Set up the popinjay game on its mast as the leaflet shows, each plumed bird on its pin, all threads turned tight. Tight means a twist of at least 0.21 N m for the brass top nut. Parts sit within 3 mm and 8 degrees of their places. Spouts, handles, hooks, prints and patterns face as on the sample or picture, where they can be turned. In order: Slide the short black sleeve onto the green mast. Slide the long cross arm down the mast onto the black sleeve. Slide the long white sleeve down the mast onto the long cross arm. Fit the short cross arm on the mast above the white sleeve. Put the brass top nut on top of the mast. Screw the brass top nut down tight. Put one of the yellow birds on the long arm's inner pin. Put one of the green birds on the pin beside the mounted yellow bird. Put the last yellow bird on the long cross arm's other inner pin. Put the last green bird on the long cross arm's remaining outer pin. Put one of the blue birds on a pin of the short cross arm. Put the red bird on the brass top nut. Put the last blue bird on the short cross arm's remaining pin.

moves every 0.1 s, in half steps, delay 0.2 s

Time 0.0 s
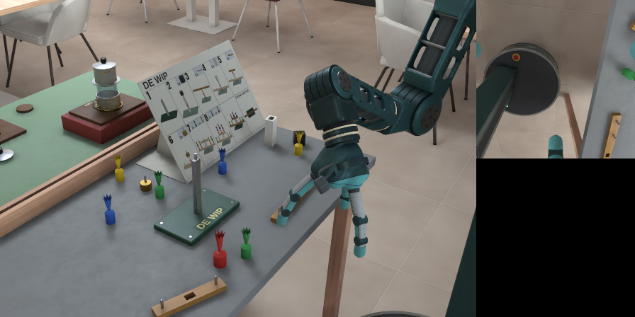C531 R543651446490599494450500586148t500416653i573542653m427542653e590619500

hold
R501500513498506499500t500506500i495497500m505497500
R500502531496514499500t500512500i490494500m510494500
R500504554492524500500i490494500m510494500
R502506571490532499500t500509500i491495500m509495500
R503506582490536499500t500506500i491495500m509495500
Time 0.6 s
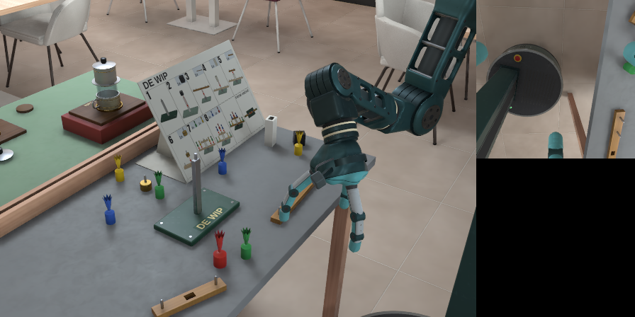C531 R543651452489599492458503591131t500426653i564537653m436537653e593621504

R503506583490536499500t500505500i491495500m509495500
R503508582490536499500t500505500i491495500m509495500
R502508581490538499500t500507500i491495500m509495500
R502508581490538497500t500508500i490495500m509495500
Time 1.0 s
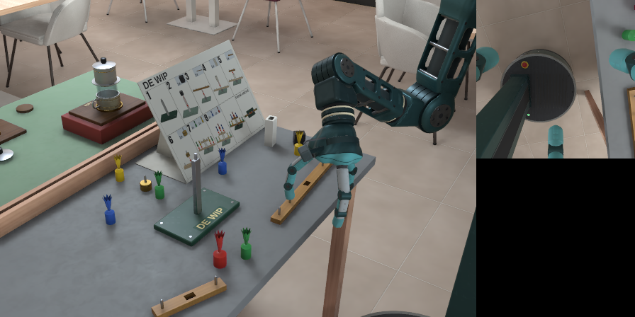C531 R544652469487598487483511598111t500433653i554531653m446531653e605625514

R502508579488538497500t500508500i490494500m510494500
R502510579488538497500t500508500i490494500m510494500
R502510579490536497500t500508500i490494500m510494500
R503510577490536497500t500508500i490494500m510494500
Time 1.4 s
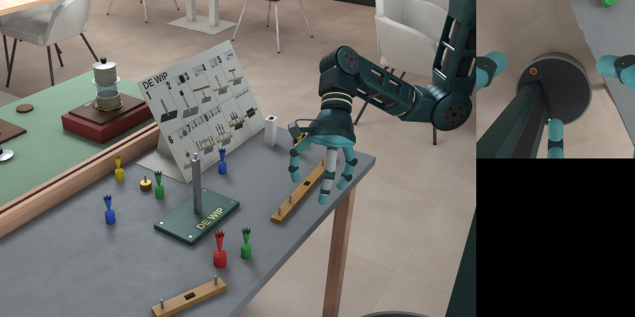C531 R544654486485597482511520597088t500443653i543525653m457525653e616626519

R503510575491538496500t500508500i489494500m511494500
R504510573489538495500t500511500i489494500m511494500
R502510573489536495500t500512500i495497500m505497500
R502512573489536495500t500512500i495497500m505497500
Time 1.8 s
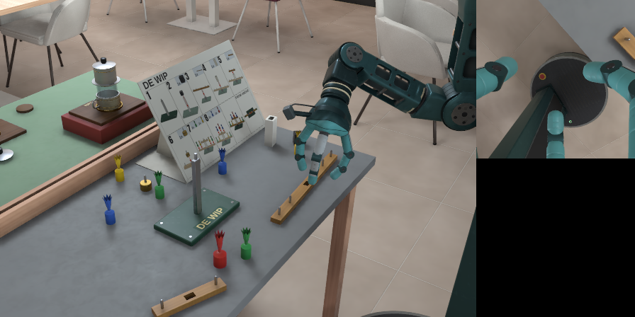C531 R545656502482596478537527589063t500453653i531518653m469518653e623626518

R502510571491536496500t500513500
R502510571491538496500t500505498i491495497m509495497
R502508571491538496500t500515494i479488490m521488490
R501508568489536495500t500503499i498499499m502499499
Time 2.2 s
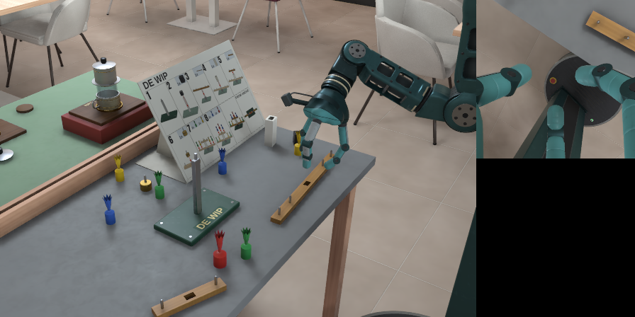C531 R545658517479595475559532574044t500468653i526515653m474515653e624626515

R501506566491536496500t500501501i506504502m494503502
R501506566490538497500
R501506566490538497500t500498502
R502504565490538497500t500499501
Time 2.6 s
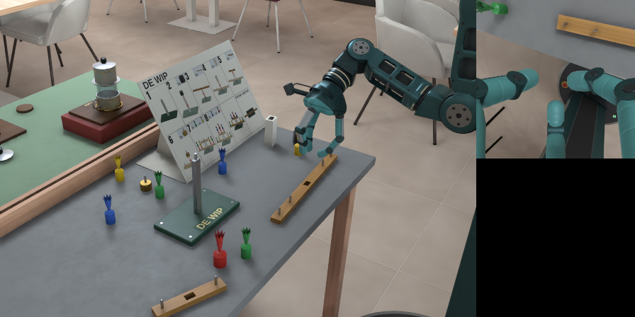C531 R545659531475593473578536552039t500471652i523514652m477513652e623626514

R502504565490538497500
R502506565490536499500
R501506566490536499500
R501506568490538499500
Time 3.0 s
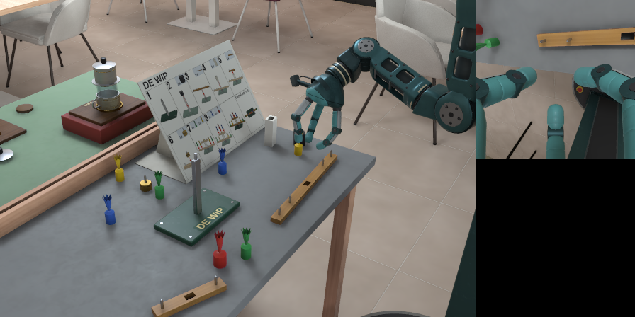C531 R546660545469591473589538526043t500470653i526515652m474515652e621626514

R501508568490538499500
R503510567492538500500
R503510569491538502500
R503510569489538501500
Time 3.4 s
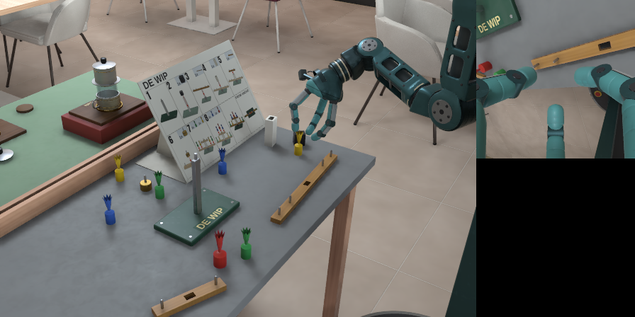C531 R546662559462589476592539498043t500470653i526515652m474515652e618626517

R503510569489536501500
R504514571489536501500
R506520574489538501500
R507524576490538499500
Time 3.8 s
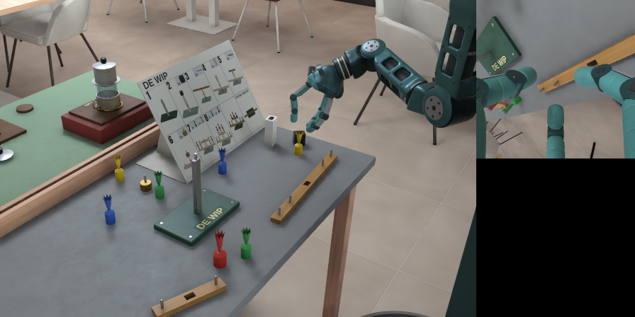C531 R546664574455587479587539471043t500470653i526515652m474515652e616626521

R509528577490538497500
R510530581490538497500
R511536584490538497500
R513540586490538497500
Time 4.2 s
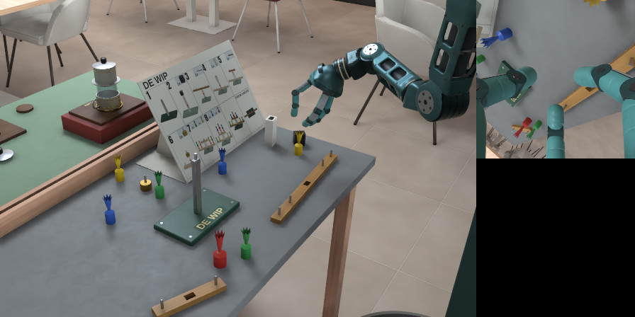C531 R548670590450585485576535445043t500470653i526515652m474515652e614626528

R515544587490538497500
R514542582492536498500
R512538573492530498500
R510536563495522497500
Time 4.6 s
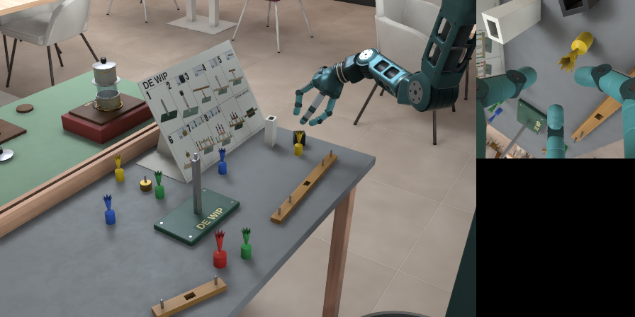C531 R551679608448585492559529424043t500470653i526515652m474515652e611624538

R511534554499514498500
R509526537501508498500
R504512518
hold
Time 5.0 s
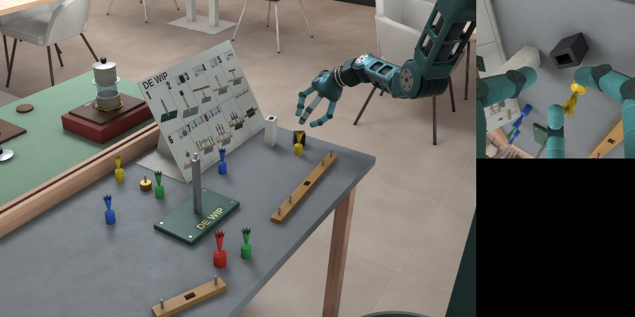C531 R553686620449586496550526417043t500470653i526515652m474515652e609621547

hold
hold
hold
R502508499
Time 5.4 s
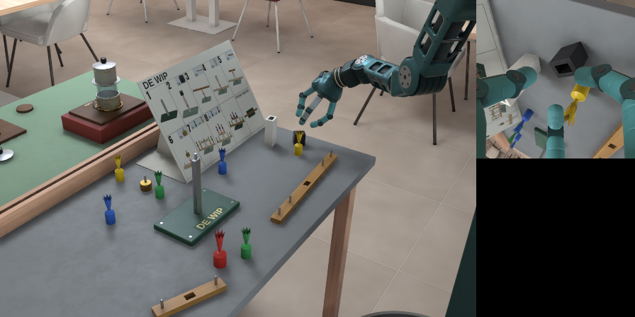C531 R553686620449586496549526417043t500470653i526515652m474515652e609621548

R503520497
R503542497
R501558498
R500556500
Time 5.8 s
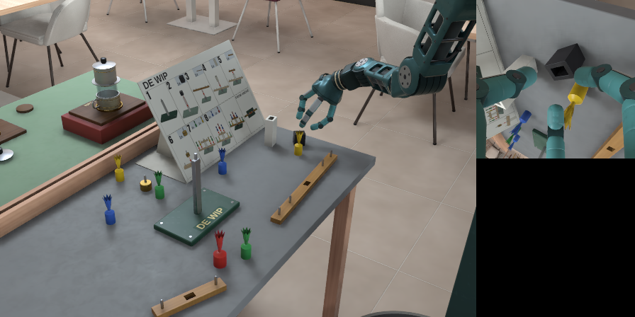C531 R553690620449586496550526417043t500470653i526515652m474515652e608620549

R500542500
R500522500
hold
hold
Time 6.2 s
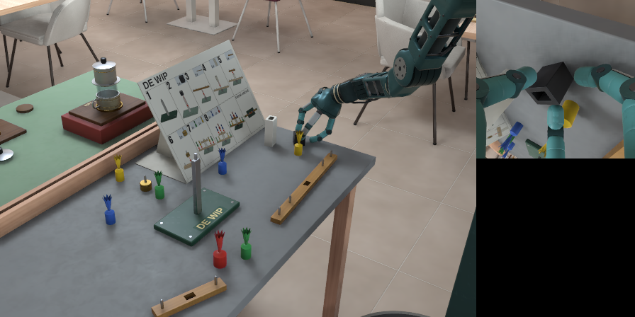C531 R553699620449586496550526417043t500470653i526515652m474515652e607618555

hold
hold
Rt500503500i498499500m502499500
Rt500509500i493496500m507496500
Rt500504500i498499500m502499500
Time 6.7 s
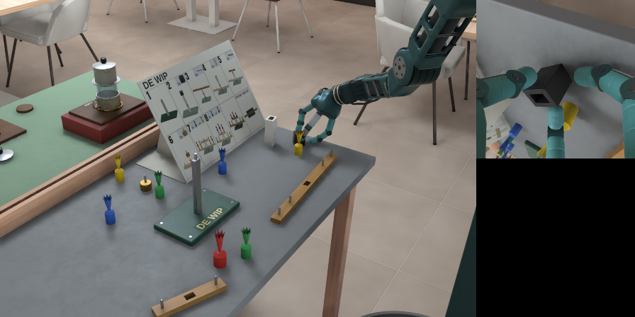C531 R553699620449586496550526417043t500470653i526515652m475515652e607618555

Rt500504498i495497498m505497498
Rt500502500i499499500m501499500
Rt500505500i497498500m503498500
Rt500498501i498499501m498501501
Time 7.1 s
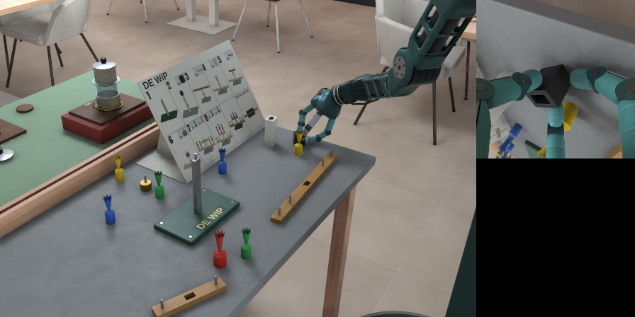C531 R553699620449586496550526417031t500476652i521512651m479512651e607618555

Ri497498501
Ri497498500
Rt500506499i497499499m505497499
Rt500510497i494497496m509495496
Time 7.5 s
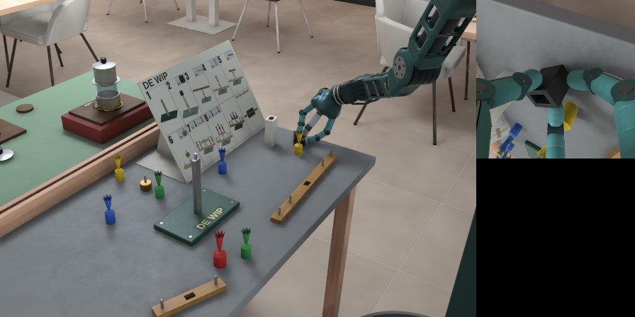C531 R553699620449586496550526417032t500475653i518511652m478513652e607618555

Rt500505500i499499500m504498500
Rt500501499i499499500m502499499
Rt500504498i496498499m506497498
Rt500506497i493496497m510494496
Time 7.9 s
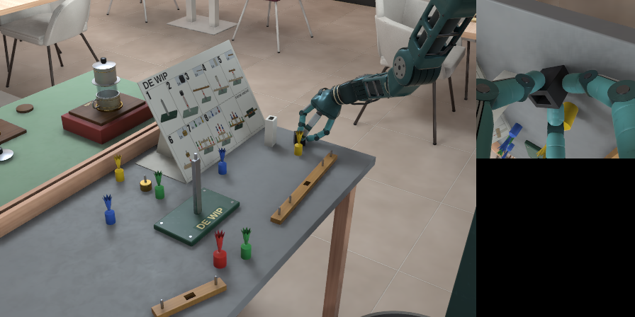C531 R553699620449586496550526417026t500478653i515509651m479512652e607618555

Ri493496497
Rt500507497
hold
hold
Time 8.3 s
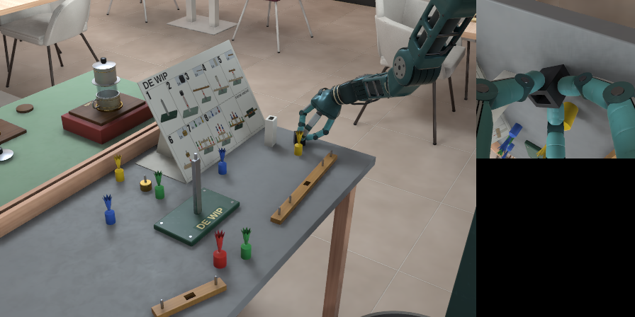C531 R553699620449586496550526417020t500479652i510505649m481511652e607618555

R499474498500498500500m509495496
R500446492
R499418481500498500500
R499402471502496501500
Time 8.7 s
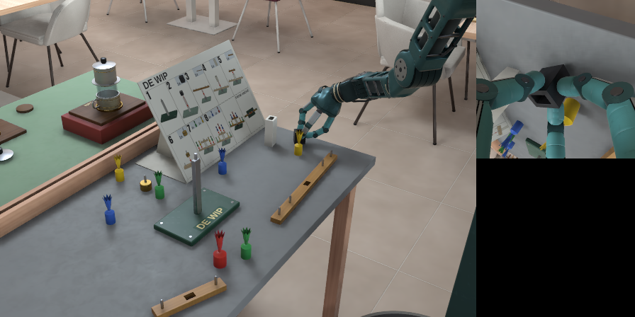C531 R553694619449586496550526418020t500479652i509505649m481511652e608620550

R503398457501492502500
R510404445501490502500
R517414436499488502500
R522422433499488502500
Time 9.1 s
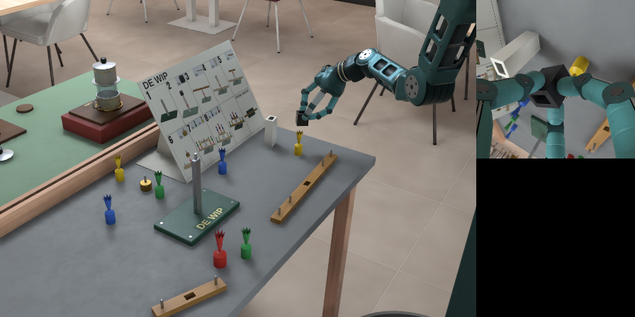C531 R554674611449586495554527420020t500479652i509505649m481511652e612624536

R525432434498490501500
R529440437498492501500
R527448445496494501500
R520458456
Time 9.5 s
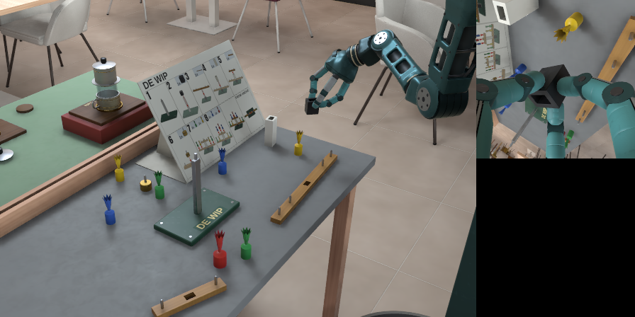C531 R559660597449586491559527424020t500479652i509505649m481511652e615626525

R511476474
hold
R500498500
R499500502500498500500
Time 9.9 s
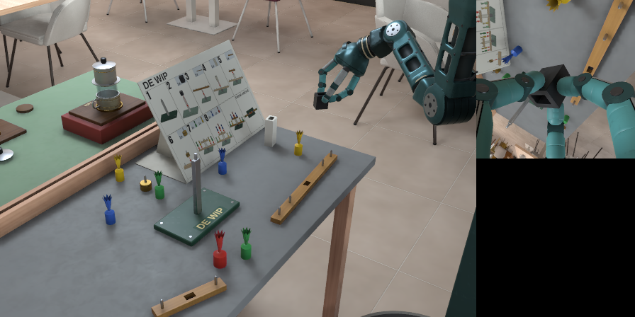C531 R562654590449585489560526424020t500479652i509505649m481511652e617626521

hold
hold
R500498500
R500488500e500490500
R500474500e500474500
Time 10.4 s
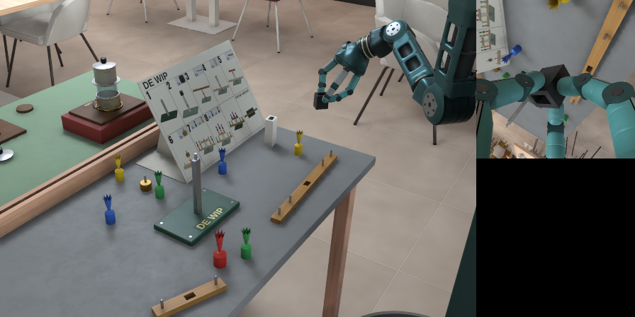C531 R562654591449585489560526425020t500479652i509505649m481511652e616626521

R500462500e500460500
R500460500e500458500
R500472500e500468500
R500488500
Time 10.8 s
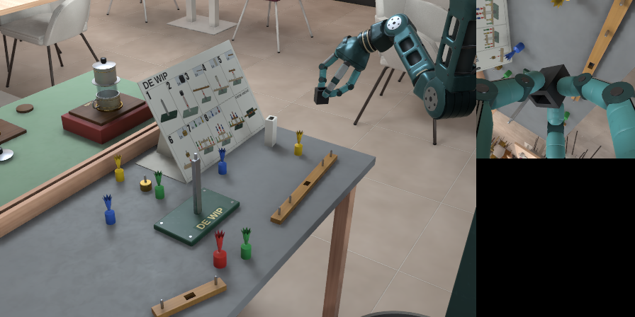C531 R562648591449585489560526425020t500479652i509505649m481511652e616619521

hold
hold
hold
hold
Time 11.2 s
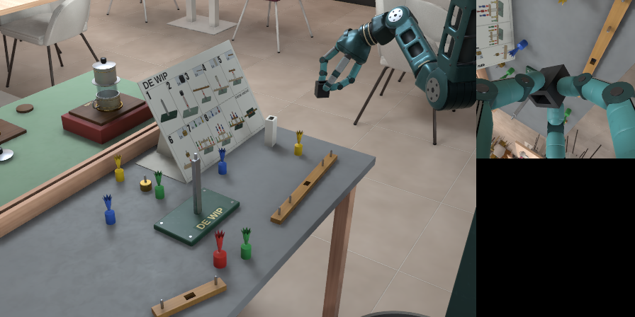C531 R562645591449585489560526425020t500479652i509505649m481511652e616617521

B500500507
B500500521
R498500499 B500500541
Rt500506498i498499499m509494496 B500500555
R497500497m509494496 B500500563
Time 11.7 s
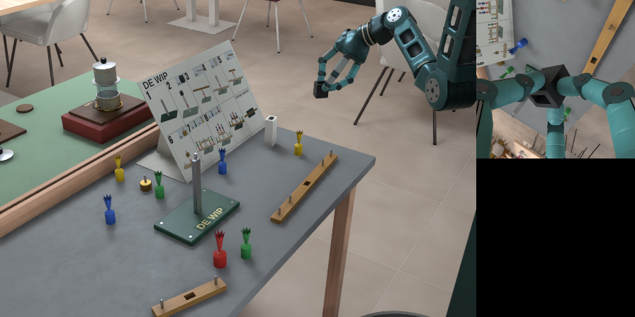C531 R559645588449585487563526427020t500479652i509505649m481511652e616618521

Rm508494496 B500500562
Rm508494496 B500500555
Rm508494496 B500500540
Rm508494496 B500500521
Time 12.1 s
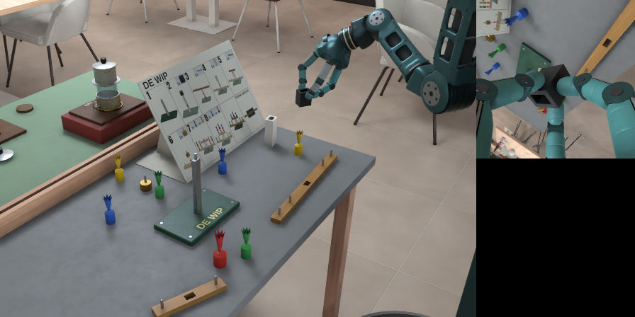C531 R545645574452585479575526439020t500478652i509505649m481511652e613618518

R501500502m508494496 B504500512
Rm508493496 B513500521
Rm508493496 B523501540
Rt500507497m508493496 B530501554
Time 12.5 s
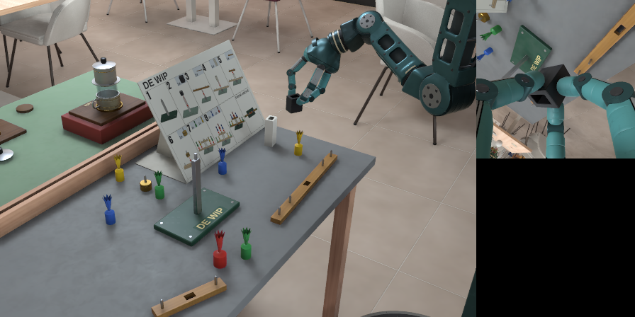C531 R540645568454585475579527444020t500478652i509505649m481511652e610618518

Rm508493496 B531502555
Rm508493496 B527501546
Rm508493496 B517500529
R509496496499500502500m508493496
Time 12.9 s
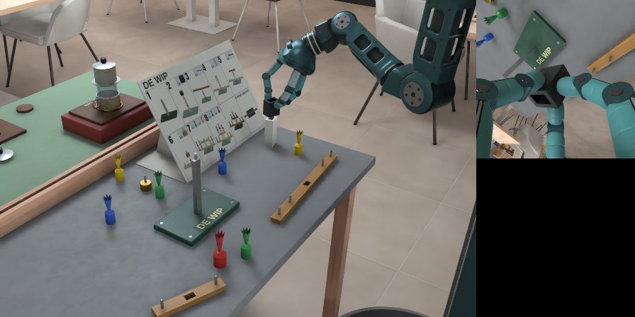C531 R520646561458585469586526457020t500478652i509505649m481511652e598618520

R513494499m508493496 B500500501
Rm508493496 B500500501
Rm508493496 B502500503
Rm508493496 B503500506
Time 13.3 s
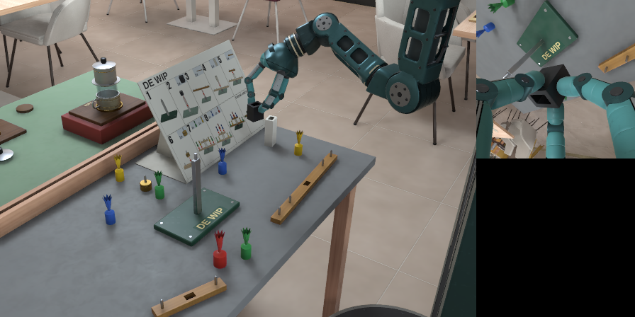C531 R517645558459585467587527459020t500478652i509505649m481511652e596617520

Rm508493496 B504500508
Rm508493496 B506500510
Rm508493496 B506500511
Rm508493496 B507500512
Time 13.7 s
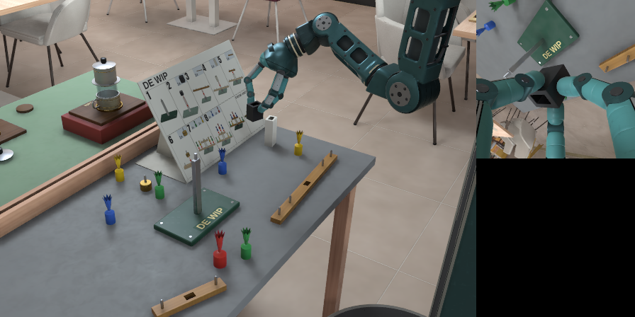C531 R514646557460585466588526461020t500478652i509505649m481511652e594618520

Rm508493496 B507500513
Rm508493496 B508500514
Rm508493496 B508500515
Rm508493496 B509500516
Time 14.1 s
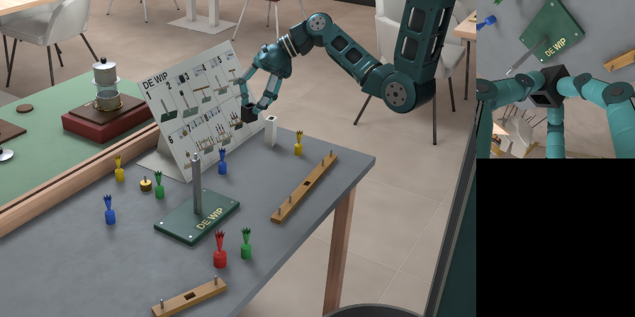C531 R511645554461585465589527464020t500478652i509505649m481511652e591618521

Rm508493496 B510500517
Ri499498499m508493496 B510500517
Ri499498499m508493496 B510500518
Ri499498499m508492496 B510500518
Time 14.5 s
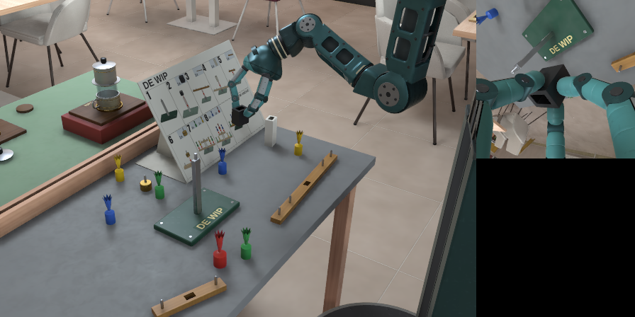C531 R505645551462585463591527468020t500478652i509505649m481511652e587618521

Ri499498499m507492496 B510500519
Ri499498499m507492496 B510500519
Ri499498499m507492496 B511500519
Ri499498499m507492496 B511500518
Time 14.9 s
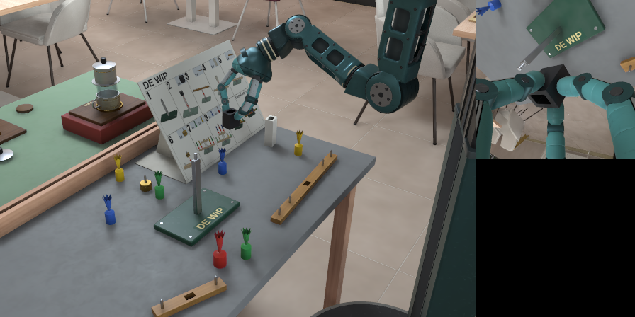C531 R499645546464585461593527473020t500478652i509505649m481511652e583618521

Ri499498499m507492496 B510500518
Ri499498499m507492496 B509500517
Ri499498499m507492496 B509500517
Ri499498499m507492496 B509500516
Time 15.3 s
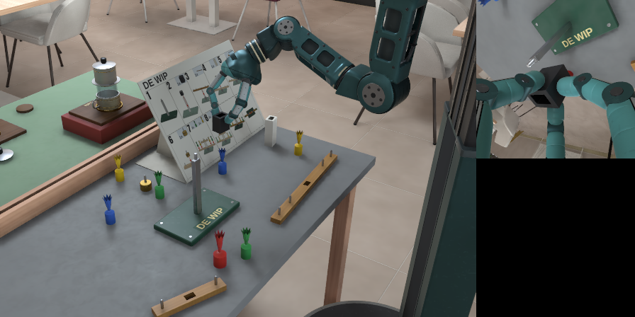C531 R493645541466585459594527478020t500478652i509505649m481511652e578618520

Ri499498499m507492496 B509500515
Rm507492496 B508500514
Rm507492496 B508500513
Rm507492496 B507500512
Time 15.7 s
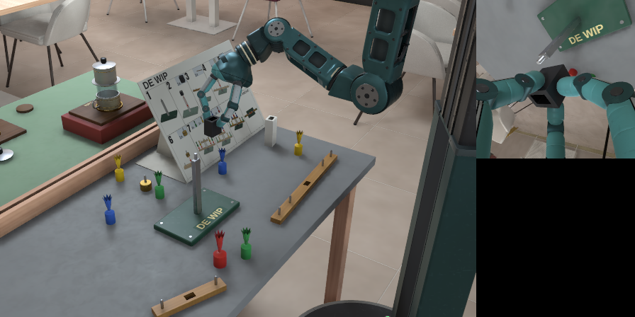C531 R488645537468585458595527482020t500478652i509505649m481511652e574618520

Rm507492496 B506500510
Rm507492496 B505500509
Rm507492496 B504500507
Rm507492496 B503500506
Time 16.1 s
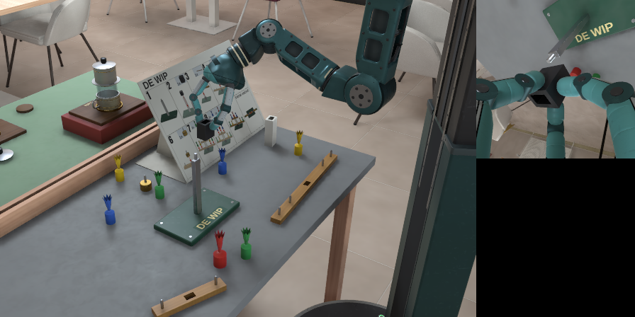C531 R485645533470585457595527486020t500478652i509505649m481511652e572618519

Rm507492496 B502500504
Rm507492496 B502500503
Ri499498500m507492496
Ri499498500m507492496
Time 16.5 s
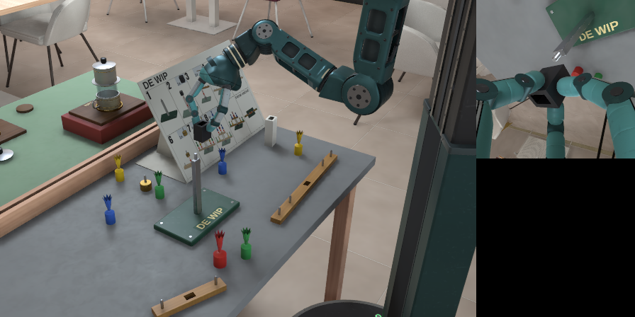C531 R484645532470585456596527487020t500478652i509505649m481511652e571618519

Ri499498500m507492496
Ri499498499m507492496
Ri499498499m507492496
Ri499498499m507492496
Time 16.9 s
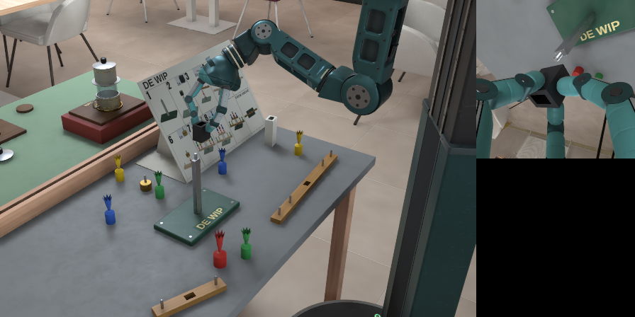C531 R483645531471585456596527487020t500478652i509505649m481511652e570618519

Ri499498499m507492496
Ri499498499m507492496
Ri499498499m507492496
Ri499498499m507492496
Ri499498499m507492496
Ri499498499m507492496
Ri499498499m507491496
Ri499498499m507491496
Ri499498499m507491496
Ri499498499m507491496
Ri500498499m507491496
Ri500498499m507491496
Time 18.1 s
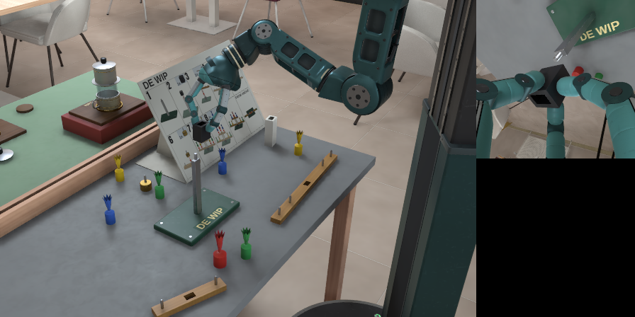C531 R483645532470585456596527487020t500478652i509505649m481511652e570618519

Ri499498499m507491496
Ri499498499m507491496
Rt500507498i499498499m507491496
Ri499498499m507491496
Ri499498499m507491496
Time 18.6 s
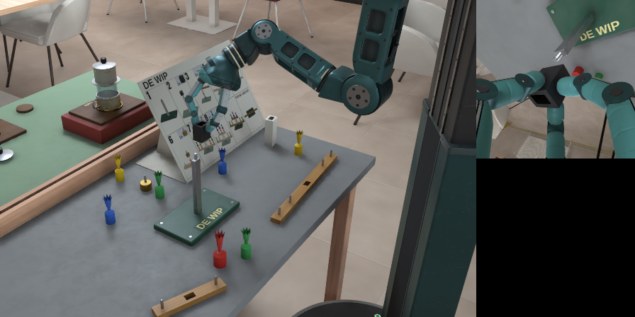C531 R483645532470585456596527487020t500478652i509505649m481511652e570618519

Ri500498499m507491496
Ri500498499m507491496
Ri500498499m507491496
R501500498500502500500i500498499m507491496
R500498494501510498500i500498500m507491496
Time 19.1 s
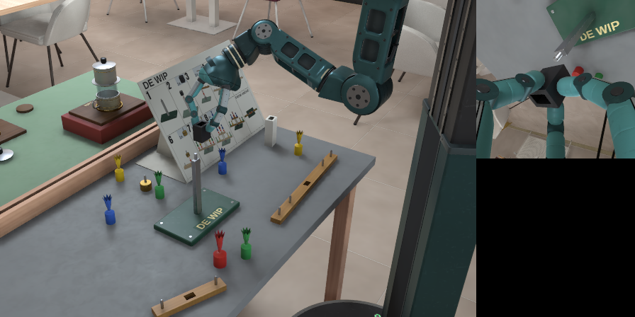C531 R483645532470585456596527487020t500478653i509505648m481511652e570618519

R500494492502514501500i500498500m507491496
R501490488506512510500i500498500m507491496
R501492488509506513500i500498499m507491496
R498498491504496507500i500498499m507491496
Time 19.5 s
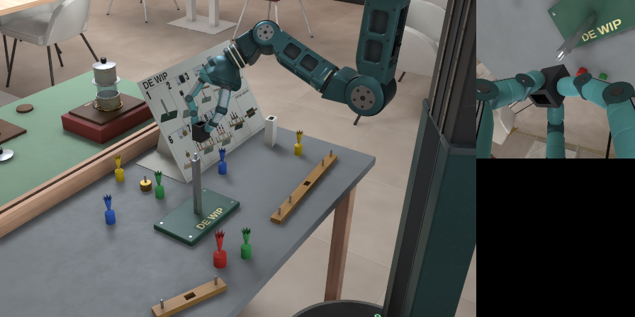C531 R483644530466585460594529481020t500478653i509505649m481511652e574618517

R495506495501488498500i500498500m507491496
R490514497496490491500i500498500m507491496
R486524496494494490500i500498500m507491496
R483532495496496493500i500498499m507491496
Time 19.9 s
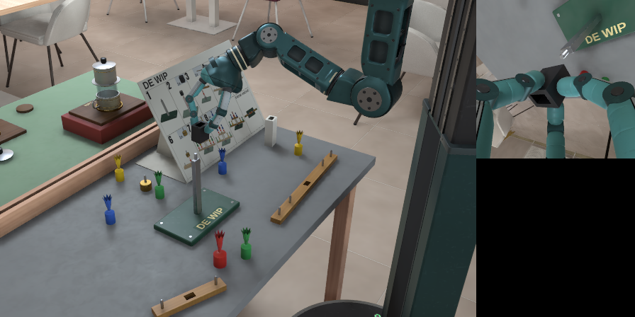C531 R482645529467586460594529485020t500478653i509505649m481511652e573618517

R485532494i500498499m507491496
R493520496i500498500m507491496
R499506498500500500500i500498500m507491496
Ri500498500m507491496
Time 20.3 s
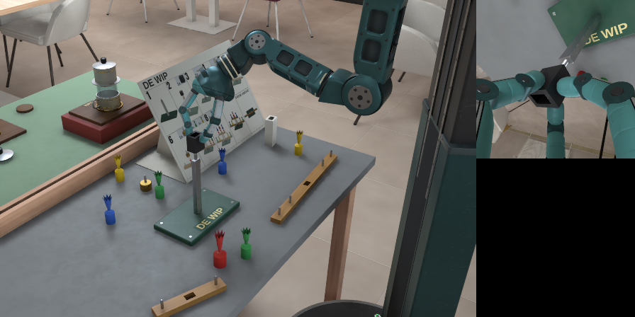C531 R480651528471586458596526487020t500478653i509505648m481511652e571618519

Ri500498500m507491496
R499500502i500498500m507491496
Ri500498499m507491496
R499508502500498500500i500498499m507491496
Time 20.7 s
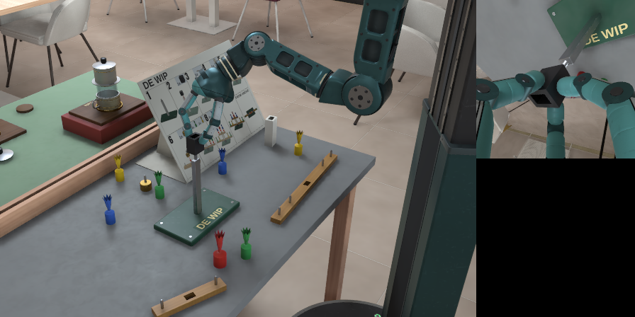C531 R480651528471586458596526487020t500478653i509505649m481511652e570618519

R498520501502496499500i500498499m507491496
R498526501i501498500m507491496
R498526501i501498500m507491496
R500522500i501498500m507492496
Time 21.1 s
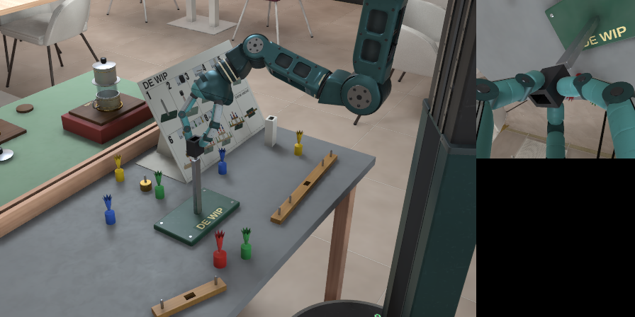C531 R479654528472586458596525489020t500478653i509505649m481511652e570617519

R502520501i501498500m507492496
R502530499i501498500m507492496
R500546500t499507497i501498500m507492496
R500560500i501498500m507492496
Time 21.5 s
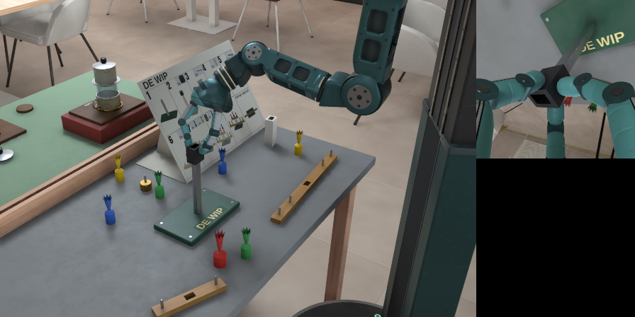C531 R479660528472586458596525489020t500478653i510505649m481511652e570617519

R500570500502500501500i501498500m507492496
R500574500i501498500m507492496
R500574500i500498500m507492496
R500574500i501497500m507492496
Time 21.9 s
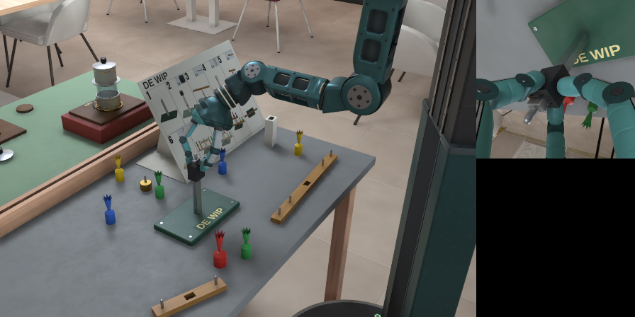C531 R479674528472587458596525489020t500479652i510506649m481511652e570617519

R500574500i500497499m507492496
R500566500i501497499m507492496
R502558501i501497499m507492496
R499544502i501498500m507492496
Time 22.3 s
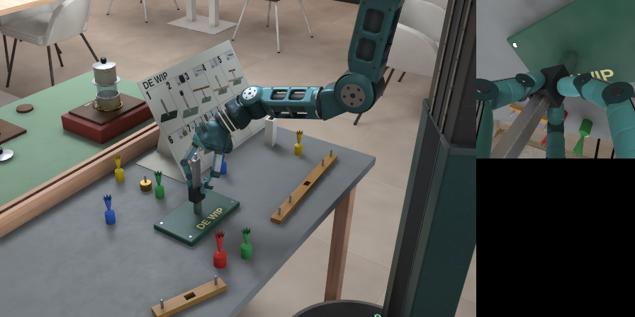C531 R479689528472587458596525489020t500479652i509505649m481511652e566617521

R500528500i501498500m507492496
R500512500i501498500m507492496
R500504500i501497500m506492496
Ri501497500m506492496
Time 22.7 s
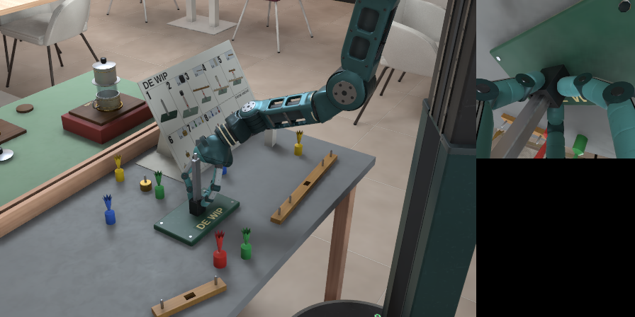C531 R479695528472587459596526489020t500479652i510506649m481511652e563617523

Ri498499499m507492496
Rm506493496
Rt500503499i499500500m503497499
Rt500499500i501500500m499500500
Ri502501500
Rt500498500i503501500m499501500
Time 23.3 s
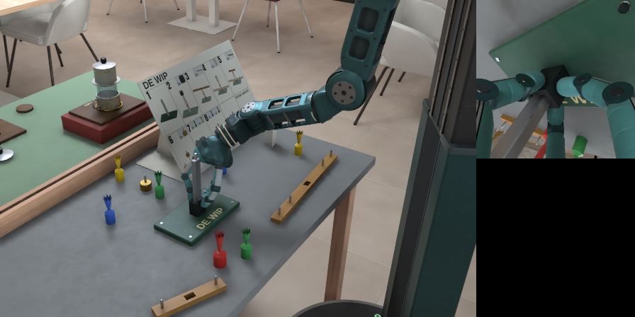C531 R479696528472587459596526489021t500478653i509505649m480512652e563617523

Rt500498500i503502501m498501500
Rt500495500i505503501m496502500
Rt500493500i511506503m493504500
Rt500495500i512507503m495503500
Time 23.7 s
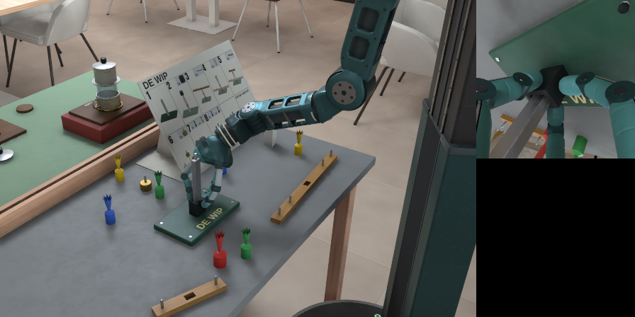C531 R479696528472587459596526489027t500475653i512507649m478513652e563617523

Rm498501500
Ri506504501
hold
hold
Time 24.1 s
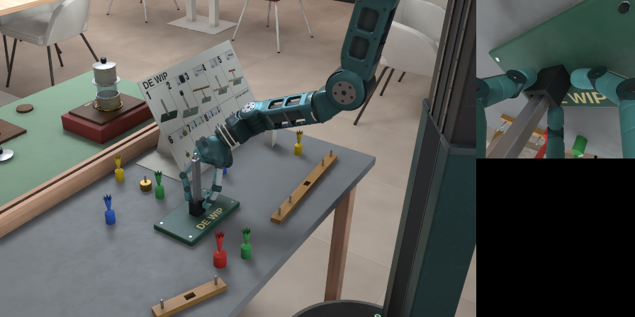C531 R479696528472587459596525489042t500470653i524514652m473515652e563617523

R515484512t500496500i505503501m497502501
R532468527502496499500t500490500i509505501m492505501
R553458543506490500500m492504500
R569456551513484499500
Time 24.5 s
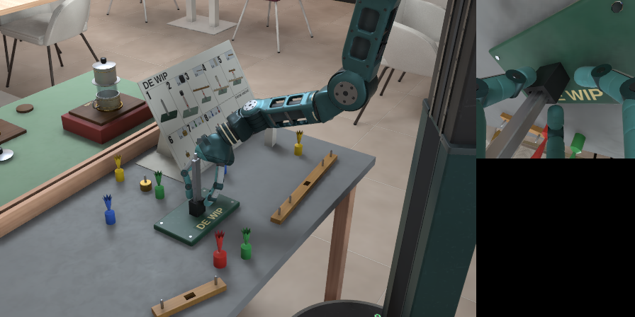C531 R482692531473587459596525490050t500466653i529516653m471517653e566617522

R578460556519478497500
R583466555524474496500
R584472557522472493500
R589478556521474491500
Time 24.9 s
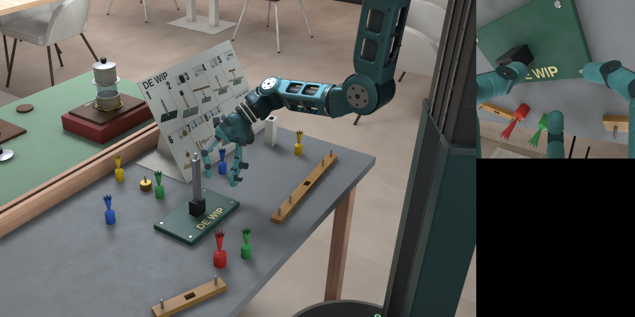C531 R498684542479592467597525507062t500460653i534519653m466520652e573618518

R591486557520478487500
R593494555519480484500
R596504552521480485500
R597514546523476490500
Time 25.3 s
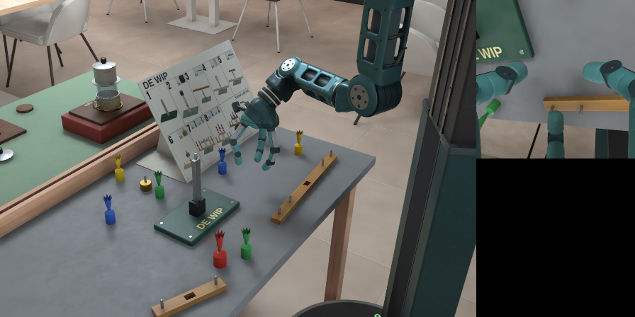C531 R517681554491597478596515525062t500460653i534520653m466520652e574618515

R599522540523474492500
R599526540522474493500
R593528541519480497500
R584526543513486497500
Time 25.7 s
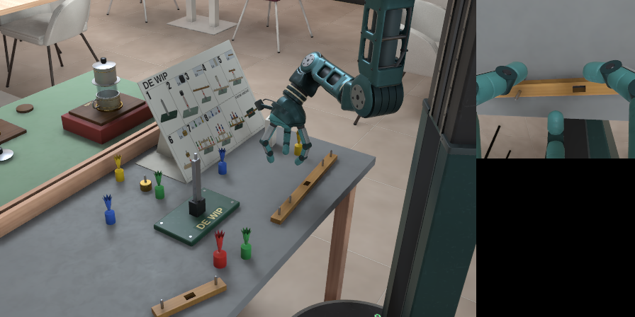C531 R538685563499600493590504542062t500460653i534520653m466520652e574617513

R569522543509490496500
R552518536
R529510522
R510504509
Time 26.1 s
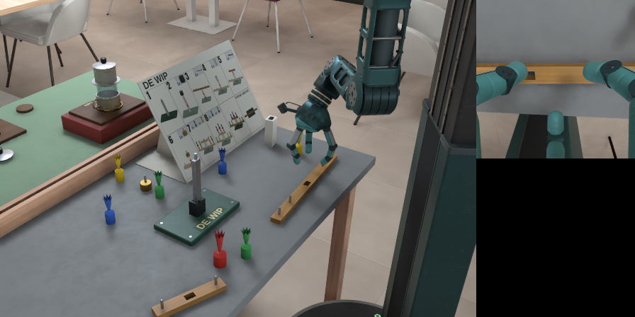C531 R553689572500600500587500549062t500460653i534520653m466520652e573618516

hold
hold
R500518500
R500536500
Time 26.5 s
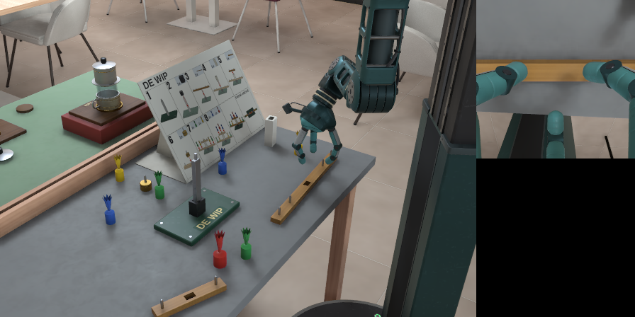C531 R555690573500600500587500549062t500460653i534520653m466520652e573618517

R500550500
R500556500
R500548500
R500532500
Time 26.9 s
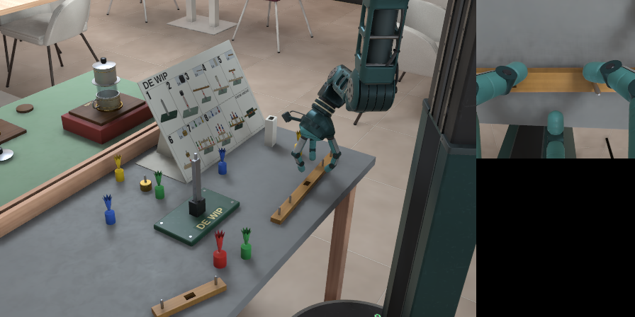C531 R555699573500600500587500549062t500460653i534520653m466520652e573618520

R501514498
R501504498
hold
hold
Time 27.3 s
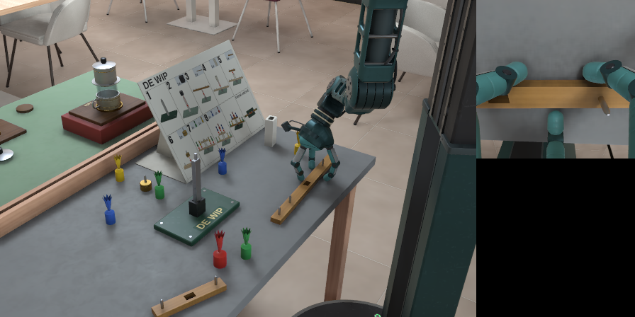C531 R555703573500600500587500549063t500460653i534520653m466520652e572617521

Rt500506500i495497500m505497500
Rt500512500i490494500m509495500
Rt500513500i489494500m510494500
Rt500513500i489494500m510494500
Rt500506500m510494500
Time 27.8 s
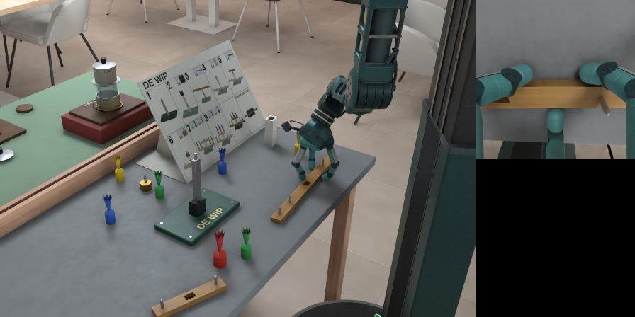C531 R555703573500600500587500549045t500470653i527516653m473516652e572617521

Rt500500499i495497500m500500499
Rt500504498i496498498m504498498
Rt500510496i490494495m510494495
Rt500515495i484491492m517490493
Rt500515495i483490492m519489492
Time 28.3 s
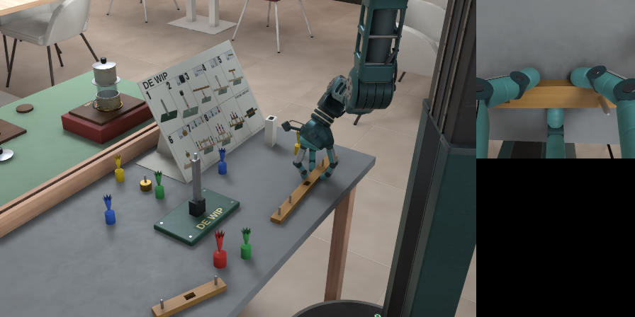C531 R555703573500600500587500549037t500474652i522513653m475514653e572617521

hold
Rt500511495i487492493
hold
hold
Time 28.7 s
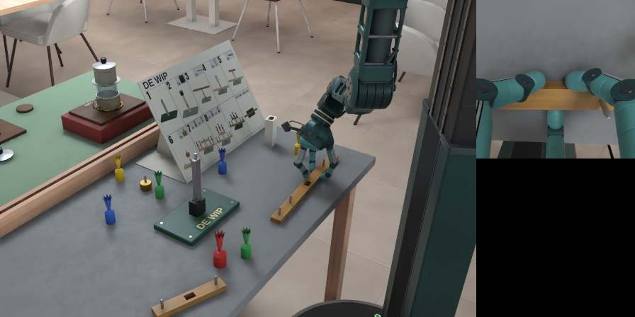C531 R555704572500600500587500549030t500480652i517510651m475515653e572617521

R481484493
R461466484
R439446472
R425434464499500502500
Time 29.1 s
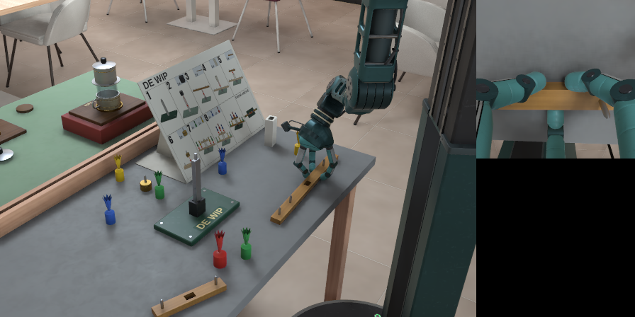C531 R552701572501600500587500549029t500480651i517510650m474515653e572618519

R419428460
R419428462
R418428464498502501500
R419428462498504501500
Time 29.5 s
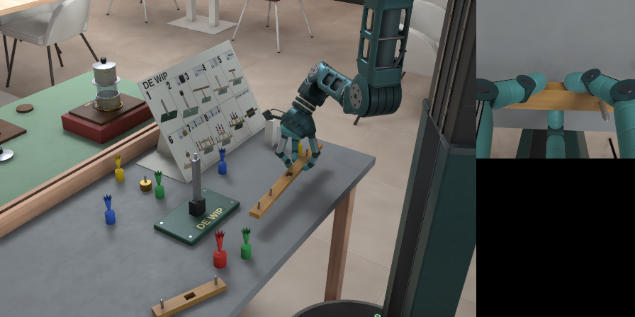C531 R537688564501600500587499549029t500481651i517510650m474515653e575617512

R421426461498504501500
R424426457498504501500
R422428457496506501500
R420430456494506500500
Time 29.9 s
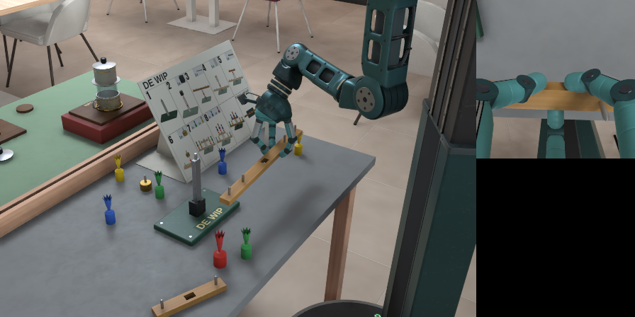C531 R520673556501600500588500547029t500481651i517510650m474515653e576617513

R418436458494504500500
R414442457494504498500
R412458458494504498500
R413476461494502500500
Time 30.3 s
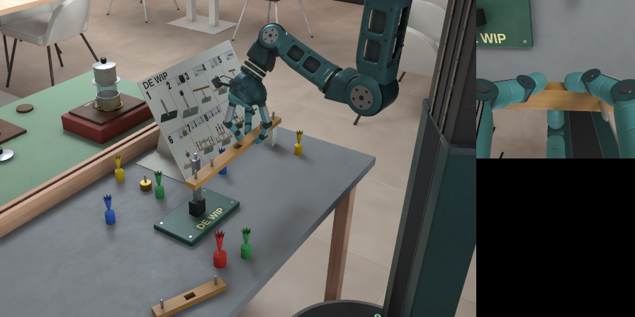C531 R503659547501600497590500545029t500481651i517510650m474515653e569617520

R424496468496502501500
R439504474
R467506485
R489502495
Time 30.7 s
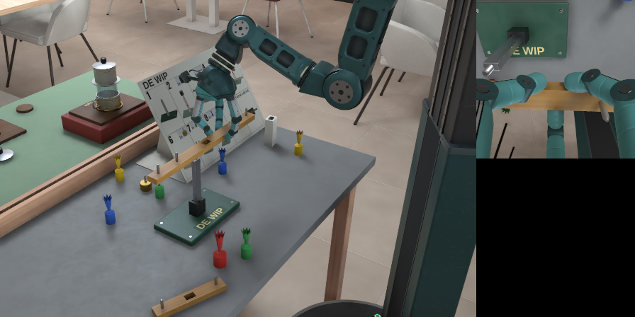C531 R486655539502600494590500543029t500481651i516510650m474515653e558616524

hold
hold
hold
hold
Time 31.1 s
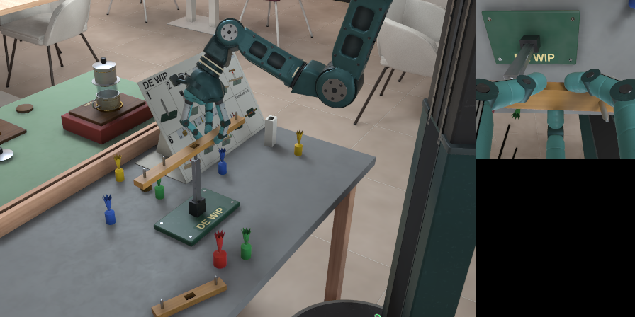C531 R483655538502600494590501543029t500481651i516510650m474515653e557616524

R499510502498500499500
R499522502496498499500
R501526502
R500524500
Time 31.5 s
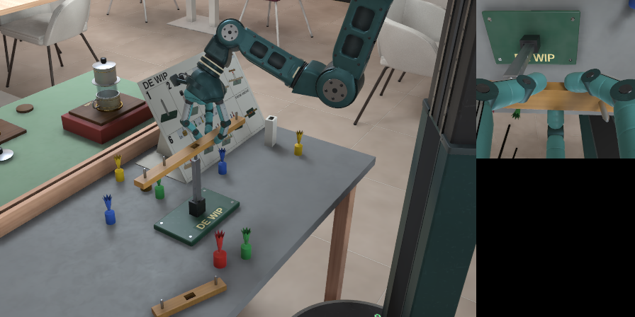C531 R483657538502600493590501543029t500481651i516510650m474515653e557616524

R500520500
R501520498
R500528500
R501540498
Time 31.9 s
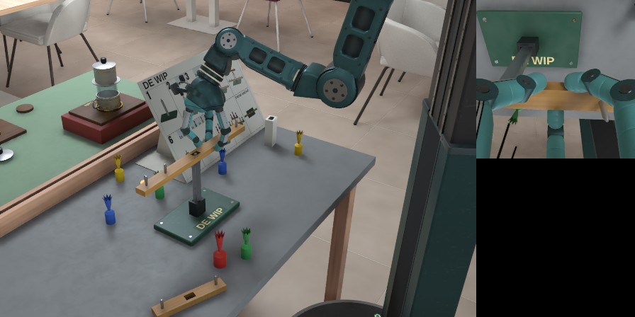C531 R483662538502600492590501543029t500481651i516510650m474515653e558616524

R500554500
R500566500
R500572500
R500570500
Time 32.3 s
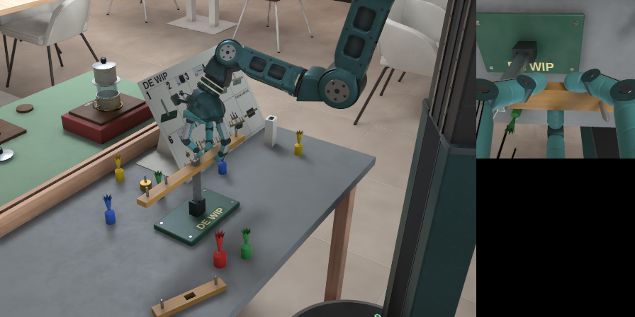C531 R483671538503600492590501544029t500481651i516510650m474515653e558616524

R500562500
R500554500
R500538500
R500522500
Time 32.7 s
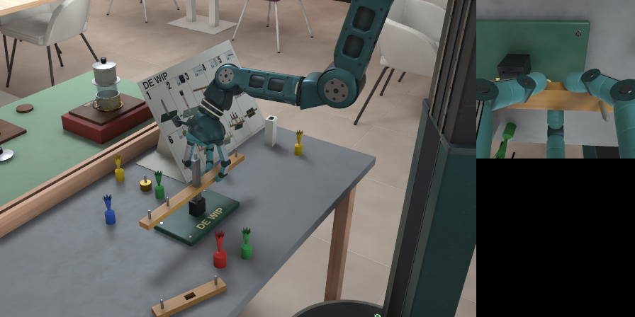C531 R483686538503600492590501544029t500481651i516509650m474515653e557616524

R500508500
R500502500
hold
hold
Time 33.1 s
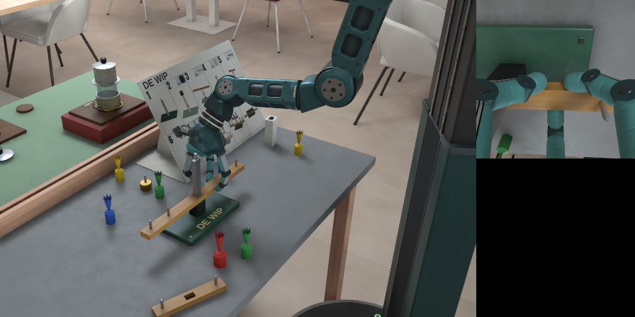C531 R483690538502600492590501544029t500481651i516509650m474515653e556616525

Ri489494495
Rt500503498i495497497m514492494
Rt500492501i506503501m503498498
Rt500484502i513508502m496502499
Rt500484502i515508503m495503500
Rt500488501i514508502m495503500
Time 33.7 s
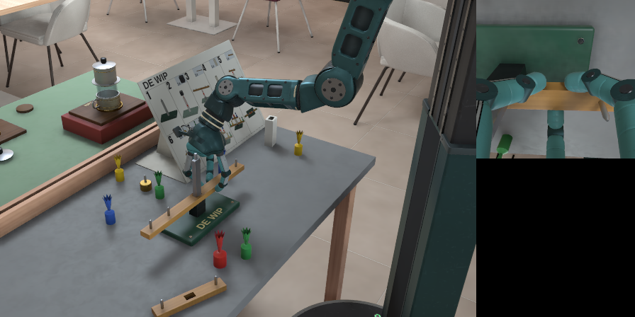C531 R483690538502600492590501543033t500478651i518511650m474515653e556616525

Rt500496500i506503501
Ri501501500m499501500
Rt500501500
hold
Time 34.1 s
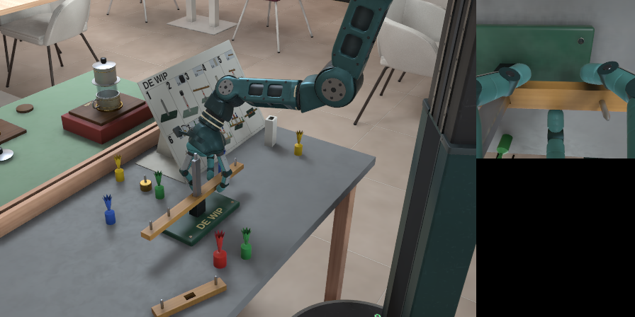C531 R483690538502600492590501543056t500464652i532518653m469518653e556616525

hold
R505500497
R507500496
R507500496
R505500497
hold
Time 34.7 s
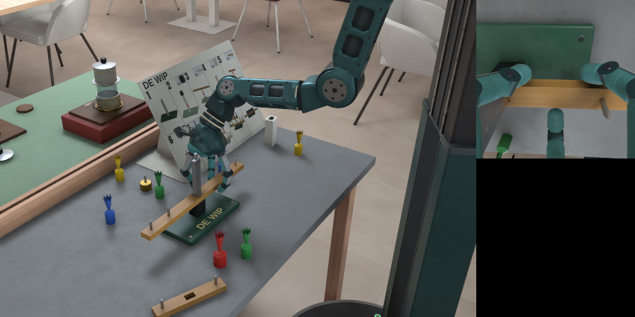C531 R484690538502600492590501543056t500464652i532518653m469518653e558616524

hold
R501500498
hold
hold
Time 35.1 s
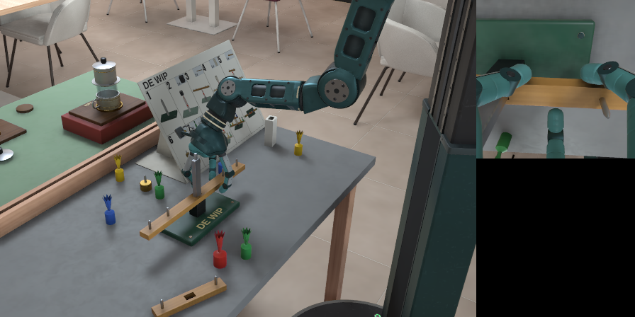C531 R485690537502600492590501543056t500464652i532518653m469518653e558616524

hold
R493500504
R487500509
R487500509
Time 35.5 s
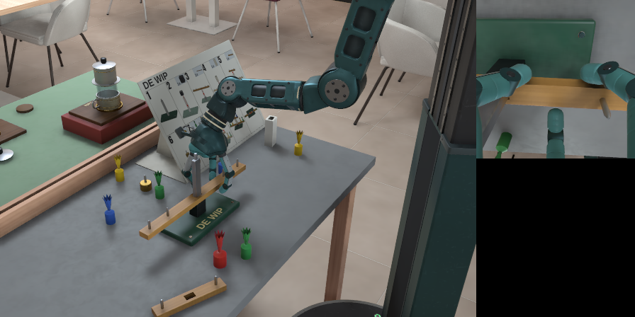C531 R485690537502600492590501543056t500464652i532518653m469518653e558616524

hold
R498500501
hold
hold
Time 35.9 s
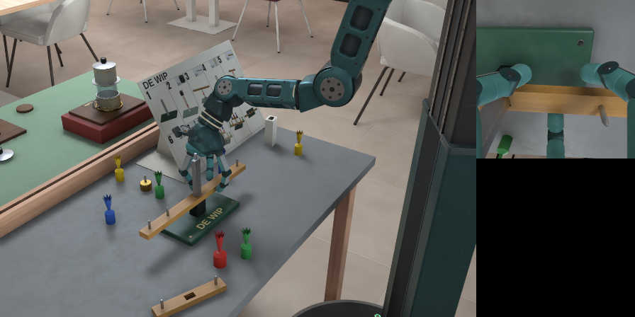C531 R483690538502600492590501544056t500464652i532518653m469518653e556616525

R499500502
hold
hold
hold
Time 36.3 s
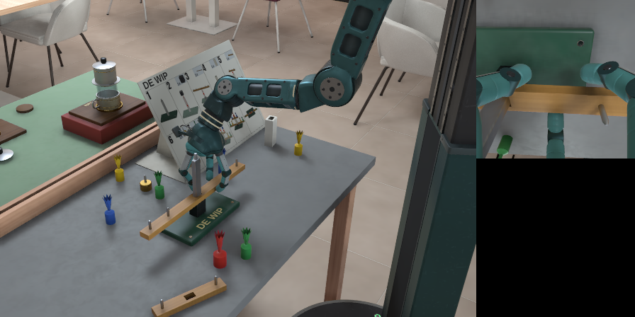C531 R483690539502600492590501543056t500464652i532518653m469518653e556615525

R500498500
R501492502
R506480516
R515468537502498499500
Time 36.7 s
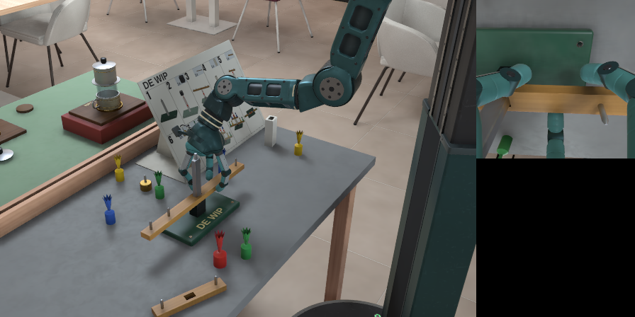C531 R483690539502600492590501543056t500464652i532518653m469518653e556616525

R526458560507490496500
R536452576514482495500
R542452585517476492500
R546458586519472491500
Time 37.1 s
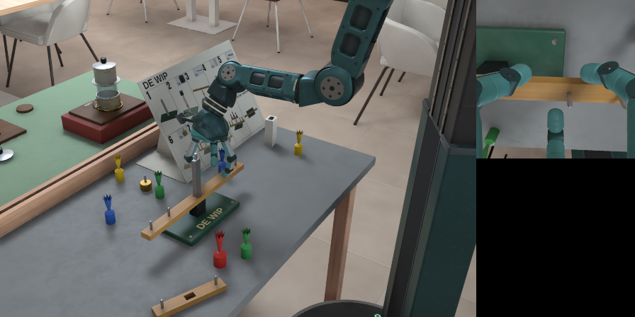C531 R488681550504600497587498549056t500464652i531518653m469518653e557616527

R545464588521470489500
R547470589522470487500
R546472593522470487500
R546476593522470487500
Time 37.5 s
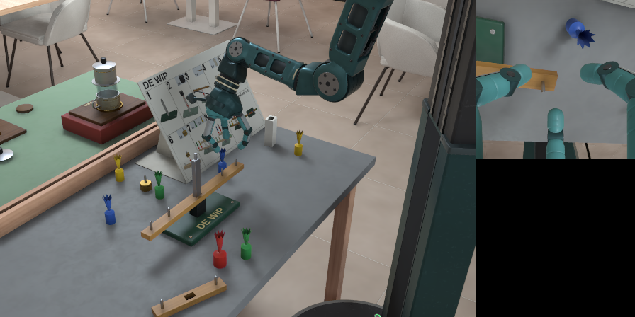C531 R498674569510599513574484565056t500464652i531518653m469518653e556615531

R548480593522472485500
R550486594521472485500
R554494593519472482500
R557502589520474480500
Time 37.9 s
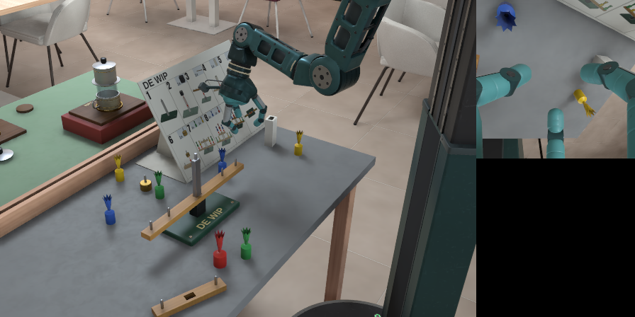C531 R508669589514594531557467575056t500464652i531518653m469518653e555614537

R558510586518478480500
R555514583515482483500
R546518570509488488500
R532520552
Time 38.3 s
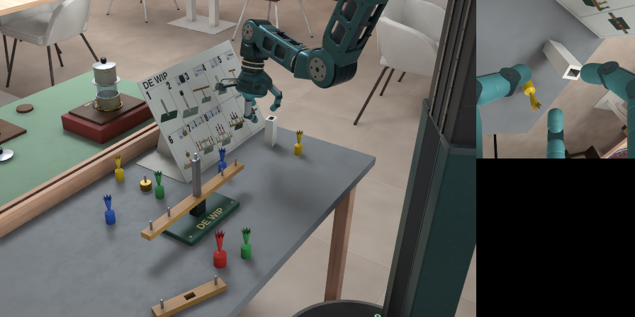C531 R520671608520587544539451578056t500464652i531518653m469518653e554612543

R517514529502498499500
hold
hold
hold
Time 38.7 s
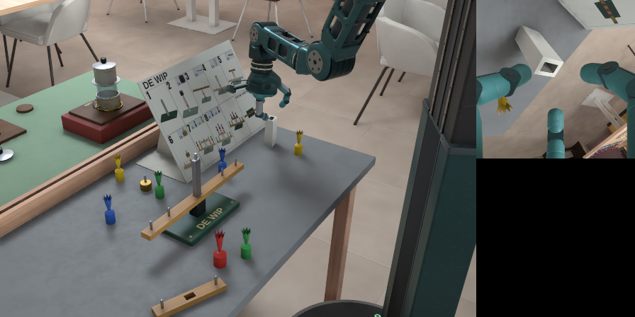C531 R525674615521586547535449578056t500464652i531518653m469518653e554610546

hold
R500524500t500503500i497498500m503498500
R500550500t500502499i497498499m503498499
R501568498501500498500t500506498i491495497m508495497
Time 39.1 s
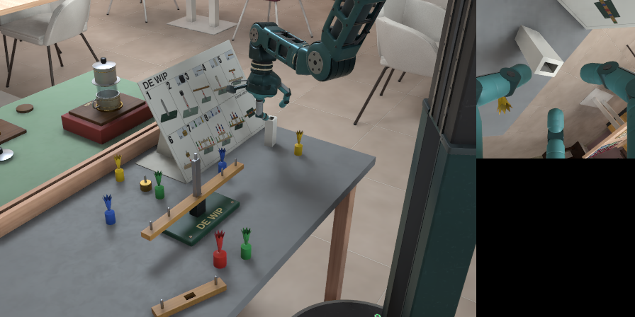C531 R525675615521586547536449578055t500465652i531518653m469518653e554610546

R501574498t500501500i499499500m501499500
R501562498500500500500t500505499i494497498m506497498
R500542500t500499501i502501501m498501501
R500522500t500502500i496498500m503498500
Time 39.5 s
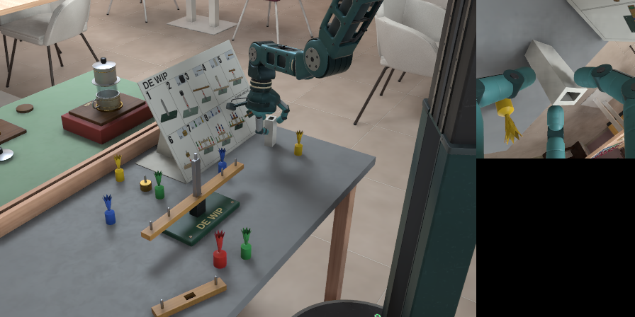C531 R525689615522586547535448578045t500469652i526515652m474515651e552609549

Rt500498501i502501501m497501501
Rt500499501i502501501m498501501
hold
Rt500502501i498499501m501499501
Rt500508500i493496500m507496500
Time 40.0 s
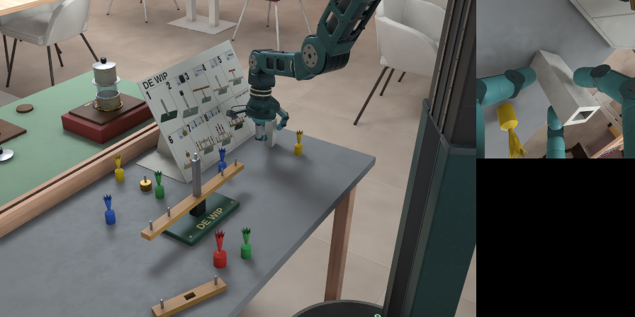C531 R525692615521586547535448578046t500468652i527515652m473516652e552608550

Rt500512500i490494500m510494500
Rt500503499i497498499m503498499
Rt500506498i492496497m507496497
Rt500506497i490494496m509495496
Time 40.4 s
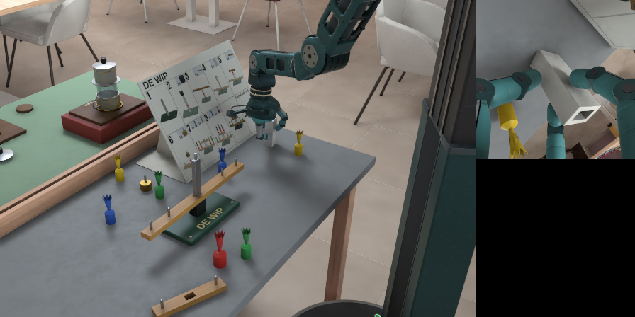C531 R525692615521586547535448578029t500478653i520512653m480512653e552608550

Ri491495496
hold
hold
hold
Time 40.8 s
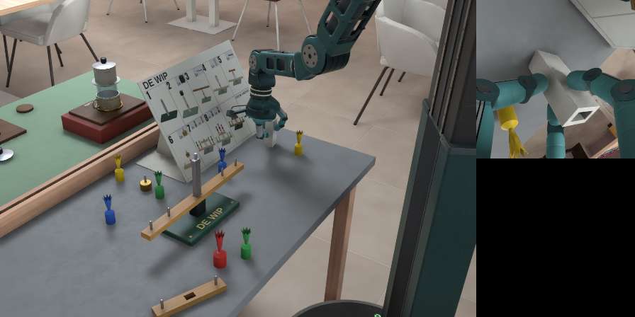C531 R525692615521586547535448578024t500483650i518511652m480511652e552608550

hold
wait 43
R484490481
R465478460
R448466439499502502500
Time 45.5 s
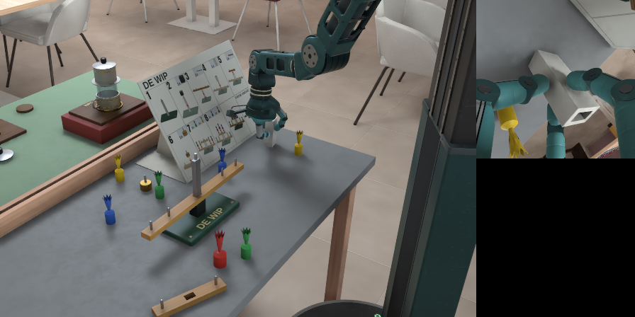C531 R525692615522586547535448578024t500484650i518511652m480511652e552609549

R437458426501504502500
R432450420501506504500
R432448420500508506500
R438446422500508506500
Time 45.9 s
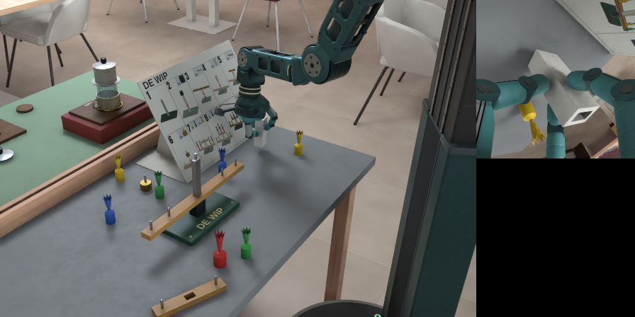C531 R513684601521586547537449577024t500484650i518511652m480511652e551612540

R442442421499506504500
R446438422498504501500
R448438420
R451436419499500498500
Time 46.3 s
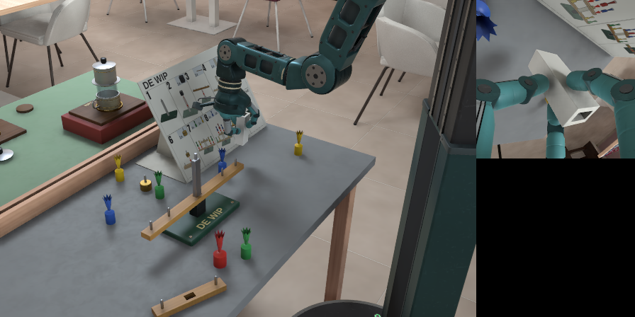C531 R500672585520587546543450575024t500484650i518511652m480511652e550613533

R451436417499500498500
R449438417499502498500
R452442415497504497500
R453444411499506498500
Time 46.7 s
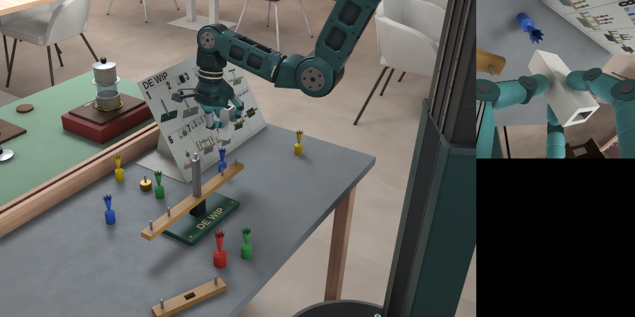C531 R490659567522587545543450575024t500484650i518511652m480511652e544612529

R456446408499508498500
R459452404501508496500
R462458401501510496500
R472474402501508498500
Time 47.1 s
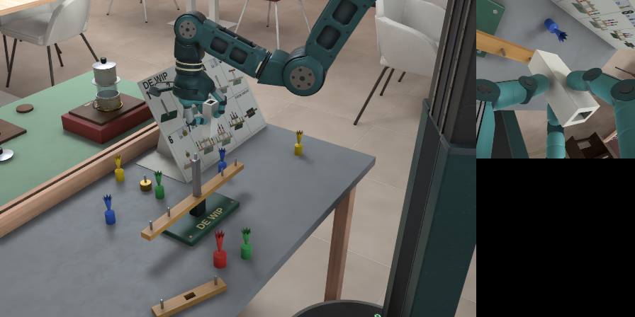C531 R480647549525587543545450574024t500484650i518511652m480511652e534608524

R482488404500506500500
R493500416
R497506433
R499506463
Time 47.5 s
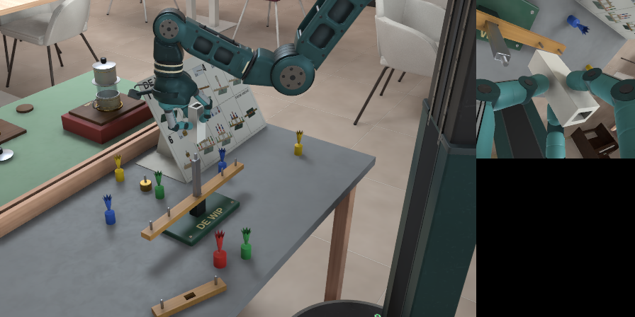C531 R475643528529586543548448571024t500484650i518511652m480511652e529606516

R499502487498500499500
R500500500
hold
hold
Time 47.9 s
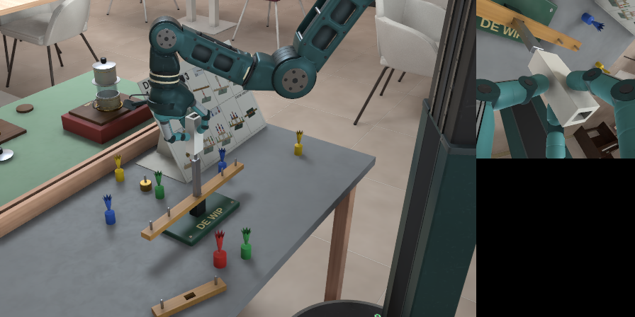C531 R475644521529586543548449571024t500484650i518511652m480511652e529606514

hold
hold
hold
hold
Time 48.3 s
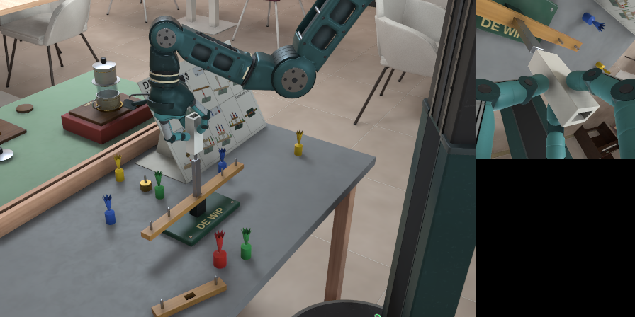C531 R475644521529586542548449571024t500484650i518511652m480511652e529606514

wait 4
R500512500503504497500
R498522501505506495500
R498526501
R500526500501502498500
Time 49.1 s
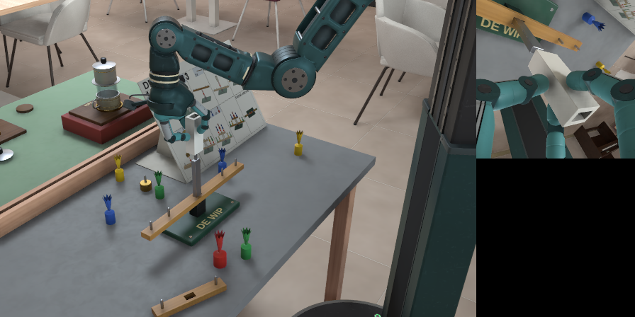C531 R475645521531585543548447570024t500484650i518511652m480511652e529605514

R502522501
R500518500
R500520500
R500530500
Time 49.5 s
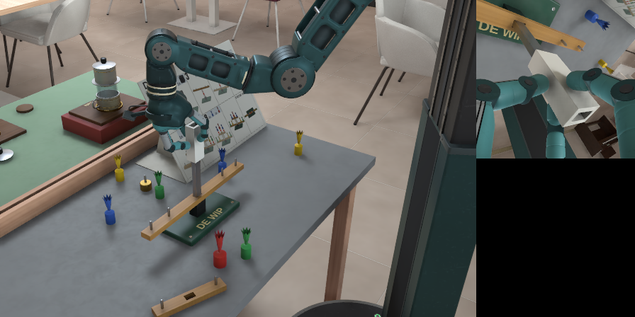C531 R475650522533584543549446569024t500484650i518511652m480511652e529606514

R500546500
R500560500
R500568500
R500566500
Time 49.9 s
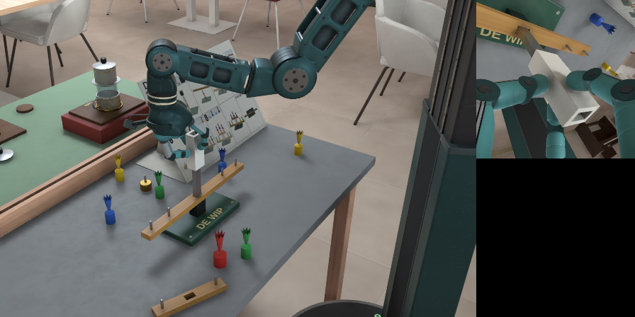C531 R475658522533584543549446568024t500484650i518511651m480511652e530606514

R500558500
R500550500
R500536500
R500522500
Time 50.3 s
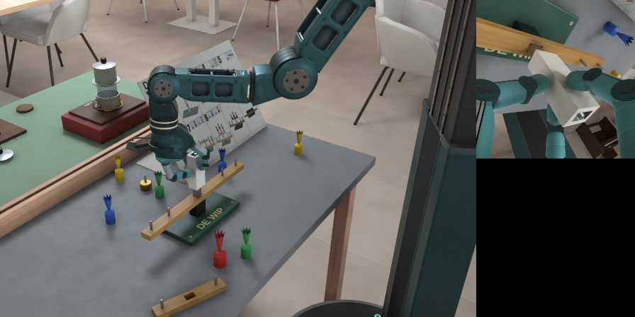C531 R475671522533584543549446568024t500484650i518511651m480511652e530606514

hold
R500502500
hold
hold
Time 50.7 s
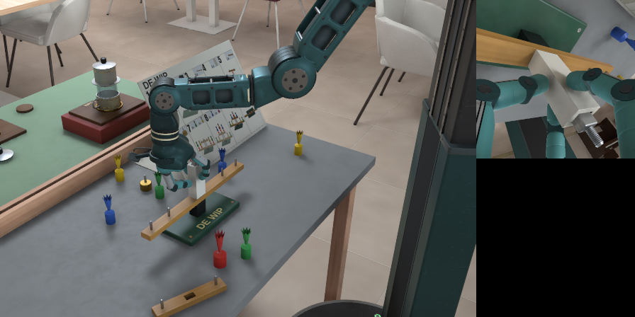C531 R475675522533584543549446568024t500484650i518511651m480511652e529606514

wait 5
Rt500496501i497498499m504498498
Rt500490502i504502500m497502500
Rt500487503i507504501m494504501
Rt500490502i508504501m494504501
hold
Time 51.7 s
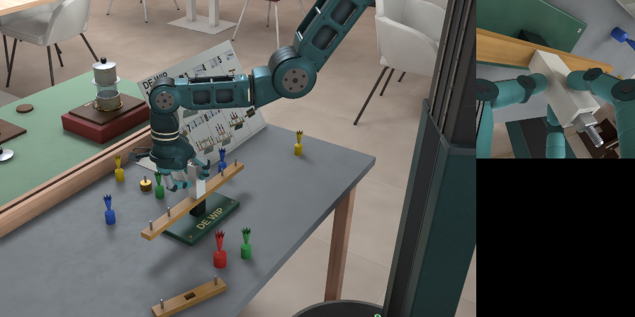C531 R475675522533584543549446569030t500478651i520512651m479512652e529606514

Rm498501500
Ri501500500
hold
hold
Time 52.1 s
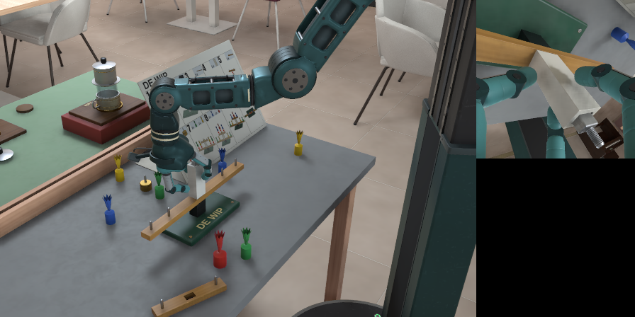C531 R475675522533584543549446569044t500470653i526515652m474515652e529606514

R493478488t500496500i503502500m497502500
R484454475t500490500i508505500m492505500
R477438461498498501500
R480434451494496500500
R485446446486494498500
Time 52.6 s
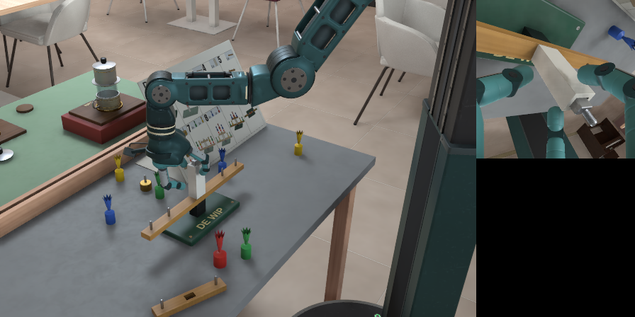C531 R472667517532585543549447569058t500462653i532519652m468518653e528605512

R492466444480492499500
R501488442475492500500
R508502436473492499500
R520514433475490502500
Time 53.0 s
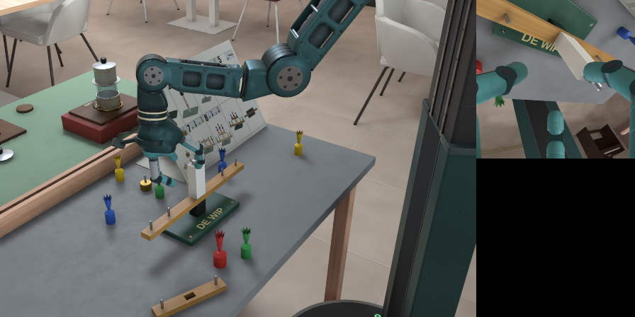C531 R470660505530590533545456578063t500460653i534520652m466520653e526603510

R528522433478486505500
R532524440481486508500
R530520450484486506500
R518512472491492504500
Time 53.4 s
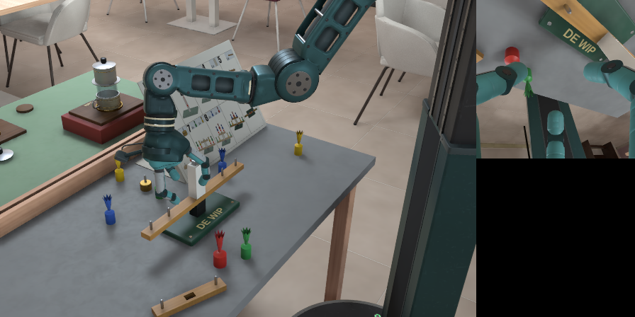C531 R475664491525595521538471588063t500460653i534520652m466520653e532607509

hold
R500502500498500499500
hold
hold
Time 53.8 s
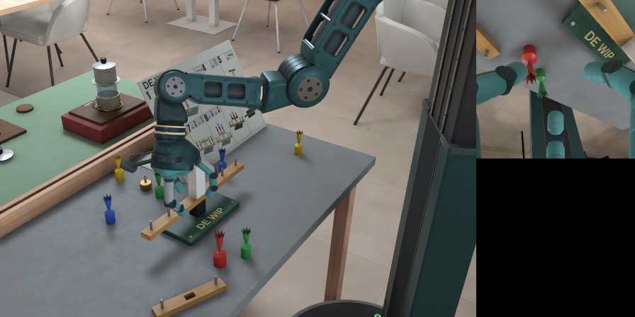C531 R477665487522596518535475590063t500460653i534520652m466520653e534608508

hold
R500510500e500510500
R500526500e500528500
R500542500e502542501
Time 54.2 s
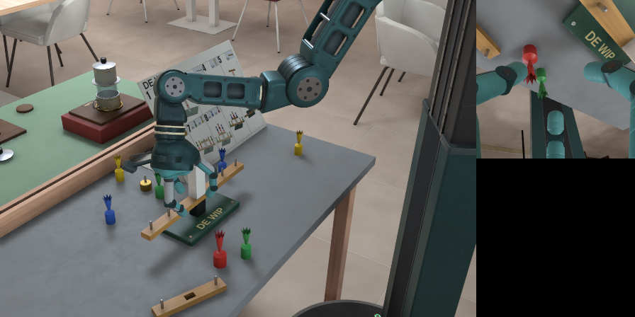C531 R477666487523596517535475590063t500460653i534520652m466520653e534609508

R500544500e502546501
R500536500e500538500
R500520500e500522500
hold
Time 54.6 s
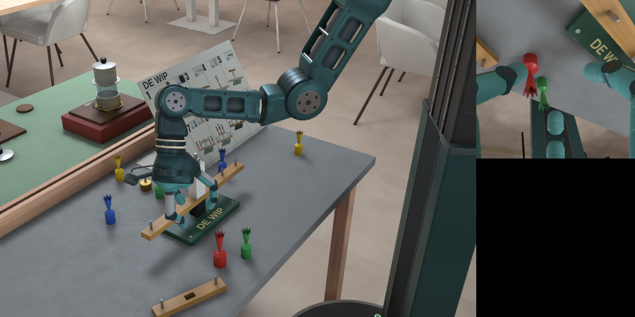C531 R477675487523596517535475590063t500460653i534520652m466520653e534617508

hold
R500506475496502507500
R500516446491506512500
R501528418485508517500
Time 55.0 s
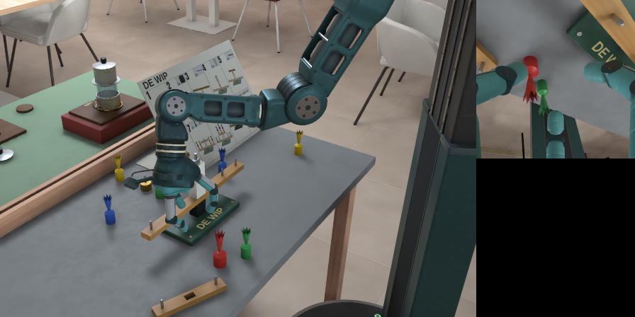C531 R477676485521596516536477590063t500460653i534520652m466520653e535618508

R501536401482508522500
R506542396483506525500
R512544400486506523500
R514542415490504516500
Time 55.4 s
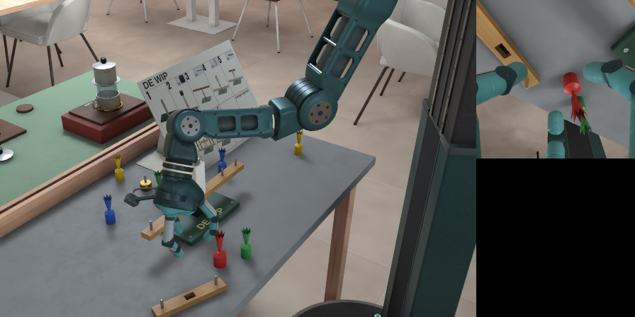C531 R477683466508600505543492590063t500460653i534520652m466520653e541620504

R513536435494504509500
R507520465
hold
R500500500
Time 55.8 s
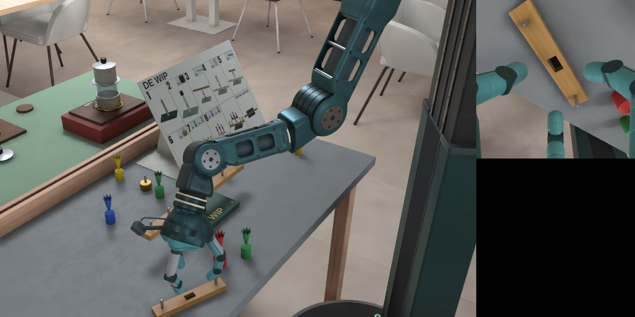C531 R479690452501600500546499589063t500460653i534520652m466520653e543620500

hold
R500502500
R500518500
R500536500
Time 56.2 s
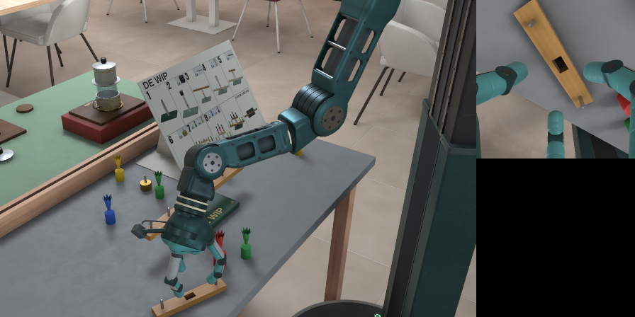C531 R479690452500600500546500589063t500460653i534520652m466520653e543620500

R500550500
R500554500499498502500
R500546500
R500532500
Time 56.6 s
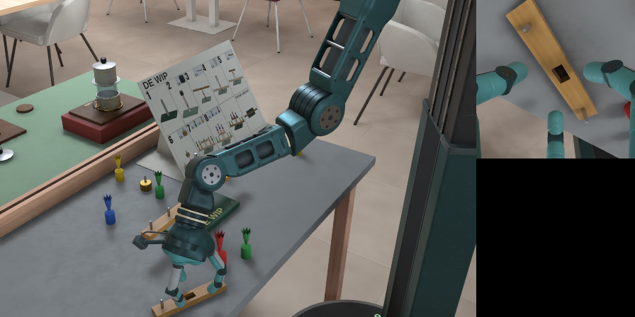C531 R479699452500600500545500589063t500460653i534520652m466520653e541619499

R500516500
hold
hold
Rt500503500i498499500m502499500
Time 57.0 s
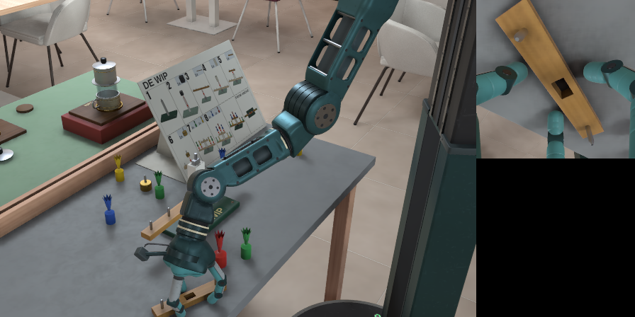C531 R479703452500600500545500589063t500460653i534520652m466520652e539618498

Rt500509500i493496500m507496500
Rt500512500i490494500m510494500
Rt500512500i490494500m510494500
Rt500512500i490494500m510494500
Rt500505500i494497500m504497500
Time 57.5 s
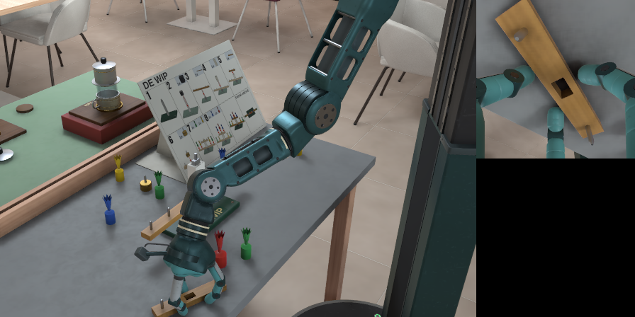C531 R479703452500600500545500589043t500471653i526515653m474515653e539618498

R500502500t500499500i500500499m505497500
Rt500503499i497498499m502499499
Rt500508497i493496497m506496497
Rt500511497i488493496m509494496
Rt500510497i487492495m510494496
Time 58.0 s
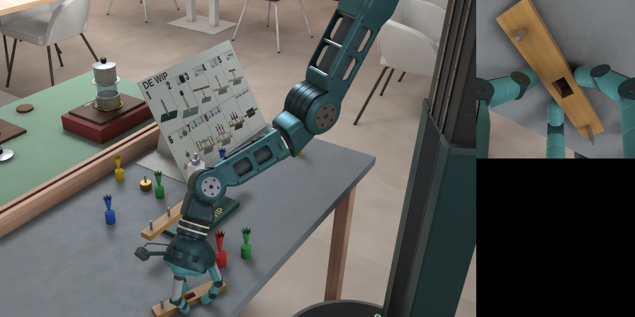C531 R479703452500600500545500589036t500475653i525515653m478513653e539618498

hold
hold
R493480511
R484458523500496500500t500507497
R472432536501488502500
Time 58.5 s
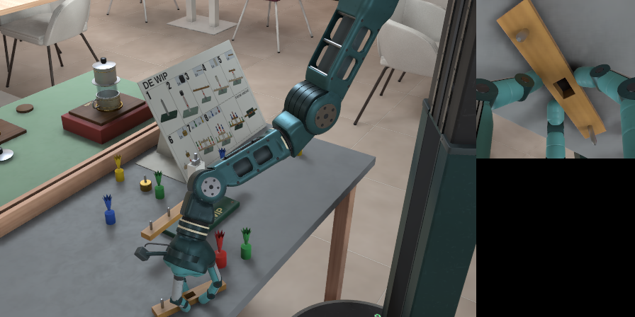C531 R479703452500600500545500589032t500478653i525515653m481511651e540619499

R469420548501480504500
R465420561503474505500
R467434570505472505500
R471448581507472506500
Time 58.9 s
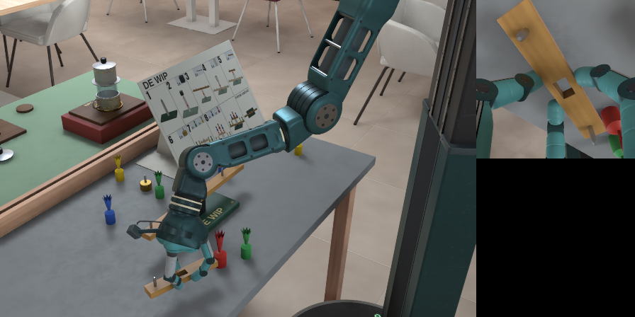C531 R473689460497600500536501593032t500478652i525515653m481511651e541620504

R474460590509474506500
R478466591509474506500
R482470586505476505500
R485474573503478505500
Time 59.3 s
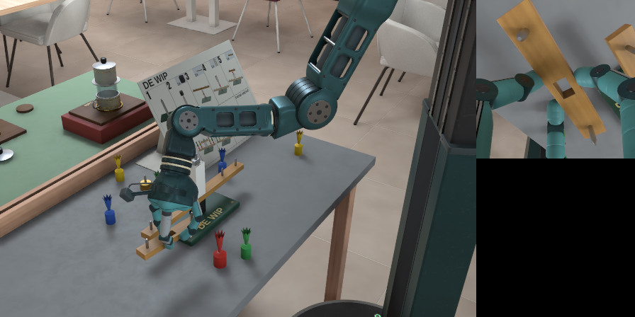C531 R467679478492600504516497599032t500478652i525515653m481511651e539620510

R489480557503482505500
R494488531501490502500
hold
hold
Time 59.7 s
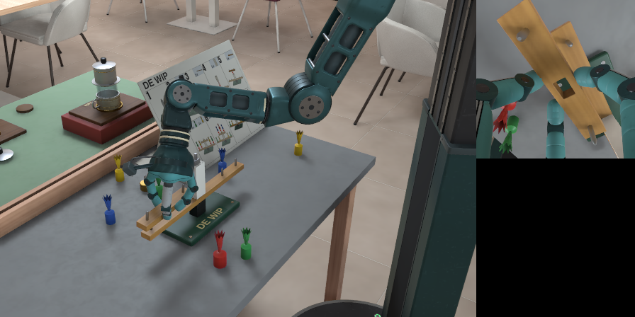C531 R465674492487599504502496600032t500478652i525515653m481511651e538620514

R500500500
B499500500
B491500500
B475500501
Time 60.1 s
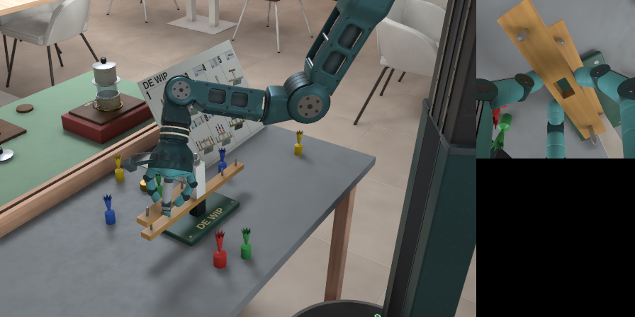C531 R464673493487599504501496600032t500478652i525515653m481511651e538620514

B460500501
B451500501
B450500501
B458500502
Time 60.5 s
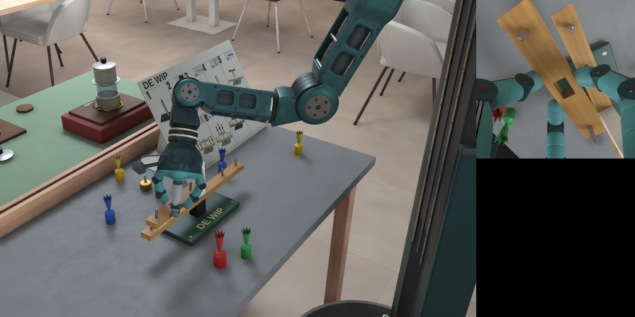C531 R475674492488599504501496600032t500478652i525515653m481511651e552620513

B474500501
hold
hold
hold
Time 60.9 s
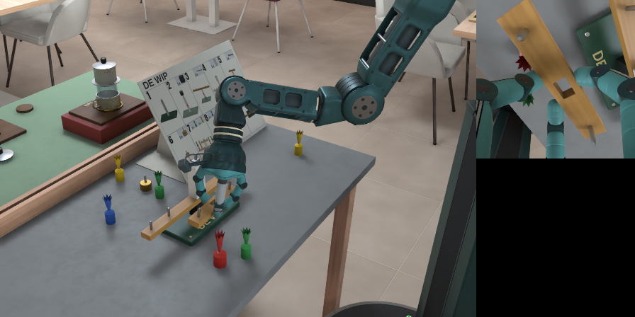C531 R493673490487599504501496600032t500478652i525515653m481511651e564620512

R500500500
hold
hold
hold
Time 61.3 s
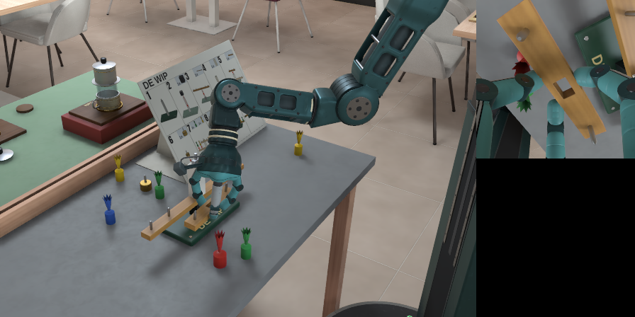C531 R490674491488599504501496600032t500478652i525515653m481511651e564620512

hold
R490484514499500498500
R486462529497502495500
R482438547496502493500
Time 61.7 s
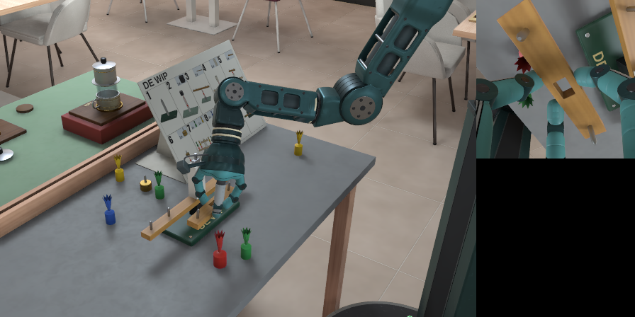C531 R491673491488599504501496600032t500478652i525515653m481511651e563620513

R476430560497502489500
R467432572499504489500
R463446579499506489500
R467466580498504491500
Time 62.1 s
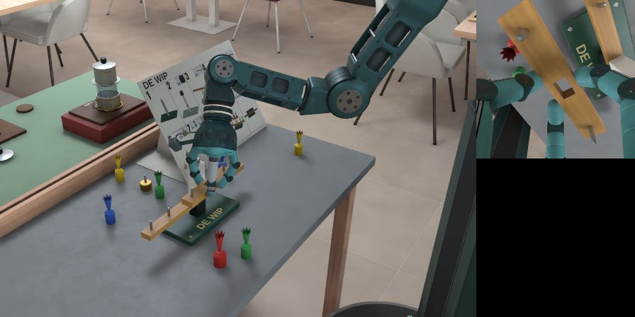C531 R486661501493600502502498600032t500478652i525515653m481511651e554615518

R473482578500502494500
R480498567501502498500
R486508554
R494508531
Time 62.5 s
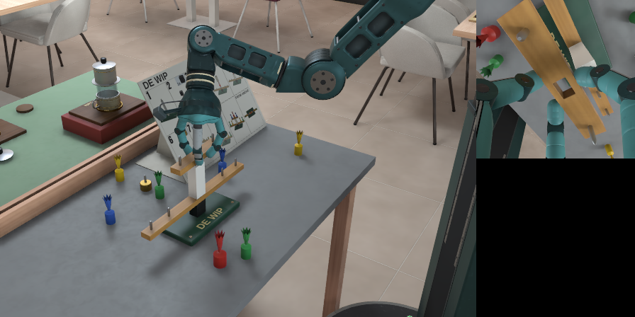C531 R480654518499600501505499600032t500478652i525515653m481511651e545608525

hold
hold
hold
hold
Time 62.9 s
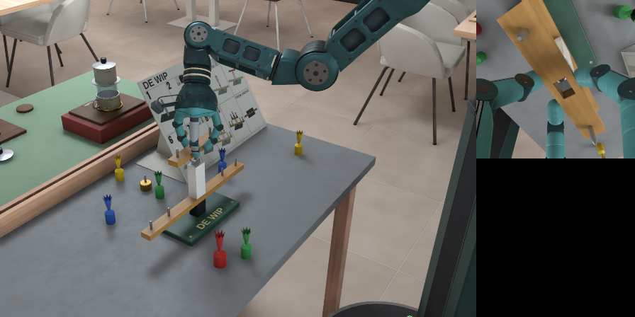C531 R479656523498600501506499600032t500478652i525515653m481511651e545607527

R500500500
R500506500
R501516498501502502500
R502524499503502505500
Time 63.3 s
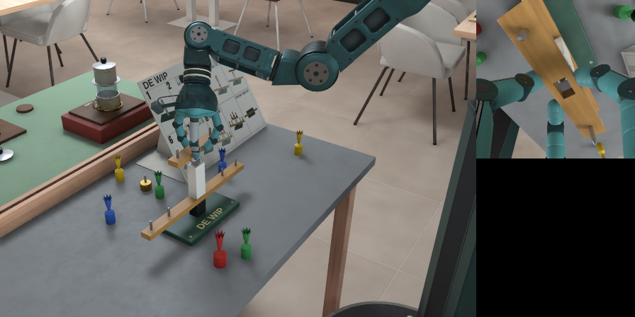C531 R479656523498600501506499600032t500478652i525515653m481511651e545607527

R502524499
R500520500
R500518500
R500516500
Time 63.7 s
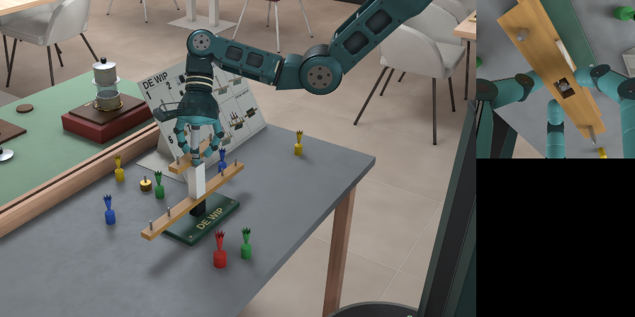C531 R479661523496600502506498600032t500478652i525515653m481511651e547609526

R500516500
R500514500
hold
hold
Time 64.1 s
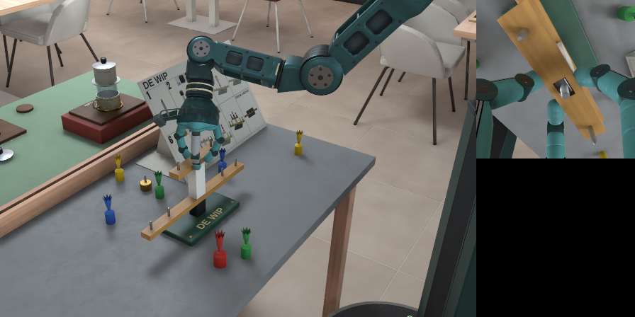C531 R479664523496600502506498600032t500478652i525515653m481511651e547609526

R500500500
hold
hold
hold
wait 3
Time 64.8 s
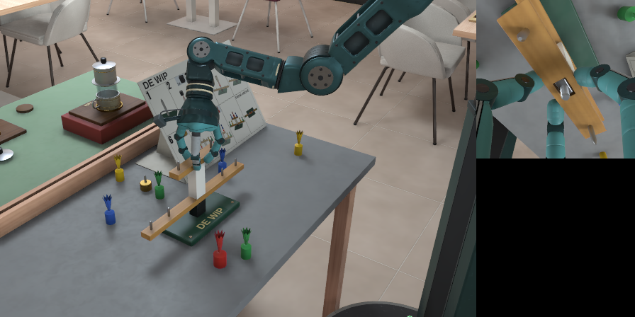C531 R479664523496600502506498600032t500478652i525515653m481511651e547609526

hold
Ri488493495
Rt500501499i492496497m501499499
Rt500492500i500500499m493504501
Rt500487500i505503499m488507501
Rt500487500i506503499m488507501
Rt500490500i505503500m491505500
Rt500497500m496502500
Rm499500500
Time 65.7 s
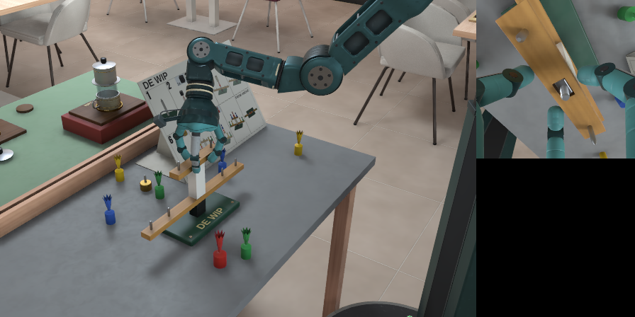C531 R479664523496600502506498600054t500464652i530517652m470517652e547609526

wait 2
R508476508500502500500
R516452517498506499500
R524438525498514499500
R532440529501522498500
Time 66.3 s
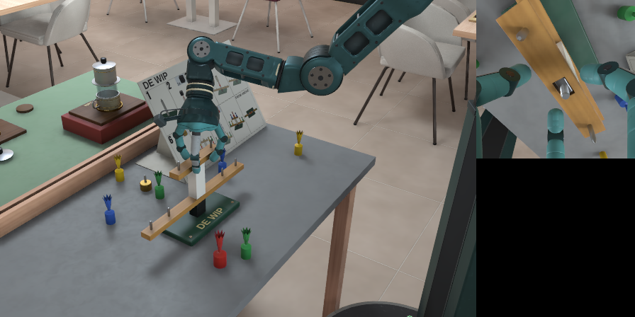C531 R480661524496600502507498600055t500464652i531518652m469518652e548610527

R540446535501530498500
R542454538501536498500
R542470538501540498500
R540486537501540498500
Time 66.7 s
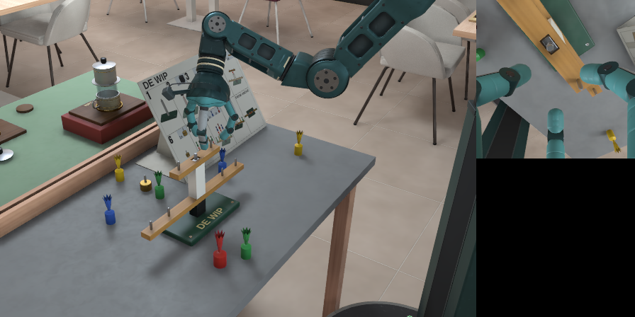C531 R487649530497600502525499597055t500464652i531518652m469518652e554614529

R542496538501540498500
R540500537501538498500
R534504529501534498500
R529506524501528498500
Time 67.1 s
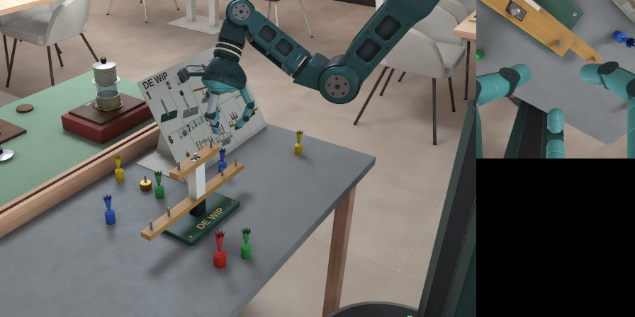C531 R496646538499600503552498586055t500464652i531518652m469518652e562618531

R531508523500528500500
R537510526500530500500
R539512527501530502500
R535512524501526502500
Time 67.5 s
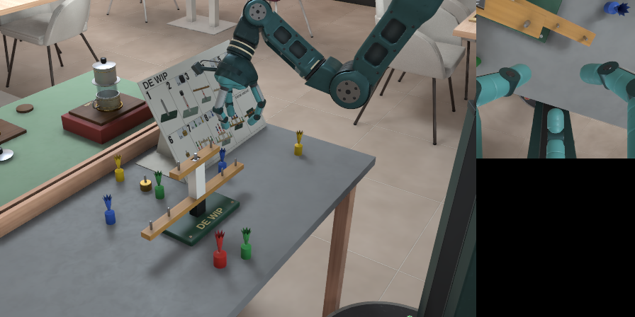C531 R503647544500600503569498572055t500464652i531518652m469518652e569621530

R523510514500516500500
hold
hold
hold
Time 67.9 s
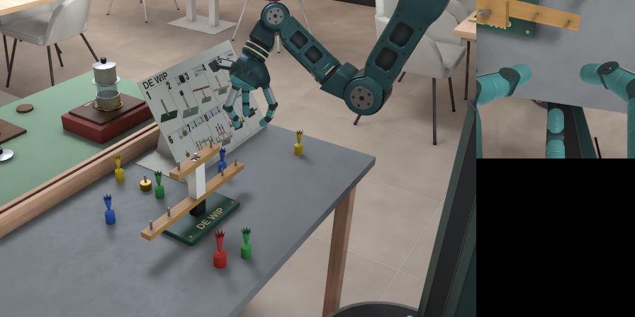C531 R509649548499600503580499561055t500464652i531518652m469518652e574623529

hold
hold
B500500503
B500500513
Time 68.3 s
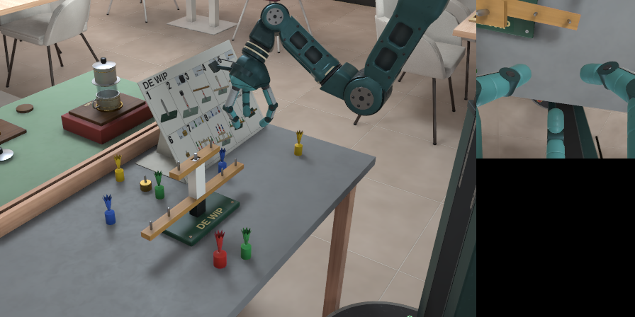C531 R508649548500600503579498561055t500464652i531518652m469518652e574623529

B500500529
R499500498 B500500544
B500500556
B500500566
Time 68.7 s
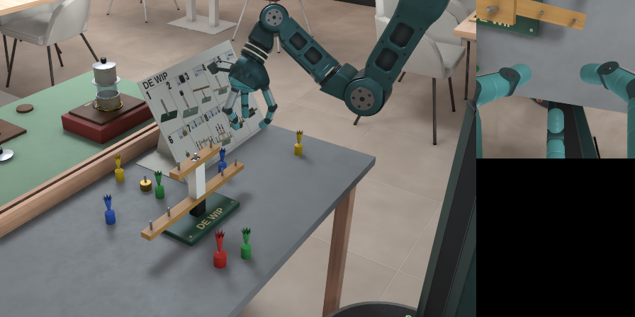C531 R507649542500600503576499565055t500464652i531518652m469518652e573623526

R501498498 B500500572
B500500575
B500500575
R500500500 B500500573
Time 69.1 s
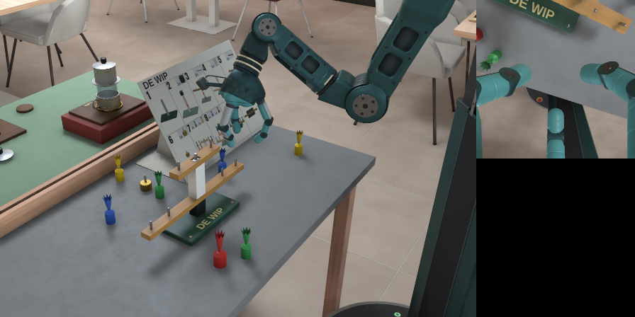C531 R504649519499600503562498578055t500464652i531518652m469518652e572623517

B500500566
B500500556
B500500544
R499500502 B500500530
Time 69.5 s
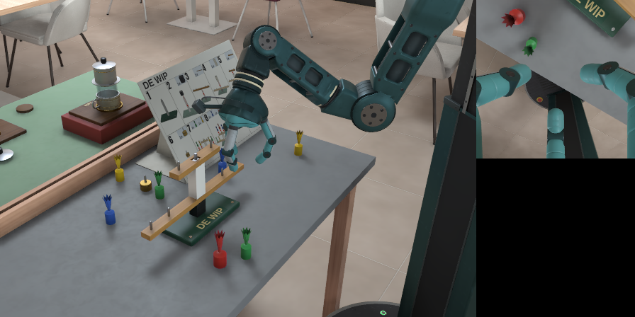C531 R505649496498600503545498589055t500464652i531518652m469518652e572623507

B500500515
R499500504 B504500499
B513500483
B525499467
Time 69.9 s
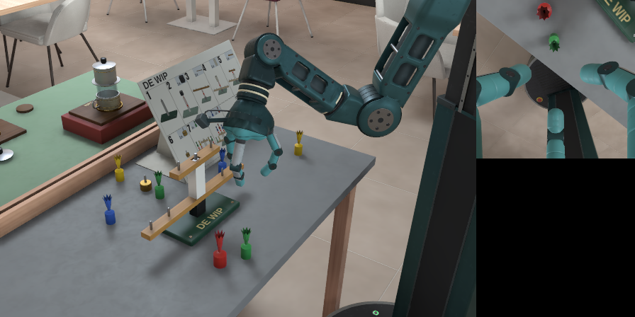C531 R507649487498600503538498592055t500464652i531518652m469518652e572623505

R494504498 B536498453
B546498442
R492504500 B553497434
R495502503500502500500 B558496427
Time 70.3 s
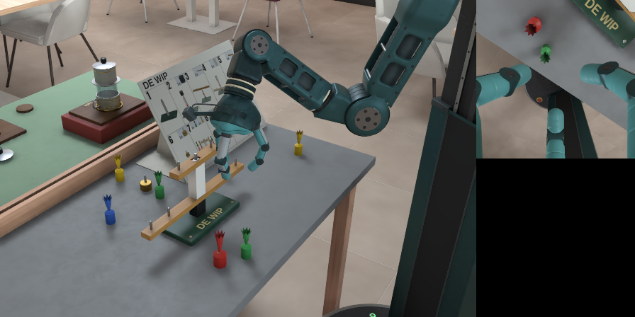C531 R495649495498600503547499588055t500464652i531518652m469518652e559623505

B561496423
B560496425
B557496428
B552496434
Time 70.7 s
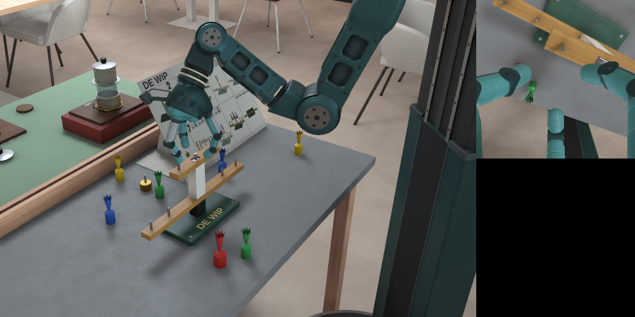C531 R470649513499600503565499576055t500464652i531518652m469518652e535623509

B545497445
B535498458
B524499472
R507496498 B512499486
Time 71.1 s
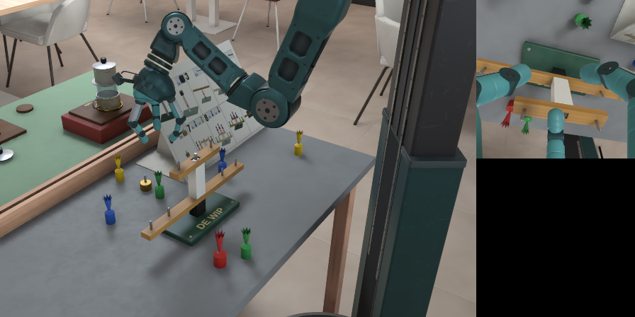C531 R452650533500600503578498562055t500464652i531518652m469518652e518623516

R505496495
hold
R503498497500498500500
R500500500
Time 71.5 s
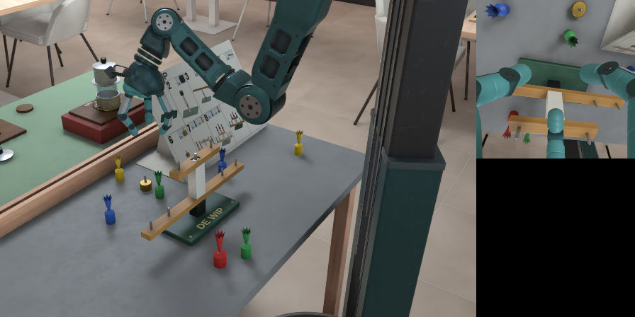C531 R449649537500600503581498559055t500464652i531518652m469518652e515623517

hold
hold
hold
hold
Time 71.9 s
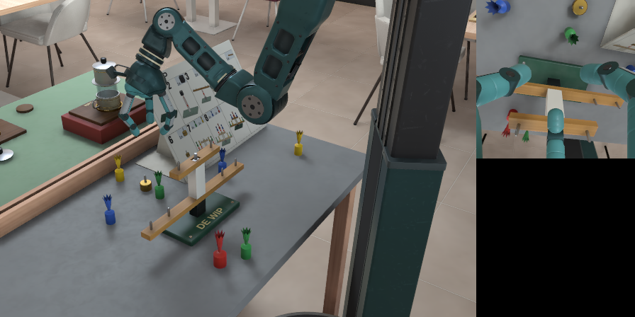C531 R449649537500600503580498560055t500464652i531518652m469518652e515623518

R494502500500510500500
R484508504500520500500
R474514506498528499500
R469518508498536499500
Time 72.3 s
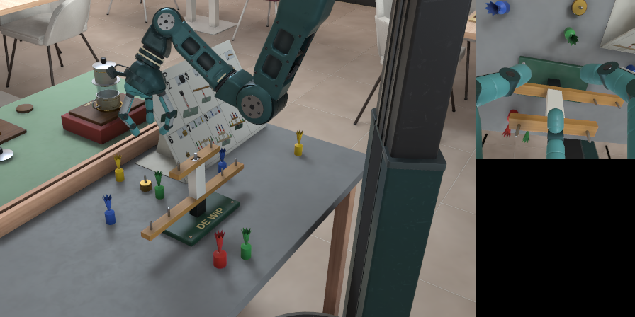C531 R449649537500600503583498556055t500464652i531518652m469518652e514623517

R470524511498540499500
R474530512498540499500
R477536517498538499500
R480542522498538499500
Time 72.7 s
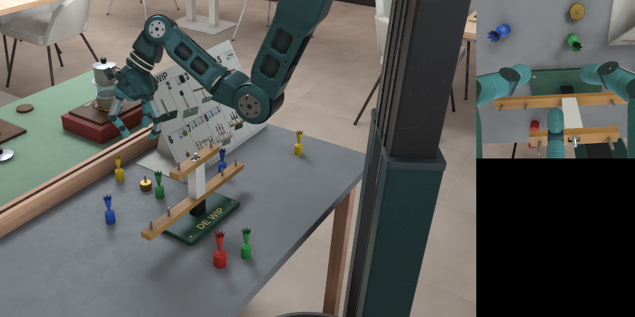C531 R443654539502600501594498533055t500464652i531518652m469518652e513622517

R483550525498540499500
R485556527500540500500
R488562530500538500500
R492566531502538501500
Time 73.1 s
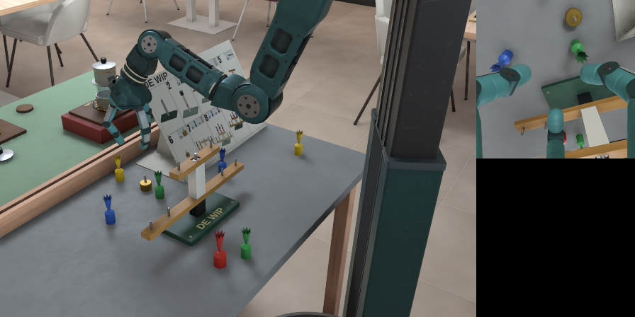C531 R439663543503600498600498505055t500464652i531518652m469518652e512622517

R498568532503536503500
R502568532503530505500
R505562530503522503500
R504552524503514503500
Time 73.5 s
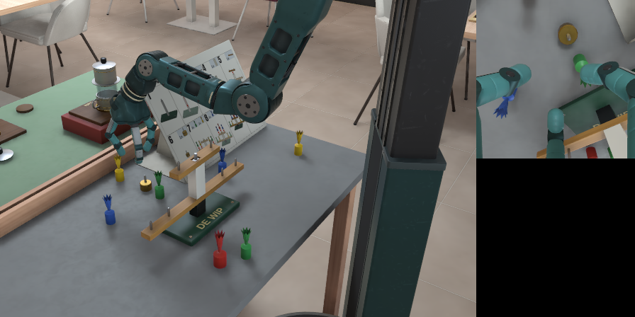C531 R437677550502600499598498479055t500464652i531518652m469518652e513622517

R500530515
R501510504
hold
hold
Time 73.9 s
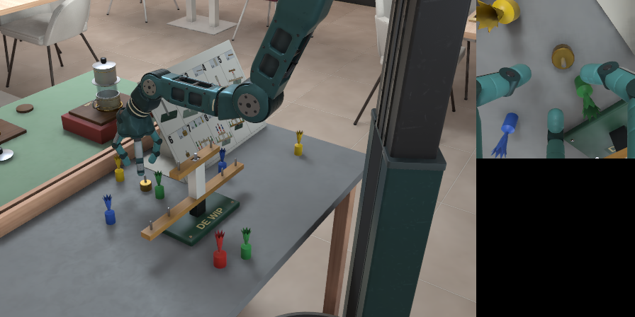C531 R438686554500600500596500470055t500464652i531518652m469518652e513622518

R509518506t500501500i499499500m501499500
R515538514t500503499i496498499m504498499
R513558512t500501500i499499500m501499500
R505566505t500502499i497498499m503498499
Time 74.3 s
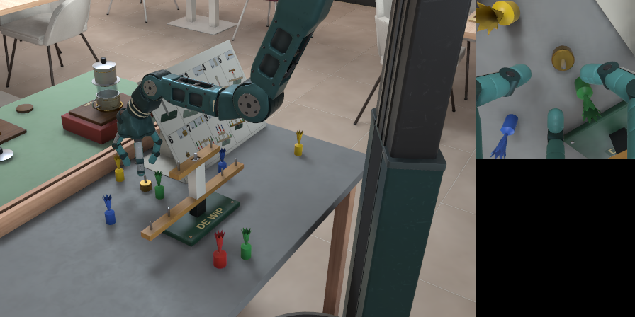C531 R439689555500600500596500471054t500464652i531518652m469518652e513622519

R502560501t500500501i501500501m499501501
R499544502
R500524500t500499501
hold
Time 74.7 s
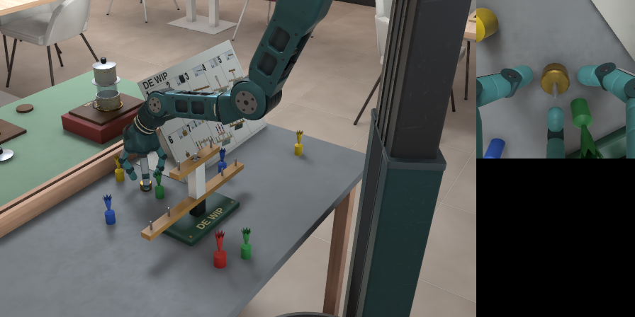C531 R440701556500600500596500471051t500466652i529517652m471517652e511621520

hold
hold
Rt500503500i497498500m503498500
Rt500509500i492496500m508496500
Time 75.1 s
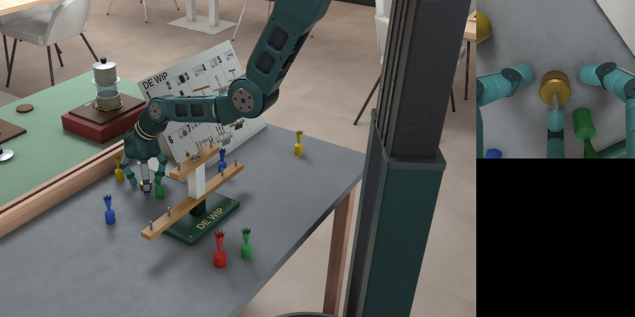C531 R440703556500600500596500471052t500465653i530517653m470517653e510621521

Rt500512500i489494500m511494500
Rt500512500i489494500m511494500
Rt500504499i495497498m505497498
Rt500501500i498499500m502499500
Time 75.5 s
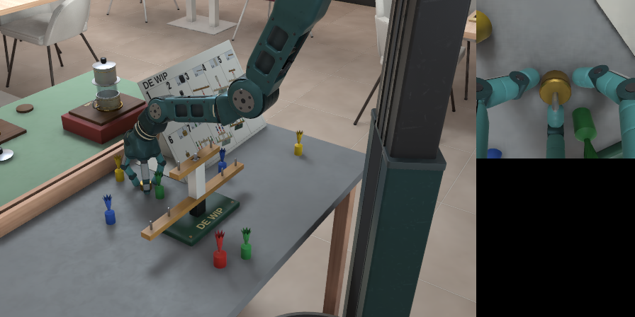C531 R440703556500600500596500471031t500477653i521512653m479512653e510621521

Rt500503498i496498498m504498498
Rt500507498i492495497m508495497
Rt500510496i488493494m512493494
hold
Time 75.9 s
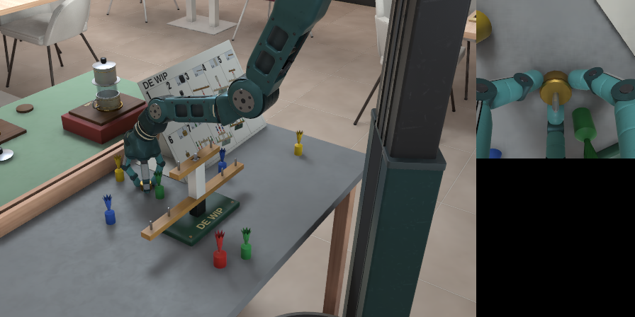C531 R440703556500600500596500471028t500478652i519511653m481511652e510621521

Ri488493495
hold
Ri489493495
hold
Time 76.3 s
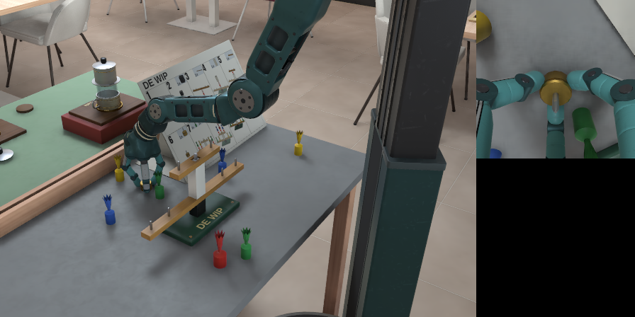C531 R440703556500600500596500471026t500479652i519511652m482511652e510621521

hold
R485482488
R470464472501496498500
R463448459504490499500
R469440453507482498500
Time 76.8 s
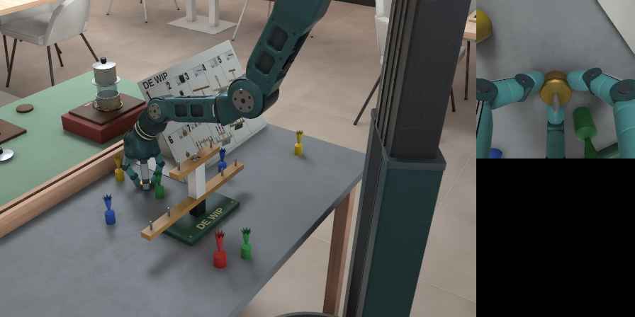C531 R438701555500600500596500471026t500479652i519511652m482511652e509621520

R478436451509474496500
R485436453510468494500
R493434457510466494500
R497430464509464498500
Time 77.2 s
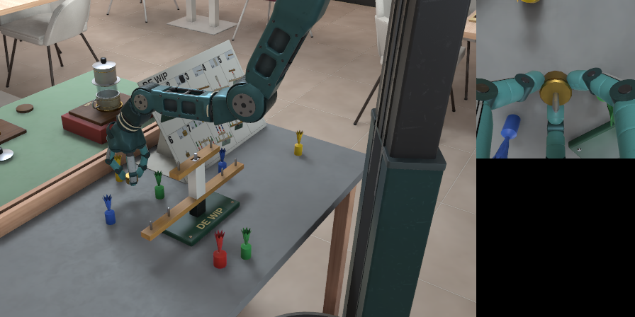C531 R432688545502600506599499485026t500479652i519511652m482511652e510622515

R503432480505464505500
R513434497501466513500
R524440521495470517500
R531442541492472523500
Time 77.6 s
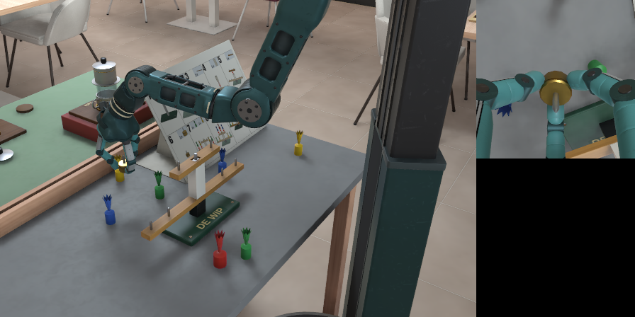C531 R432674539498599512599501511026t500479652i519511652m482511652e514623513

R537446557492474521500
R543446563494474515500
R545450565498474508500
R545452565502476501500
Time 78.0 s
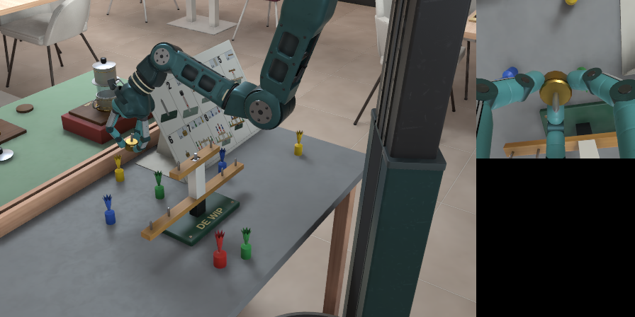C531 R438662548482598506594516530026t500479652i519511652m482511652e520624517

R547456566506478493500
R548458562507480487500
R543464557509484488500
R533470546509486490500
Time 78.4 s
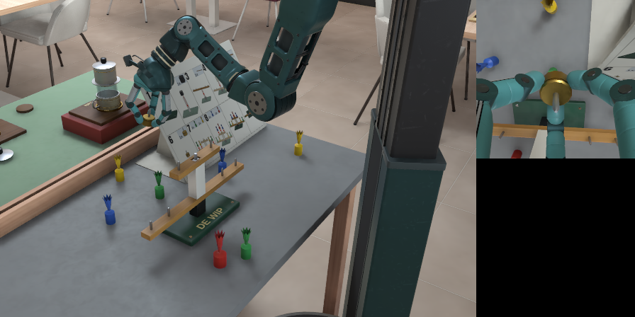C531 R448653561481598504587515546026t500479652i519511652m482511652e518622525

R520484526504492493500
R508494508
hold
hold
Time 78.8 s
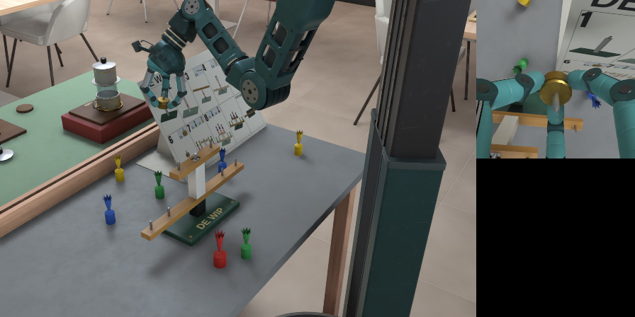C531 R454648569486599507584508554026t500479652i519511652m482511652e517620530

B497500504
Ri489492495m510493496 B488500514
Ri489492495m510493496 B475499527
R505496497i489492495m510493496 B462499538
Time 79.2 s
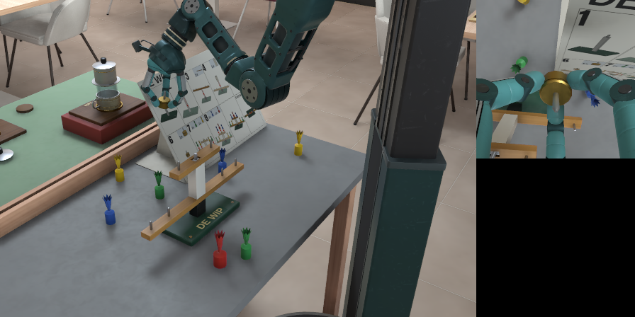C531 R454648568487599507583508555026t500479652i519511652m482511652e518620529

R509494496i489492494m510493495 B452499545
B444498556
R504498499 B438498566
B436497571
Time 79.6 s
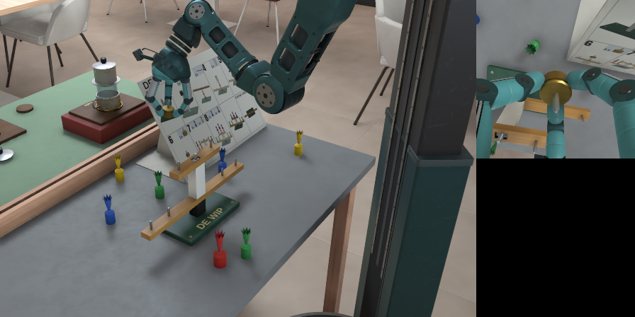C531 R462648553486599505575507566026t500479652i519511652m482511653e533620523

Ri489492495m510493495 B437497572
R500498500500498500500i489492495m510493495 B441497569
Ri489492494m510493495 B447498561
R498500501i489492494m510493495 B456499552
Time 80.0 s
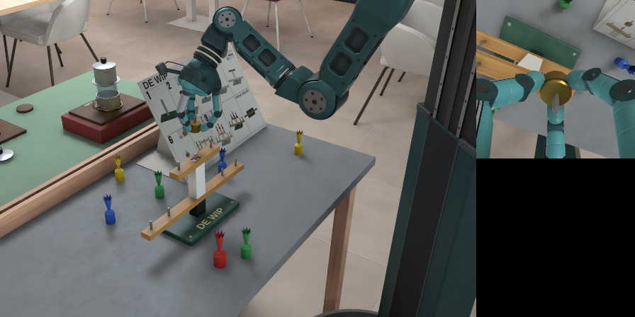C531 R481648532485599502559508580026t500479652i518511652m482511652e556620518

Ri489492494m510493495 B467499540
Ri489492494m510493495 B480500526
R494502500i489492494m510493495
R494502500500502500500i489492494m510493495
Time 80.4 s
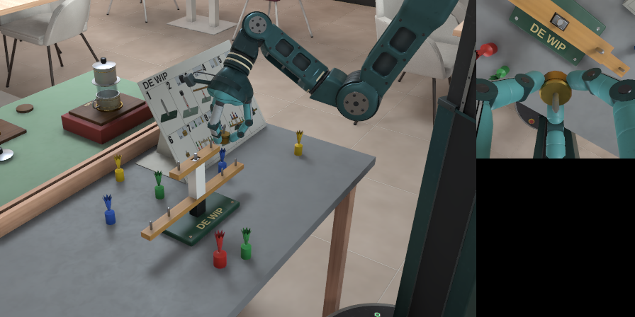C531 R496647521484599500547508588026t500479652i518511652m482511652e569620517

R494502500i489492495m510493495
Ri489492495m510493495
Ri489492494m510493495
Ri489492494m510493495
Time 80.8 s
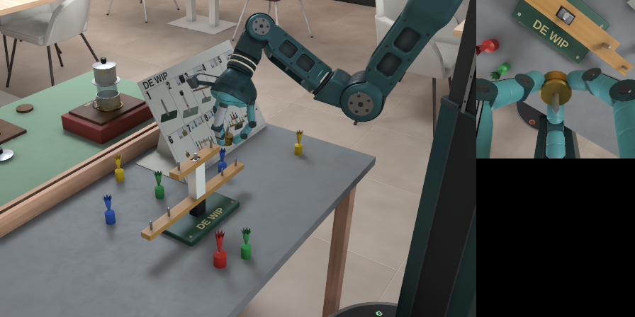C531 R495648521485599500547508588026t500479652i518511652m482511652e569620517

Ri489492494m510493495
Ri489492494m510493495
Ri489492494m510492495
Ri489492494m510492495
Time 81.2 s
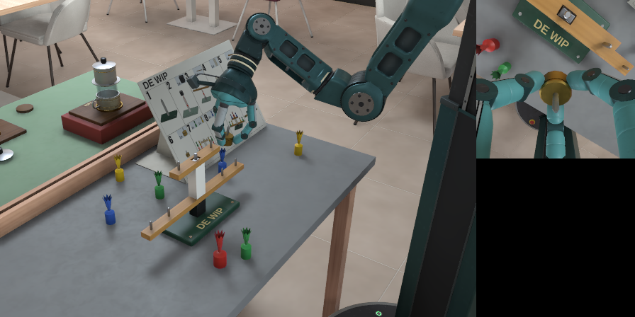C531 R496647521484599500547508588026t500479652i518511652m482511652e569620517

Ri489492494m510492495
R496496501501496498500i489492494m510492495
R483494502501488496500i489492494m510492495
R468494504502478492500i489492494m510492495
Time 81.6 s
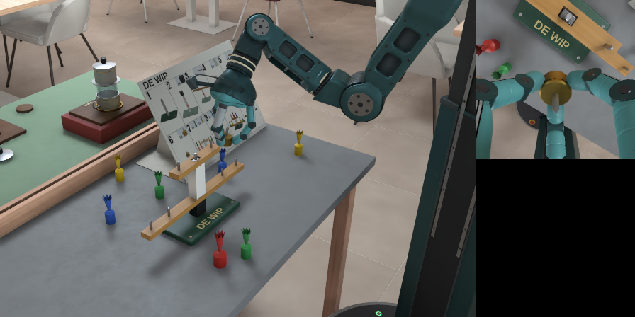C531 R495648521485599500547508588026t500479652i518511652m482511652e568620517

R459496508503470490500i489492495m510492495
R454500509503466488500i489492495m510492495
R455506507504466486500i489492494m510492495
R459512506503468488500i489492494m510492495
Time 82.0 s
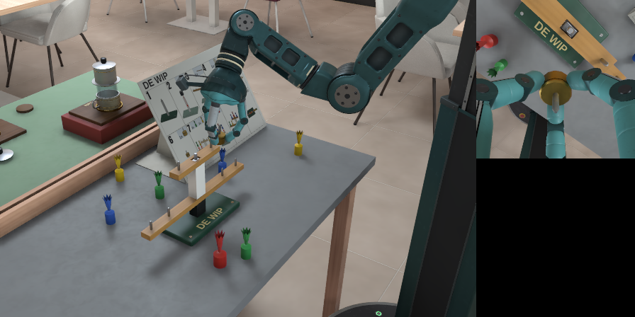C531 R489647522490600499532504595026t500479652i518511652m482511652e556613520

R467520506503474490500i489492494m510492495
R472528505502482494500i489492494m510492495
R472532505501488496500i489492494m510492495
R478524507i489492494m510492495
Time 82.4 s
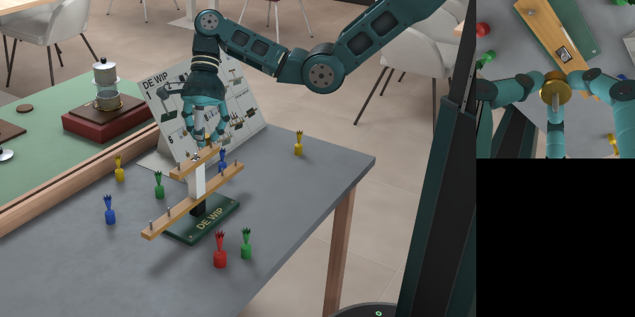C531 R481651524499600500511500599026t500479652i518511652m482511652e545604523

R489510503i490492494m510492495
Ri490492494m510492495
Ri490491495m510492495
Ri490491495m510492495
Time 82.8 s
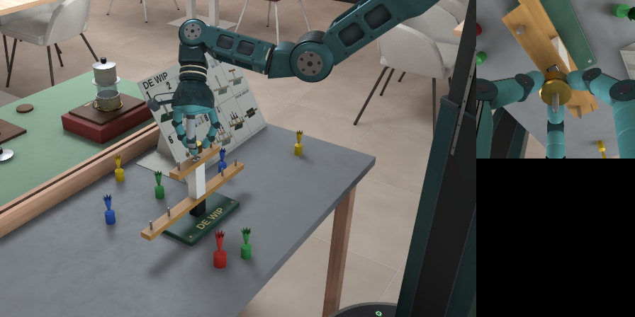C531 R477655524501600500507500600026t500479652i519511652m482511652e542601523

Ri490491495m510492495
R500500500i489491495m510492495
R500504500i489491494m510492495
R500510500i489491494m510492495
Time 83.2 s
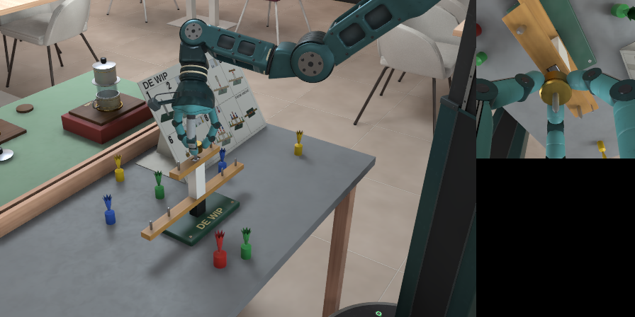C531 R477655524500600500507500600026t500479652i519511652m482511652e542601523

R500512500i489491494m510492495
R500510500i490491494m510492495
R500510500i490491494m510492495
R500510500i490491495m510492495
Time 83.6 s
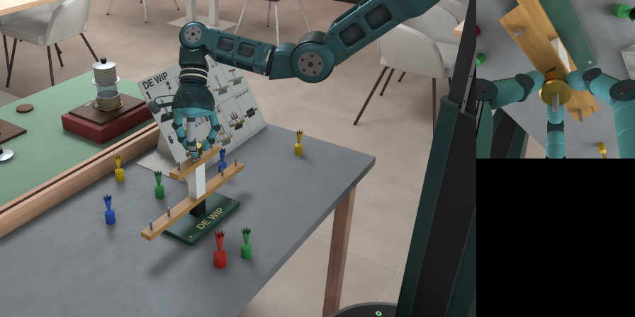C531 R477657524500600500508500600026t500479652i519511652m482511652e542601523

R500506500i490491495m510492495
Ri490491495m510492495
Ri490491495m510492495
Ri490491495m510492495
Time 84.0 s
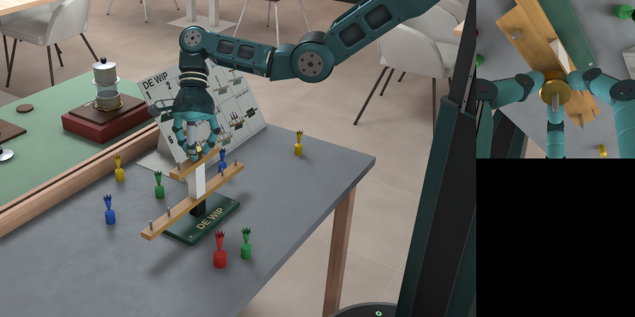C531 R477659524500600500508500600026t500479652i519511652m482511652e542601523

R500500500500506500500i490491495m510492495
R500500500500534500500i490491495m510492495
R500500500499564502500i490491495m510492495
R502500501499578502500i490491495m510491495
R502500501500580500500i490491495m510491495
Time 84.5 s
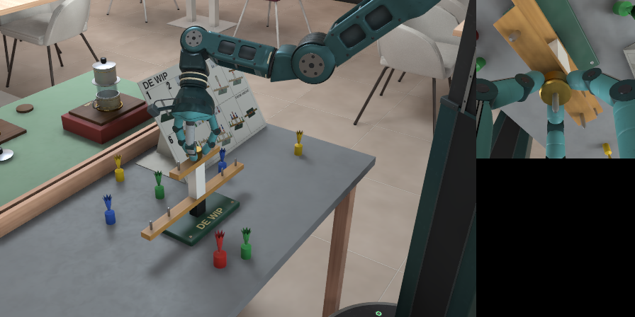C531 R477659524500600500523500597026t500479652i518511652m482511652e546605522

R500500500500580500500i490491494m510492495
R500500500500574500500i490491494m509492495
R500500500499546502500i490491495m510491495
Ri490491495m510491495
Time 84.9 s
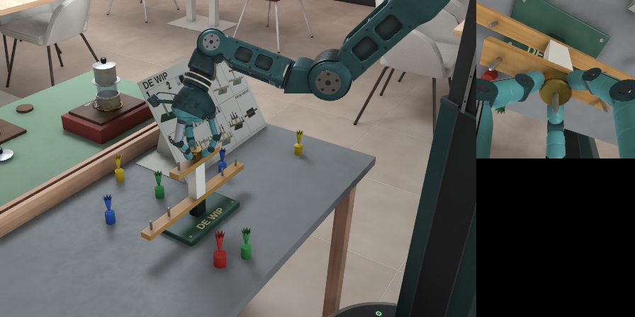C531 R477659524500600500572500569026t500478652i518511652m482511652e554612519

Ri490491495m510491495
Ri490491495m510491495
Rt500506498i493494497m507494497
Rt500502499i498498499m502498499
Rt500499500i501500500m499500500
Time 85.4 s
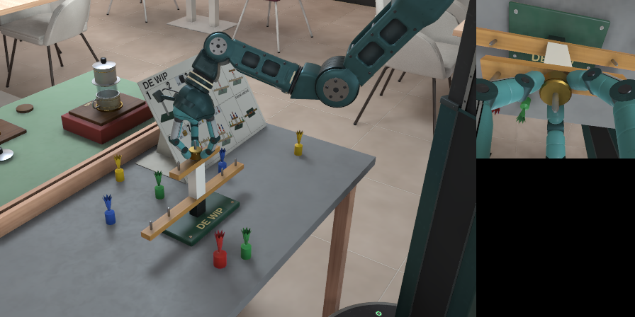C531 R477659524499600500581501559028t500477652i519511653m481511653e555613518

Rt500499500i501501500m499501500
Rt500498500i502501500m498501500
Rt500498500i502501500m498501500
Rt500495500i505503500m495503500
Rt500496500i504502500
hold
Rm499501500
R500498506
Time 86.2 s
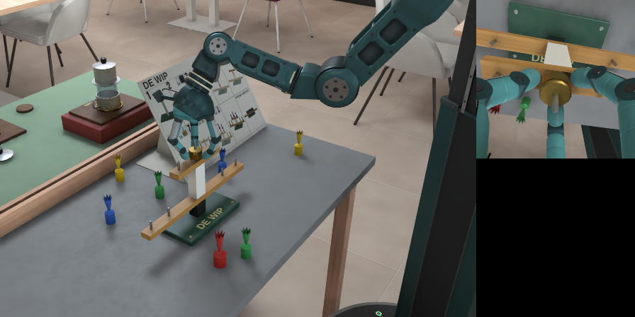C531 R477659525499600500581501559039t500472652i524514653m476514653e555613518

R496496532501496498500
R490494547500492500500
R479496515500490500500
R473498468500490500500
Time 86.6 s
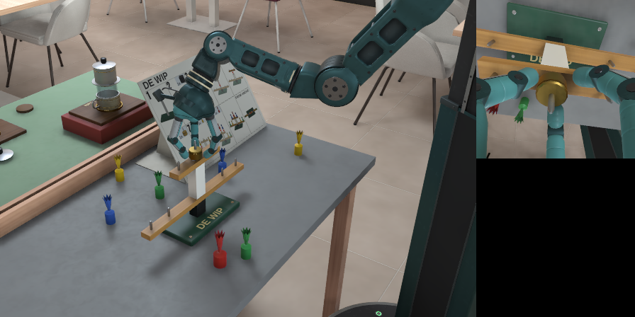C531 R477658528500600500580500560040t500472652i525514653m475514653e553611521

R477498438500488500500
R487498432499486502500m506497498
R517500459502480501500m509495497
R550502492500476500500
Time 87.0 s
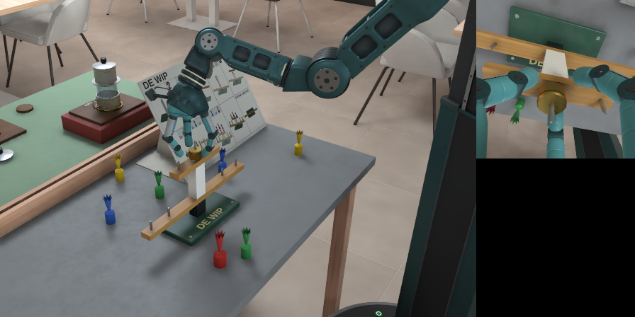C531 R473658523500600500575500567044t500472652i525514653m470517654e549609518

R565502519498476499500m501499500
R566504532499480498500i494497498
R525502538499482498500i491495498m499501501
R475500541500482500500i496498499
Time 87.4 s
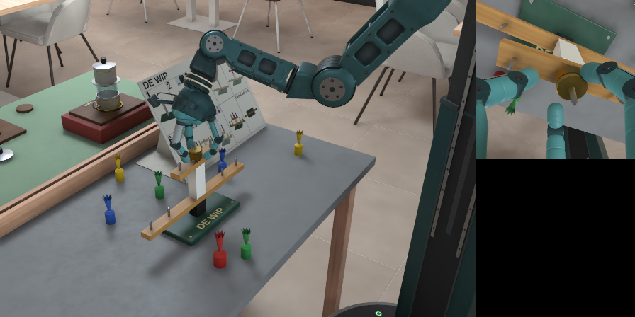C531 R481658522499600500562500578043t500472652i530517654m476514652e556614519

R443500537501480498500
R432500532502482501500i501500500
R453502498500480500500t500508498
R482500460500478500500t500504499
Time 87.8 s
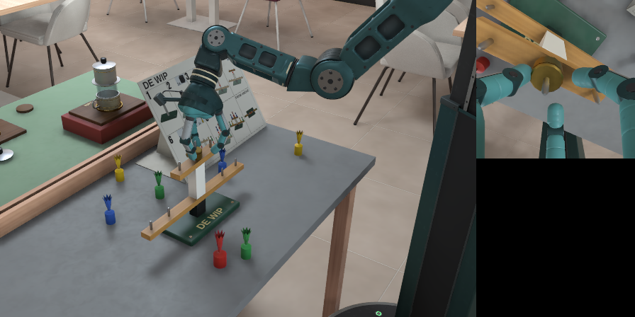C531 R477658528500600500550500586043t500467654i524514652m476514653e546605524

R509498432500474500500t500501500
R521498427499474502500t500499500
R532500463499480502500m508496497
R545504512500486500500m504498499
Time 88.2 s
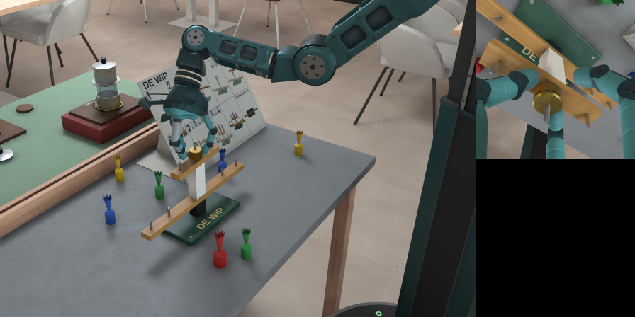C531 R475658522500600499535500594043t500473652i525514652m471517654e544604520

R548502548501490498500m501500500
R546504560499490496500
R510502548499488498500i491495498
R462498527500486500500
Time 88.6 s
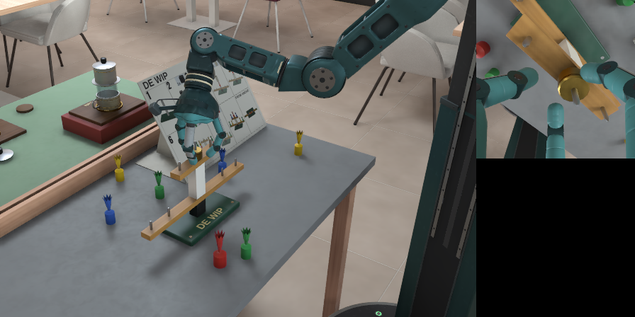C531 R481658524499600500525500597044t500472652i530517654m476514652e550608522

R432500509502486501500i499499500
R423500501502488501500t500505499
R458502481500488500500t500508499
R499500456500488500500
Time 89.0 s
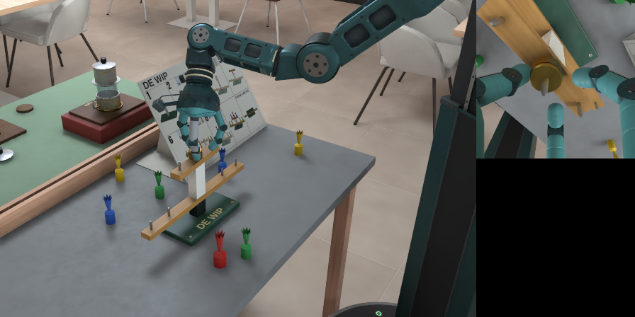C531 R475658528500600500514500599043t500467653i524514652m476514653e538596526

R530498442499492502500t500501500
R541498436t500499500
R541500471m508495498
R539502518
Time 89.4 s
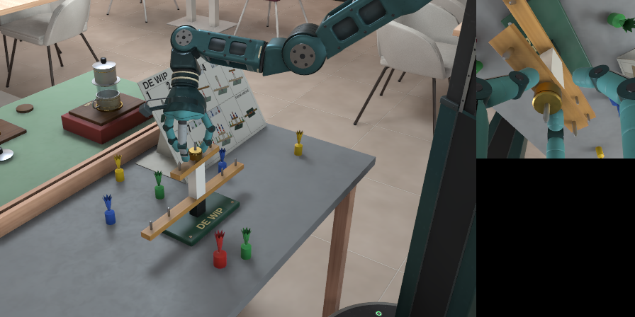C531 R475658521500600499507501600043t500473653i524514652m470517654e542601521

R537504557m501499500
R533506571
R503504550i491495498m499501500
R461498523
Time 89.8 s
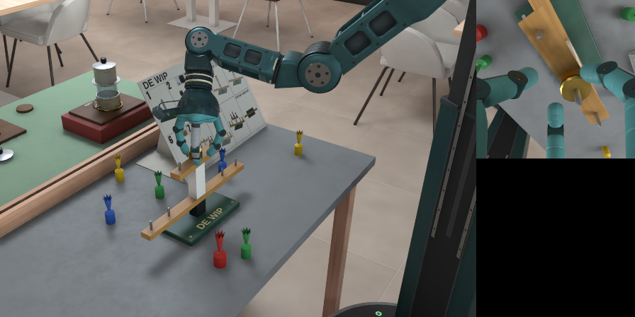C531 R481658524499600500507500600044t500471653i530518654m476514653e547606523

R435498502i499499500
R427498493t500506498
R458500479t500510498
R499500458t500505499
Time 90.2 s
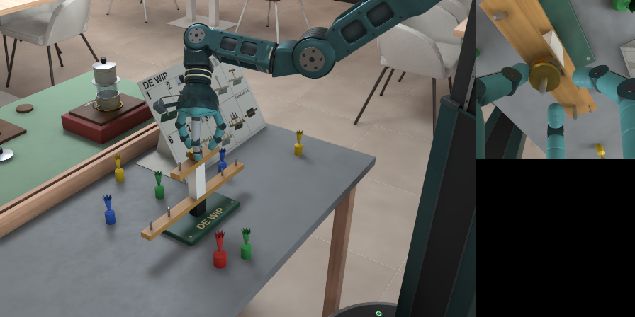C531 R476658528500600500507500600044t500466654i524514653m475514652e537594526

R529498444t500501500
R543498439t500499500m505497499
R543500472t500498500m508495498
R539504518
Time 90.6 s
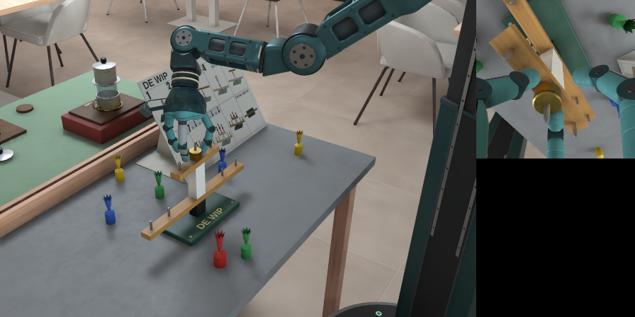C531 R475658521500600499507501600043t500473652i524514653m470517654e542601521

R535506555i498499499m501499500
R532506568i494496498
R503504550i490494497
R463498523i495497498
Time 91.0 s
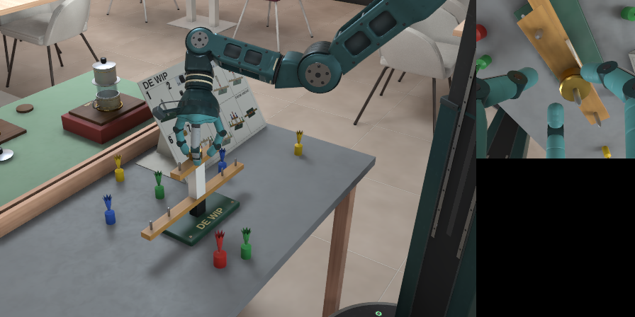C531 R481658524499600500507500600044t500471652i530518654m476514652e547606523

R435498502i499499500
R425498493t500506499i501501501
R456500478t500510498
R499500458t500504499
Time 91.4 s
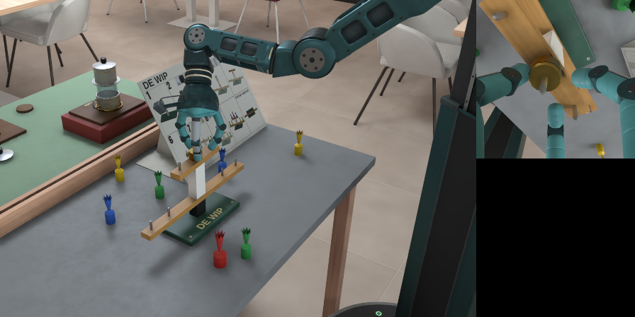C531 R475658528500600500507500600043t500466654i524514652m476514653e537594526

R529498444t500501500
R543498439t500499500
R543500472m509495498
R541504517m504497498
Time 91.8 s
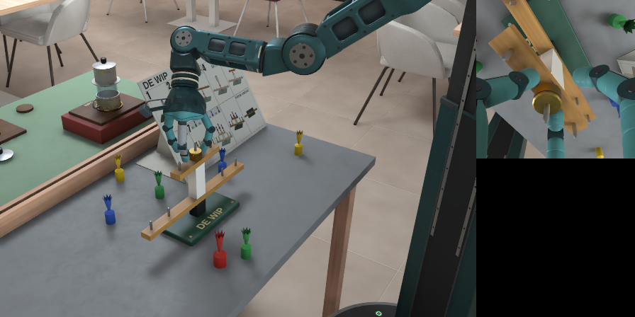C531 R475659521500600499507501600044t500473652i525514653m470517654e542601521

R535504555m501499499
R532506568i494496498
R503504550i490494497
R463498523i495497498
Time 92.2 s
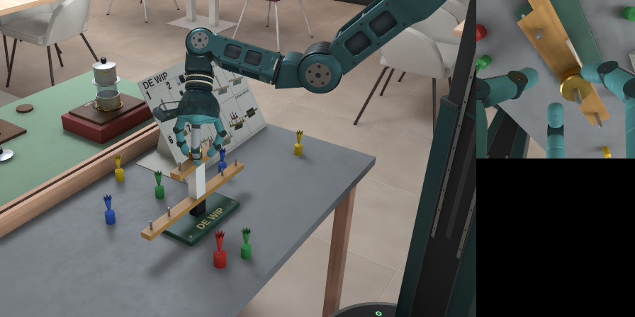C531 R481659524499600500507500600044t500472652i531518654m477514652e547606523

R438496500i499499500m499501501
R430498492
R458500479t500509498i501501501
R497502462
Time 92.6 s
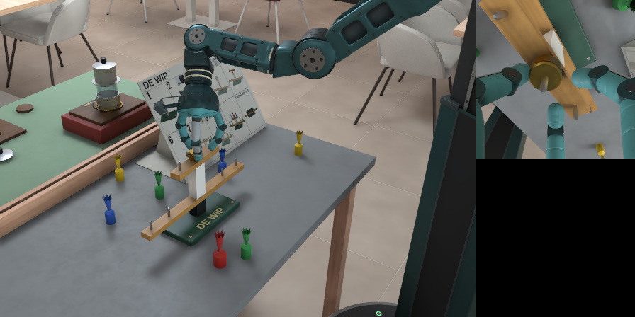C531 R476659528500600500507500600043t500466654i524514652m476514652e537595526

R526498449t500501500m502499499
R539498444t500499500m506497498
R540500473m508496498
R537502516m504498499
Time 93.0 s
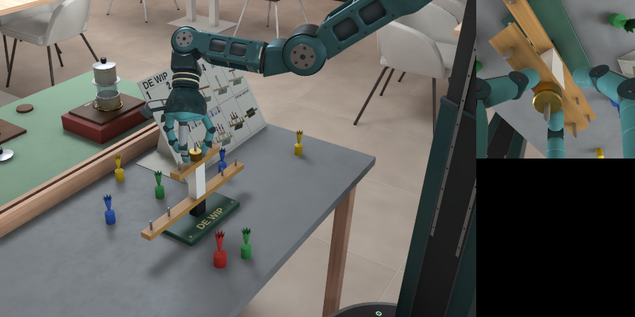C531 R475659522500600499507501600043t500473652i524514653m470517654e542601521

R532504550m501500500
R529506563i494496498
R503502550i491495497
R467496524500500500500
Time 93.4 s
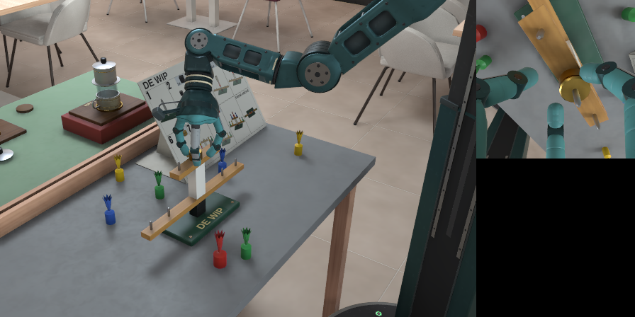C531 R481659524499600500507500600044t500471652i531518654m476514652e547605523

R441496503502496501500i499499500
R430496492503494503500t500505499i501501501
R448498476501494504500t500507499
R492504467500492500500t500506499
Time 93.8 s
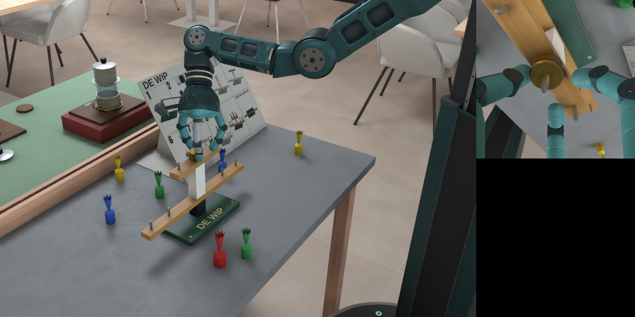C531 R477659527501600499504501600043t500466654i524514652m476514652e537594526

R526504480500490500500t500501500m501499500
R539504492500492500500m504498500
R528502495499496502500
Rt500499500
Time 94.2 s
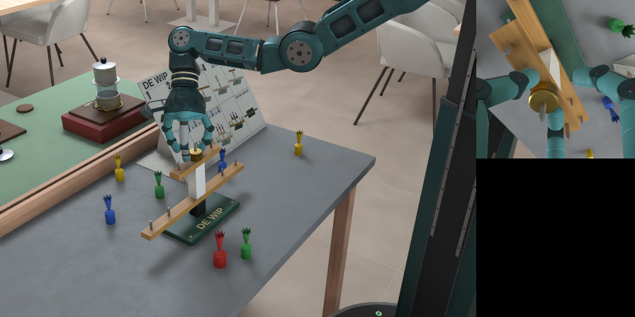C531 R475659525500600500498500600041t500473652i525514653m474515653e539598523

R497502503
hold
hold
R502498499
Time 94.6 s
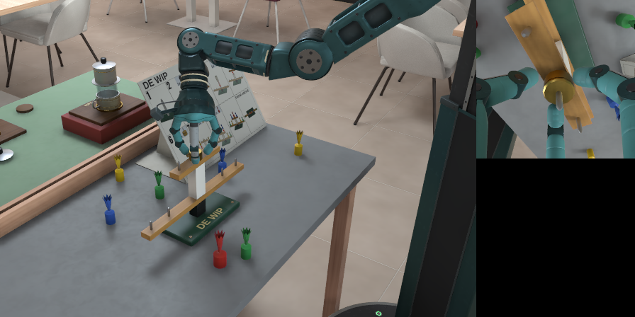C531 R477660524500600500497500600040t500472653i525514653m476514653e540599524

R503498495
R503498497
hold
hold
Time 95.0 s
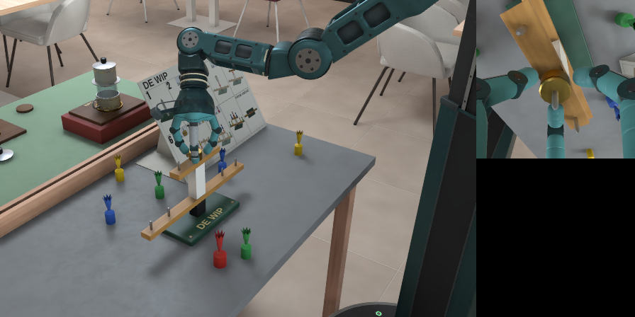C531 R478659524499600500497500600040t500471653i525514653m476514653e541600523

Rt500504500i497498500m504498500
Rt500505500i495497500m505497500
Rt500505500
Rt500505500i495497500m505497500
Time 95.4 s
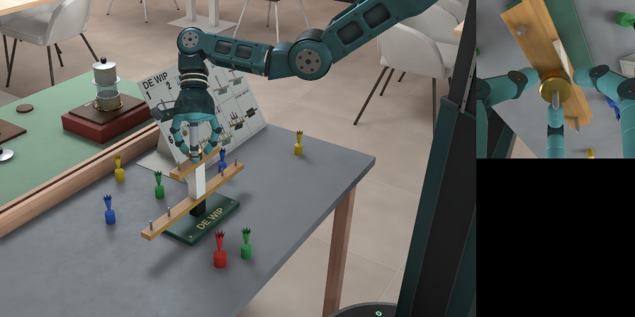C531 R478659525500600500497500600037t500473653i524514653m477513653e541600524

Rt500505500i499500500m504497500
Rt500506498i492495497m508496497
Rt500513493i481489490m517490490
Rt500519489i474485484m524486484
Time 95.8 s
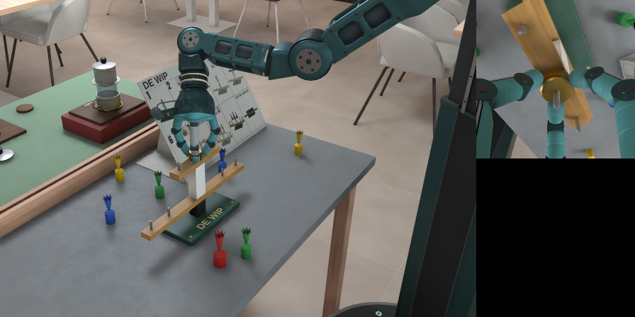C531 R478659524500600500497500600029t500477653i521512653m481511653e541600523

Rt500517491i477487486m521488487
Rt500517492
Rt500521489i473484482m525486483
Rt500525487i468481478m529483479
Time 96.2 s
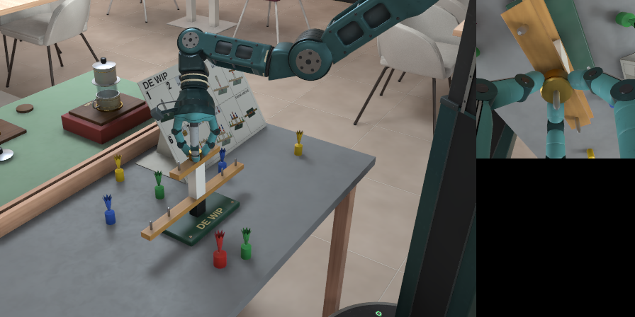C531 R478660524500600500497500600025t500479651i519511652m484509651e541600523

Rt500527484i465480474m532481475
Rt500529483i464479472m534481473
hold
R498496499
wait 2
R498496499500522500500
R498496499500544500500
R498496499500554500500
R498496499500554500500
R498494499500542500500
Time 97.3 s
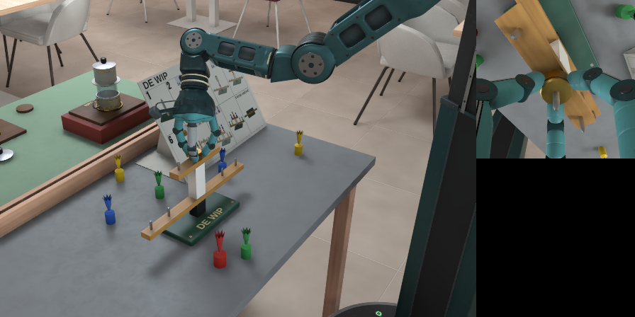C531 R478660524500600500516500599024t500479651i519511652m484510652e545604523

R498494499500530500500
R500500500500500500500
hold
hold
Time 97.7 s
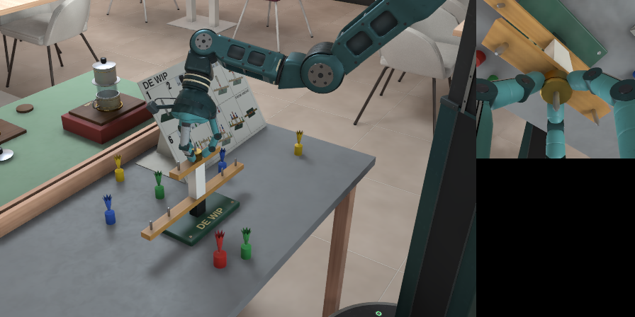C531 R478660524500600500540500592024t500479651i518511652m483510652e547606522

hold
hold
R500500500500506500500
R500500500500524500500
R500498500500544500500
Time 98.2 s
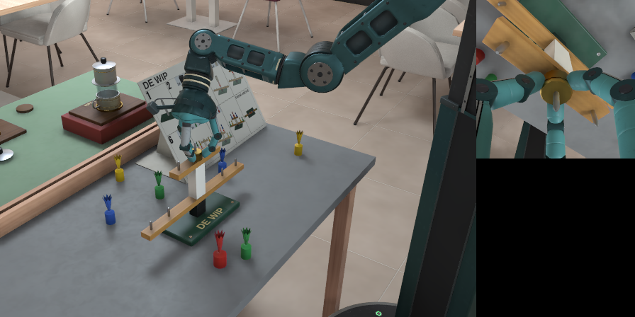C531 R478660524500600500536500593024t500479651i519511652m483510651e547606522

R500498500500556500500
R500498500500556500500
R500498500500544500500
R500498500500530500500
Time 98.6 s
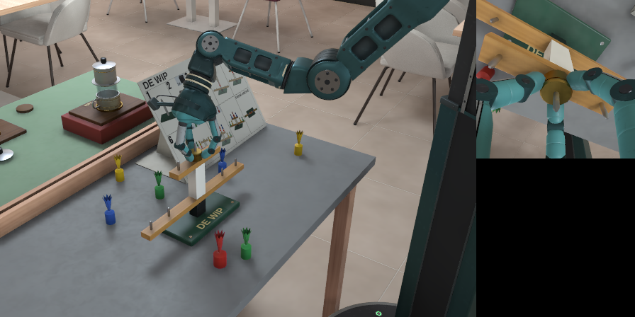C531 R478660524500600500565500576024t500480651i518511652m483510652e552610520

R500498500500524500500
R500500500500498500500
hold
hold
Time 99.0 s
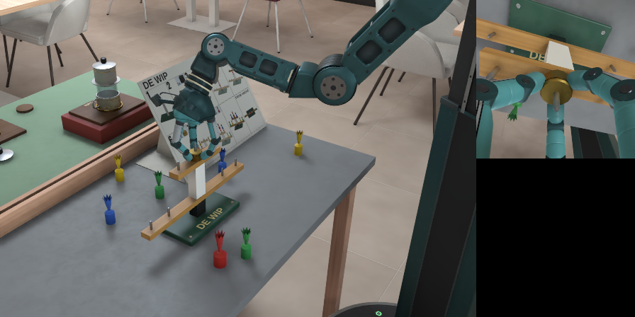C531 R478660524500600500572500569024t500480651i519511652m483510651e553611519

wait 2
Rt500524487i469481478m530483478
Rt500511495i486491493m514492493
Rt500499500i500500501m500500501
Rt500499500i501500500m499500500
Rt500498500i501501500m499501500
Ri501501499m499501499
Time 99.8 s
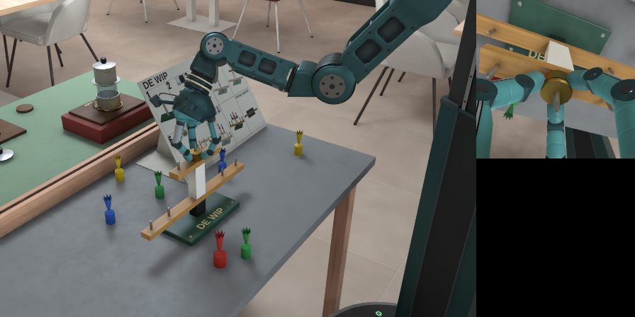C531 R477660524500600500571500571027t500478652i520511652m482510653e553611519

Rt500496499i503502499m497502499
Rt500493500i506503500m493504500
hold
Rt500497501i503502501
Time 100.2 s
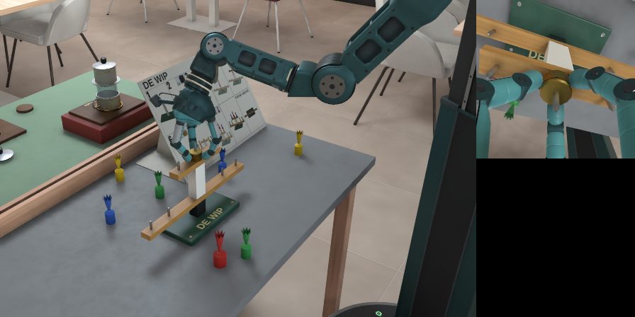C531 R477660524500600500571500570033t500475651i522513652m480512652e553611519

Rt500499501
hold
hold
hold
hold
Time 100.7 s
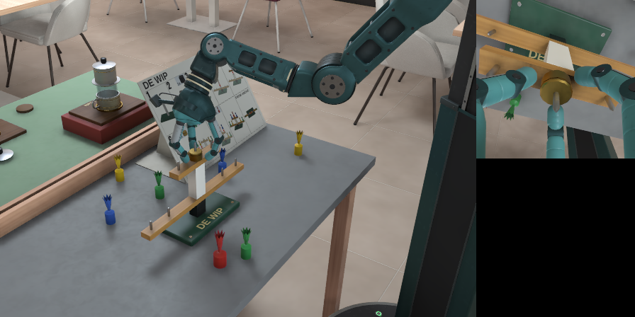C531 R478660524500600500571500570044t500470652i526515653m474515652e553611519

hold
R500502500
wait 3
R491476494
R483450485501496502500
R479436476504488507500
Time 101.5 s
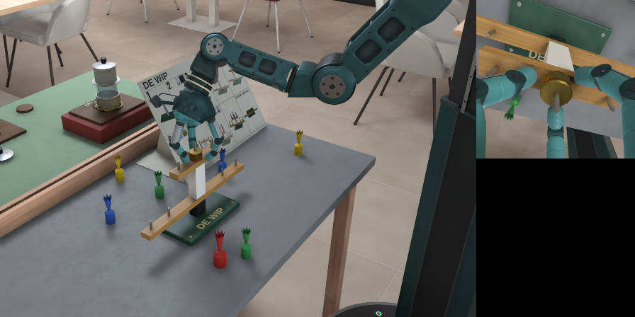C531 R478660524500600500571500570044t500470652i526515653m474515652e552611519

R481438468506482510500
R483444462509476515500
R485454461510470517500
R490472460510468517500
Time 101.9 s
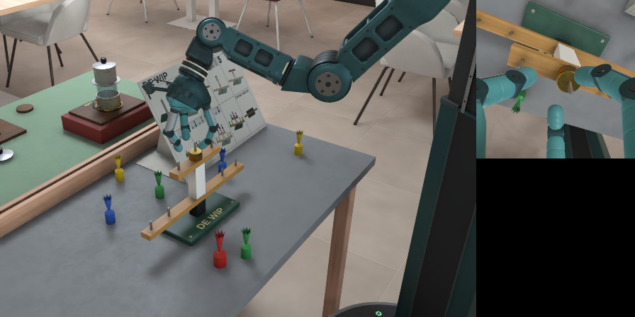C531 R473647519494600503565502576044t500470652i526515653m474515652e549609517

R492484461510468517500
R493494463510468517500
R495498465511468515500
R495502472509472513500
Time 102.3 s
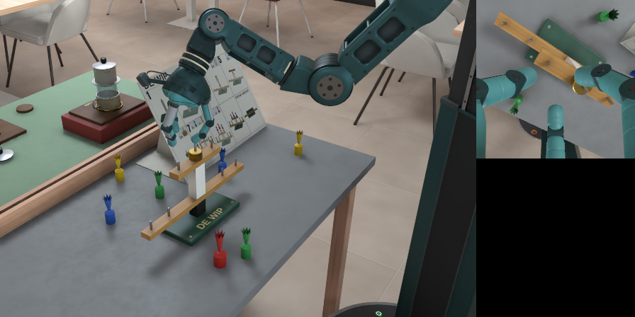C531 R470642511480598508545502589044t500470652i526515653m474515652e551611513

R496504476507476512500
R494508476507474514500
R493512473509470515500
R493514473509472513500
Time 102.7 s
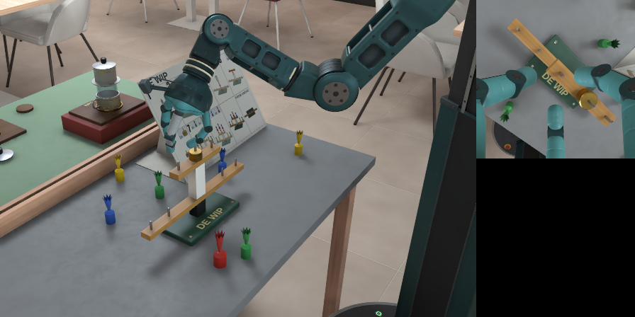C531 R469642505469595509526500596044t500470652i526515653m474515652e553612510

R495514478508476510500
R497508489504486507500
hold
hold
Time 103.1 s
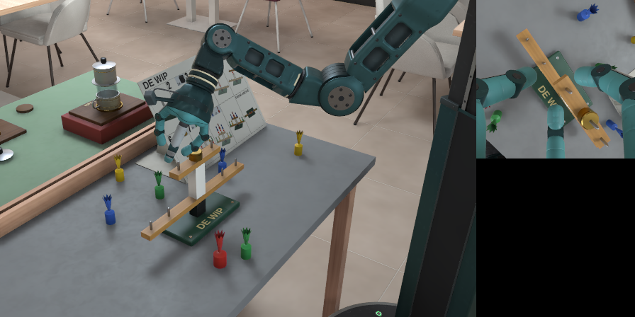C531 R467645500459591508508495600044t500470652i526515653m474515652e555613509

hold
R500500500 B503500497
B510500486
B521499469
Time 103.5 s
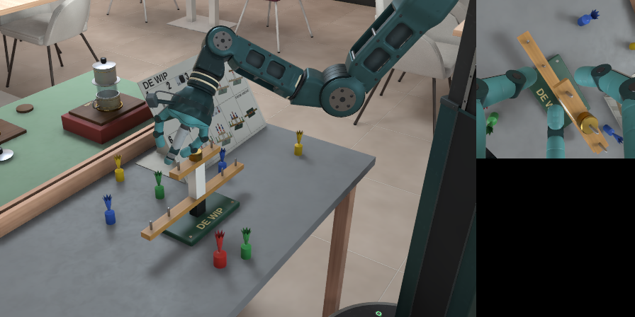C531 R467645500458591507507495600044t500470652i526515653m474515652e554614509

R496504501 B533498450
B543497435
R491506502 B549496426
B554495419
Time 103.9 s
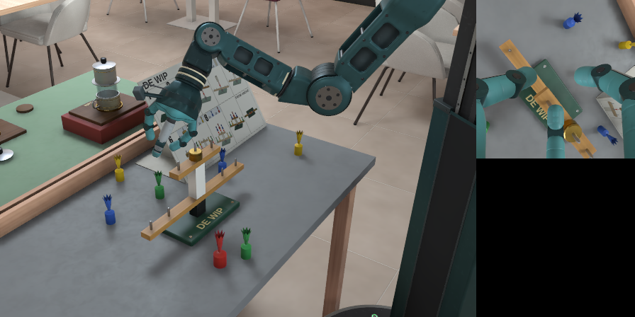C531 R456644511459590512518495598044t500470652i526515653m474515652e543614511

R499500504 B556495418
B555494420
B551495426
B546495435
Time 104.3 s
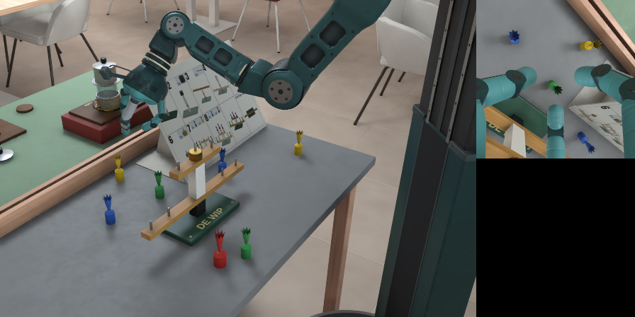C531 R437645540463591520539495592044t500470652i526515653m474515652e523613520

B538496449
R502498499 B528497463
B517498481
R505496495
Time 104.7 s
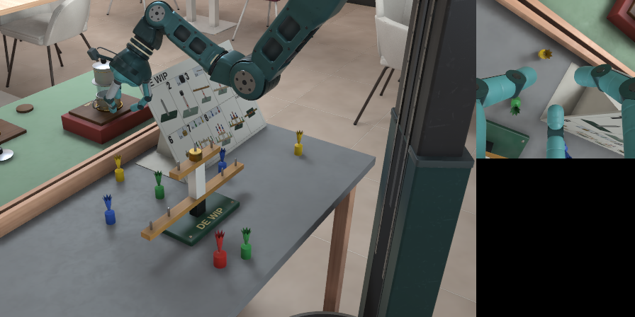C531 R428645563467591526553495584044t500470652i526515653m474515652e510613530

hold
hold
R502498499
hold
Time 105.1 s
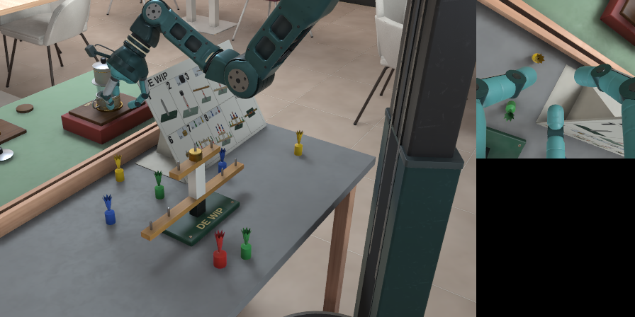C531 R428645564467591526554495584044t500470652i526515653m474515652e508613530

hold
R498504499 B500500500
R502512501e500514500
R502528499e500530500
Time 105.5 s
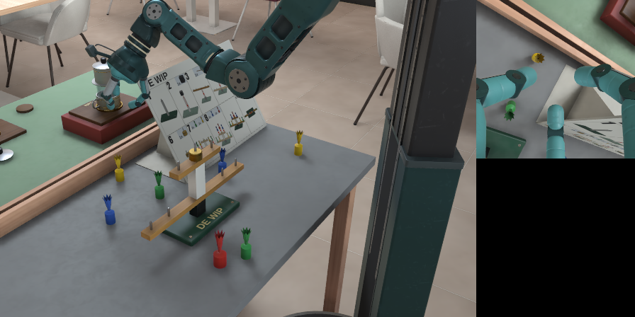C531 R427645564467591526554495584044t500470652i526515653m474515652e509614530

R502544501e500542500
R498554499e502546499
R498554501e502546499
R500546500e500544500
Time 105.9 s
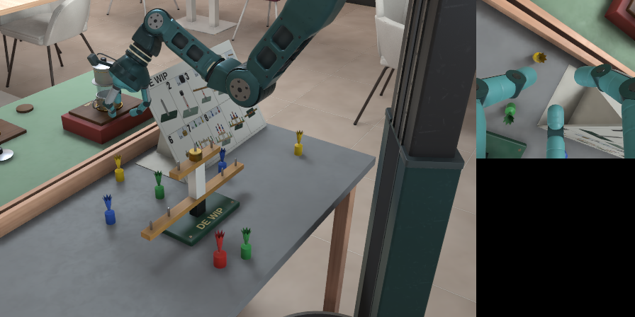C531 R428653564467591526554495584044t500470652i526515653m474515652e509621530

R502540501e500542500
R502538499e500542500
R500530500e498540501
R498516499e498526501
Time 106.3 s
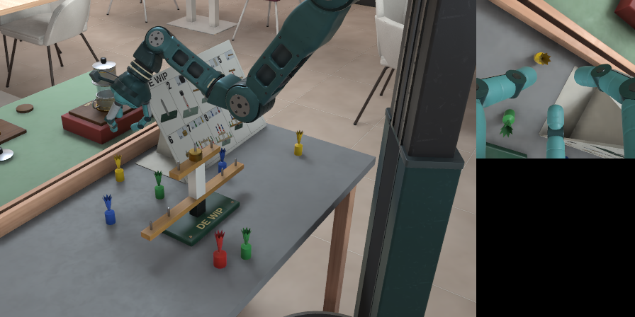C531 R428663564467591526554495584044t500470652i526515653m474515652e509630530

hold
hold
hold
hold
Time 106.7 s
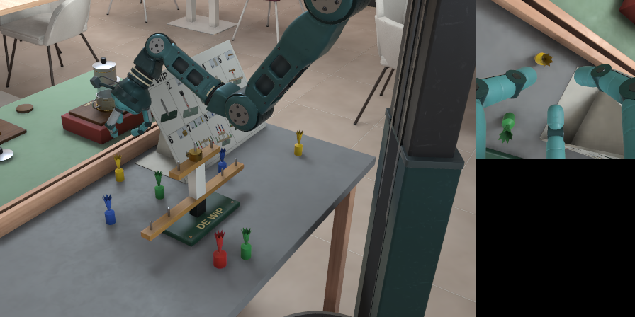C531 R427665564467591526554495584044t500470652i526515653m474515652e508633530

R496502507505494495500
R492504514510488492500
R490510516517484492500
R492518514519480492500
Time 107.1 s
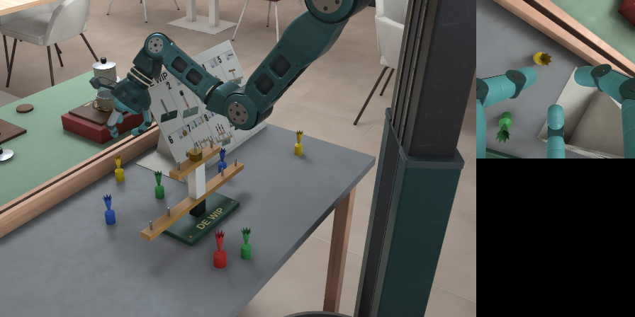C531 R427665566468591528550491586044t500470652i526515653m474515652e507632531

R496530507520480495500
R499538498515482498500
R501548490511486499500
R501546488506490500500
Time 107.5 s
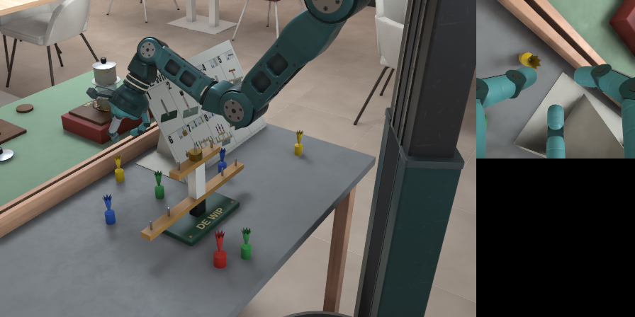C531 R426671567468588535538478590044t500470652i526515653m474515652e506632530

R502530492
R501510496
hold
hold
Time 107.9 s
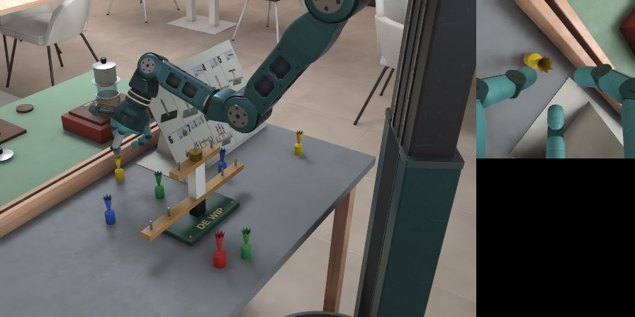C531 R426677566466587536534475591044t500470652i526515653m474515652e508634528

R486510505i499499500m501500500
R473520509i499500500
R471530509
R478538507
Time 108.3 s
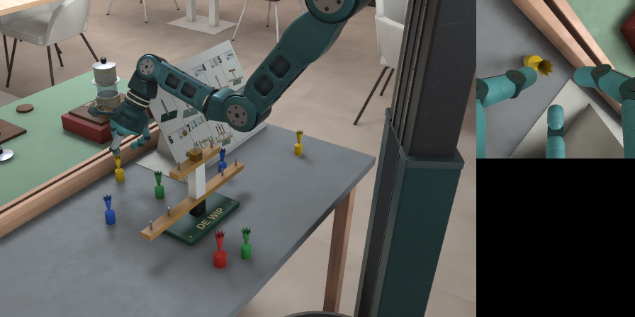C531 R423679566466587536534475591043t500470652i525515653m474515652e506632529

R489550503
R498562501
R502570501
R500566500
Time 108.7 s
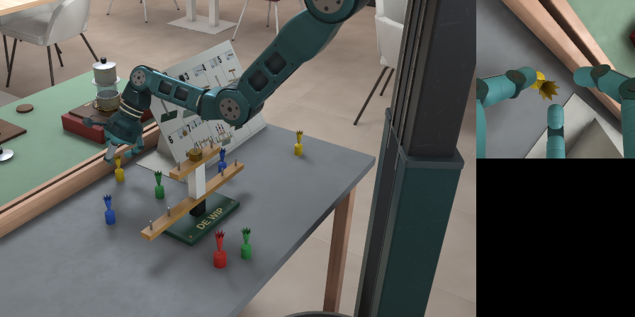C531 R420689567466587536534475591043t500470652i525515653m475515652e503630530

R500552500
R500536500
R502518501
hold
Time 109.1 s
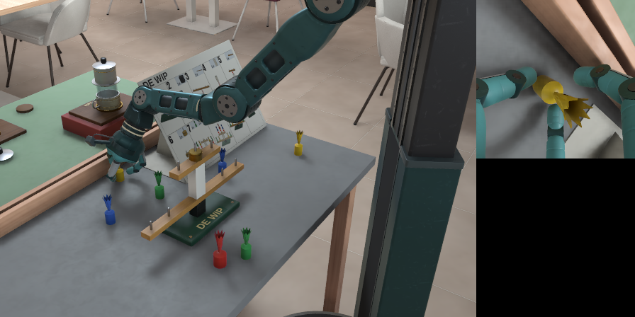C531 R420701567466587536534475591043t500470652i525515653m475515652e501628531

R500500500
hold
hold
Rt500503500i497499500m502499500
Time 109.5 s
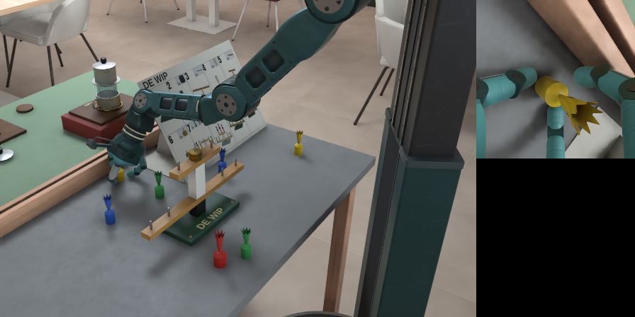C531 R420702567466587536534475591043t500470652i525515653m475515652e501628531

Rt500508500i493496500m507496500
Rt500512500i489494500m510494500
Rt500509500i493496500m508496500
Rt500504499i495497498m505497498
Rt500504497i494496496m507496496
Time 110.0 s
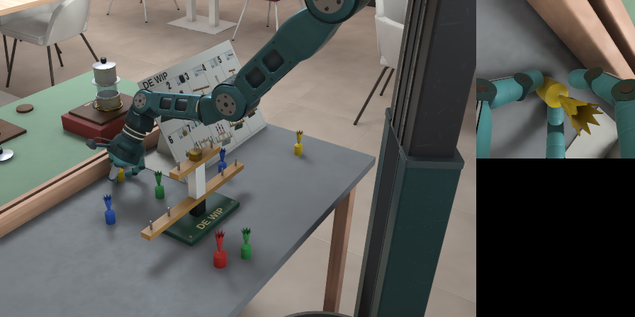C531 R420702567466587536534475591024t500480653i517510653m482511653e501628531

hold
Rt500507498i494497498m508496497
Rt500505499i498499500m505497498
Ri500500501
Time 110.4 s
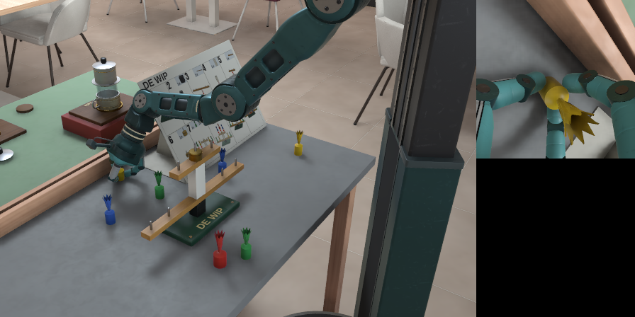C531 R420702567466587536534475591021t500480652i514508650m483510652e501628531

Rm505496498
R499498496i499499500m505496498
R496490476
R494480453
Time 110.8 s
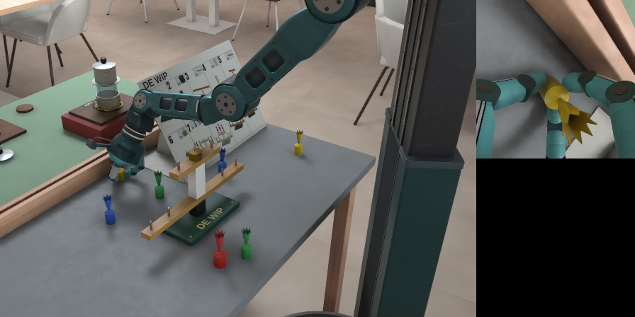C531 R420701567466587536534475591021t500480652i514508652m482510652e501628531

R494466426502500501500
R499454411503498503500
R509446403502496507500m505495498
R520442408502494509500t500506498i498498499m506495497
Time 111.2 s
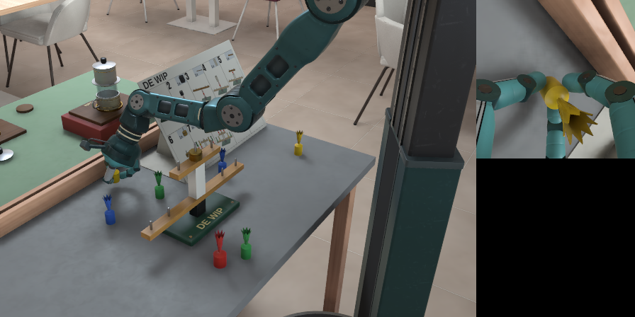C531 R419695554465586537534475591021t500480652i514508652m482510652e506634523

R526444410i497498499m507494497
R528446408500502500500m507494497
R531450407498506493500m507494497
R531452405497508489500m507494497
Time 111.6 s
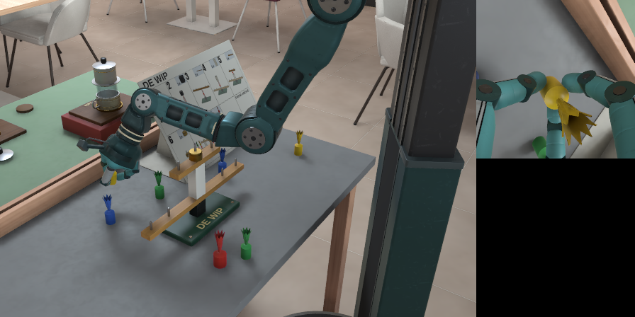C531 R424683534462585537533475591020t500481652i514508652m483510652e515640513

R533456407495510486500m507494497
R538460411493510486500m506494497
R550472418493506488500m506494497
R564484430490502489500m506493496
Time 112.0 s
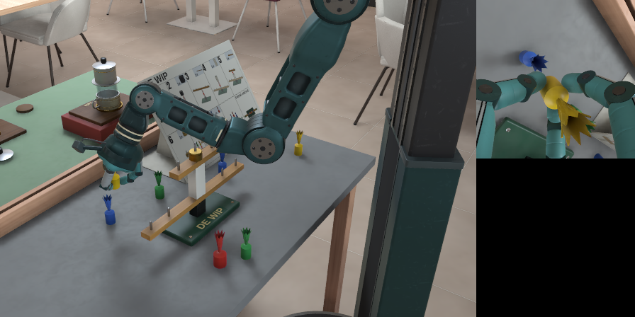C531 R431674515471589537536475590020t500480652i514508652m483510653e516641506

R577498442487500493500m506493496
R584508454487500495500i498499499m506493496
R586516473489498495500m506493496
R579518492493498496500m506493496
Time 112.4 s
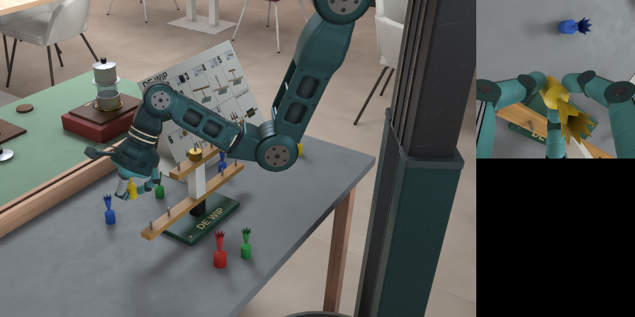C531 R447673502477592530536480591020t500480653i514508652m483510652e526645503

R565520511i499499499m506493497
R550518521498500499500i499499499m506493497
R531512516498500499500m506493497
R511504507m506493496
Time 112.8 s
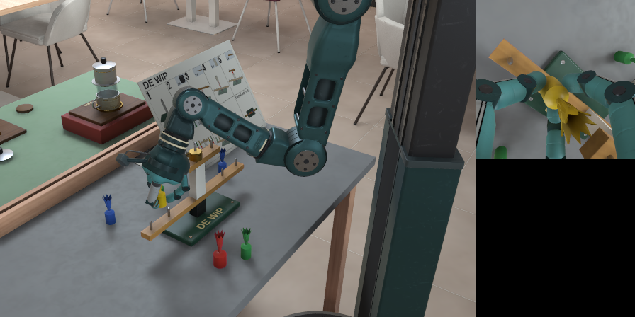C531 R461676502478594526535483592021t500481652i514508652m483510652e540647504

Ri499499500m506493497
Rt500507497i499499500m506493497
Ri499499500m506493497
Rm506493496
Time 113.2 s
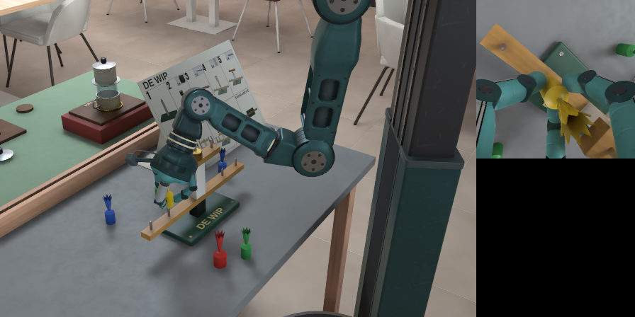C531 R462677503478594526535483592021t500481652i514508652m483510652e542647505

R500504500m506493496
R500510500m506493496
R500516500499500502500m506493497
R498516499m506493497
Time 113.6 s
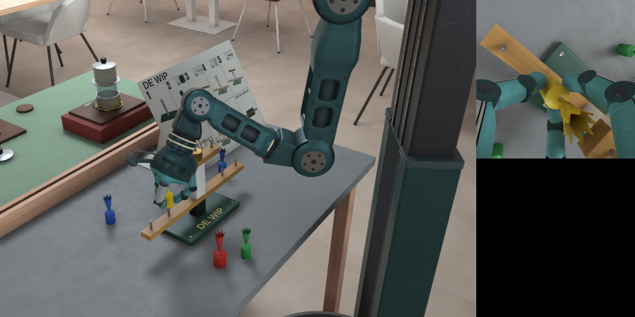C531 R462678503478594526535483592021t500481652i514508652m483510652e542647505

R500518500m506493497
R500522500m506493496
R500524500m506493496
R500520500m506493496
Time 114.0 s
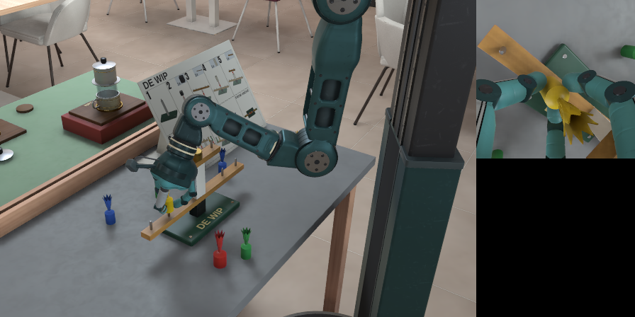C531 R462682503477594526535483592021t500481652i514508652m483510652e544647505

R500514500m506493497
Rm506493497
Rm506493497
Ri499499499m506493497
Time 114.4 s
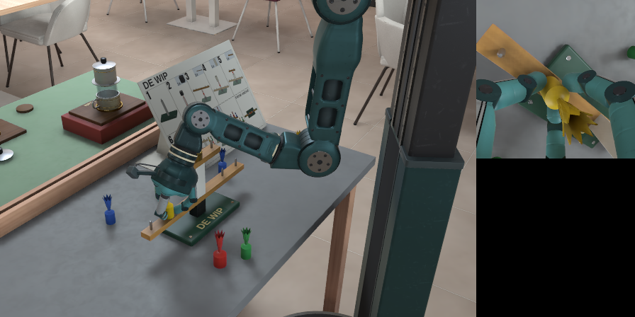C531 R462685503477594526535483592021t500481652i514508652m483510652e545647505

Ri499499499m506493496
Rt500503499i499499500m503496499
Rt500499500i500500501m501500500
Ri501501500m499501500
Rt500498500i502501500m499501500
R500502500t500498500i503502500m498501500
Rt500497500i503502500m497501500
Rt500493500i508505500m493504500
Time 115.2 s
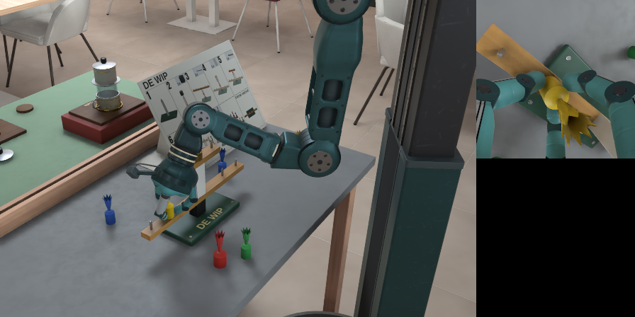C531 R462685503477594526535483592024t500479652i515509652m481511652e545647505

Rm495503500
Ri506504500
hold
Rt500498500
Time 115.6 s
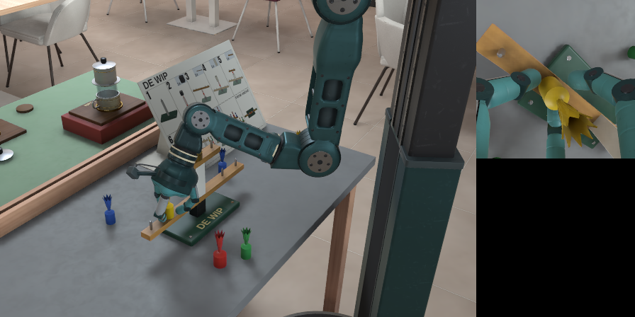C531 R462685503477594526535483592037t500473652i522513652m476514652e545647505

hold
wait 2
R499476487t500498500i501501500m499501500
R496450474
R491424463t500499500
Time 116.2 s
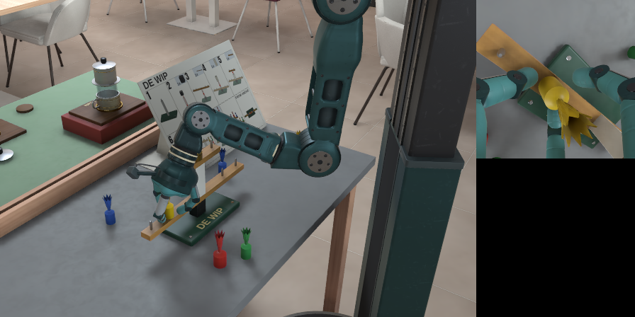C531 R462685503477594526535483592041t500471652i524514652m475514652e544647505

R484410459500502500500
R472410464500504500500t500501500
R461422475500506500500
R447440490500506500500
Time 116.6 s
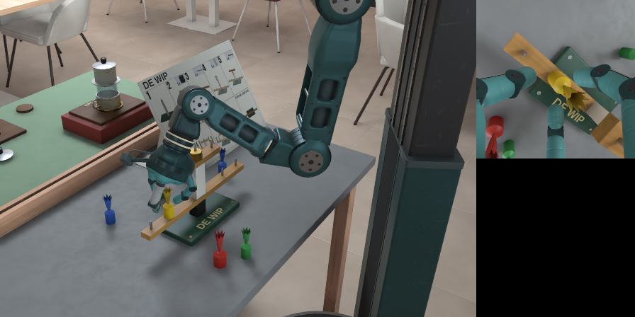C531 R460668495477594526536483592043t500470652i525515652m474515653e533646503

R436458506498508499500
R421478525498512499500
R410494536499514502500
R403508547499514504500
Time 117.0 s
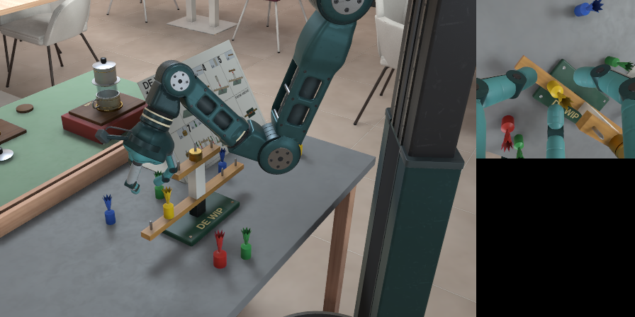C531 R448657494478594527541484590042t500470652i525515652m474515653e517641501

R403520553499514504500
R404526558499514504500
R411528557497512503500
R427526557493508504500
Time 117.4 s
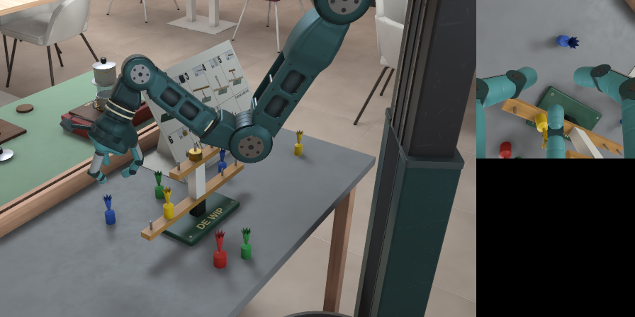C531 R428659504480594528550485585042t500470652i525515652m474515653e504635505

R448526555488504505500
R479526548484500504500
R506524541479494503500
R535524538474488504500
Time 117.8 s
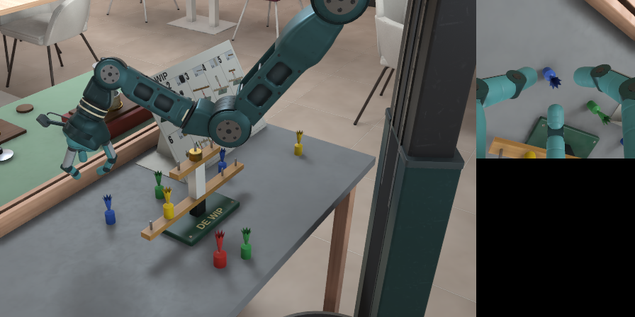C531 R415665516480595523555491583042t500470652i525515652m474515653e498631511

R556522537472482505500
R569518537475480508500
R573512536480478511500
R575508536490476516500
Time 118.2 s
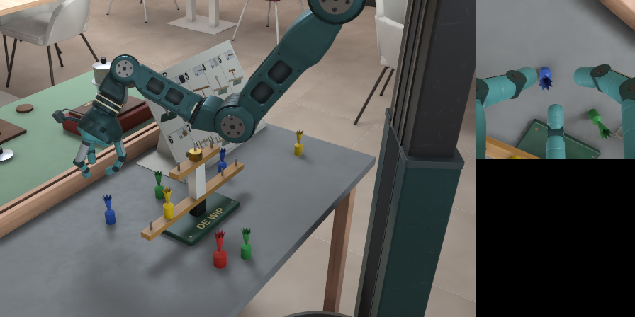C531 R423669523476597503546508588042t500470652i525515652m474515653e507635519

R579504537495476517500
R583502538503474521500
R583498538507474522500
R574496534509478521500
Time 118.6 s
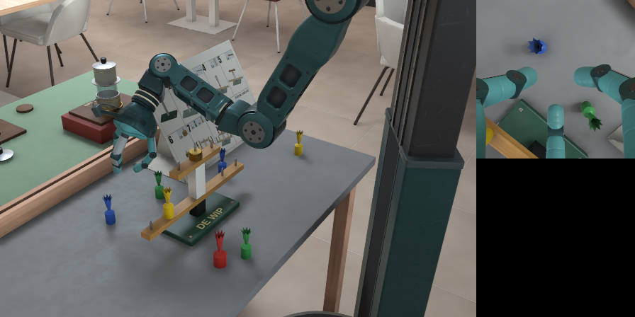C531 R439671530465593492529519594042t500470652i525515652m474515653e521641521

R559496528508482519500
R535500517
R513500507501496502500
hold
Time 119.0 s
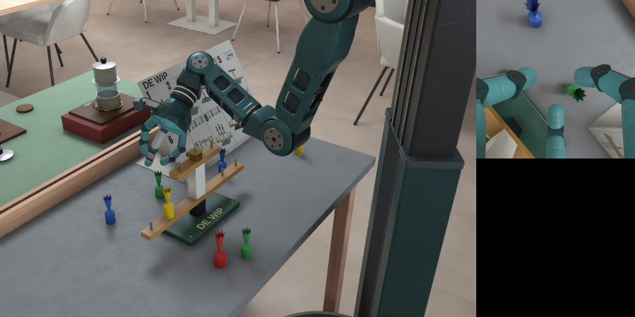C531 R453670537452587490512517598042t500471652i525515652m474515653e530644520

R498500499
hold
R500490500e498492499
R500474500e500476500
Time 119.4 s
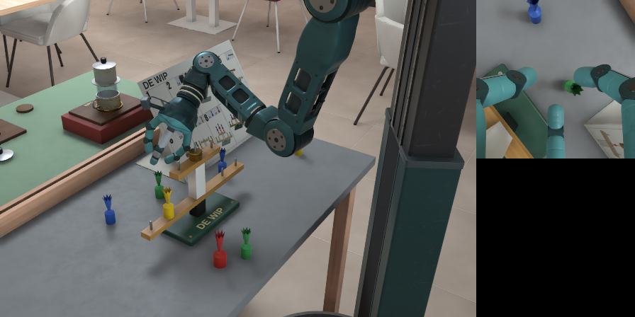C531 R453670537452587490511517598042t500471652i525515652m474515653e530644520

R498458499e498460499
R500450500e498454501
R500448500e498454501
R500452500e498456501
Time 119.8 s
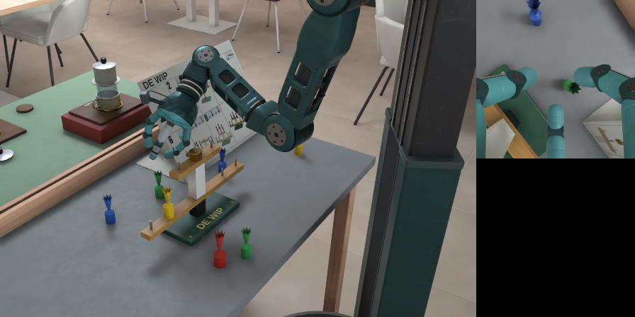C531 R453663537452587490511517598042t500471652i525515652m474515653e530637520

R500458500e500458500
R500460500e500458500
R500466500e502458499
R500480500e503468497
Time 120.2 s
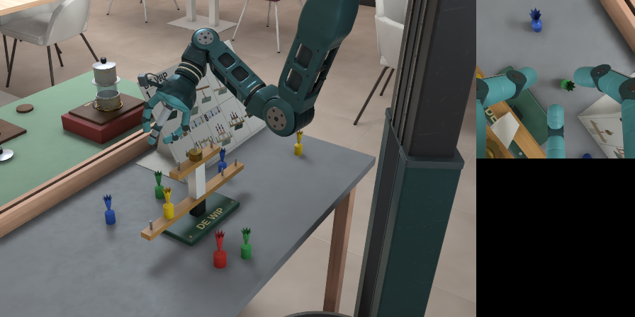C531 R453653537452587490511517598042t500471652i525515652m474515653e530628520

hold
hold
hold
hold
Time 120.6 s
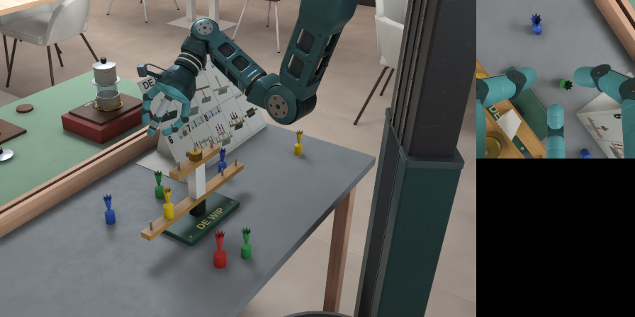C531 R453650537452587490511517598042t500471652i525515652m474515653e530624520

R501508504508494500500
R501520511516490500500
R502534515525486500500
R501542519531482500500
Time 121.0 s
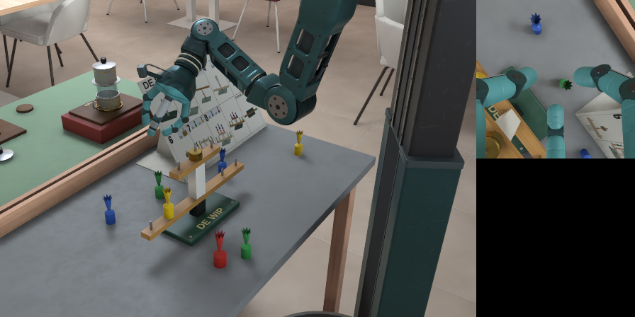C531 R453651538452587492508513599042t500471652i525515652m474515653e530624519

R505552522534480496500
R507560522532480496500
R508566523530480497500
R510568523527482499500
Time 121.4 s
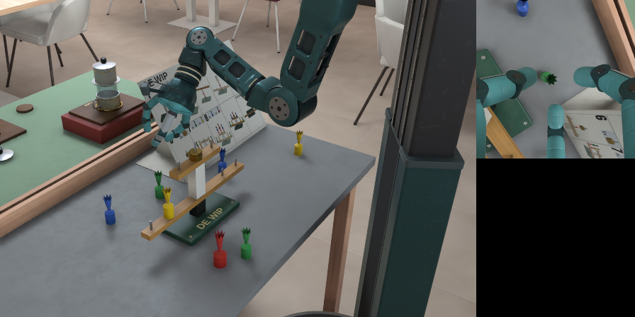C531 R454661543453588505496492600042t500471652i525515652m474515653e531625518

R510562523518488501500
R508550519510494501500
R506530510
R501510502502498501500
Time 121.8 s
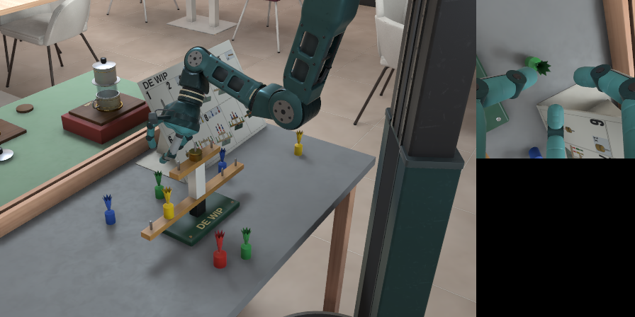C531 R456674548452587514485476596042t500471652i525515652m474515653e533625516

hold
hold
R485508496
R471520492
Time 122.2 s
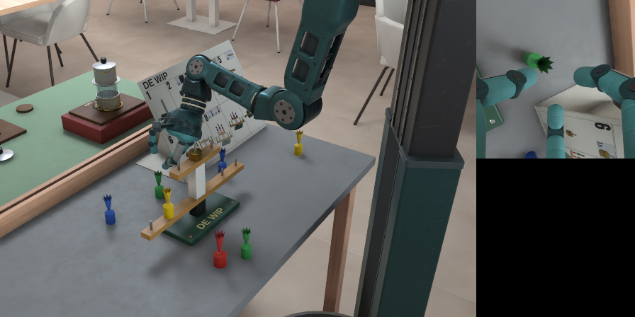C531 R456677548452586515484475595042t500471652i525515652m474515653e533625516

R471530492
R478538496
R488550497
R496562499500502500500
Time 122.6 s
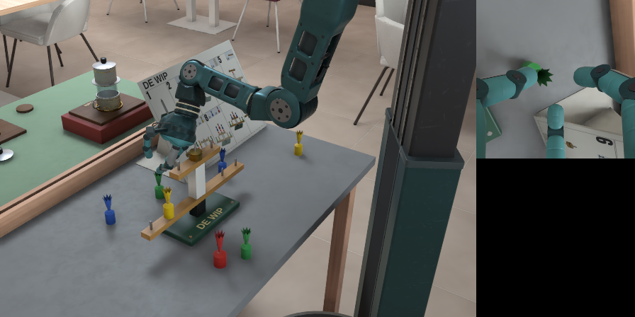C531 R451681547452587515484475595042t500471652i525515652m474515653e529625518

R500568500
R500566500500500500500
R500554500
R502538501
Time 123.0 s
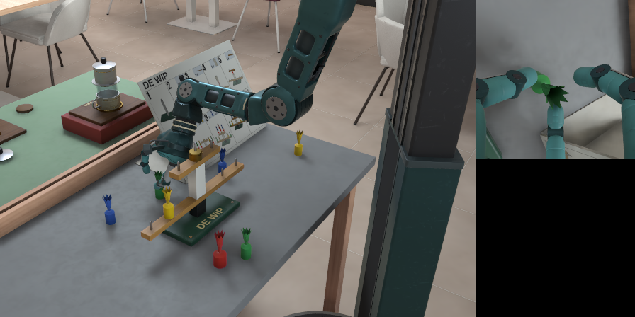C531 R450695547452587515484475595042t500471652i525515652m474515653e527624519

R502518501
hold
hold
Rt500502500i498499500m503499500
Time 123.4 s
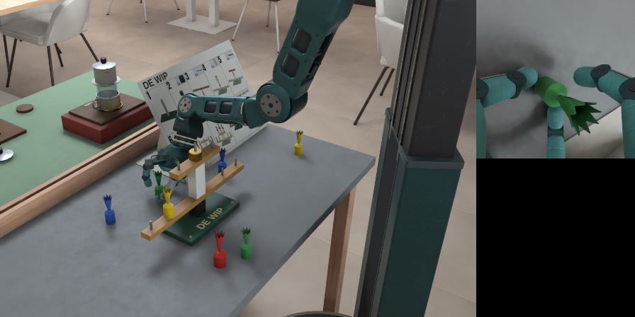C531 R450701547452587515484475595042t500471652i525515652m474515653e526623520

Rt500508500i493496500m507496500
Rt500511500i490494500m510494500
Rt500511500i490494500m510494500
Rt500503499i496498498m505497498
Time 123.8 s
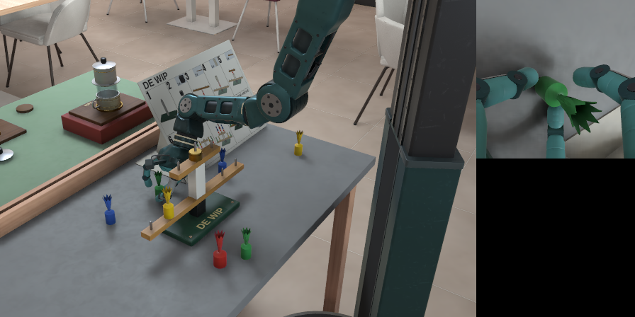C531 R450701547452587515484475595034t500475652i522513652m478513653e526623520

Rt500504498i494497497m507496496
hold
Rt500507498i495497499m508495497
Ri496498499
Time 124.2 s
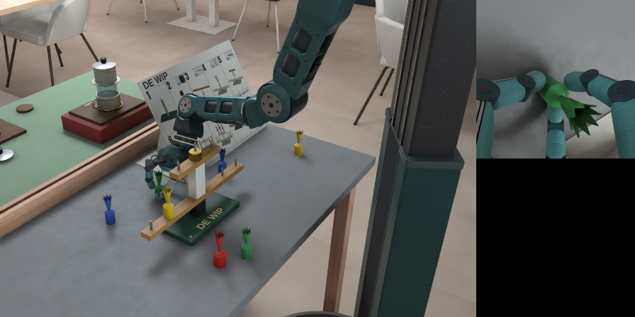C531 R450701547452587515484475595022t500480652i515509651m483510652e526623520

Rm508495497
hold
R499498498
R491482487
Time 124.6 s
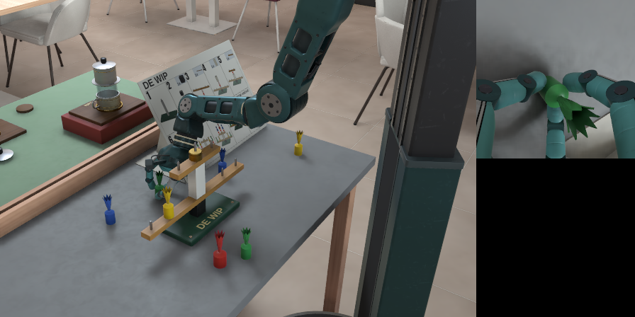C531 R450701547452587515484475595021t500480652i515509651m483510653e526623520

R482462473499502498500
R474440458497504495500
R470426447498508491500
R471420437497512489500
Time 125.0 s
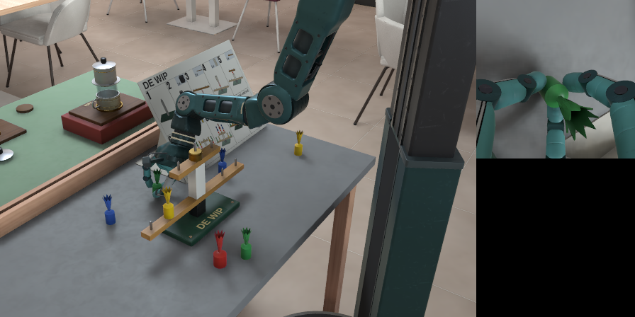C531 R448696543454587515485475596021t500480652i515509651m483510653e526624517

R475420431495516486500m508494496
R483422429495516488500m508494496
R491426425496516491500i497498499m508494497
R500436419495514495500i497498499m507494496
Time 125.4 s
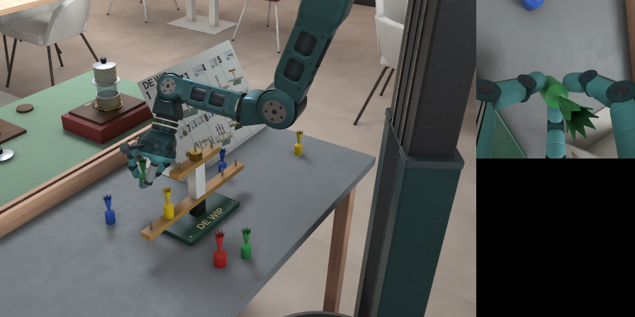C531 R443679530462591517492479597021t500480652i515509651m483510653e524624513

R506446413495514497500m507494496
R516462407497514497500m507493496
R525478405499512498500m507493496
R529496413499510498500m507493496
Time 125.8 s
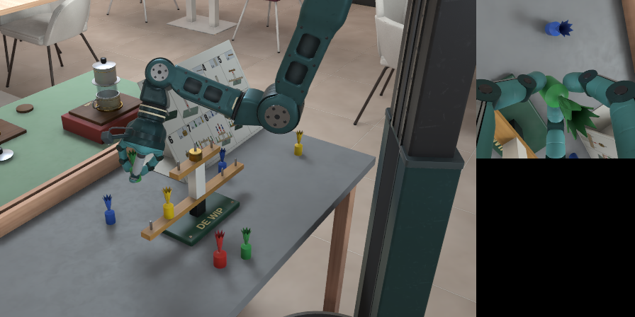C531 R443667513468593518501481598021t500480652i515509652m483510653e526625508

R530512425497508497500m507493496
R529528444498506499500m507493496
R527542460498504499500m507493496
R525550476i497498499m507493496
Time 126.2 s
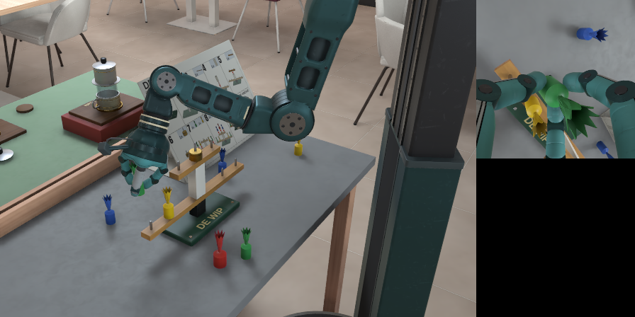C531 R449667495471594519508482598021t500480652i515509652m483510653e532626504

R520548487498502499500i498498499m507493496
R512532495i498498499m507493496
R504512499500500500500i498498499m507493496
Ri498498499m507493496
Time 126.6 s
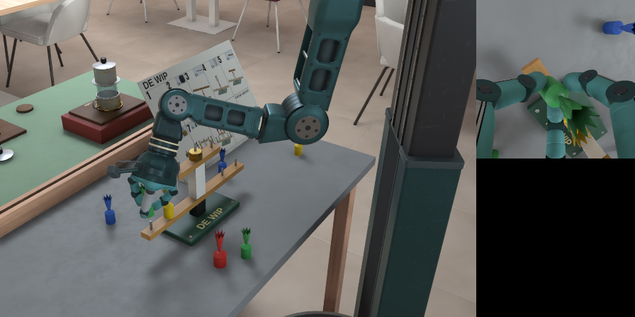C531 R454676491472594520510483598021t500480652i515509652m483510653e537627503

Rt500507497i498498499m507493496
R500500500501500502500i498498499m507493496
R500504500506500510500i498498499m507493496
R502508499508500517500i498498499m507493496
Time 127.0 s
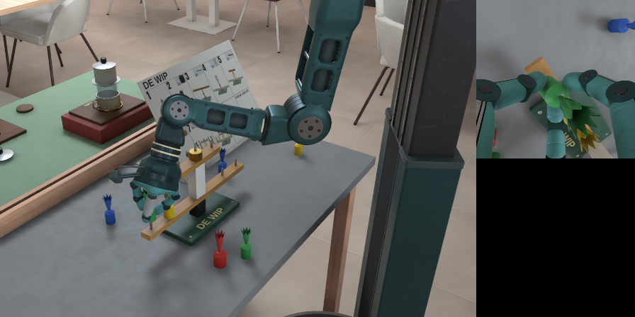C531 R454677491471594520510482598021t500481652i515509652m483510653e537627503

R502512499507500514500i498498499m507493496
R502516501i498498499m507493496
R500522500i498498499m507493496
R500526500i498498499m507493496
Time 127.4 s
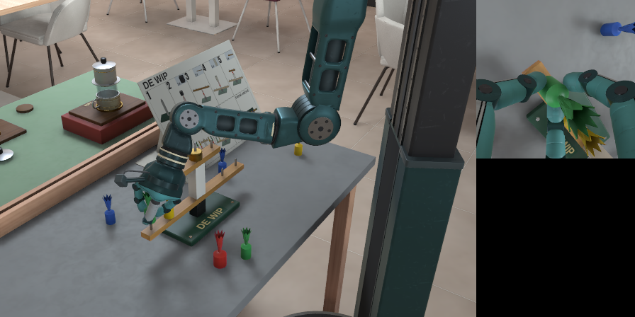C531 R454679491464590524512479597021t500481652i515509652m483510653e542627504

R500524500i498498499m507493496
R500518500i498498499m507493496
R500510500i498498499m507493496
Ri498498499m507493496
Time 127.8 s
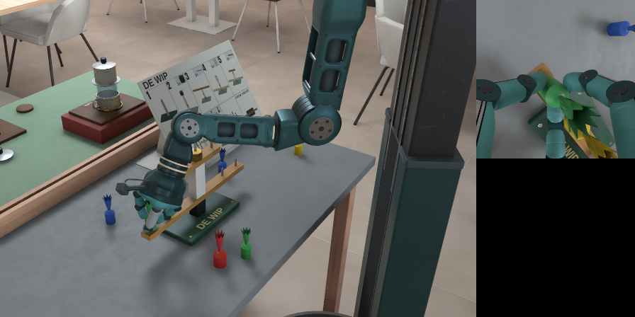C531 R454684491464590524512479597021t500481652i515509652m483510653e542627504

Ri498498499m507493496
Ri498498499m507492496
Rt500505498i499498499m505494497
Rt500502499i500499500m502498499
Rt500499500i501500500m499500500
Rt500499500i501501500m499501500
Rt500498500i502501500m498501500
Rt500498500i502501500m498501500
Rt500494500i506503500m495503500
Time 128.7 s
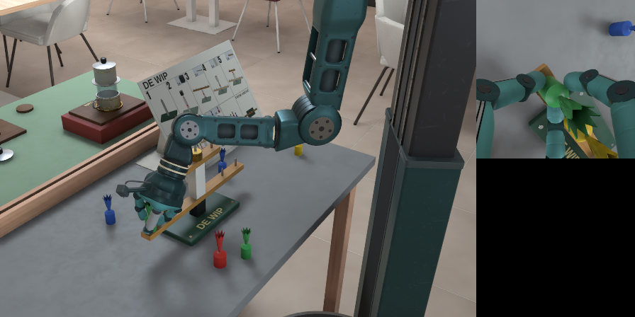C531 R454684491464590524512479597024t500479652i516509652m482511653e542627504

Rt500493500i507504500m494503500
hold
hold
hold
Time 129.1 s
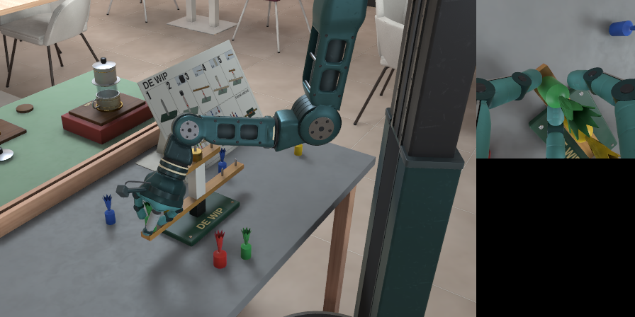C531 R454684491464590524512479597036t500473652i522513652m477513653e542627504

hold
R501474498t500499500i502501501
R499446496m499500500
R498418499502498501500
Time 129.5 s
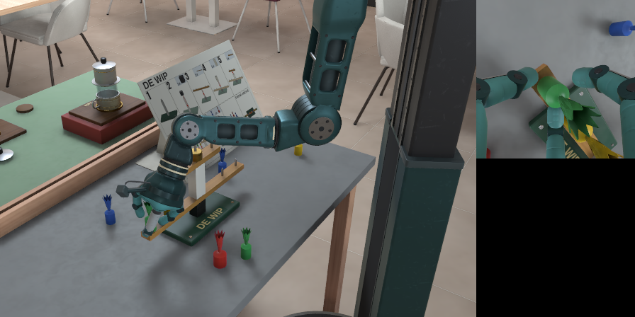C531 R454683491464590524512479597040t500471652i524514652m475514653e542627504

R497404510504496499500i501500500
R497406526509494498500
R495420542513494497500
R494442561518492496500
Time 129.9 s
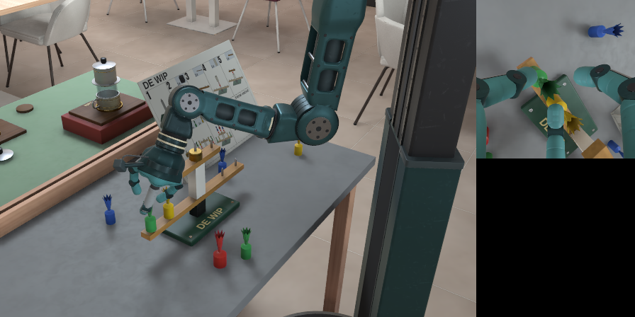C531 R454664493463589525509476597042t500470652i526515653m475515653e539627503

R494458577521488497500
R496476594523486498500
R495490606526484496500
R498504611528484495500
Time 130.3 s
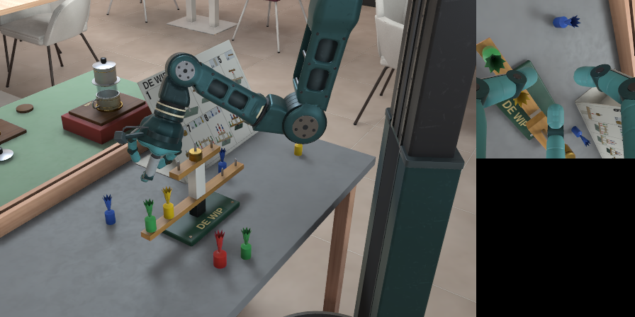C531 R453655508462586535500463593043t500470652i526515653m475515653e535626505

R503510608528484495500
R513512607527482493500
R524510607527480493500
R537510603527478491500
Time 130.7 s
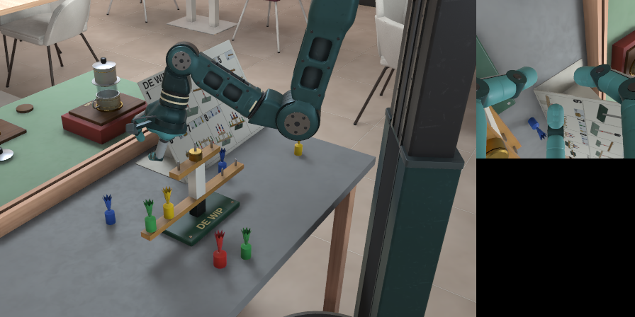C531 R453656532460580546488446583043t500470652i526515653m475515653e534626508

R548510599528478489500
R558508594526478486500
R566508588524478486500
R576506580522478485500
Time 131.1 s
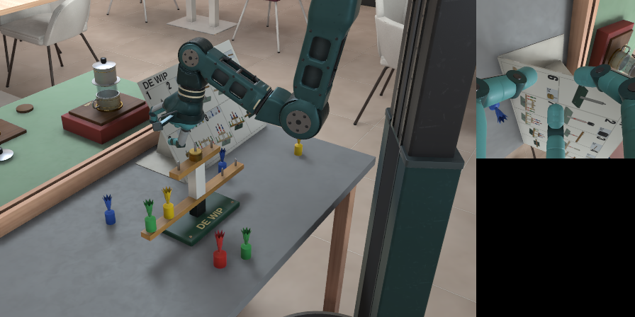C531 R463658553458574553470434569043t500470652i526515653m474515653e538627509

R582506575521478483500
R585508570520478480500
R588510566518478480500
R591512563514480477500
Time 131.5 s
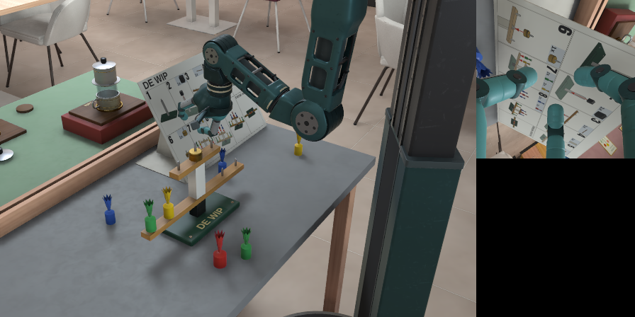C531 R480659569457571556452429552043t500470652i526515653m474515653e545627507

R594514558513480474500
R596518552510480471500
R597522548506482470500
R597526542502484468500
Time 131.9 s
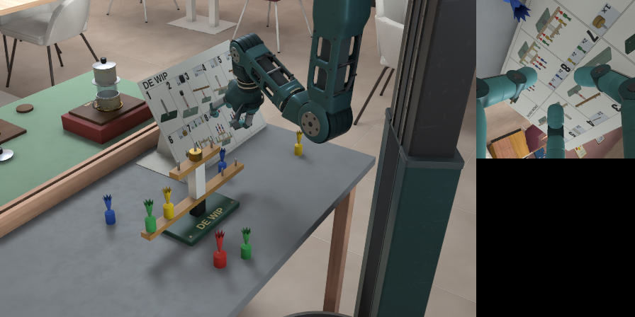C531 R500662581461573556433436538043t500470652i526515653m474515653e548628505

R598528538499486465500
R599528534497488462500
R599528534497488462500
R595530531499488465500
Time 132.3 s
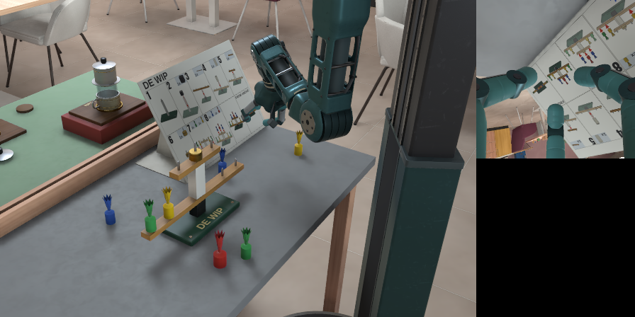C531 R521668589474581552416454530043t500470652i526515653m474515653e547628506

R589532530500490469500
R576530524499492479500
R559526518499496489500
R532516511
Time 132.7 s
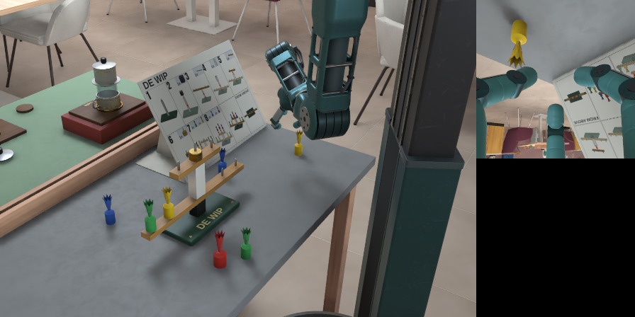C531 R540675595487586549407473523043t500470652i526515653m474515653e547627507

hold
hold
hold
hold
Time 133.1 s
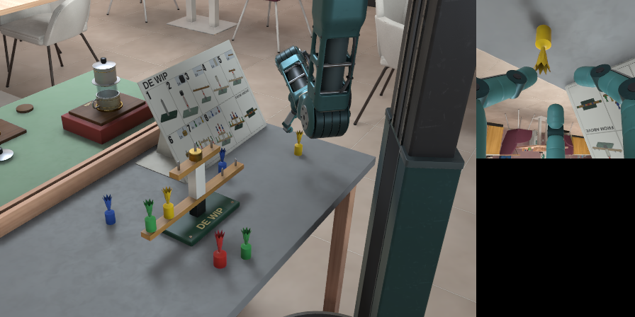C531 R544677596488587548406474523043t500470652i526515653m474515653e547627508

R505508520
R513516538501500498500
R514524543
R510530534
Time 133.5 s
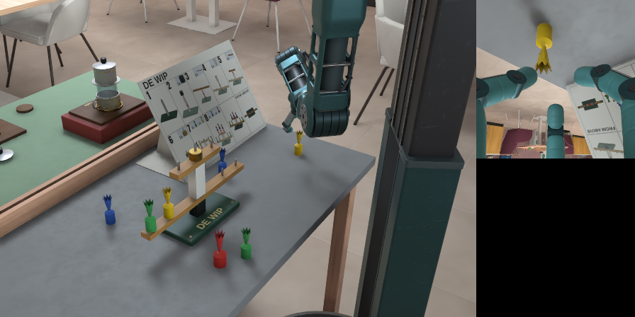C531 R545679600489587548406475523043t500470652i526515653m474515653e547627511

R505544520
R502558507
R502570501
R501574498
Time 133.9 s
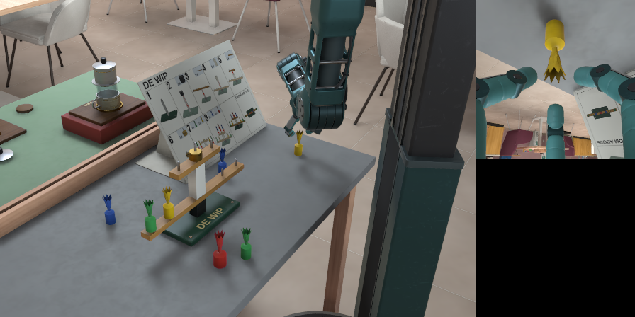C531 R547688605489587548406475523043t500470652i526515653m474515653e546627516

R500562500
R500542500
R500520500
hold
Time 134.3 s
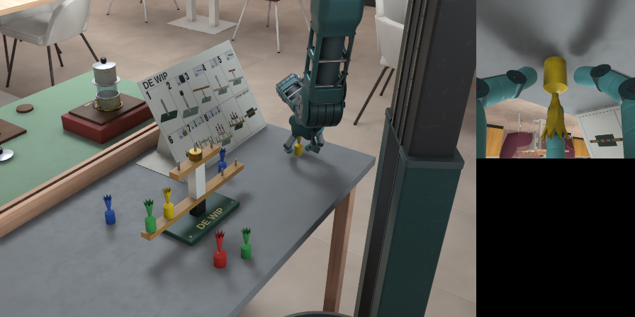C531 R547701605489587549406475523043t500470652i526515653m474515653e546626518

hold
Rt500503500i497498500m503498500
Rt500508500i492496500m508495500
Rt500512500i489494500m511494500
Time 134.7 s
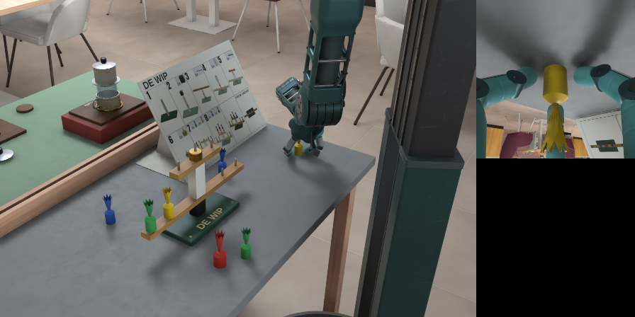C531 R547701604489587549406475523042t500471652i525515653m475515653e546626518

Rt500502500i498499499m503498499
Rt500505498i493496497m507496497
R500500500t500505497i492496496m507496496
Rt500507498
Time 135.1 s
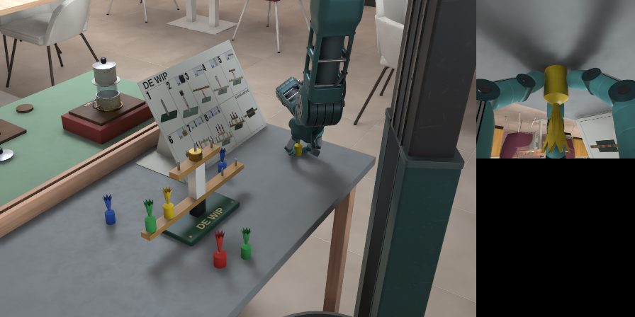C531 R547701605489587549406475523026t500478652i519511652m483510652e546626518

hold
Rt500505499i495497498m502499500
Rt500504499i496497499m501500501
Rm501500500
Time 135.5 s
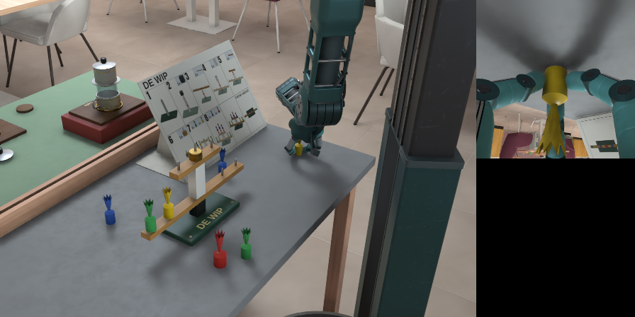C531 R547701605489587549406475523021t500480652i517510652m486508651e546626518

R499498498
R487482488i495497498m502499499
R473466476500496500500
R460452465500488500500
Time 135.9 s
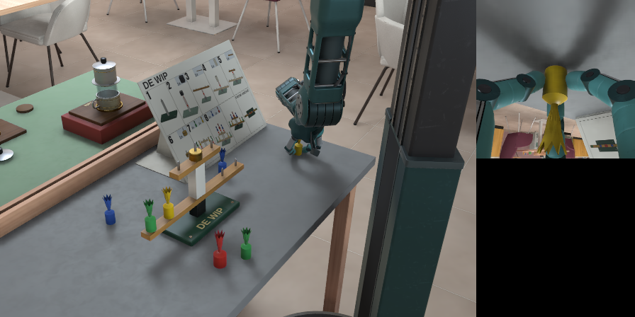C531 R546700604489587549406475523022t500479653i517510652m485508651e546627517

R452446454500480500500i495496497
R447444449499472498500t500505498i494496497m503498499
R443446448497466497500i494495497m504498498
R441452447497462497500i494496497
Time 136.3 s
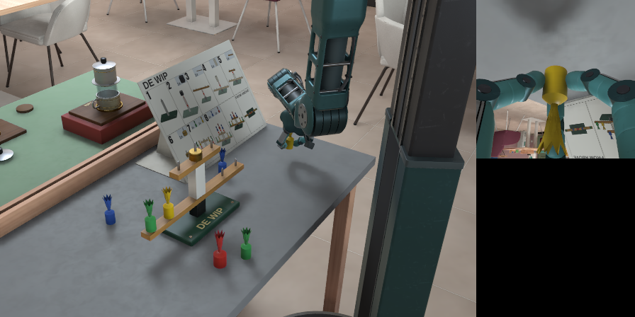C531 R536689595484587546403476511022t500479653i517510652m485508651e547627507

R440456445496462499500i494495497
R442462446496462499500i494495497m503498499
R442464446496462499500
R442470444496462499500
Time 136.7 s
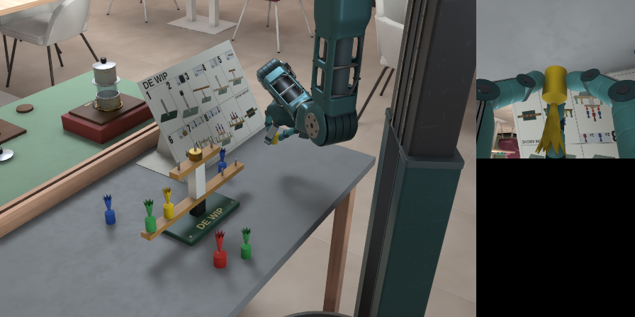C531 R524680583474589538404478485021t500479653i517510652m486508651e551627499

R443472442496462499500t500506497i494495497
R441480439496462499500i494495497
R440486437496462499500i494495497
R439494432497462497500t500505498i494495497
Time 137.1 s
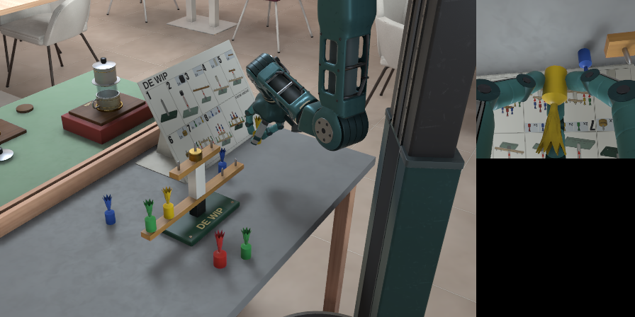C531 R511674571467590528411479460021t500480652i517510652m486508651e555627496

R440500429497464497500i494495497
R445508432496468499500i494495497
R450512437498474499500i494494497
R456516445498484499500i494494497
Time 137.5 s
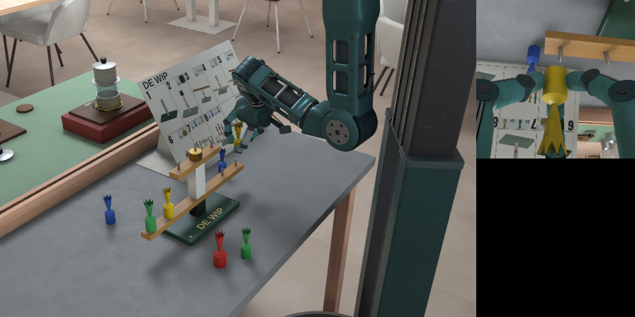C531 R499674556463591517423480439021t500480652i517510652m486508651e559626496

R467518454498492499500i494494497
R480514474i494494497
Rt500504499i496496498m500499500
Ri496496498
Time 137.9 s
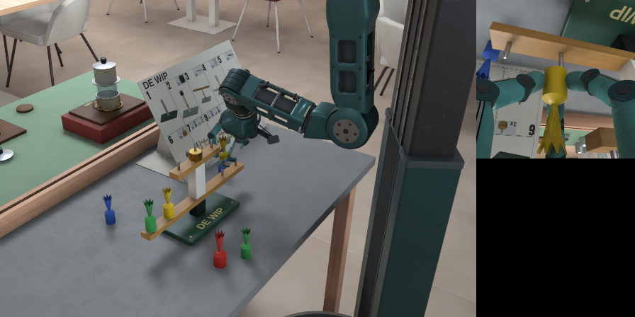C531 R492677547462592514428481433021t500480652i517510652m486508651e560626499

R500498500i496496498
R500500500i496496498
R501504498505500503500i497496498
R501510498509500506500i497496498
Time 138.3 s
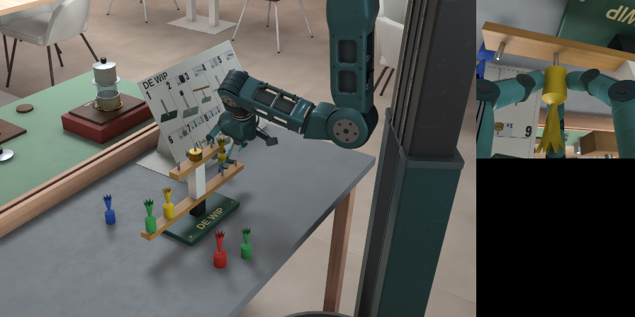C531 R491677546462592513428480433022t500479653i517510652m485508652e560626499

R501514496507500506500i496495498
R502516499i496495498
R502520501i496495498
R499522502i496495498
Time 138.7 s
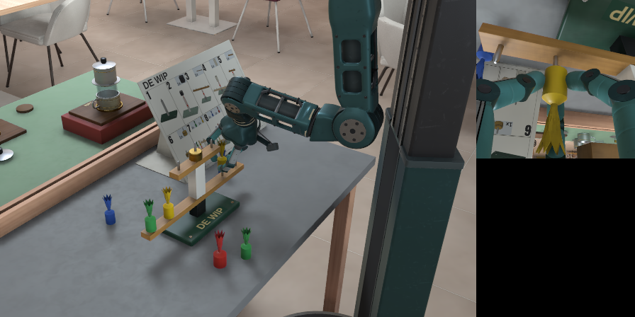C531 R492680546459590517429481433022t500479653i517510652m485508652e563626498

R500522500i496495498
R498516499i496495498m500499499
R500508500i496495498m500499499
R500502500i496495498m500499499
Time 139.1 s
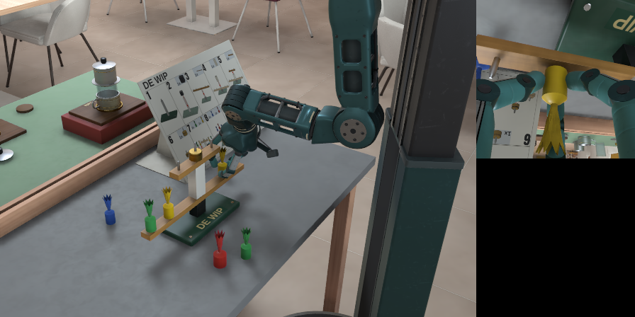C531 R492684546459590517429480433022t500479653i517510652m485508652e563626498

Ri496495498
Ri496495498
Ri496495498
Rt500503498i497497498
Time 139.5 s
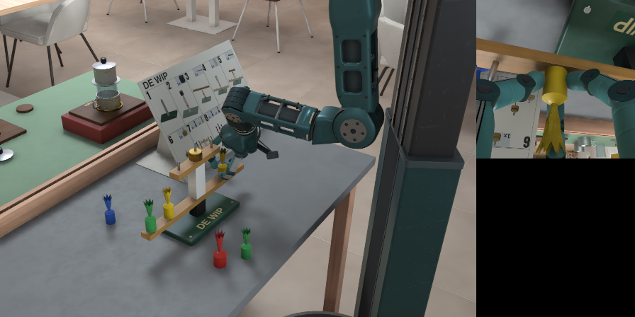C531 R492684546459590517429481433022t500479653i517510652m485509651e563626498

Rt500501499i499499499
Rt500499500i501500500m499500500
Rt500499500i501501500m499501500
Rt500498500i502501500m498501500
Rt500497500i502501500m497502500
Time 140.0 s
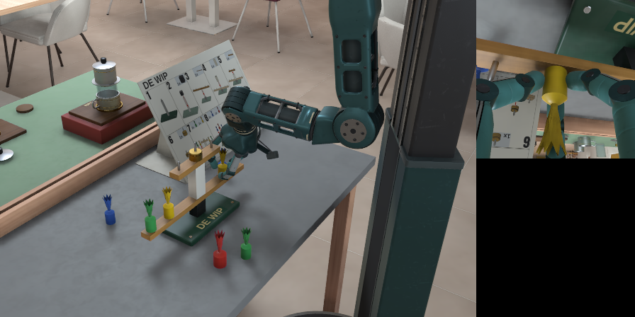C531 R492684546459590517429481433023t500478652i518510652m485509651e563626498

Rt500494500i505503500m494503500
Ri505503500m493504501
hold
Rm496502501
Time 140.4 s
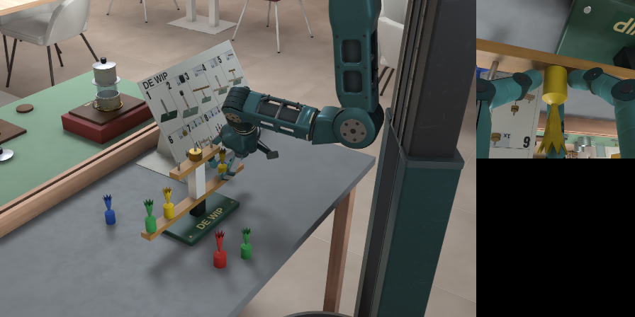C531 R492684546459590517429481433032t500474653i521512652m481511651e563626498

hold
hold
R505474503t500499500i502501500m498501500
R511444505
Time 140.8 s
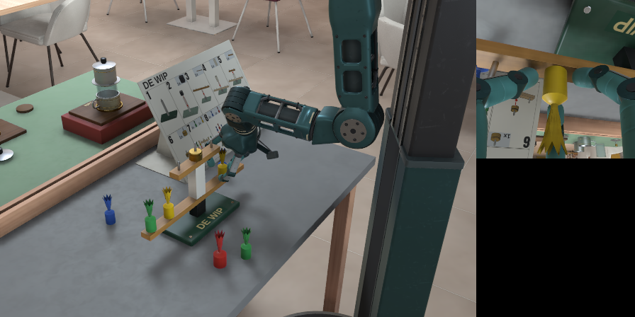C531 R492684546459590517429481433039t500472652i524514652m476514652e563626498

R515414504t500499500
R518402501498496499500
R518406488494490498500
R513422474490484497500
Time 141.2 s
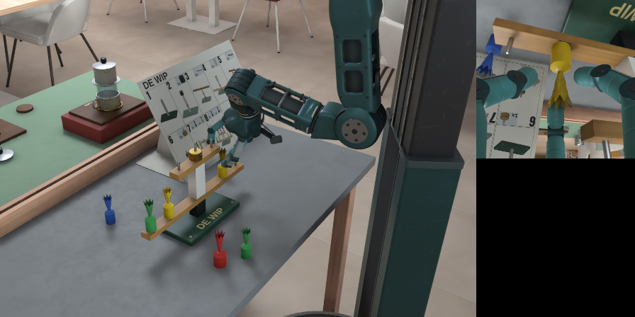C531 R494668547459590517429480432042t500471652i526515652m475515652e564626497

R507442458488476497500
R502460445486472496500
R493472430486468498500
R483482421489466501500
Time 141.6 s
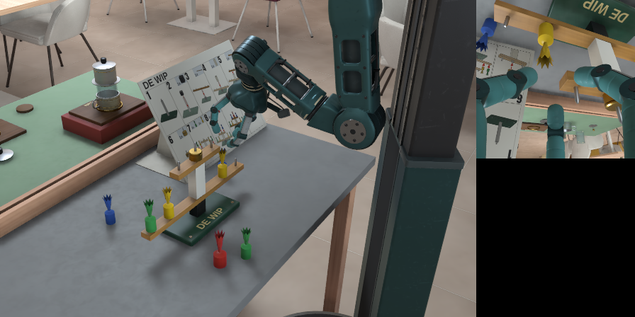C531 R496655538459591503440476424042t500471652i526515652m475515652e564626497

R467492413497466505500
R454502407504470509500
R448512406511474513500
R451522411513480514500
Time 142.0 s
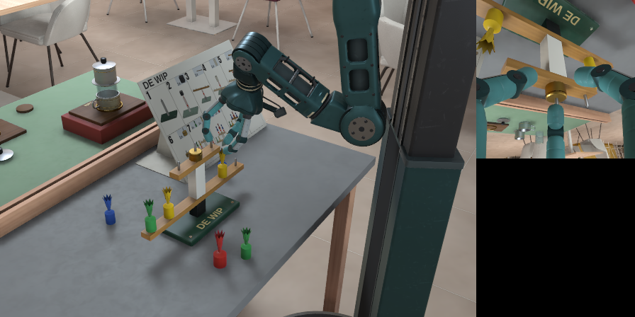C531 R490653520457590491460473412042t500471652i526515652m475515652e566625502

R470532416512484511500
R492542421506488510500
R520554425500492506500
R538562427498494501500
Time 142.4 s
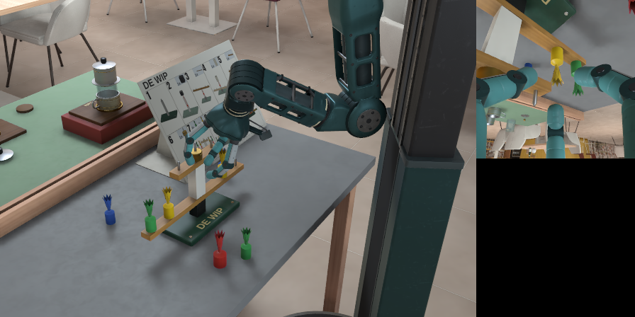C531 R484659502451587493473478406042t500471652i526515652m475515652e566625511

R551564433
R554562442496496499500
R560554462
R562546483496498499500
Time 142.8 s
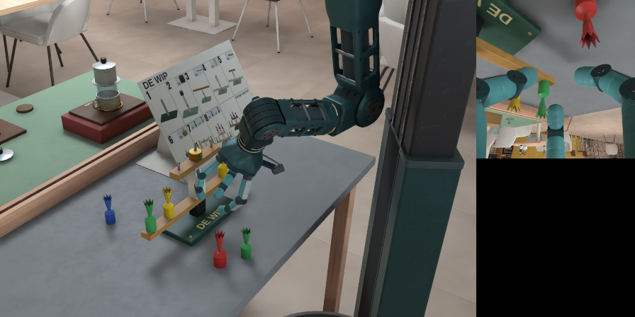C531 R493672488451586491476477406042t500471652i526515652m475515652e566624521

R561534506
R555524519
R533512515
R511504505
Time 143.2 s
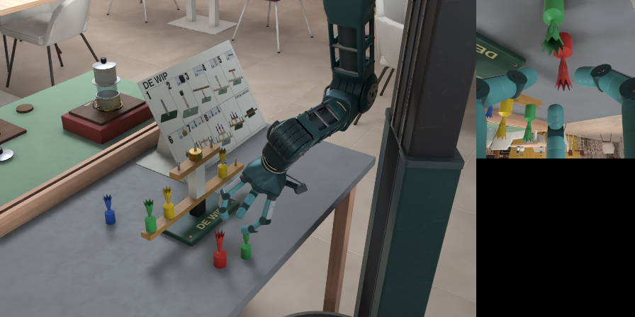C531 R505680488451586489477475406042t500471652i526515652m475515652e566621532

hold
hold
hold
R502516501
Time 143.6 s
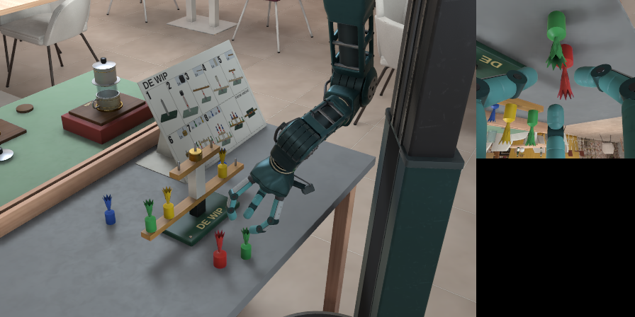C531 R507680488451586489477475406042t500471652i526515652m475515652e566620533

R502536501
R500556500
R498564499
R500564500
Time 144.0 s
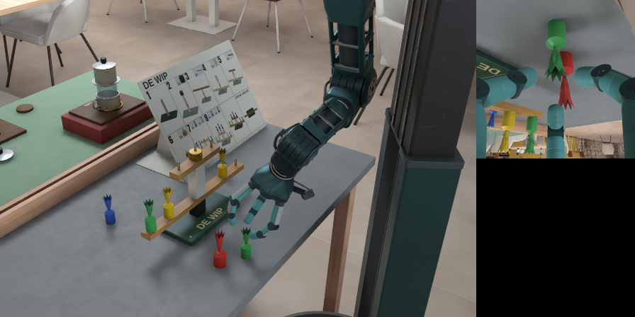C531 R507687488451586489477475406042t500471652i526515652m475515652e566621533

R501558498
R501546498
R502532501
R502516501
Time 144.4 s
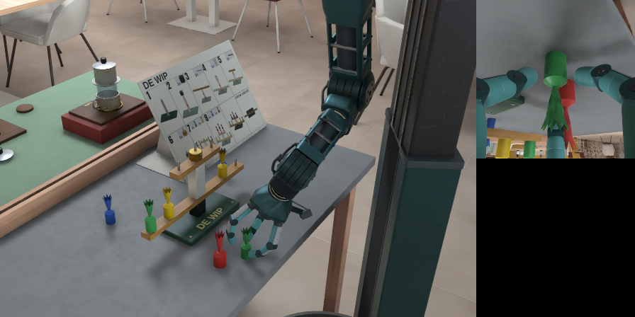C531 R507699488451586489477475406042t500471652i526515652m475515652e564622530

hold
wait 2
Rt500506500i496497500m504498500
Rt500511500i491495500m509495500
Rt500512500i490494500m510494500
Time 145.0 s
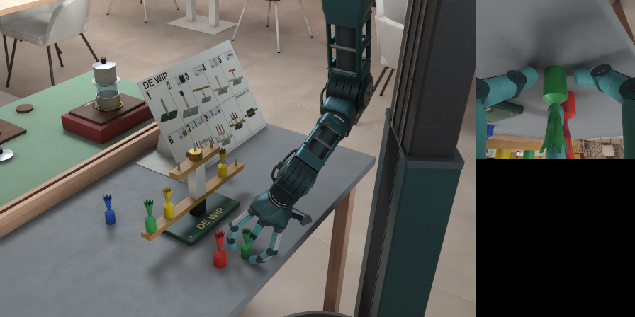C531 R507701488451586489477475406042t500471652i526515652m475515652e564622530

Rt500505500i491495500m509495500
Rt500502500i498499500m504498500
Rt500503498i497498498m501499499
Rt500507497i493496496m505497497
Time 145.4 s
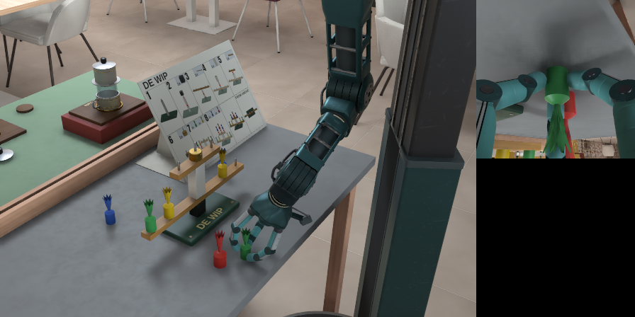C531 R507701488451586489477475406023t500480653i518511653m483510653e564622530

Rm504497497
hold
Rt500505498
Ri495496498m502499500
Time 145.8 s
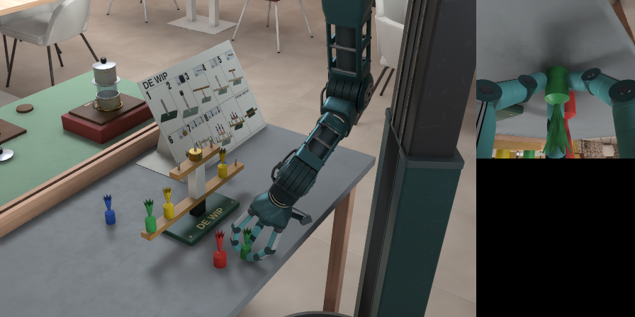C531 R507701488451587489477475406022t500481652i518510652m484509651e564622530

hold
Ri495496498
R501488498t500504499i495496498m503498499
R502464494
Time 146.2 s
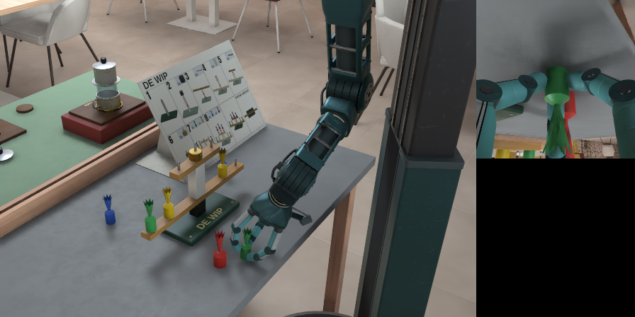C531 R507701488451587489477475406022t500481652i518510653m484509652e564622530

R498440493499500498500
R491422496t500505498i494496497
R479418503501502496500i494495497m503498498
R466426512502504492500t500506497i493495496
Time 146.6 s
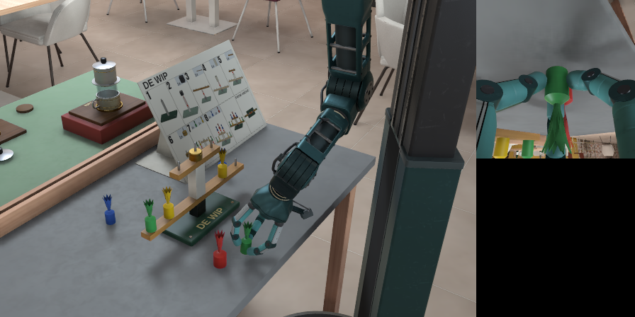C531 R507692487452587488477475406022t500481653i518510653m484509652e565622531

R447438521501506490500i493494496m504497497
R429448533501508488500i493494496m504498498
R425452549501508488500i494495497
R433452559498508491500i494495497
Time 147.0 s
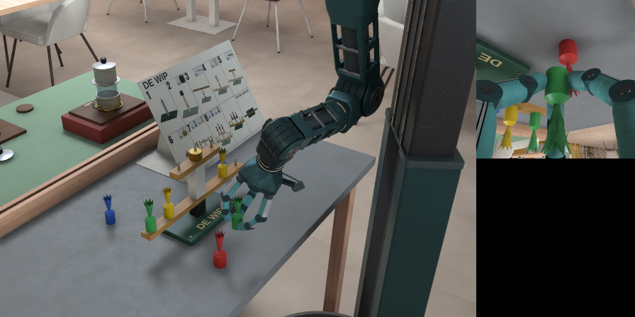C531 R498678490457590490473477407021t500482652i518510652m485509651e568624520

R452448566495508497500i494494497m503498499
R473444572493508502500i493494497
R496440578490510508500i493494497
R514436580487510511500i493494497
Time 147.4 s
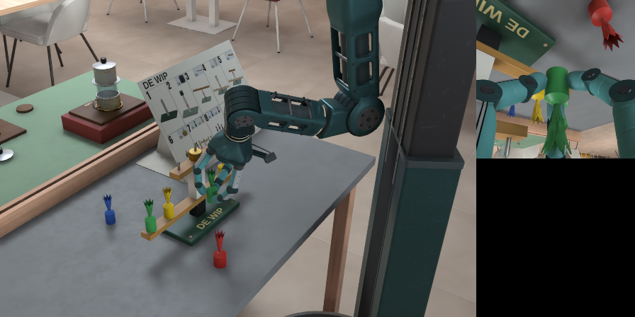C531 R486667503462592490466475409021t500482652i518510652m485509651e565626508

R523442585489512512500i493494497
R528454592491514510500i493494497
R529472596496520507500i493494497
R529492601503524503500i493494497
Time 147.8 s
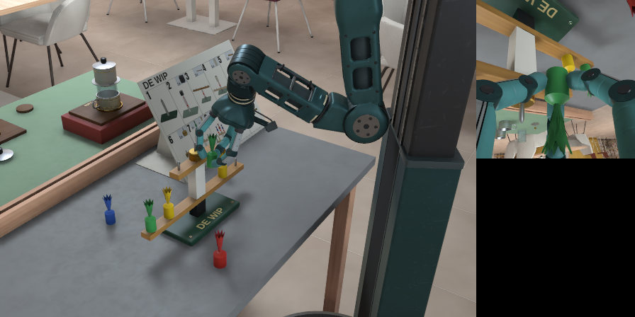C531 R489655520454588485462465415021t500482652i518510653m485509651e566625499

R530514599509528496500i493494496
R531530595513532491500i493494496m503498499
R531542589513532489500i493494496
R526550581513528491500i494494497
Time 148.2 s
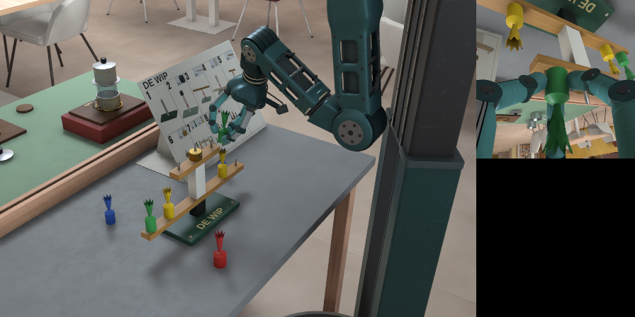C531 R495654540452587494448466422021t500482652i518510653m485509651e561626494

R518560565512524493500i494494497
R511570546510520492500i494494497
R506572526508512494500i494494497m503498499
R501566511505506497500i494493497
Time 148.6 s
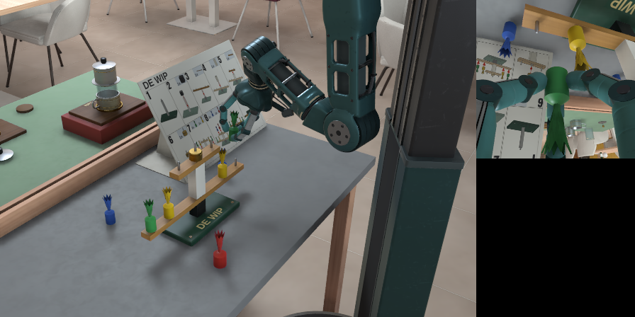C531 R500665556457590510432475431021t500482652i518510652m484509652e559626494

R499548502i494493497
R498524499i494493497
Ri493493496
R500500500i493493496
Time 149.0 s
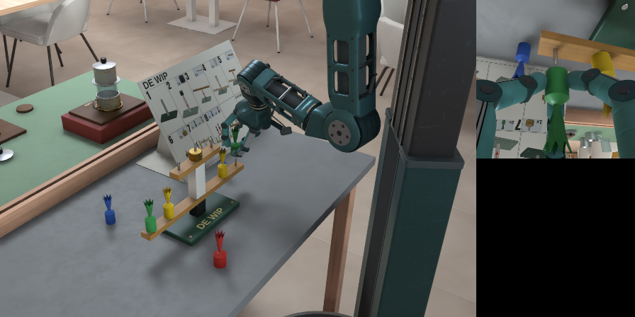C531 R500677559459590514429478433021t500482652i518510653m484509652e559626494

Ri493493496m502498499
R502502501498500499500i494493497
R501508502497500497500i494493497
R499514504i494493497
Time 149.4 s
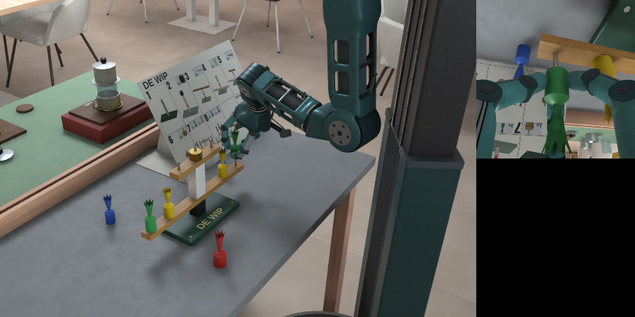C531 R500677559459590514429479433021t500482652i518510652m484509652e559626494

R499516502i494493496
R500518500i494493496
R501522498i494493496
R501522498i494493497
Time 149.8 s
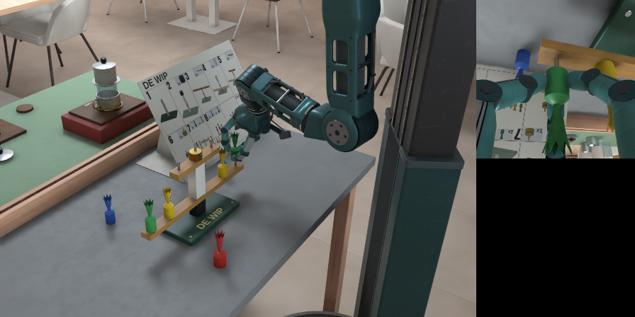C531 R500680559460591513429478433021t500482652i518510652m484509652e559626495

R500518500i494493497
R500512500i494493497
R500506500i493493496
Ri494493497
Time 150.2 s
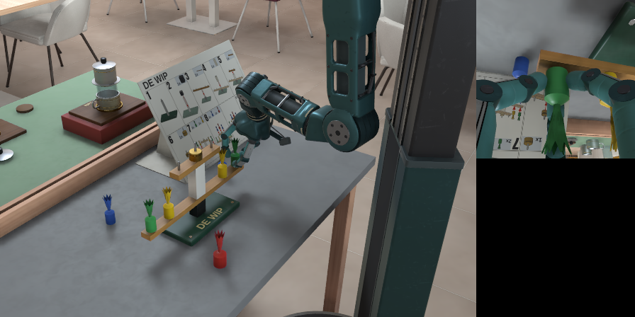C531 R500684559460591513429478433021t500482652i518510652m484509652e559626495

Ri494493496
Ri494493497
Rt500503499i497496498m501499499
Rt500499500i500500501m501500500
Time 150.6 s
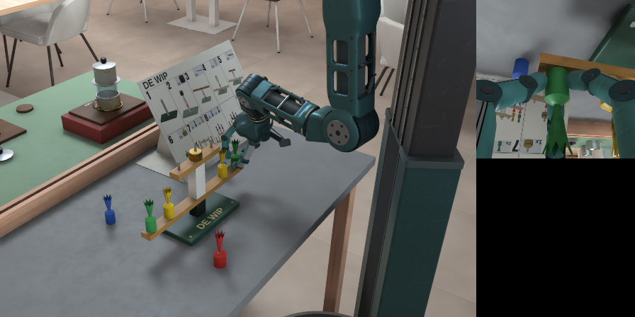C531 R500684559460591513429479433021t500482652i518510652m484509652e559626495

Ri501501500m499501500
Rt500498500i501501500m498501500
Rt500498500i502501500m498501500
Rt500497500i503502500m497502500
Rt500492500i506504500m493504500
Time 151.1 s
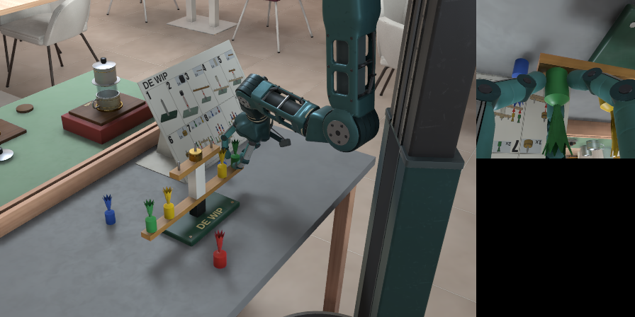C531 R500685559460591513429479433025t500480652i519511653m483510652e559626494

Ri505503500
Ri503502500
Rm497501501
hold
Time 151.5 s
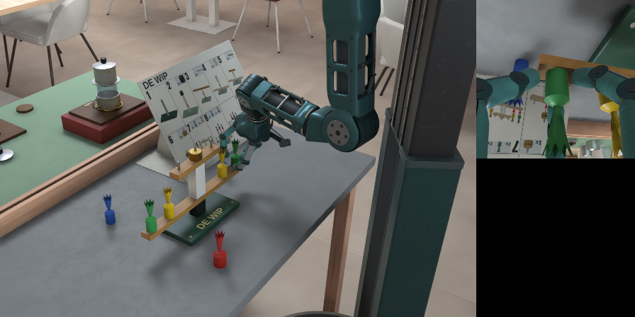C531 R500685559460591513429478433039t500472652i525514653m477514652e559626494

hold
R498474501
R496444501
R489416501
R482404499501498498500
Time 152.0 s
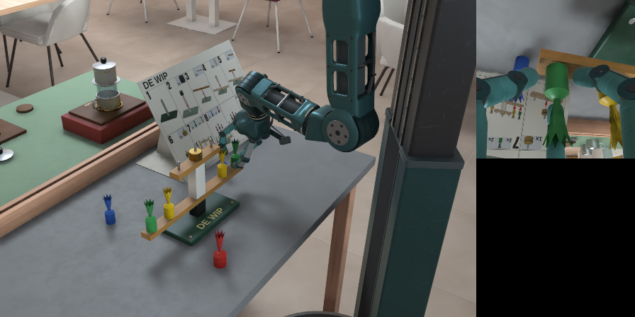C531 R500679559460591513429479433040t500472652i525514653m475514653e558626495

R469408494505492497500
R455422484507484498500
R436440475509476498500
R420452467513472497500
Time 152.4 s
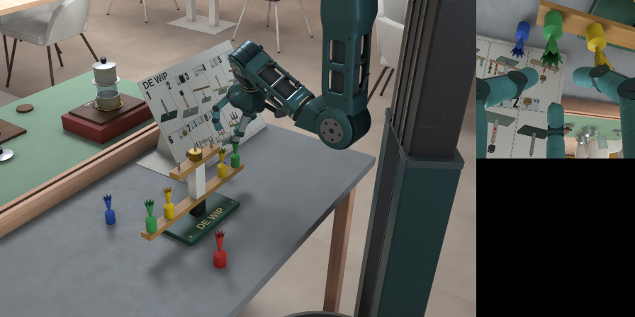C531 R494661558461591514432482429040t500472652i525514653m475514653e554627500

R409466462515468498500
R402478456515466498500
R399490453517464498500
R399498451519464499500
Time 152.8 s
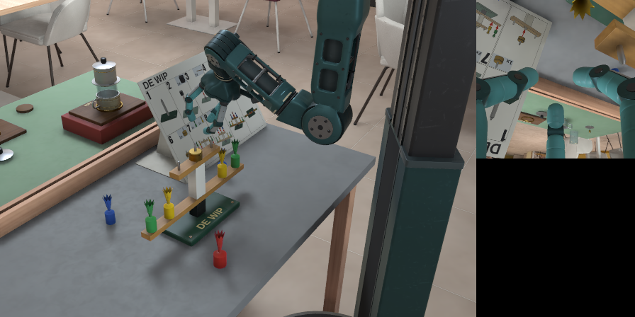C531 R476653550460591514449491414040t500472652i525514653m475514653e546627505

R400508449519466499500
R404518448516466500500
R408532447516466500500
R415544447516466500500
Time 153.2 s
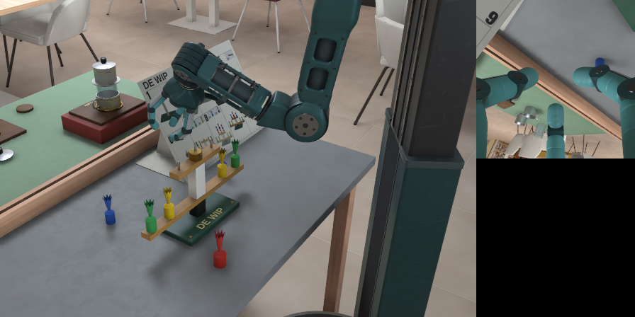C531 R454654539458589516473505404040t500472652i525514653m475514653e536627506

R421556446516464500500
R429566448516464500500
R433572449517464498500
R437572450515466500500
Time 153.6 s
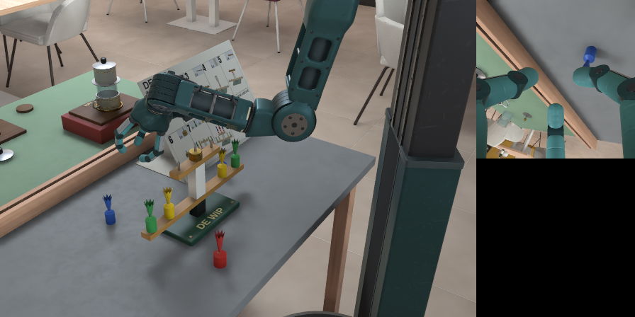C531 R437665528455588516498517401040t500472652i525514653m475514653e529625504

R445562457508476500500
R461550469504488501500
R477528484502494501500
hold
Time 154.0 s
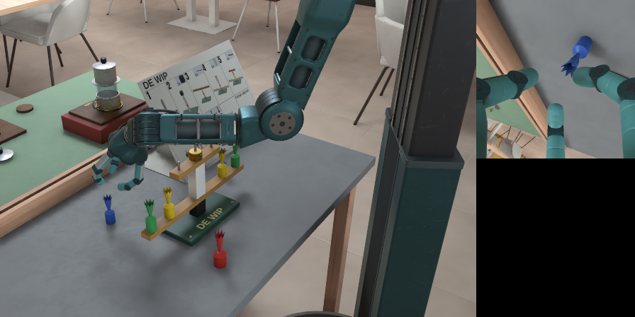C531 R426678519452587515515524404040t500472652i525514653m475514653e521623501

hold
hold
hold
R499518502t500501500i499499500m501499500
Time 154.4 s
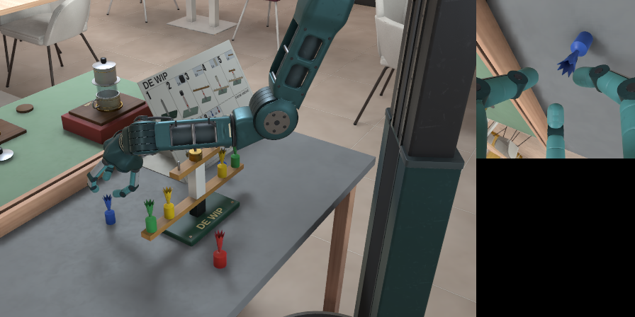C531 R425679519452587515516525404040t500472652i525514653m475514653e520623501

R499538502
R500554500
R500564500
R502566501
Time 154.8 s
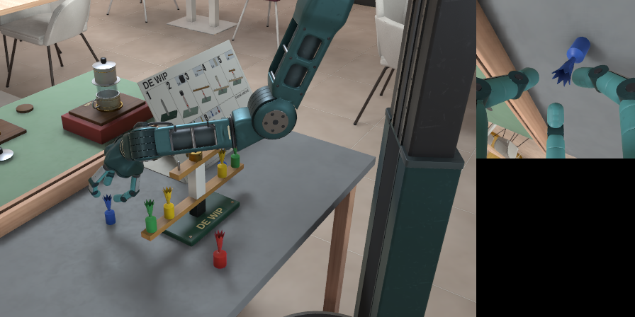C531 R425686519452587515516525404038t500473652i524514653m476514653e518622501

R500560500
R500546500
R500530500
R500516500
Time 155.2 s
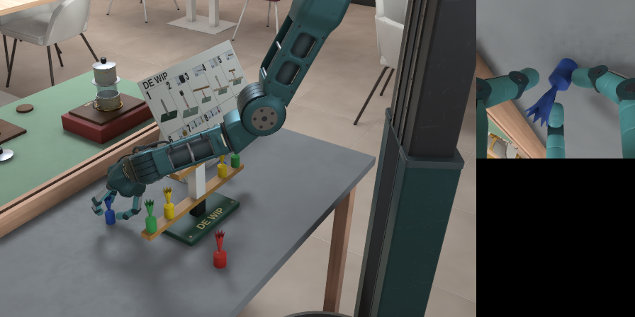C531 R425698519452587514516525404038t500473652i524514653m476514653e512620500

hold
hold
hold
Rt500505500i495497500m505497500
Rt500511500i490494500m510494500
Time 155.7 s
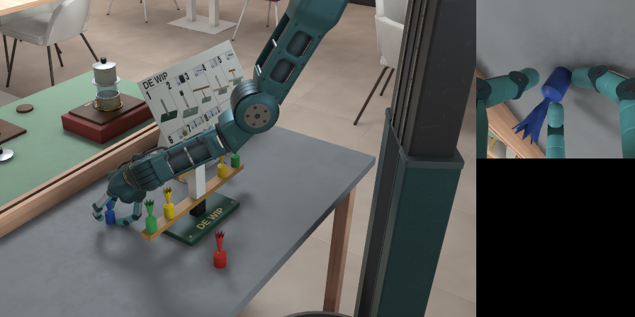C531 R425700519452587514516525404038t500473652i524514653m476514653e510619500

Rt500503499i496498498m504498498
Rt500506498i492495497m508495497
Rt500501499i498499499m503499499
Rt500506499i494496498m507496498
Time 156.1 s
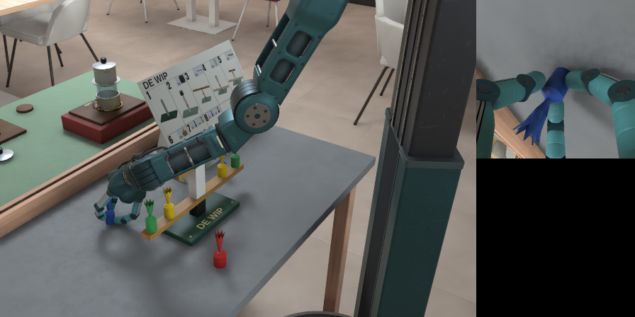C531 R425700519452587514516525404024t500479652i517510651m482510652e510619500

Rt500506499i493496498m507496498
Rm508496497
hold
hold
R501476498500502500500
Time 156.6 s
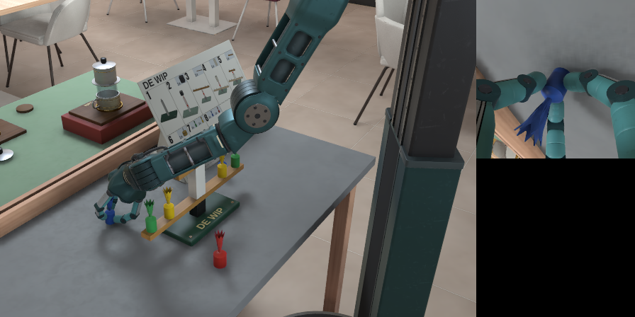C531 R425700519452587515516525404021t500481652i516509652m484510652e510619500

R501450496
R510422492499502498500
R521406491
R529398491499500498500
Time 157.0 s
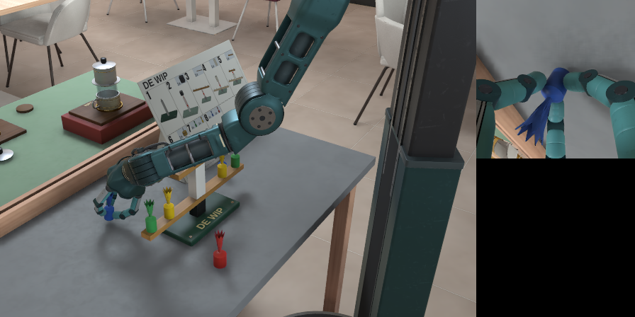C531 R425694518453587515515525404021t500481652i516509652m484509652e517621501

R537400491499500496500
R546406491
R554410491501500496500
R564416492501500496500
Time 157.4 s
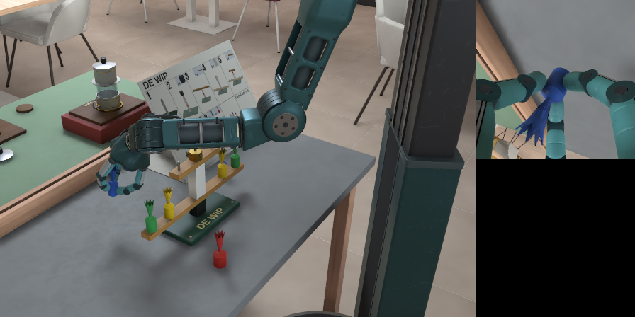C531 R432673516455588514515523404021t500481652i516509652m484509652e527625501

R571422490499502496500
R580432488497504495500
R584442487497504495500
R585462489499504496500
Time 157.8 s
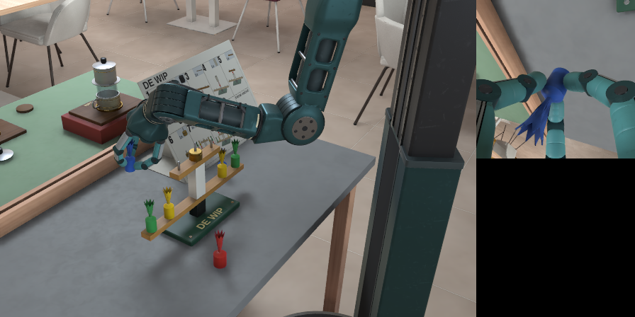C531 R446655514457589514516523404021t500481652i516509652m484509652e537627502

R583480491499502496500
R574496493
R561504497
R535506499
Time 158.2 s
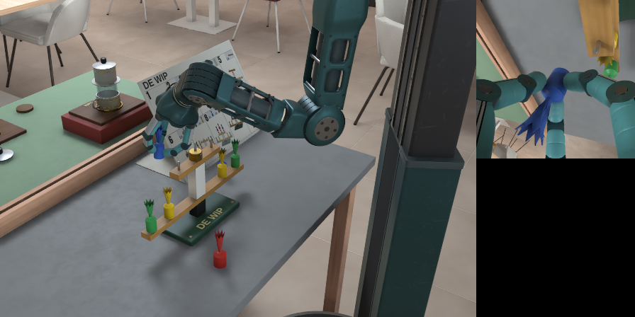C531 R463649512460591514515521403021t500481652i516509652m484509652e548628505

hold
hold
hold
hold
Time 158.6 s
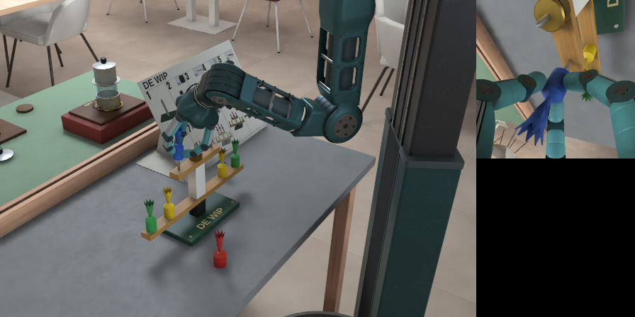C531 R470649511460591514515521403021t500481652i516509652m484509652e552627506

R500506500502502494500
R501512498504502493500
R501516498503502495500
R498518499
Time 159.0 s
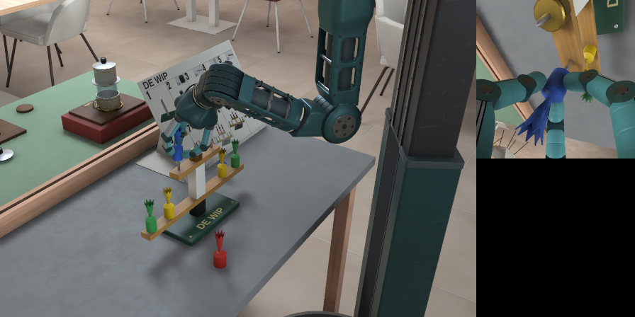C531 R470650511462591515514521403021t500481652i516509652m484509652e551627506

R500520500
R500524500
R502522501
R500516500
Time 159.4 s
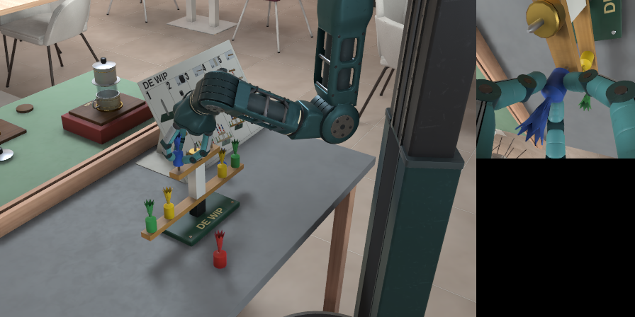C531 R470654511464592516514522404021t500481652i516509652m484509652e552627506

R500508500
R500504500
hold
hold
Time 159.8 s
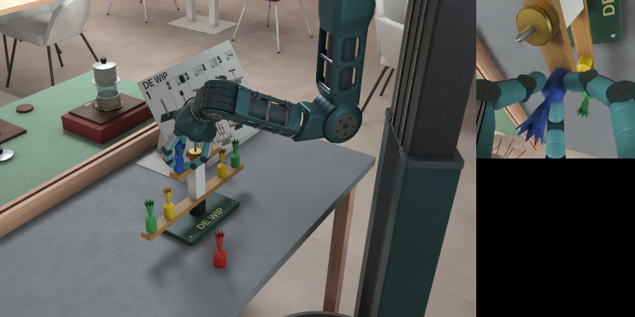C531 R470657511464592516514522404021t500481652i516509652m484509652e553627506

Rt500503499i497499499m504498499
Rt500501500i501500500m501500500
Rt500499500m499500500
Rt500498500i502501500m499501500
Rt500497500i502501500m498501500
Rt500497500i503502500m498501500
Rt500493500i507504500m494504500
hold
Ri505503500
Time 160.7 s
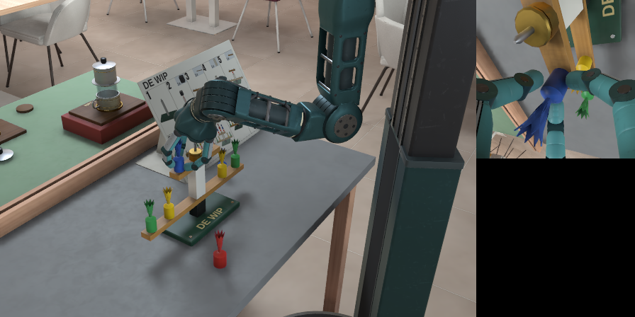C531 R470657511464592516514522404030t500476653i519511652m480511653e553627506

hold
hold
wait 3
R498478499t500496500i504502500m496502500
R498456499
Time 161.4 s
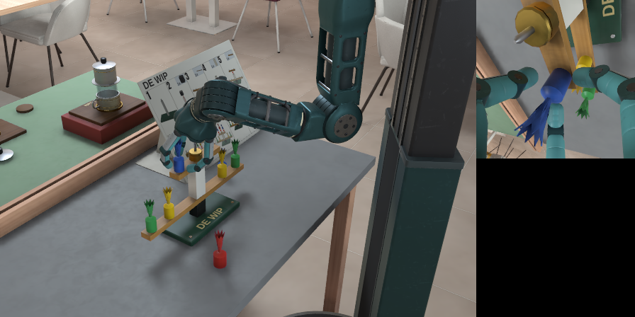C531 R470657511464592516514522404040t500471653i524514652m476514653e553627506

R502438499499502504500
R509434498498504508500
R516440494498504514500
R523454492499506520500
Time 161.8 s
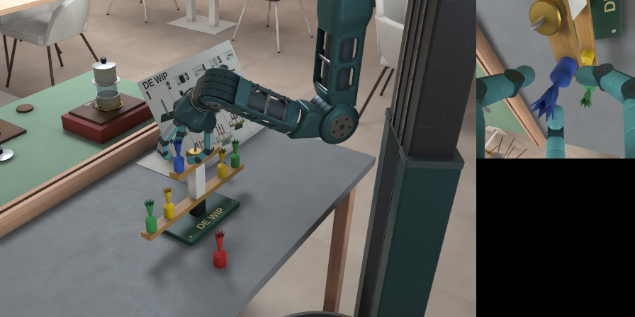C531 R470648511462591516513522403048t500468653i528516652m472516653e550628505

R528474489498506522500
R528488489498504522500
R527500491499502518500
R525506492500500516500
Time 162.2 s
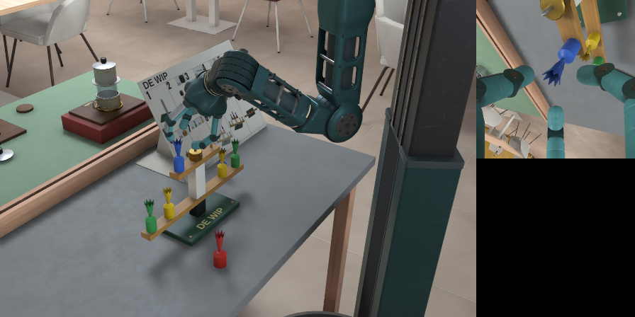C531 R475639509450585516506522403048t500467653i528516652m472516653e556627509

R529516491498500514500
R529520491496498514500
R520514495
R509506498
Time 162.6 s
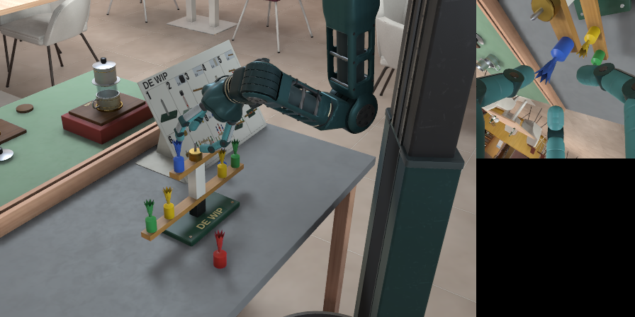C531 R480641507440579516503522402048t500467653i528516652m472516653e565625518

hold
hold
R498500499500500500500
hold
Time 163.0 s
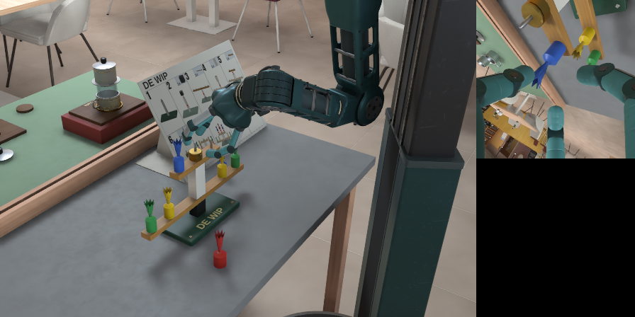C531 R482642506438577515503521402048t500467653i528516652m472516653e566624519

R502494501
R502482501e500482500
R500466500e500464500
R498456499e500454500
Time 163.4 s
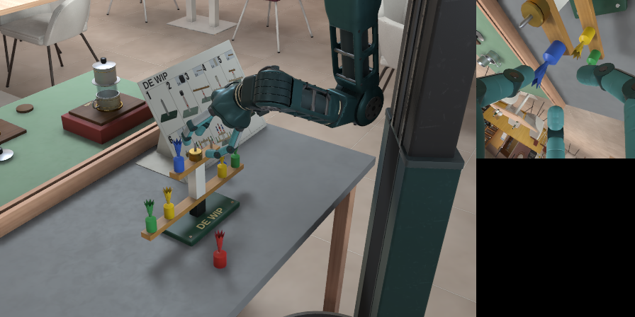C531 R482641506438577515503521402048t500467653i528516652m472516653e566623519

R500460500e502456501
R500470500e502466501
hold
hold
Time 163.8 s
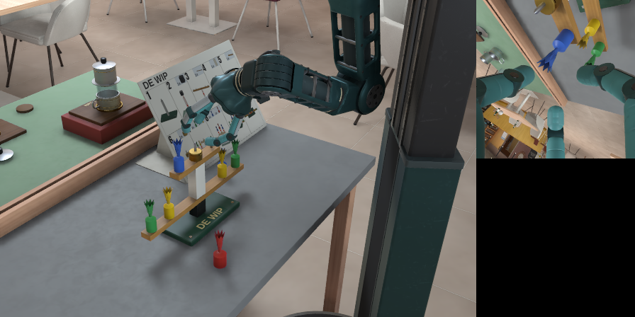C531 R482633506438577515503521402048t500467653i528516652m472516653e566614519

hold
hold
R504514491494502498500
R509534480487506495500
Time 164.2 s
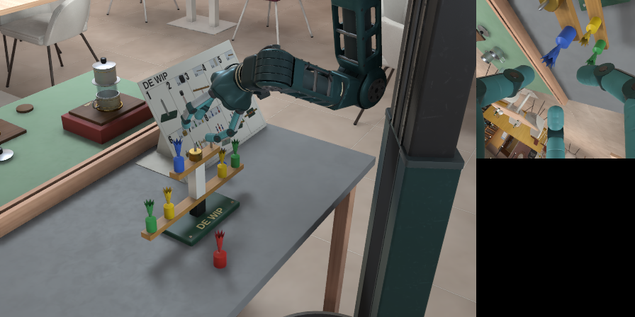C531 R482632506438577515503521402048t500467653i528516652m472516653e566614519

R512554468479510492500
R516566461475512491500
R521572460472514489500
R524574463472516489500
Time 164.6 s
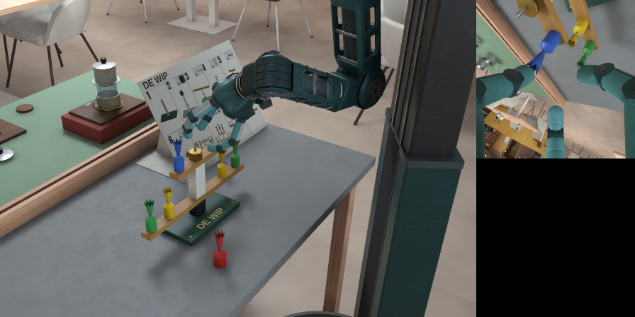C531 R484641501442581510498511401048t500467653i528516652m472516653e565614520

R530576464470516488500
R537578468472516489500
R540580473472516489500
R541578476474516489500
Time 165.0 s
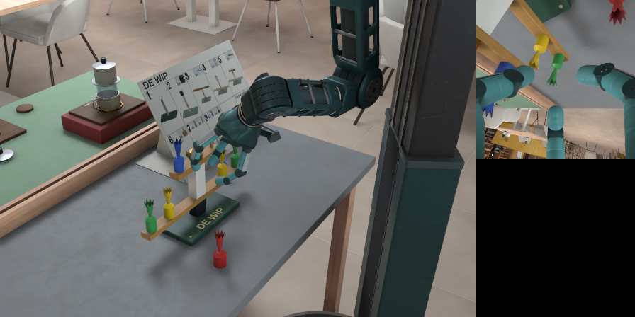C531 R490657493449586499487491401048t500467653i528516652m472516653e566614521

R536564480482510491500
R526548486491506494500
R512526493497502497500
R503508497
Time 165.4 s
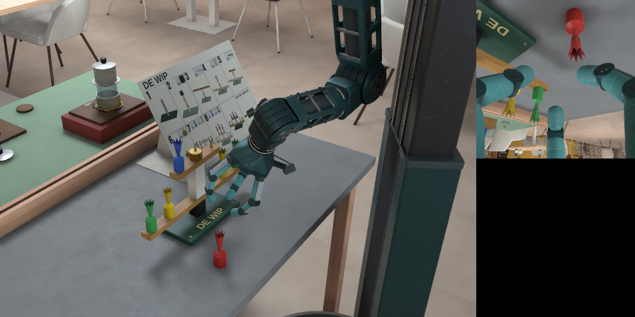C531 R498672488454588490477478405048t500467653i528516652m472516653e567613524

hold
hold
R484508483
R469518469
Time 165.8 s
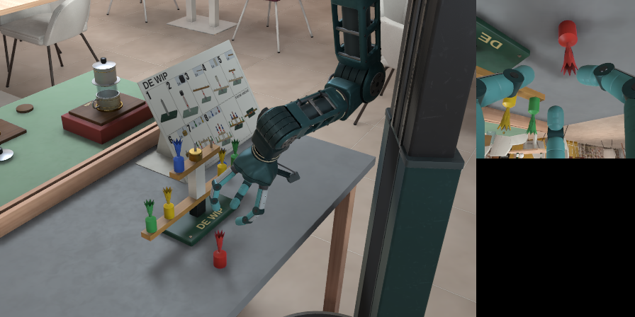C531 R499674488454588490476477406048t500467653i528516652m472516653e567613524

R467526467
R475534477
R487552488
R495570497
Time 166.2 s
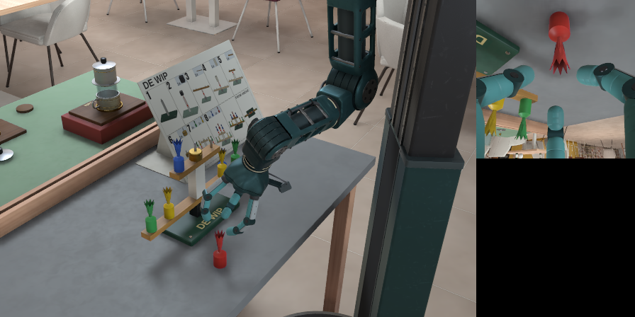C531 R493679482454588490476477406048t500467653i528516652m472516653e561615518

R500582500
R500582500
R502568501
R500546500
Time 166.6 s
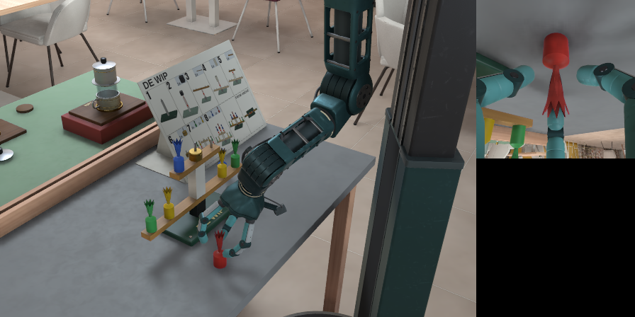C531 R492695482454588490476477406048t500467653i528516652m472516653e558616514

R500524500
hold
hold
hold
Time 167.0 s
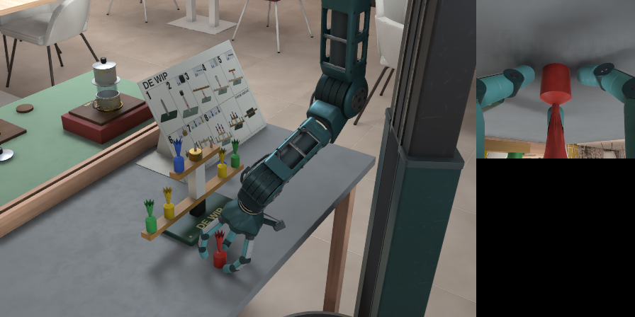C531 R492701482454588490476477406048t500468653i528516652m472516653e556617513

Rt500503500i498499500m503498500
Rt500509500i493496500m508495500
Rt500512500i490494500m511494500
Rt500508500i492496500m504498500
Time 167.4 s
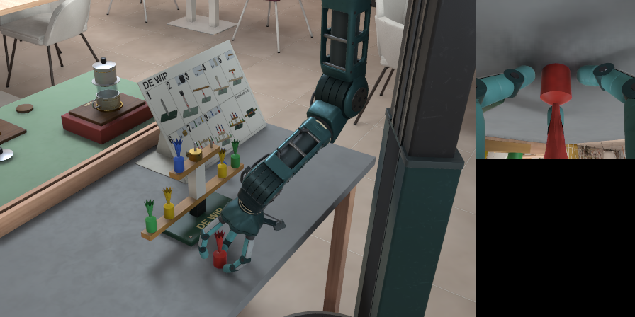C531 R492701482454588490476477406043t500471653i526515652m474515653e556617513

Rt500504498i495497498m506497497
Rt500505498i494496497m507496497
hold
hold
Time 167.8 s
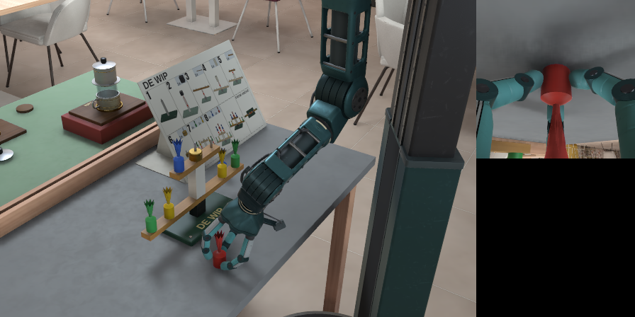C531 R492701482454588490476477406028t500478652i520512652m482510651e556617513

R495476503i496497499m502499500
R491450510
R486426521m503498499
R486410531498500499500i495496498
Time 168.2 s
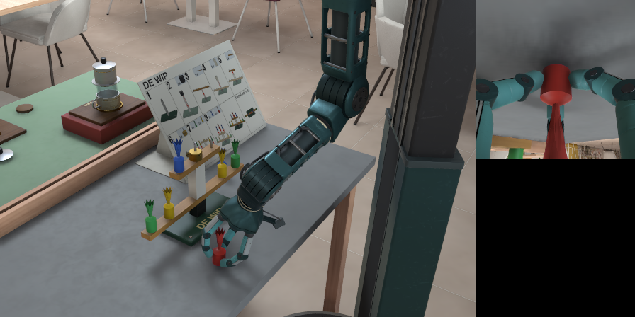C531 R491696482454588490476477406027t500478652i520512652m482510652e558616514

R485402535t500505498i494496497m505497498
R486402538i493495497
R486402538i494495497
R486400540501498498500i494495497
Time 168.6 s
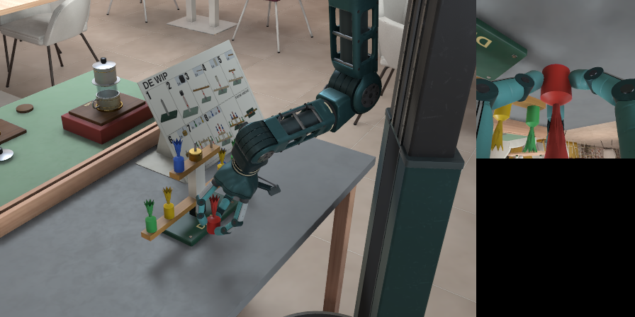C531 R488677489455588489476476406026t500478652i520511652m483510652e565615516

R486402544501496498500i494495497
R489406549501496498500
R492412554501494498500
R493422558499490496500i494495498
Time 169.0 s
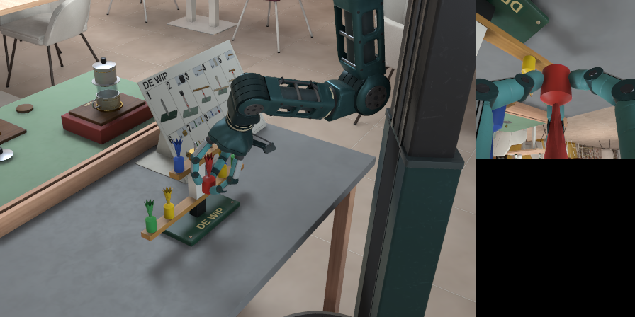C531 R486657498456589488478476405026t500478652i520511652m483510652e567615512

R490442562501486496500i494495498
R486462562503484497500i494495497m505497497
R479482565505480497500i494495497
R472500567507480498500t500504499i497496498m502498499
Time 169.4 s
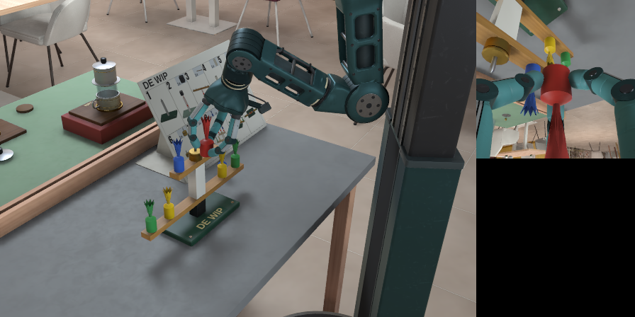C531 R484644511460590484486476404026t500478652i520511653m483510652e564616505

R467514562505486497500i497496498
R469518548504492499500t500504498i496495497m503498499
R481512526t500505498i495495497m504497498
R494504509t500506498i494494497m505496498
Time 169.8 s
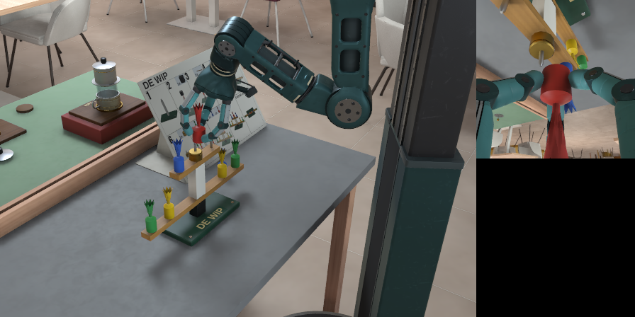C531 R478645523464591482496479402027t500478653i520512652m483510652e556617503

R500500500t500504498i497496498m502498499
Ri497496498m502498499
Ri497495498m502498499
Ri496495498m502498499
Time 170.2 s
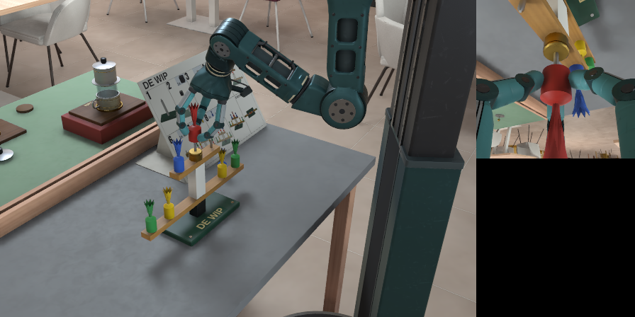C531 R477646524463591483497480402027t500478652i520512652m483510652e556617503

R500504500t500504499i496495499m502498499
R500510500i496495499m502498499
R501514498502500501500i496495498m502498499
R501514498i496495498m502498499
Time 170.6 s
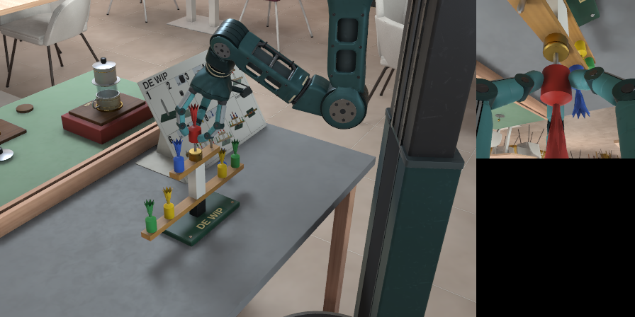C531 R477647524463591483497480402027t500478652i520512653m483510652e556617502

R500518500i496495498m502498499
R500522500i497495498m502498499
R500522500i497495498m502498499
R500520500i496495498m502498499
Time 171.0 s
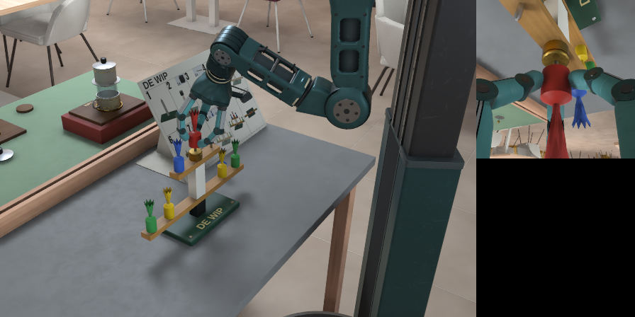C531 R477651524463591483497481402027t500478652i520511652m483510652e558617502

R500514500i496495498m502498499
Ri496495498m502498499
Ri496495498m502498499
Ri497495498m502498499
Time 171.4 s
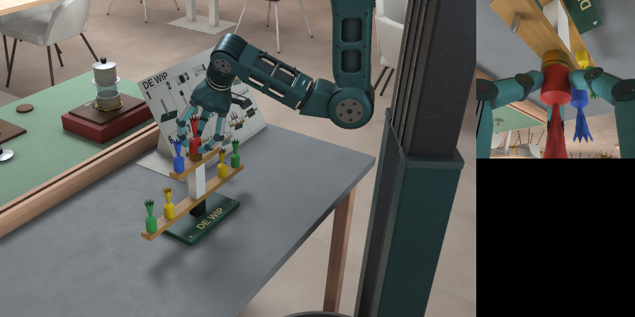C531 R477653524463591483497481402027t500478652i520511652m483510652e559617502

Ri497495498m502498499
Rt500502499i498498499m501499499
Rt500499500i500500501m501500500
Ri501500500m499500500
Rt500498500i502501500m498501500
Rt500498500m498501500
Rt500497500i503502500m497502500
Rt500493500i506504500m492504501
Ri505503500
Rt500495500
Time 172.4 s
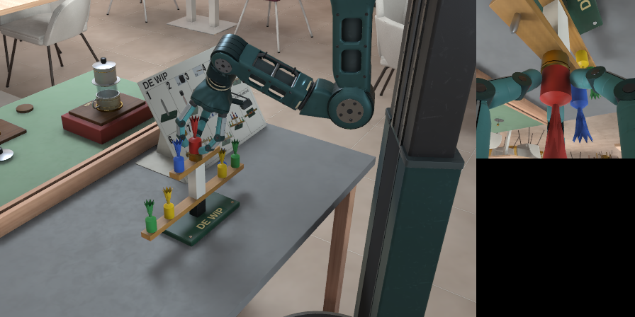C531 R477654524463592483497481402033t500474653i523513653m480512652e559617502

Rm497502500
hold
hold
hold
hold
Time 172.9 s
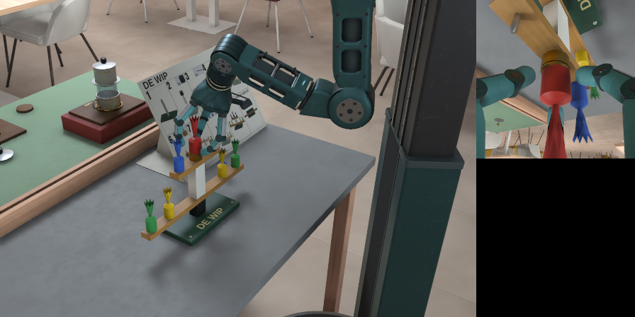C531 R477654524463591483497481402046t500468653i527516653m473516652e559617502

R503478505
R503454511
R506444524
R509450537498500501500
R512464557497500503500
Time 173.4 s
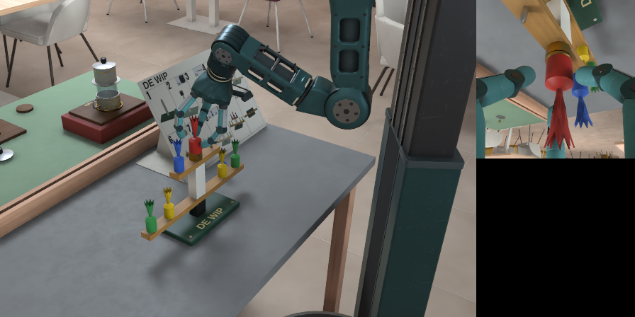C531 R478646527463591484497481402046t500468653i527516653m473516652e556617502

R516478572497500503500
R518492588499500504500
R522506597499500504500
R528524598497500503500
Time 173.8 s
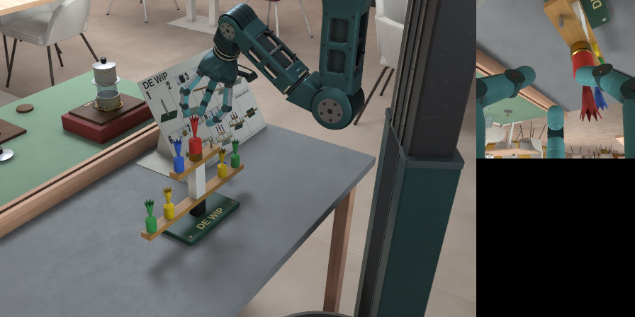C531 R481641541461590481497479402046t500468653i527516653m473516652e551617503

R534540592497500503500
R536554582499498504500
R539566572499498504500
R542578563499498504500
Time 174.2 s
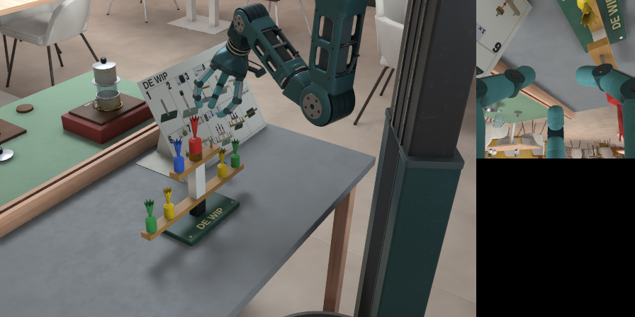C531 R487648560458588479499476403046t500468653i527516653m473516652e547618505

R540584554499498504500
R534584542499498502500
R529580530
R523572516502500501500
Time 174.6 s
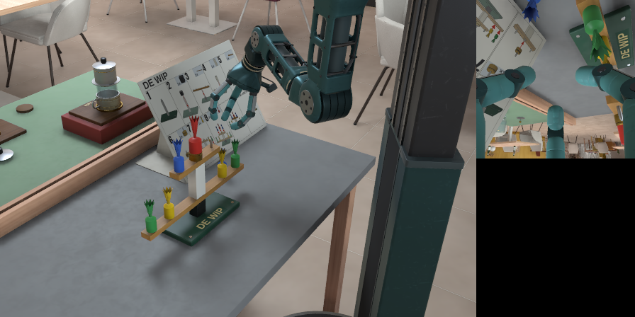C531 R495665572456587476502474403046t500468653i527516653m473516652e547617508

R516558508502500501500
R510534503
R504512501
hold
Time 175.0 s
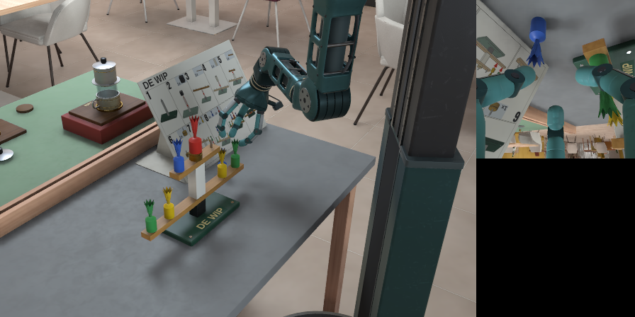C531 R499677574456586476502474403046t500468653i527516653m473516652e547617509

hold
R480506507t500502500i499499500m502499500
R460516512t500504499i495497499m504498499
R457524514t500502500i499499500m501499500
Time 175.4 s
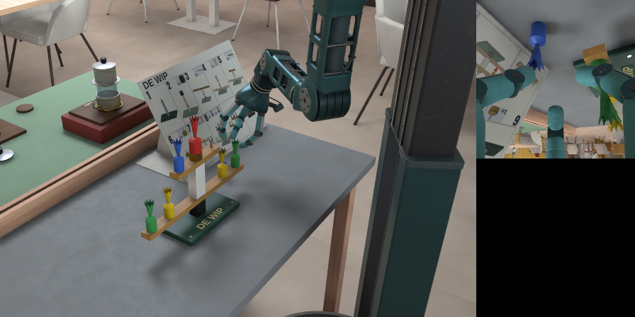C531 R498678575456587476502475403046t500469653i527516653m473516652e546617509

R466530510
R480544507
R493558502
R500570500
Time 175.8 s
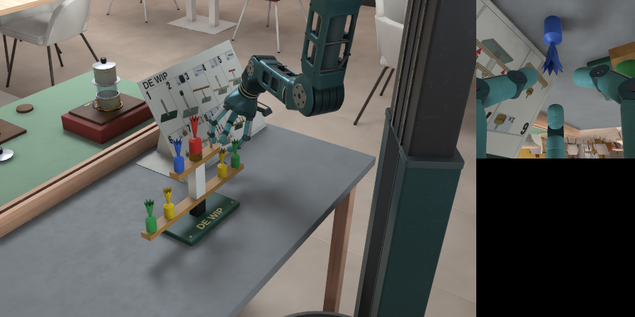C531 R490684577456587476502475403042t500471653i525515652m475515652e543617515

R502574501
R500562500
R500544500
R500522500
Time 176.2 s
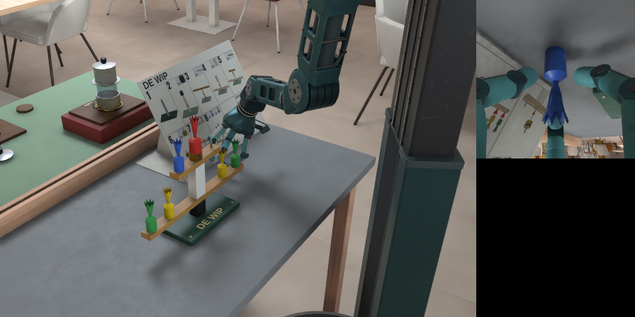C531 R491699577456587476502474403042t500471653i526515652m474515652e541616519

hold
hold
Rt500503500i498499500m502499500
Rt500509500i493496500m507496500
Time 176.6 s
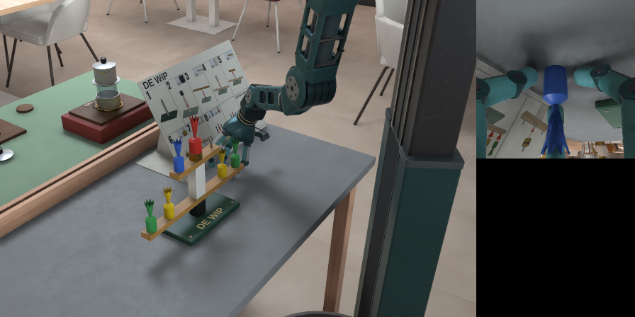C531 R491701577456587476502475403042t500471653i526515652m474515652e541616521

Rt500512500i490494500m510494500
Rt500508500i490494500m510494500
Rt500504498i495497498m505497498
Rt500505497i493496496m505497497
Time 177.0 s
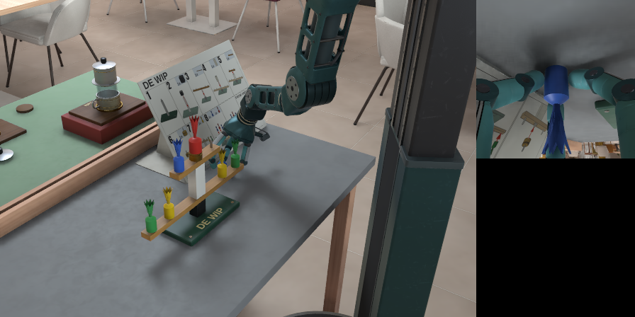C531 R491701577456587477502475403024t500480653i519511653m483510653e541616520

hold
Rt500507498i492495497m504498499
Rt500507498
Rt500505499i495496498m501499500
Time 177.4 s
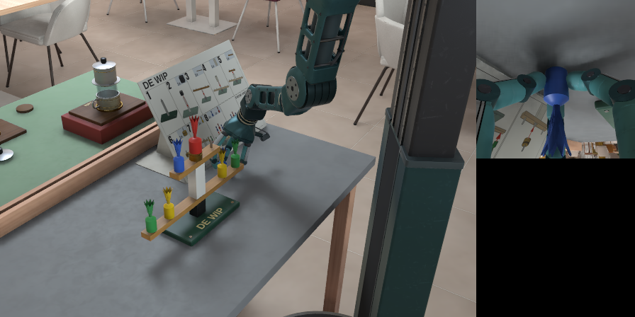C531 R491701577456587477502475403021t500481652i518510652m485508651e541616520

hold
R498496501i494496497
R493476502m501499500
R484452504
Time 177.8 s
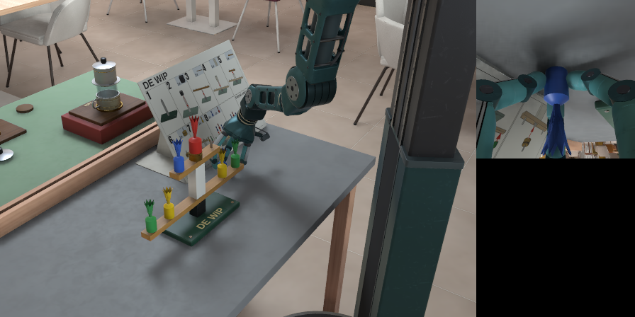C531 R490701577456587477502475403022t500481653i518510653m485509651e541616520

R477426500498504499500
R475406493497508497500
R475396483497512495500
R478396474495514495500t500507497i494495497m502498499
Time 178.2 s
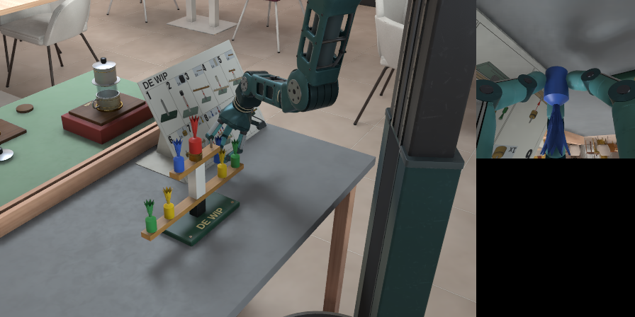C531 R486687577456587477499474403022t500481653i518510653m485509652e542616516

R480398466496516493500i493494496m503498498
R484402459498518493500i493494496m503497498
R487406447502518492500i492494496m503498498
R494416434506516491500i493494496m502498499
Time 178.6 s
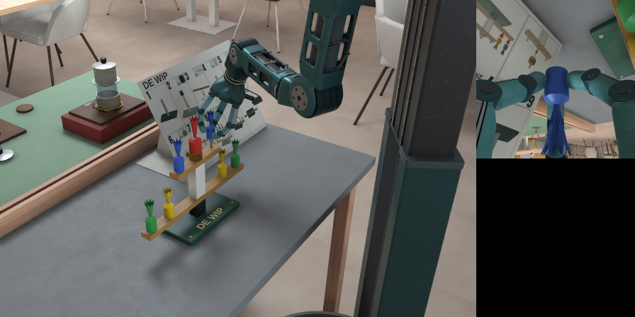C531 R482666571458589481486473405021t500481653i518510652m486508651e543617511

R502432422508514492500i493494496m501498499
R508450413505512495500i493494496m501498499
R512470406502508499500i493494496m501498499
R517490405500506500500i493494496m501498499
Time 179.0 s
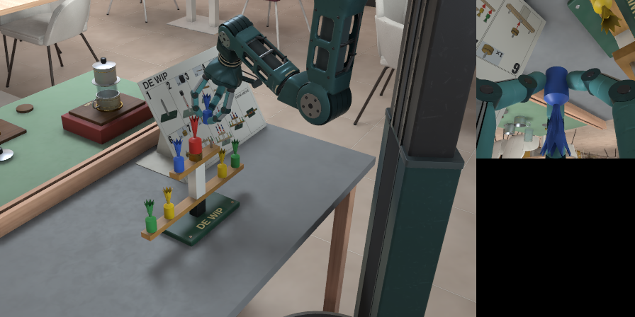C531 R482651556461592491474480405021t500481653i518510652m486508651e548618504

R515506417i493493497m501498500
R512512437t500507497i493493497m501498500
R505510464i493493497m501498500
Ri493493496m502498499
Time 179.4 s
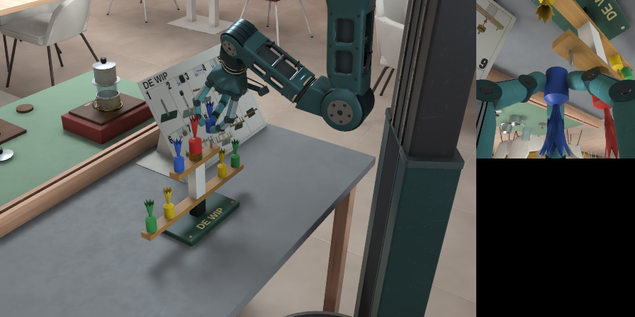C531 R485650539460592493471481406021t500481653i518510652m485509651e559617499

Ri493493496m502498499
R499500502498500499500i493493496m502498499
Ri493493496m501498499
Ri493493496m501498499
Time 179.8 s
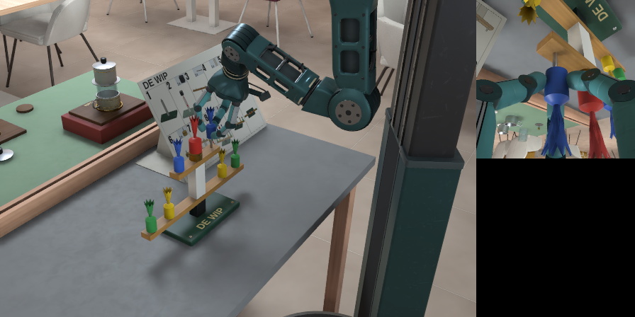C531 R485651537460592492472480406021t500481652i518510652m485508652e560616499

R500502500i493493496m501498499
R500508500499500504500i493493496m501498499
R499512502500502506500i493493496m501498499
R501516502i493493496m501498499
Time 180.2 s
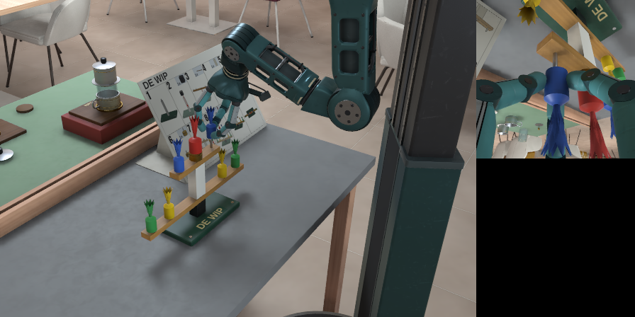C531 R485651537460591492472479406021t500481652i518510652m485508651e560616499

R500516500i493493496m501498500
R500520500i493493496m501498500
R500524500i493493496m501498500
R500522500i493493496m501498499
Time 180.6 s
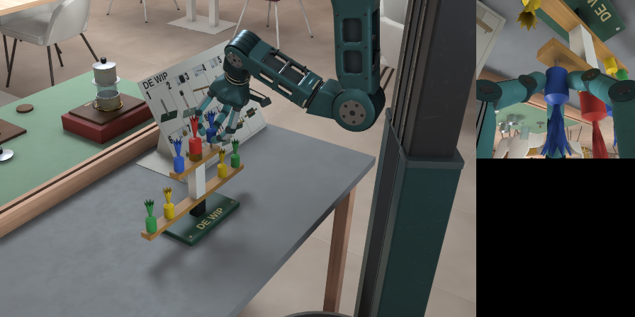C531 R485655537458590493471479407021t500481652i518510652m485509652e562616498

R500516500i493493496m501498499
R500508500i493493496m501498499
Ri493493496m501498499
R500500500i493493496
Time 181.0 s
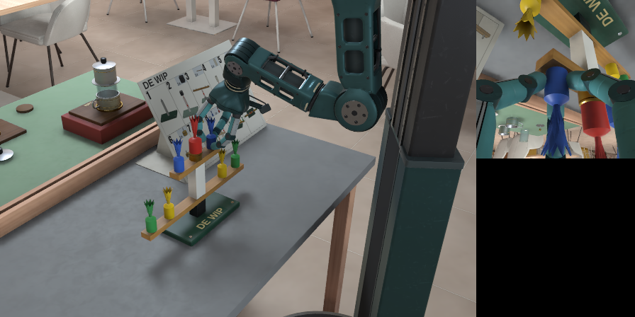C531 R486659537458590492471479407021t500481652i518510652m485508651e563616497

Ri493493496
Rt500506498i495494497m501499500
Rt500502499i498498499m500499500
Rt500499500i501500500m499500500
Rt500498500i501501500m499501500
Rt500498500i502501500m498501500
Rt500498500i502501500m497502500
Rt500494500i505503500m494503500
Rt500493500i505503500m493504501
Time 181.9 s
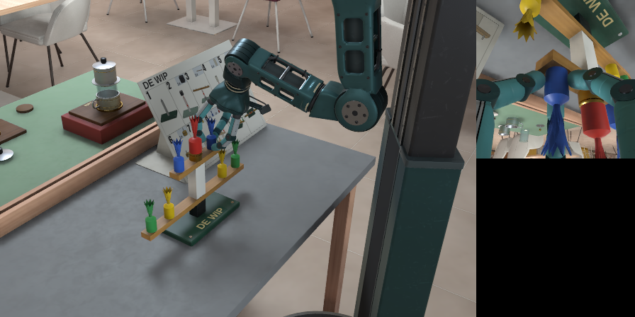C531 R486659537458590493471479407026t500478653i520512653m483510652e563616497

Rm494504501
hold
hold
hold
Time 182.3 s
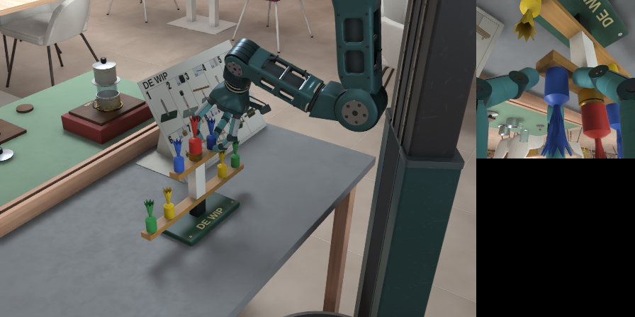C531 R486659537458590493471479407040t500472653i525514653m476514652e563616497

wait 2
R500476500
R502452501
R506438508
R515438514
R526444527
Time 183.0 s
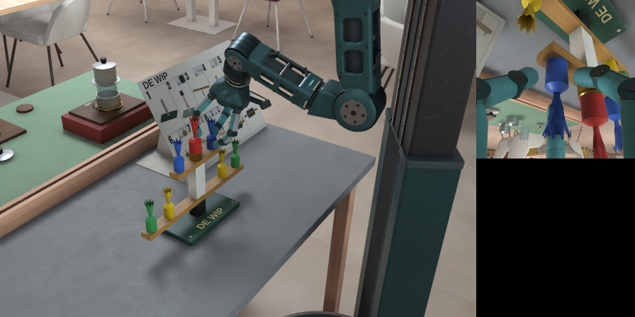C531 R486652538458590493471479407040t500472653i525514653m476514652e561616498

R539454541500502500500
R555464558500508500500
R567472567498512499500
R573484569498514499500
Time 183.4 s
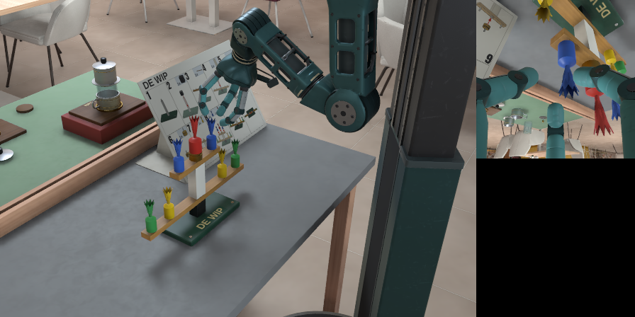C531 R492641544458590493470479407040t500472653i525514653m476514652e558617497

R572494564500514500500
R562500554502510501500
R550502540502506499500
R527502522
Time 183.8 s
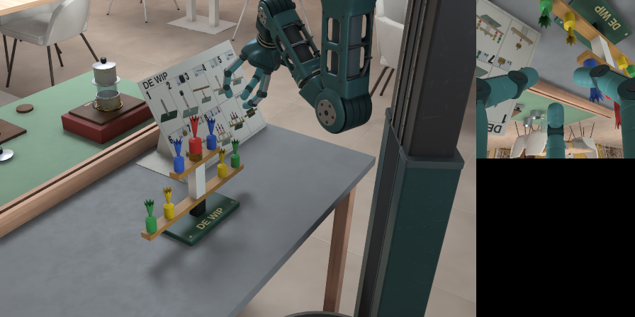C531 R507638558457590496462478410040t500472653i525514653m476514652e553617495

R510500509
hold
hold
hold
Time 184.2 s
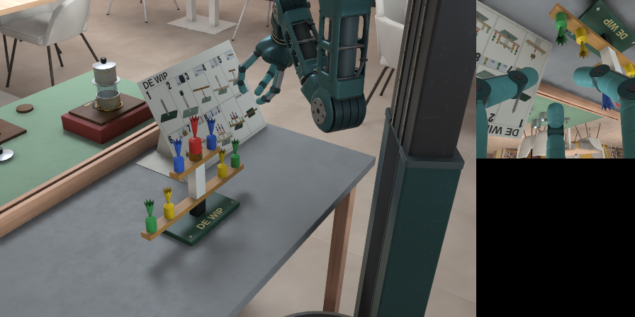C531 R512638562457590497460479411040t500472653i525514653m476514652e551617496

hold
hold
hold
hold
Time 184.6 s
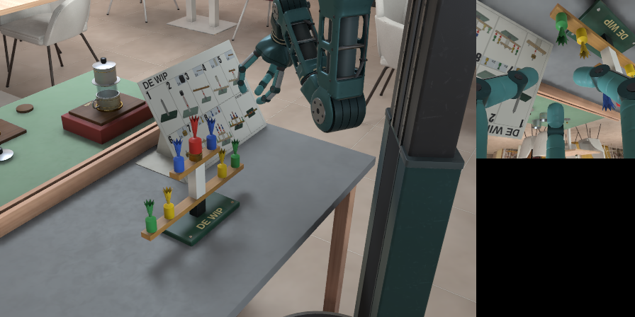C531 R512638562457590498460479411040t500472653i525514653m476514652e552617496

hold
hold
hold
hold
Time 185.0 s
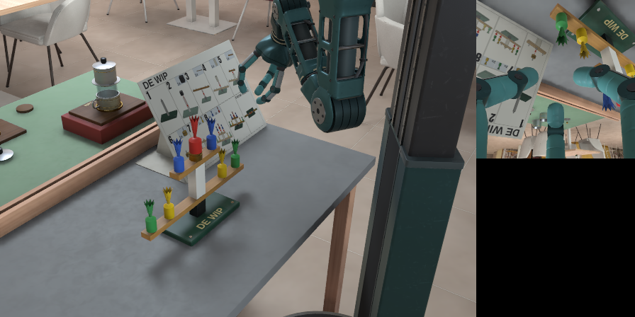C531 R512638562457590498460479411040t500472653i525514653m476514652e552617496

done
